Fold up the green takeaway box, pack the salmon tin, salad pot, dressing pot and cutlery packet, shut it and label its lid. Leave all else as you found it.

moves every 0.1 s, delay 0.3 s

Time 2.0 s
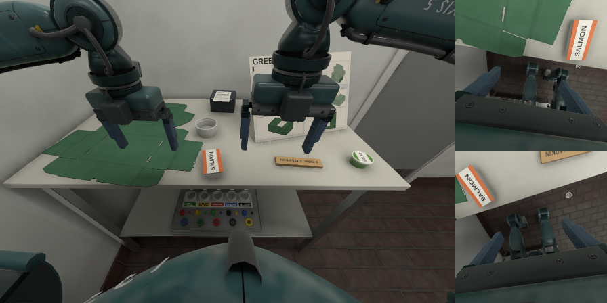C543 R523552303500600500600500494110e596510287 L455559314500600500600500494110e388515283

hold
R500498500 L500498500
R500493500e500493500 L500493500e500493500
R500486500e500485500 L500486500e500485500
R500480500e500480500 L500480500e500480500
R500476500e500478500 L500476500e500479500
R500474500e499477500 L500474500e500478500
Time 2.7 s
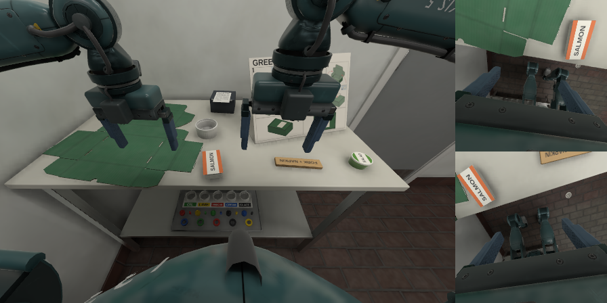C543 R523551303500600500600500494110e596509287 L455559314500600500600500494110e388515283

R500476500e500478500 L500476500e500478500
R500479500e500479500 L500479500e500478500
R500479500e500479500 L500479500e500478500
R500479500e500479500 L500479500e500479500
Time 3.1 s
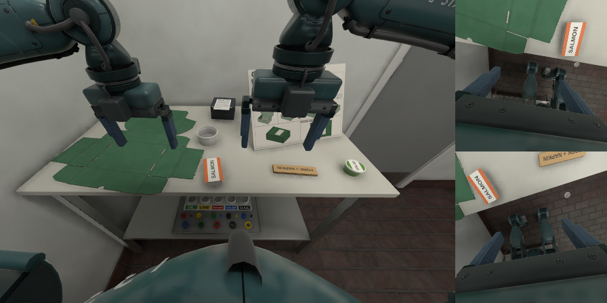C543 R523550303500600500600500494110e596509287 L455557314500600500600500494110e388515283

R500479500e500479500 L500479500e500479500
R500480500e500479500 L500480500e500479500
R500480500e500479500 L500479500e500479500
R500480500e500479500 L500480500e500479500
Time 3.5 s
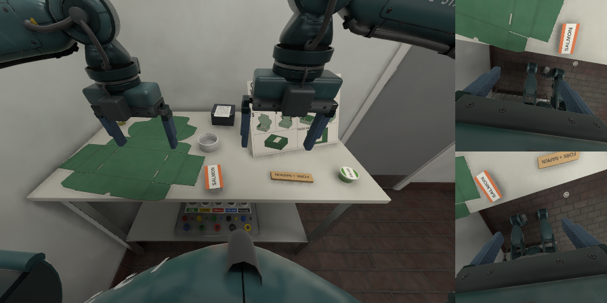C543 R523550303500600500600500494110e596510287 L455557314500600500600500494110e388516283

R500481500e500480500 L500482500e500480500
R500486500e501482500 L500486500e499482500
R500493500e501490501 L500493500e499489500
hold
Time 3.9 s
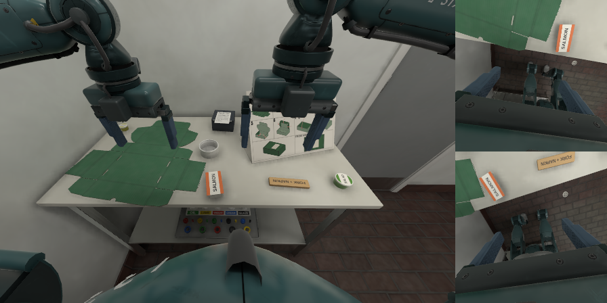C543 R523550303500600500600500494110e596509287 L455558314500600500600500494110e388515283

hold
L500499500
hold
hold
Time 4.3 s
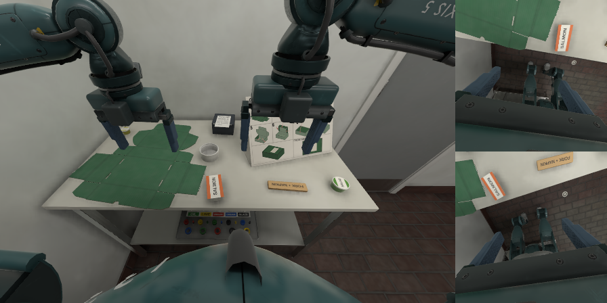C543 R523552303500600500600500494110e596510287 L455560313500600500600500494110e388515283

L501500500499499499500
L506503500497496495500
L514507499493490489500
L522509499488482483500
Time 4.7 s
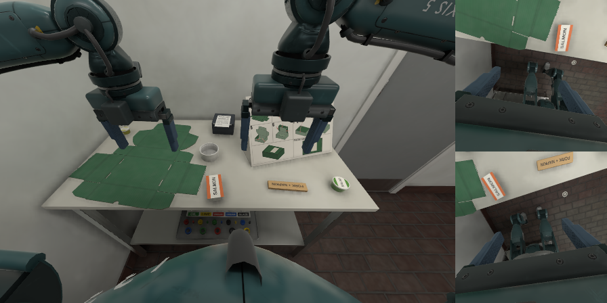C543 R523552303500600500600500494110e596510287 L455559313500600500600500494110e388515283

L529509501482475477500e494516500
L534506507477468473500e493518499
L534501517473460471500e491521497
L530497529469455470500e490523495
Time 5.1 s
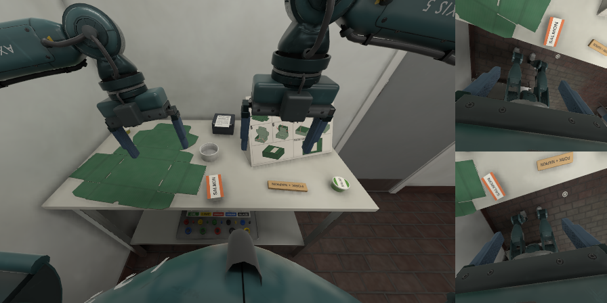C543 R523552303500600500600500494110e596510287 L465563313527595485595477522110e386520283

L521496542466451470500e490525494
L508497554464450472500e490523492
L494501561464452475500e491519491
L482507562467455478500
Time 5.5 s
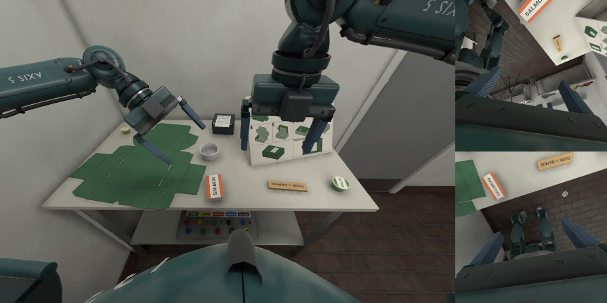C543 R523552303500600500600500494110e596510287 L476563323570569481553467578110e383527282

L474512556471460481500
L471514545476467485500
L475513532483476489500
L485509518491487494500
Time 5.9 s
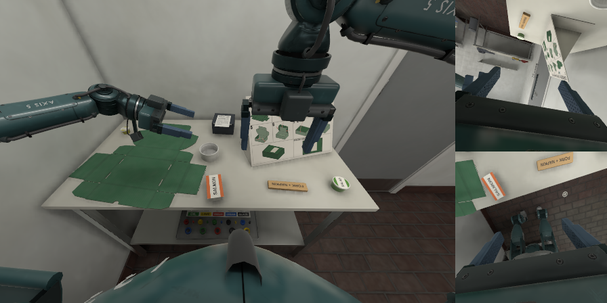C543 R523552303500600500600500494110e596510287 L472565348592536514482509598110e380536279

L495503507497495498500
hold
L500500500
hold
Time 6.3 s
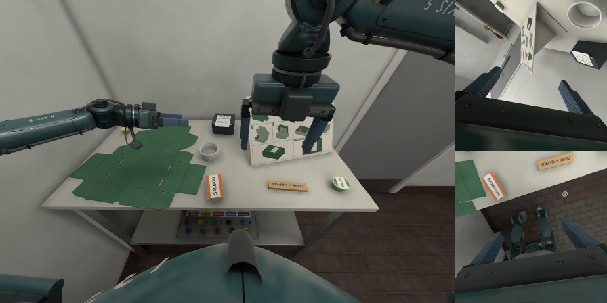C543 R523552303500600500600500494110e596510287 L464569360589529534457534584110e378541277

hold
L502496505499498498500
L505487516496494494500
L510476532492488487500
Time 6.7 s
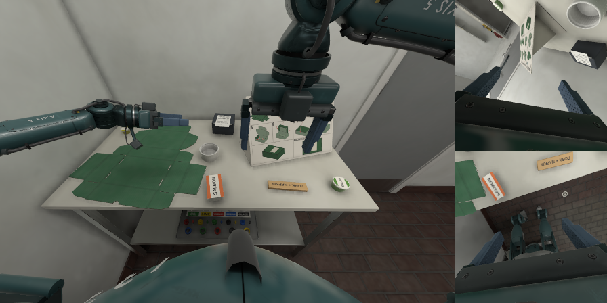C543 R523552303500600500600500494110e596510287 L464569360589529535457534584110e378541277

L513465548488482479500
L514457559482478471500
L511454566476475464500
L508458569470473457500
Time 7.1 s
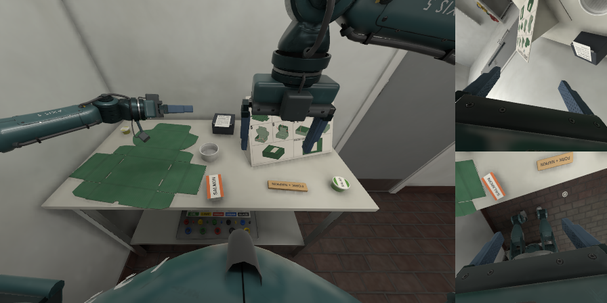C543 R523552303500600500600500494110e596510287 L467559374586516548451552571110e382541283

L504470567465473451500
L501487561460475448500
L501508551457478448500
L506525539457481450500
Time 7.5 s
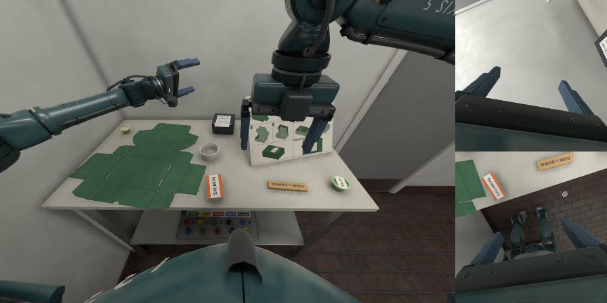C543 R523552303500600500600500494110e596510287 L471542403565495576481596522110e397546297

L511538526458484454500
L515543514462487461500e534519511
L517539505469491470500e528517507
L514529500478494479500e520513504
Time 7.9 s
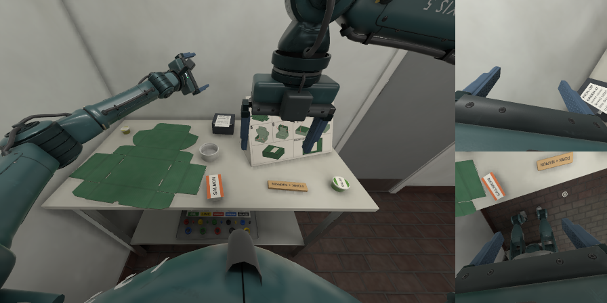C543 R523552303500600500600500494110e596510287 L474551420540512591554577466110e414552306

L508515499489497489500e510505503
L503505500496499497500e503500500
hold
L500499500
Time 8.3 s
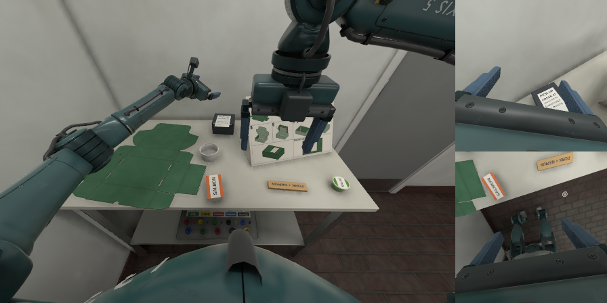C543 R523552303500600500600500494110e596510287 L479564421538529588578541453110e422558308

hold
hold
R498501498499501501500
R495504493496503504500
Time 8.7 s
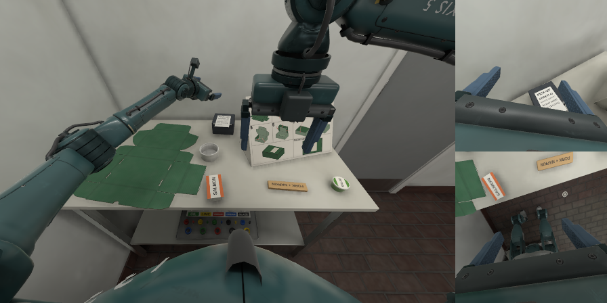C543 R523552303500600500600500494110e596510287 L480564421538530587579539452110e423558308

R490507488491506508500
R485508483487510511500e508510500
R481508478483514514500e509514500
R477506473477517516500e511518500
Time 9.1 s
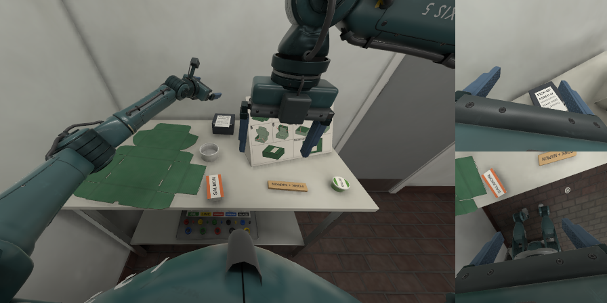C543 R521553300494600493599505489110e597512288 L480564421538530588579540452110e423558308

R474500470472521517500
R471493470467525517500
R470485473460529517500
R471476480454532515500e517530494
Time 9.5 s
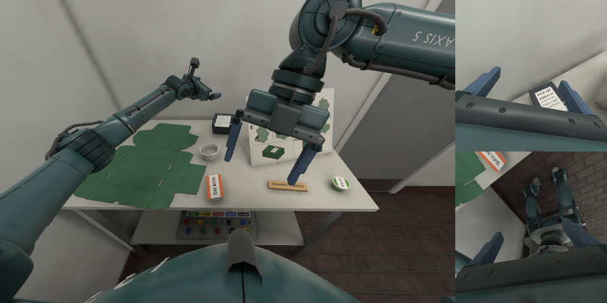C543 R513556290471591470592517464110e600517288 L480564421538530588579540452110e423558308

R473469490448534513500e517528491
R477465504441535510500
R484466519436534508500
R492473535432533506500
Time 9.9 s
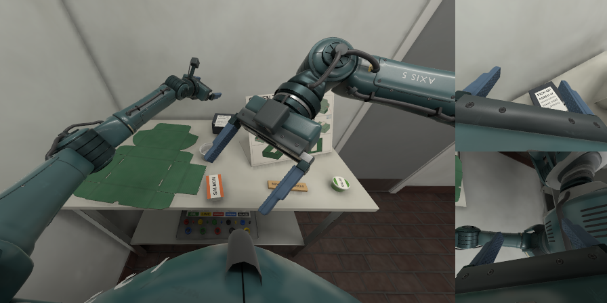C543 R499545279429544445557490418110e609532285 L480564421538530587579540452110e423558308

R500485548427531504500
R508501556425529504500
R515520559424527503500
R521539556424524503500
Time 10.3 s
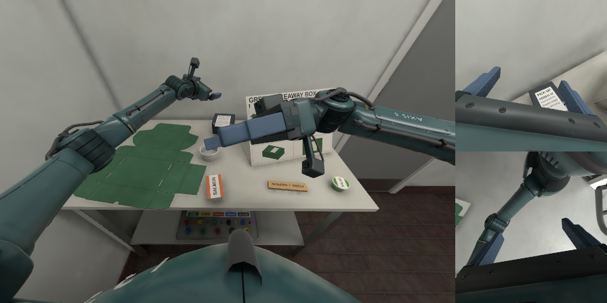C543 R494534293404491472522416451110e616545279 L480564421538530587578540452110e423558308

R525556547426523503500
R527568534429522502500
R528575518432520502500
R528576503436519502500
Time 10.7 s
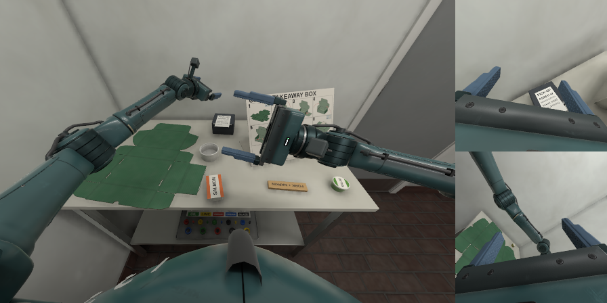C543 R503549317405488527525418551110e622556268 L480564421538530587578540452110e423558308

R527573490442518501500
R524566480448516500500
R521557473454514499500
R518546470461511498500
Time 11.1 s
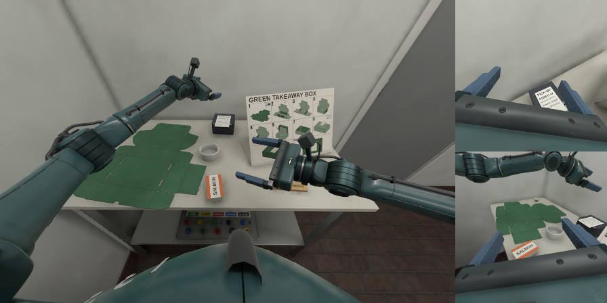C543 R514582320416526548548494588110e626561257 L480564421538530587578540452110e423558308

R514536472469509498500
R510526477477507498500
R507517483484505499500
R504508491492502499500
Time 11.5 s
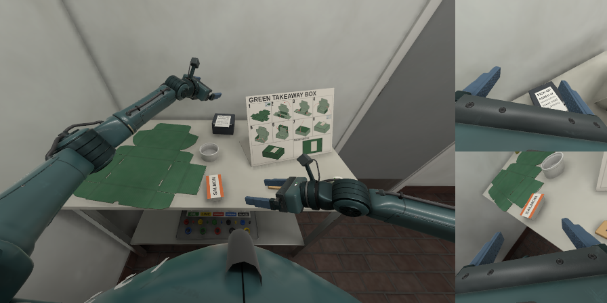C543 R522603308425555537562541566110e629561251 L480564421538530588579540452110e423558308

hold
R500500501500500500500
hold
hold
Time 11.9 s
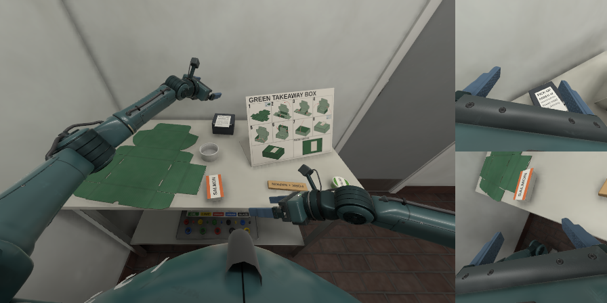C543 R524608303427561531566550557110e629561250 L480564421538530588579540452110e423558308

hold
B502504502
B504509505
B507515508
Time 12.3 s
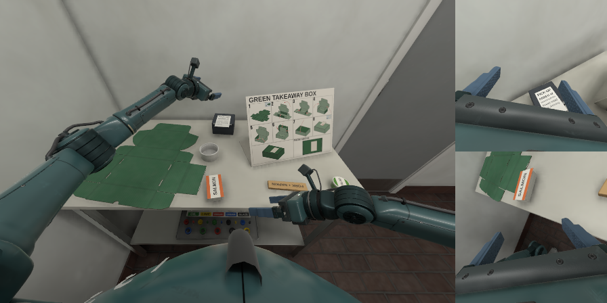C543 R524608303427561531566550557110e629561250 L480564421538530588579540452110e423558308

R499500500 B510520510
B512525512
B513528514
R499500500 B515531516
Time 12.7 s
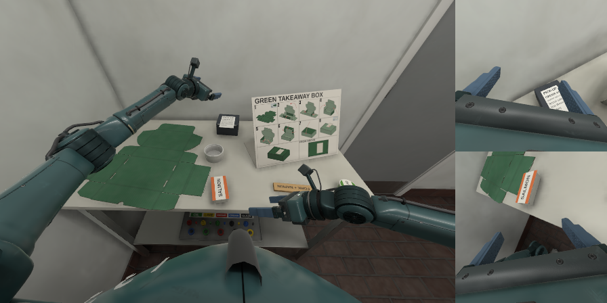C543 R524608303427561531566550557110e630561249 L480564421538530588579540452110e424558308

B516534517
B516535518
B516536518
B517535518
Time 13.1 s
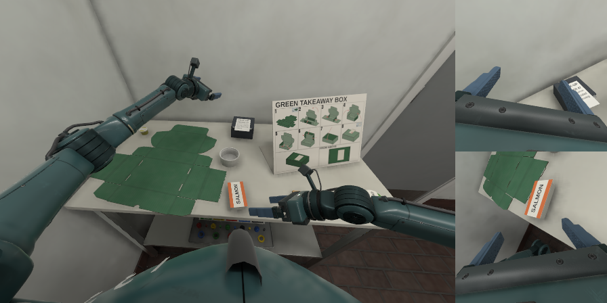C543 R524608303427561531566550557110e629561250 L480564421538530588579540452110e423558308

B516534518
B515532517
B513529515
B512524512
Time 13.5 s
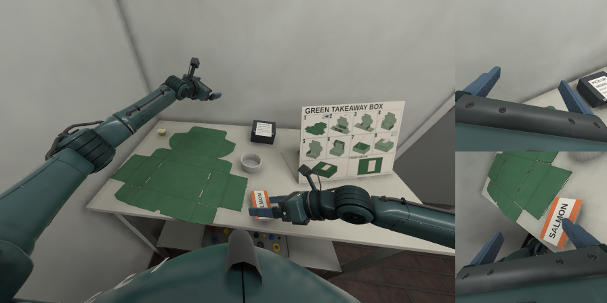C543 R524608303427561531566550557110e629561250 L480564421538530587579540452110e423558308

B510520510
B507515508
B504510505
hold
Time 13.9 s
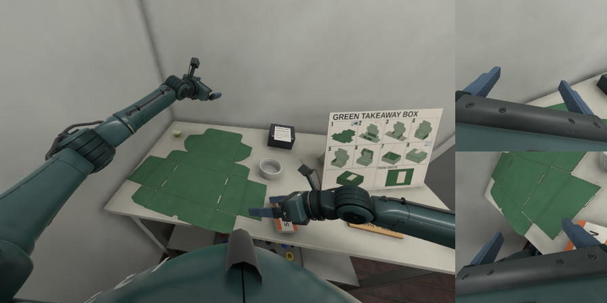C543 R524608303427561531566550557110e631561249 L480564421538530587579539452110e424558308

hold
hold
hold
hold
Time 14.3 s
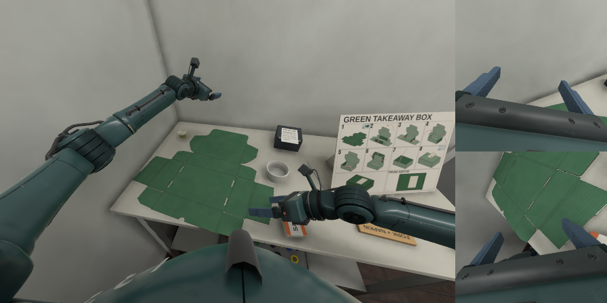C543 R524608303427561531566550557110e629561250 L480564421538530587578540452110e423558308

R502499513494507494463 L485513486488496502463
R505498526487514488460 L470525472477492504460
R505496532485517486460 L462530468473491504460
R506496532485517486460 L463531468472491504460
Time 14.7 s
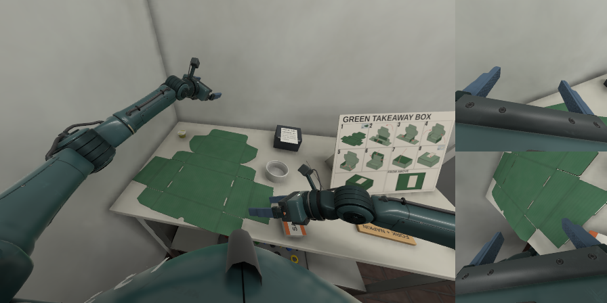C543 R525608304428562531567550555110e629561250 L479565421537532587579539452109e423558308

R506497531486516486460 L465530467471490504460
R506497530486516486460 L464530467471490505460
R506497530485517486460 L463530467471491505460
R506497530485517486460e468487539 L463531467472491504460
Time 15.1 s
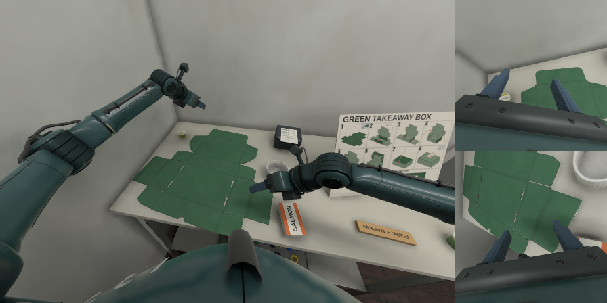C543 R527607317451582530587542525074e622563265 L463577407523566571584524451073e413556305

R506497530485516485460 L464531467472490504460
R506496530486516485460 L464530467471490505460
R506497530486516486466 L464530467471491505467
R506497528487515487500 L467528469474491504500
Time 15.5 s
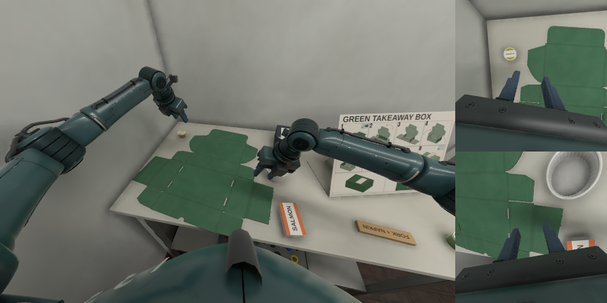C543 R529605331477596518597524494038e610560282 L447591392509591540590509457037e410554304

R504498517492510492500 L480517481484494502500
L493505494
R502500501500500500500 L500499499499500501500
hold
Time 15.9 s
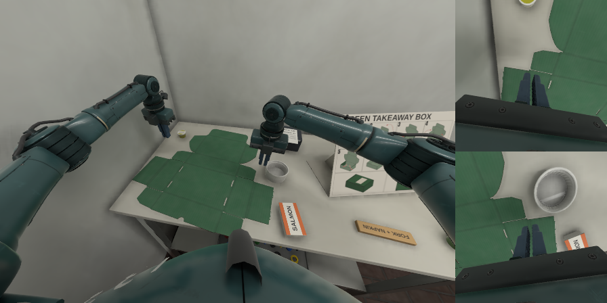C543 R532604343499600501595501470002e593554295 L433603379501600502595500468001e413554305

hold
hold
hold
R499519501 L497519502e501504499
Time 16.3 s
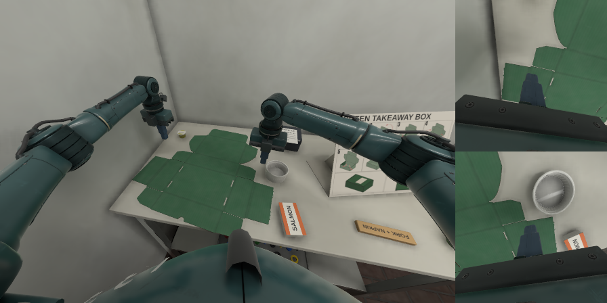C543 R532604344500600500595500469000e590554297 L432603378500600500595500469000e414554306

R497537502 L494539504
R497543502 L494547504
R499540501 L496544503
R500534500 L499537501
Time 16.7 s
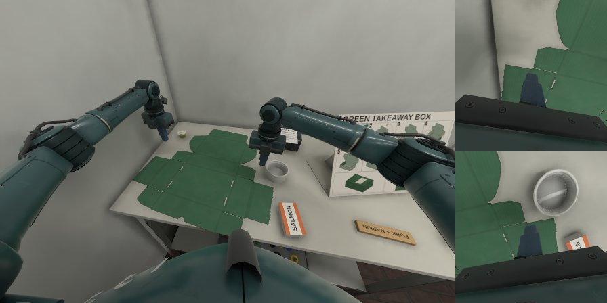C543 R531612344500600500595500469000e589557296 L430611379500600500595500469000e415556306

R500526500e497508499 L500529501
R500520500 L500523501
R500515500 L500517500
R500509499 L500509500
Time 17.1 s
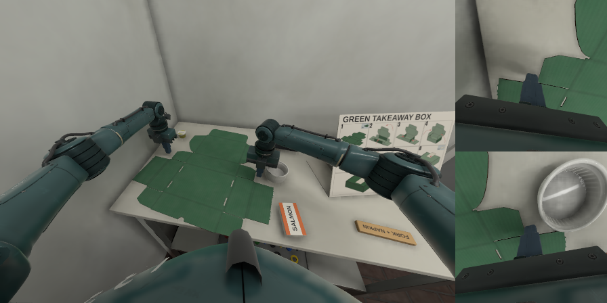C543 R531627345500600499595500469000e587564295 L429628380500600500595500469000e420563306

R500506500500500499500
hold
hold
R497506501 L503507499
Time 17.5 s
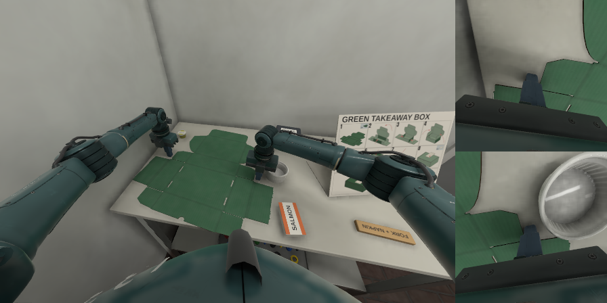C543 R531630345500600501595500469000e587565296 L429631381500600500595500469000e422564307

R494506502 L506506498
R490505503 L509505496
R488504504 L512504496
R490500503 L509500498
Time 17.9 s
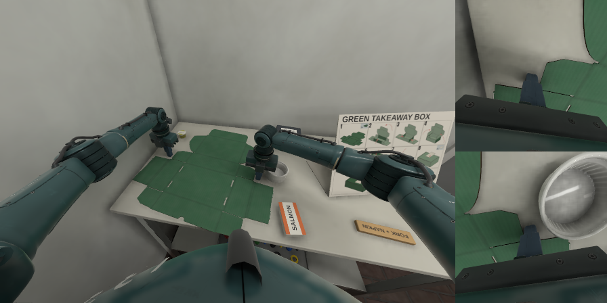C543 R531630345501600500595499468000e586565296 L430631380499600501595501469000e421564307

R492495502 L506495499
R492488502 L506488499
R491482502 L509482498
R489481502 L511481497
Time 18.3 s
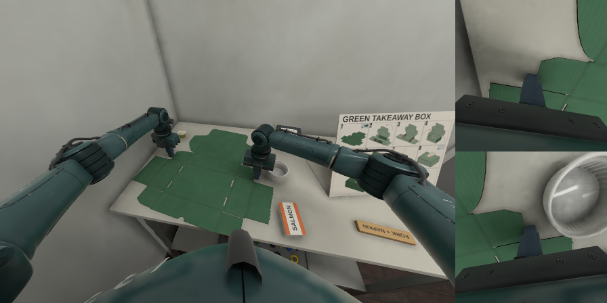C543 R529629345502600499595498468000e584564296 L431630379498600500595502469000e420564305

R488482503 L512483497
R486483504 L514485496
R485486504 L515487496e496493500
R488492503 L512494497
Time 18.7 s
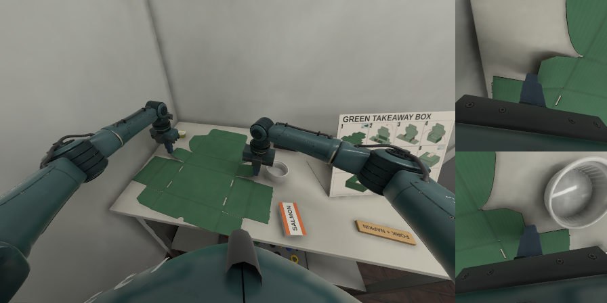C543 R528623346502600499595498468000e584562297 L433623379498600500595502469000e417562305

R494499501 L506500499
R506502497 L494503503
R516504494 L485505506
R517511494 L483510506
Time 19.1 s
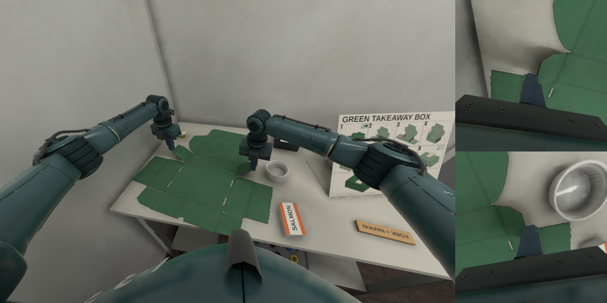C543 R524617347502600500595498468000e581560299 L436618378498600501595502469000e416560306

R511519495 L489518504
R506525498e503508496 L494525502
R502525500 L499525501
R495515502 L505515498
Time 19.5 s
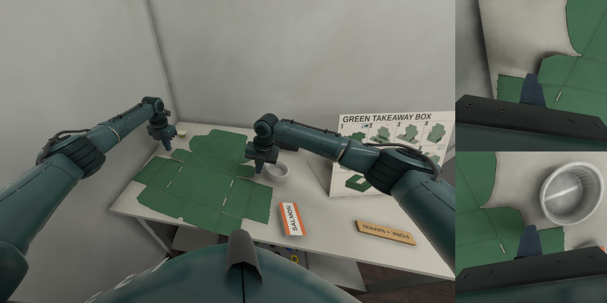C543 R530622345500600500595500469000e587562296 L430623380500600500595500469000e418561306

R489503504 L511503496
R489490504 L510491496
R491482503 L508482497
R488479503 L512479497
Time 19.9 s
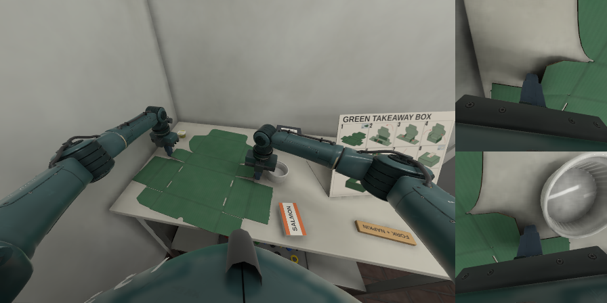C543 R529629345500600500595500469000e585565296 L432630379500600500595500469000e420564306

R486480504 L514480496
R484482505 L516483495
R481484506 L519485494
R473490509 L526490491
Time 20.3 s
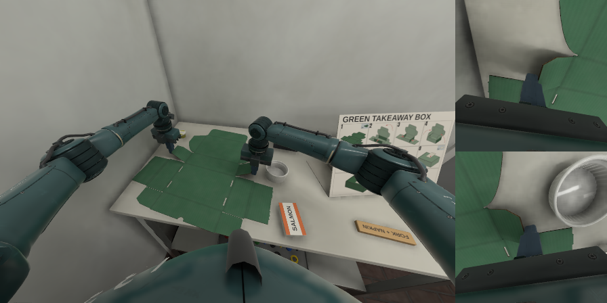C543 R525622347501600500595499468000e583562298 L435623378499600500595501469000e417562305

R465496512 L534497488
R463505513e459497507 L536506488
R466512512e460499504 L534512489e509505501
R474518509 L528518491
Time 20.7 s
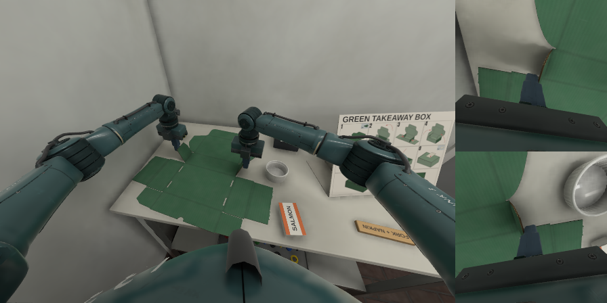C543 R515616350500600500595499469000e575560301 L445617375500600500595500469000e416561305

R481522506 L520522493
R488521504 L512522496
R494514502 L506515498
R497491501 L502491499
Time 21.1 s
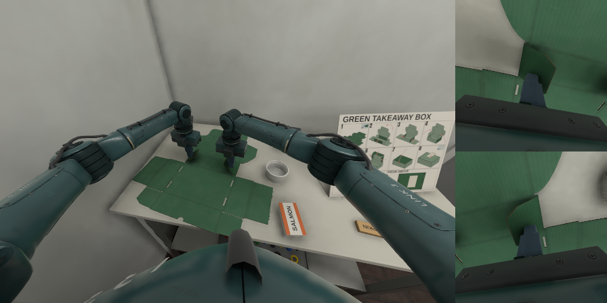C543 R502622354501600500595499469000e557560303 L459623370500600500595500469000e420564306

R499467501 L501466500
R500455500 L500454500
R501457497 L500457499500500500510
R507471481e528488502 L505474498
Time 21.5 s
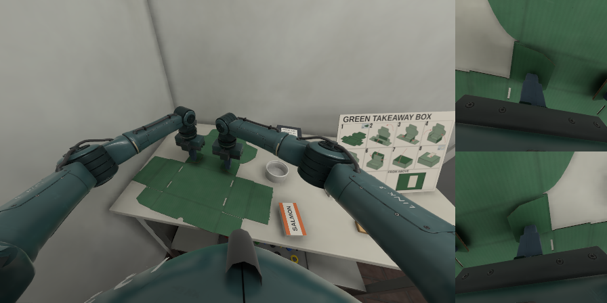C543 R499622355500600500595499469000e552561302 L461624369500600500595500469000e422566305

R514485464 L512492497499500500517
R521493454499499500500 L517500496
R525496451499497501500 L517501496500500500513
R529501452499494500500 L516504496
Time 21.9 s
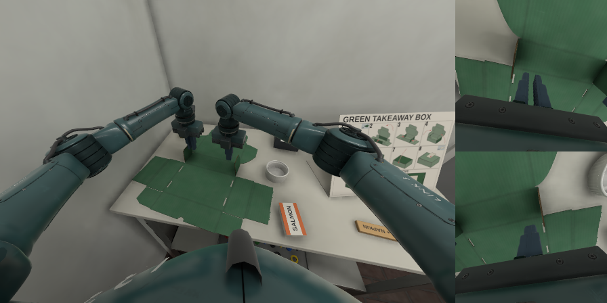C543 R501607349501600500595500469000e559554304 L463609369500600500595500469014e420560307

R534505454499492500500e547506484 L515508496500500500514
R536507456499490500500e546504481 L512512497
R537507456499489500500e544503478 L508515498500500500511
R537507456499489500500 L504517499
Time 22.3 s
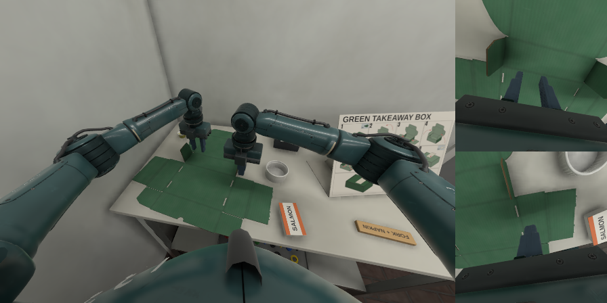C543 R513606329500600501597500475000e580557300 L470610367500600500595500469036e424561308

R536509456499490500500 L501518500500500500509
R530520464499492499500 L500518500
R521536476499494499500 L500518500
R511531487 L500513501
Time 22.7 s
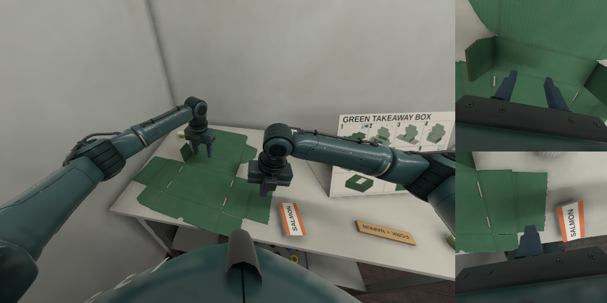C543 R531609308500600501600500492000e604559287 L473618366500600500595500469060e427565307

R504514495499499500500
hold
hold
R500509499 L500509500
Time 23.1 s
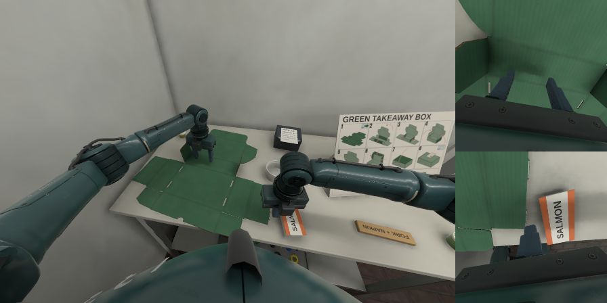C543 R537619301500600500600500498000e610563281 L473623366500600500595500469060e428567307

R501518499500499500500 L499517499
R501520499 L499519499e500505498
R502516499 L500515500
R505509499 L501509499
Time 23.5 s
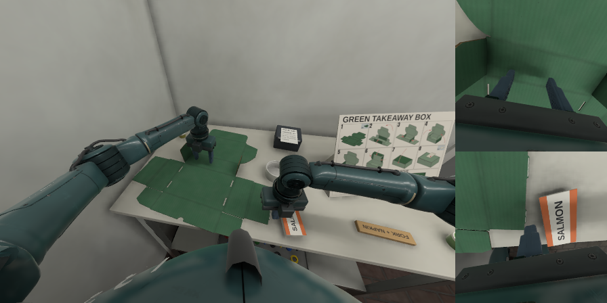C543 R537622300500600500600500498000e610564280 L473626366500600500595500469060e428567307

R509503500 L503504498
R511500501 L504504497
R512500500 L506504496
R517500500 L510504493500499499500
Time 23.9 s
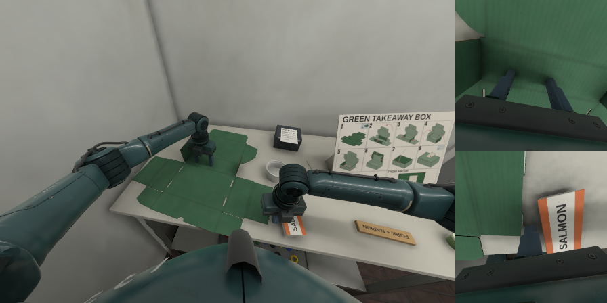C543 R539628300500600500600500499000e611566278 L473630366499600500595501469061e429569306

R523500500 L514504490
R525500500 L516504488499499499500
R525500500e515489484 L517505488499499499500
R524500500 L517504488499498499500
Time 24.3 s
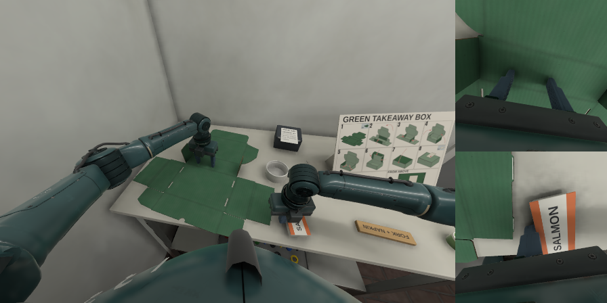C543 R545628300500600500600500499000e615565275 L476630365500600501595501470061e429569306

R524500499 L516504487
R525500499 L516504488499499499500
R525500500 L516504488499498499500
R525500500 L517504488
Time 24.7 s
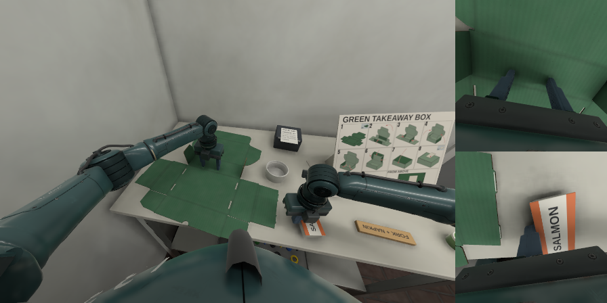C543 R556628300500600500600500499000e622561267 L482630360499600501596501472061e430571306

R521498500 L516501489499499499500
R501483500 L510482492
R480467501500501500500 L504460497500499499460
R467462500500504500500 L499448500500499500460e494476508
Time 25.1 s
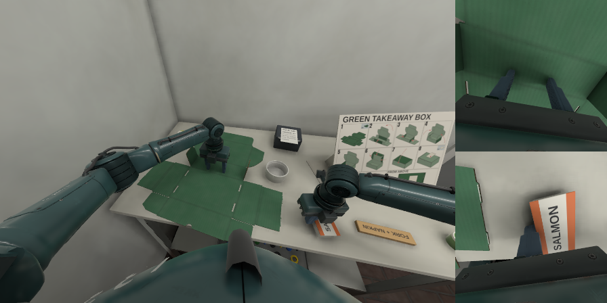C543 R567628300500600500600500499000e627558259 L488630356499600500596501473061e432572306

R462467498500507500500 L499451500500500500460
R456478496500510500500e476500538 L500470500500500500460
R450489495500513500500 L500490500500500500461
R447494495500514500500
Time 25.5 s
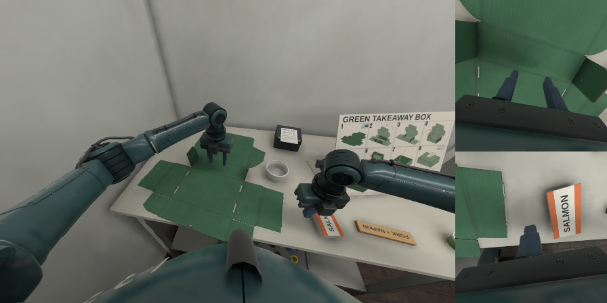C543 R558614300500600500600500495000e626556263 L490613355500600500597500474044e432566308

R446494495500514500500
R447494495500515500500
R451494495500514501500e455505530
R469497497500508501500
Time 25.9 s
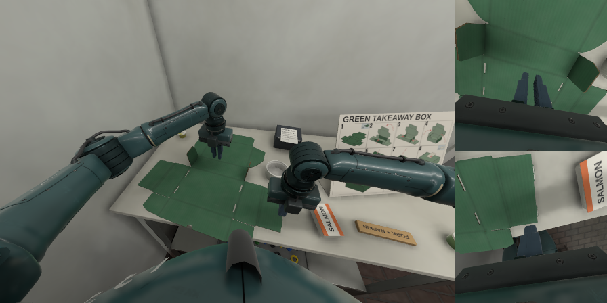C543 R533609297501600500596499473000e607559285 L490608354500600500597500474003e431563309

hold
R500500500
hold
R500500500500500500500 B500499500
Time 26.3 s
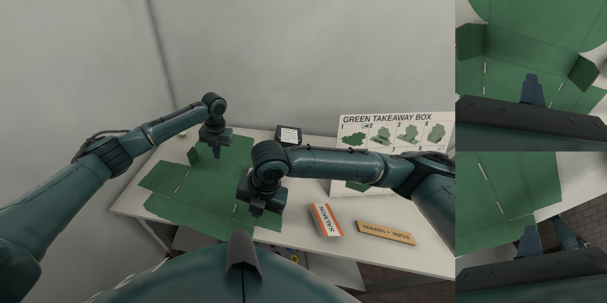C543 R520607295500600500592500461000e594560293 L490608354500600500597500474000e431563309

B498496503
B496489509
B493481515
B491475519
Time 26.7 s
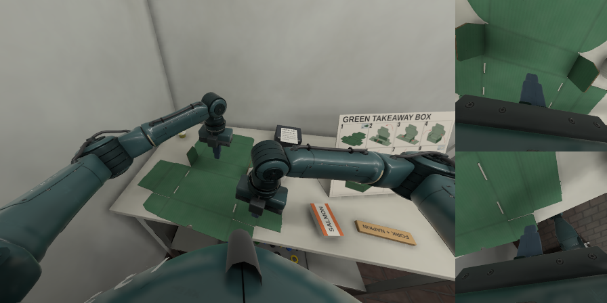C543 R520607295500600500592500461000e595560293 L490608354500600500597500474000e431563309

B490471522
B490468524
B490469524
B490472522
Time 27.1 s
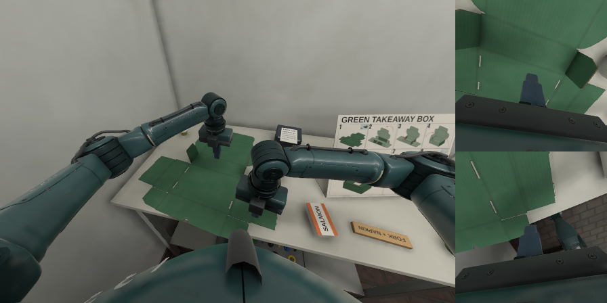C543 R520607296500600500592500461000e595560293 L490608354500600500597500474000e431563309

B492476519
B494482514
B496490508
hold
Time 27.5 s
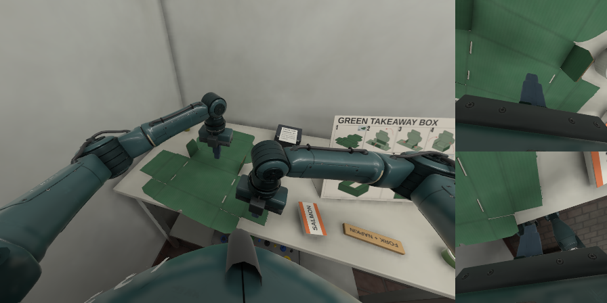C543 R520607296500600500592500461000e594560293 L490608354500600500597500474000e430563310

hold
hold
hold
hold
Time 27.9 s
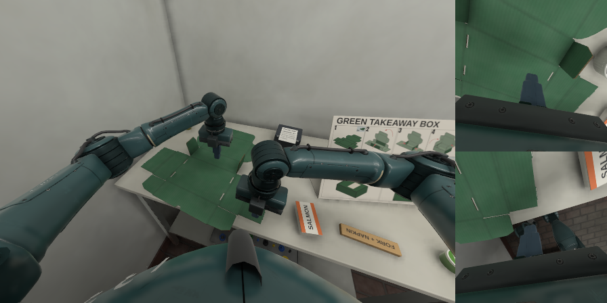C543 R520607296500600500592500461000e595560293 L490608355500600500597500474000e431563309

hold
L474500494500502500500
L448500487500503500500
L437500485500503500500
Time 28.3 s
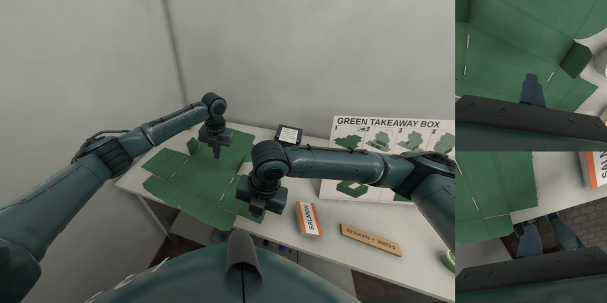C543 R520607295500600500592500461000e595560293 L490608354500600500597500474000e431563309

L438501485500504500500
L439501484499504500500
L439500484499504500500e452493470
L439500485500504501500e455489468
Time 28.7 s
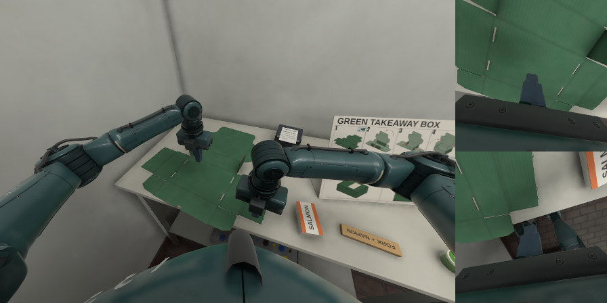C543 R520607295500600500592500461000e595560293 L469608349500600501595500470000e415564303

L440500486500503501500
L440501485499503500500
L444500486499503500500
L466500491
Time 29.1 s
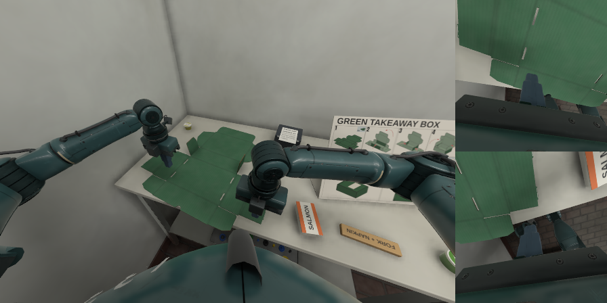C543 R520607295500600500592500461000e595560293 L438608342500600501593500464000e388561286

L489500498500501500500
hold
hold
R487512505 L489510512
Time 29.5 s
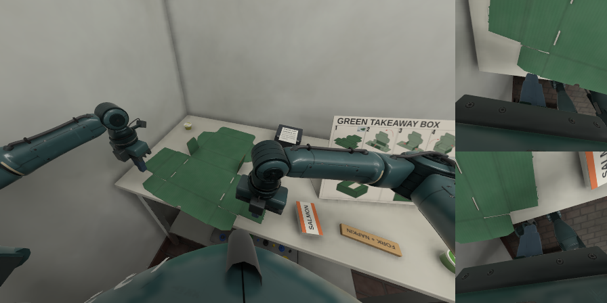C543 R520607296500600500592500461000e595560293 L423608338500600500592500461000e380558276

R475525509 L479521524
R476533509 L478531526
R484536506 L483534520
R493532502 L491532510
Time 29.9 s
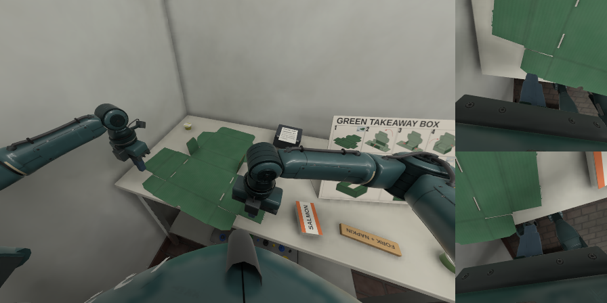C543 R516611297500600500592500461000e592562294 L419611341500600500592500461000e380559277

R498526500 L497528503
R500520500 L500523501
R500516500 L501517500
R498508502 L503510498
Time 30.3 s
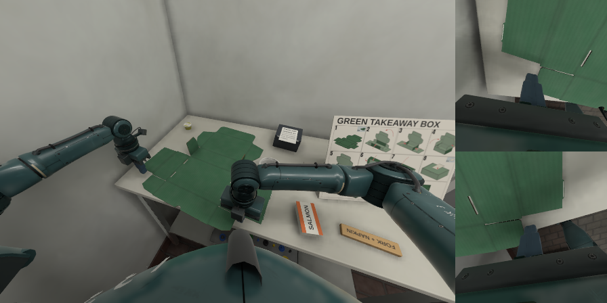C543 R510626299500600500592500461000e585570294 L413627348500600500592500461000e384564279

R495504503 L506503497
R492504504 L508502497
R490503505 L509502496
R496503502 L510502493
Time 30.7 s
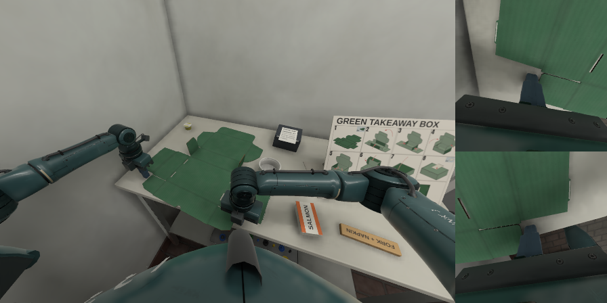C543 R509630300501600499592499461000e584572294 L414631348499600500592501461000e385566280

R503503498501500501500e506498499 L511502489
R508503496 L515502485
R512503494 L518502483e497499496
R513503493 L519502484e497497497
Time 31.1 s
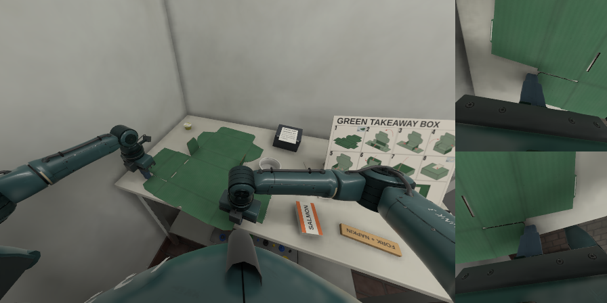C543 R509629299500600499592499461000e584571294 L416631346498600501592502461000e384566278

R513503494 L519502484e498500497
R513503494 L518502484
R512503494 L518502485
R507504496 L515503489
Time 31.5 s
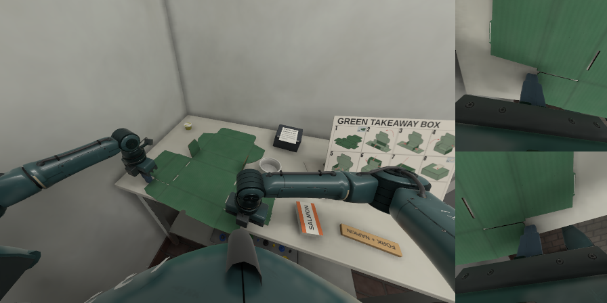C543 R514629297500600500592500461000e590571292 L420631340498600502592503461000e383565276

hold
R501501499 L509500495
R500496499 L509495495
R497489501 L509488496
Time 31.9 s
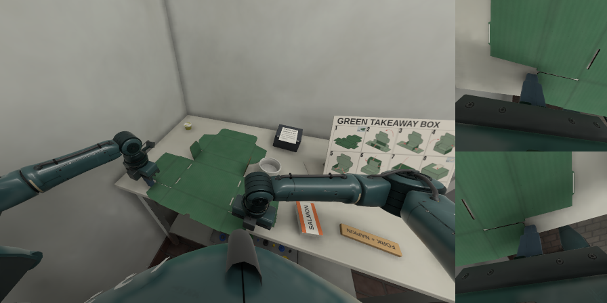C543 R517629296500600500592500461000e593571290 L423631338498600502592503461000e382565276

R493482503501500501500 L509483497
R491481504 L510483496
R490482505 L511484495
R487483506 L513486495
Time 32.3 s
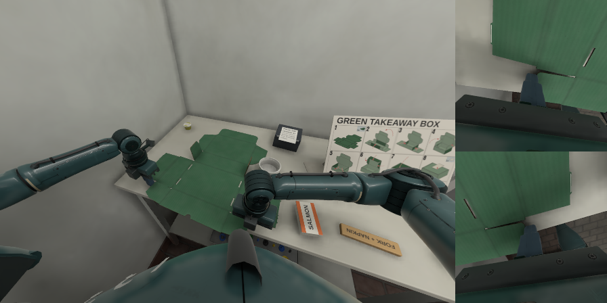C543 R518626295502600499592498461000e592569291 L424626337498600501592502461000e381564276

R486486506 L513488495
R489492505 L511494496
R495499502 L505500498
R506502497 L494503503
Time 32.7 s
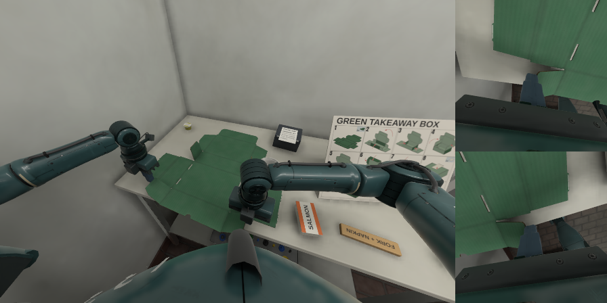C543 R515618297502600499592498461000e589566294 L427619336499600501592502461000e381562277

R515504493 L484505507
R517511493 L483511507
R512519495 L489518504
R506524498e506507493 L495524503
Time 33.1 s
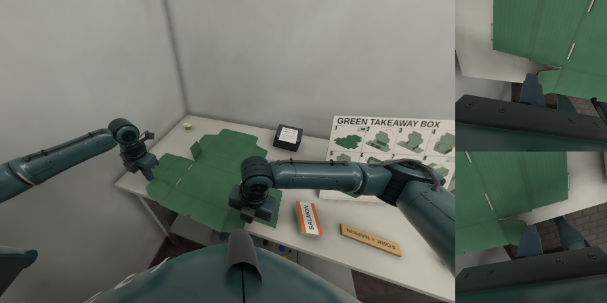C543 R518618295501600500592499461000e593566292 L425619336500600500592500461000e381562276

R502524499 L498525502
R501516499 L499516500
hold
hold
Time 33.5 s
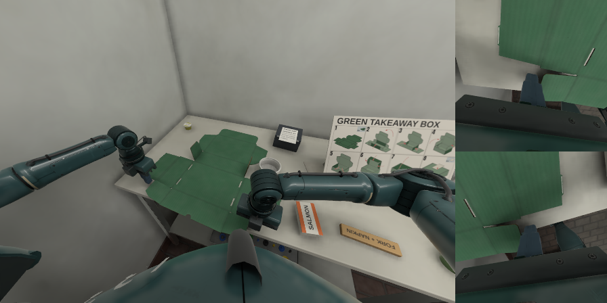C543 R521628294500600500592500461000e596570288 L421629338500600500592500461000e381565275

hold
R494500503 L506500498
R489498505 L511499496
R489490505 L511491495
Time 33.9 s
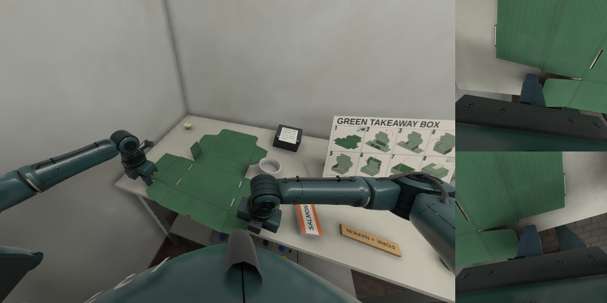C543 R521629294500600500592500461000e596571288 L421630338500600500592500461000e381565275

R491482504 L508482496
R489479505 L511479495
R487480506 L513481495
R484482507 L515483494
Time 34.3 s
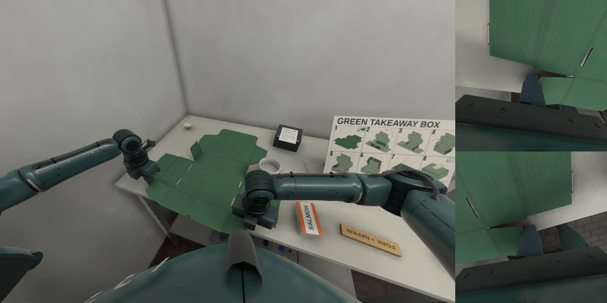C543 R517625296500600500592499461000e592570291 L425626336500600500592500461000e381565275

R482485508 L518486492
R474491511 L525491489e505499508
R466497515e467496513 L533497486
R464505516 L535505485
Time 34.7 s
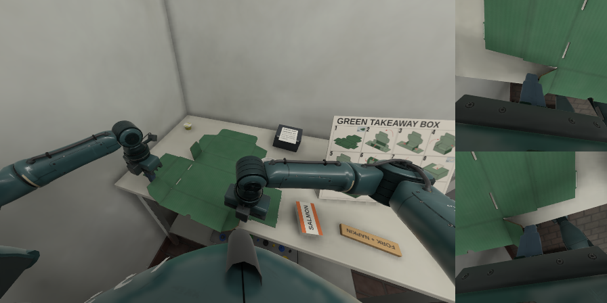C543 R511617298500600500592500461000e586567295 L432618333500600500592500461000e382563277

R467512514 L533512486
R474518511 L527518488
R481522508 L519522492
R489522505 L511521495
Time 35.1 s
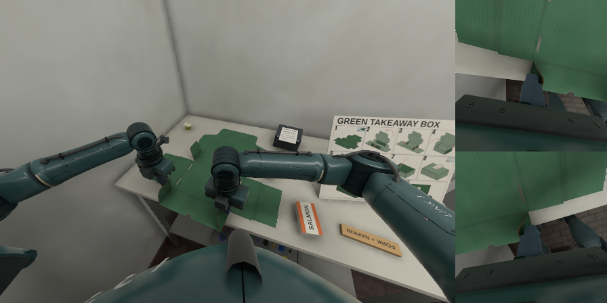C543 R496619304501600500592499461000e571567300 L446620327500600500592500461000e387566282

R495515503 L506514498
R498490501 L502491499
R499466501 L501467499
R499455500e500477508 L500455500
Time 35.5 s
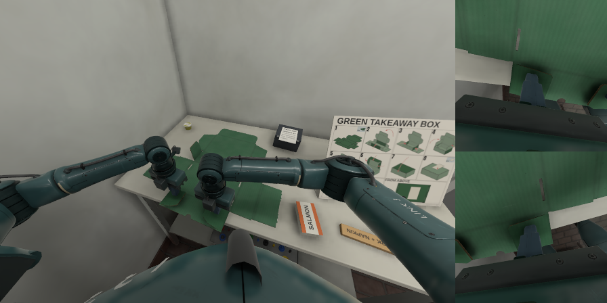C543 R490627307500600499592499461000e565570299 L452627325500600500592500461000e390570283

R499458499500498500500 L500458501500502500514
R495474496500489500500 L504474509500511500500
R491492493500480500500 L509492516500522500527
R490500492500476500500 L512502518500527499500
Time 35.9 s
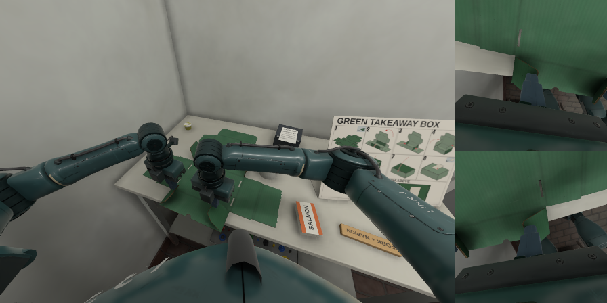C543 R490610307500600500593500462000e565562302 L453611325500600500592500460000e389566285

R490501492499474500500 L512504517501527497522
R489502491499474500500 L513505514502526495500
R489503492500475500500 L514507512502525492513
R490504493500475500500 L515509510502525490500
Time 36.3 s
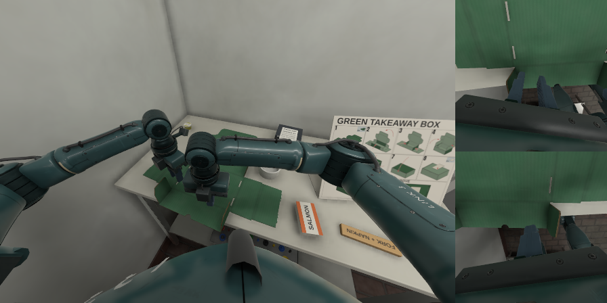C543 R486608304500600500600500491000e562561302 L456610331502600500574499433029e393565289

R490506493500474500500 L516509509503525489509e501503500
R489508494500474500500 L516510508503524489500
R490509495500475500500e490498500 L515510508502524488508
R490511495500475500500e490497500 L516510508502525488500
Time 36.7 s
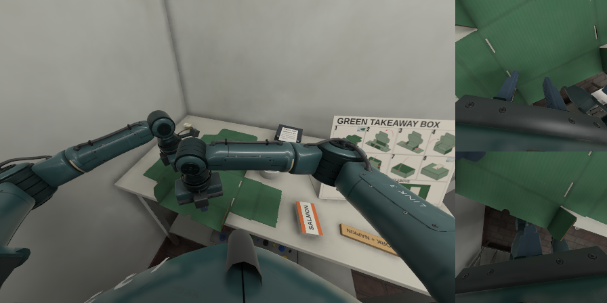C543 R482610300500600500595500530000e557560303 L463613336514599500543494410051e396567291

R490512495500475500500 L516510508503524488509
R490513495499475500500 L516511507502524488500
R490513496499474500500 L515510508502524488508
R489512496500474500500 L516510508503524488500
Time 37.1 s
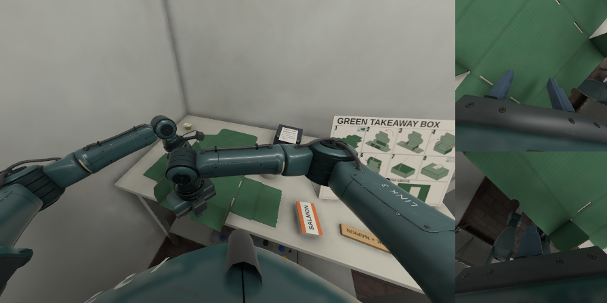C543 R476615298500600500574500568000e552560302 L471618340533594494501493400072e399570292

R491511496500476500500 L515509507503523488500
R494507497500486500500 L509506504502514493500
L502502502501505498500
R500500500500499500500
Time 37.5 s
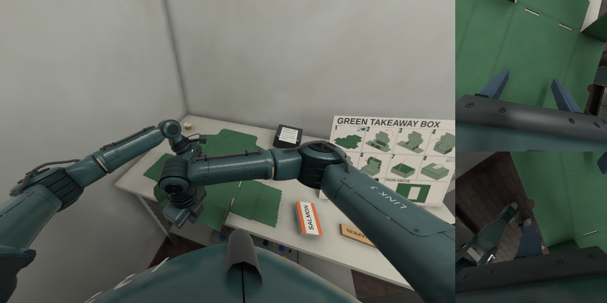C543 R472620296500600500547500589000e548561302 L477622343544588483469498405080e404573294

hold
L500500500
R501502500 L500502500
R501512500 L500510500
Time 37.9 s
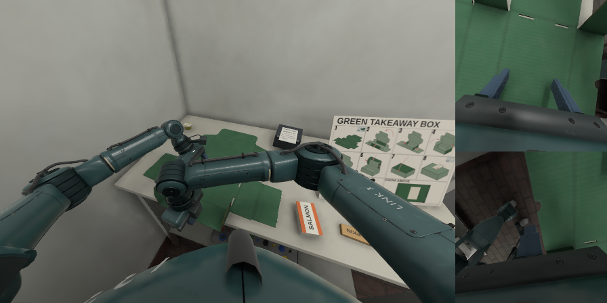C543 R471621295500600500539500592000e547561301 L478623344546587480461500408080e407575295

R502522500 L500518500
R501523500 L500519500
R501518501 L500516500
R501509503 L500510499
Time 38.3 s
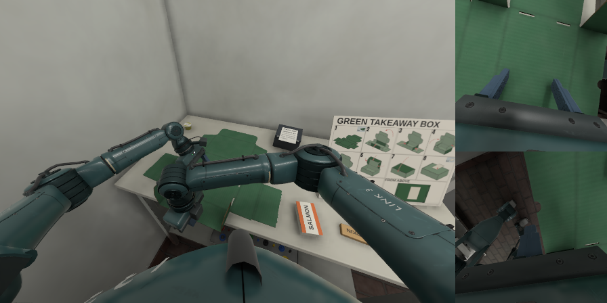C543 R472626295500600500539500592000e547564301 L478627344546587481461500408080e408576295

R503503507 L499510498
R503501508 L499510497
R503499507 L498510496
R502495506
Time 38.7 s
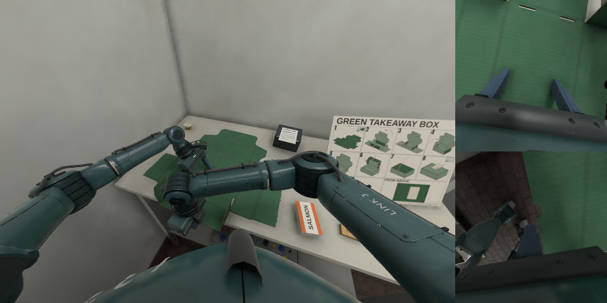C543 R472631297500600500539500592000e547566300 L478629344546586480461500408080e408577295

R502491507
R503486508 L499511496500500501500
R503482509e503485505
R503481510e503485505
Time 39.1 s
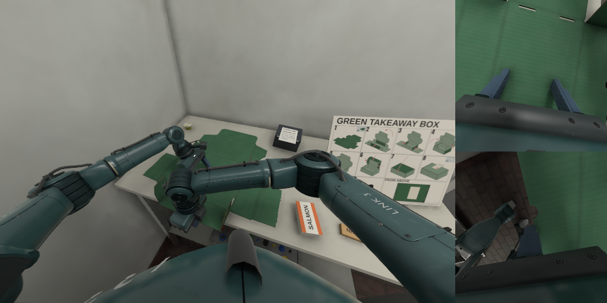C543 R473630298499600499538501592000e548566301 L478629344547586480461500408079e408577295

R504481512
R505482514
R505484514
R503490511
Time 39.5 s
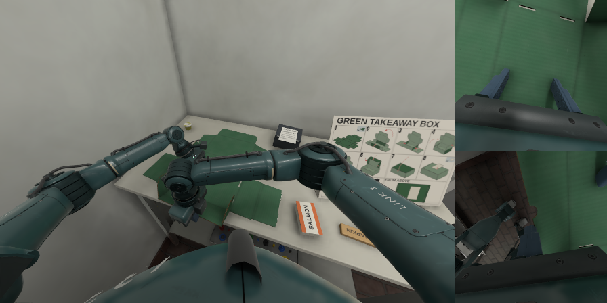C543 R474621300500600499538501592000e549560302 L478629344547586480461500408079e408577295

R501496505502501500510
R497498496504500499507 L500510498
R495498490506499497521 L500510500
R496498493508500496500
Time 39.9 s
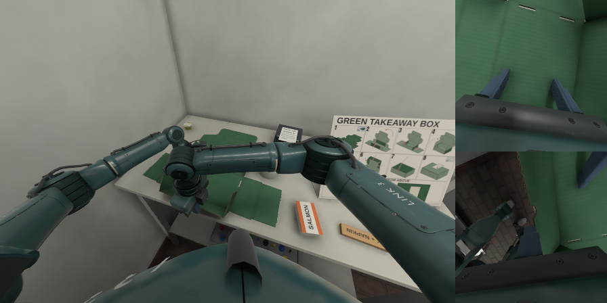C543 R475617303500600499539501592000e550558303 L478629344547586480461500408079e408577295

R498499499509500496540 L500510500
R502500507511499496500
R504502510510499496500
R504512508506500497500
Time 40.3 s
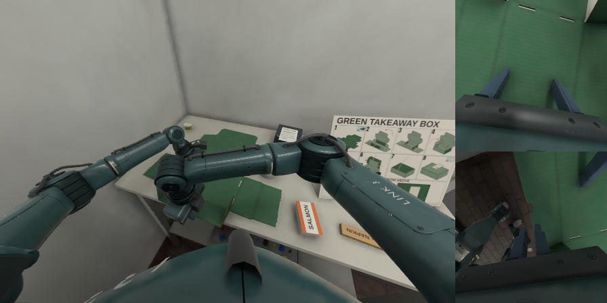C543 R474616300505599511538488592024e546556303 L478629344547586480461500408079e408577295

R502521505
R501525503
R501524503
R500514502
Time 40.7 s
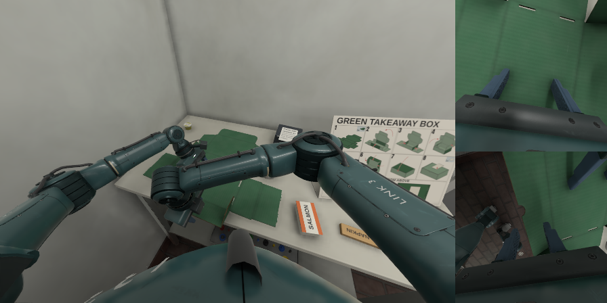C543 R475620303509597521537477590046e544555303 L478629344547586480461500408079e409577295

R500505502
R500501501
hold
hold
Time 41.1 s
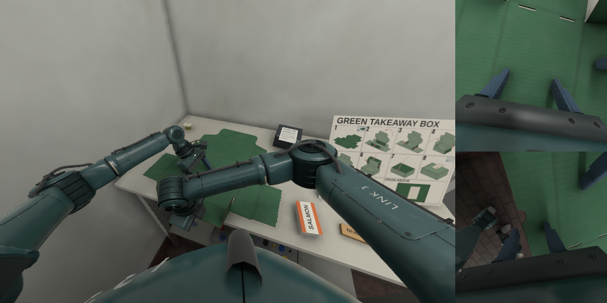C543 R475627303509597521537477590046e544560302 L478629344546586480461500408079e408577295

hold
R500501502
hold
hold
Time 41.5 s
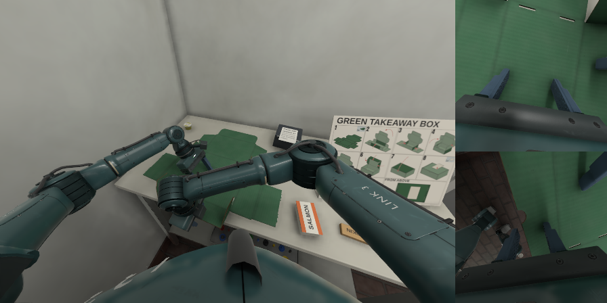C543 R475627303509597521537477590046e544560302 L478629344546586480461500408079e409577295

hold
R502501506
R504499511
R503490511
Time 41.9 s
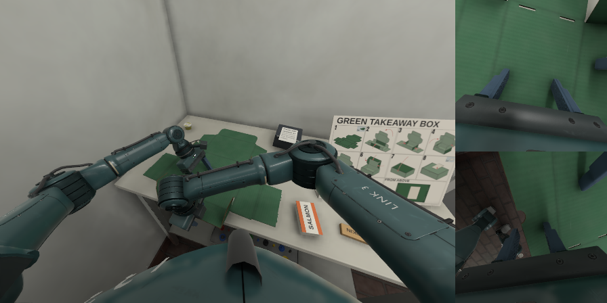C543 R475628304509597521537477590046e544560302 L478629344546586480461500408079e408577295

R503482509e505485504
R504480510e505484504
R504480512e506488503
R506482515
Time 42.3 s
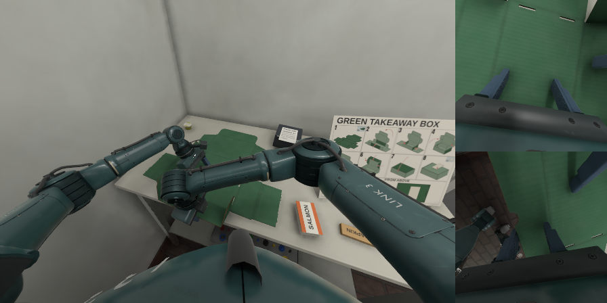C543 R477623307508597521537478590046e546557303 L478629344546586480461500408079e409577295

R507484518
R508487521
R508491520500500500484
hold
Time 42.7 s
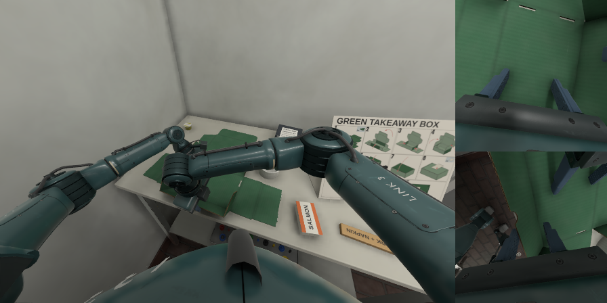C543 R478616312508598521537478590046e548553304 L478629345547586480461500408080e409577295

R500503502501500500475
R498505497
R498506496500501500478
R498506496
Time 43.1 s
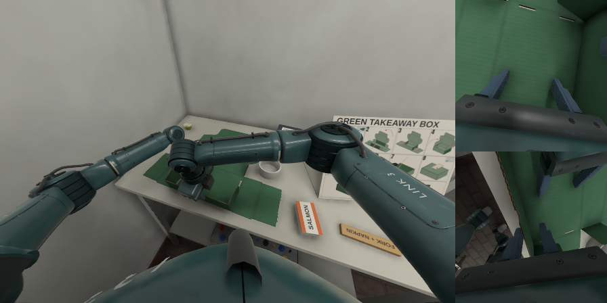C543 R480613317508598521537478590022e551551305 L478629345547586480461500408080e409577295

R499507497
R501507502495500502500
R503508506489500504500
R504510509486500505500
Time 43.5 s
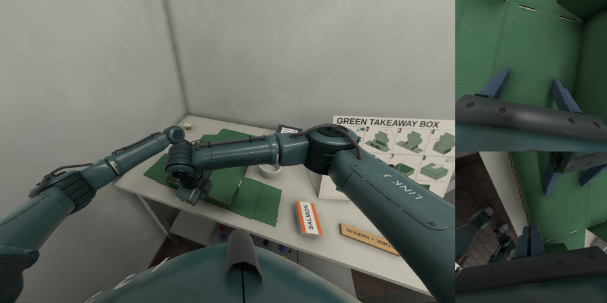C543 R479614314508598520537478590003e550552304 L478629345546586480461500408080e409577295

R504511509486500505500 L500508502501500501505
R503512507491500503500 L500497514503500506500
L499486529505500513510
L498483543508500518500
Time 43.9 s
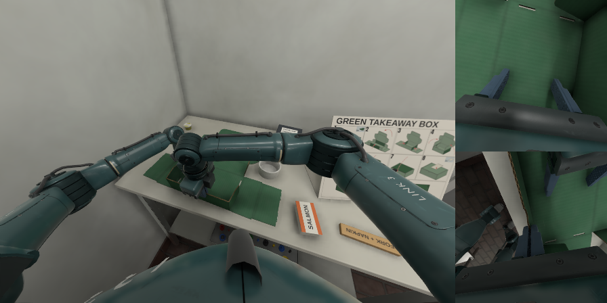C543 R480614316502600505537495593003e553554305 L478629345546586480461500408080e409577295

R501512501500500500500 L495490550510500523508
L494495552511499524500e548472526
L493496550510499523500e550471519
L484497536507499514500e530482511
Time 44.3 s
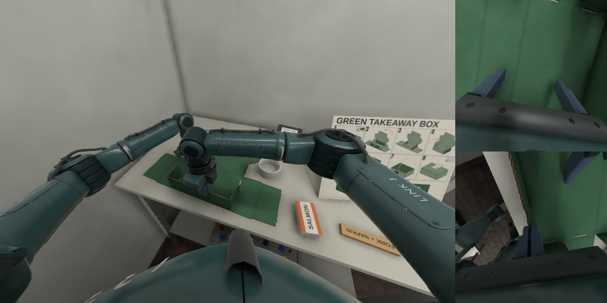C543 R480614317500600500537500593003e554555304 L477624361522597490461499408100e422568305

L475499521503500505500
L469501514
R501512501 L472501513
L483501508
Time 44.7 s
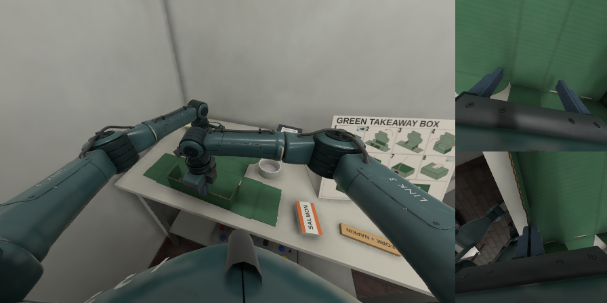C543 R480614317500600500537500593003e554555304 L470622376500600500462500407100e435560311

hold
hold
hold
hold
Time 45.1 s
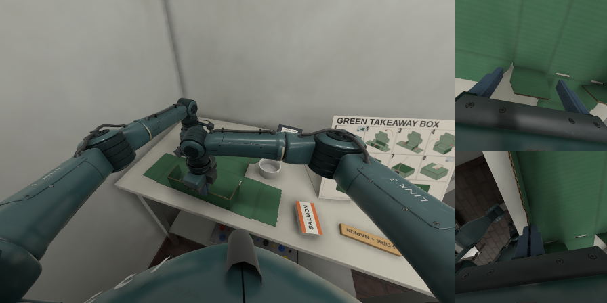C543 R480614317500600500537500593003e555555304 L462622379500600500462500407100e433559311

hold
L499502502
L499503503
hold
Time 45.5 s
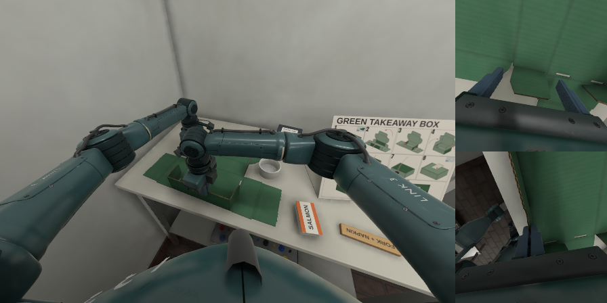C543 R480614317500600500537500593003e554555304 L462622379500600500462500407100e433559311

hold
hold
L500503502500500500460
L500505503
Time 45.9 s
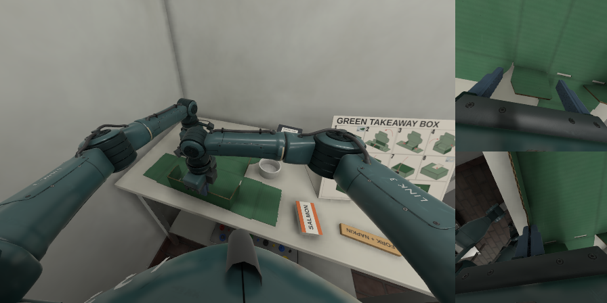C543 R480614317500600500537500593003e554555304 L462622380500600500462500407100e434559311

L500506502
L500505501
L499504501
L499503501501499500500
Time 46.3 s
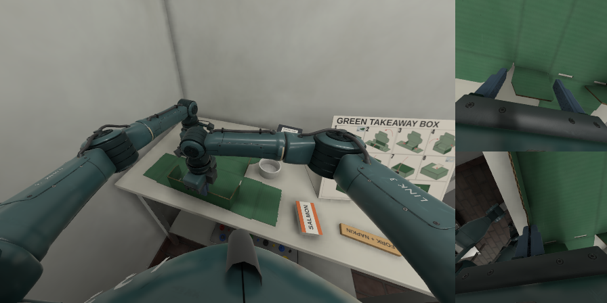C543 R480614317500600500537500593003e554555304 L462623380500600500462500407084e435559311

L499502501506499498500
L498501500512500495500
L498499498516500493491
L498497497518500492500
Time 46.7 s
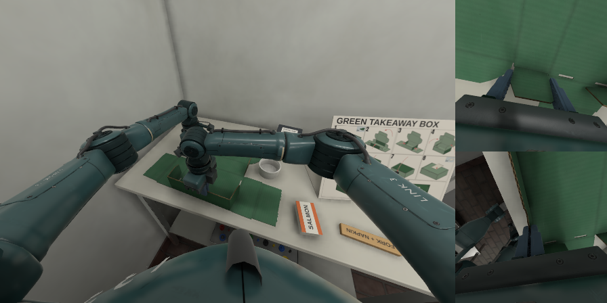C543 R480614317500600500538500593003e554555304 L462624380500600503463503407066e434560311

L497498497519499492500
L497498496520499492500
L497498496520499491500
L497499496520499491500
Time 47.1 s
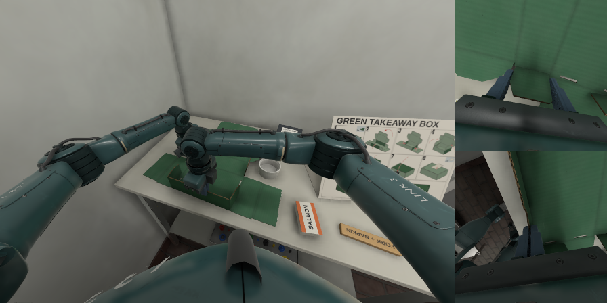C543 R480614317500600500538500593003e555555304 L462622379511596527464529411066e415564304

L496498493516499493512
L494499490
L492497486497500501500
L492493485487500505500
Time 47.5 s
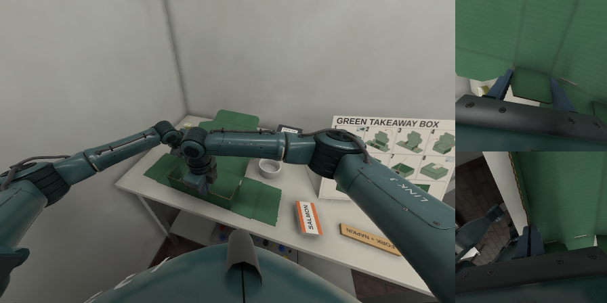C543 R480614317499600500538500593003e555555304 L461620376521582553469557424066e400568294

L493492485481500507500e506482513
L493495484478500509500
L492496483477500509500
L492496482477500509500
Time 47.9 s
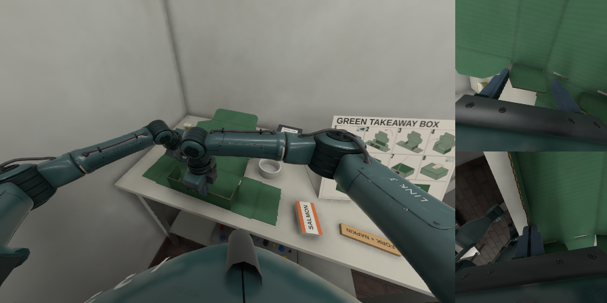C543 R480614317499600500537500593003e555555304 L458616371519586547468550420080e395567291

L492498481478500509500
L492501480481500508500
L491504480485500506495
L490509480490500504500
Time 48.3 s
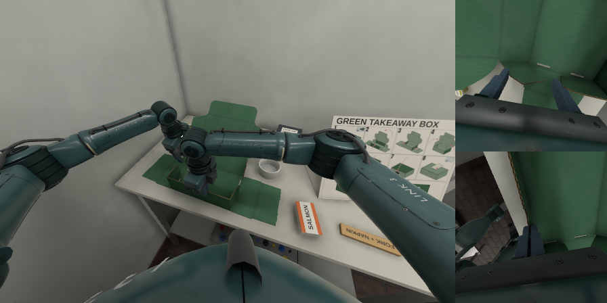C543 R480614317499600500537500593003e554555304 L456612365507598519464520409079e401560298

L492512483494500502493
L495513488
L497512491496500501494
L498512492
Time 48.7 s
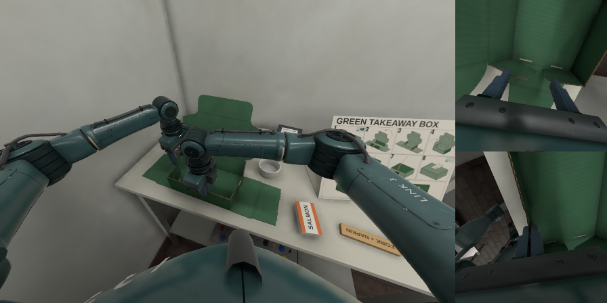C543 R480614317499600500537500593003e554555304 L453611357501600503463504407070e403558300

R501511501500501499523 L499510493
R501508501
R505496501499505500519
R510473500499510500500
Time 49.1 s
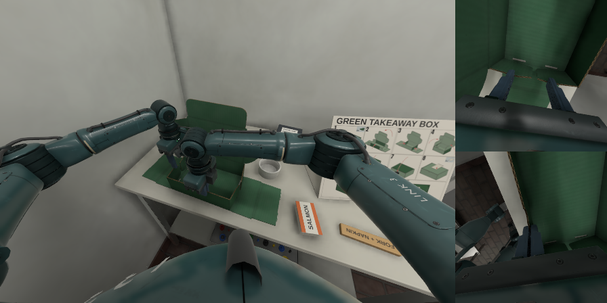C543 R480614317499600500537500593003e554555304 L452613354501600502463502407061e400559298

R518469499500517500500e518482503
R525482499501523500497
R530495499500526500493
R531499498499527500500
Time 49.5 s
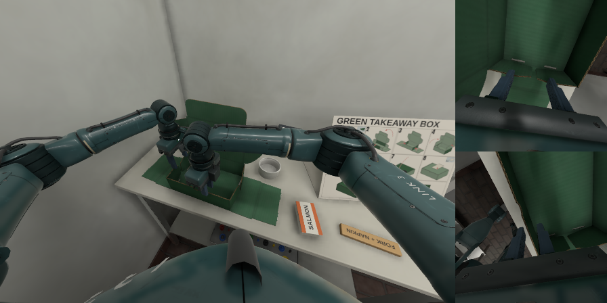C543 R484608317500600500547500588023e557553304 L452613353501600501463501407061e400559298

R531500498500528500497
R531501498500528500500
R533502498500527500497
R535504498500527500500
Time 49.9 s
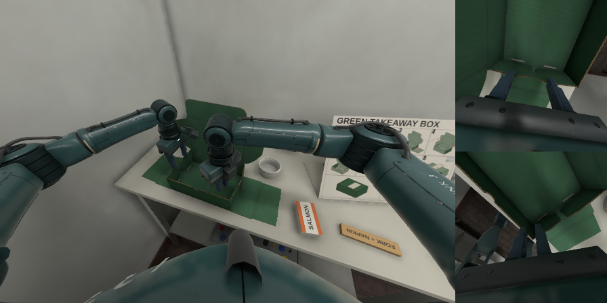C543 R497605316500600500578500563013e570551304 L452613353500600501463501407061e401559298

R540508497499527500500
R546513496499527499500e541504481
R550518495500527499497e543504476
R553521494500526500500e546507469
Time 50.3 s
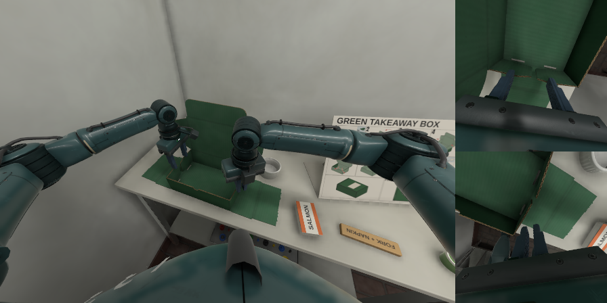C543 R515607315499600500598501521010e589554298 L452613353501600501463501407061e401559298

R554522493500526500495e544507465
R555522493500526499500e540505463
R542516495500520499500e528502471
R519508498
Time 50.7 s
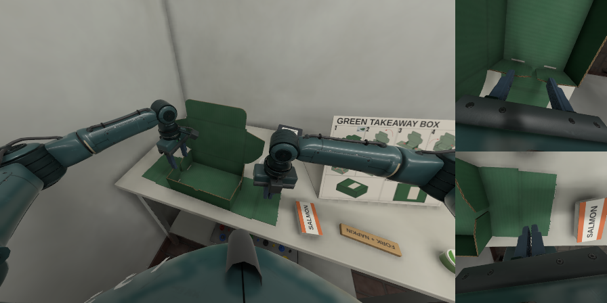C543 R538615312499600500598501480000e608556285 L452613353500600501463501407061e401559298

hold
hold
R499500501500500500500
R500505501
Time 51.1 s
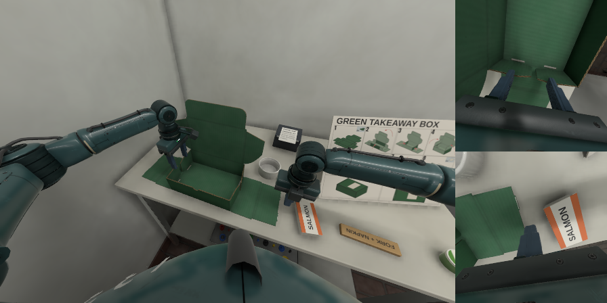C543 R549620311500600500593500463000e616557277 L452613353500600501463501407061e401559298

R499516502
R499521502
R500519502
R499516502
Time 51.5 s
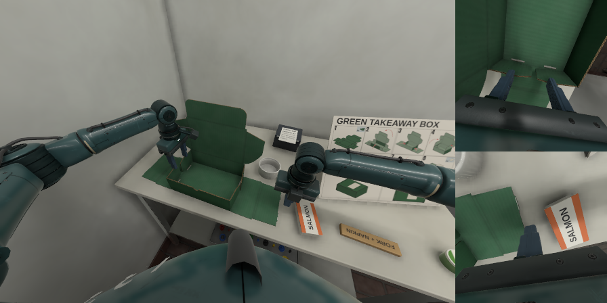C543 R549623311500600500593500463000e615558277 L452613353500600501463501407061e401559298

R499514501
R498510501
R496505502
R493506503
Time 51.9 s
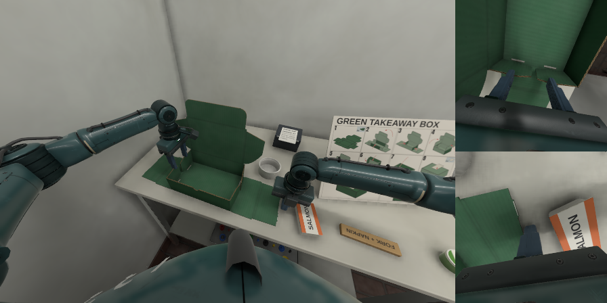C543 R549629312500600500593500462000e614561277 L452613353500600501463501407061e401559298

R491505504
R489503505
R491499504 L498511498499500500500
R495493503
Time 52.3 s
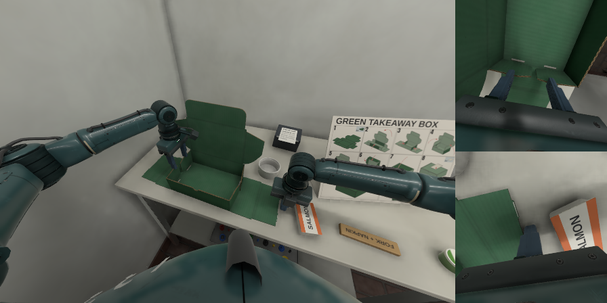C543 R548630313501600500593499463000e613562279 L452613353500600501463501407061e400559298

R494486503
R492483504
R491484504 L499511498
R490484505
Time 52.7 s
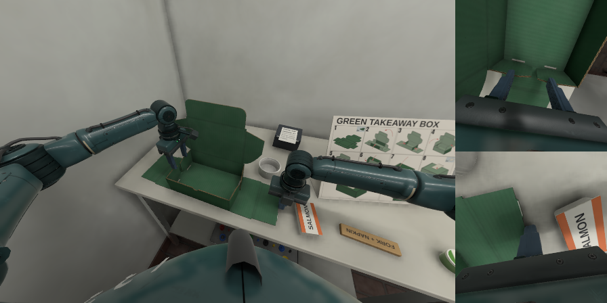C543 R546628313501600500593499463000e612562279 L452613353500600501463501407061e400559298

R488485505e495492508
R487486506
R486487506
R487491506
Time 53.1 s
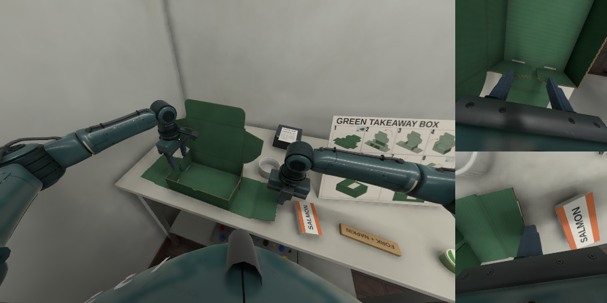C543 R544621314501600500593499462000e611560281 L451613353500600501463501407061e400559298

hold
R502501500
R515503495
R521508493
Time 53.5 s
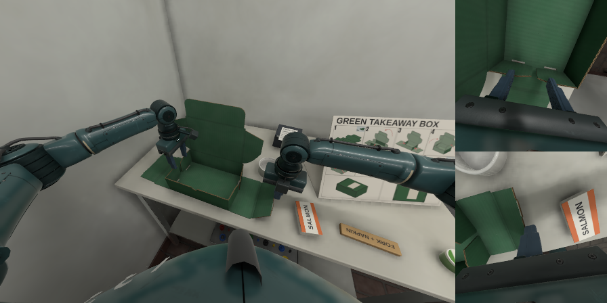C543 R541616315501600500593499463000e608557284 L451613353500600502463501407061e400559298

R517517494
R510525496
R505530499
R502525500
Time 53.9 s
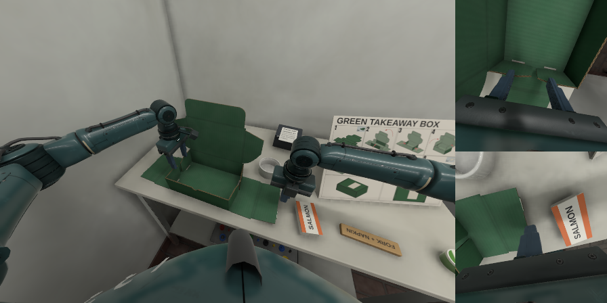C543 R547620313500600501593500463000e614558278 L452612353500600501463501407061e400559298

hold
R500502501
hold
hold
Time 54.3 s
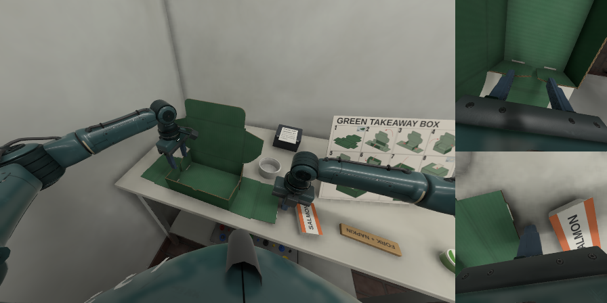C543 R549629312500600500593500463000e614562277 L452613353500600501463501407061e400559298

R492501504 L498511498497500501500
R485500506 L498512498496500501497
R486492505e491496511 L497512498495500501500
R490483505 L496512499496500502500
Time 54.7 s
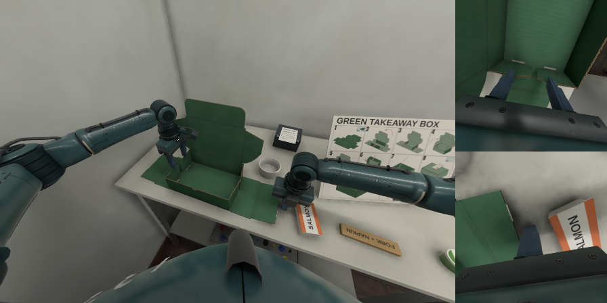C543 R548629313500600501593500463000e613562278 L451613353500600501463501407061e400559298

R488479506 L497512499497500502500
R486480507
R483483508
R480485509
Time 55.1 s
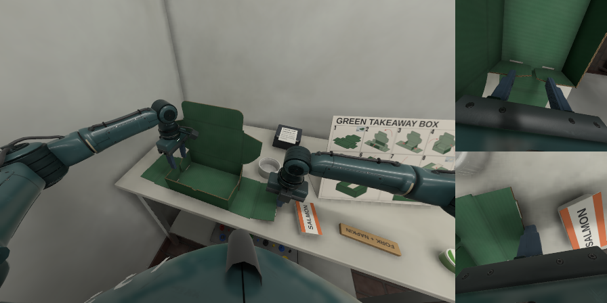C543 R544624314500600500593500463000e611560281 L451613353499600498463497407057e401559299

R477487510500499501500
R477489510500498501513
R479489509
R482487508500500500527
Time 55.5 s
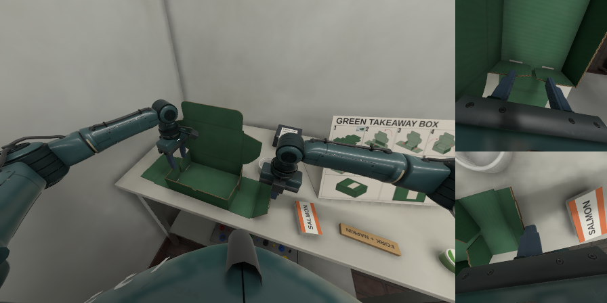C543 R536616317500600500593500463000e605558287 L451613353499600497463497407057e401559299

R482486508501500503500
R481485509503500507525
R479488509504500510500
R478492510504500511521e499499501
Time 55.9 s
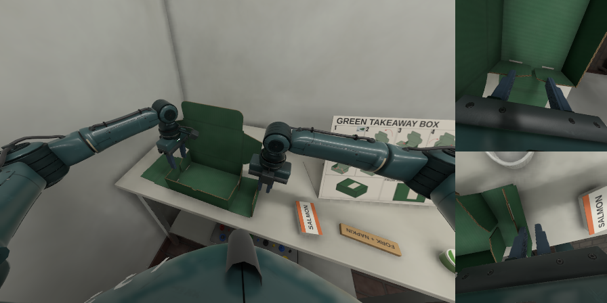C543 R529611320499600500593501464021e600557291 L451613353499600497463497407057e402559299

R477498510504500511500
R478503510504500511519
R482508508504500510500
R485510507504500510500
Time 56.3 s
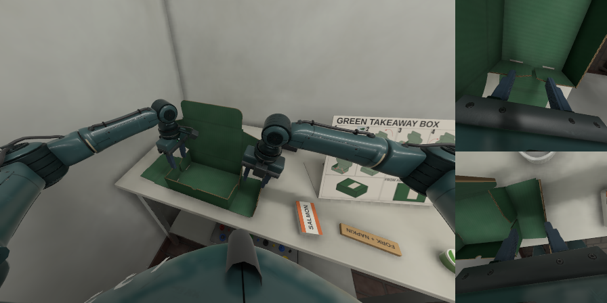C543 R520605323485599506592516465054e598556293 L451613353499600498463497407057e401559299

R486511507504500509500
R485510507503500507492
R484507508502500505500
R483504508501500502486
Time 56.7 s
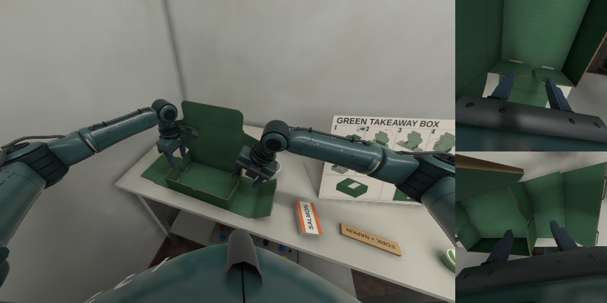C543 R511609326468594512588534467069e598561291 L451613353499600497463497407057e401559299

R484502507499500499500
R487502506498500496500
R493506504498501490500
R498511503498501484496
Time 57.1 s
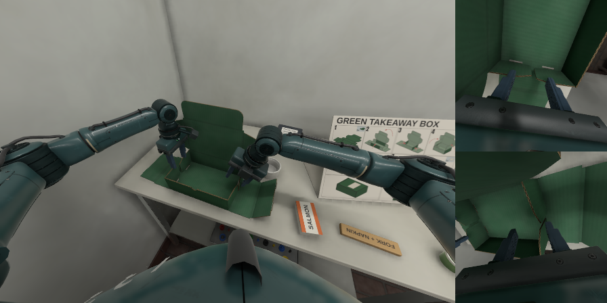C543 R504611329465593514586538467053e593564293 L451613353499600497463497407057e402559299

R501515502499501482500
R503517501502501482494
R505521501505502482500e477495508
R505524501507502484491e479498506
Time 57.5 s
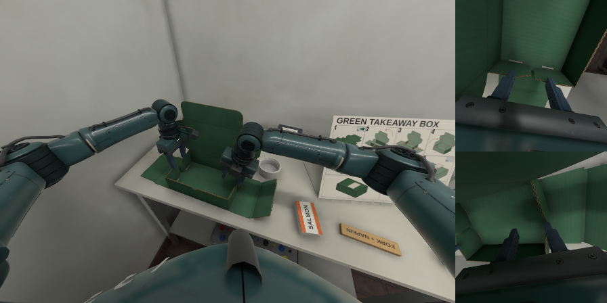C543 R502613330484598512592519466048e582561299 L451613353499600498463497407057e401559299

R506526500508501488500
R505529500509500491491
R507531499509500492500
R499501503498500501500 L500503503499500500500
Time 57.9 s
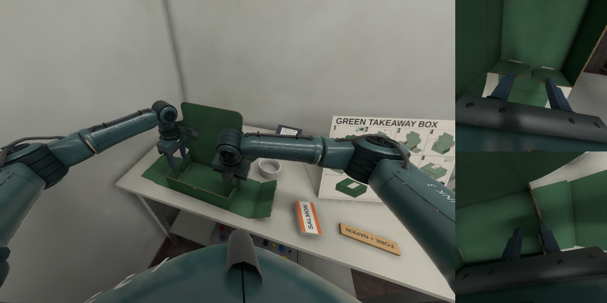C542 R504615331509597524593500464034e573557303 L451613353499600498463498407058e401559299

R497497501492500506503
hold
hold
hold
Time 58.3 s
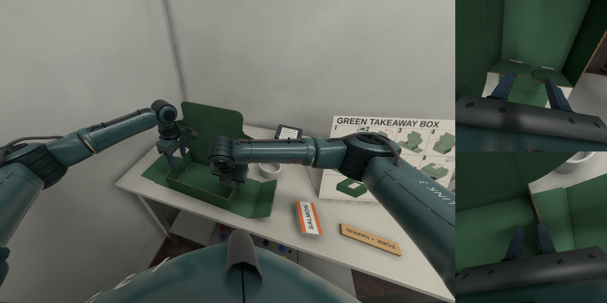C543 R505614331514595528593497464026e571556303 L451613353499600499463499407058e401559298

R501499499496499507509 L500506500
R501494497493499514529 L500508500
R501492497492499516500 L500510500
R499491498492498516532 L500511500
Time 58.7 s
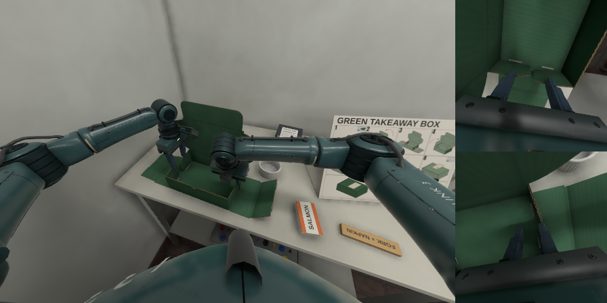C543 R505615330509597525594501465037e574557302 L451613353499600498463498407058e402559298

R500489498492498516500
R502486498493499514516
R505480497495499508500e516493495
R508473497497500502497
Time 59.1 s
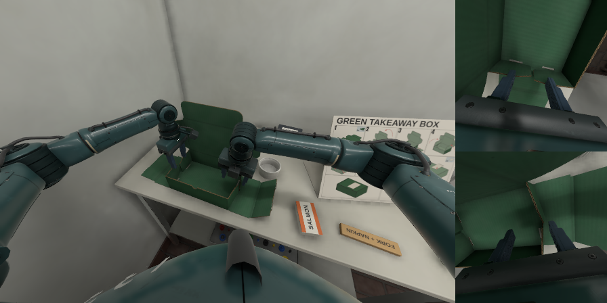C543 R505611329487598515592517466069e582559299 L451613353499600499463499407057e401559299

R511471497498500498500
R514474496498500496484
R521483494498500495500
R527493491497500495476
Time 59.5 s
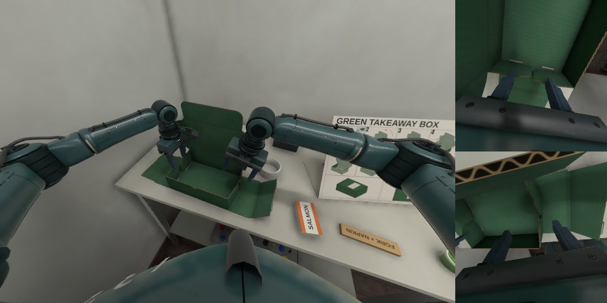C543 R508601327478597508591524465077e590557297 L451613353499600499463499407057e401559298

R530497490497500495500
R529500490498500495482
R522511493498500495500
R514524496498500496491 L500511499
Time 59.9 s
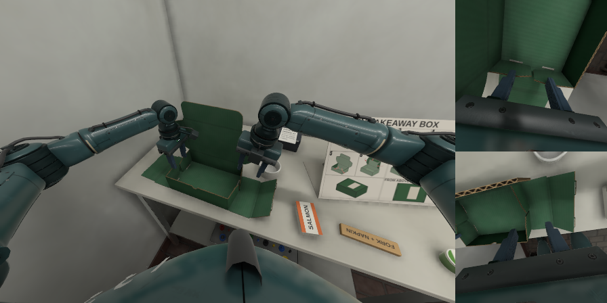C543 R518594324485599505592516465048e595552295 L451613353499600499463499407057e401559298

R507531499498500497500e502509497
R503531499498500497500
R501519501
R500507501
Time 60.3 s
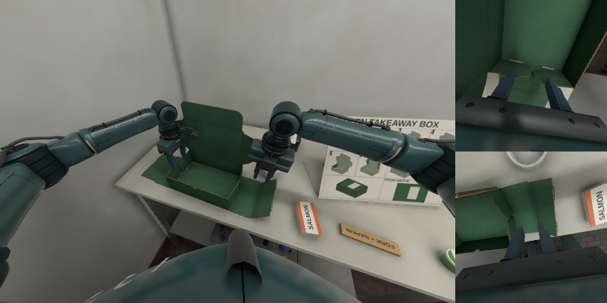C543 R526602320491600503593509464027e601554291 L451613353499600499463499407057e401559298

hold
hold
R495503503500501500500
R490504505501501501514
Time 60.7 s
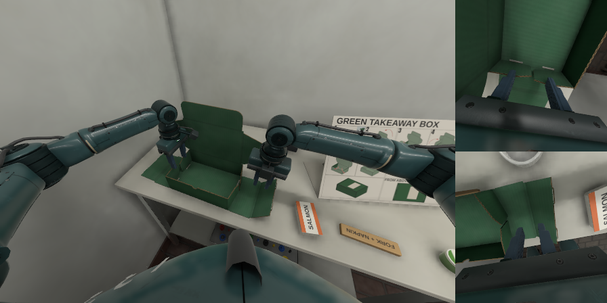C543 R527607320493600502593507464027e600555291 L451613353499600499463499407057e401559298

R484500507502501504500
R480496510503500508523
R478498511504500511500
R479502510504500511520
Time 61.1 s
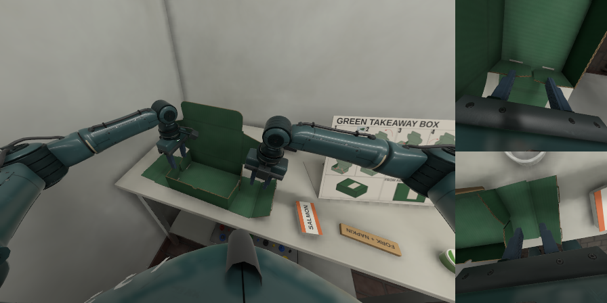C543 R524607321492600503593509464036e599556292 L451613353499600499463499407057e401559298

R482507508504500511500
R484510507504500510500
R485511507504500509500
R485510507503500507492
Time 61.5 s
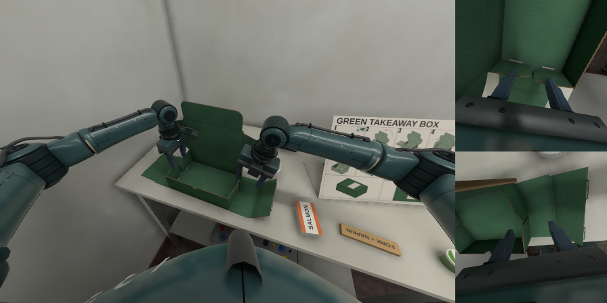C543 R514607325474596509589527464069e597560292 L451613353499600499463499407057e401559298

R484507507502500505500
R484504508501500502487
R485502508500500499500
R487502507498500496500
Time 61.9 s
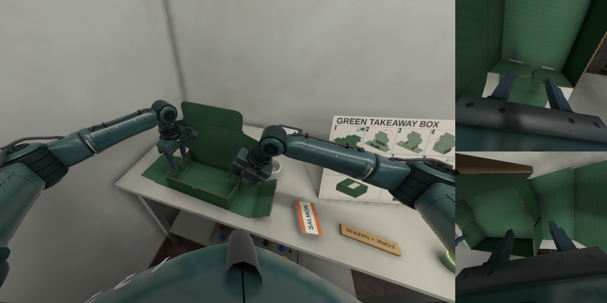C543 R508611327465593513586538466062e597564291 L451613353499600499463499407057e401559298

R492506505498501490500e477491514
R498511502498501484497e474488515
R502515501499501482500
R504518501501502482493
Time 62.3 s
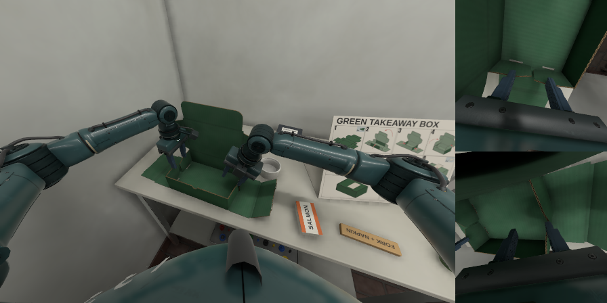C543 R502612330471595513588532465052e588564296 L451613353499600499463499407057e401559298

R505522501504502482500
R504525502507501484492
R506528500509500488500
R505531500510500491491
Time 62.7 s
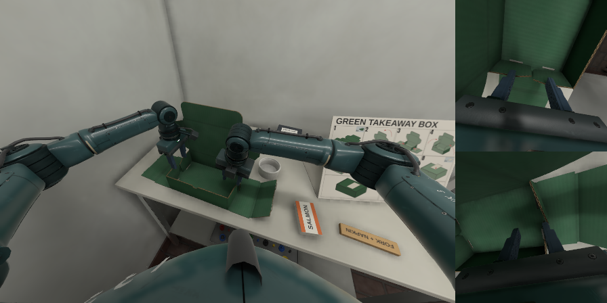C543 R503615331498599516593508463042e576559302 L451614354499600500463500407057e401560299

R507533498509500492500
R506532498508499494492
R506510498510499494500
R505510496508499494494
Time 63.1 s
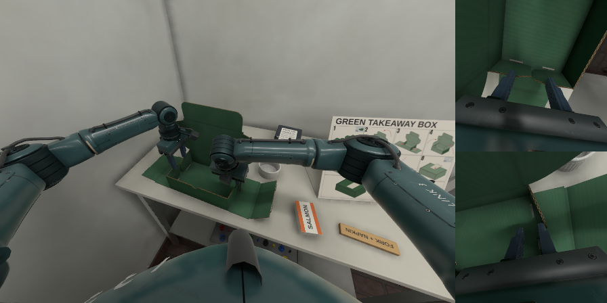C542 R505619331515595528593496463026e571558303 L451614354499600500463500407057e401560299

R503505498505500496500
R501504499
R501510499e499501500
R501516499
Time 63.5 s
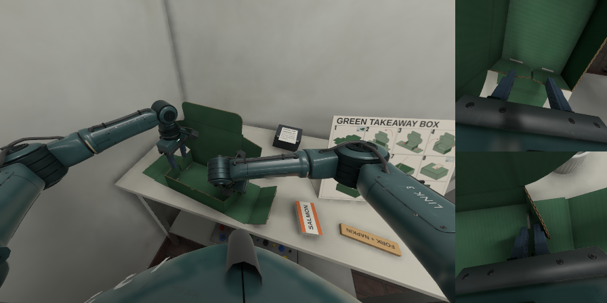C543 R508624330524588541593492464012e568561302 L451613353500600500463500407057e401559298

R499517499
R499514499500500500507
R499514500
R499517499
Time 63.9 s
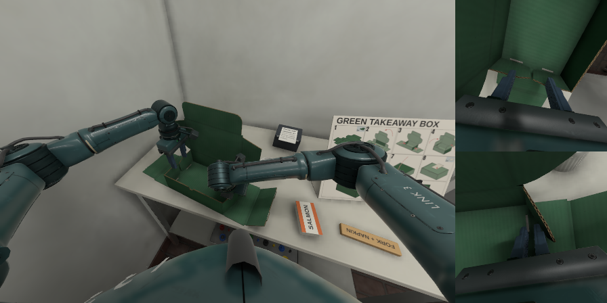C543 R508628329524588541593492463013e568561302 L451613353499600500463499407057e401559298

R498520500
R498522500
hold
R498522500497499500507
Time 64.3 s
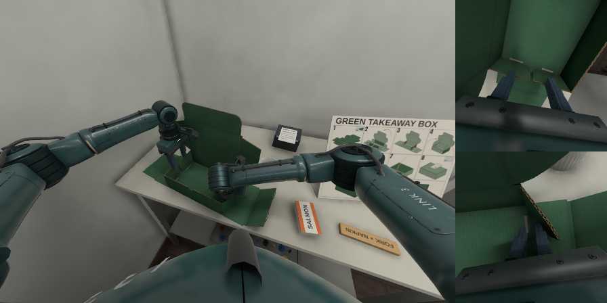C542 R508628330525587542592492463017e567562303 L451613354499600500463500407058e401560299

R497521500
R497517500495499502513
R496503500492499505500
R495489501488500509500
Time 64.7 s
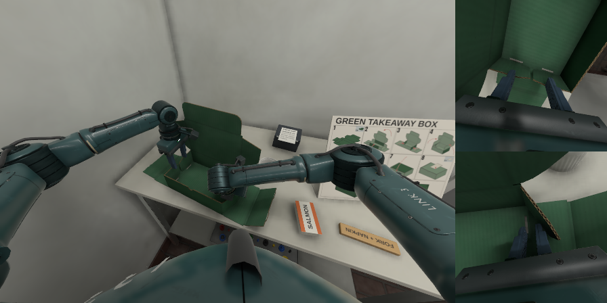C542 R508628330525586543592492462020e567563303 L451613354499600500463500407058e401560299

R496482501483501511500e517490499
R499483499479501512500e517492498
R498488499478501513500e514498497
R498491499479501512500
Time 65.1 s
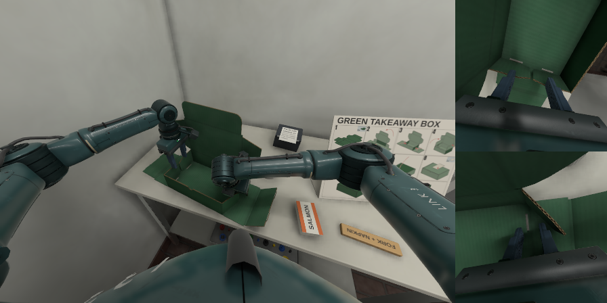C543 R508624329517593532593495463030e571562301 L452613353500600499463499407057e401559298

R498495500486500508497
R499499500495500503497
hold
R500501501
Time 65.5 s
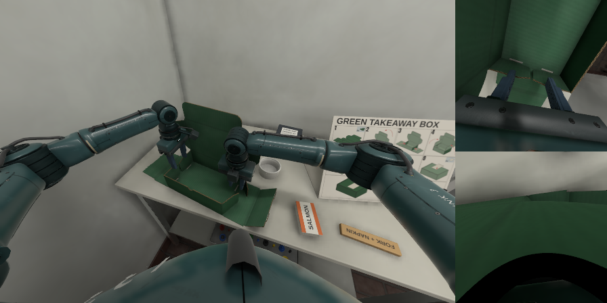C543 R507619328499600500593501463030e577561300 L451613353499600499463499407057e401559298

hold
hold
hold
hold
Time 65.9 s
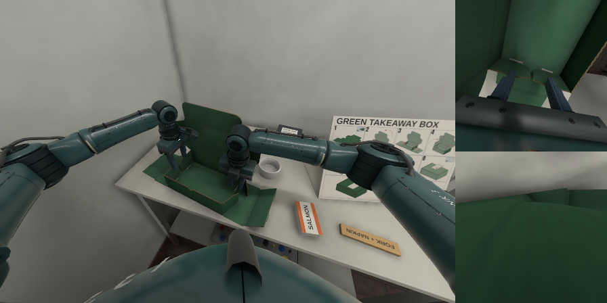C543 R507619328499600500593501463027e577561300 L451613353499600499463499407057e401559298

R500502501
hold
hold
hold
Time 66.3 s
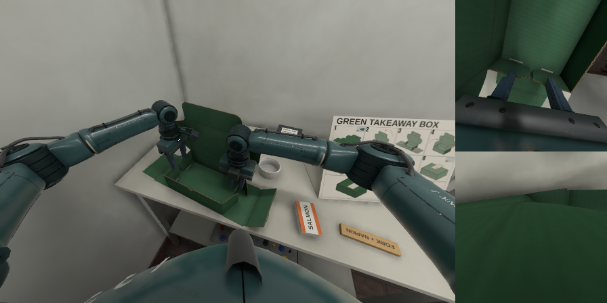C543 R507619328499600500593501463027e577561300 L451614353499600499463499407057e401559298

R499483501500497499500 L498510500
R499466501500493500504 L498509500
R502472496499484500500
R508489491499476500503 L498508500
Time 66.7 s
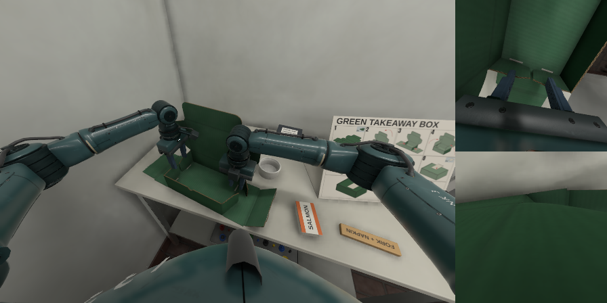C543 R507618328499600500593501463027e577561300 L451613353499600499463499407057e401559298

R510498489499473500500 L498507500
R510500489499472500503e513494497
R511500489500472500500
R511500489500472500500
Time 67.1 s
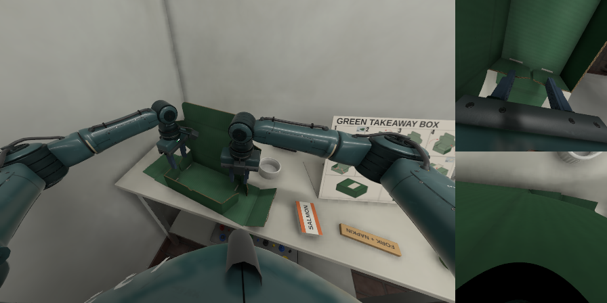C543 R509608325499600500600501491034e580556301 L451613353500600499463499407058e401559298

R510502489499472499500 L498507500
R509504491499472499503
R507507493499472500500
R505511495499472500500
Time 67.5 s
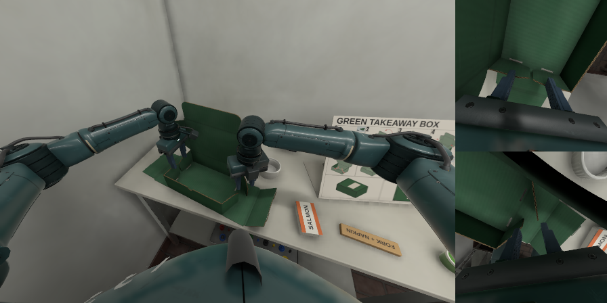C543 R515608319500600500592500538037e587554298 L451613353500600499463499407058e401559298

R503514497500472500500
R502518500500473500500
R501526501500477500500
R497532503500483499496e495510500
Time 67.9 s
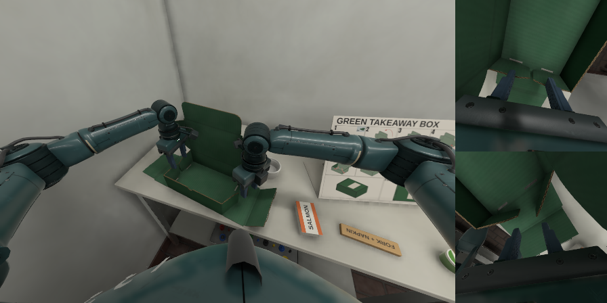C543 R517611316500600499572501570040e589554297 L451613353500600499463499407058e401559298

R489522506500490499500e485506505
R481507510500497500495
R478500512
R477500513500500500507 L498507500
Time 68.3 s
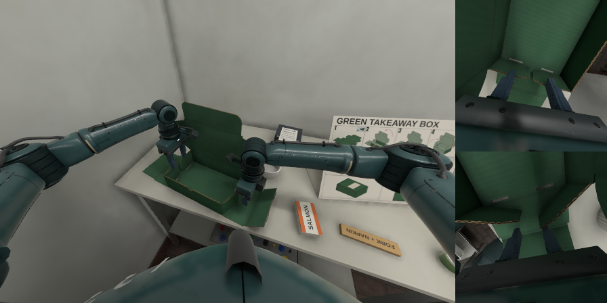C543 R516623317501600500547500588036e589558297 L451613353499600499463499407058e401559298

R477501513
R478501512500500500516
R481500511
R484500509500500500519
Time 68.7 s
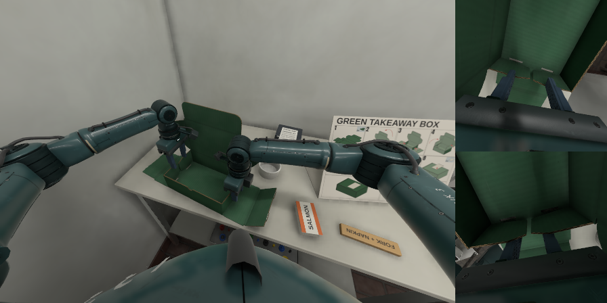C543 R505623322501600499546500589040e577559301 L451613353499600499463499407058e401559298

R487500507
R490501506500500501519
R493501505
R495501503500500500519
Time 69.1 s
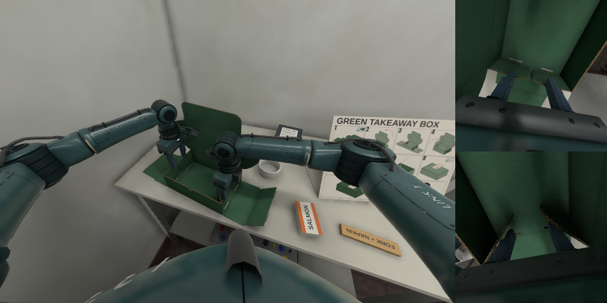C543 R499623326501600499546500589066e570560302 L451613353499600499463499407058e401559298

R495500502
R497500503500500500521
R498501503
hold
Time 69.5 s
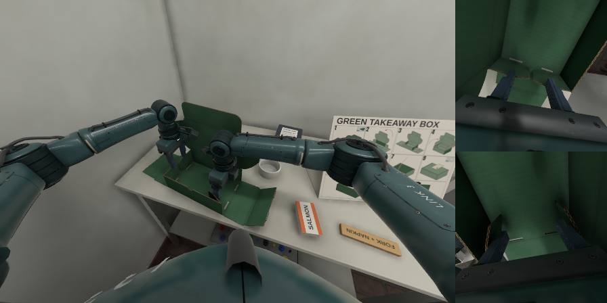C543 R496623327500600499546501589095e566560302 L451613353499600499463499407058e401559298

R499500501
hold
R499499501
R499497501500500500492
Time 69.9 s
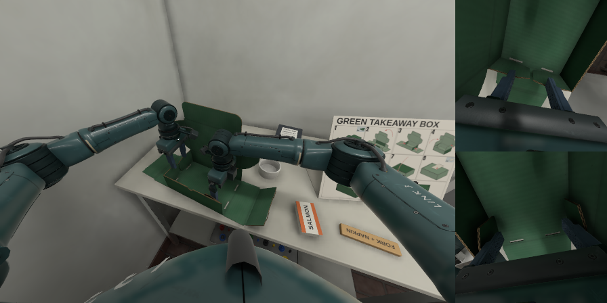C543 R495623328500600499546501589110e566560303 L451613353499600499463499407058e401559298

R500486500
R500474500500500500487e503484503
R503468499
R506469497500502500493
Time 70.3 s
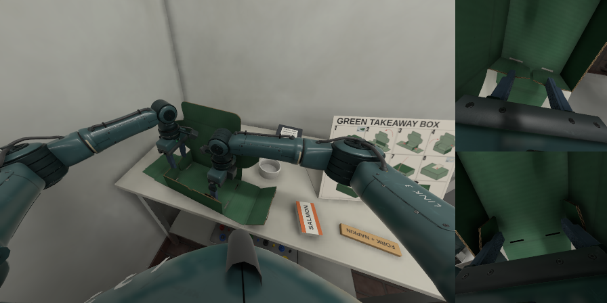C543 R495621328500600499546501589104e566560303 L451613353499600499463499407058e401559298

R514481494500512500494
R520493491500522500496
R523500489499527500500
R523501488499527500494
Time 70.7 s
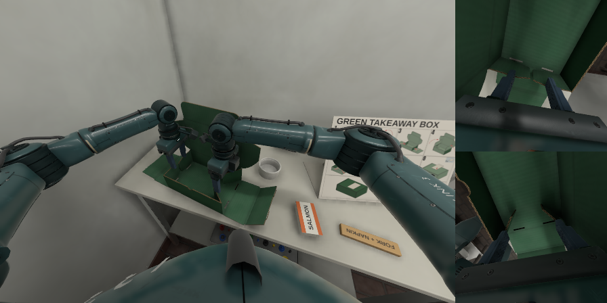C543 R497608327500600500549500587088e568553304 L451613353499600499463499407058e401559298

R523500488500527500500e524501493
R522499489500527500495e522499493
R522499489499527500500e522499492
R523500489499528500495
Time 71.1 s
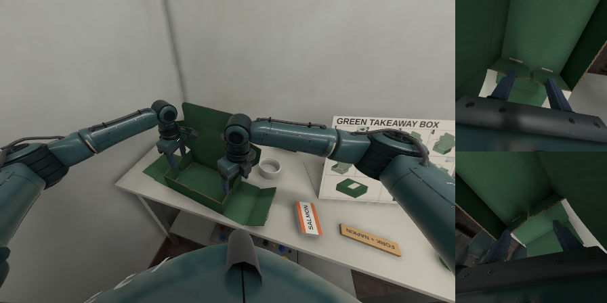C543 R509608321500600500582500557078e582554300 L451613353499600499463499407058e401559298

R523500489500528499500
R522501489500527499497
R521503489500527500500
R520506490500527500500
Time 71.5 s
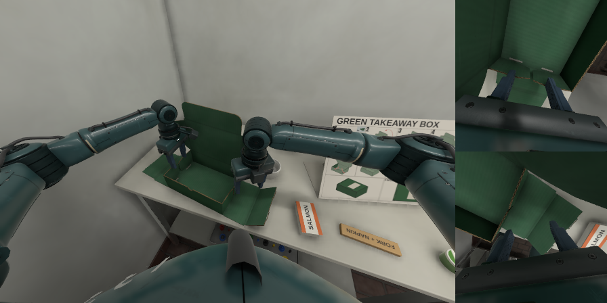C543 R518607316499600500597501523068e590554297 L451613353499600499463499407058e401559298

R518509491500527500500
R516514492500526500500
R513525494500521500500
R509533495499515500500
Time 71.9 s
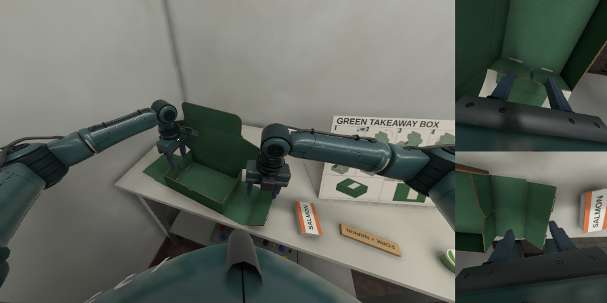C543 R527609311500600500598500482065e599556292 L451613353499600499463499407058e401559298

R505523498499508500500
R502508500500503500500
R500501501
hold
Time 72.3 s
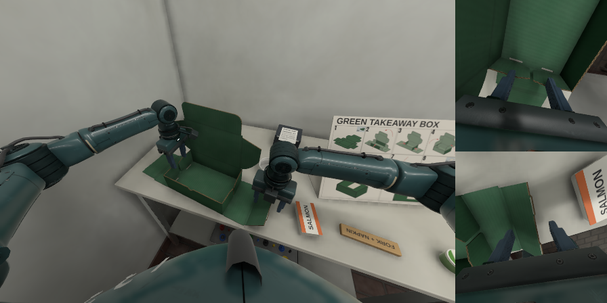C543 R532620308499600499589500454065e604562286 L451613353499600499463499407058e401559298

hold
hold
hold
R499499501
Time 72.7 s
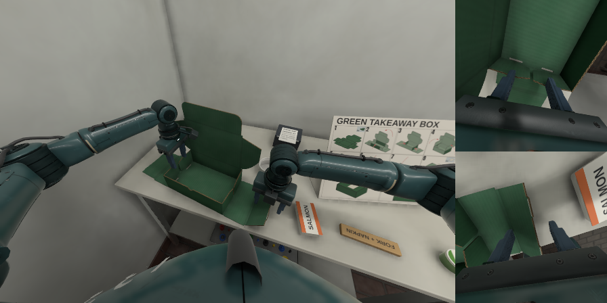C543 R532620309499600500589501454065e604562286 L451613353499600499463499407058e401559298

hold
hold
hold
R497501504500499500487 L499506499
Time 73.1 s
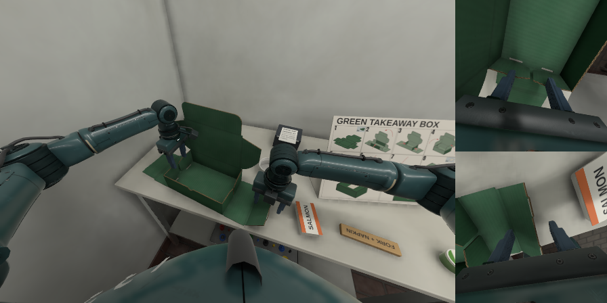C543 R532620309499600500589501454065e604562286 L451613353499600499463499407058e401559298

R493501507500499500474
R490496508e490495509
R490489507500500500473
R489487507
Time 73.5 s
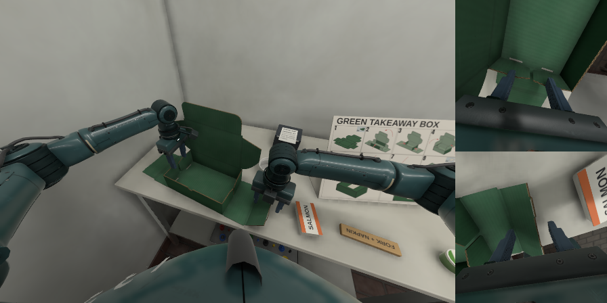C543 R531620310499600500589501454057e604562286 L451613353499600499463499407058e401559298

R487489506500500500478
R487491507
R489494506500500500483
R491497505
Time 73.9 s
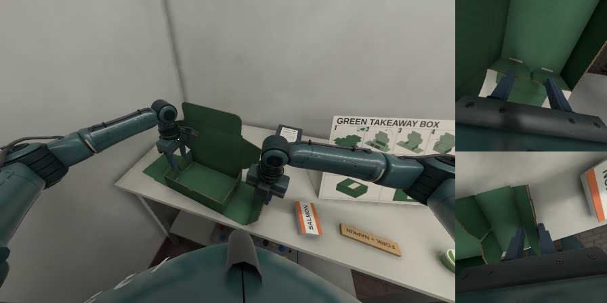C543 R526615313499600500589501455018e598560291 L451613353499600499463499407058e401559298

R493498504
R495499503
L499506499
hold
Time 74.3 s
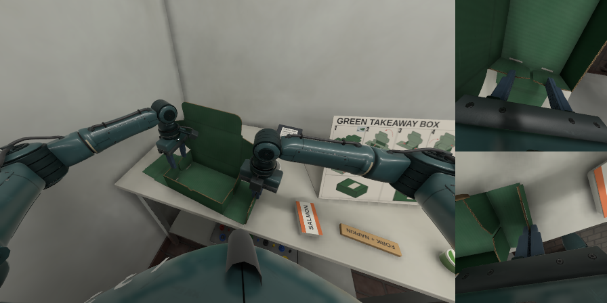C543 R522613314500600499589500454002e594559294 L451613353499600499463499407058e401559298

hold
R495491503498500497500 L499507500
R491482505496500494500 L498507500
R487479506496500493500
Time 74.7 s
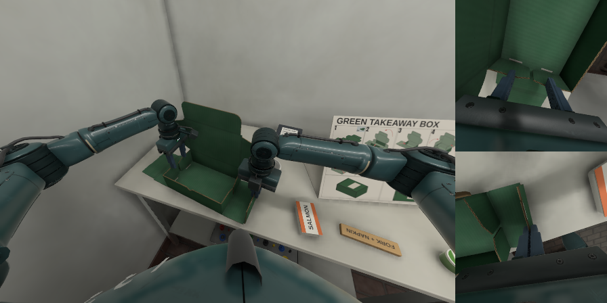C543 R522613314500600499589499454002e594559294 L451613353499600499463498407058e401559298

R486481507497500494500
R484483508497500495500e475481512
R482485510498500495500e475475511
R481486511498500496500e471476510
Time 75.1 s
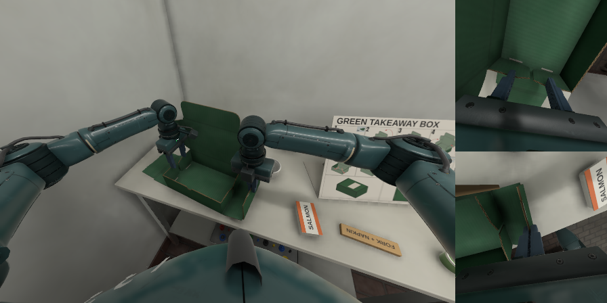C543 R519606316511599494588487455002e586555298 L450613354499600499463498407058e401559298

R481489511498500496500e471475508
R480491511498500496500e470478506
R481493511499500496520e471482504 Le500501500
R488497507e481488502
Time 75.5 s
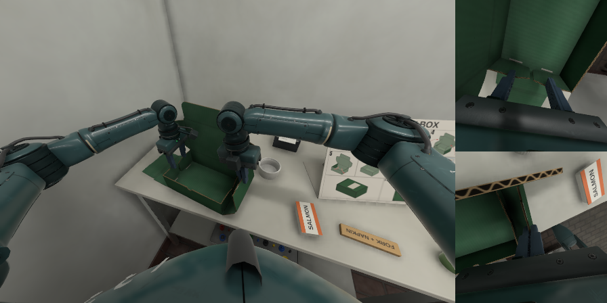C543 R510599320520597488587477456002e571543304 L451613354499600499463498407058e401559298

R496500503e496496500
hold
R501498501
R504488499502500504500
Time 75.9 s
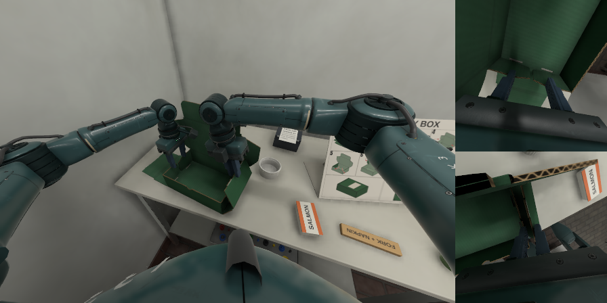C543 R505596323524596487585473456019e563538305 L451613354499600499463499407058e401558298

R509480496504500508494
R520486491505500511500
R529498485505500512494
R534504483505500511500
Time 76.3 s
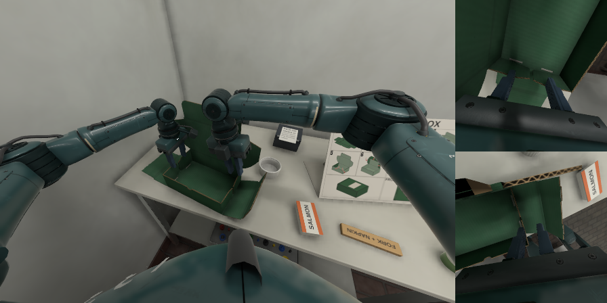C543 R507591322518598491587480455019e569535304 L451612354499600499463499407058e401558298

R533507483505500509500
R531512484503500505500
R528515486500500502500
R517511492
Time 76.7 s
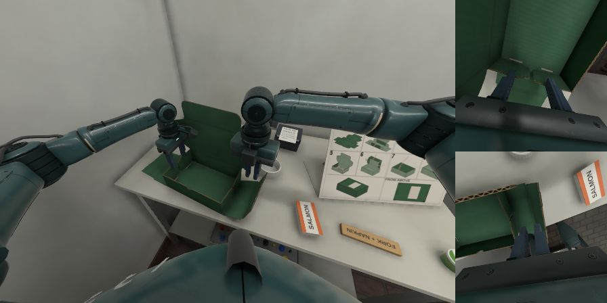C543 R521592315501600499589499454013e593538296 L451612354499600499463499407058e401558298

R505504498
hold
hold
R501512499 L499507499499500500503
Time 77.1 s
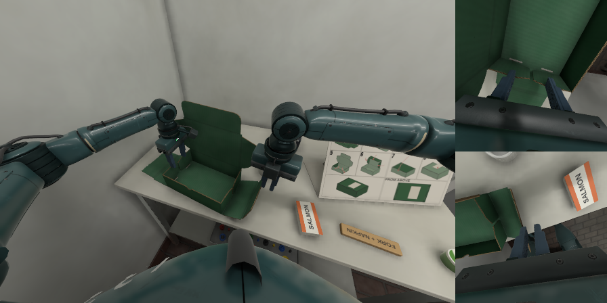C543 R529596311499600500589501454013e602541291 L450612354499600499463499407058e401558298

R501523498 L498506499499500500505
R498526501e498510501 L498506498
R493523504501500501513e495507503
R489515506503500505500e499508500
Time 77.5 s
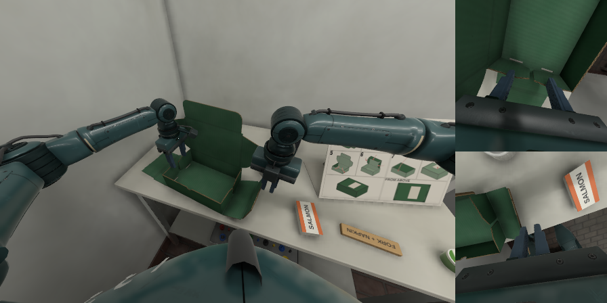C543 R529599310500600499589500454013e602542291 L451612354499600499463499407062e401558298

R486508507505500510522
R484503509507500513500
R482502509508500513519
R482502510508500514500
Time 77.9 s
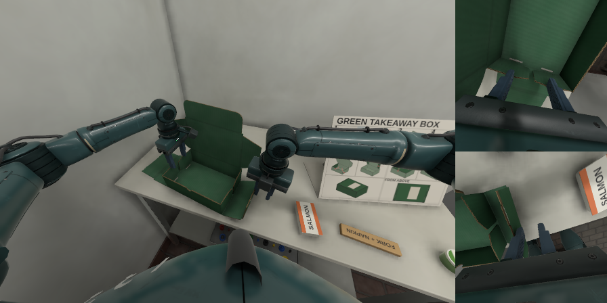C543 R525608312492600503588509454035e602548291 L450613353499600499463499407063e401559298

R482504510507500514517
R484508509507500514500
R484511509507500513500
R484512509505500511500
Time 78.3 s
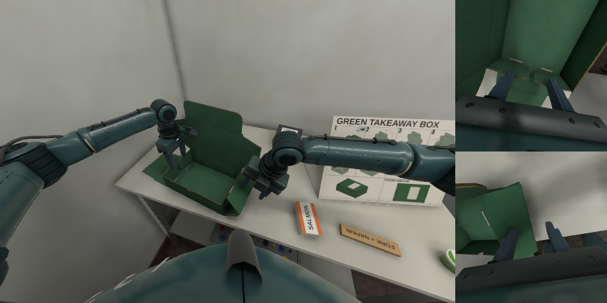C543 R518609316473595513585530456058e605551288 L450613353499600499463499407062e401559298

R483510509504500507497
R483504509
R482499509499500499496
R481496510497500495500e476492520
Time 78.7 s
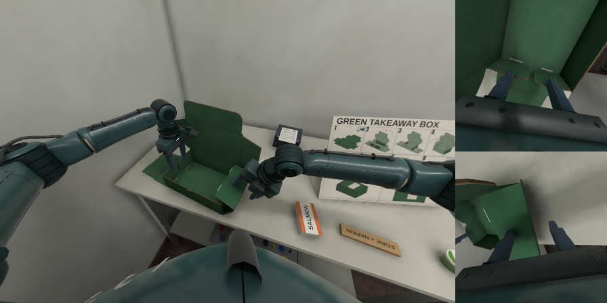C543 R510613320456587523577550460062e606559285 L450613354499600499463499407063e401559298

R482496510496500493494
R483497509496500492500
R486498508496500492500
R491499505
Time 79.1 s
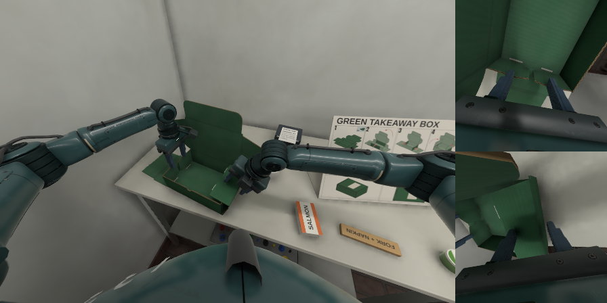C543 R503612323459589520579546459054e599558291 L450613354499600499463499407062e401558298

hold
R499500500500500500500
hold
hold
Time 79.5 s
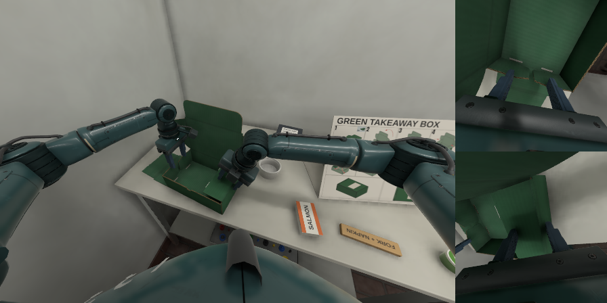C543 R499611326468593516583536457053e589555297 L450613353499600499463499407062e401558298

R499506502498500492500
R499511503496501485496
R501515503498502482500
R502517503500502482490
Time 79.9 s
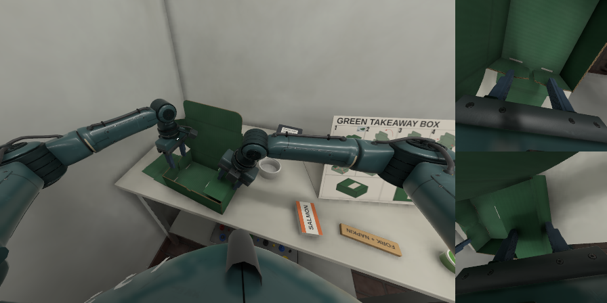C543 R499611326469594516583535457053e589555297 L450613353499600499463499407062e401558298

R504518502503501482500
R504517502506501484490e473496506
R505514501509501486492e479496504
R504512500511500489490e481497503
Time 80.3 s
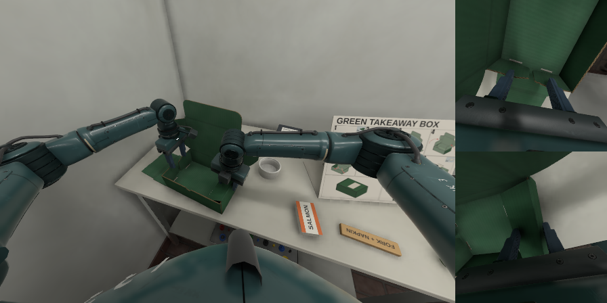C543 R499618326499599515589508455042e573553303 L450613354499600499463499407062e401559298

R506512499509500490492e484499502
R507510498508500490490e487501501
R508509497507500489490
R508509496507500490490
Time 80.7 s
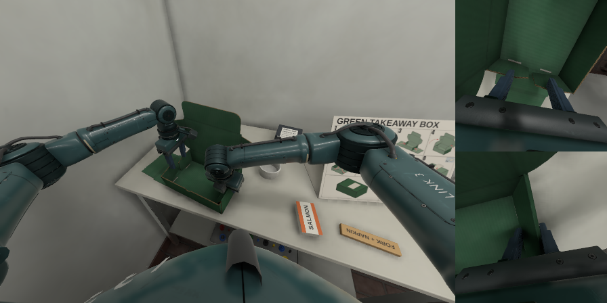C543 R501622326516594529589499455027e565551305 L450613353499600499463499407062e401559298

R506507497504500493490
R504506498
hold
R502506499
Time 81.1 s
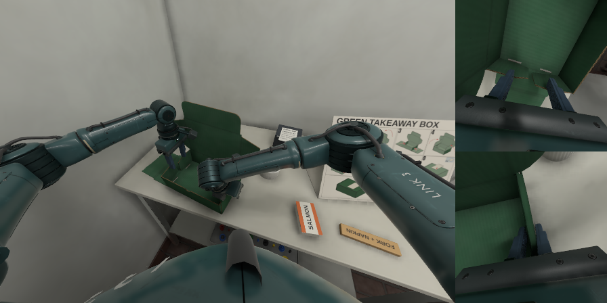C543 R504623325526588539589494455015e561551305 L450613353500600499463499407063e401559298

R502512499
R502518499498500498508
R502520499
R502519500498500497510
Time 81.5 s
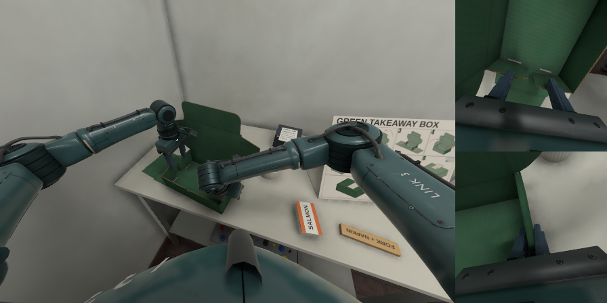C543 R504624325526588540589494454014e561551305 L450613353500600499463499407062e401559298

R503521500498501497505
R503522501
R503522501
R504523502502501496500
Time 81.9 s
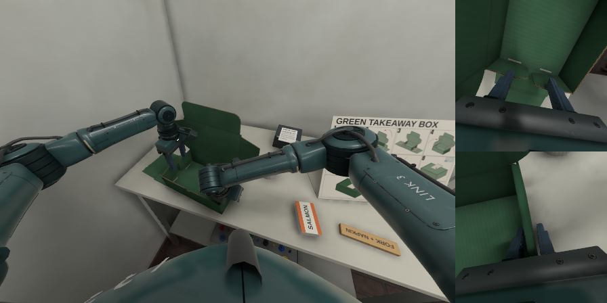C543 R503627325525589538589494455024e561553305 L450613354499600499463499407063e400559298

hold
R504522502503501495505
R505520502
R505516502503501495509
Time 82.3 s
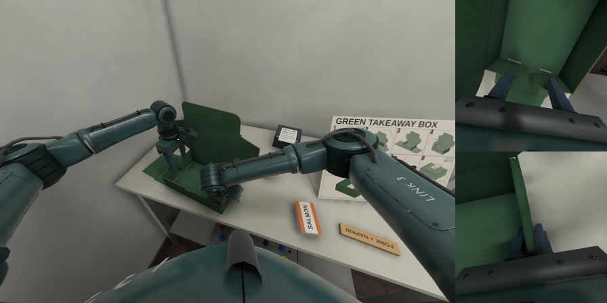C543 R503628325523590536589495456019e561554305 L450614354500600500463499407063e400559299

R505502502500502498500e499496501
R505488502495502503500
R503482503489502508500
R500484499483501512500
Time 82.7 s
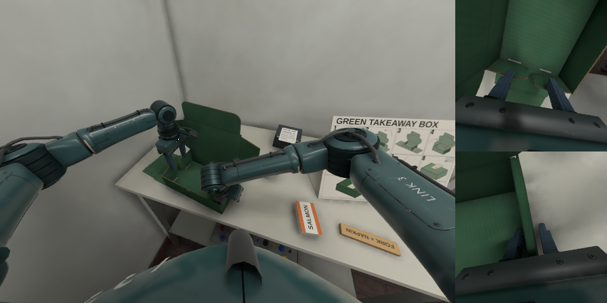C543 R503628324523591535590495456030e562554304 L450613353500600499463499407063e401559298

R499488499481501514500
R498490499481501514500
R499494499488501508500
hold
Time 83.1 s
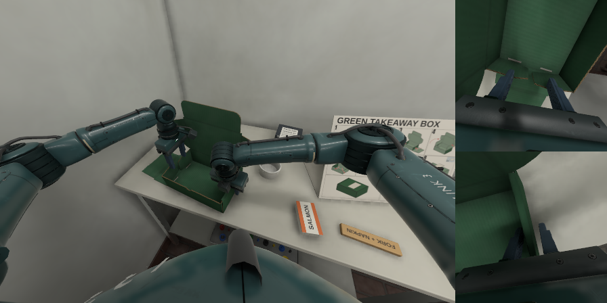C543 R504621324509599514589498455030e570551304 L450613353500600499463499407063e401559298

R500501500500500500500
hold
hold
L500498499500504500500
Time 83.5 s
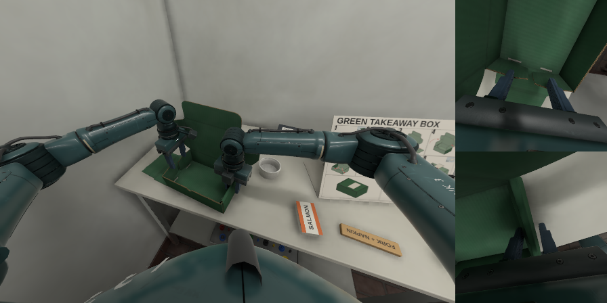C543 R503618324499600500589501454030e575553302 L450613353500600499463499407063e401559298

R500502501501500499495 L499493500500508500505
R501504502506500497500 L496493501500506500500
R502505502512499494494 L494498501
R502507503514499492500 L495504501
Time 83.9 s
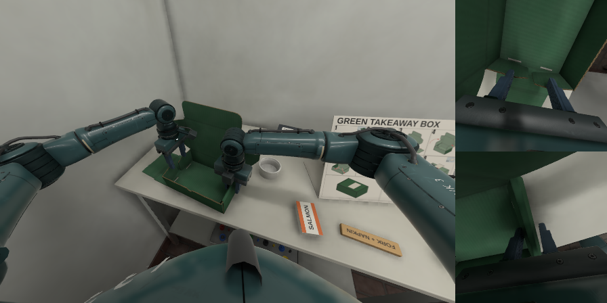C543 R503619324499600500589501454030e575553302 L450612353500600500459499409063e400558297

R502508504515499492497e488494503 L498507501500500500493
R502507504514499492500 L501509501
R502507503513499491497 L502511500
R501507502511499488500 L502512500
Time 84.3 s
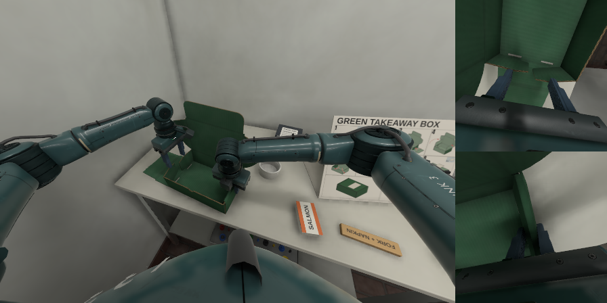C543 R504622325510597521589500455020e572551303 L448612354500600500456500410067e399558297

R500507501509500487494 L502514500
R499504501505500492500
R498504502501500497500
R498509502
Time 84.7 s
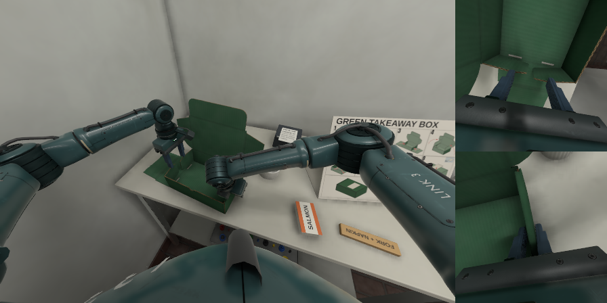C543 R505624326523591536590495456014e566551304 L449613354500600501456501410060e399559297

R498515502
R498517502
R498518502499500499505
R499522502
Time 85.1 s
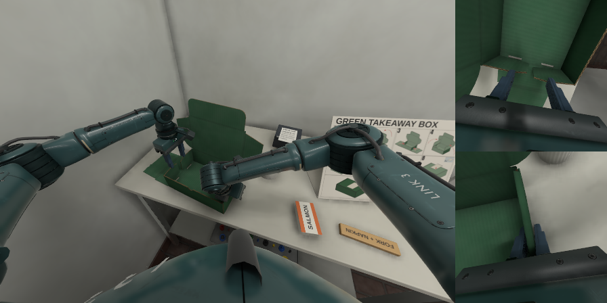C543 R505626326526588539589493455014e562553305 L449613354500600501456500410060e400559298

R499525502499500498500e491510499
R500526502
R501526503
R499502503500500499500 L498503503499500500500
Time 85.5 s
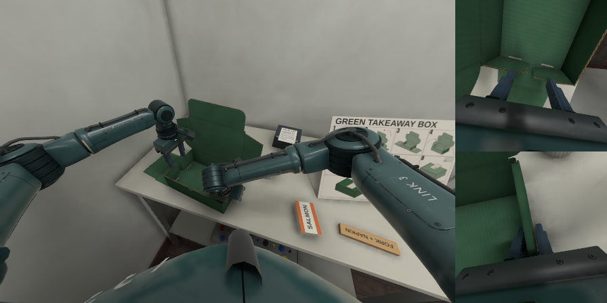C542 R504628326524589538590495456019e562554305 L449613355500600501456501410060e400559298

hold
L499504503
hold
hold
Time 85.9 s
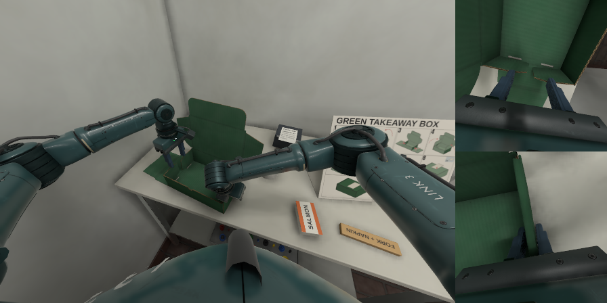C543 R504627325520592535591496458020e564552304 L449612354500600500455500411060e400558298

hold
hold
R502503501502501497497 L501507500
R503500501502502495500 L502509499
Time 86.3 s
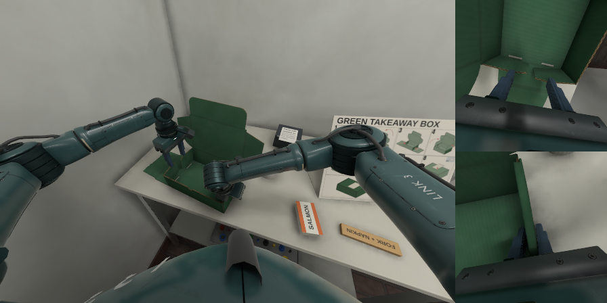C543 R504627326522590537590495457020e564552304 L449612355500600500455500410061e400558298

R504499501503502494500 L503511499
R503498502503502494497 L503513499
R502499501
R500500501501500498497
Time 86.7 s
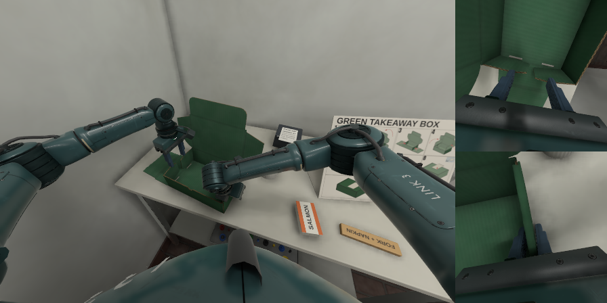C543 R505626326526589538589493456017e562552305 L449612355500600501456501410060e400558298

L501513499499500500500
hold
hold
R500502501
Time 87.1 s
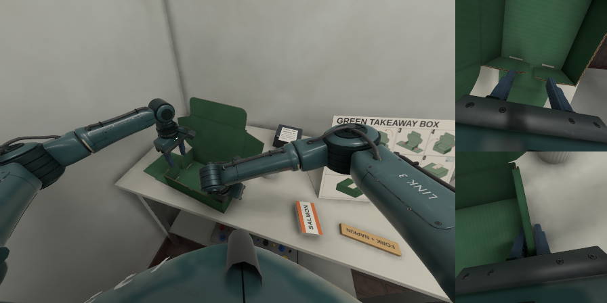C543 R506626326528588539589491455014e561552305 L450612355500600502456501410059e400559298

R500506501
R500511501
R500515501
R501519501
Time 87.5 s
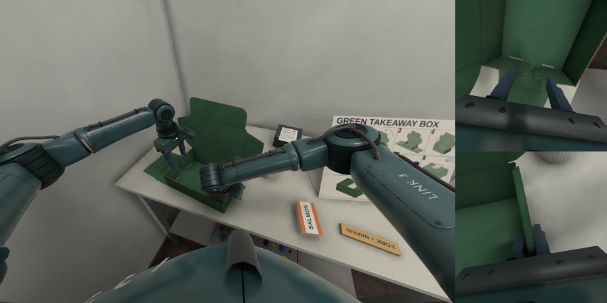C543 R506626326528587539589492455014e561552305 L450612355500600502456502410059e400559298

R501521501
R501523502
R502523502
R502524503
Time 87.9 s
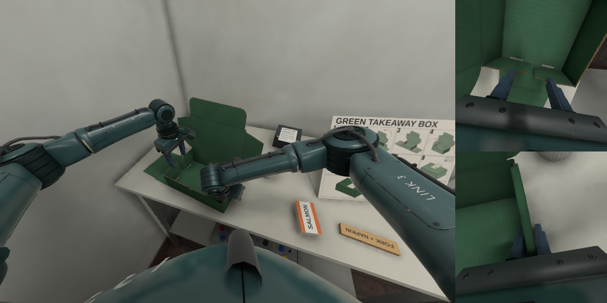C542 R505627327527588538589492455016e561553305 L450612355500600502456502410059e400559298

Re488508499
hold
hold
hold
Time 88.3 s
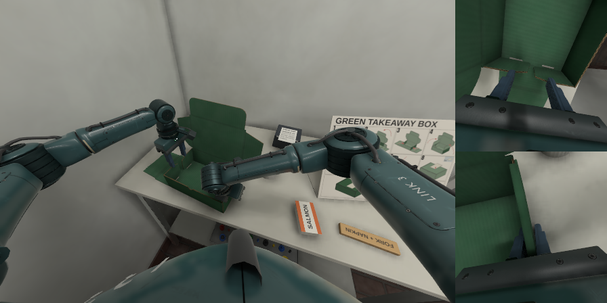C542 R505628327526589537589493455015e561554305 L450613355500600502456502410059e400559299

hold
hold
hold
hold
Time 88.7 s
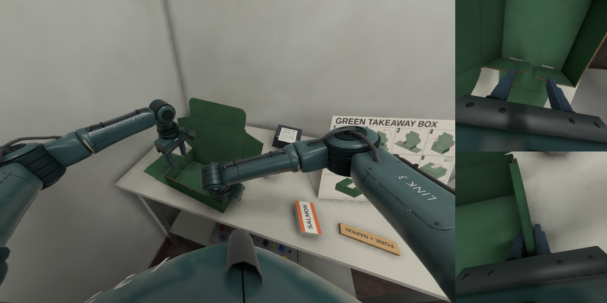C542 R505628326525590537589493455015e561553305 L450613355500600502456502410059e400559299

hold
hold
hold
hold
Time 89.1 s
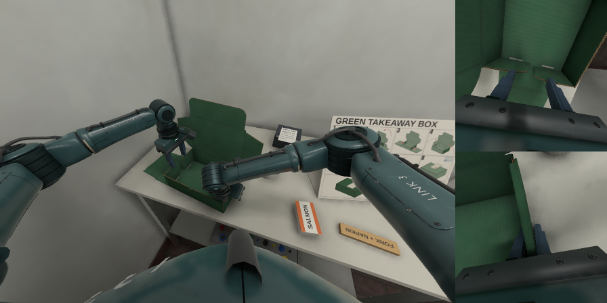C542 R505628326525590537589493455015e561553305 L450613355500600502456502410059e400559299

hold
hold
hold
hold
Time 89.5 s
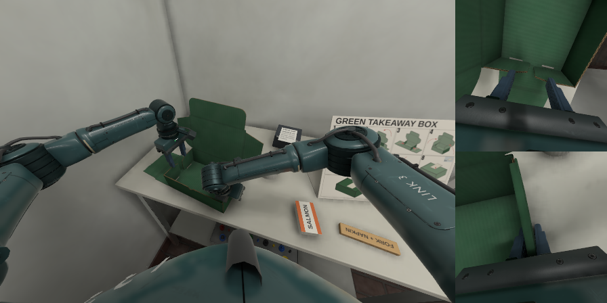C542 R505628326525589537589493455015e561553305 L450613355500600502456502410059e400559299

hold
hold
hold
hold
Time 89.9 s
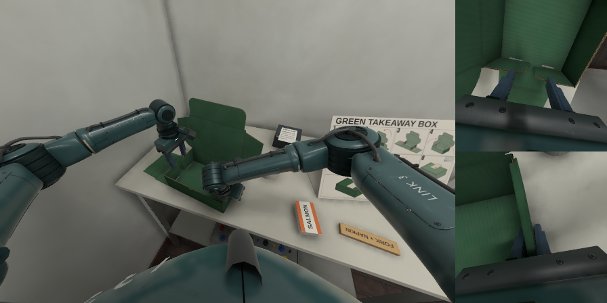C542 R505628326525590536589493455015e561553305 L450613355500600502455502410059e400559299

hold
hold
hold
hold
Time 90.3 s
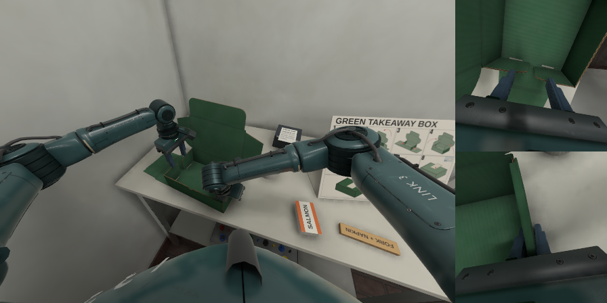C542 R505628326525590536589493455015e562553305 L450613355500600502455501410059e400559299

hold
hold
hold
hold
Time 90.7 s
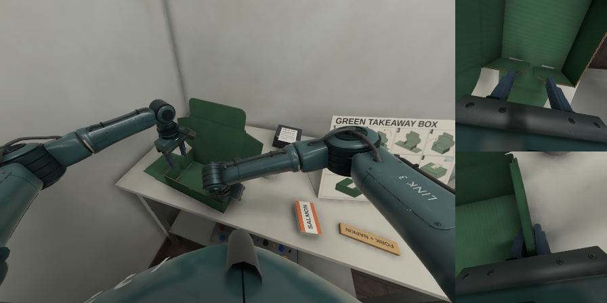C542 R505628326525590536589493455015e562553305 L450613355500600502455501410059e400559299

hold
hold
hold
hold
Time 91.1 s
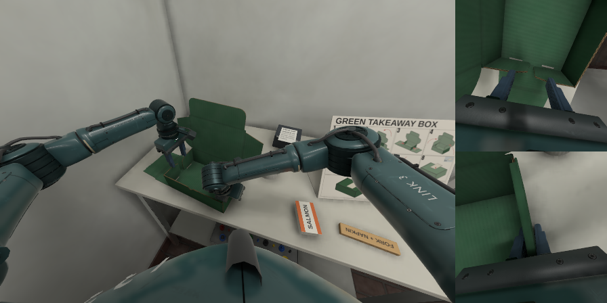C542 R505628326525590536589493455015e562553305 L450613355500600502455501411059e400559299

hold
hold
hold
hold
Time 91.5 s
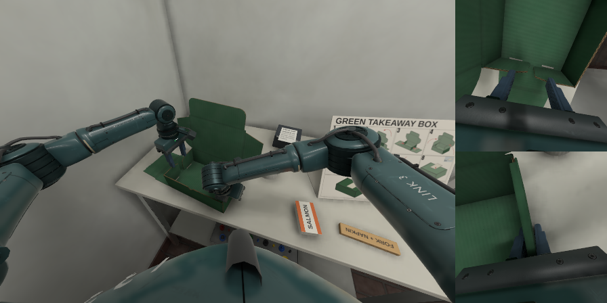C542 R505628326525590536589493455015e562553305 L450613355500600502455501411059e400559299

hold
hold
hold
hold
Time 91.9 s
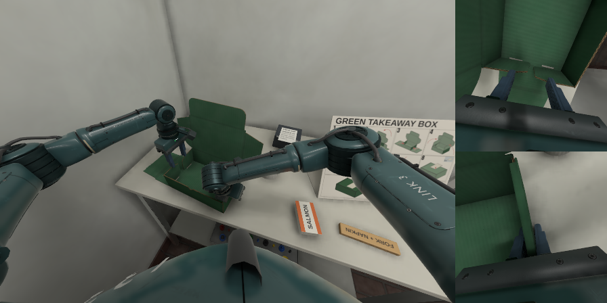C542 R505628326525590536589493455015e562553305 L450613355500600502455501411059e400559299

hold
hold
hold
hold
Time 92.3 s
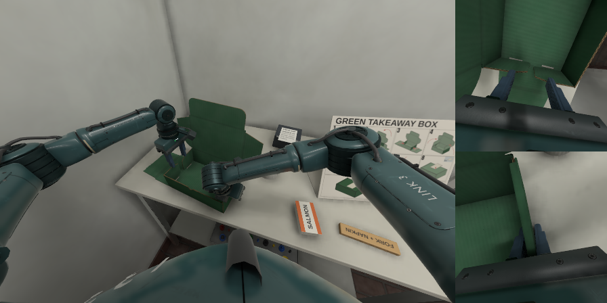C542 R505628326525590536589493455015e562553305 L450613355500600502455501411059e400559299

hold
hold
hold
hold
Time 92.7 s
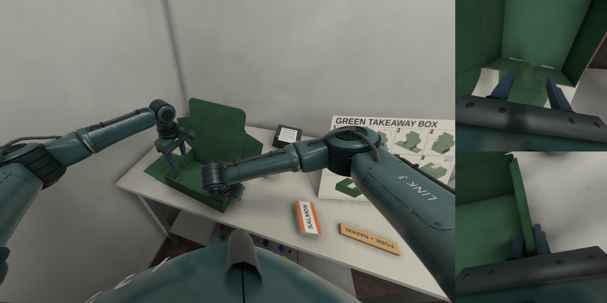C542 R505628326525590536589493455015e562553305 L450613355500600502455501411059e400559299

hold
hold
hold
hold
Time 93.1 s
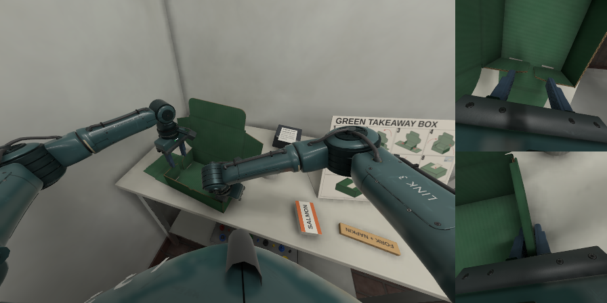C542 R505628326525590536589493455015e562553305 L450613355500600502455501411059e400559299

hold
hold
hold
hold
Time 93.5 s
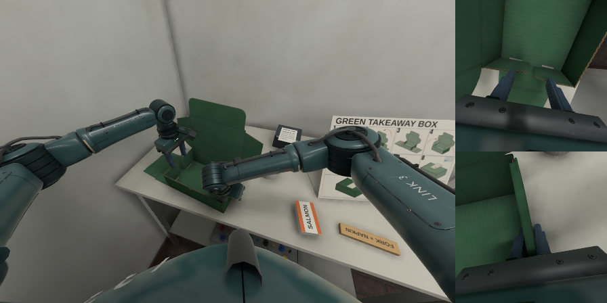C542 R505628326525590536589493455015e562553305 L450613355500600502455501411059e400559299

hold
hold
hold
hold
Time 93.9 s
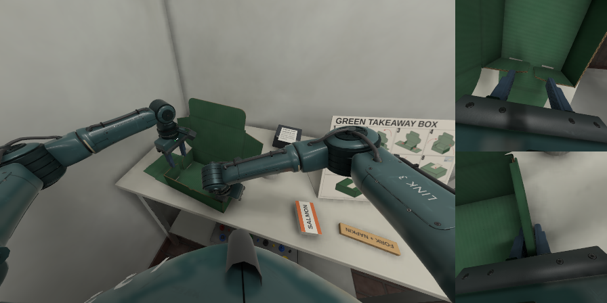C542 R505628326525590536589493455015e562553305 L450613355500600502455501411059e400559299

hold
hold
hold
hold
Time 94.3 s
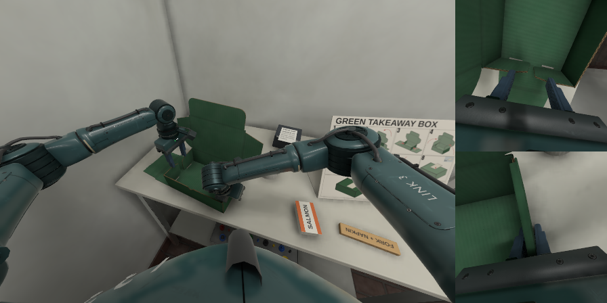C542 R505628326525590536589493455015e562553305 L450613355500600502455501411059e400559299

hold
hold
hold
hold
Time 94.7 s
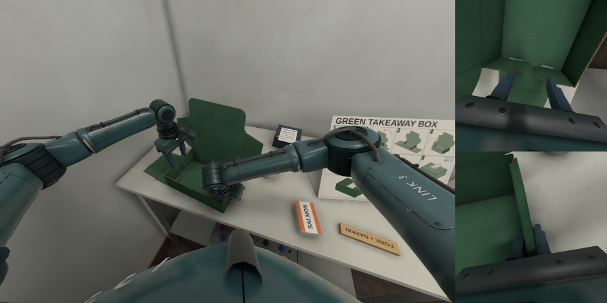C542 R505628326525590536589493455015e562553305 L450613355500600502455501411059e400559299

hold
R503522503 L498513500499500500497
L498513499499500500494
R503523503504501494500
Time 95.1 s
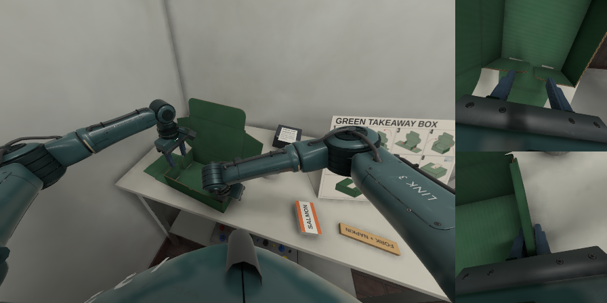C542 R505628326525590536589493455015e562553305 L450613355500600502455501411059e400559299

L498512498
hold
R503524503504500494504
hold
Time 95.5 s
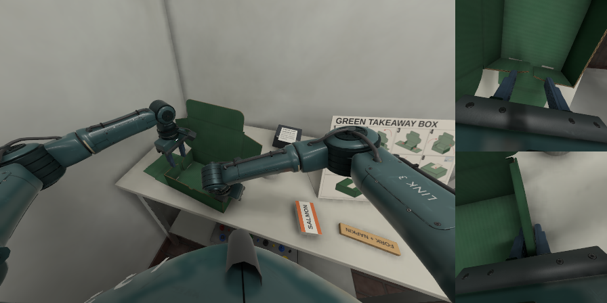C542 R505628326525590536589493455015e561553305 L450613355500600502455501411052e400559299

R503524503504501494505
R503522503
R503518503504502495506
R503504503501502498500
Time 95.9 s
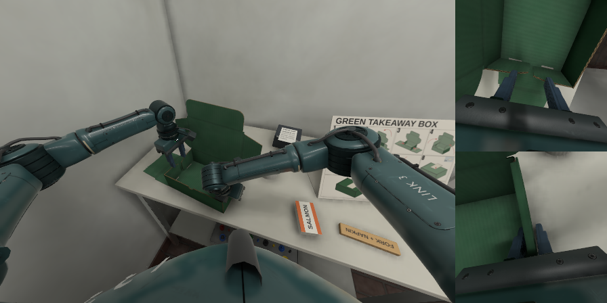C542 R504628326525590536589493456023e561553305 L450613355500600502455502411052e400559298

R503490503496502502500
R502484503490502507500
R500486500484502511500
R498489499480501513500e520498497
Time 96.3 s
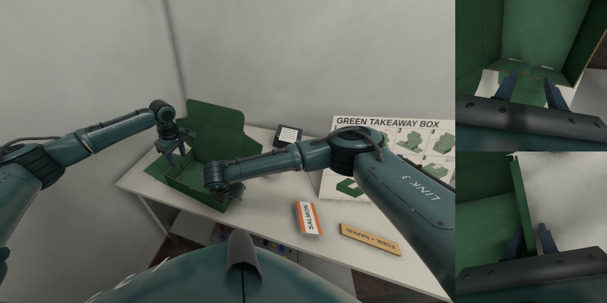C543 R505627325523592533589493455030e563553304 L450613354500600501455501411051e400559298

R497491499481501513497
R498495501488501509500
hold
R500501501
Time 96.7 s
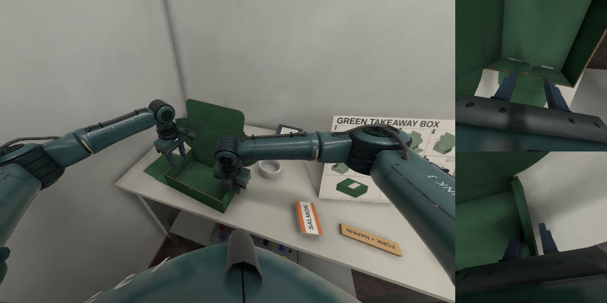C543 R505620325507599508589497455029e572551303 L450613354500600501455501411051e400559297

hold
hold
hold
hold
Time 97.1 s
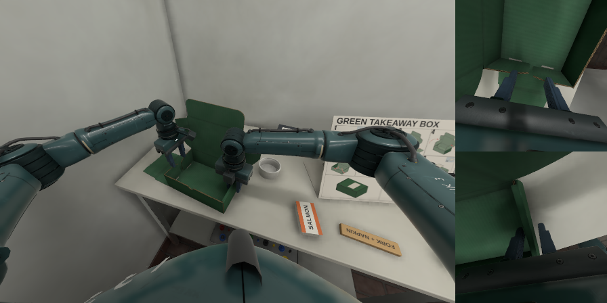C543 R505619325502600501589499455027e575552303 L450613354500600501455501411051e400559297

hold
R500502501
R500503501
hold
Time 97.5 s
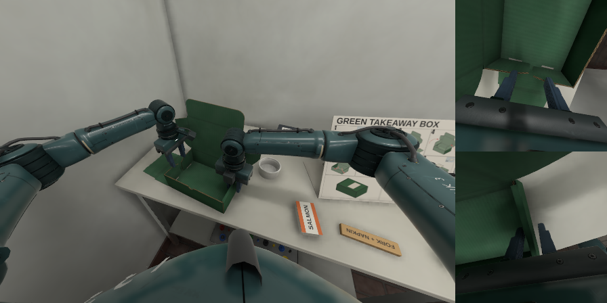C543 R505619325502600501589499455027e575552303 L450613354500600501455501411051e400559297

hold
hold
R499501500500500500487 L497496498499494501500
R499501500500500500473 L495484497499487500493
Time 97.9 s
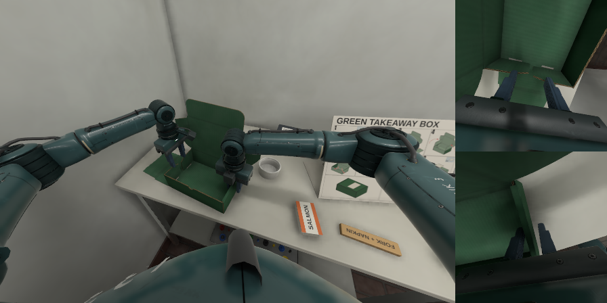C543 R505620325502600501589499455027e575553303 L450613354500600501455501411051e400559297

R500501500 L495482499500481499500
R503501499 L494491498500477500491
R513501496500499499500 L493498498500475500500
R524501493 L493502498499475500494
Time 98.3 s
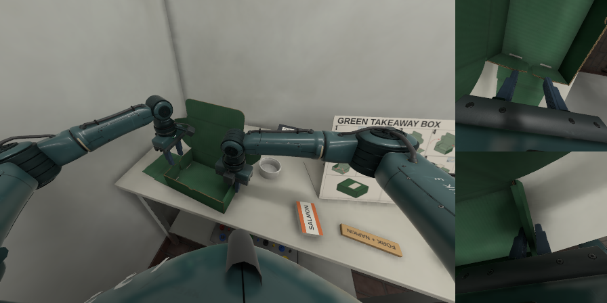C543 R505620325502600501589499455012e575552302 L449608353500600500467501405044e399558297

R530501491500498500500 L494504499499475500500
R531501491499498500500 L494505501500475500494
R530501491499498499500 L494507502500476500500
R529501490 L494509502500476500493e498501498
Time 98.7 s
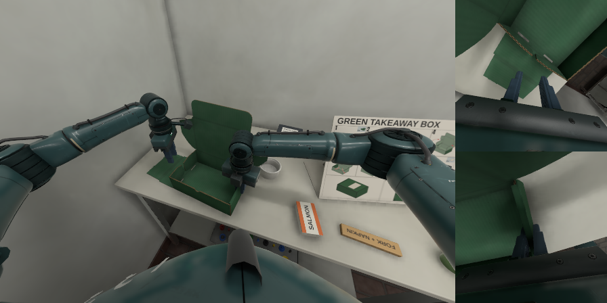C543 R514620322501600502590500456009e584552299 L446608352500600500510500400033e397558295

R529501490499499499500 L495511502500475500500
R530501491499498499500e524494487 L496512503500475500494
R530501491 L497513505500475500500
R528501491499499499500 L496514506500475500495
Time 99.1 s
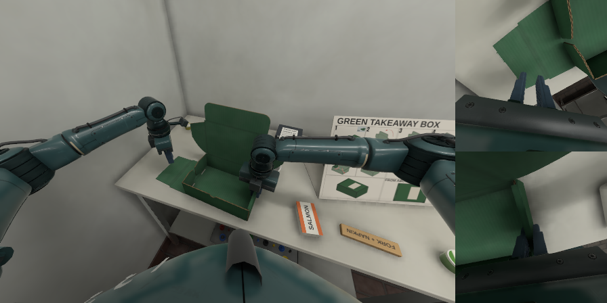C543 R525620318501600502591499458009e594552295 L443611353500600500541500409020e397559294

R517501494 L496515505500476500500
L496515505500476500493
R500501500 L496515506500475500500
L497514506500477500500
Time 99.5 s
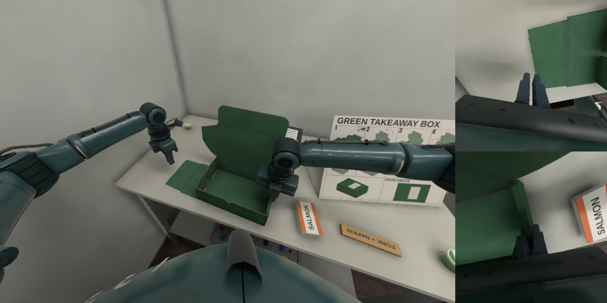C543 R537620315501600502592499461009e606550288 L441617355500600500576500434007e397563294

L498509504500486500500
hold
L500500500
hold
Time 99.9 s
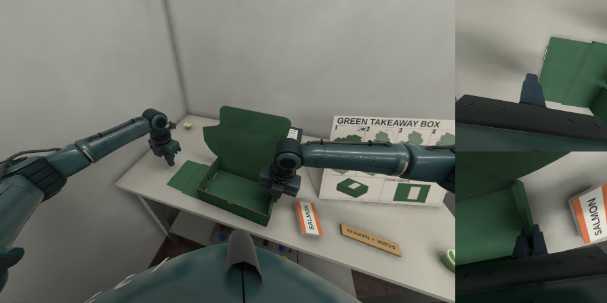C543 R538620315501600502592499461009e606550288 L440623357500600500592500461000e399565294

L500500500500500500500
hold
R500502500 L500504500
R501504500500500500500 L500509499
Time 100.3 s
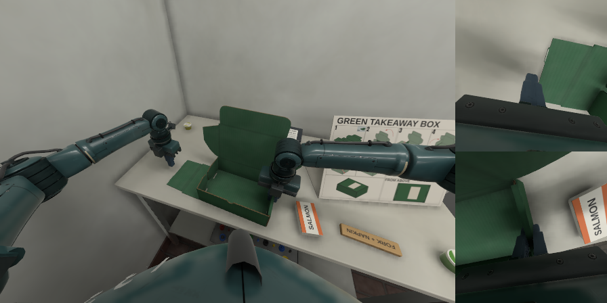C543 R538620315501600502592499461009e606550288 L440623357500600500592500461000e399565294

R501505500500500502500 L500513498
R502505499501500503500 L500515498
R502505499501500503500 L504512498
L511505496e502500501
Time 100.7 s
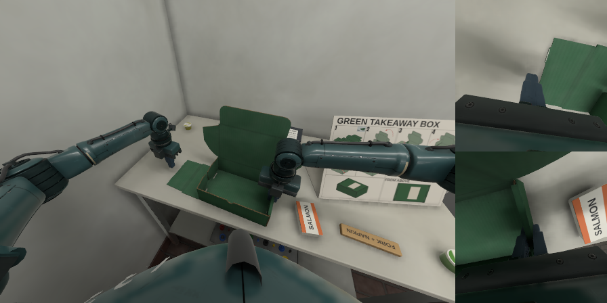C543 R538620315500600502592501461009e607550287 L440626357500600500592500461000e400567294

L513501495
L509500497
R501505500499500499500 L506496498
R500505500499500498500 L509488497
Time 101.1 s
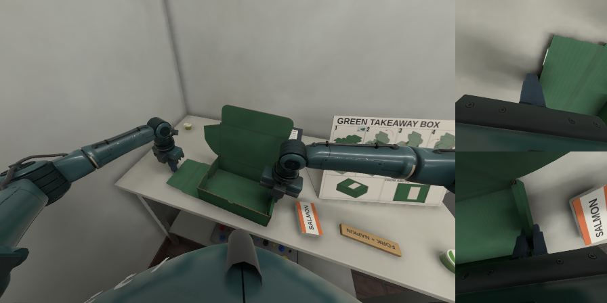C543 R538620315498600503592504461009e608550286 L443629355500600500592501461000e400568294

R499505501499500498500 L512481496
R498505501499500498500 L514481495
L517483494
L519486493
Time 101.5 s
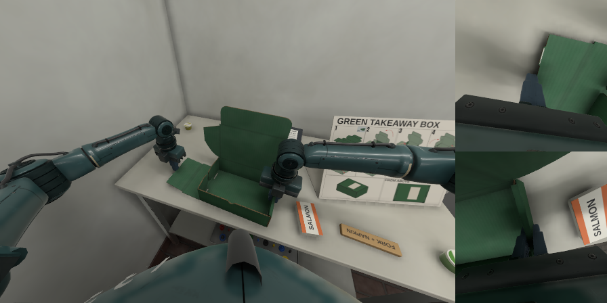C543 R538620315501600502592500461009e607550287 L445625354499600501592502462000e400566295

L522489491
L525493490
L525496490498500496513
L519492493496500492500
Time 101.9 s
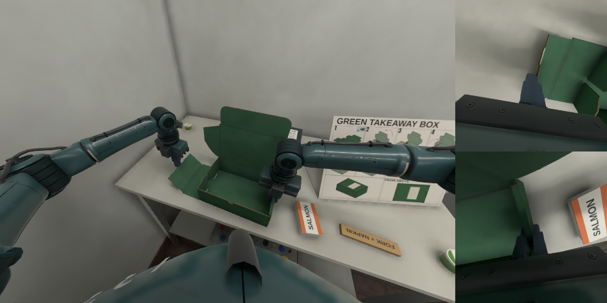C543 R538620315501600502592499461009e607550288 L451617352498600501592502462000e401564296

L515489495495500489527
L514489495495500487500
L513491495495500487524
L513493495495500487500
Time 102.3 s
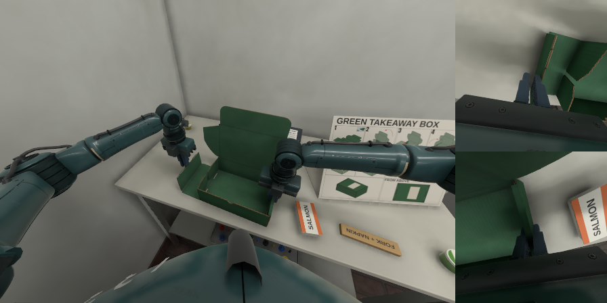C543 R538620315501600502592499461009e606550288 L460613348509600496592491462017e403565297

L514496495494500487519
L514500495494500487500
L514504495495500488515
L513508495495500489500
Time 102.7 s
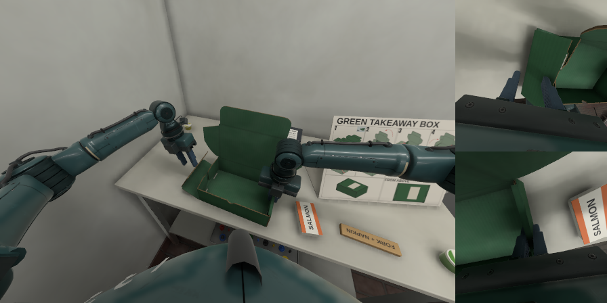C543 R538620315501600502592500461009e606550288 L465610346528595489588470463050e402567296

L514510495496500491500e501507497
L516509494497500493500
L516506494
L517502493500500500500
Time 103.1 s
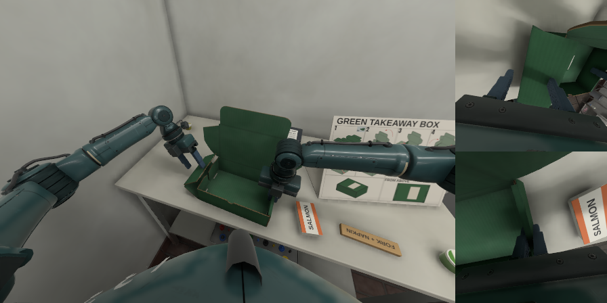C543 R538620315501600502592500461009e606550288 L471612344542589482582454466065e402570294

L518498493502500503493
L519497492503500506500
L518497493503500509488
L516498494503500509500
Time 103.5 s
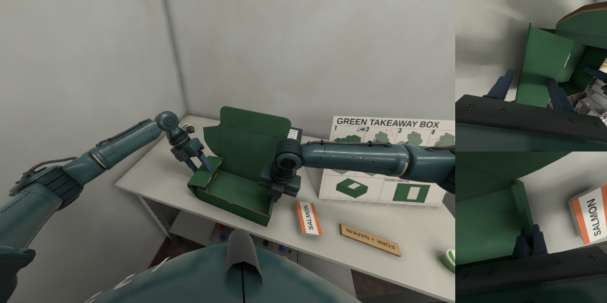C543 R538620315501600502592500461009e606550288 L479613340545588482581452466064e405573295

L511499496503500506500
L505500499
L501501500500500501500
hold
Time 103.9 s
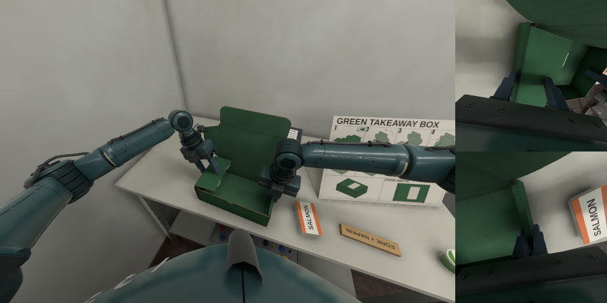C543 R538620315501600502592500461009e606550288 L486612337534593487586463464053e409571298

hold
hold
hold
L500501500
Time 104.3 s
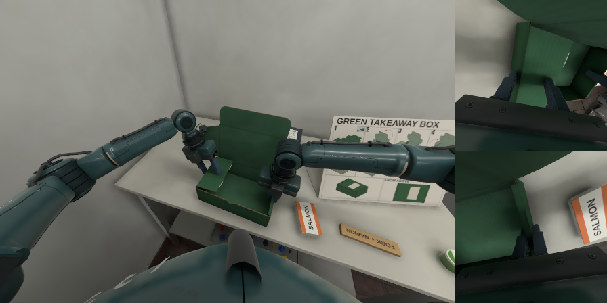C543 R538620315501600502592500461009e606550288 L486612337533593487586464464052e410571299

hold
hold
hold
L502507500504500506500
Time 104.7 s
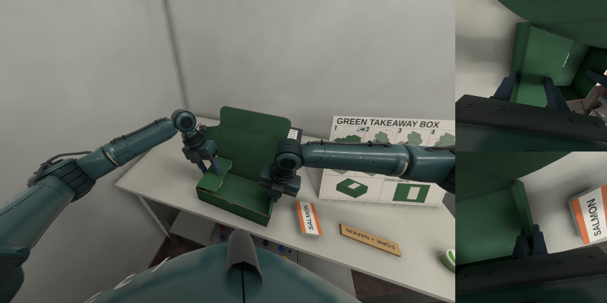C543 R538620315501600502592500461009e606550288 L486612337533593487586464464052e410571299

L504512501509499513497
L503514502512498514500
L502516503514498511492
L500518503516499508500
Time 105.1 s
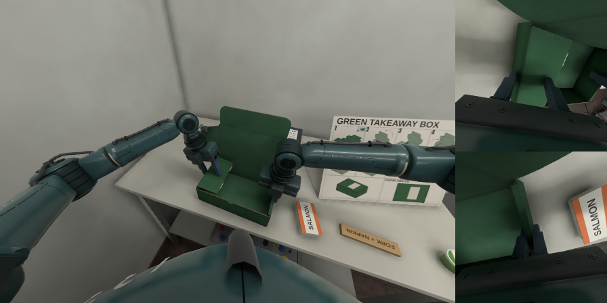C543 R538620315501600502592500461009e606550288 L487613337527596491588471463052e410571299

L501519503516500505490
L499518503515500501500
L500516502514500498491
L498512502513500498500
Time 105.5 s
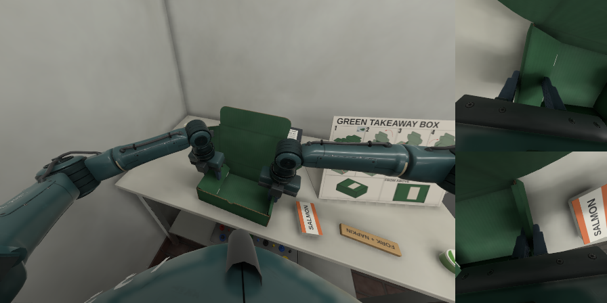C543 R538620315501600502592499461009e606550288 L485619339509598517592498461036e412571300

L497510500512501498490
L494510501511500500489
L494510500510500501490e491503493
L496509500507501501500
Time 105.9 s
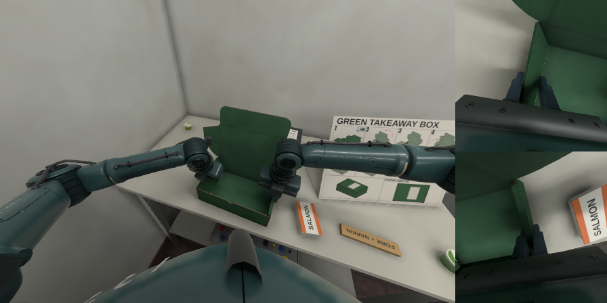C543 R538620315501600502592499461009e606550288 L484622340511593535592504461026e408573297

L498508499502500501494
hold
L499508499
L499513499
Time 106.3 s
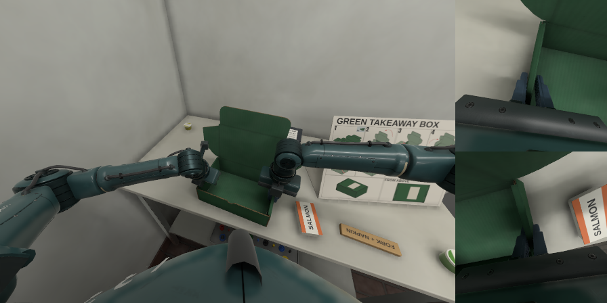C543 R538620315501600502592500461009e606550288 L483623341513588547592507461015e404574294

L499519499
L499522498
L500521499500500503510
L500521499500500503505
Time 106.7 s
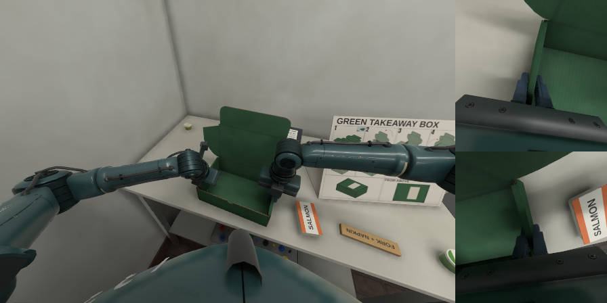C543 R538620315501600502592500461009e606550288 L483625341513587547592507462014e404574294

R500505500499500499517 L500523499
L501523499
R500502500 L500525500
R500479502
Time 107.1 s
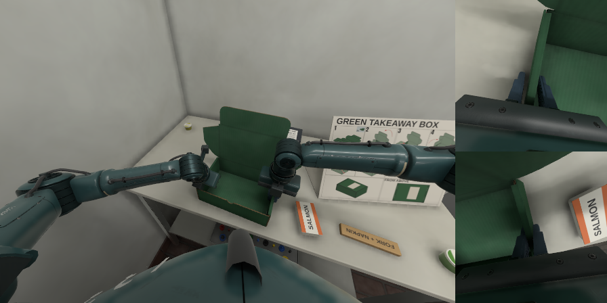C543 R538620316501600502592500461009e606550288 L482628341512588546592508461020e404576293

R502459501500500500528 L500523501502499501505
R512456496499497500500 L500522501
R523464490499494500540e523479481 L500518501502498500508
R535479484499491501540 L500503501498498500500
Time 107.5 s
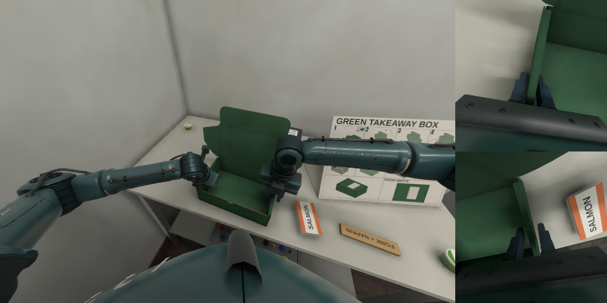C543 R538615315502600501592499461030e606549289 L482629341512589544591507460019e405576294

R543493480498489501535 L500488502493498500500
R545503477498488500500 L500481503487498503500
R541512478499489500500 L500483500480499506500
R527529486499493500500 L500487498477499507497
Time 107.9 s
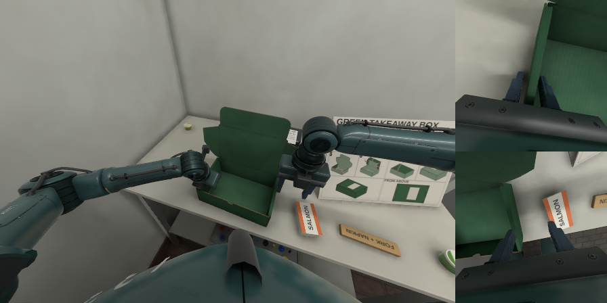C543 R550602309501600501596499472066e616541279 L482628339511592538592505460030e405575293

R509540496499496499500 L500488498477499506500
R486521508 L500493499485500504496
R467495517500500500500e478498536 L500498499
R459482521e474492540
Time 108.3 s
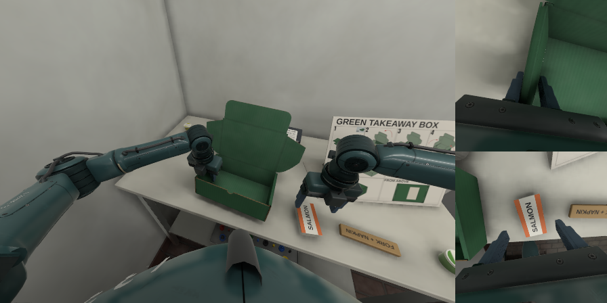C543 R564613301501600499599499485088e627546263 L482621339501600504592500462027e415570302

R459480521e470493538 Le498497501
R459480521e468492536
R459482521
R467487515
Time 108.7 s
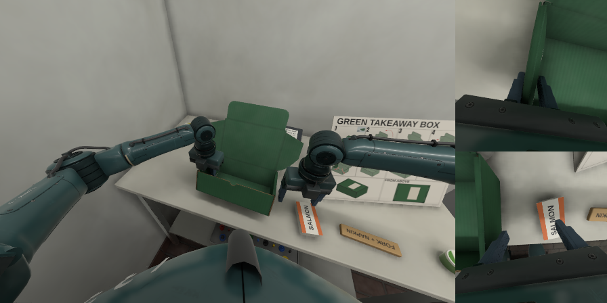C543 R549608309502600499599498485086e616543279 L481620339499600500593501462028e416568303

R477494509
hold
hold
hold
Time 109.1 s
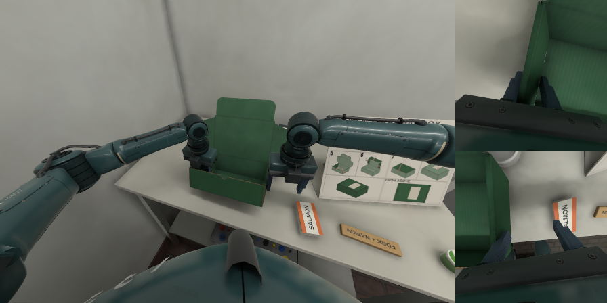C543 R542602313504600497599495485080e610541285 L477619342501600500593499464034e413567302

hold
L522500490501503503504
hold
L521500490501503503490
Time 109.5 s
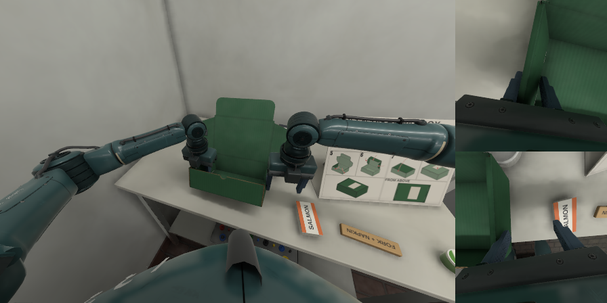C543 R542602313504600498599496485080e609541286 L477619342503600499593497464034e412568301

L521500490501503503490
hold
hold
hold
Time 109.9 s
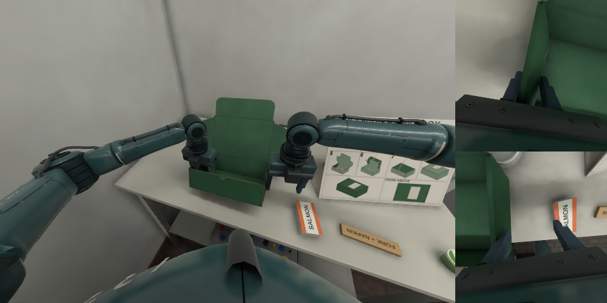C543 R542602313504600498599496485080e609541286 L477619342503600499593497464034e412568301

hold
hold
hold
hold
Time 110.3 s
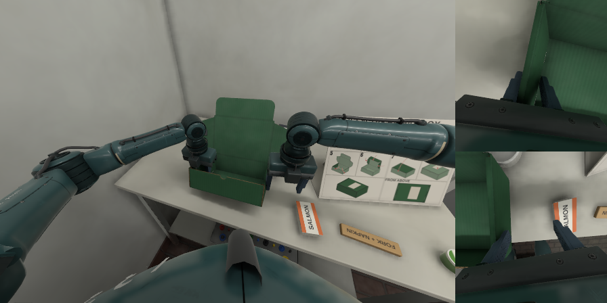C543 R542602313504600498599496485080e609541286 L477619342503600499593497464034e412568301

hold
hold
hold
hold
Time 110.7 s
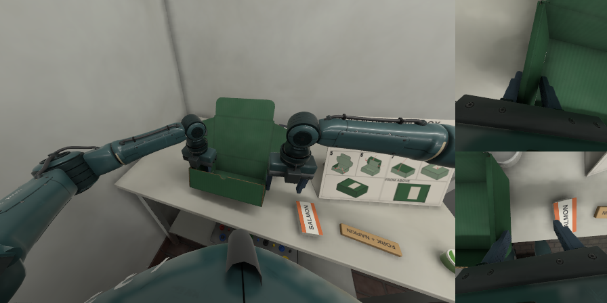C543 R542602313504600498599496485080e609541286 L477619342503600499593497464034e412568301

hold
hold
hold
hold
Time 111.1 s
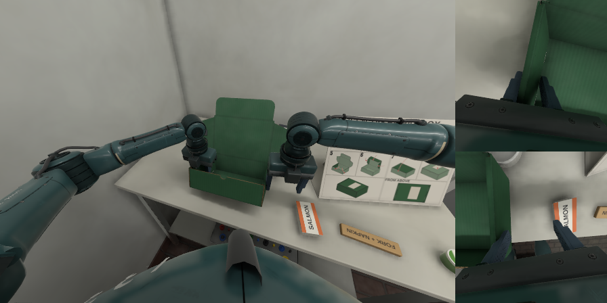C543 R542602313504600498599496485080e609541286 L477619342503600499593497464034e412568301

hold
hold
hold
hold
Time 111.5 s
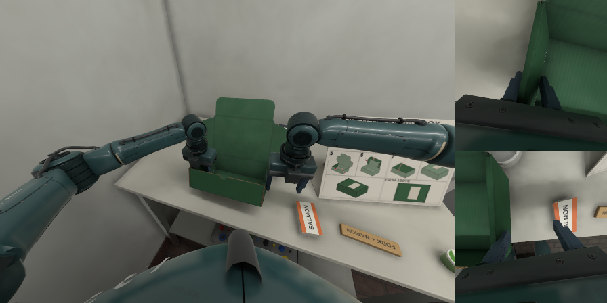C543 R542602313504600498599496485080e609541286 L477619342503600499593497464034e412568301

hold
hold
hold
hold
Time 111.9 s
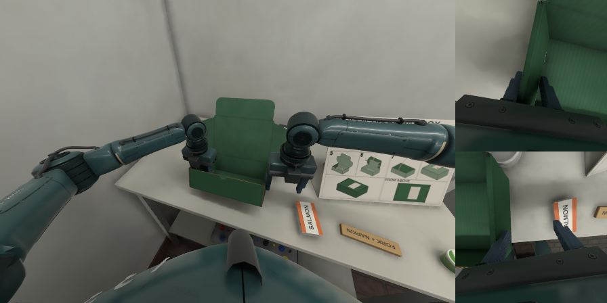C543 R542602313504600498599496485080e609541286 L477619342503600499593497464034e412568301

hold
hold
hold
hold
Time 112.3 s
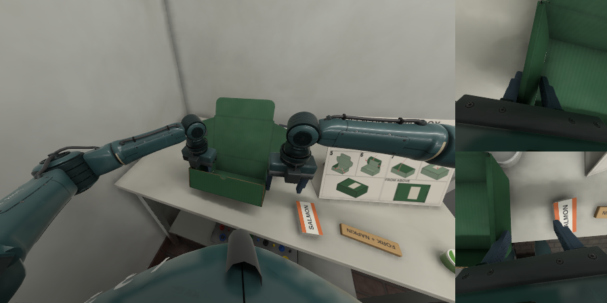C543 R542602313504600498599496485080e609541286 L477619342503600499593497464034e412568301

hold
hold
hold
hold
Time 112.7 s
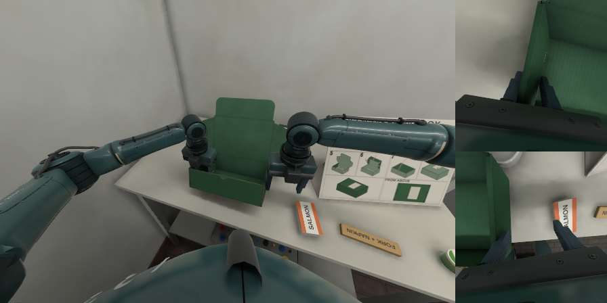C543 R542602313504600498599496485080e609541286 L477619342503600499593497464034e412568301

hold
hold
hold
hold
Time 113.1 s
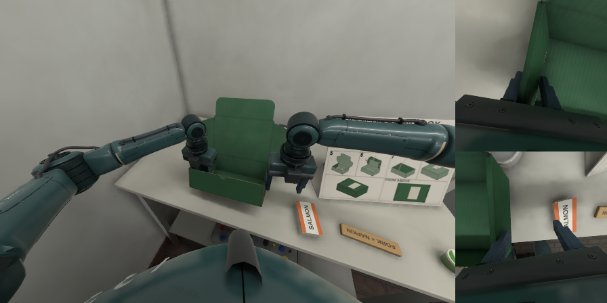C543 R542602313504600498599496485080e609541286 L477619342503600499593497464034e412568301

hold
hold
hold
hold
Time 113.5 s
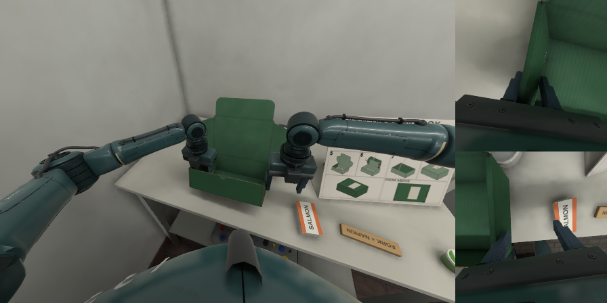C543 R542602313504600498599496485080e609541286 L477619342503600499593497464034e412568301

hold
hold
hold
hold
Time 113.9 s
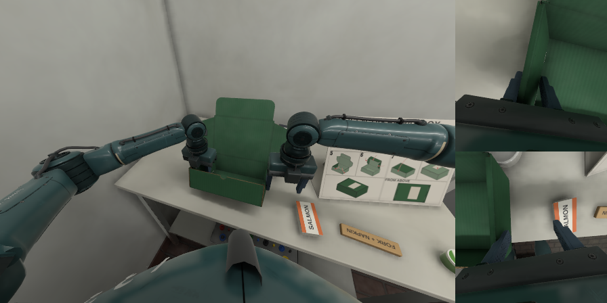C543 R542602313504600498599496485080e609541286 L477619342503600499593497464034e412568301

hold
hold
R491499503
R500499499502500503495
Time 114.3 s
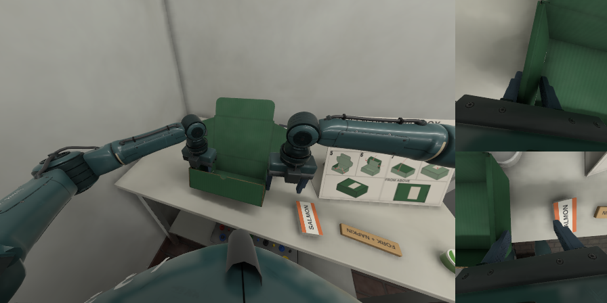C543 R542602313504600498599496485080e609541286 L477619342503600499593497464034e412568301

R506499497 L520499491
R511499495501500502491
R512498495
R515498493500500500487
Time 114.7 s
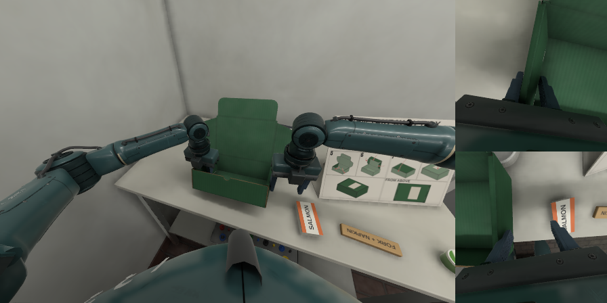C543 R544602312503600499599497485072e612541283 L479619340503600499593497463029e413568301

R511499495
hold
hold
R503498499500500500493 L500502501505500499500
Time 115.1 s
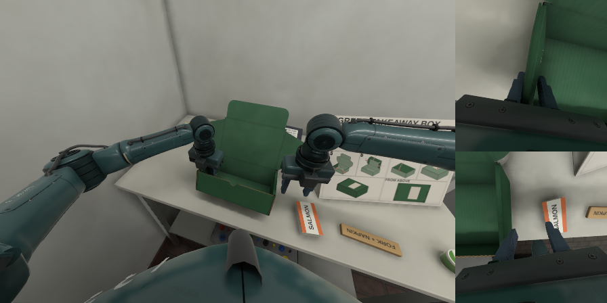C543 R550601309501600500599499485049e617541277 L482619339501600500592499462026e416568303

R506496497500500500487 L500504501511500498500
R507495497 L500505501513500497500
R506496497 L500505501513501497500
R504498498 L499506501512501498500
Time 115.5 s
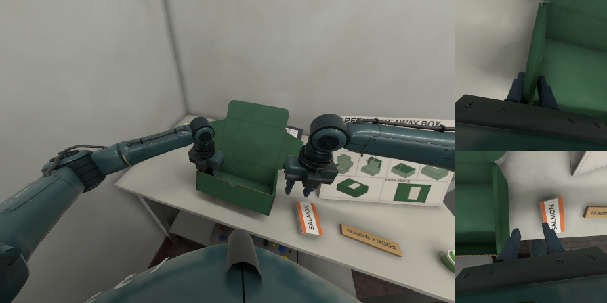C543 R551601309501600500599499485037e618541276 L482620339501600505592501462026e415568302

L499506502512500498500
L500507502513500497500
L500508501513501497500
L501508501512501498500
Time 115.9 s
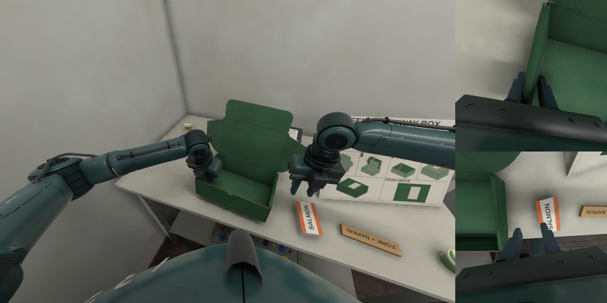C543 R553599308501600500599499485036e620540274 L482622340506596527592505462026e409571298

L501507501511501498500
L500505500507501498500
hold
hold
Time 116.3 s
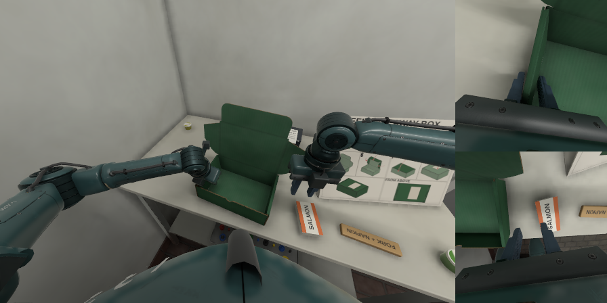C543 R553599308501600500599499485036e620540274 L482626340510589544592508461026e405574294

hold
hold
hold
R500499500 L500500500
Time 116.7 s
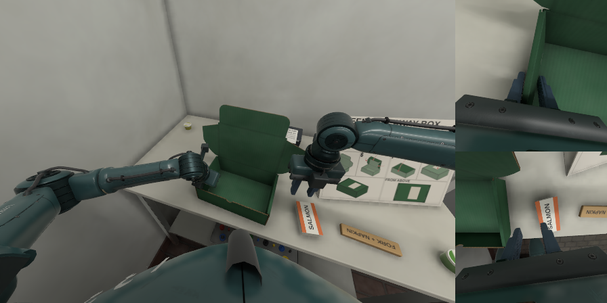C543 R553599308501600500599499485036e620540274 L482626340511588546592508461026e404575293

R500498500 L500499500
hold
hold
L500500500
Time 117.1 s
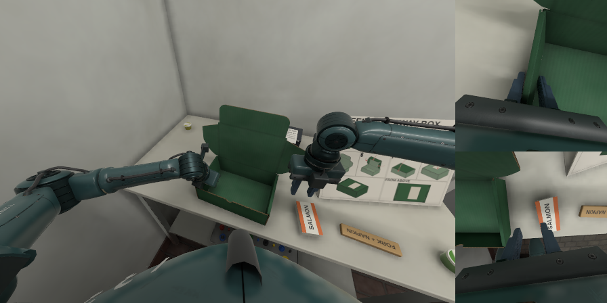C543 R553599308501600500599499485036e620540274 L482626340511588546592508461026e404575293

L500500500500500500497
L499500502
L498499503500499500500
L499499502500499500497
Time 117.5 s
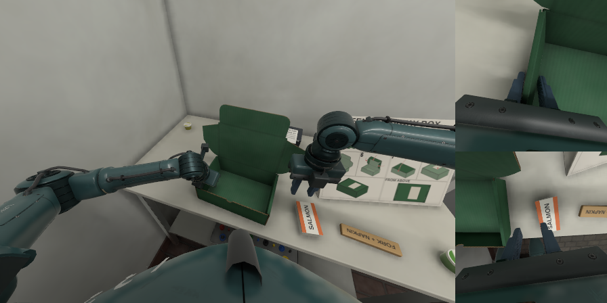C543 R553599308501600500599499485036e620540274 L482626340511588546592508461026e404575293

hold
L500500500500500501497
hold
L500500500501500500497
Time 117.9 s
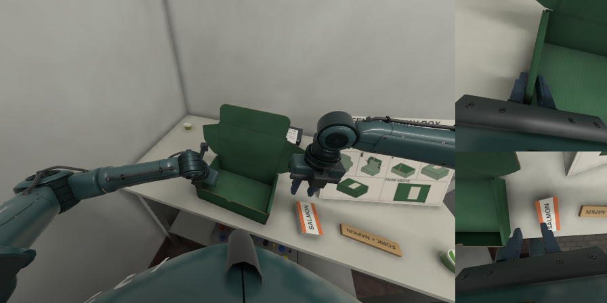C543 R553599308501600500599499485036e620540274 L482626341511588546592508462020e404574293

hold
L500501500500500501497
hold
hold
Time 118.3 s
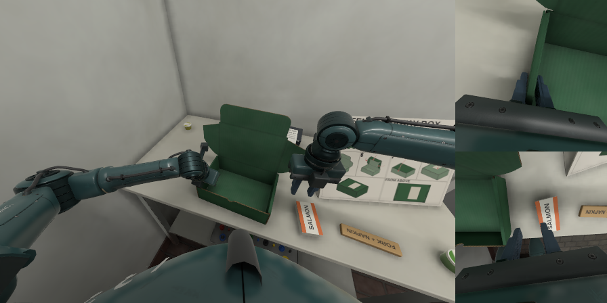C543 R553599308501600500599499485036e620540274 L482626341512588546592508462016e404574293

L499501500
L499505500500499501497
L499509500
L500513500500500501500
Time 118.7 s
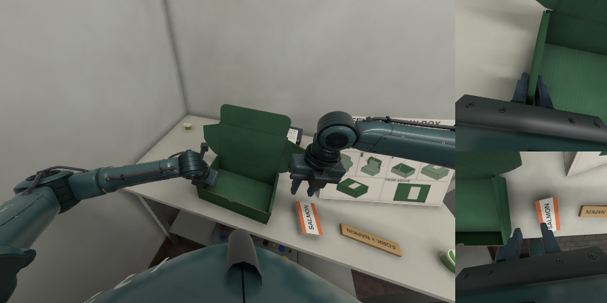C543 R553599308501600500599499485036e620540274 L482626341511588546592508462014e404574293

L500517500
R500501501 L500520500
L500523500
L500523500e502506498
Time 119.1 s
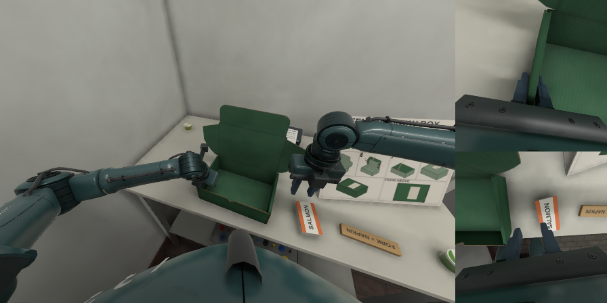C543 R553599308501600500599499485036e620540275 L482627342511588546592508462014e404575293

L500524500e501506498
hold
hold
hold
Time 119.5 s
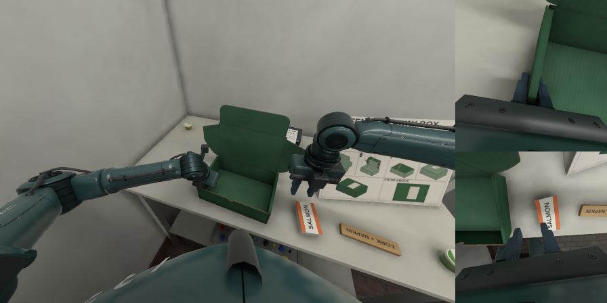C543 R553599308501600500599499485036e620540275 L482628342511588545592508462014e405575294

hold
hold
hold
L501519502503501500505
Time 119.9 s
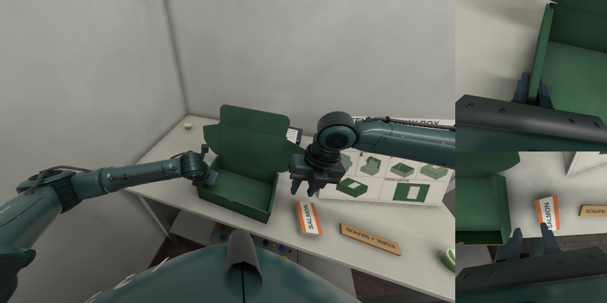C543 R553599308501600500599499485036e620540275 L482628342510589544592508462014e405575294

L501516502503501500510
L501509502
L501503502503500499503
L501497502
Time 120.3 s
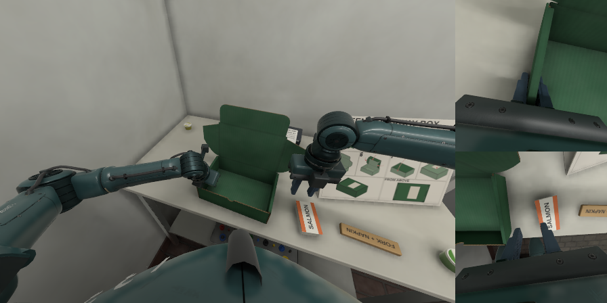C543 R553599308501600500599499485036e620540275 L482628342510589544592508462018e405575294

L500492502
L500493502503500500500
hold
L501499500
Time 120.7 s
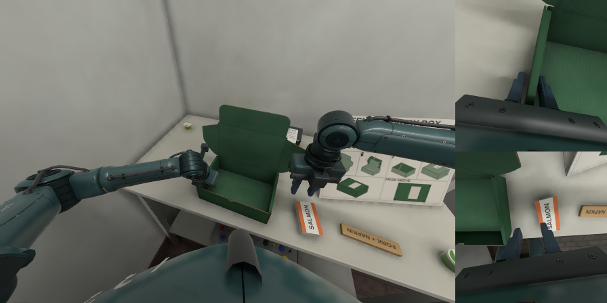C543 R553599308501600500599499485036e620540274 L482627341511589544592508462026e404574293

hold
hold
hold
R511516492493500502540 L502497501491499501504
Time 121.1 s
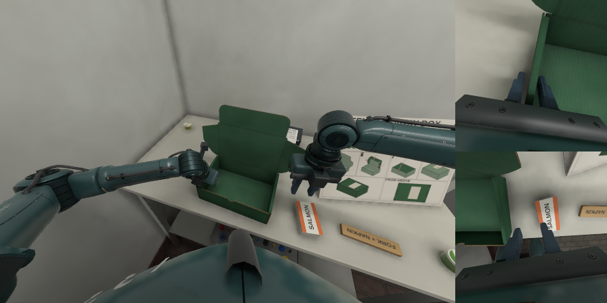C543 R553599308501600500599499485036e620540274 L482625341511588546592509462026e404574294

R522530485486500503540 L504493501482498502500
R527536483483499503540 L503491500479498504500
R524533483484499503540 L501491498479499505500
R513520489490500502533 L500491498479500506503
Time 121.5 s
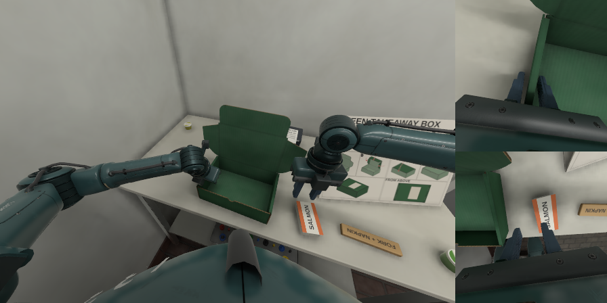C543 R558605305499599489599499485046e622543271 L483624342509593535593505462026e407572297

R504506496 L500491498480500506500
L500494498488500503500
L500498499496500501500
hold
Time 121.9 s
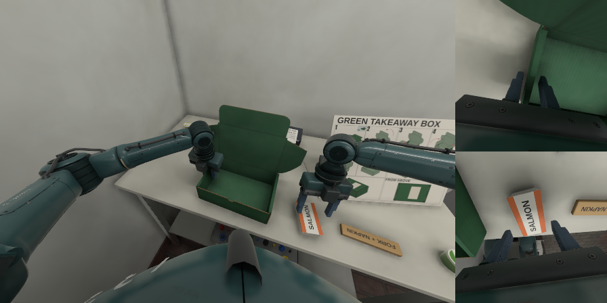C543 R564614300496596474599500486082e624547268 L483620341501600504593501462029e417568303

hold
hold
hold
R500514501500500500497 L498480500e497488503
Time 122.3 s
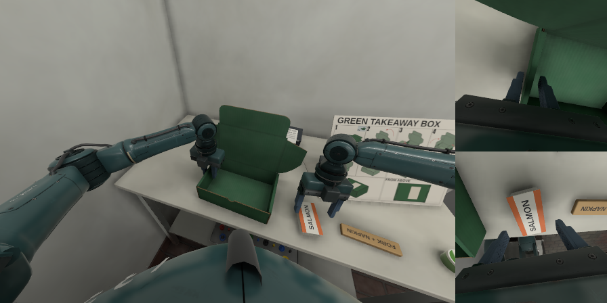C543 R564614300496597474599500486088e624547268 L483619341500600500593500462029e418568304

R501526501500500500496 L494460501
R501526500 L482461503
R500520500500500500497 L469473503
R500511500 L458486503
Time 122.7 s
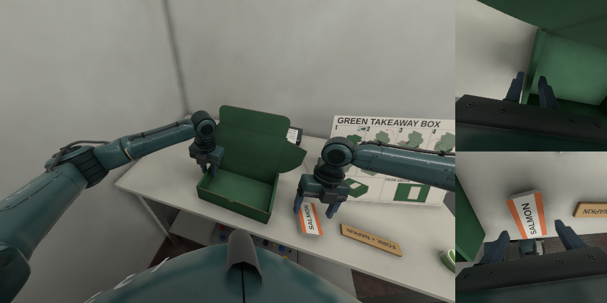C543 R564620300496597474599500486084e623549268 L482610341500600500593500462029e417563305

R500499500501500500497 L453496503
R500475500e503486498 L452501503
R498453500500499500497 L455500504
R490447501500496500500 L472500502
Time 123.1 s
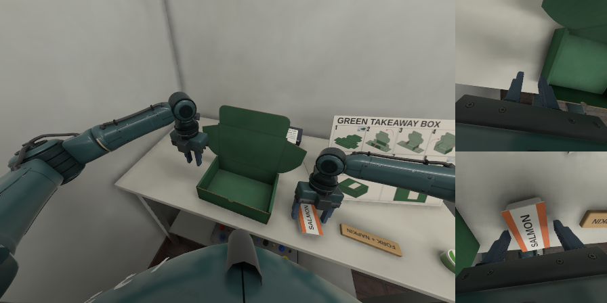C543 R564625300496597474599500486078e623551268 L465603342500600500593500463029e404560299

R480454502500491500497 L491500500
R464471503500483499500
R451488504500476498497
R445496505500473498500e454496548 L500501501
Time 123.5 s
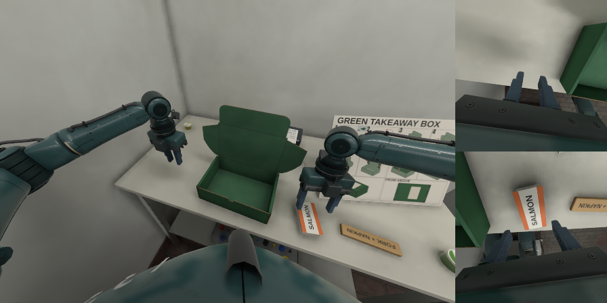C543 R560604301498597475600500493072e622543271 L452603343500600500593500462029e396559294

R446499507501473498497
R449500511501473499500
R451500517501473499497
R454499525501473499500
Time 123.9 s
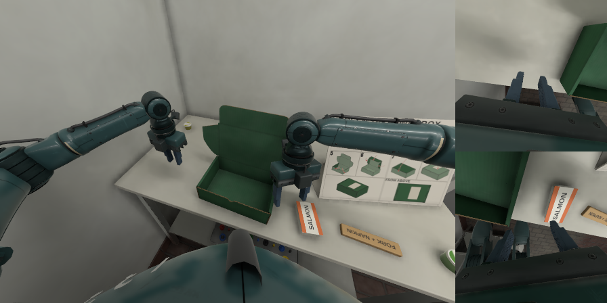C543 R541601302509597477596497526066e609542286 L452603343500600500593500463029e396559294

R457499531501473498497
R459499536501473498500e445495515
R461499540501473499497e447495510
R463499543502473499500e450495505
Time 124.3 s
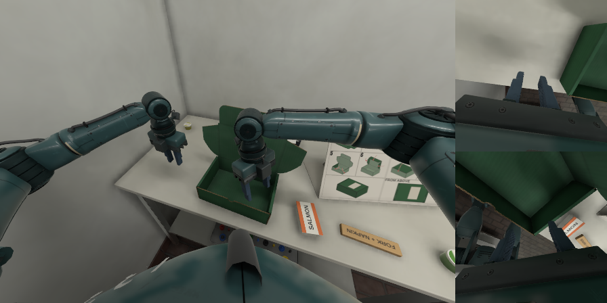C543 R520601311520597484577495563060e585541300 L452603343500600500593500463029e396559294

R466499541502475499497
R479498526501485499500
R494499509501495500497
hold
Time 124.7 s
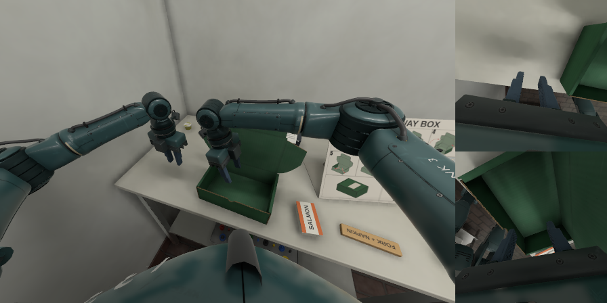C543 R500600330527596496542492591054e556539305 L452603343500600500593500463029e396559294

R501500501501500501497
R500500500
R500500500500500500497
hold
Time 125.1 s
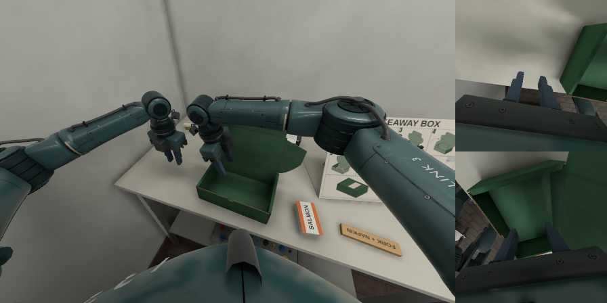C543 R499600332527596498537491592048e553539305 L452603343500600500593500463029e396559294

R500500500500500500497
hold
R500500500500500500497
hold
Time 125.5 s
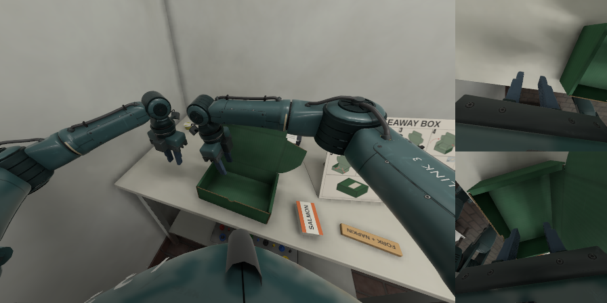C543 R499599332527596498537491592042e553539305 L452603343500600500593500463029e396559294

R500501500500500500497
hold
R500500500500500500497
hold
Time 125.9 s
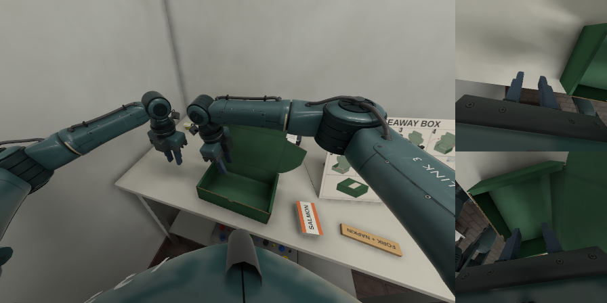C543 R499599332527596498537491592036e553539305 L452603343500600500593500463029e396559294

R500500500500501500497
hold
R500500500500500500497
hold
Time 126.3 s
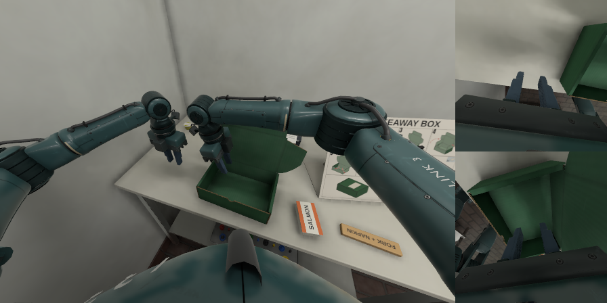C543 R499600332527596498538491592030e553539305 L452603343500600500593500463029e396559294

R500500500500500500497
hold
R500500500500500500497
hold
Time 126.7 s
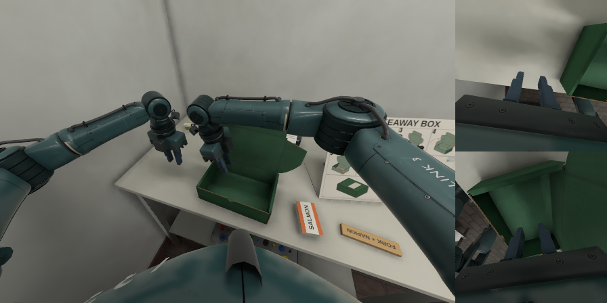C543 R499600332527596498538491592024e553539305 L452603343500600500593500463029e396559294

R500500500500500500497
hold
R500500500500500500497
hold
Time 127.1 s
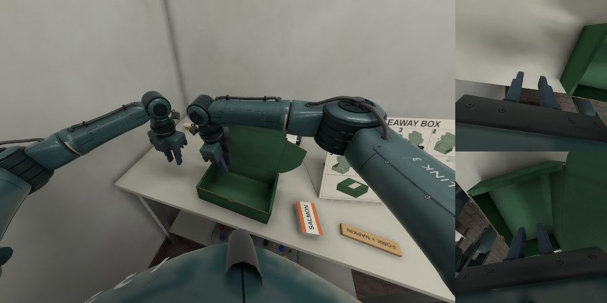C543 R499600332527596498538491592018e553539305 L452603343500600500593500463029e396559294

R500500500500500500497
hold
R500500500500500500497
hold
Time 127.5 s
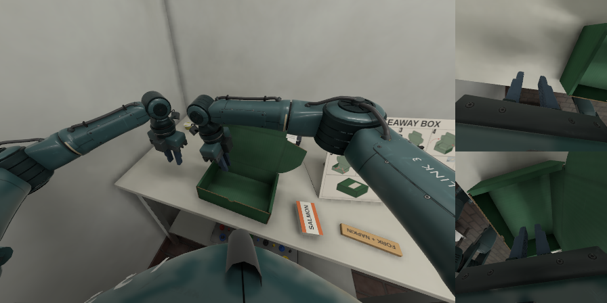C543 R499600332527596498538491592012e553539305 L452603343500600500593500463029e396559294

R500500500500500500497
hold
R506500493500504500528
R521501476499515501500
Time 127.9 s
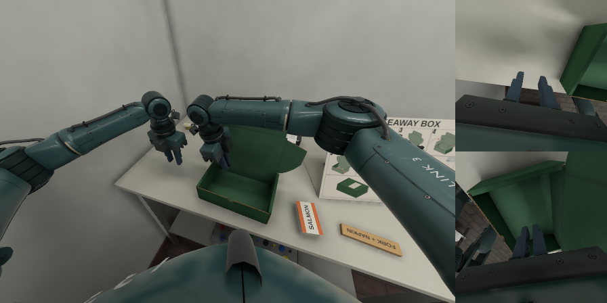C543 R499600332527596498538491592000e553539305 L452603343500600500593500463029e396559294

R535502462499524502540
R540502457499527502540e555502495
R540502458499528502540e555501490
R541502462499528502540e554503486
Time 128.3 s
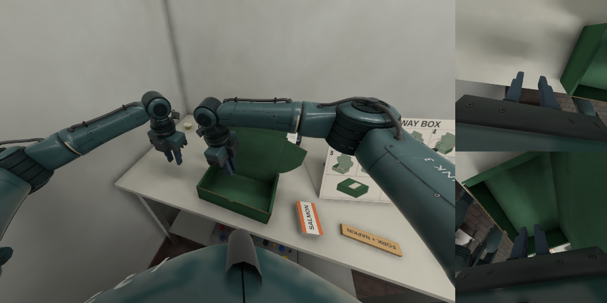C543 R507600323525597492555492583022e565540305 L452603343500600500593500463029e396559294

R545502468498528501540e556504480
R548500475498528501537e557502474 L500499500
R550500481498528502530e557503467
R553500487498528502500e555502461
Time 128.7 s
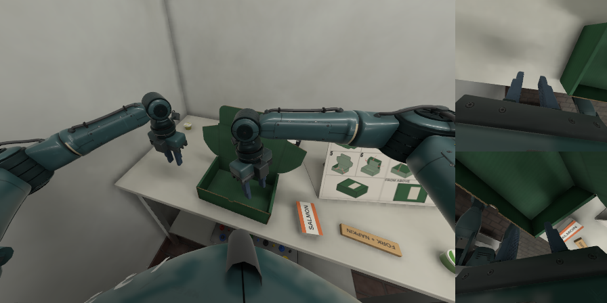C543 R526601307517597482584495553058e590541298 L452603343500600500593500463029e396559294

R555502493498528501500e550500457
R555505496499528501500
R548515496499524501500
R534533497499516501500
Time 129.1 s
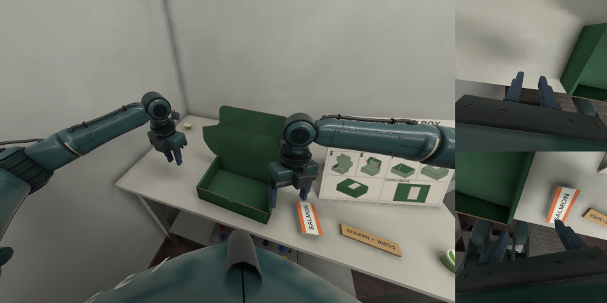C543 R546601301506597476598498519088e608542286 L452603343500600500593500463029e396559294

R519539499500509500500
R508523500
hold
hold
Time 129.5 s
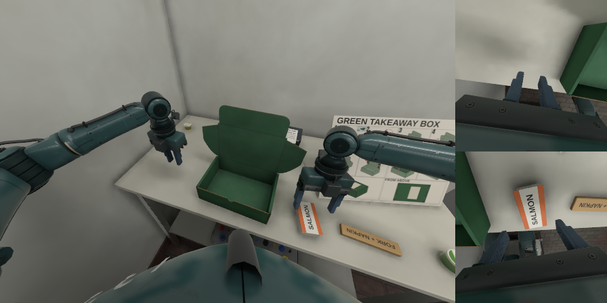C543 R564613300496597474599500486088e624547268 L452603343500600500593500463029e396559294

hold
R500513500500500500497
R500525500500500500496
R500526500500500500497
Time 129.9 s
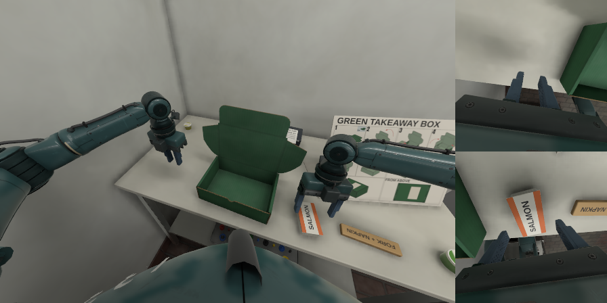C543 R565614300496597475599500486088e624547267 L452603343500600500593500463029e396559294

R500520500
R500511500500500500497
R500503500
R500500500500500500497
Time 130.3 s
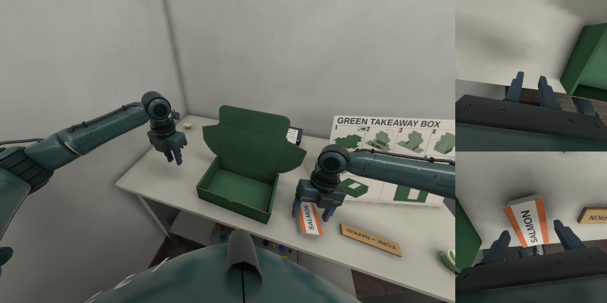C543 R564623300496597475599500486082e623550268 L452603343500600500593500463029e396559294

hold
R500500500500500500497
hold
R500500500500500500497
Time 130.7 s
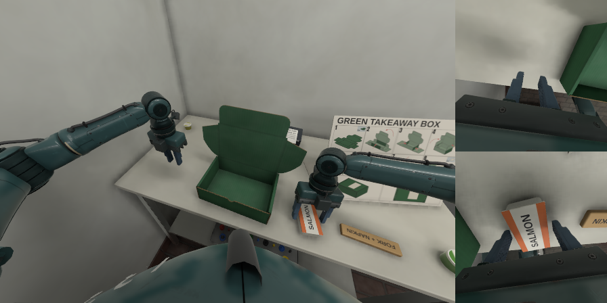C543 R564625300496597474599500486076e623552269 L452603343500600500593500463029e396559294

hold
R500500500500500500497
hold
R500500500500500500497
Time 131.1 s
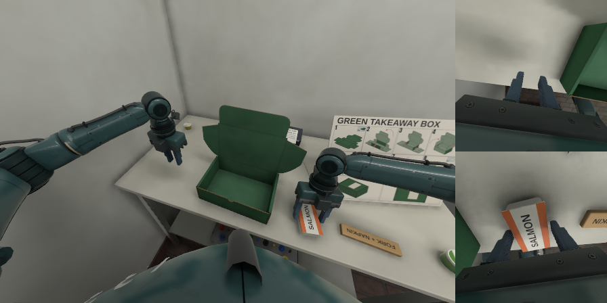C543 R564625300496597474599500486070e623552269 L452603343500600500593500463029e396559294

hold
R500500500500500500497
hold
R500500500500500500497
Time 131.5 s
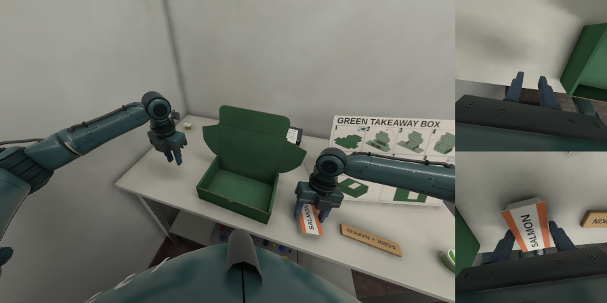C543 R564625300496597474599500486064e623552269 L452603343500600500593500463029e396559294

hold
hold
R500500500500500500497
hold
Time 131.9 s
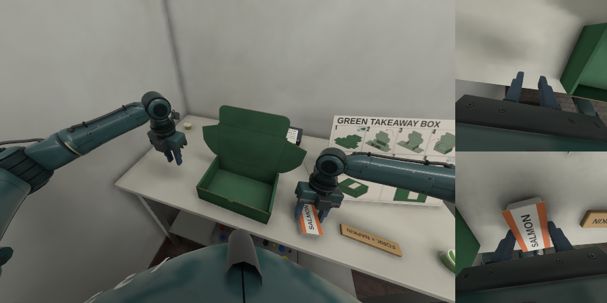C543 R564625300496597475599500486059e623552269 L452603343500600500593500463029e396559294

R500496500
R500475500e503488498
R498452500500499500500e504478498
R490446501500495500500
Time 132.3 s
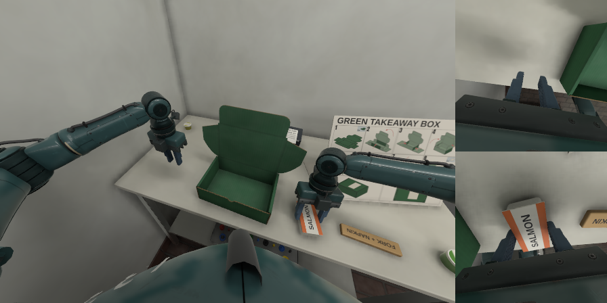C543 R564625300496597474599500486058e623552269 L452603343500600500593500463029e396559294

R480453502500491499500
R464471503500483499500
R451487504500476499500
R446496505501473498500
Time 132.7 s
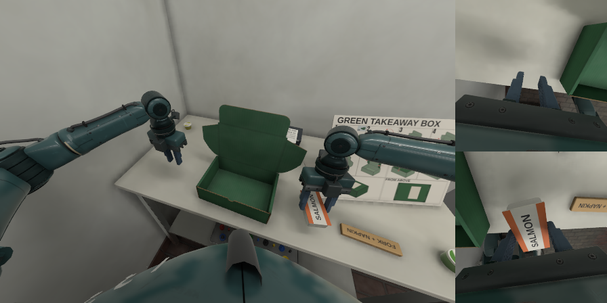C543 R562606301498597475600500491058e623544269 L452603343500600500593500463029e396559294

R446499507501473498500e449496544
R449500511501473499500
R451499518501473499500
R454499525501473499500
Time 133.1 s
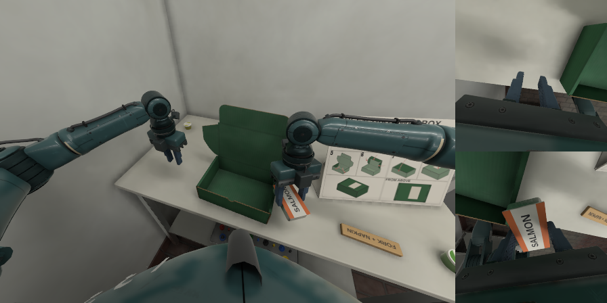C543 R538600302511597477595497532058e603541290 L452603343500600500593500463029e396559294

R457499531501474499500
R459498536501474499500
R461498540501473498500
R462498543502473498500e446494506
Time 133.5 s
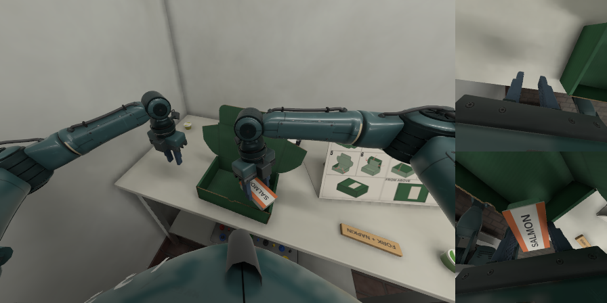C543 R520600311520597484577495563058e585541300 L452603343500600500593500463029e396559294

R466498541502475499500e451494502
R480498525501484500500
R494499509
hold
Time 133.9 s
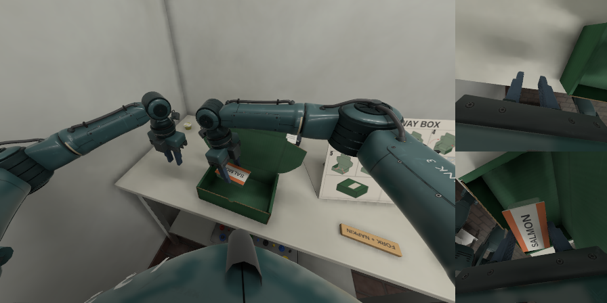C543 R502600328527596495546492589058e561541305 L452603343500600500593500463029e396559294

R501500500501500500500
R501503502
R504515510
R507528516
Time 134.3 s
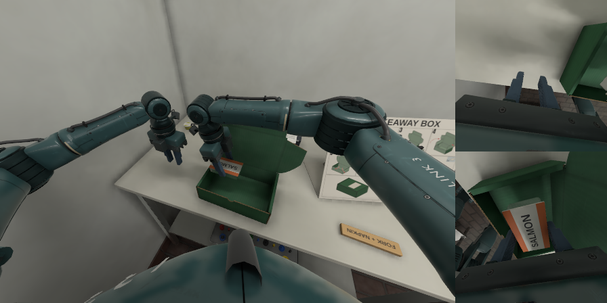C543 R499599332527596498537492593058e553539305 L452603343500600500593500463029e396559294

R506536513
R503537506
R501531501
R501523500
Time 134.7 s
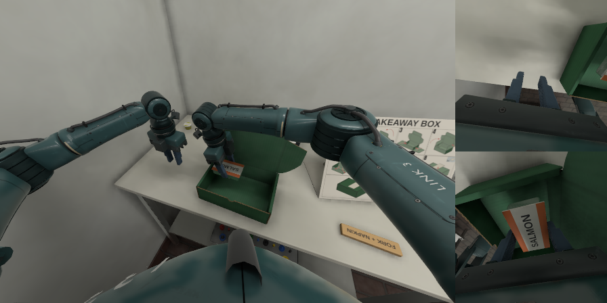C543 R501610337527596498537492592058e552545304 L452603343500600500593500463029e396559294

R500518500e496506499
R500514500
R500507500
R500502500
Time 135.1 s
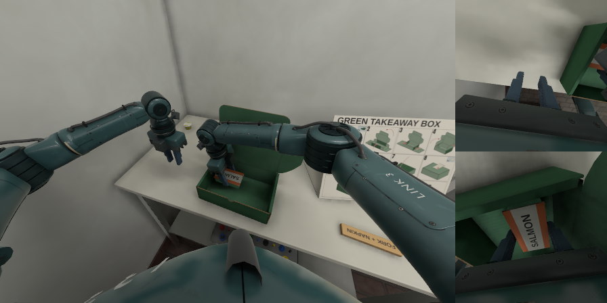C543 R501621338527596498537492592058e551551304 L452603343500600500593500463029e396559294

hold
hold
R500500500500500500508
hold
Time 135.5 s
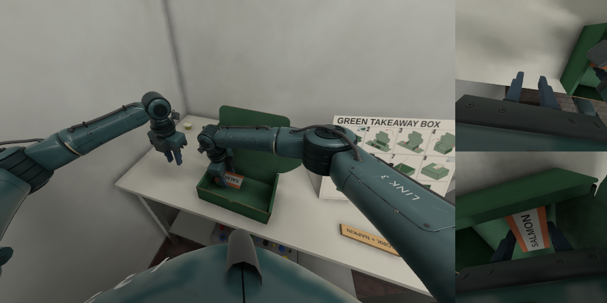C543 R501624338527596498537492592058e550552304 L452603343500600500593500463029e396559294

hold
hold
R499485499
R499460498
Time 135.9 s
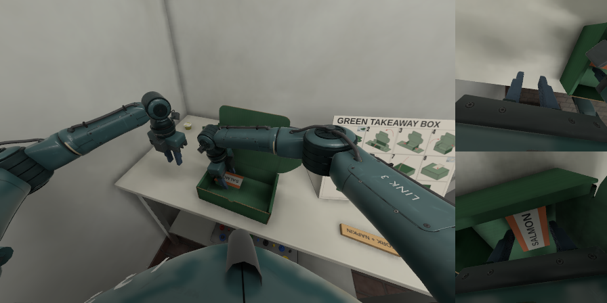C543 R501624338527596498537492592066e550552304 L452603343500600500593500463029e396559294

R504448493
R513452484500501502500
R528469478500501503505e545479500 Le500501500
R544489477500500504500
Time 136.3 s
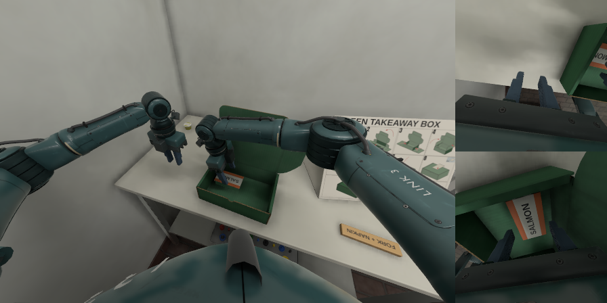C543 R501613337527596498537491592066e552548304 L452603343500600500593500463029e396559294

R554502477501500505504
R557506476501500505500
R557506476500500505504
R557506477500499505500e564502467
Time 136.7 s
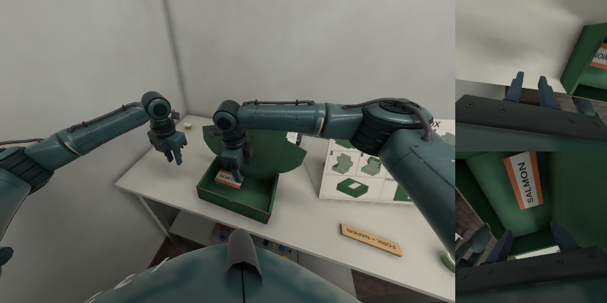C543 R519602327521598500538492592075e578540302 L452603343500600500593500463029e396559294

R557506477500499505503e561500460
R557506476500500505500e557501453
R557506477501500505504e553502447
R556506477501500505500e548502440
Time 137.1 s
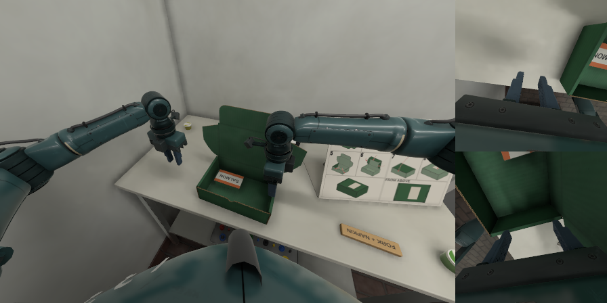C543 R541604318514599502538493592082e600541293 L452603343500600500593500463029e396559294

R556505477500500505500
R557505477500500505500
R557505476501500505500
R556505476501500505500
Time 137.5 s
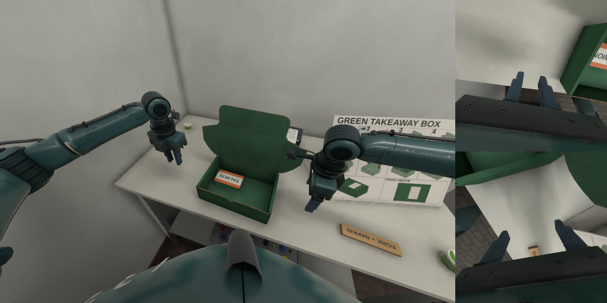C543 R568607307504600504538495592086e627542262 L452603343500600500593500463029e396559294

R556505477501500505503
R557505477501500505500
R556505477501500505500
R556505477501500505500
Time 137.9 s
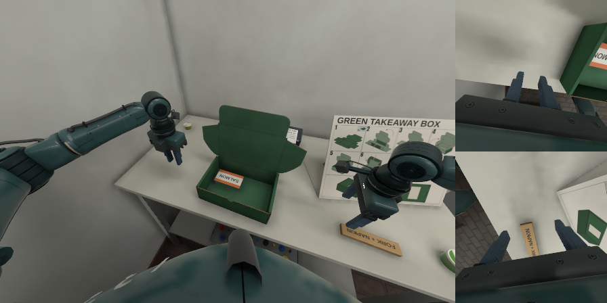C543 R593609297496600505538497592089e635542231 L452603343500600500593500463029e396559294

R556505477501500505500e493500461 Le500499500
R556505477501499505500e493502469
R556505477501499505500e494502477
R556505476501500505500
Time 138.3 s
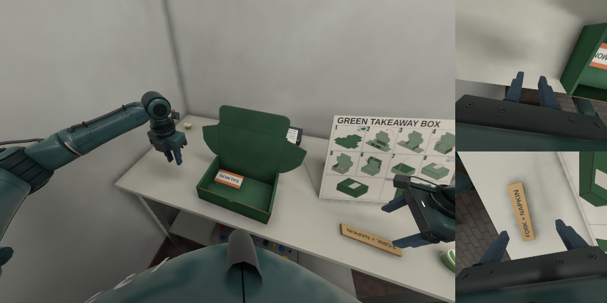C543 R618611287488599507539498592089e634541210 L452603343500600500593500463029e396559294

R555504477501500505500
R555504477501499505500
R542504482501499504500
R520502492
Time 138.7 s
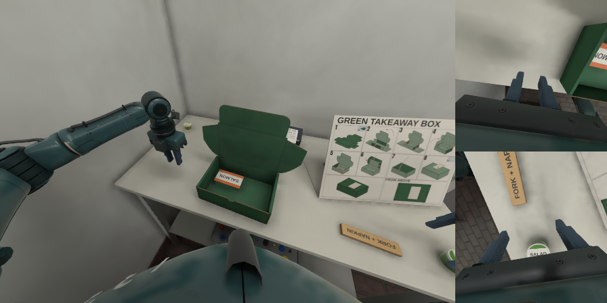C543 R640613279480598509539499592089e632542203 L452603343500600500593500463029e396559294

hold
hold
hold
R500516499500500499497
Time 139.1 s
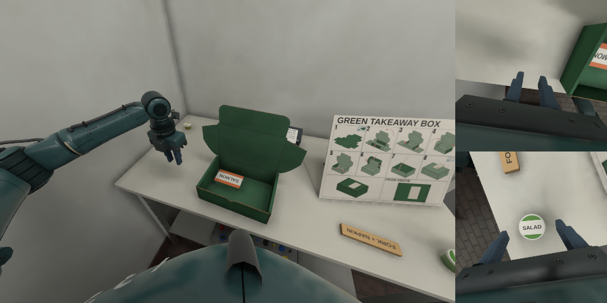C543 R654614273475596510538500593089e632542204 L452603343500600500593500463029e396559294

R500530499500500499496
R500530499
R500522500500500500497
R500511500
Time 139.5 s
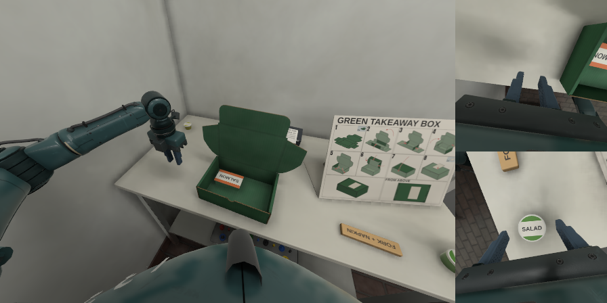C543 R654620273476597510538500593085e632542205 L452603343500600500593500463029e396559294

R500503500500500500497
hold
R500500500500500500497
hold
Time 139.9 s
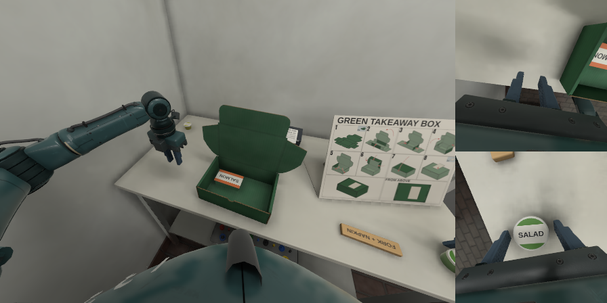C543 R654626273476597510538500593079e633542208 L452603343500600500593500463029e396559294

R500500500500500500497
hold
R500500500500500500497
hold
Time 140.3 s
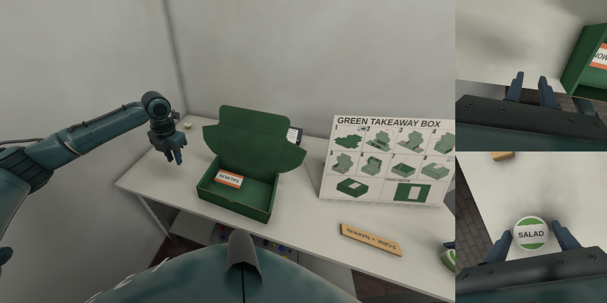C543 R654626273476597510538500593073e633542208 L452603343500600500593500463029e396559294

R500500500500500500497
hold
R500500500500500500497
hold
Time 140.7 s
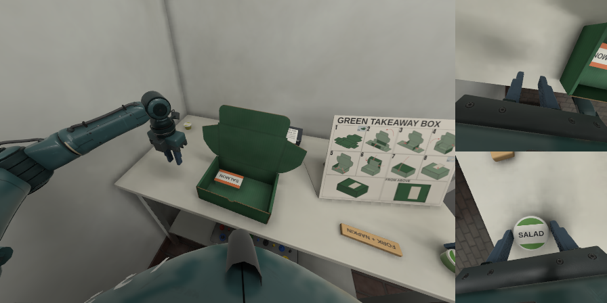C543 R654626273476597510538500593067e633542208 L452603343500600500593500463029e396559294

R500500500500500500497
hold
R500500500500500500497
hold
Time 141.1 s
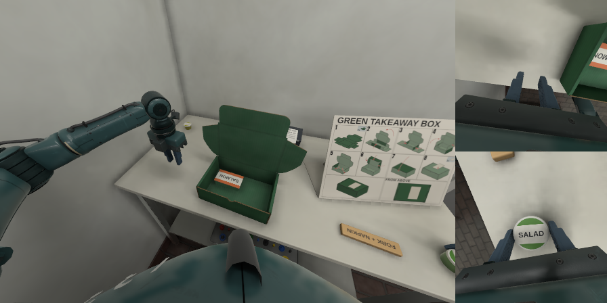C543 R654626273476597510538500593061e633542208 L452603343500600500593500463029e396559294

R500496500
R500474501e496503489
R499451501
R499440500
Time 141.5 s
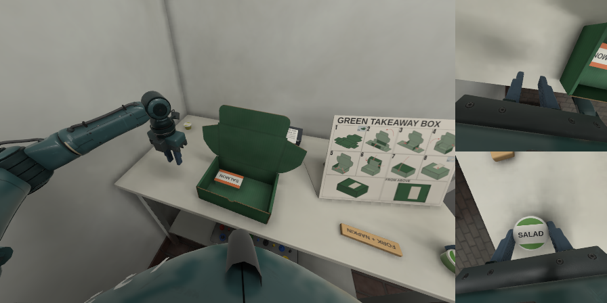C543 R654626273476597510538500593059e633542208 L452603343500600500593500463029e396559294

R499440500
R496441502500501501500
R490443505500503501500
R475452512500507501500e500502501
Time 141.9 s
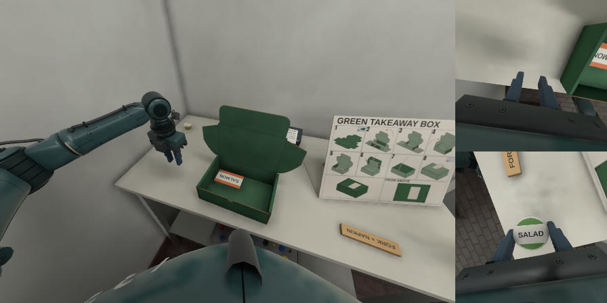C543 R654605273477597510538500593059e631542202 L452603343500600500593500463029e396559294

R460465518500511501500
R451481523500514500500
R446493524500515500500
R444499525500516501500
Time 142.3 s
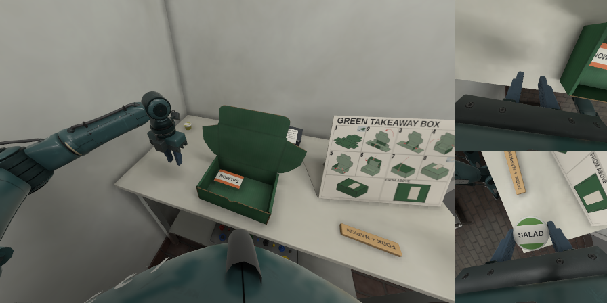C543 R647583276477597512545499589059e631542201 L452603343500600500593500463029e396559294

R444500525500516501500
R444500525500516501500
R444500525500516501500
R445500525500516501500
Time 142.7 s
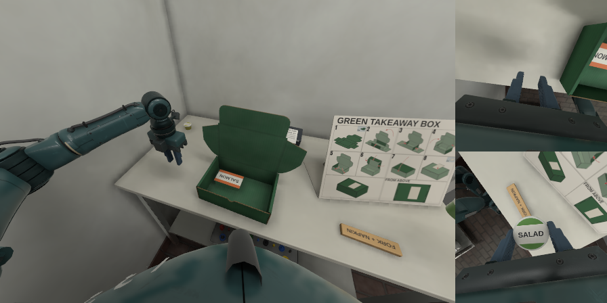C543 R620580287482597517567500574059e632541204 L452603343500600500593500463029e396559294

R445500525500516501500
R444500525500516500500
R444500525501516500500
R445500524501516501500e495496562 Le500500500
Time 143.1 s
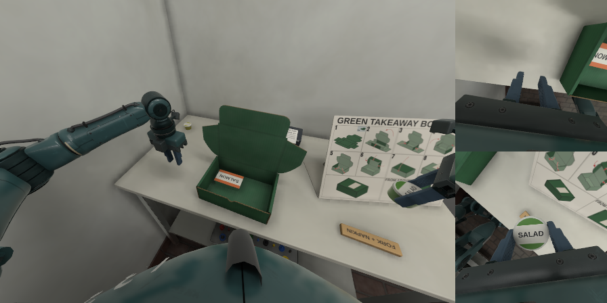C543 R596580298486597521583500556059e635540219 L452603343500600500593500463029e396559294

R446500524500516501500
R446499524500516500500
R445500524500517500500
R445500524500517500500e465491566
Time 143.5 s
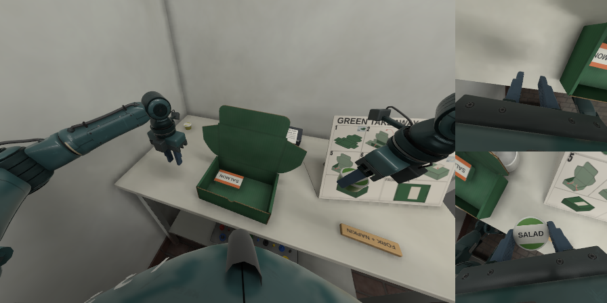C543 R574580307491597524593500538059e635539239 L452603343500600500593500463029e396559294

R445500524501516501500
R445501524501516501500
R446505523501515500500
R452517520500514500500
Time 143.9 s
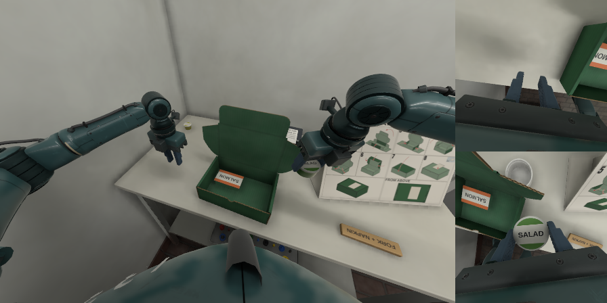C543 R550580317497597525599499514059e623536270 L452603343500600500593500463029e396559294

R460531517500511501500
R477546510501506501500e477519515
R493552503501502500500
R500535500
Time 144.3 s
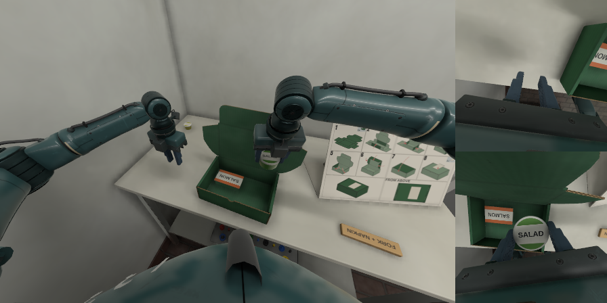C543 R528585327503597525600499491059e602536291 L452603343500600500593500463029e397559294

R501512500
hold
hold
hold
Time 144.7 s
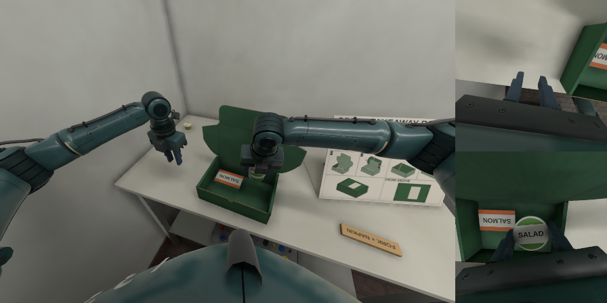C543 R524602328504597526599500488059e595544295 L452603343500600500593500463029e396559294

hold
R503516507
R505532512
R504539509
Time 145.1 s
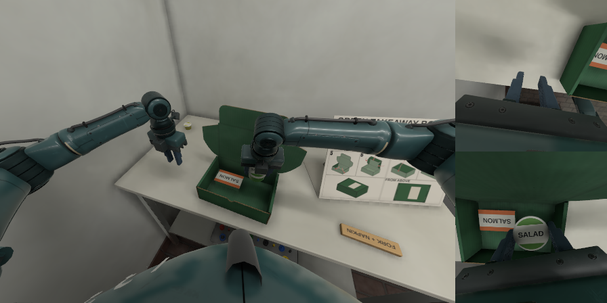C543 R524601328503597526599500488059e595544295 L452603343500600500593500463029e396559294

R502537503
R501530500e498513499
R500522500e497508500
R500517500
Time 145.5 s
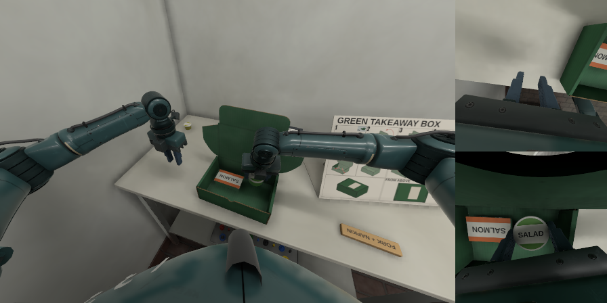C543 R525615332503597526599500488059e595550295 L452603343500600500593500463029e396559294

R500514500
R500509500
hold
hold
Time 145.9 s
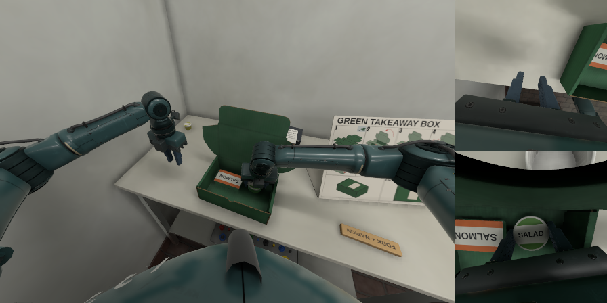C543 R525624332503597526599500488059e594555295 L452603343500600500593500463029e396559294

R500500499500500500507 L492501505502497500505
R500496499 L483502509503494500511
R499476499 L479503511503494500500
R499455498 L480503511504494501506
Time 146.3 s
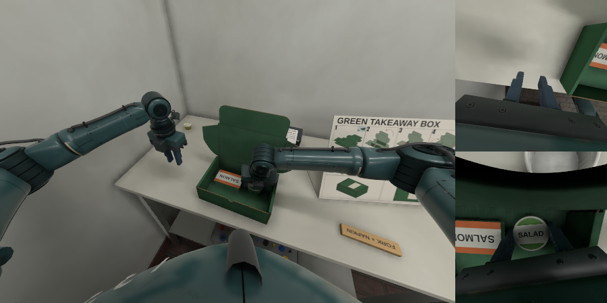C543 R525626332503597526599500488061e594556294 L451603344500600501593501464033e396559294

R500447491499499500500e505473501 L481503511504493501500
R503452482498496500500e510473497 L480503511504493500506e491496493
R513468470496489499500e520481489 L480503510504494500500
R526485461495483498500e534490478 L480502510503494501505
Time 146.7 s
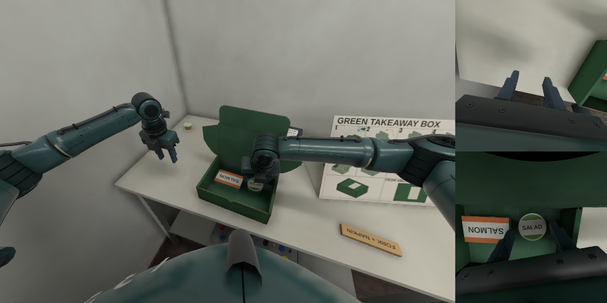C543 R525613331503597526599500488066e595552295 L443604348499600506596503472046e393559291

R534496458494480498500e538496471 L481502511503494501500
R538500459493479498500e540497465 L480503511504494501506
R543501466492478498500e540496459 L480503511504494500500
R549501474492477498500 L480503510504494500506
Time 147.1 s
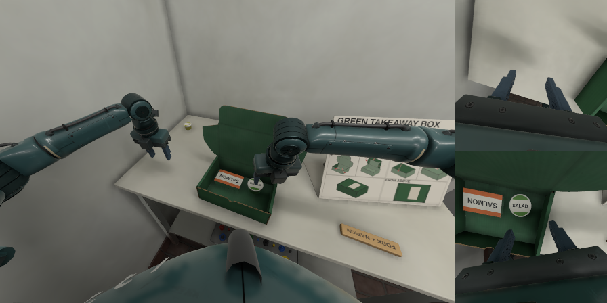C543 R533601317500598521600498507066e604543290 L434606353497599511598505482057e390557289

R553501484492476497500 L481502511504493501500
R555501492492477497500 L481503511503493501505
R556501497492478498500 L480503511503494500500
R553501500493480498500 L481503510504494500500
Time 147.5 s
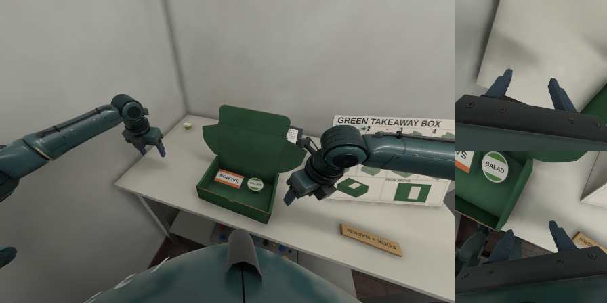C543 R553600304498599511591498540066e622542272 L425607357495599516599506492069e387557286

R533501500496487498500 L489501506
R511500500499495499500
hold
L500500500
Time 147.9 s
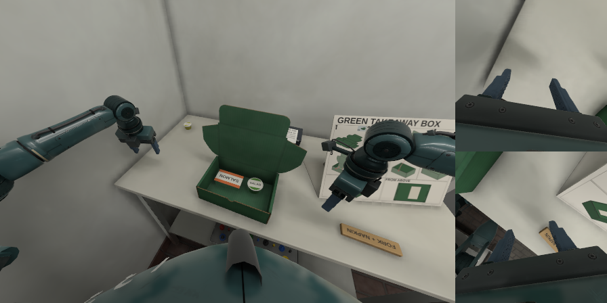C543 R576601303499600500574501568066e632541252 L417608362493598521600507501074e385557284

hold
hold
B500501496
B502504485
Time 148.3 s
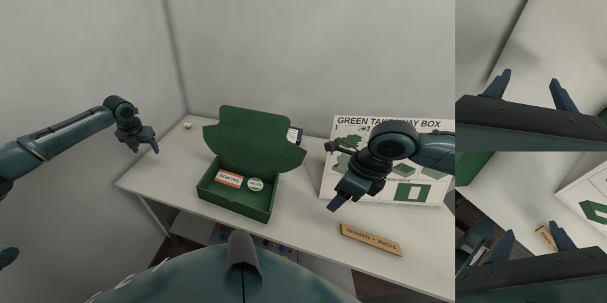C543 R577600303500600500573500568066e632541251 L417608362493598521600507501074e386557284

B504507470
B505511455
B506514444
R500500500 B507516436
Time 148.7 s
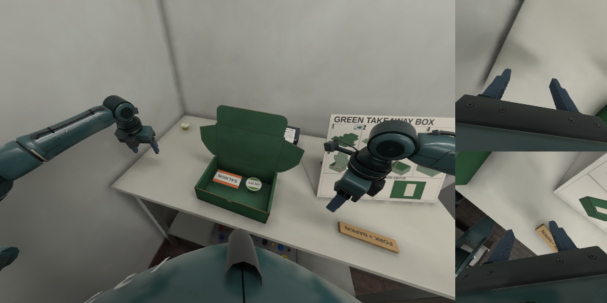C543 R577600303500600500573500568066e632541252 L417608362493598521600507501074e386557284

B508517432
B509517432
B508515436
B506513444
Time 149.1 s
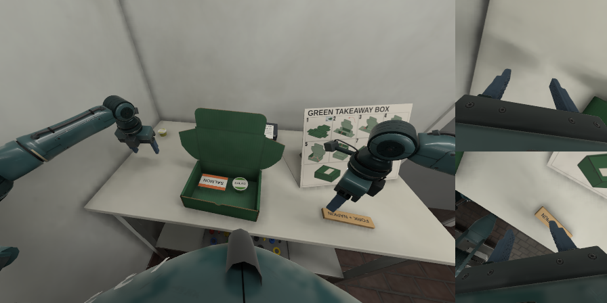C543 R577600303500600500573500568066e632541255 L417608362493598521600507501074e385557281

B505511455
B504508469
B502503485
hold
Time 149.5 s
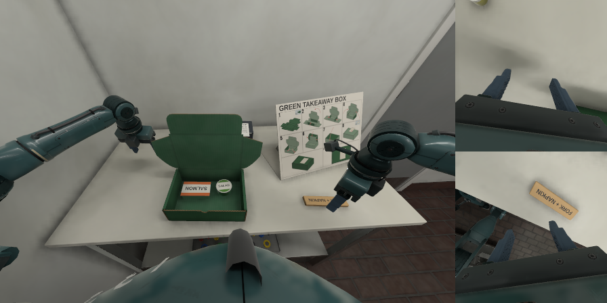C543 R577601303500600500573500568066e632541253 L417608362493598520600507501074e385557282

hold
hold
hold
hold
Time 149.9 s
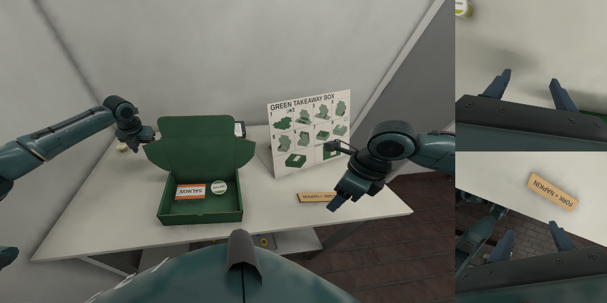C543 R576601303500600500573500568066e632541252 L417608362493598521600507501074e385557284

hold
L481503511504494500500
L462505522507488501500
L454506525508485501500
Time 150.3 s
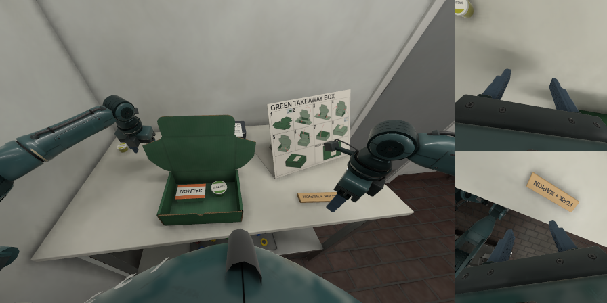C543 R577601303500600500573500568066e632541252 L417608362493598521600507501074e386557284

L455506525509485500500
L455506525509486501500
L455506526509486501500
L456506526509485501500
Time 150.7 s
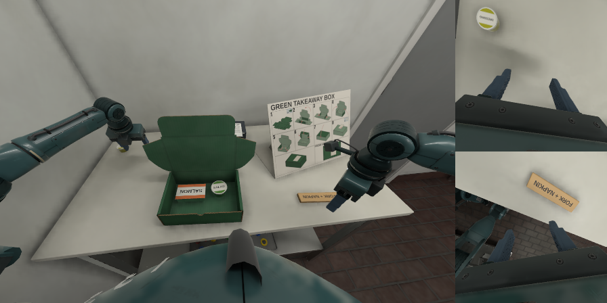C543 R577600303500600500573500568066e632541251 L399610372487595530597506522074e385558283

L455506525509485501500
L455506526509486501500
L458505525509487501500
L475503515506492501500
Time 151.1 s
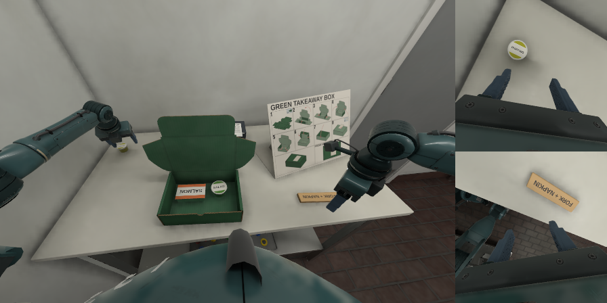C543 R577600303500600500573500568066e632541251 L379613383479590538590503544074e389560287

L492501505502497501500
hold
hold
L502514502500500500497
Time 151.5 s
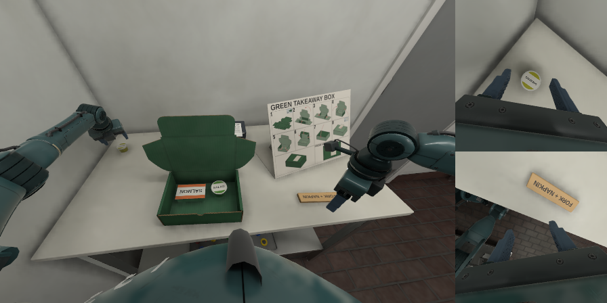C543 R577600303500600500573500568066e632541251 L367615389473587542584500555074e395560292

L504528503500500500496
L504529502
L501522500500500500497
L500511500
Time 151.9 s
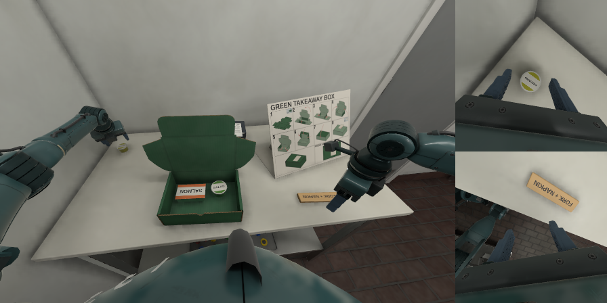C543 R577600303500600500573500568066e632541252 L368619390473587542584500555070e396561293

L500504500500500500497
hold
L500500500500500500497
hold
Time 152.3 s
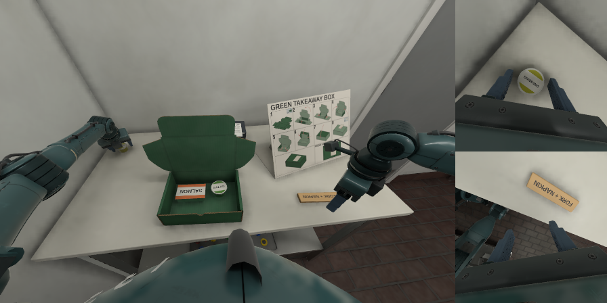C543 R577600303500600500573500568066e632541251 L369626390473587542584500555064e400565295

L500500500500500500497
hold
L500500500500500500497
hold
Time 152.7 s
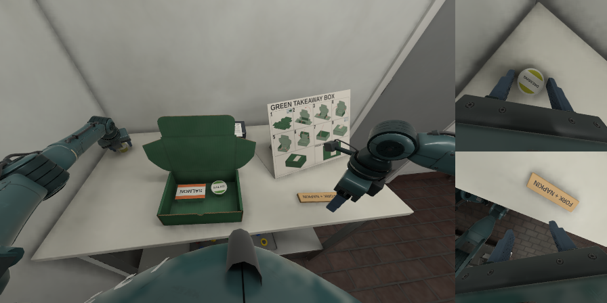C543 R577601303500600500573500568066e632541251 L369627390473587542584500555058e400565295

L500500500500500500497
hold
L500500500500500500497
hold
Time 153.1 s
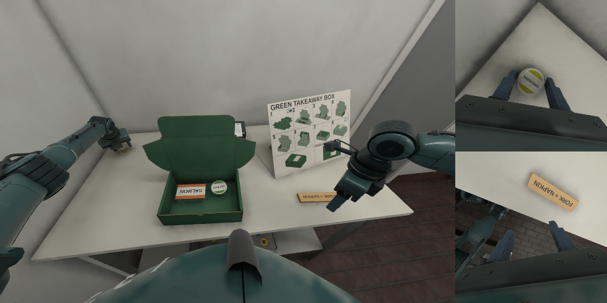C543 R577601303500600500573500568066e632541251 L369627390473587542584500555052e400565295

L500500500500500500497
hold
L500500500500500500497
hold
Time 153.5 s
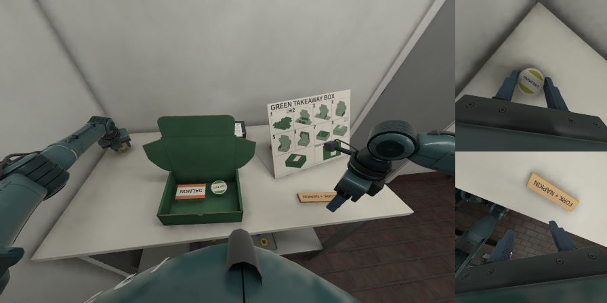C543 R577601303500600500573500568066e632541251 L369627390473587542584500555046e400565295

L501495499
L504474498e484489491
L508454495500502500500e474480485
L521454487500505500500
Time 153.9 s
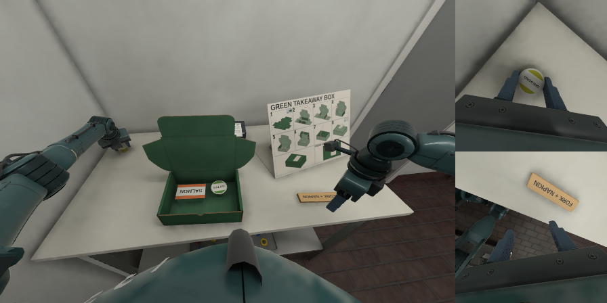C543 R577601303500600500573500568066e632541251 L369626390473587542584500555045e400565295

L534466480500507500500
L542473476500509500500
L547474473500510500500
L549474471499510500500
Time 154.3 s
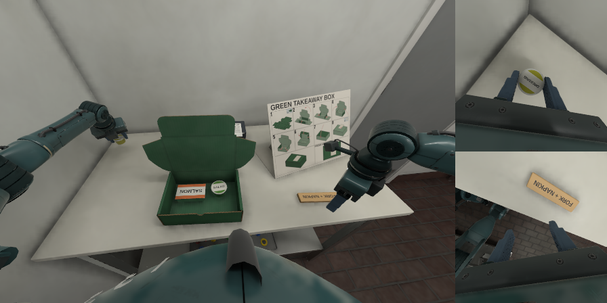C543 R577600303500600500573500568066e632541252 L376610386474586543586500550045e390559289

L549474472499511499500
L550474473500511499500
L549475472500510500500
L534482480499507500500
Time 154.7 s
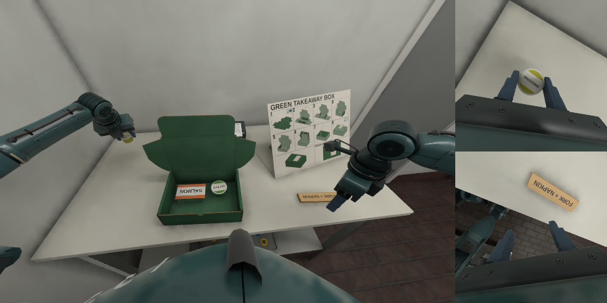C543 R577600303500600500573500568066e632541252 L398597373482586547594500535045e380555278

L514493492e499495500
hold
L500500501
hold
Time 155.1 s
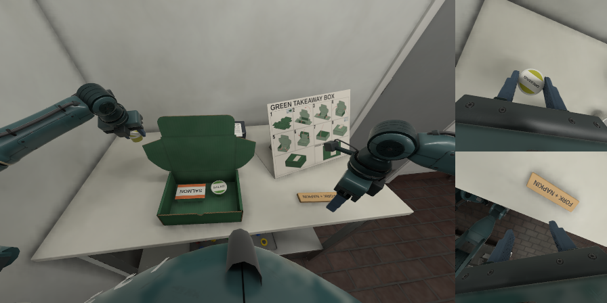C543 R576600303500600500573500568066e632541252 L413589365487587548597501526045e379553277

R500497500e500496500 L501496500e500497500
R500489500e500489500 L500489500e500489499
R500482500e500482500 L500482500e500482499
R500480500e500479500 L500480500e499479499
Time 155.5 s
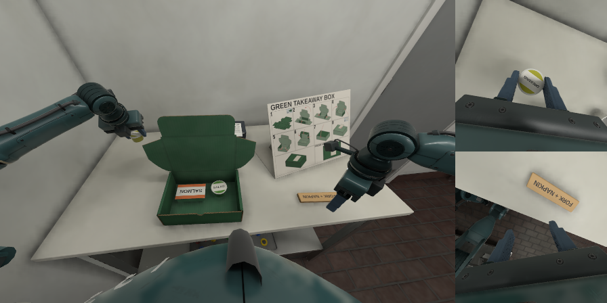C543 R577600303500600500573500568066e632541251 L413589365487587548597500526045e379552277

R500483500e500482500 L500482500e499482499
R500489500e500489500 L500489500e499488499
Le500496500
hold
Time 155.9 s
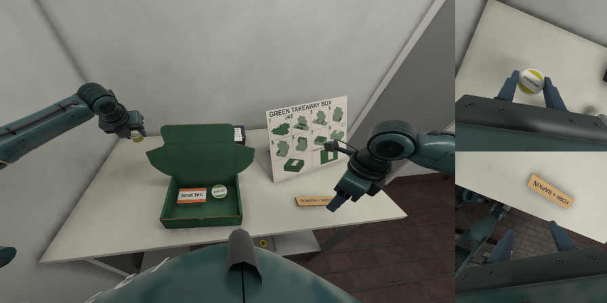C543 R577600303500600500573500568066e632542252 L413589365487587548597500526045e379553277

hold
R500500500
hold
B498498502
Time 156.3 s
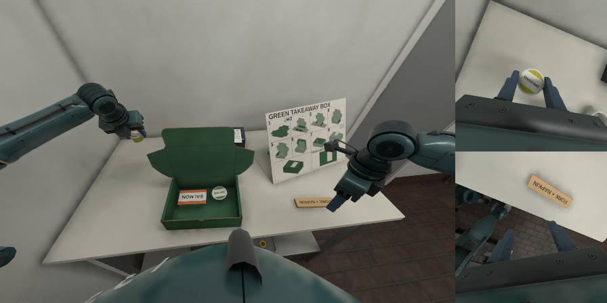C543 R577601303500600500573500568066e632541251 L413589365487587548597500526045e379553276

B491492508
B483483515
B475476521
B470472525
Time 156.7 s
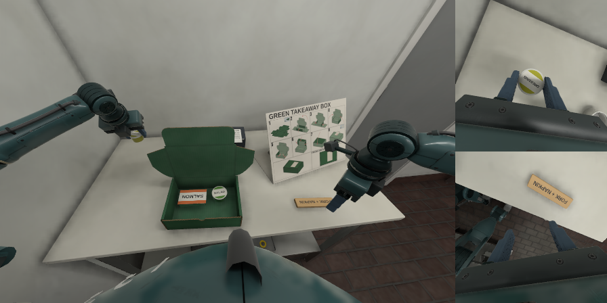C543 R577601303500600500573500568066e632541251 L413590365487587548597500526045e379552276

B469470526
B471472525
L500500501 B476477521
B483484515
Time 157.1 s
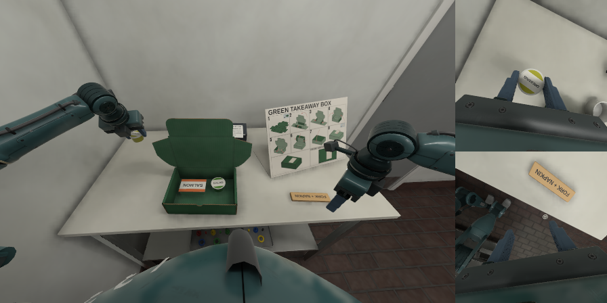C543 R577601303500600500573500568066e630541252 L413589365487587548597500526045e378553280

B492492507
hold
hold
hold
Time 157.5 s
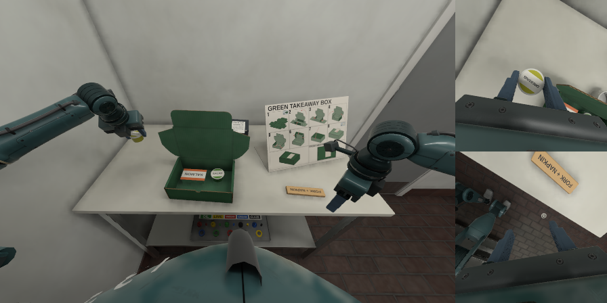C543 R576601303500600500573500568066e631541252 L413589365487587548597500526045e379553277

hold
hold
hold
R501513516500490500500 L521511488500505500500
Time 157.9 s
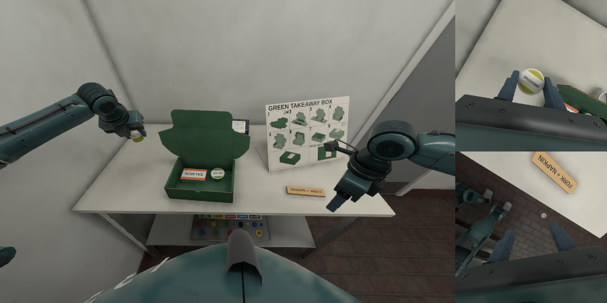C543 R577601303500600500573500568066e632541252 L413589365487587548597500526045e379553277

R503527531500479500500 L543521475500509500500
R504532536500475500500 L550525471500510500500
R504531536500475500500 L550525471500511500500
R503531536500476500500 L550525470500511500500
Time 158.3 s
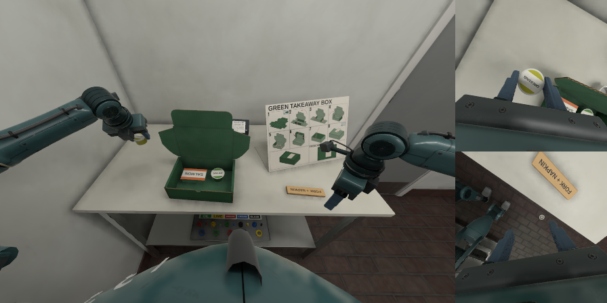C543 R577604308500600500566500575066e631542254 L419593361489587549598500521045e379553277

R503532537501476500500 L550525471500511500500
R503531537501475500500 L550525472500511500500e513514512
R503529534500476499500 L546523473500510499500
R502518521500485499500 L528513483500506499500
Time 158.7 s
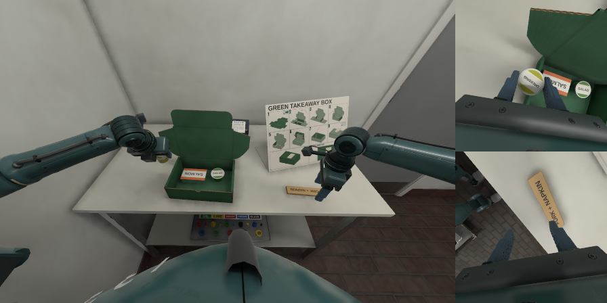C543 R578620326499600499530501595066e624548268 L444605347498586550600501503045e382561279

R501506507501495500500 L509504494499502500500
hold
hold
hold
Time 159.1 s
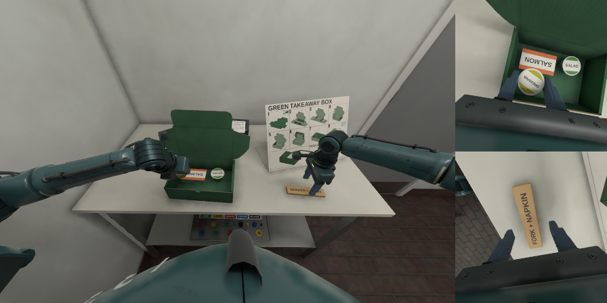C543 R579628335500600499507501600066e619552274 L457611339503587550600500493045e386565282

hold
L499500501
hold
hold
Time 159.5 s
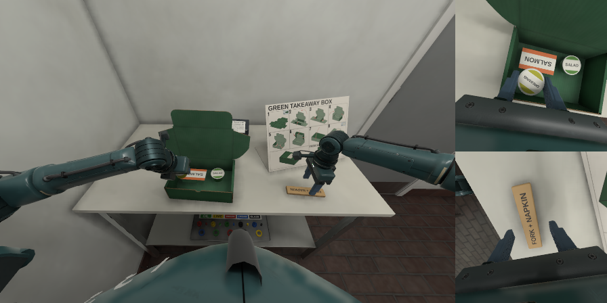C543 R579628335500600500507500600066e619552274 L457611339503587550600500493045e386565282

hold
R500507499500501500497e499498502 L500517500
R500514498500502500500e498502502 L500534500500501500500
R500514498500502500497 L500539500
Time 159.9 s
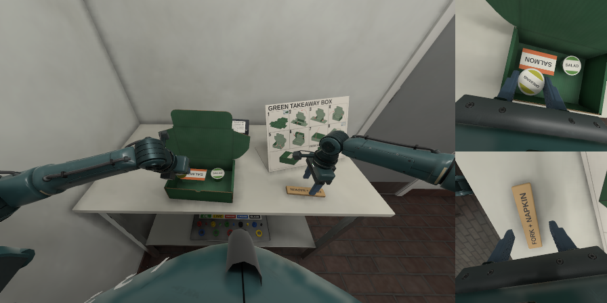C543 R579628335500600500507500600066e619552274 L457611340503587550600500493045e386565282

R500512499 L501536500
R500510500500500500497 L501529500
R500510500 L500521500
R500509500500500500497 L500516500
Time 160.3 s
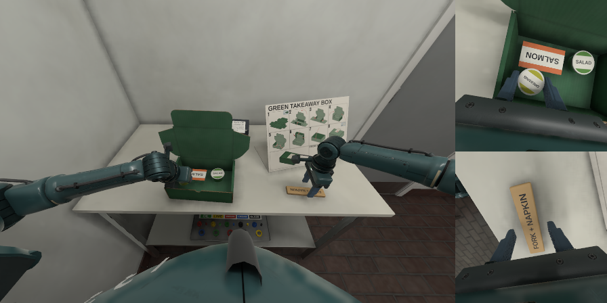C543 R579633334500600500510500600060e618553275 L457625340504587549600500492045e387569280

R500508500 L500513499500500500507
R500505500500500500497 L500507500
L500503500
R500500500500500500497
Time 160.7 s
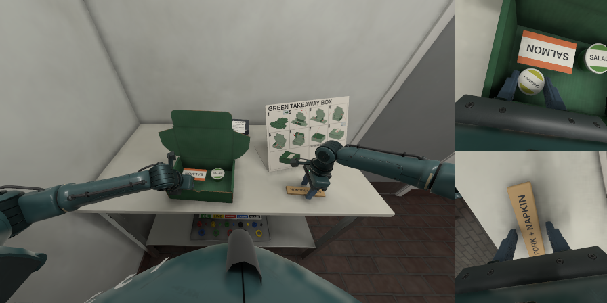C543 R579637334500600500510500600054e617555275 L457634340504587550600500492045e389574279

hold
R500499500500500500497
hold
R500500500500500500497
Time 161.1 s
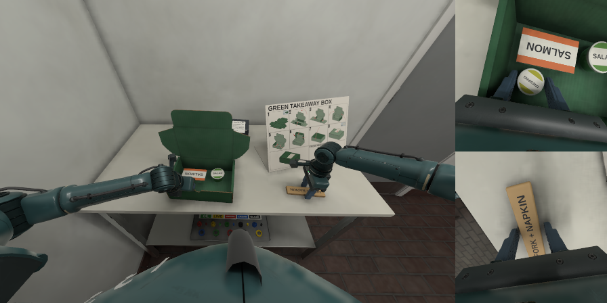C543 R579638334500600500510500600048e617556275 L457636340504587550600500492052e389575279

hold
R500500500500500500497
hold
R500500500500500500497
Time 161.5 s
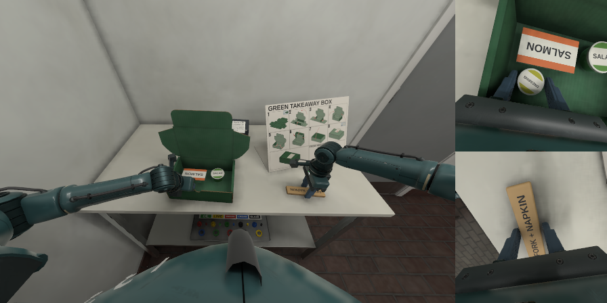C543 R579638334500600500510500600042e617556275 L457636340504587550600500492052e389575279

hold
R500500500500500500497
hold
hold
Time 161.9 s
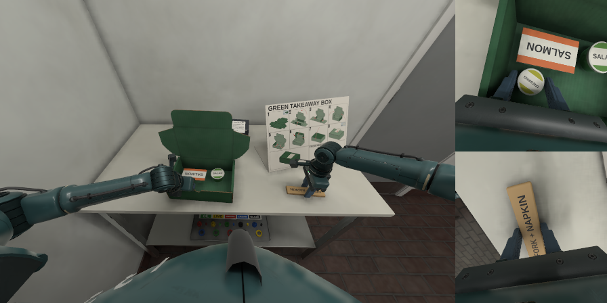C543 R579638334500600500510500600036e617556275 L457636340504587550600500492052e389575279

R500496500 L500496500
R500477500 L500476500
R499455500 L499455501500501500500
R497446500 L496450503501506499500e487475500
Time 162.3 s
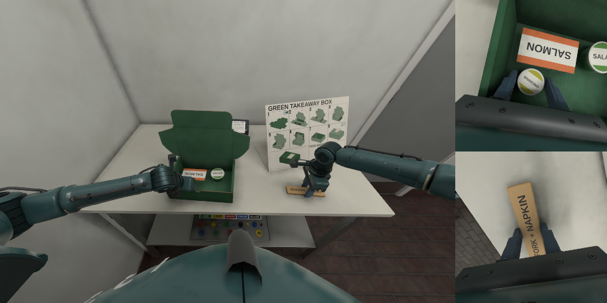C543 R579638334500600500510500600035e617555275 L457635340504587550600500492052e389574279

R492449500 L492456506502512498497e482472493
R474462501 L489469510503520497500
R457477501e484490521 L487481513503526496497
R448490502e478493526 L485487514503527495500
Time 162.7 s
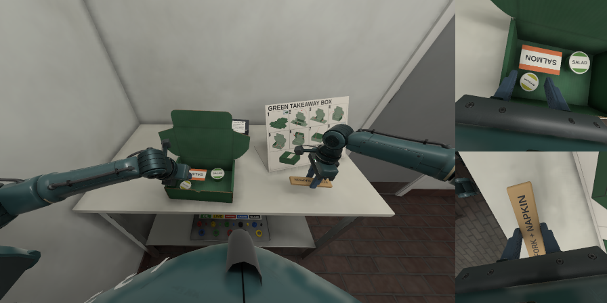C543 R578619334500600500510500600035e620549274 L456618341508586550599499486051e386568280

R446496501 L484488514504527495497
R445499501 L482487514504528495500
R445501501 L478487514504528496497
R447501502500499501500 L472486515504527496500
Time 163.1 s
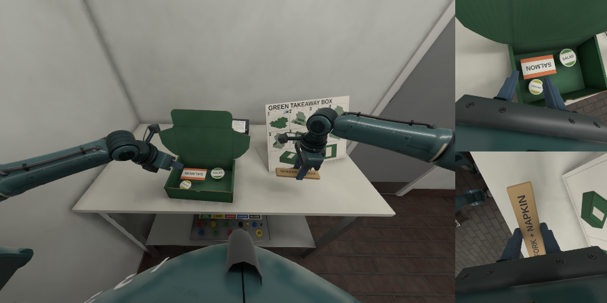C543 R560610335500600500510500600035e614544281 L450608346532583546587495450043e377558272

R449501501 L468486515504526496497
R449502501e462501521 L463484516504525496500
R447502501501500500500e458500520 L459483517504525496497
R448502501e457503517 L466485519504525496500
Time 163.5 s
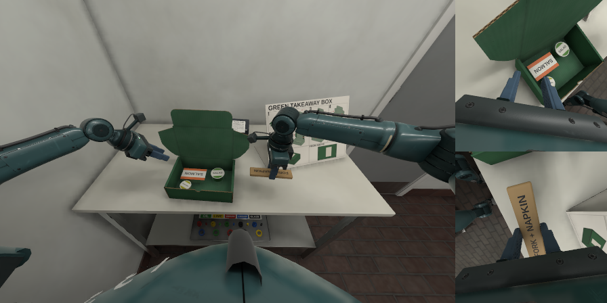C543 R533610335500600499509501600035e596546295 L436602354555577531556494417037e375554268

R450503501e459503513 L478489520504524496500
R456503501500499500500 L492492520504522497500
R464502501 L505496518503519497500
R468502500 L512499517503517498500
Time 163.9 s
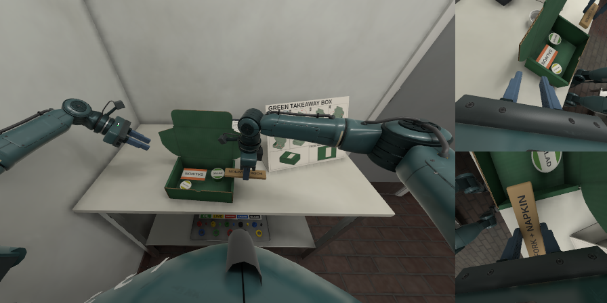C543 R510611335500600500509500600035e578547302 L422595362569572512521496402034e382556280

R468502500 L513500516502514499500
R459502501 L508500510501508500500
R454503501
R468502500
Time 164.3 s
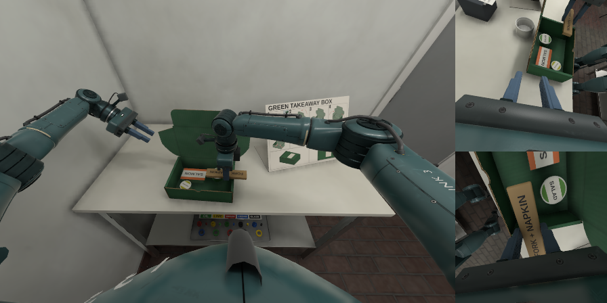C543 R495612335501600499508500600035e563549304 L426594369573568496495500400034e399555297

R489500500 L499500500500500500500
R501500501501500501500
hold
hold
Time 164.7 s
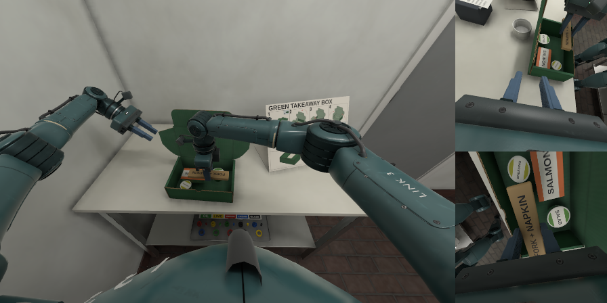C543 R482613335501600499508501600035e550550304 L426594370573568494492500400034e402554299

hold
hold
hold
L500501499
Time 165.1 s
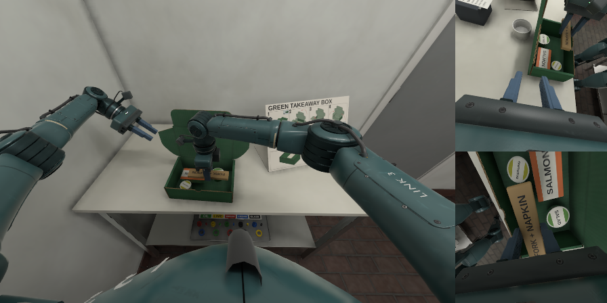C543 R482613335500600500508500600035e550550304 L426594370573568494492500400034e402554300

hold
L500500500
hold
hold
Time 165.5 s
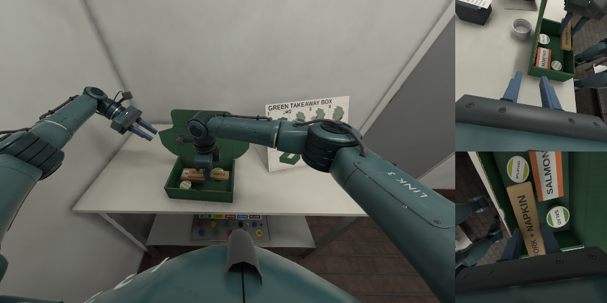C543 R482613335500600500508500600035e550550304 L426594370573568494492500400034e402554299

R502517501500499500500e500505499
R503533501
R502539500
R501536500
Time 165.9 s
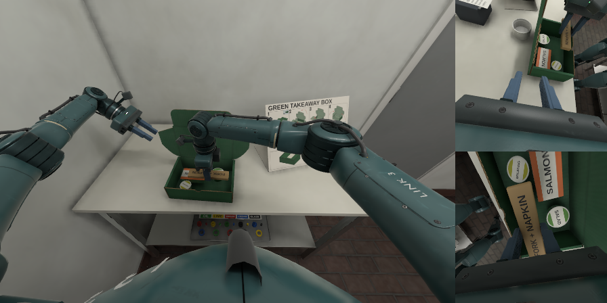C543 R482616335500600500507500600035e550551304 L426594370573568494492500400034e402554299

R501529500
R500522500
R500517500
R500514500
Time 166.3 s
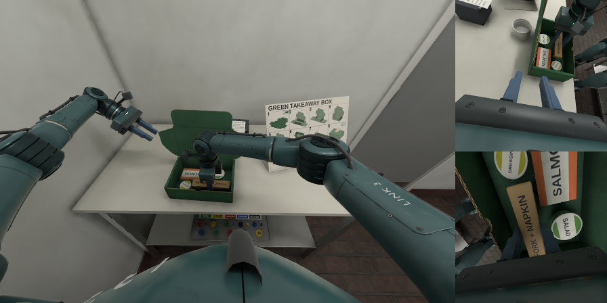C543 R483631335500600500507500600035e548560302 L426594370573568494492500400034e402554299

R500507501
R500502500
hold
hold
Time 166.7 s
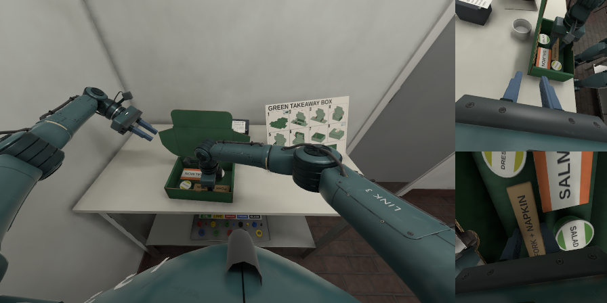C543 R483637336500600500507500600035e547563301 L426594370573568494492500400034e402554299

R500500500500499500507
hold
R500500500500500500500
hold
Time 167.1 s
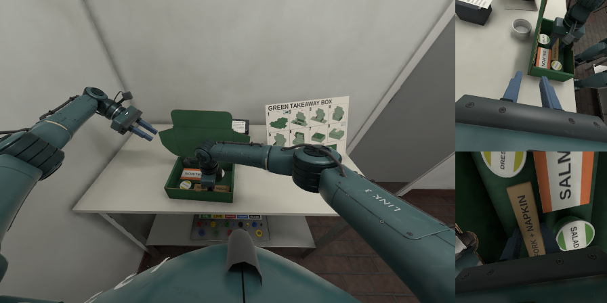C543 R483637336500600500507500600036e547563301 L426594370573568494492500400034e402554299

R500487500
R499464500e508478506
R499447500e508469508
R499443500e508469506 L500500499
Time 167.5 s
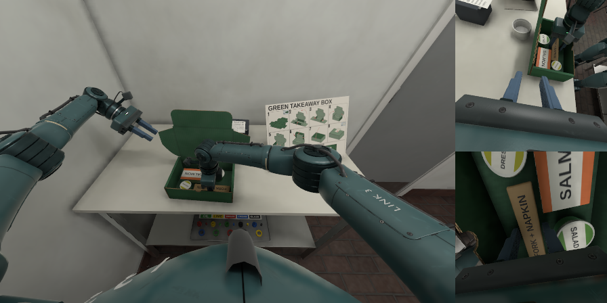C543 R483635335500600500507500600042e548562301 L426594370573568494492500400034e402554299

R500443500e505472505
R500444500e504470503
R500444500
R500444500 L500500499
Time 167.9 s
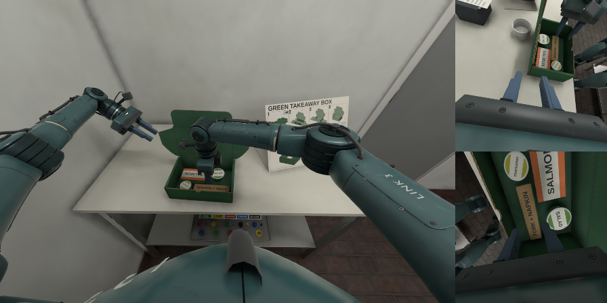C543 R483611336500600500506500600042e551549304 L426594369573568494492500400034e401554299

R504445503500501502497 L500500499500499500500
R511447508500501505500
R522459515500500509497
R533477523500499513500e542497498
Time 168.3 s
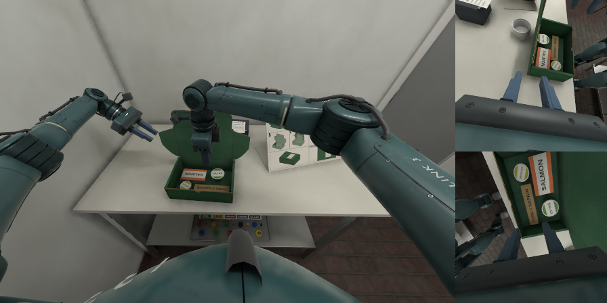C543 R483587336499600501507499600040e553537305 L426595369573568495493500400034e401555299

R541491528501500516497e550506496 L500500500
R543498530501500517500
R544501529501500517500
R544502530501500518500 L500500499
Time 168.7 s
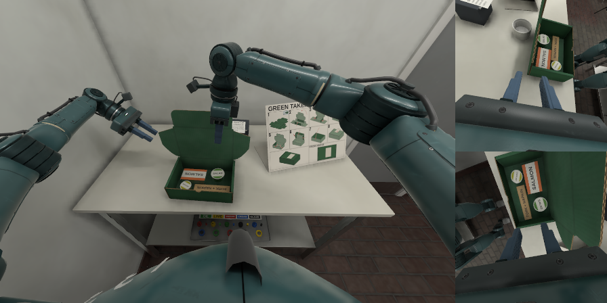C543 R494574344484599501507500600034e564533304 L426594369573568495493500400034e400554298

R539511526501500516500
R530526520501500511500
R518527512501500507500
R507514505
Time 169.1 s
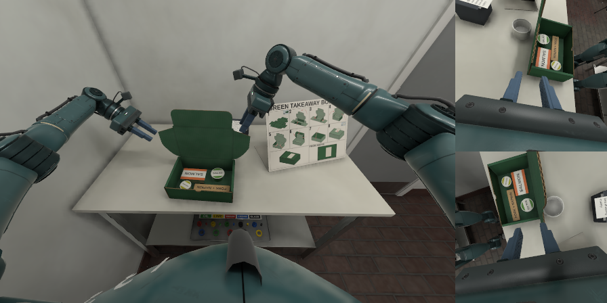C543 R515575358456590503507500600034e586543300 L426594369573568495493500400034e400555298

R501503501
hold
hold
L500500500
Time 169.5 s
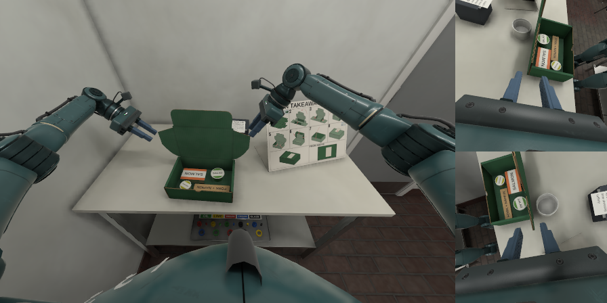C543 R520582361450586503507500600034e589548298 L426594369573568495493500400034e400555298

R499501500500500500496 L501501500500500500495
R495508500 L506506499
R491515500500500500493 L512511499500500500493
R490517501 L514513500
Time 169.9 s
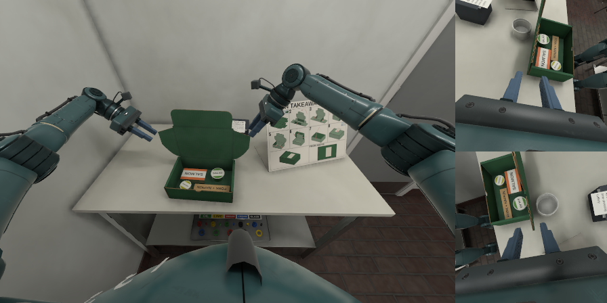C543 R520582361450587504507500600034e589548298 L426594369573568495493500400034e400555298

R490514501e494504502 L513512500
R491513500e495502502 L511511499
R493511500500500500473 L509508499500500500474
R496507500 L506505499
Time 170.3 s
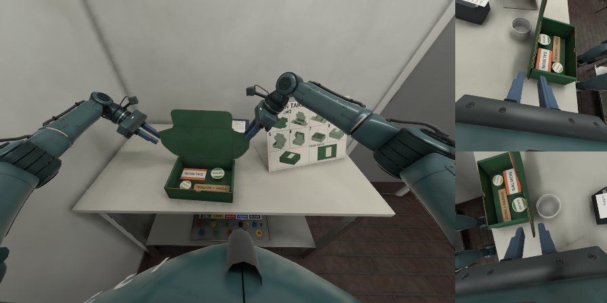C543 R516588362450586503507500600027e587551299 L431598369573568495493500400027e399557297

hold
hold
R500499499500502500500 L499500500500498500500
R499499497500510500500 L499500496500490500500e478502482
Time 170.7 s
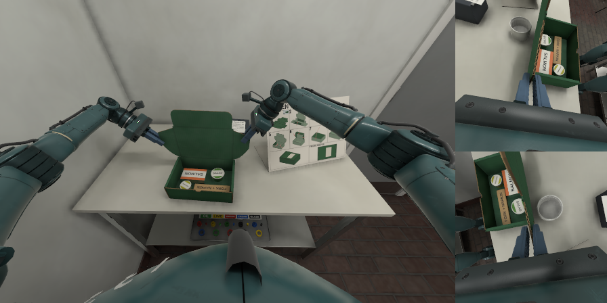C543 R514592362450586503507500600005e585552299 L435602368573568495493500400004e399560296

R499500494500518500500 L499500492500482500500e463502466
R498500491501523500500 L500500488500477500500
R497500490500526500500 L502500487499474500500
R496499491500528500500 L504500487499472500500
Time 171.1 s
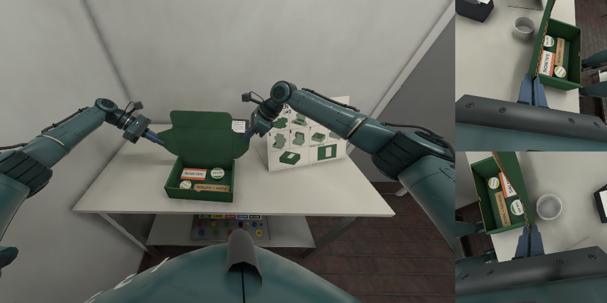C543 R513592360451586510521500598002e589552297 L434602367573568506507500400002e391560289

R495499492500529500500 L505500487499471500500
R494499492500528500500 L506501488499472500500
R493499493500527500500 L507501489498474501500
R492499495500526500500 L508501490498475501500
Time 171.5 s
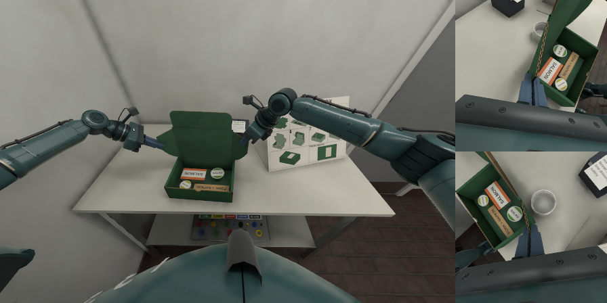C543 R511592356459586530558500581002e595551295 L436602361564568535548501412002e377558271

R492499495500525500500 L509501491499476500500
R492500495500524500500e484495508 L509502492499477499500
R491501495502523500500 L510503493500478499500e502510500
R490501494504523500500 L510504493502477499500
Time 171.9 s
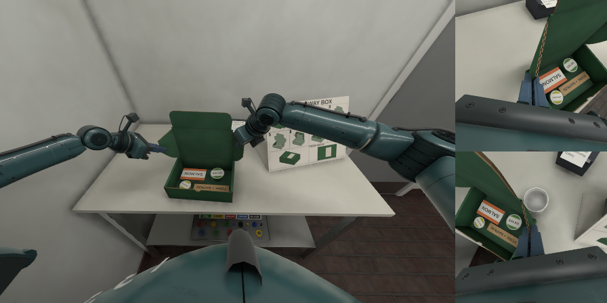C543 R509592353472586542583500556002e592551296 L438602358548568555575501434002e373554265

R489502492506524501500 L511505492504476498500
R489504491508525501500 L511507492507475498500
R489507489512523502500 L511509491510477497500
R489510486516520502500 L509512491514480495500
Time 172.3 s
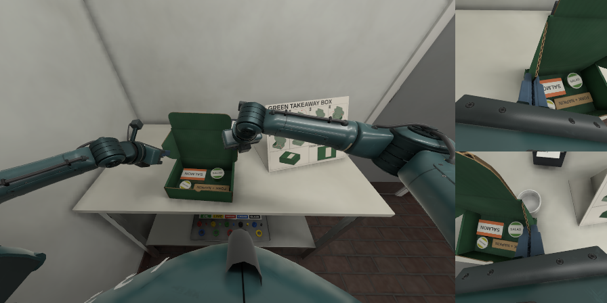C543 R505593350491583555598499518002e583550300 L443602354523563574595502469002e374560264

R491513483520514501500e477512503 L505515491519485495500
R494517481524506499500 L502517490522492496500
R496520481525501498500 L500520491524497498500e507526482
R498522482527499497500 L499521492526500499500e508524483
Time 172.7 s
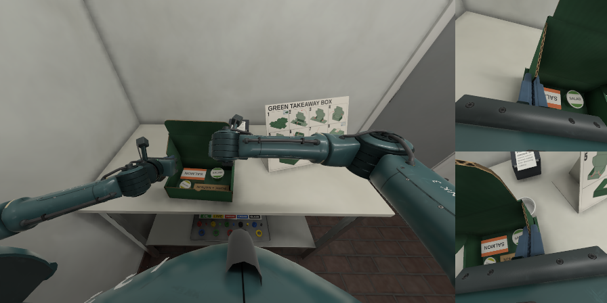C543 R502596345507571570599502488002e574554302 L447605350503546589600499498002e379571266

R498518486522498496518 L499518493521501500500
R498509492511499498500 L499510496510501501500
R499503498
R501502500500500499500
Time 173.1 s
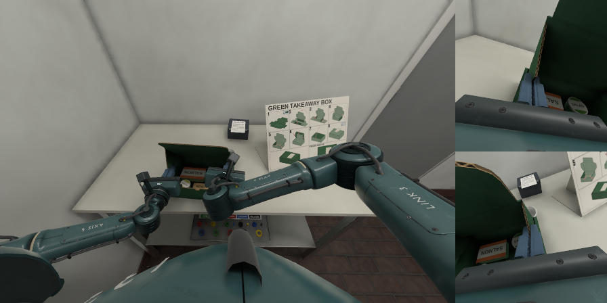C543 R501604338510539591599505487002e567561302 L447613346501510599600495499002e383583259

hold
hold
R499497492497501499500
R497489475492502498500
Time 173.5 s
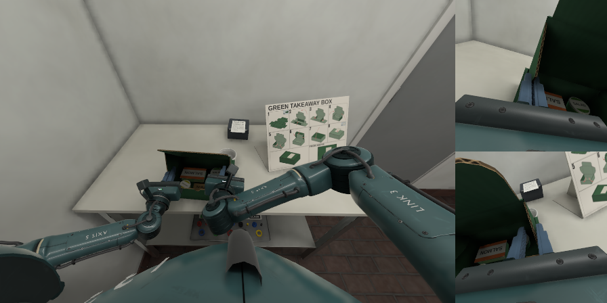C543 R500605337510534594599505488020e565564301 L447614345502505600600495498002e384585257

R495485468486503495500e488498501
R496486476479505493500e486492503
R496487486475506491503e484480506
R495485490473504490500e483471507 L500501500
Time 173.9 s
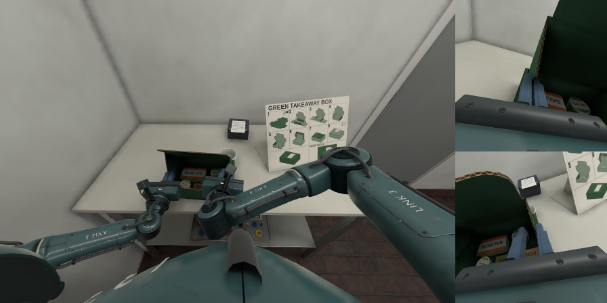C543 R499602328514544589599499485020e563564301 L447614345502505600600495498002e384585257

R493479489473499490507e487463507
R491474486474493491500e491454506
R491470486475489491508e493448503 Le500501500
R490468486476485492500e495446499
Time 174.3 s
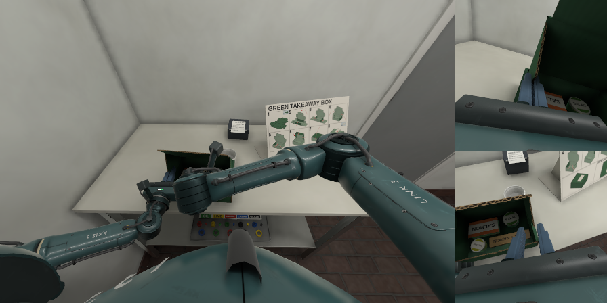C543 R497596323525569568597481484028e558557303 L447615345502505600600495498002e384585257

R490470489478482494509e500450496
R493474494481479495500e504455493
R495479500484477497509e509466493
R496483503486475499500e513483496
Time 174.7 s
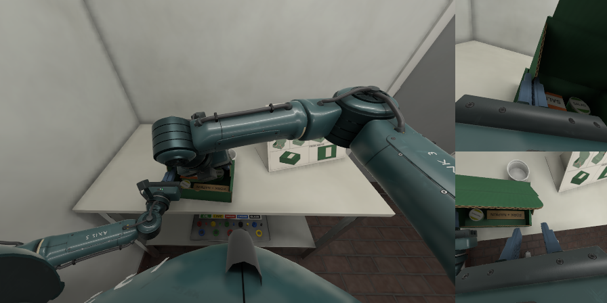C543 R493582317525586545593466513042e554535305 L447614345502505600600495498002e384585257

R497486505487474500509
R498489507488474500500
R498491510489473501508
R497493513490473501500
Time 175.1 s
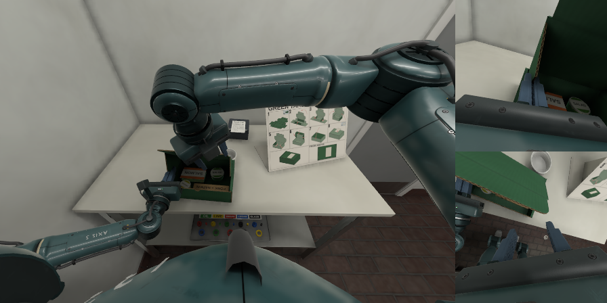C543 R491573317514594531580470553060e558520302 L447614345502505600600495498002e384585257

R498497518491472499503
R497503526493472498500
R497510536495472497500
R497515544498472497500
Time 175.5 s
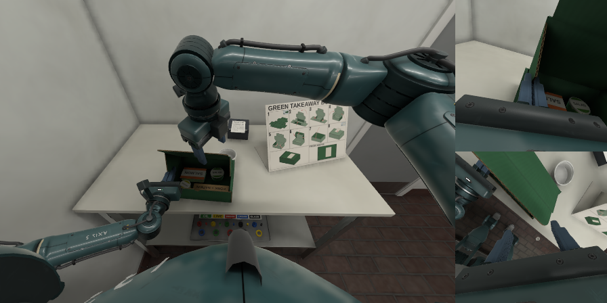C543 R490569322503598519551482584075e562523303 L447614345502505600600495498002e384585257

R497515538500478497500
R499509520501489498500
hold
hold
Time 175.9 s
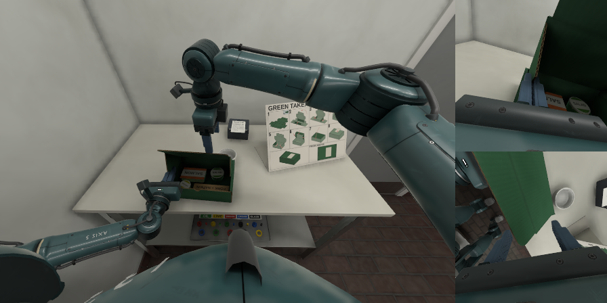C543 R488575339501599513510487599075e557529304 L447614345502505600600495498002e384585257

R499509498501501500500
R498517495500502500500e501506501
R498520491e502506501
R499520488500500500496
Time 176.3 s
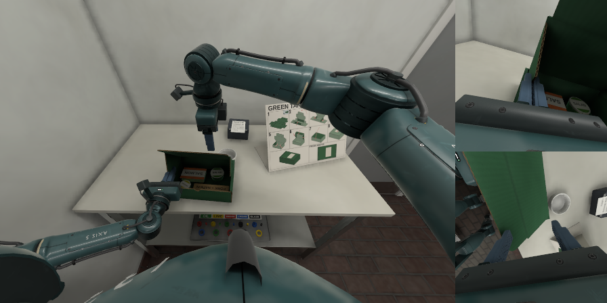C543 R488576340501599514507486599075e557529304 L447614345502505600600495498002e384585257

R499522489
R499523492500500500494
R500525496
R500525500501501500487
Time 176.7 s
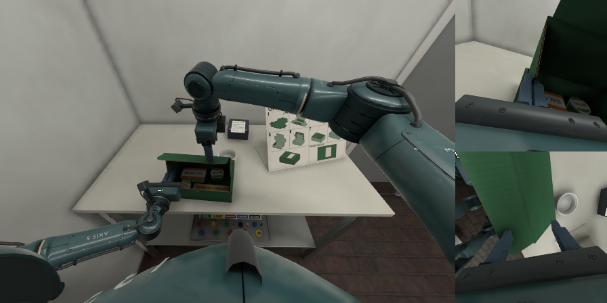C543 R487583336501599513508486599071e558532305 L447615345502504600600495498002e384586257

R500525503
R500523507502500499484
R500518507506500499500
R501514505511500499482 L500499500500500500514
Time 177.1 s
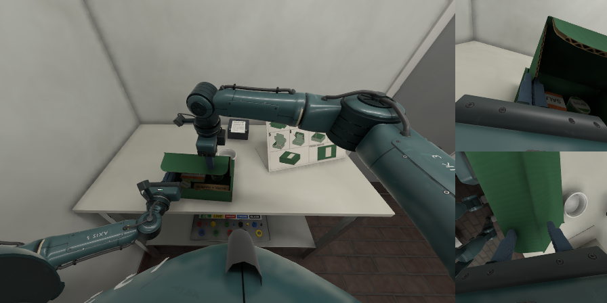C543 R487594335501599513509487599054e559538305 L447615345502505600600496498002e384585257

R501512505514500499500e503498500
R500511503514500498500e500497500 L500498497
R500505504510500499500e499497500 L499500479
L499500459
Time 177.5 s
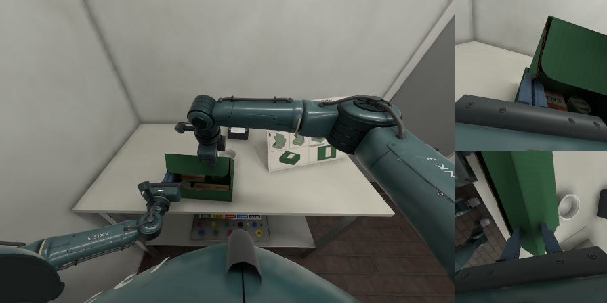C543 R487598337502597526508474596032e559539305 L447615345502504600600496498007e384586257

L500499450499500500500
R501502501501501500500 L499498453
R501508497507501499500 L499499471
R500514493514501498500
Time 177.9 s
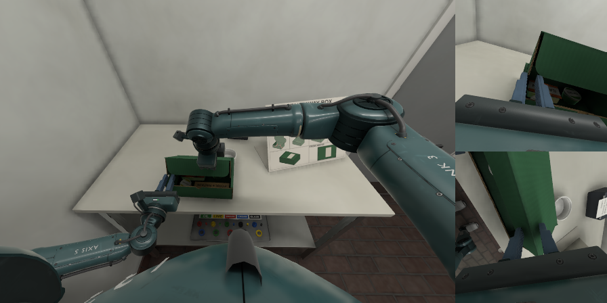C543 R487599338503593537507463593030e559538305 L447614333502505600600496498016e382584253

R500517491517500498500
R499517491518500498500
R500517492518500498500 L500500500
R499518493517500499500
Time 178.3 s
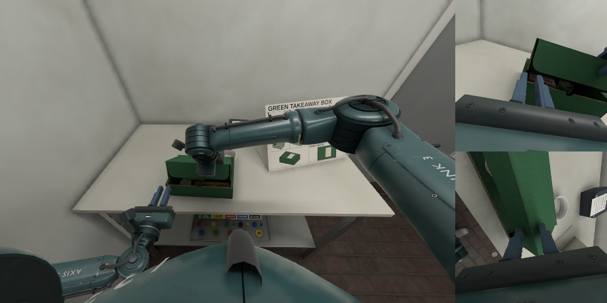C543 R487604335505585552507448585030e558539305 L447614323502505600600496498016e379582247

R499518494517500499500
R499516495515500498500e481511498
R500509496500500500500e494503499
R500502498484501501503
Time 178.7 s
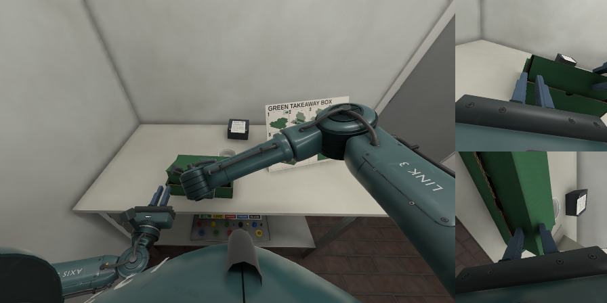C543 R487611332506568573506427568030e551544305 L447613323502505600600496498016e379582247

R501499498477501502500
R500500496475500503507
R499498494475500503500
R499498493475500503514
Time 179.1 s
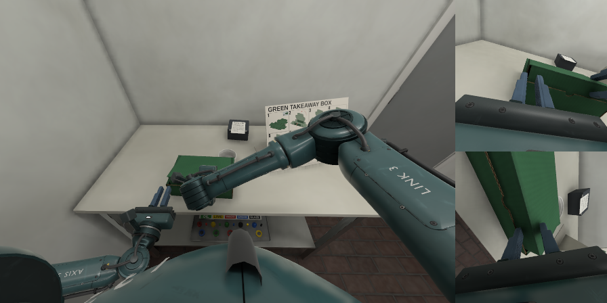C543 R487615330507575566507434575033e551545305 L446615323502505600600496498016e379583247

R499499493479500503500
R499500492485500502523
R499502491491500501500
R500504492494500500515
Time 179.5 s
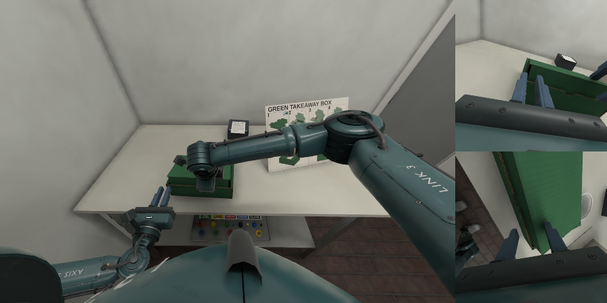C543 R486614328503594534509466594053e558545305 L447614323502505600600496498016e379583247

R500510494
R500516496
R500518497
R500517498e497506500
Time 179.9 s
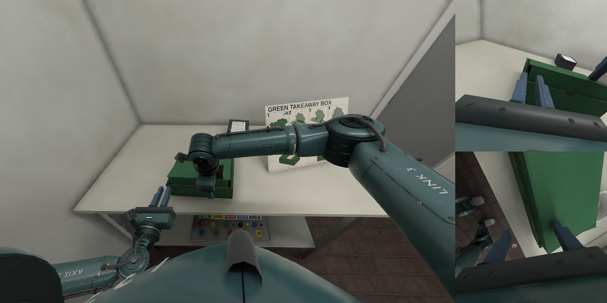C543 R486615325502598521509479597078e559547305 L447614323502505600600496498016e379583247

R500515499
R500511500
R500506500
hold
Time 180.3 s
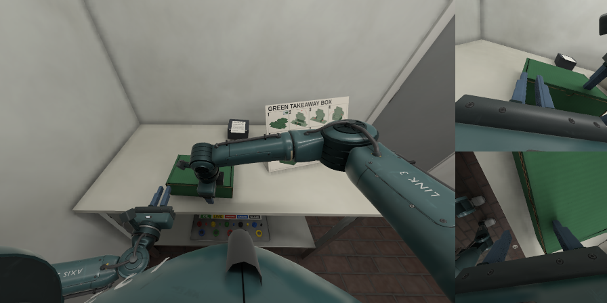C543 R486621323502598521509479597078e558549304 L447613323502506600600496498016e379582247

hold
R506480499499500500496 L513489507500504510500
R515460496499501500481 L525477515499509520503e502497517
R532463492499503500500 L531474518499511524500e503496521
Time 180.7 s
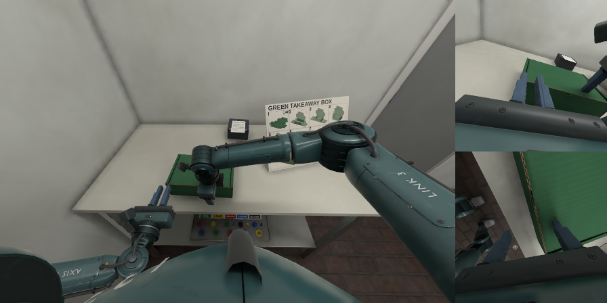C543 R486623323502598521509479597078e558550304 L446613323502505600600496498016e379582247

R546479488498505500478 L532477518499511524500e507500522
R553487487498505501500 L534482519499510524500e511505524
R555488487498505501480 L536488520499511524504e515506528
R555488486497506500500 L538492521499511524500e519506531
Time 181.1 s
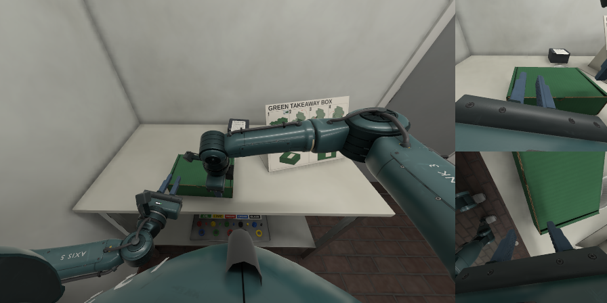C543 R496610321502598520512480597055e566544304 L457605329512509599596524486019e380582253

R554489486497506500479 L539496522499510524500e523506534
R554489486498505500500 L540498522499511524500e526503537
R555489486498505500479 L540499522499511524504e527498539
R555488486498505500500 L540499523499511524500
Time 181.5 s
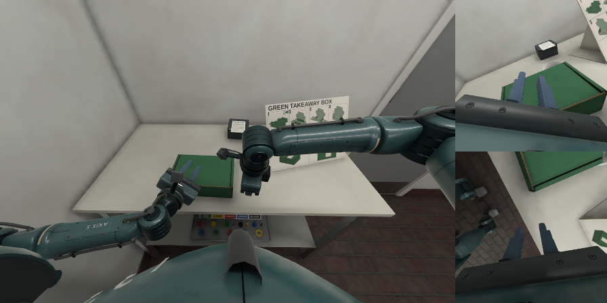C543 R523604314503599516521483596022e595539295 L476600339524518595575559470023e389585269

R551489487498505500500 L541499523499510524500
R531494492 L542501524498510524500
L542503526498510523503
R500500500 L541507528499510521500
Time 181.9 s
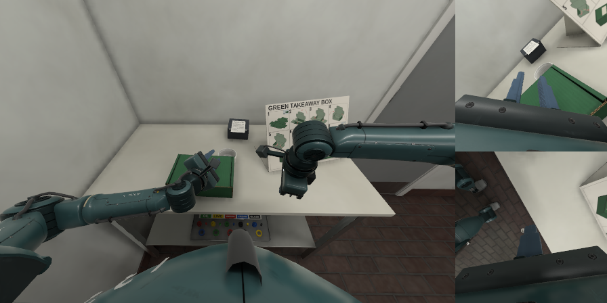C543 R544599309503599514527485595000e612537283 L491599349530528591548578460027e399584282

L540510529499509519500e542484527
L540512530499507516500e543484523
L539514530499507515500
L538516530499507514500
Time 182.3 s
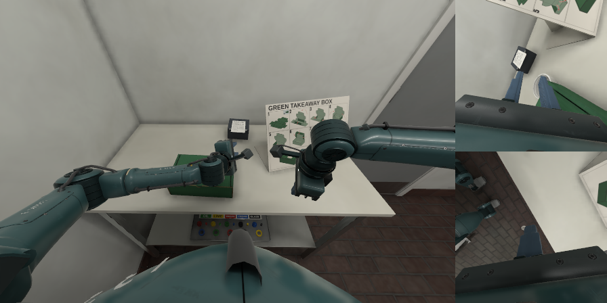C543 R549599308504599514529486595000e618537276 L512602362532542585509588454030e421576301

L535514528500506513500
L522509517500503508500
hold
hold
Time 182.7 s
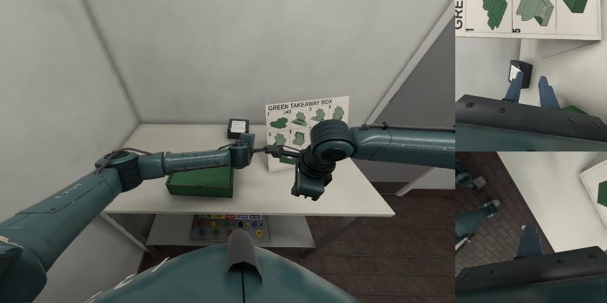C543 R549599308504599514529486595000e618537276 L527607374530548582488587453030e437572306

L498501500
B501500501
B505496507
B512488518
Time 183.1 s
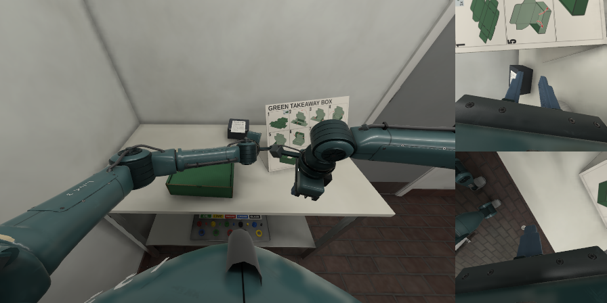C543 R549599308504599514529486595000e618537277 L531608377529550582483587453030e445570307

B519480531
B525475541
B529472546
B530471547
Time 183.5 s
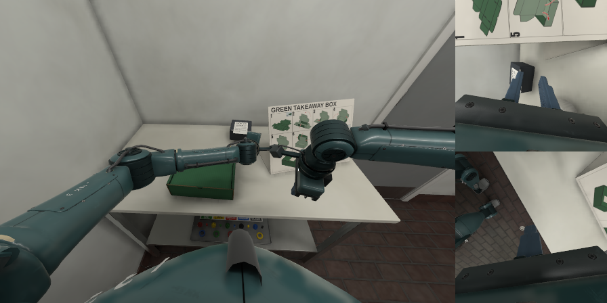C543 R549599308504599514529486595000e618537277 L530608377529550582483587453030e444571307

B528473543
B523478536
B515485525
B507493513
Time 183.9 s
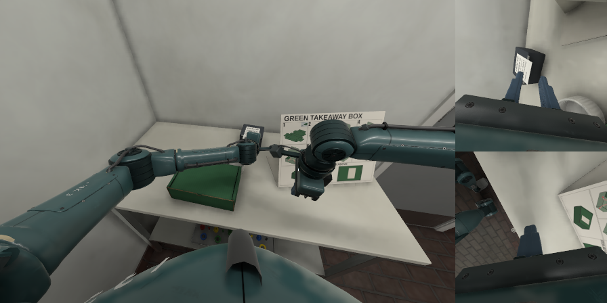C543 R548599308504599513529486595000e618537276 L530608377529550582483587453030e444571307

R499499499
hold
hold
hold
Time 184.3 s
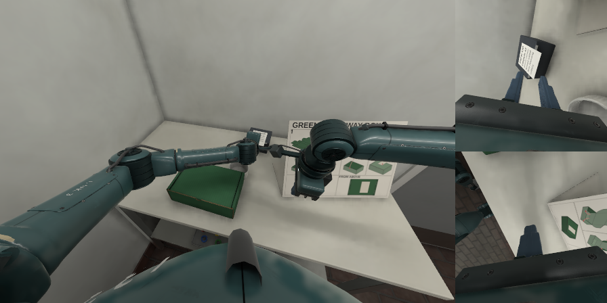C543 R549599308504599513529486595000e618537277 L530608377529550582483587453030e444571307

hold
hold
L503509509
L505518519
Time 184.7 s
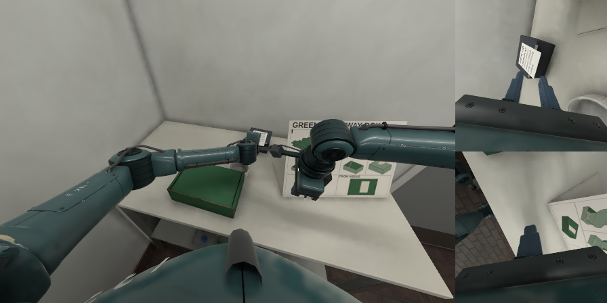C543 R549599308504599514529486595000e618537277 L530608377529550582483587453030e444571307

L507521524
L508518524
L507515522
L507512519
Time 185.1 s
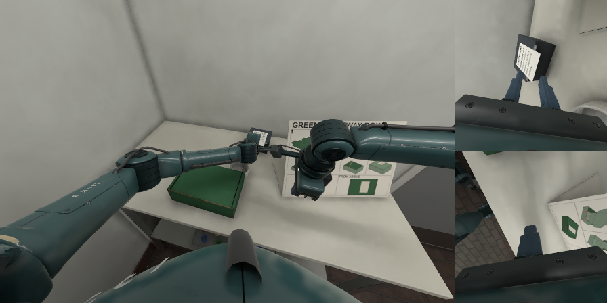C543 R549599308504599514529486595000e618537277 L532615384529550582483587453030e450572306

L506510516
L505507513
L503500509
L502493505
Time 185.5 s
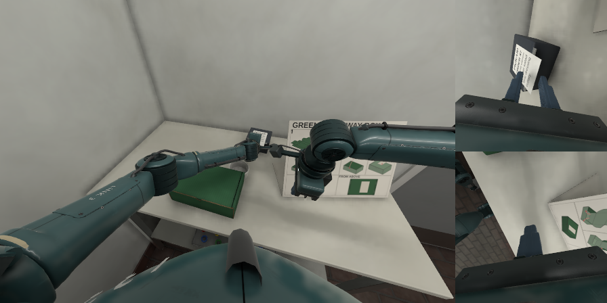C543 R549599308504599514529486595000e618537277 L535620392529550582483587453030e459573305

L501490503
L501490502500500500487
L500495501
L499500500500500500479
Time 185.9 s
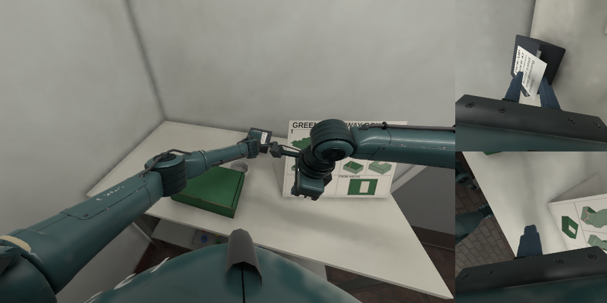C543 R549599308504599514529486595000e618537277 L536619395529550582483587453031e465571304

L499502499
L499502498500500500488
L500502498
L500502499
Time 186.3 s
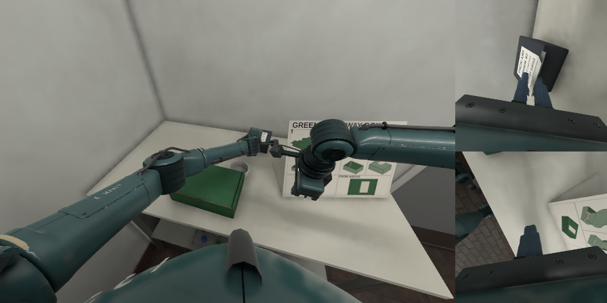C543 R549599308504599514529486595000e618537277 L536618395529550582483587453008e464571304

L500501500
hold
hold
L501496501
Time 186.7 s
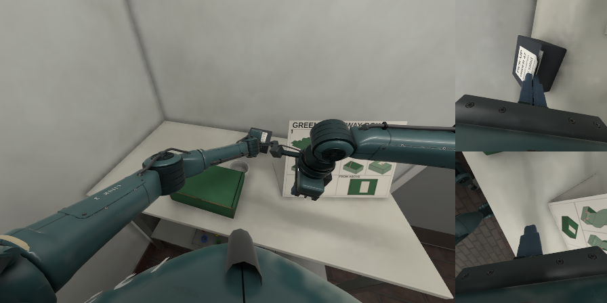C543 R549599308504599514529486595000e618537277 L536618395529550582483587453000e464571304

L503476508
L505454515
L504443516
L500449508501500499500e491474510
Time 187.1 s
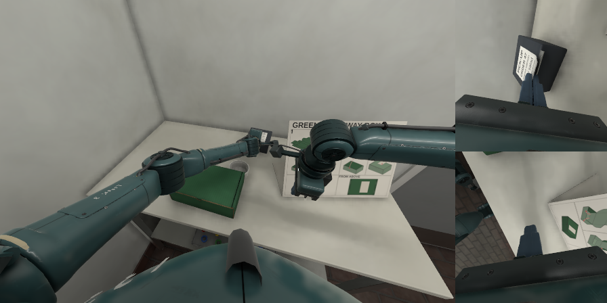C543 R549599308504599514529486595000e618537277 L536617395529551581483586452000e464571304

L487469492503500499500e469488511
L477491476504500499500
L471502467505499498500
L468505461505499498500
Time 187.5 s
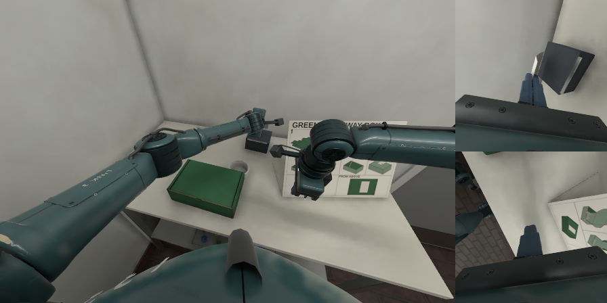C543 R548599308504599514529486595000e618537277 L536594399529549582484587454000e463560308

L465508456506499498500
L463509454506499498500
L463510454506499498500e453516484
L463509455506499498500e456513482
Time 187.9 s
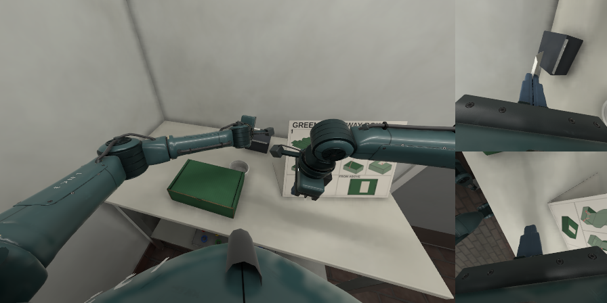C543 R549599308504599514529486595000e618537277 L522595381530541586486591462000e435566308

R495501504 L463509454506499498500
R480502515 L463509454506499498500
R466504525 L462509454506499497500
R461505529 L462509454506498497500e464510471
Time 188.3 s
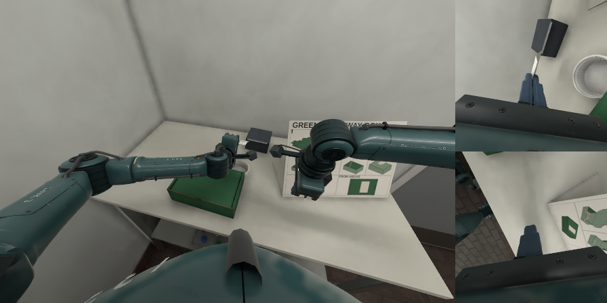C543 R548599309504599514529486595000e617537278 L505599361530532590489595470000e415573300

R461505529 L463509454506498498500e466507470
R461504528 L464511455506499498500e467506467
R461504529 L468516459505499498500e472506468
R461504529 L479523472503499499500
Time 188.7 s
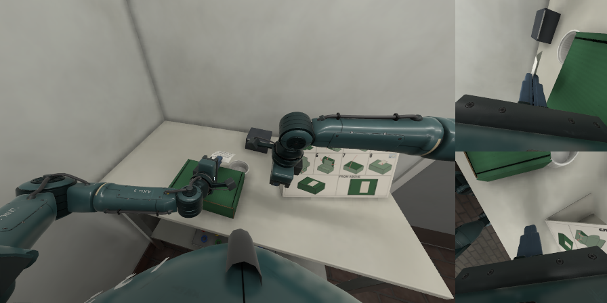C543 R532601320504599513529486595000e602538291 L489602341529523593493597478000e399577288

R462505529 L490528485502500499500
R462505529 L496526494
R466504526 L498520497500500500500
R481502514501500500500 L500510498
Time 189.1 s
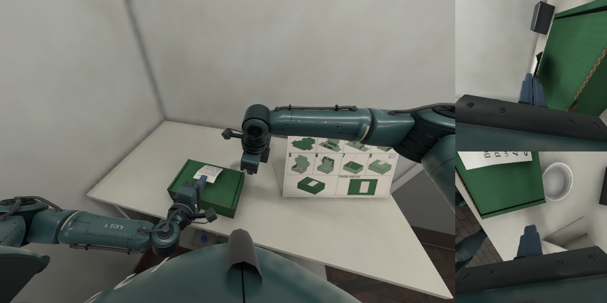C543 R517602331504599513529487595000e588539299 L480610329529518594495598483000e392579279

hold
L501500500
hold
R495501502e493498502 L499500499
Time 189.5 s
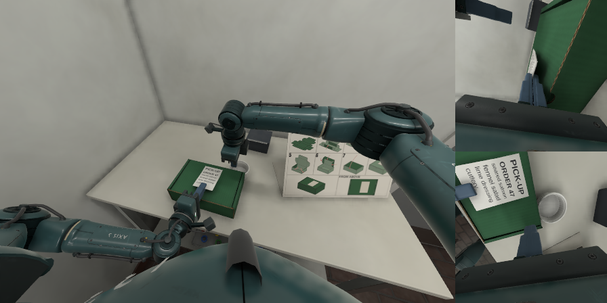C543 R505604339504599513529486595000e572542304 L479617328529517594495599484000e392583276

R479507507e476500504 L498500495
R464512511 L498500493
R459515512 L498500495
R463516511
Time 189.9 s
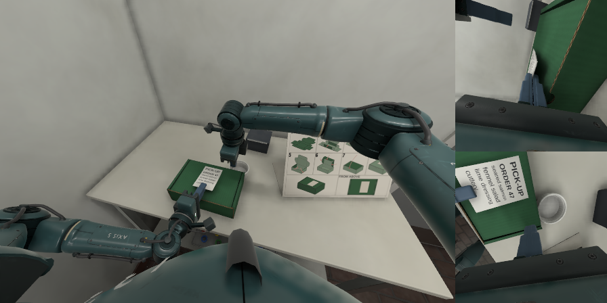C543 R503604340504599513529486595000e572541304 L479617327529517594495599484000e392583276

R472522508
R482527505
R492526503
R498519501 L501500500500500500511
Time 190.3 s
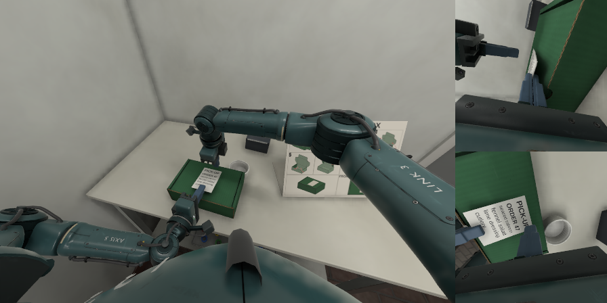C543 R487611345504599513529487595000e553545305 L478617325529517594495599484000e392583275

R500509500
L500500500
hold
L499500497
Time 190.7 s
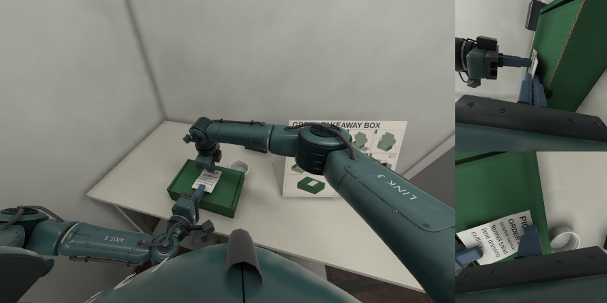C543 R483619346503599513529486595000e546551304 L478617326529517594495599484006e392583275

L495500486e496498496
R501507500500500499500 L492501475
L491501474
L489503478500500500503
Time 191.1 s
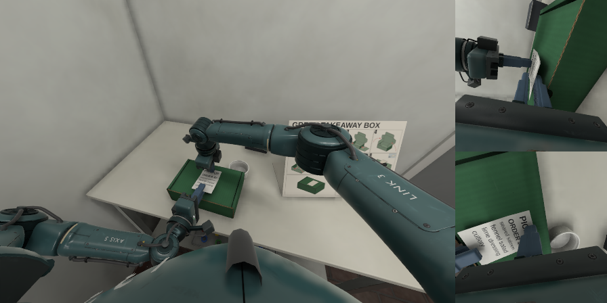C543 R483619346503599513529486595000e546551304 L478617324529517594495599484011e391583275

L484508490500500500503
R500507497 L481513502500500500494
R497507489 L485513512
R494507480 L490510515
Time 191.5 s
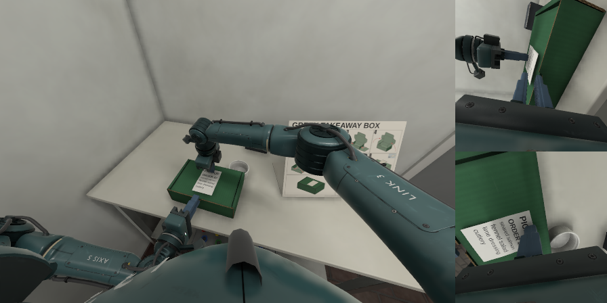C543 R483620346504599514529486595000e546551304 L474618314529517594495598483014e388583270

R493507476e503500500 L495505509
R492508473e502500500
R491508472e500501500 L498504506
R491508471
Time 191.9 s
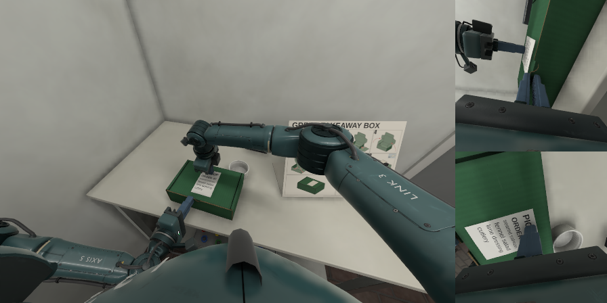C543 R481619341504599516529484594000e547551304 L468622317530516594495599484007e384580268

R490508470
R490508471
R491508474
R493508477
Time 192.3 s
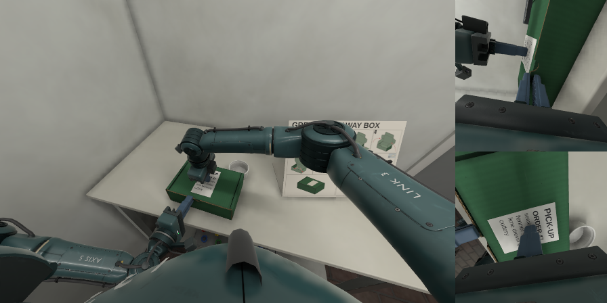C543 R479620331504599516529484594000e547550304 L468622317530516594495599484007e384579268

R494507482
hold
hold
R498507493
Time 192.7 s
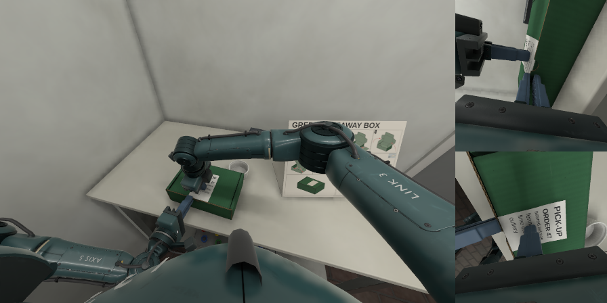C543 R477620325504599516530483594000e547550304 L468622317530516594495599485007e384579268

R499506494 L497501504
R499504497 L492494501499500501500
R500502500 L487487502499501500500
L487484506e488480497
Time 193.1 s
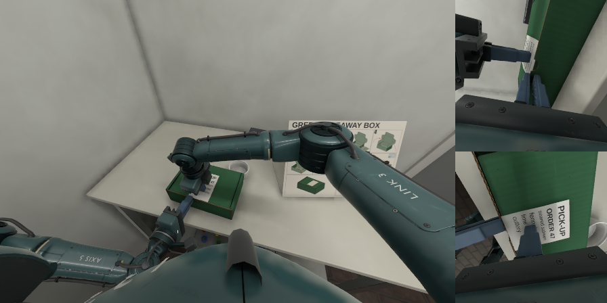C543 R476620324504599516529484594000e547550304 L468622317530517594495599484007e384579267

L490487512500500500500
L494495517
L497502517
L499508511
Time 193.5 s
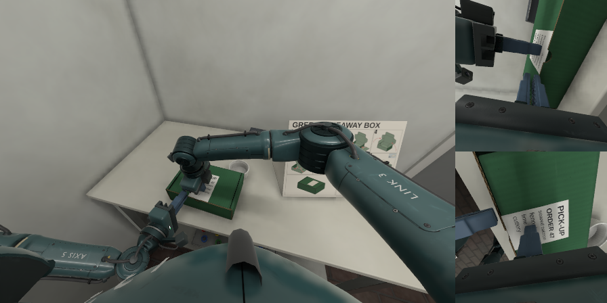C543 R477620324505599514529486595000e547551304 L463616319531517594495598483006e380573266

R501502501 L499510506
R502502505 L500507502
R503502508
R503502511
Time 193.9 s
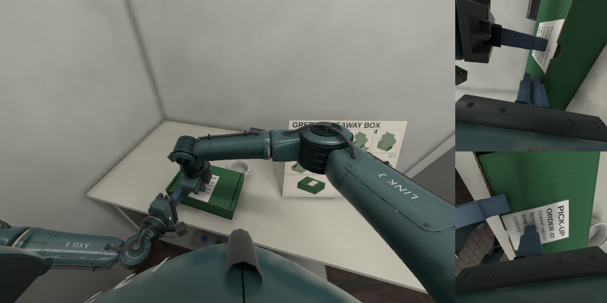C543 R476620324504599513529486595000e547551304 L462617325530517594495599484006e379571267

R504502512
R504502512
R504502511
hold
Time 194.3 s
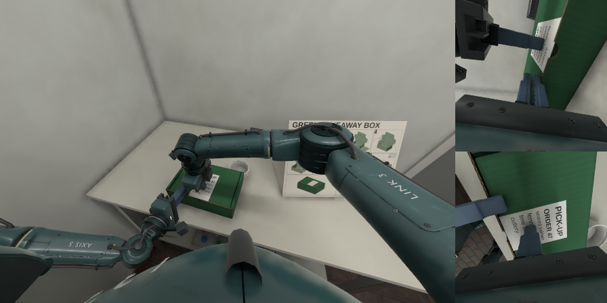C543 R477620327504599513528487595000e547551304 L462618326530516594495599484006e380572267

hold
hold
R502505502
R501507502 L500504499
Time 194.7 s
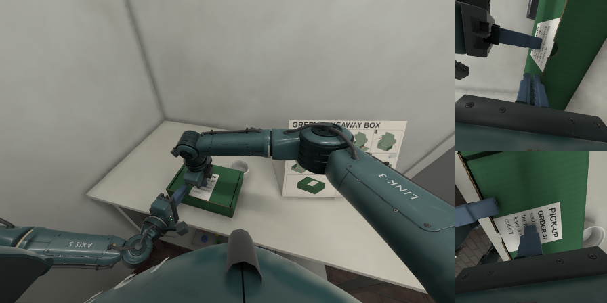C543 R477620329504599513528487595000e547551304 L462618326530516594495599485006e380572267

R502507505
R503507510
R505507515
R506507517
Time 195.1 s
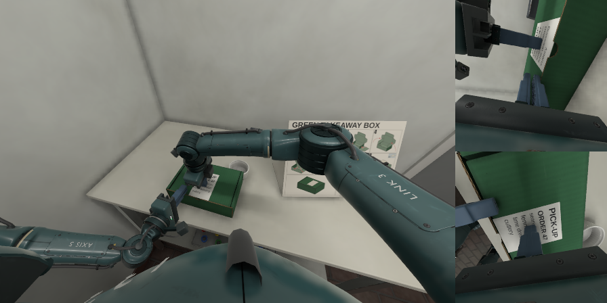C543 R477620330504599513528487595000e547551304 L462618326530516594495599485005e380572268

R506507516 L499505498
R506507516e500499499
R506507513
hold
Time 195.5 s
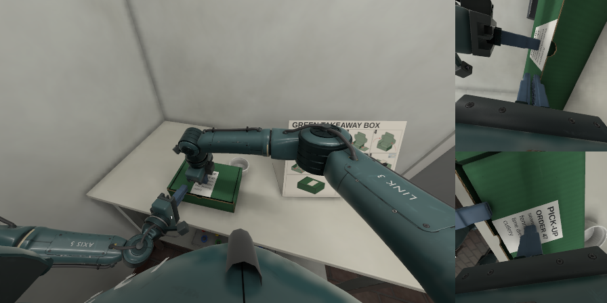C543 R478620334503599512528488595000e546552304 L462618326530516594495599485005e380573268

hold
hold
R503498506 L500499493498498501500
R502490508502499499500 L502494488498496501500
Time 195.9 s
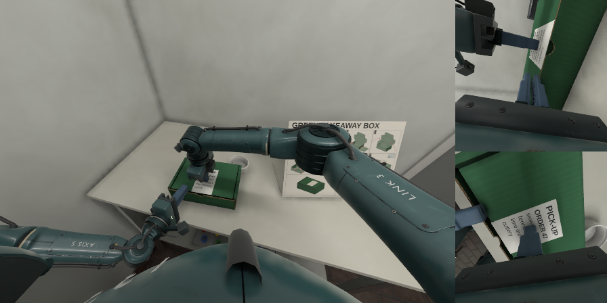C543 R478620335503599512528488595000e546551304 L462618326530516594496599485005e380573268

R501490512501496500500 L505497484499493501500
R503493517500495500500 L508502483500491500500
R504499520500494500500 L511510488500493500500
R503503520500494500500 L512514495
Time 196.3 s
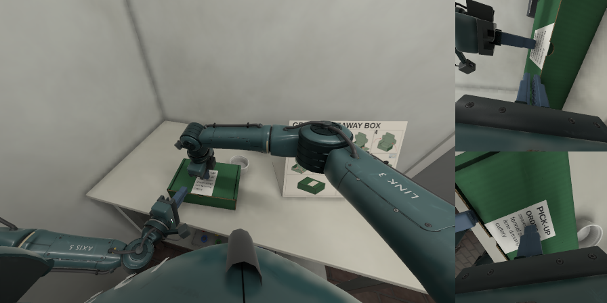C543 R479618337503599513527486595000e546550303 L463617322526517595495599483006e381573267

R502509513 L511512504e513511509
R501513502 L510508509
R498510489 L506504507
R496506478
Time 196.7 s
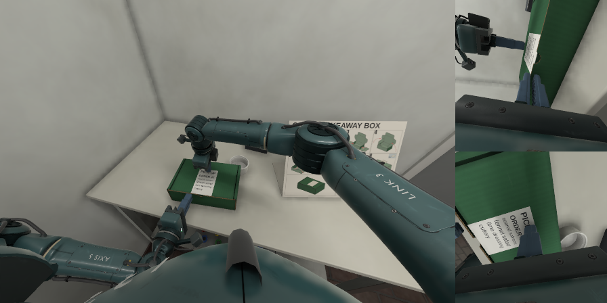C543 R480618346502599513519487597000e545550303 L468621318519517597497599483006e387583269

R493507469e506499501
R493507467
R492507465
R492507465 L501501503
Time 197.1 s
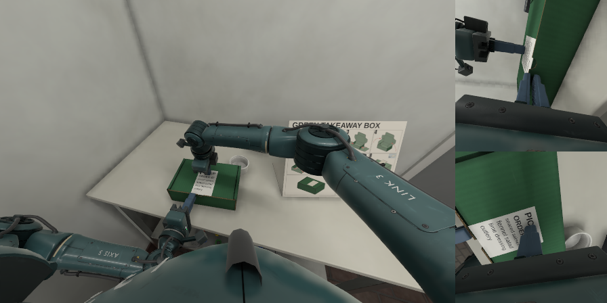C543 R479620340502599515520485597000e546551304 L469622320518517597497599483006e390584271

R493507466
R493507468
R496507478
R497506487
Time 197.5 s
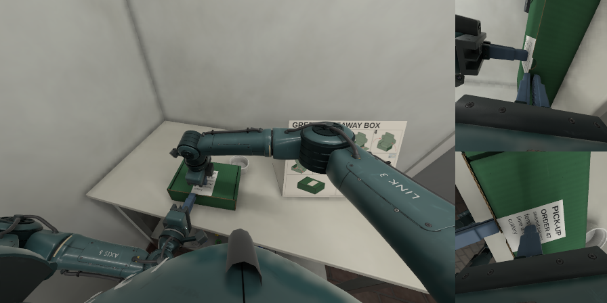C543 R477620329502599515520484597000e548551304 L470622320518517597497599484007e390584271

hold
R499506493
R500503493498499500522 L499499501499500500518
R503487491e505488502 L490493495
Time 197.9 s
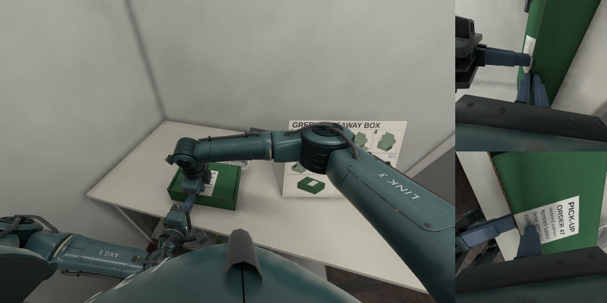C543 R476620324503599515519484597000e548551304 L470622320518517597497599484007e390585271

R509470491498500500529e513481503 L478484489500500500522
R523466492499500500500e528481503 L468482492
R536474490500500500522e538484503 L463484501500500500513
R541479490e542485501 L461485506
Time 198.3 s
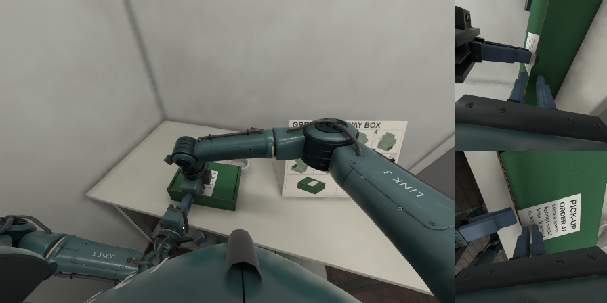C543 R478614321502599514519486597016e550547304 L465619318518518597497598483030e386581268

R541479490499500500511 L460484506500500500509
R542478489 L460483506
R542480489499499499508 L461485506501499500509
R542479490 L461485506
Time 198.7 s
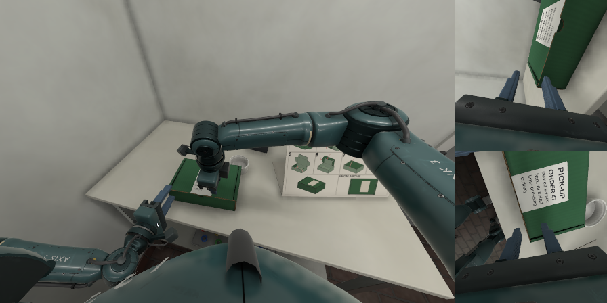C543 R492604317502599514518485597042e563541304 L450613319518518597497598483047e376569262

R542479490499500500507 L463486505
R542479490e543487481 L477491503
R539481490e538486480
R523489494e523492487
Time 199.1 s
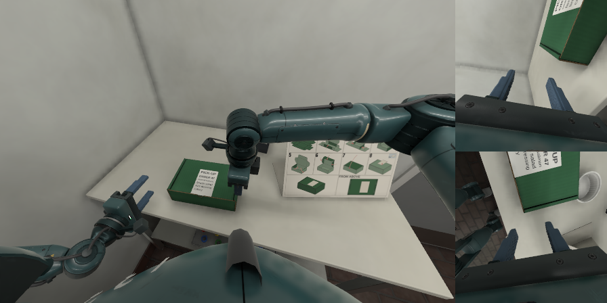C543 R513594312502599514518486597060e587535299 L431605321517517597497598483060e367548246

R507497499e507498496 L500501500
R500500500e501501500 L499501500
hold
hold
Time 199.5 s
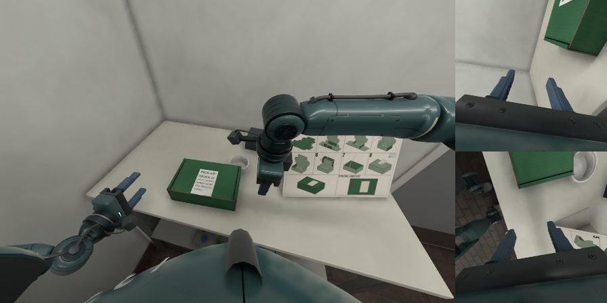C543 R524588309502599513518486598060e598531293 L429604322517517597497599483060e367547245

hold
hold
hold
hold
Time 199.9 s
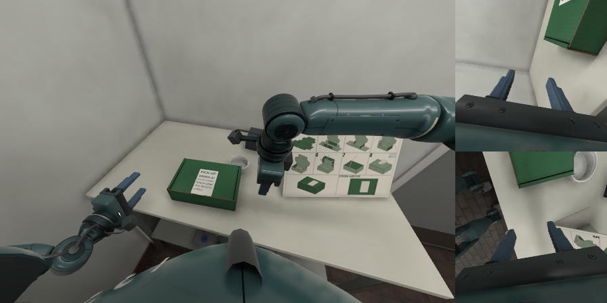C543 R524588309502599513518486598060e598532293 L429604322517517597497599483060e367547245

hold
hold
hold
hold
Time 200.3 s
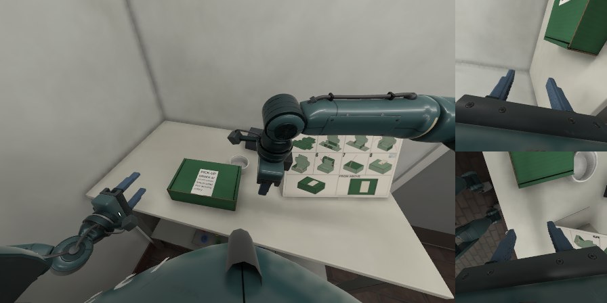C543 R524588309502599513518486598060e598532293 L429604322517517597497599483060e367547245

hold
hold
hold
hold
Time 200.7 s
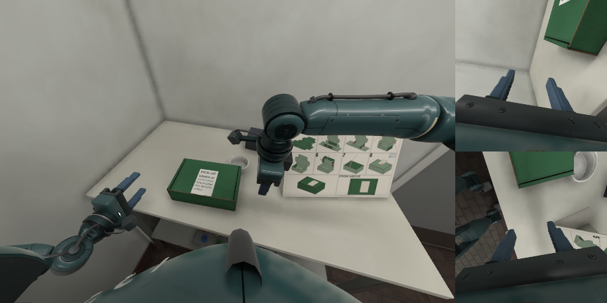C543 R524588309502599513518486598060e598532293 L429604322517517597497599483060e367547245

hold
hold
hold
hold
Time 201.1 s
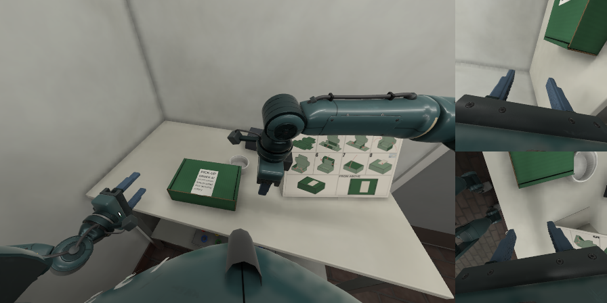C543 R524588309502599513518486598060e598532293 L429604322517517597497599483060e367547245

done
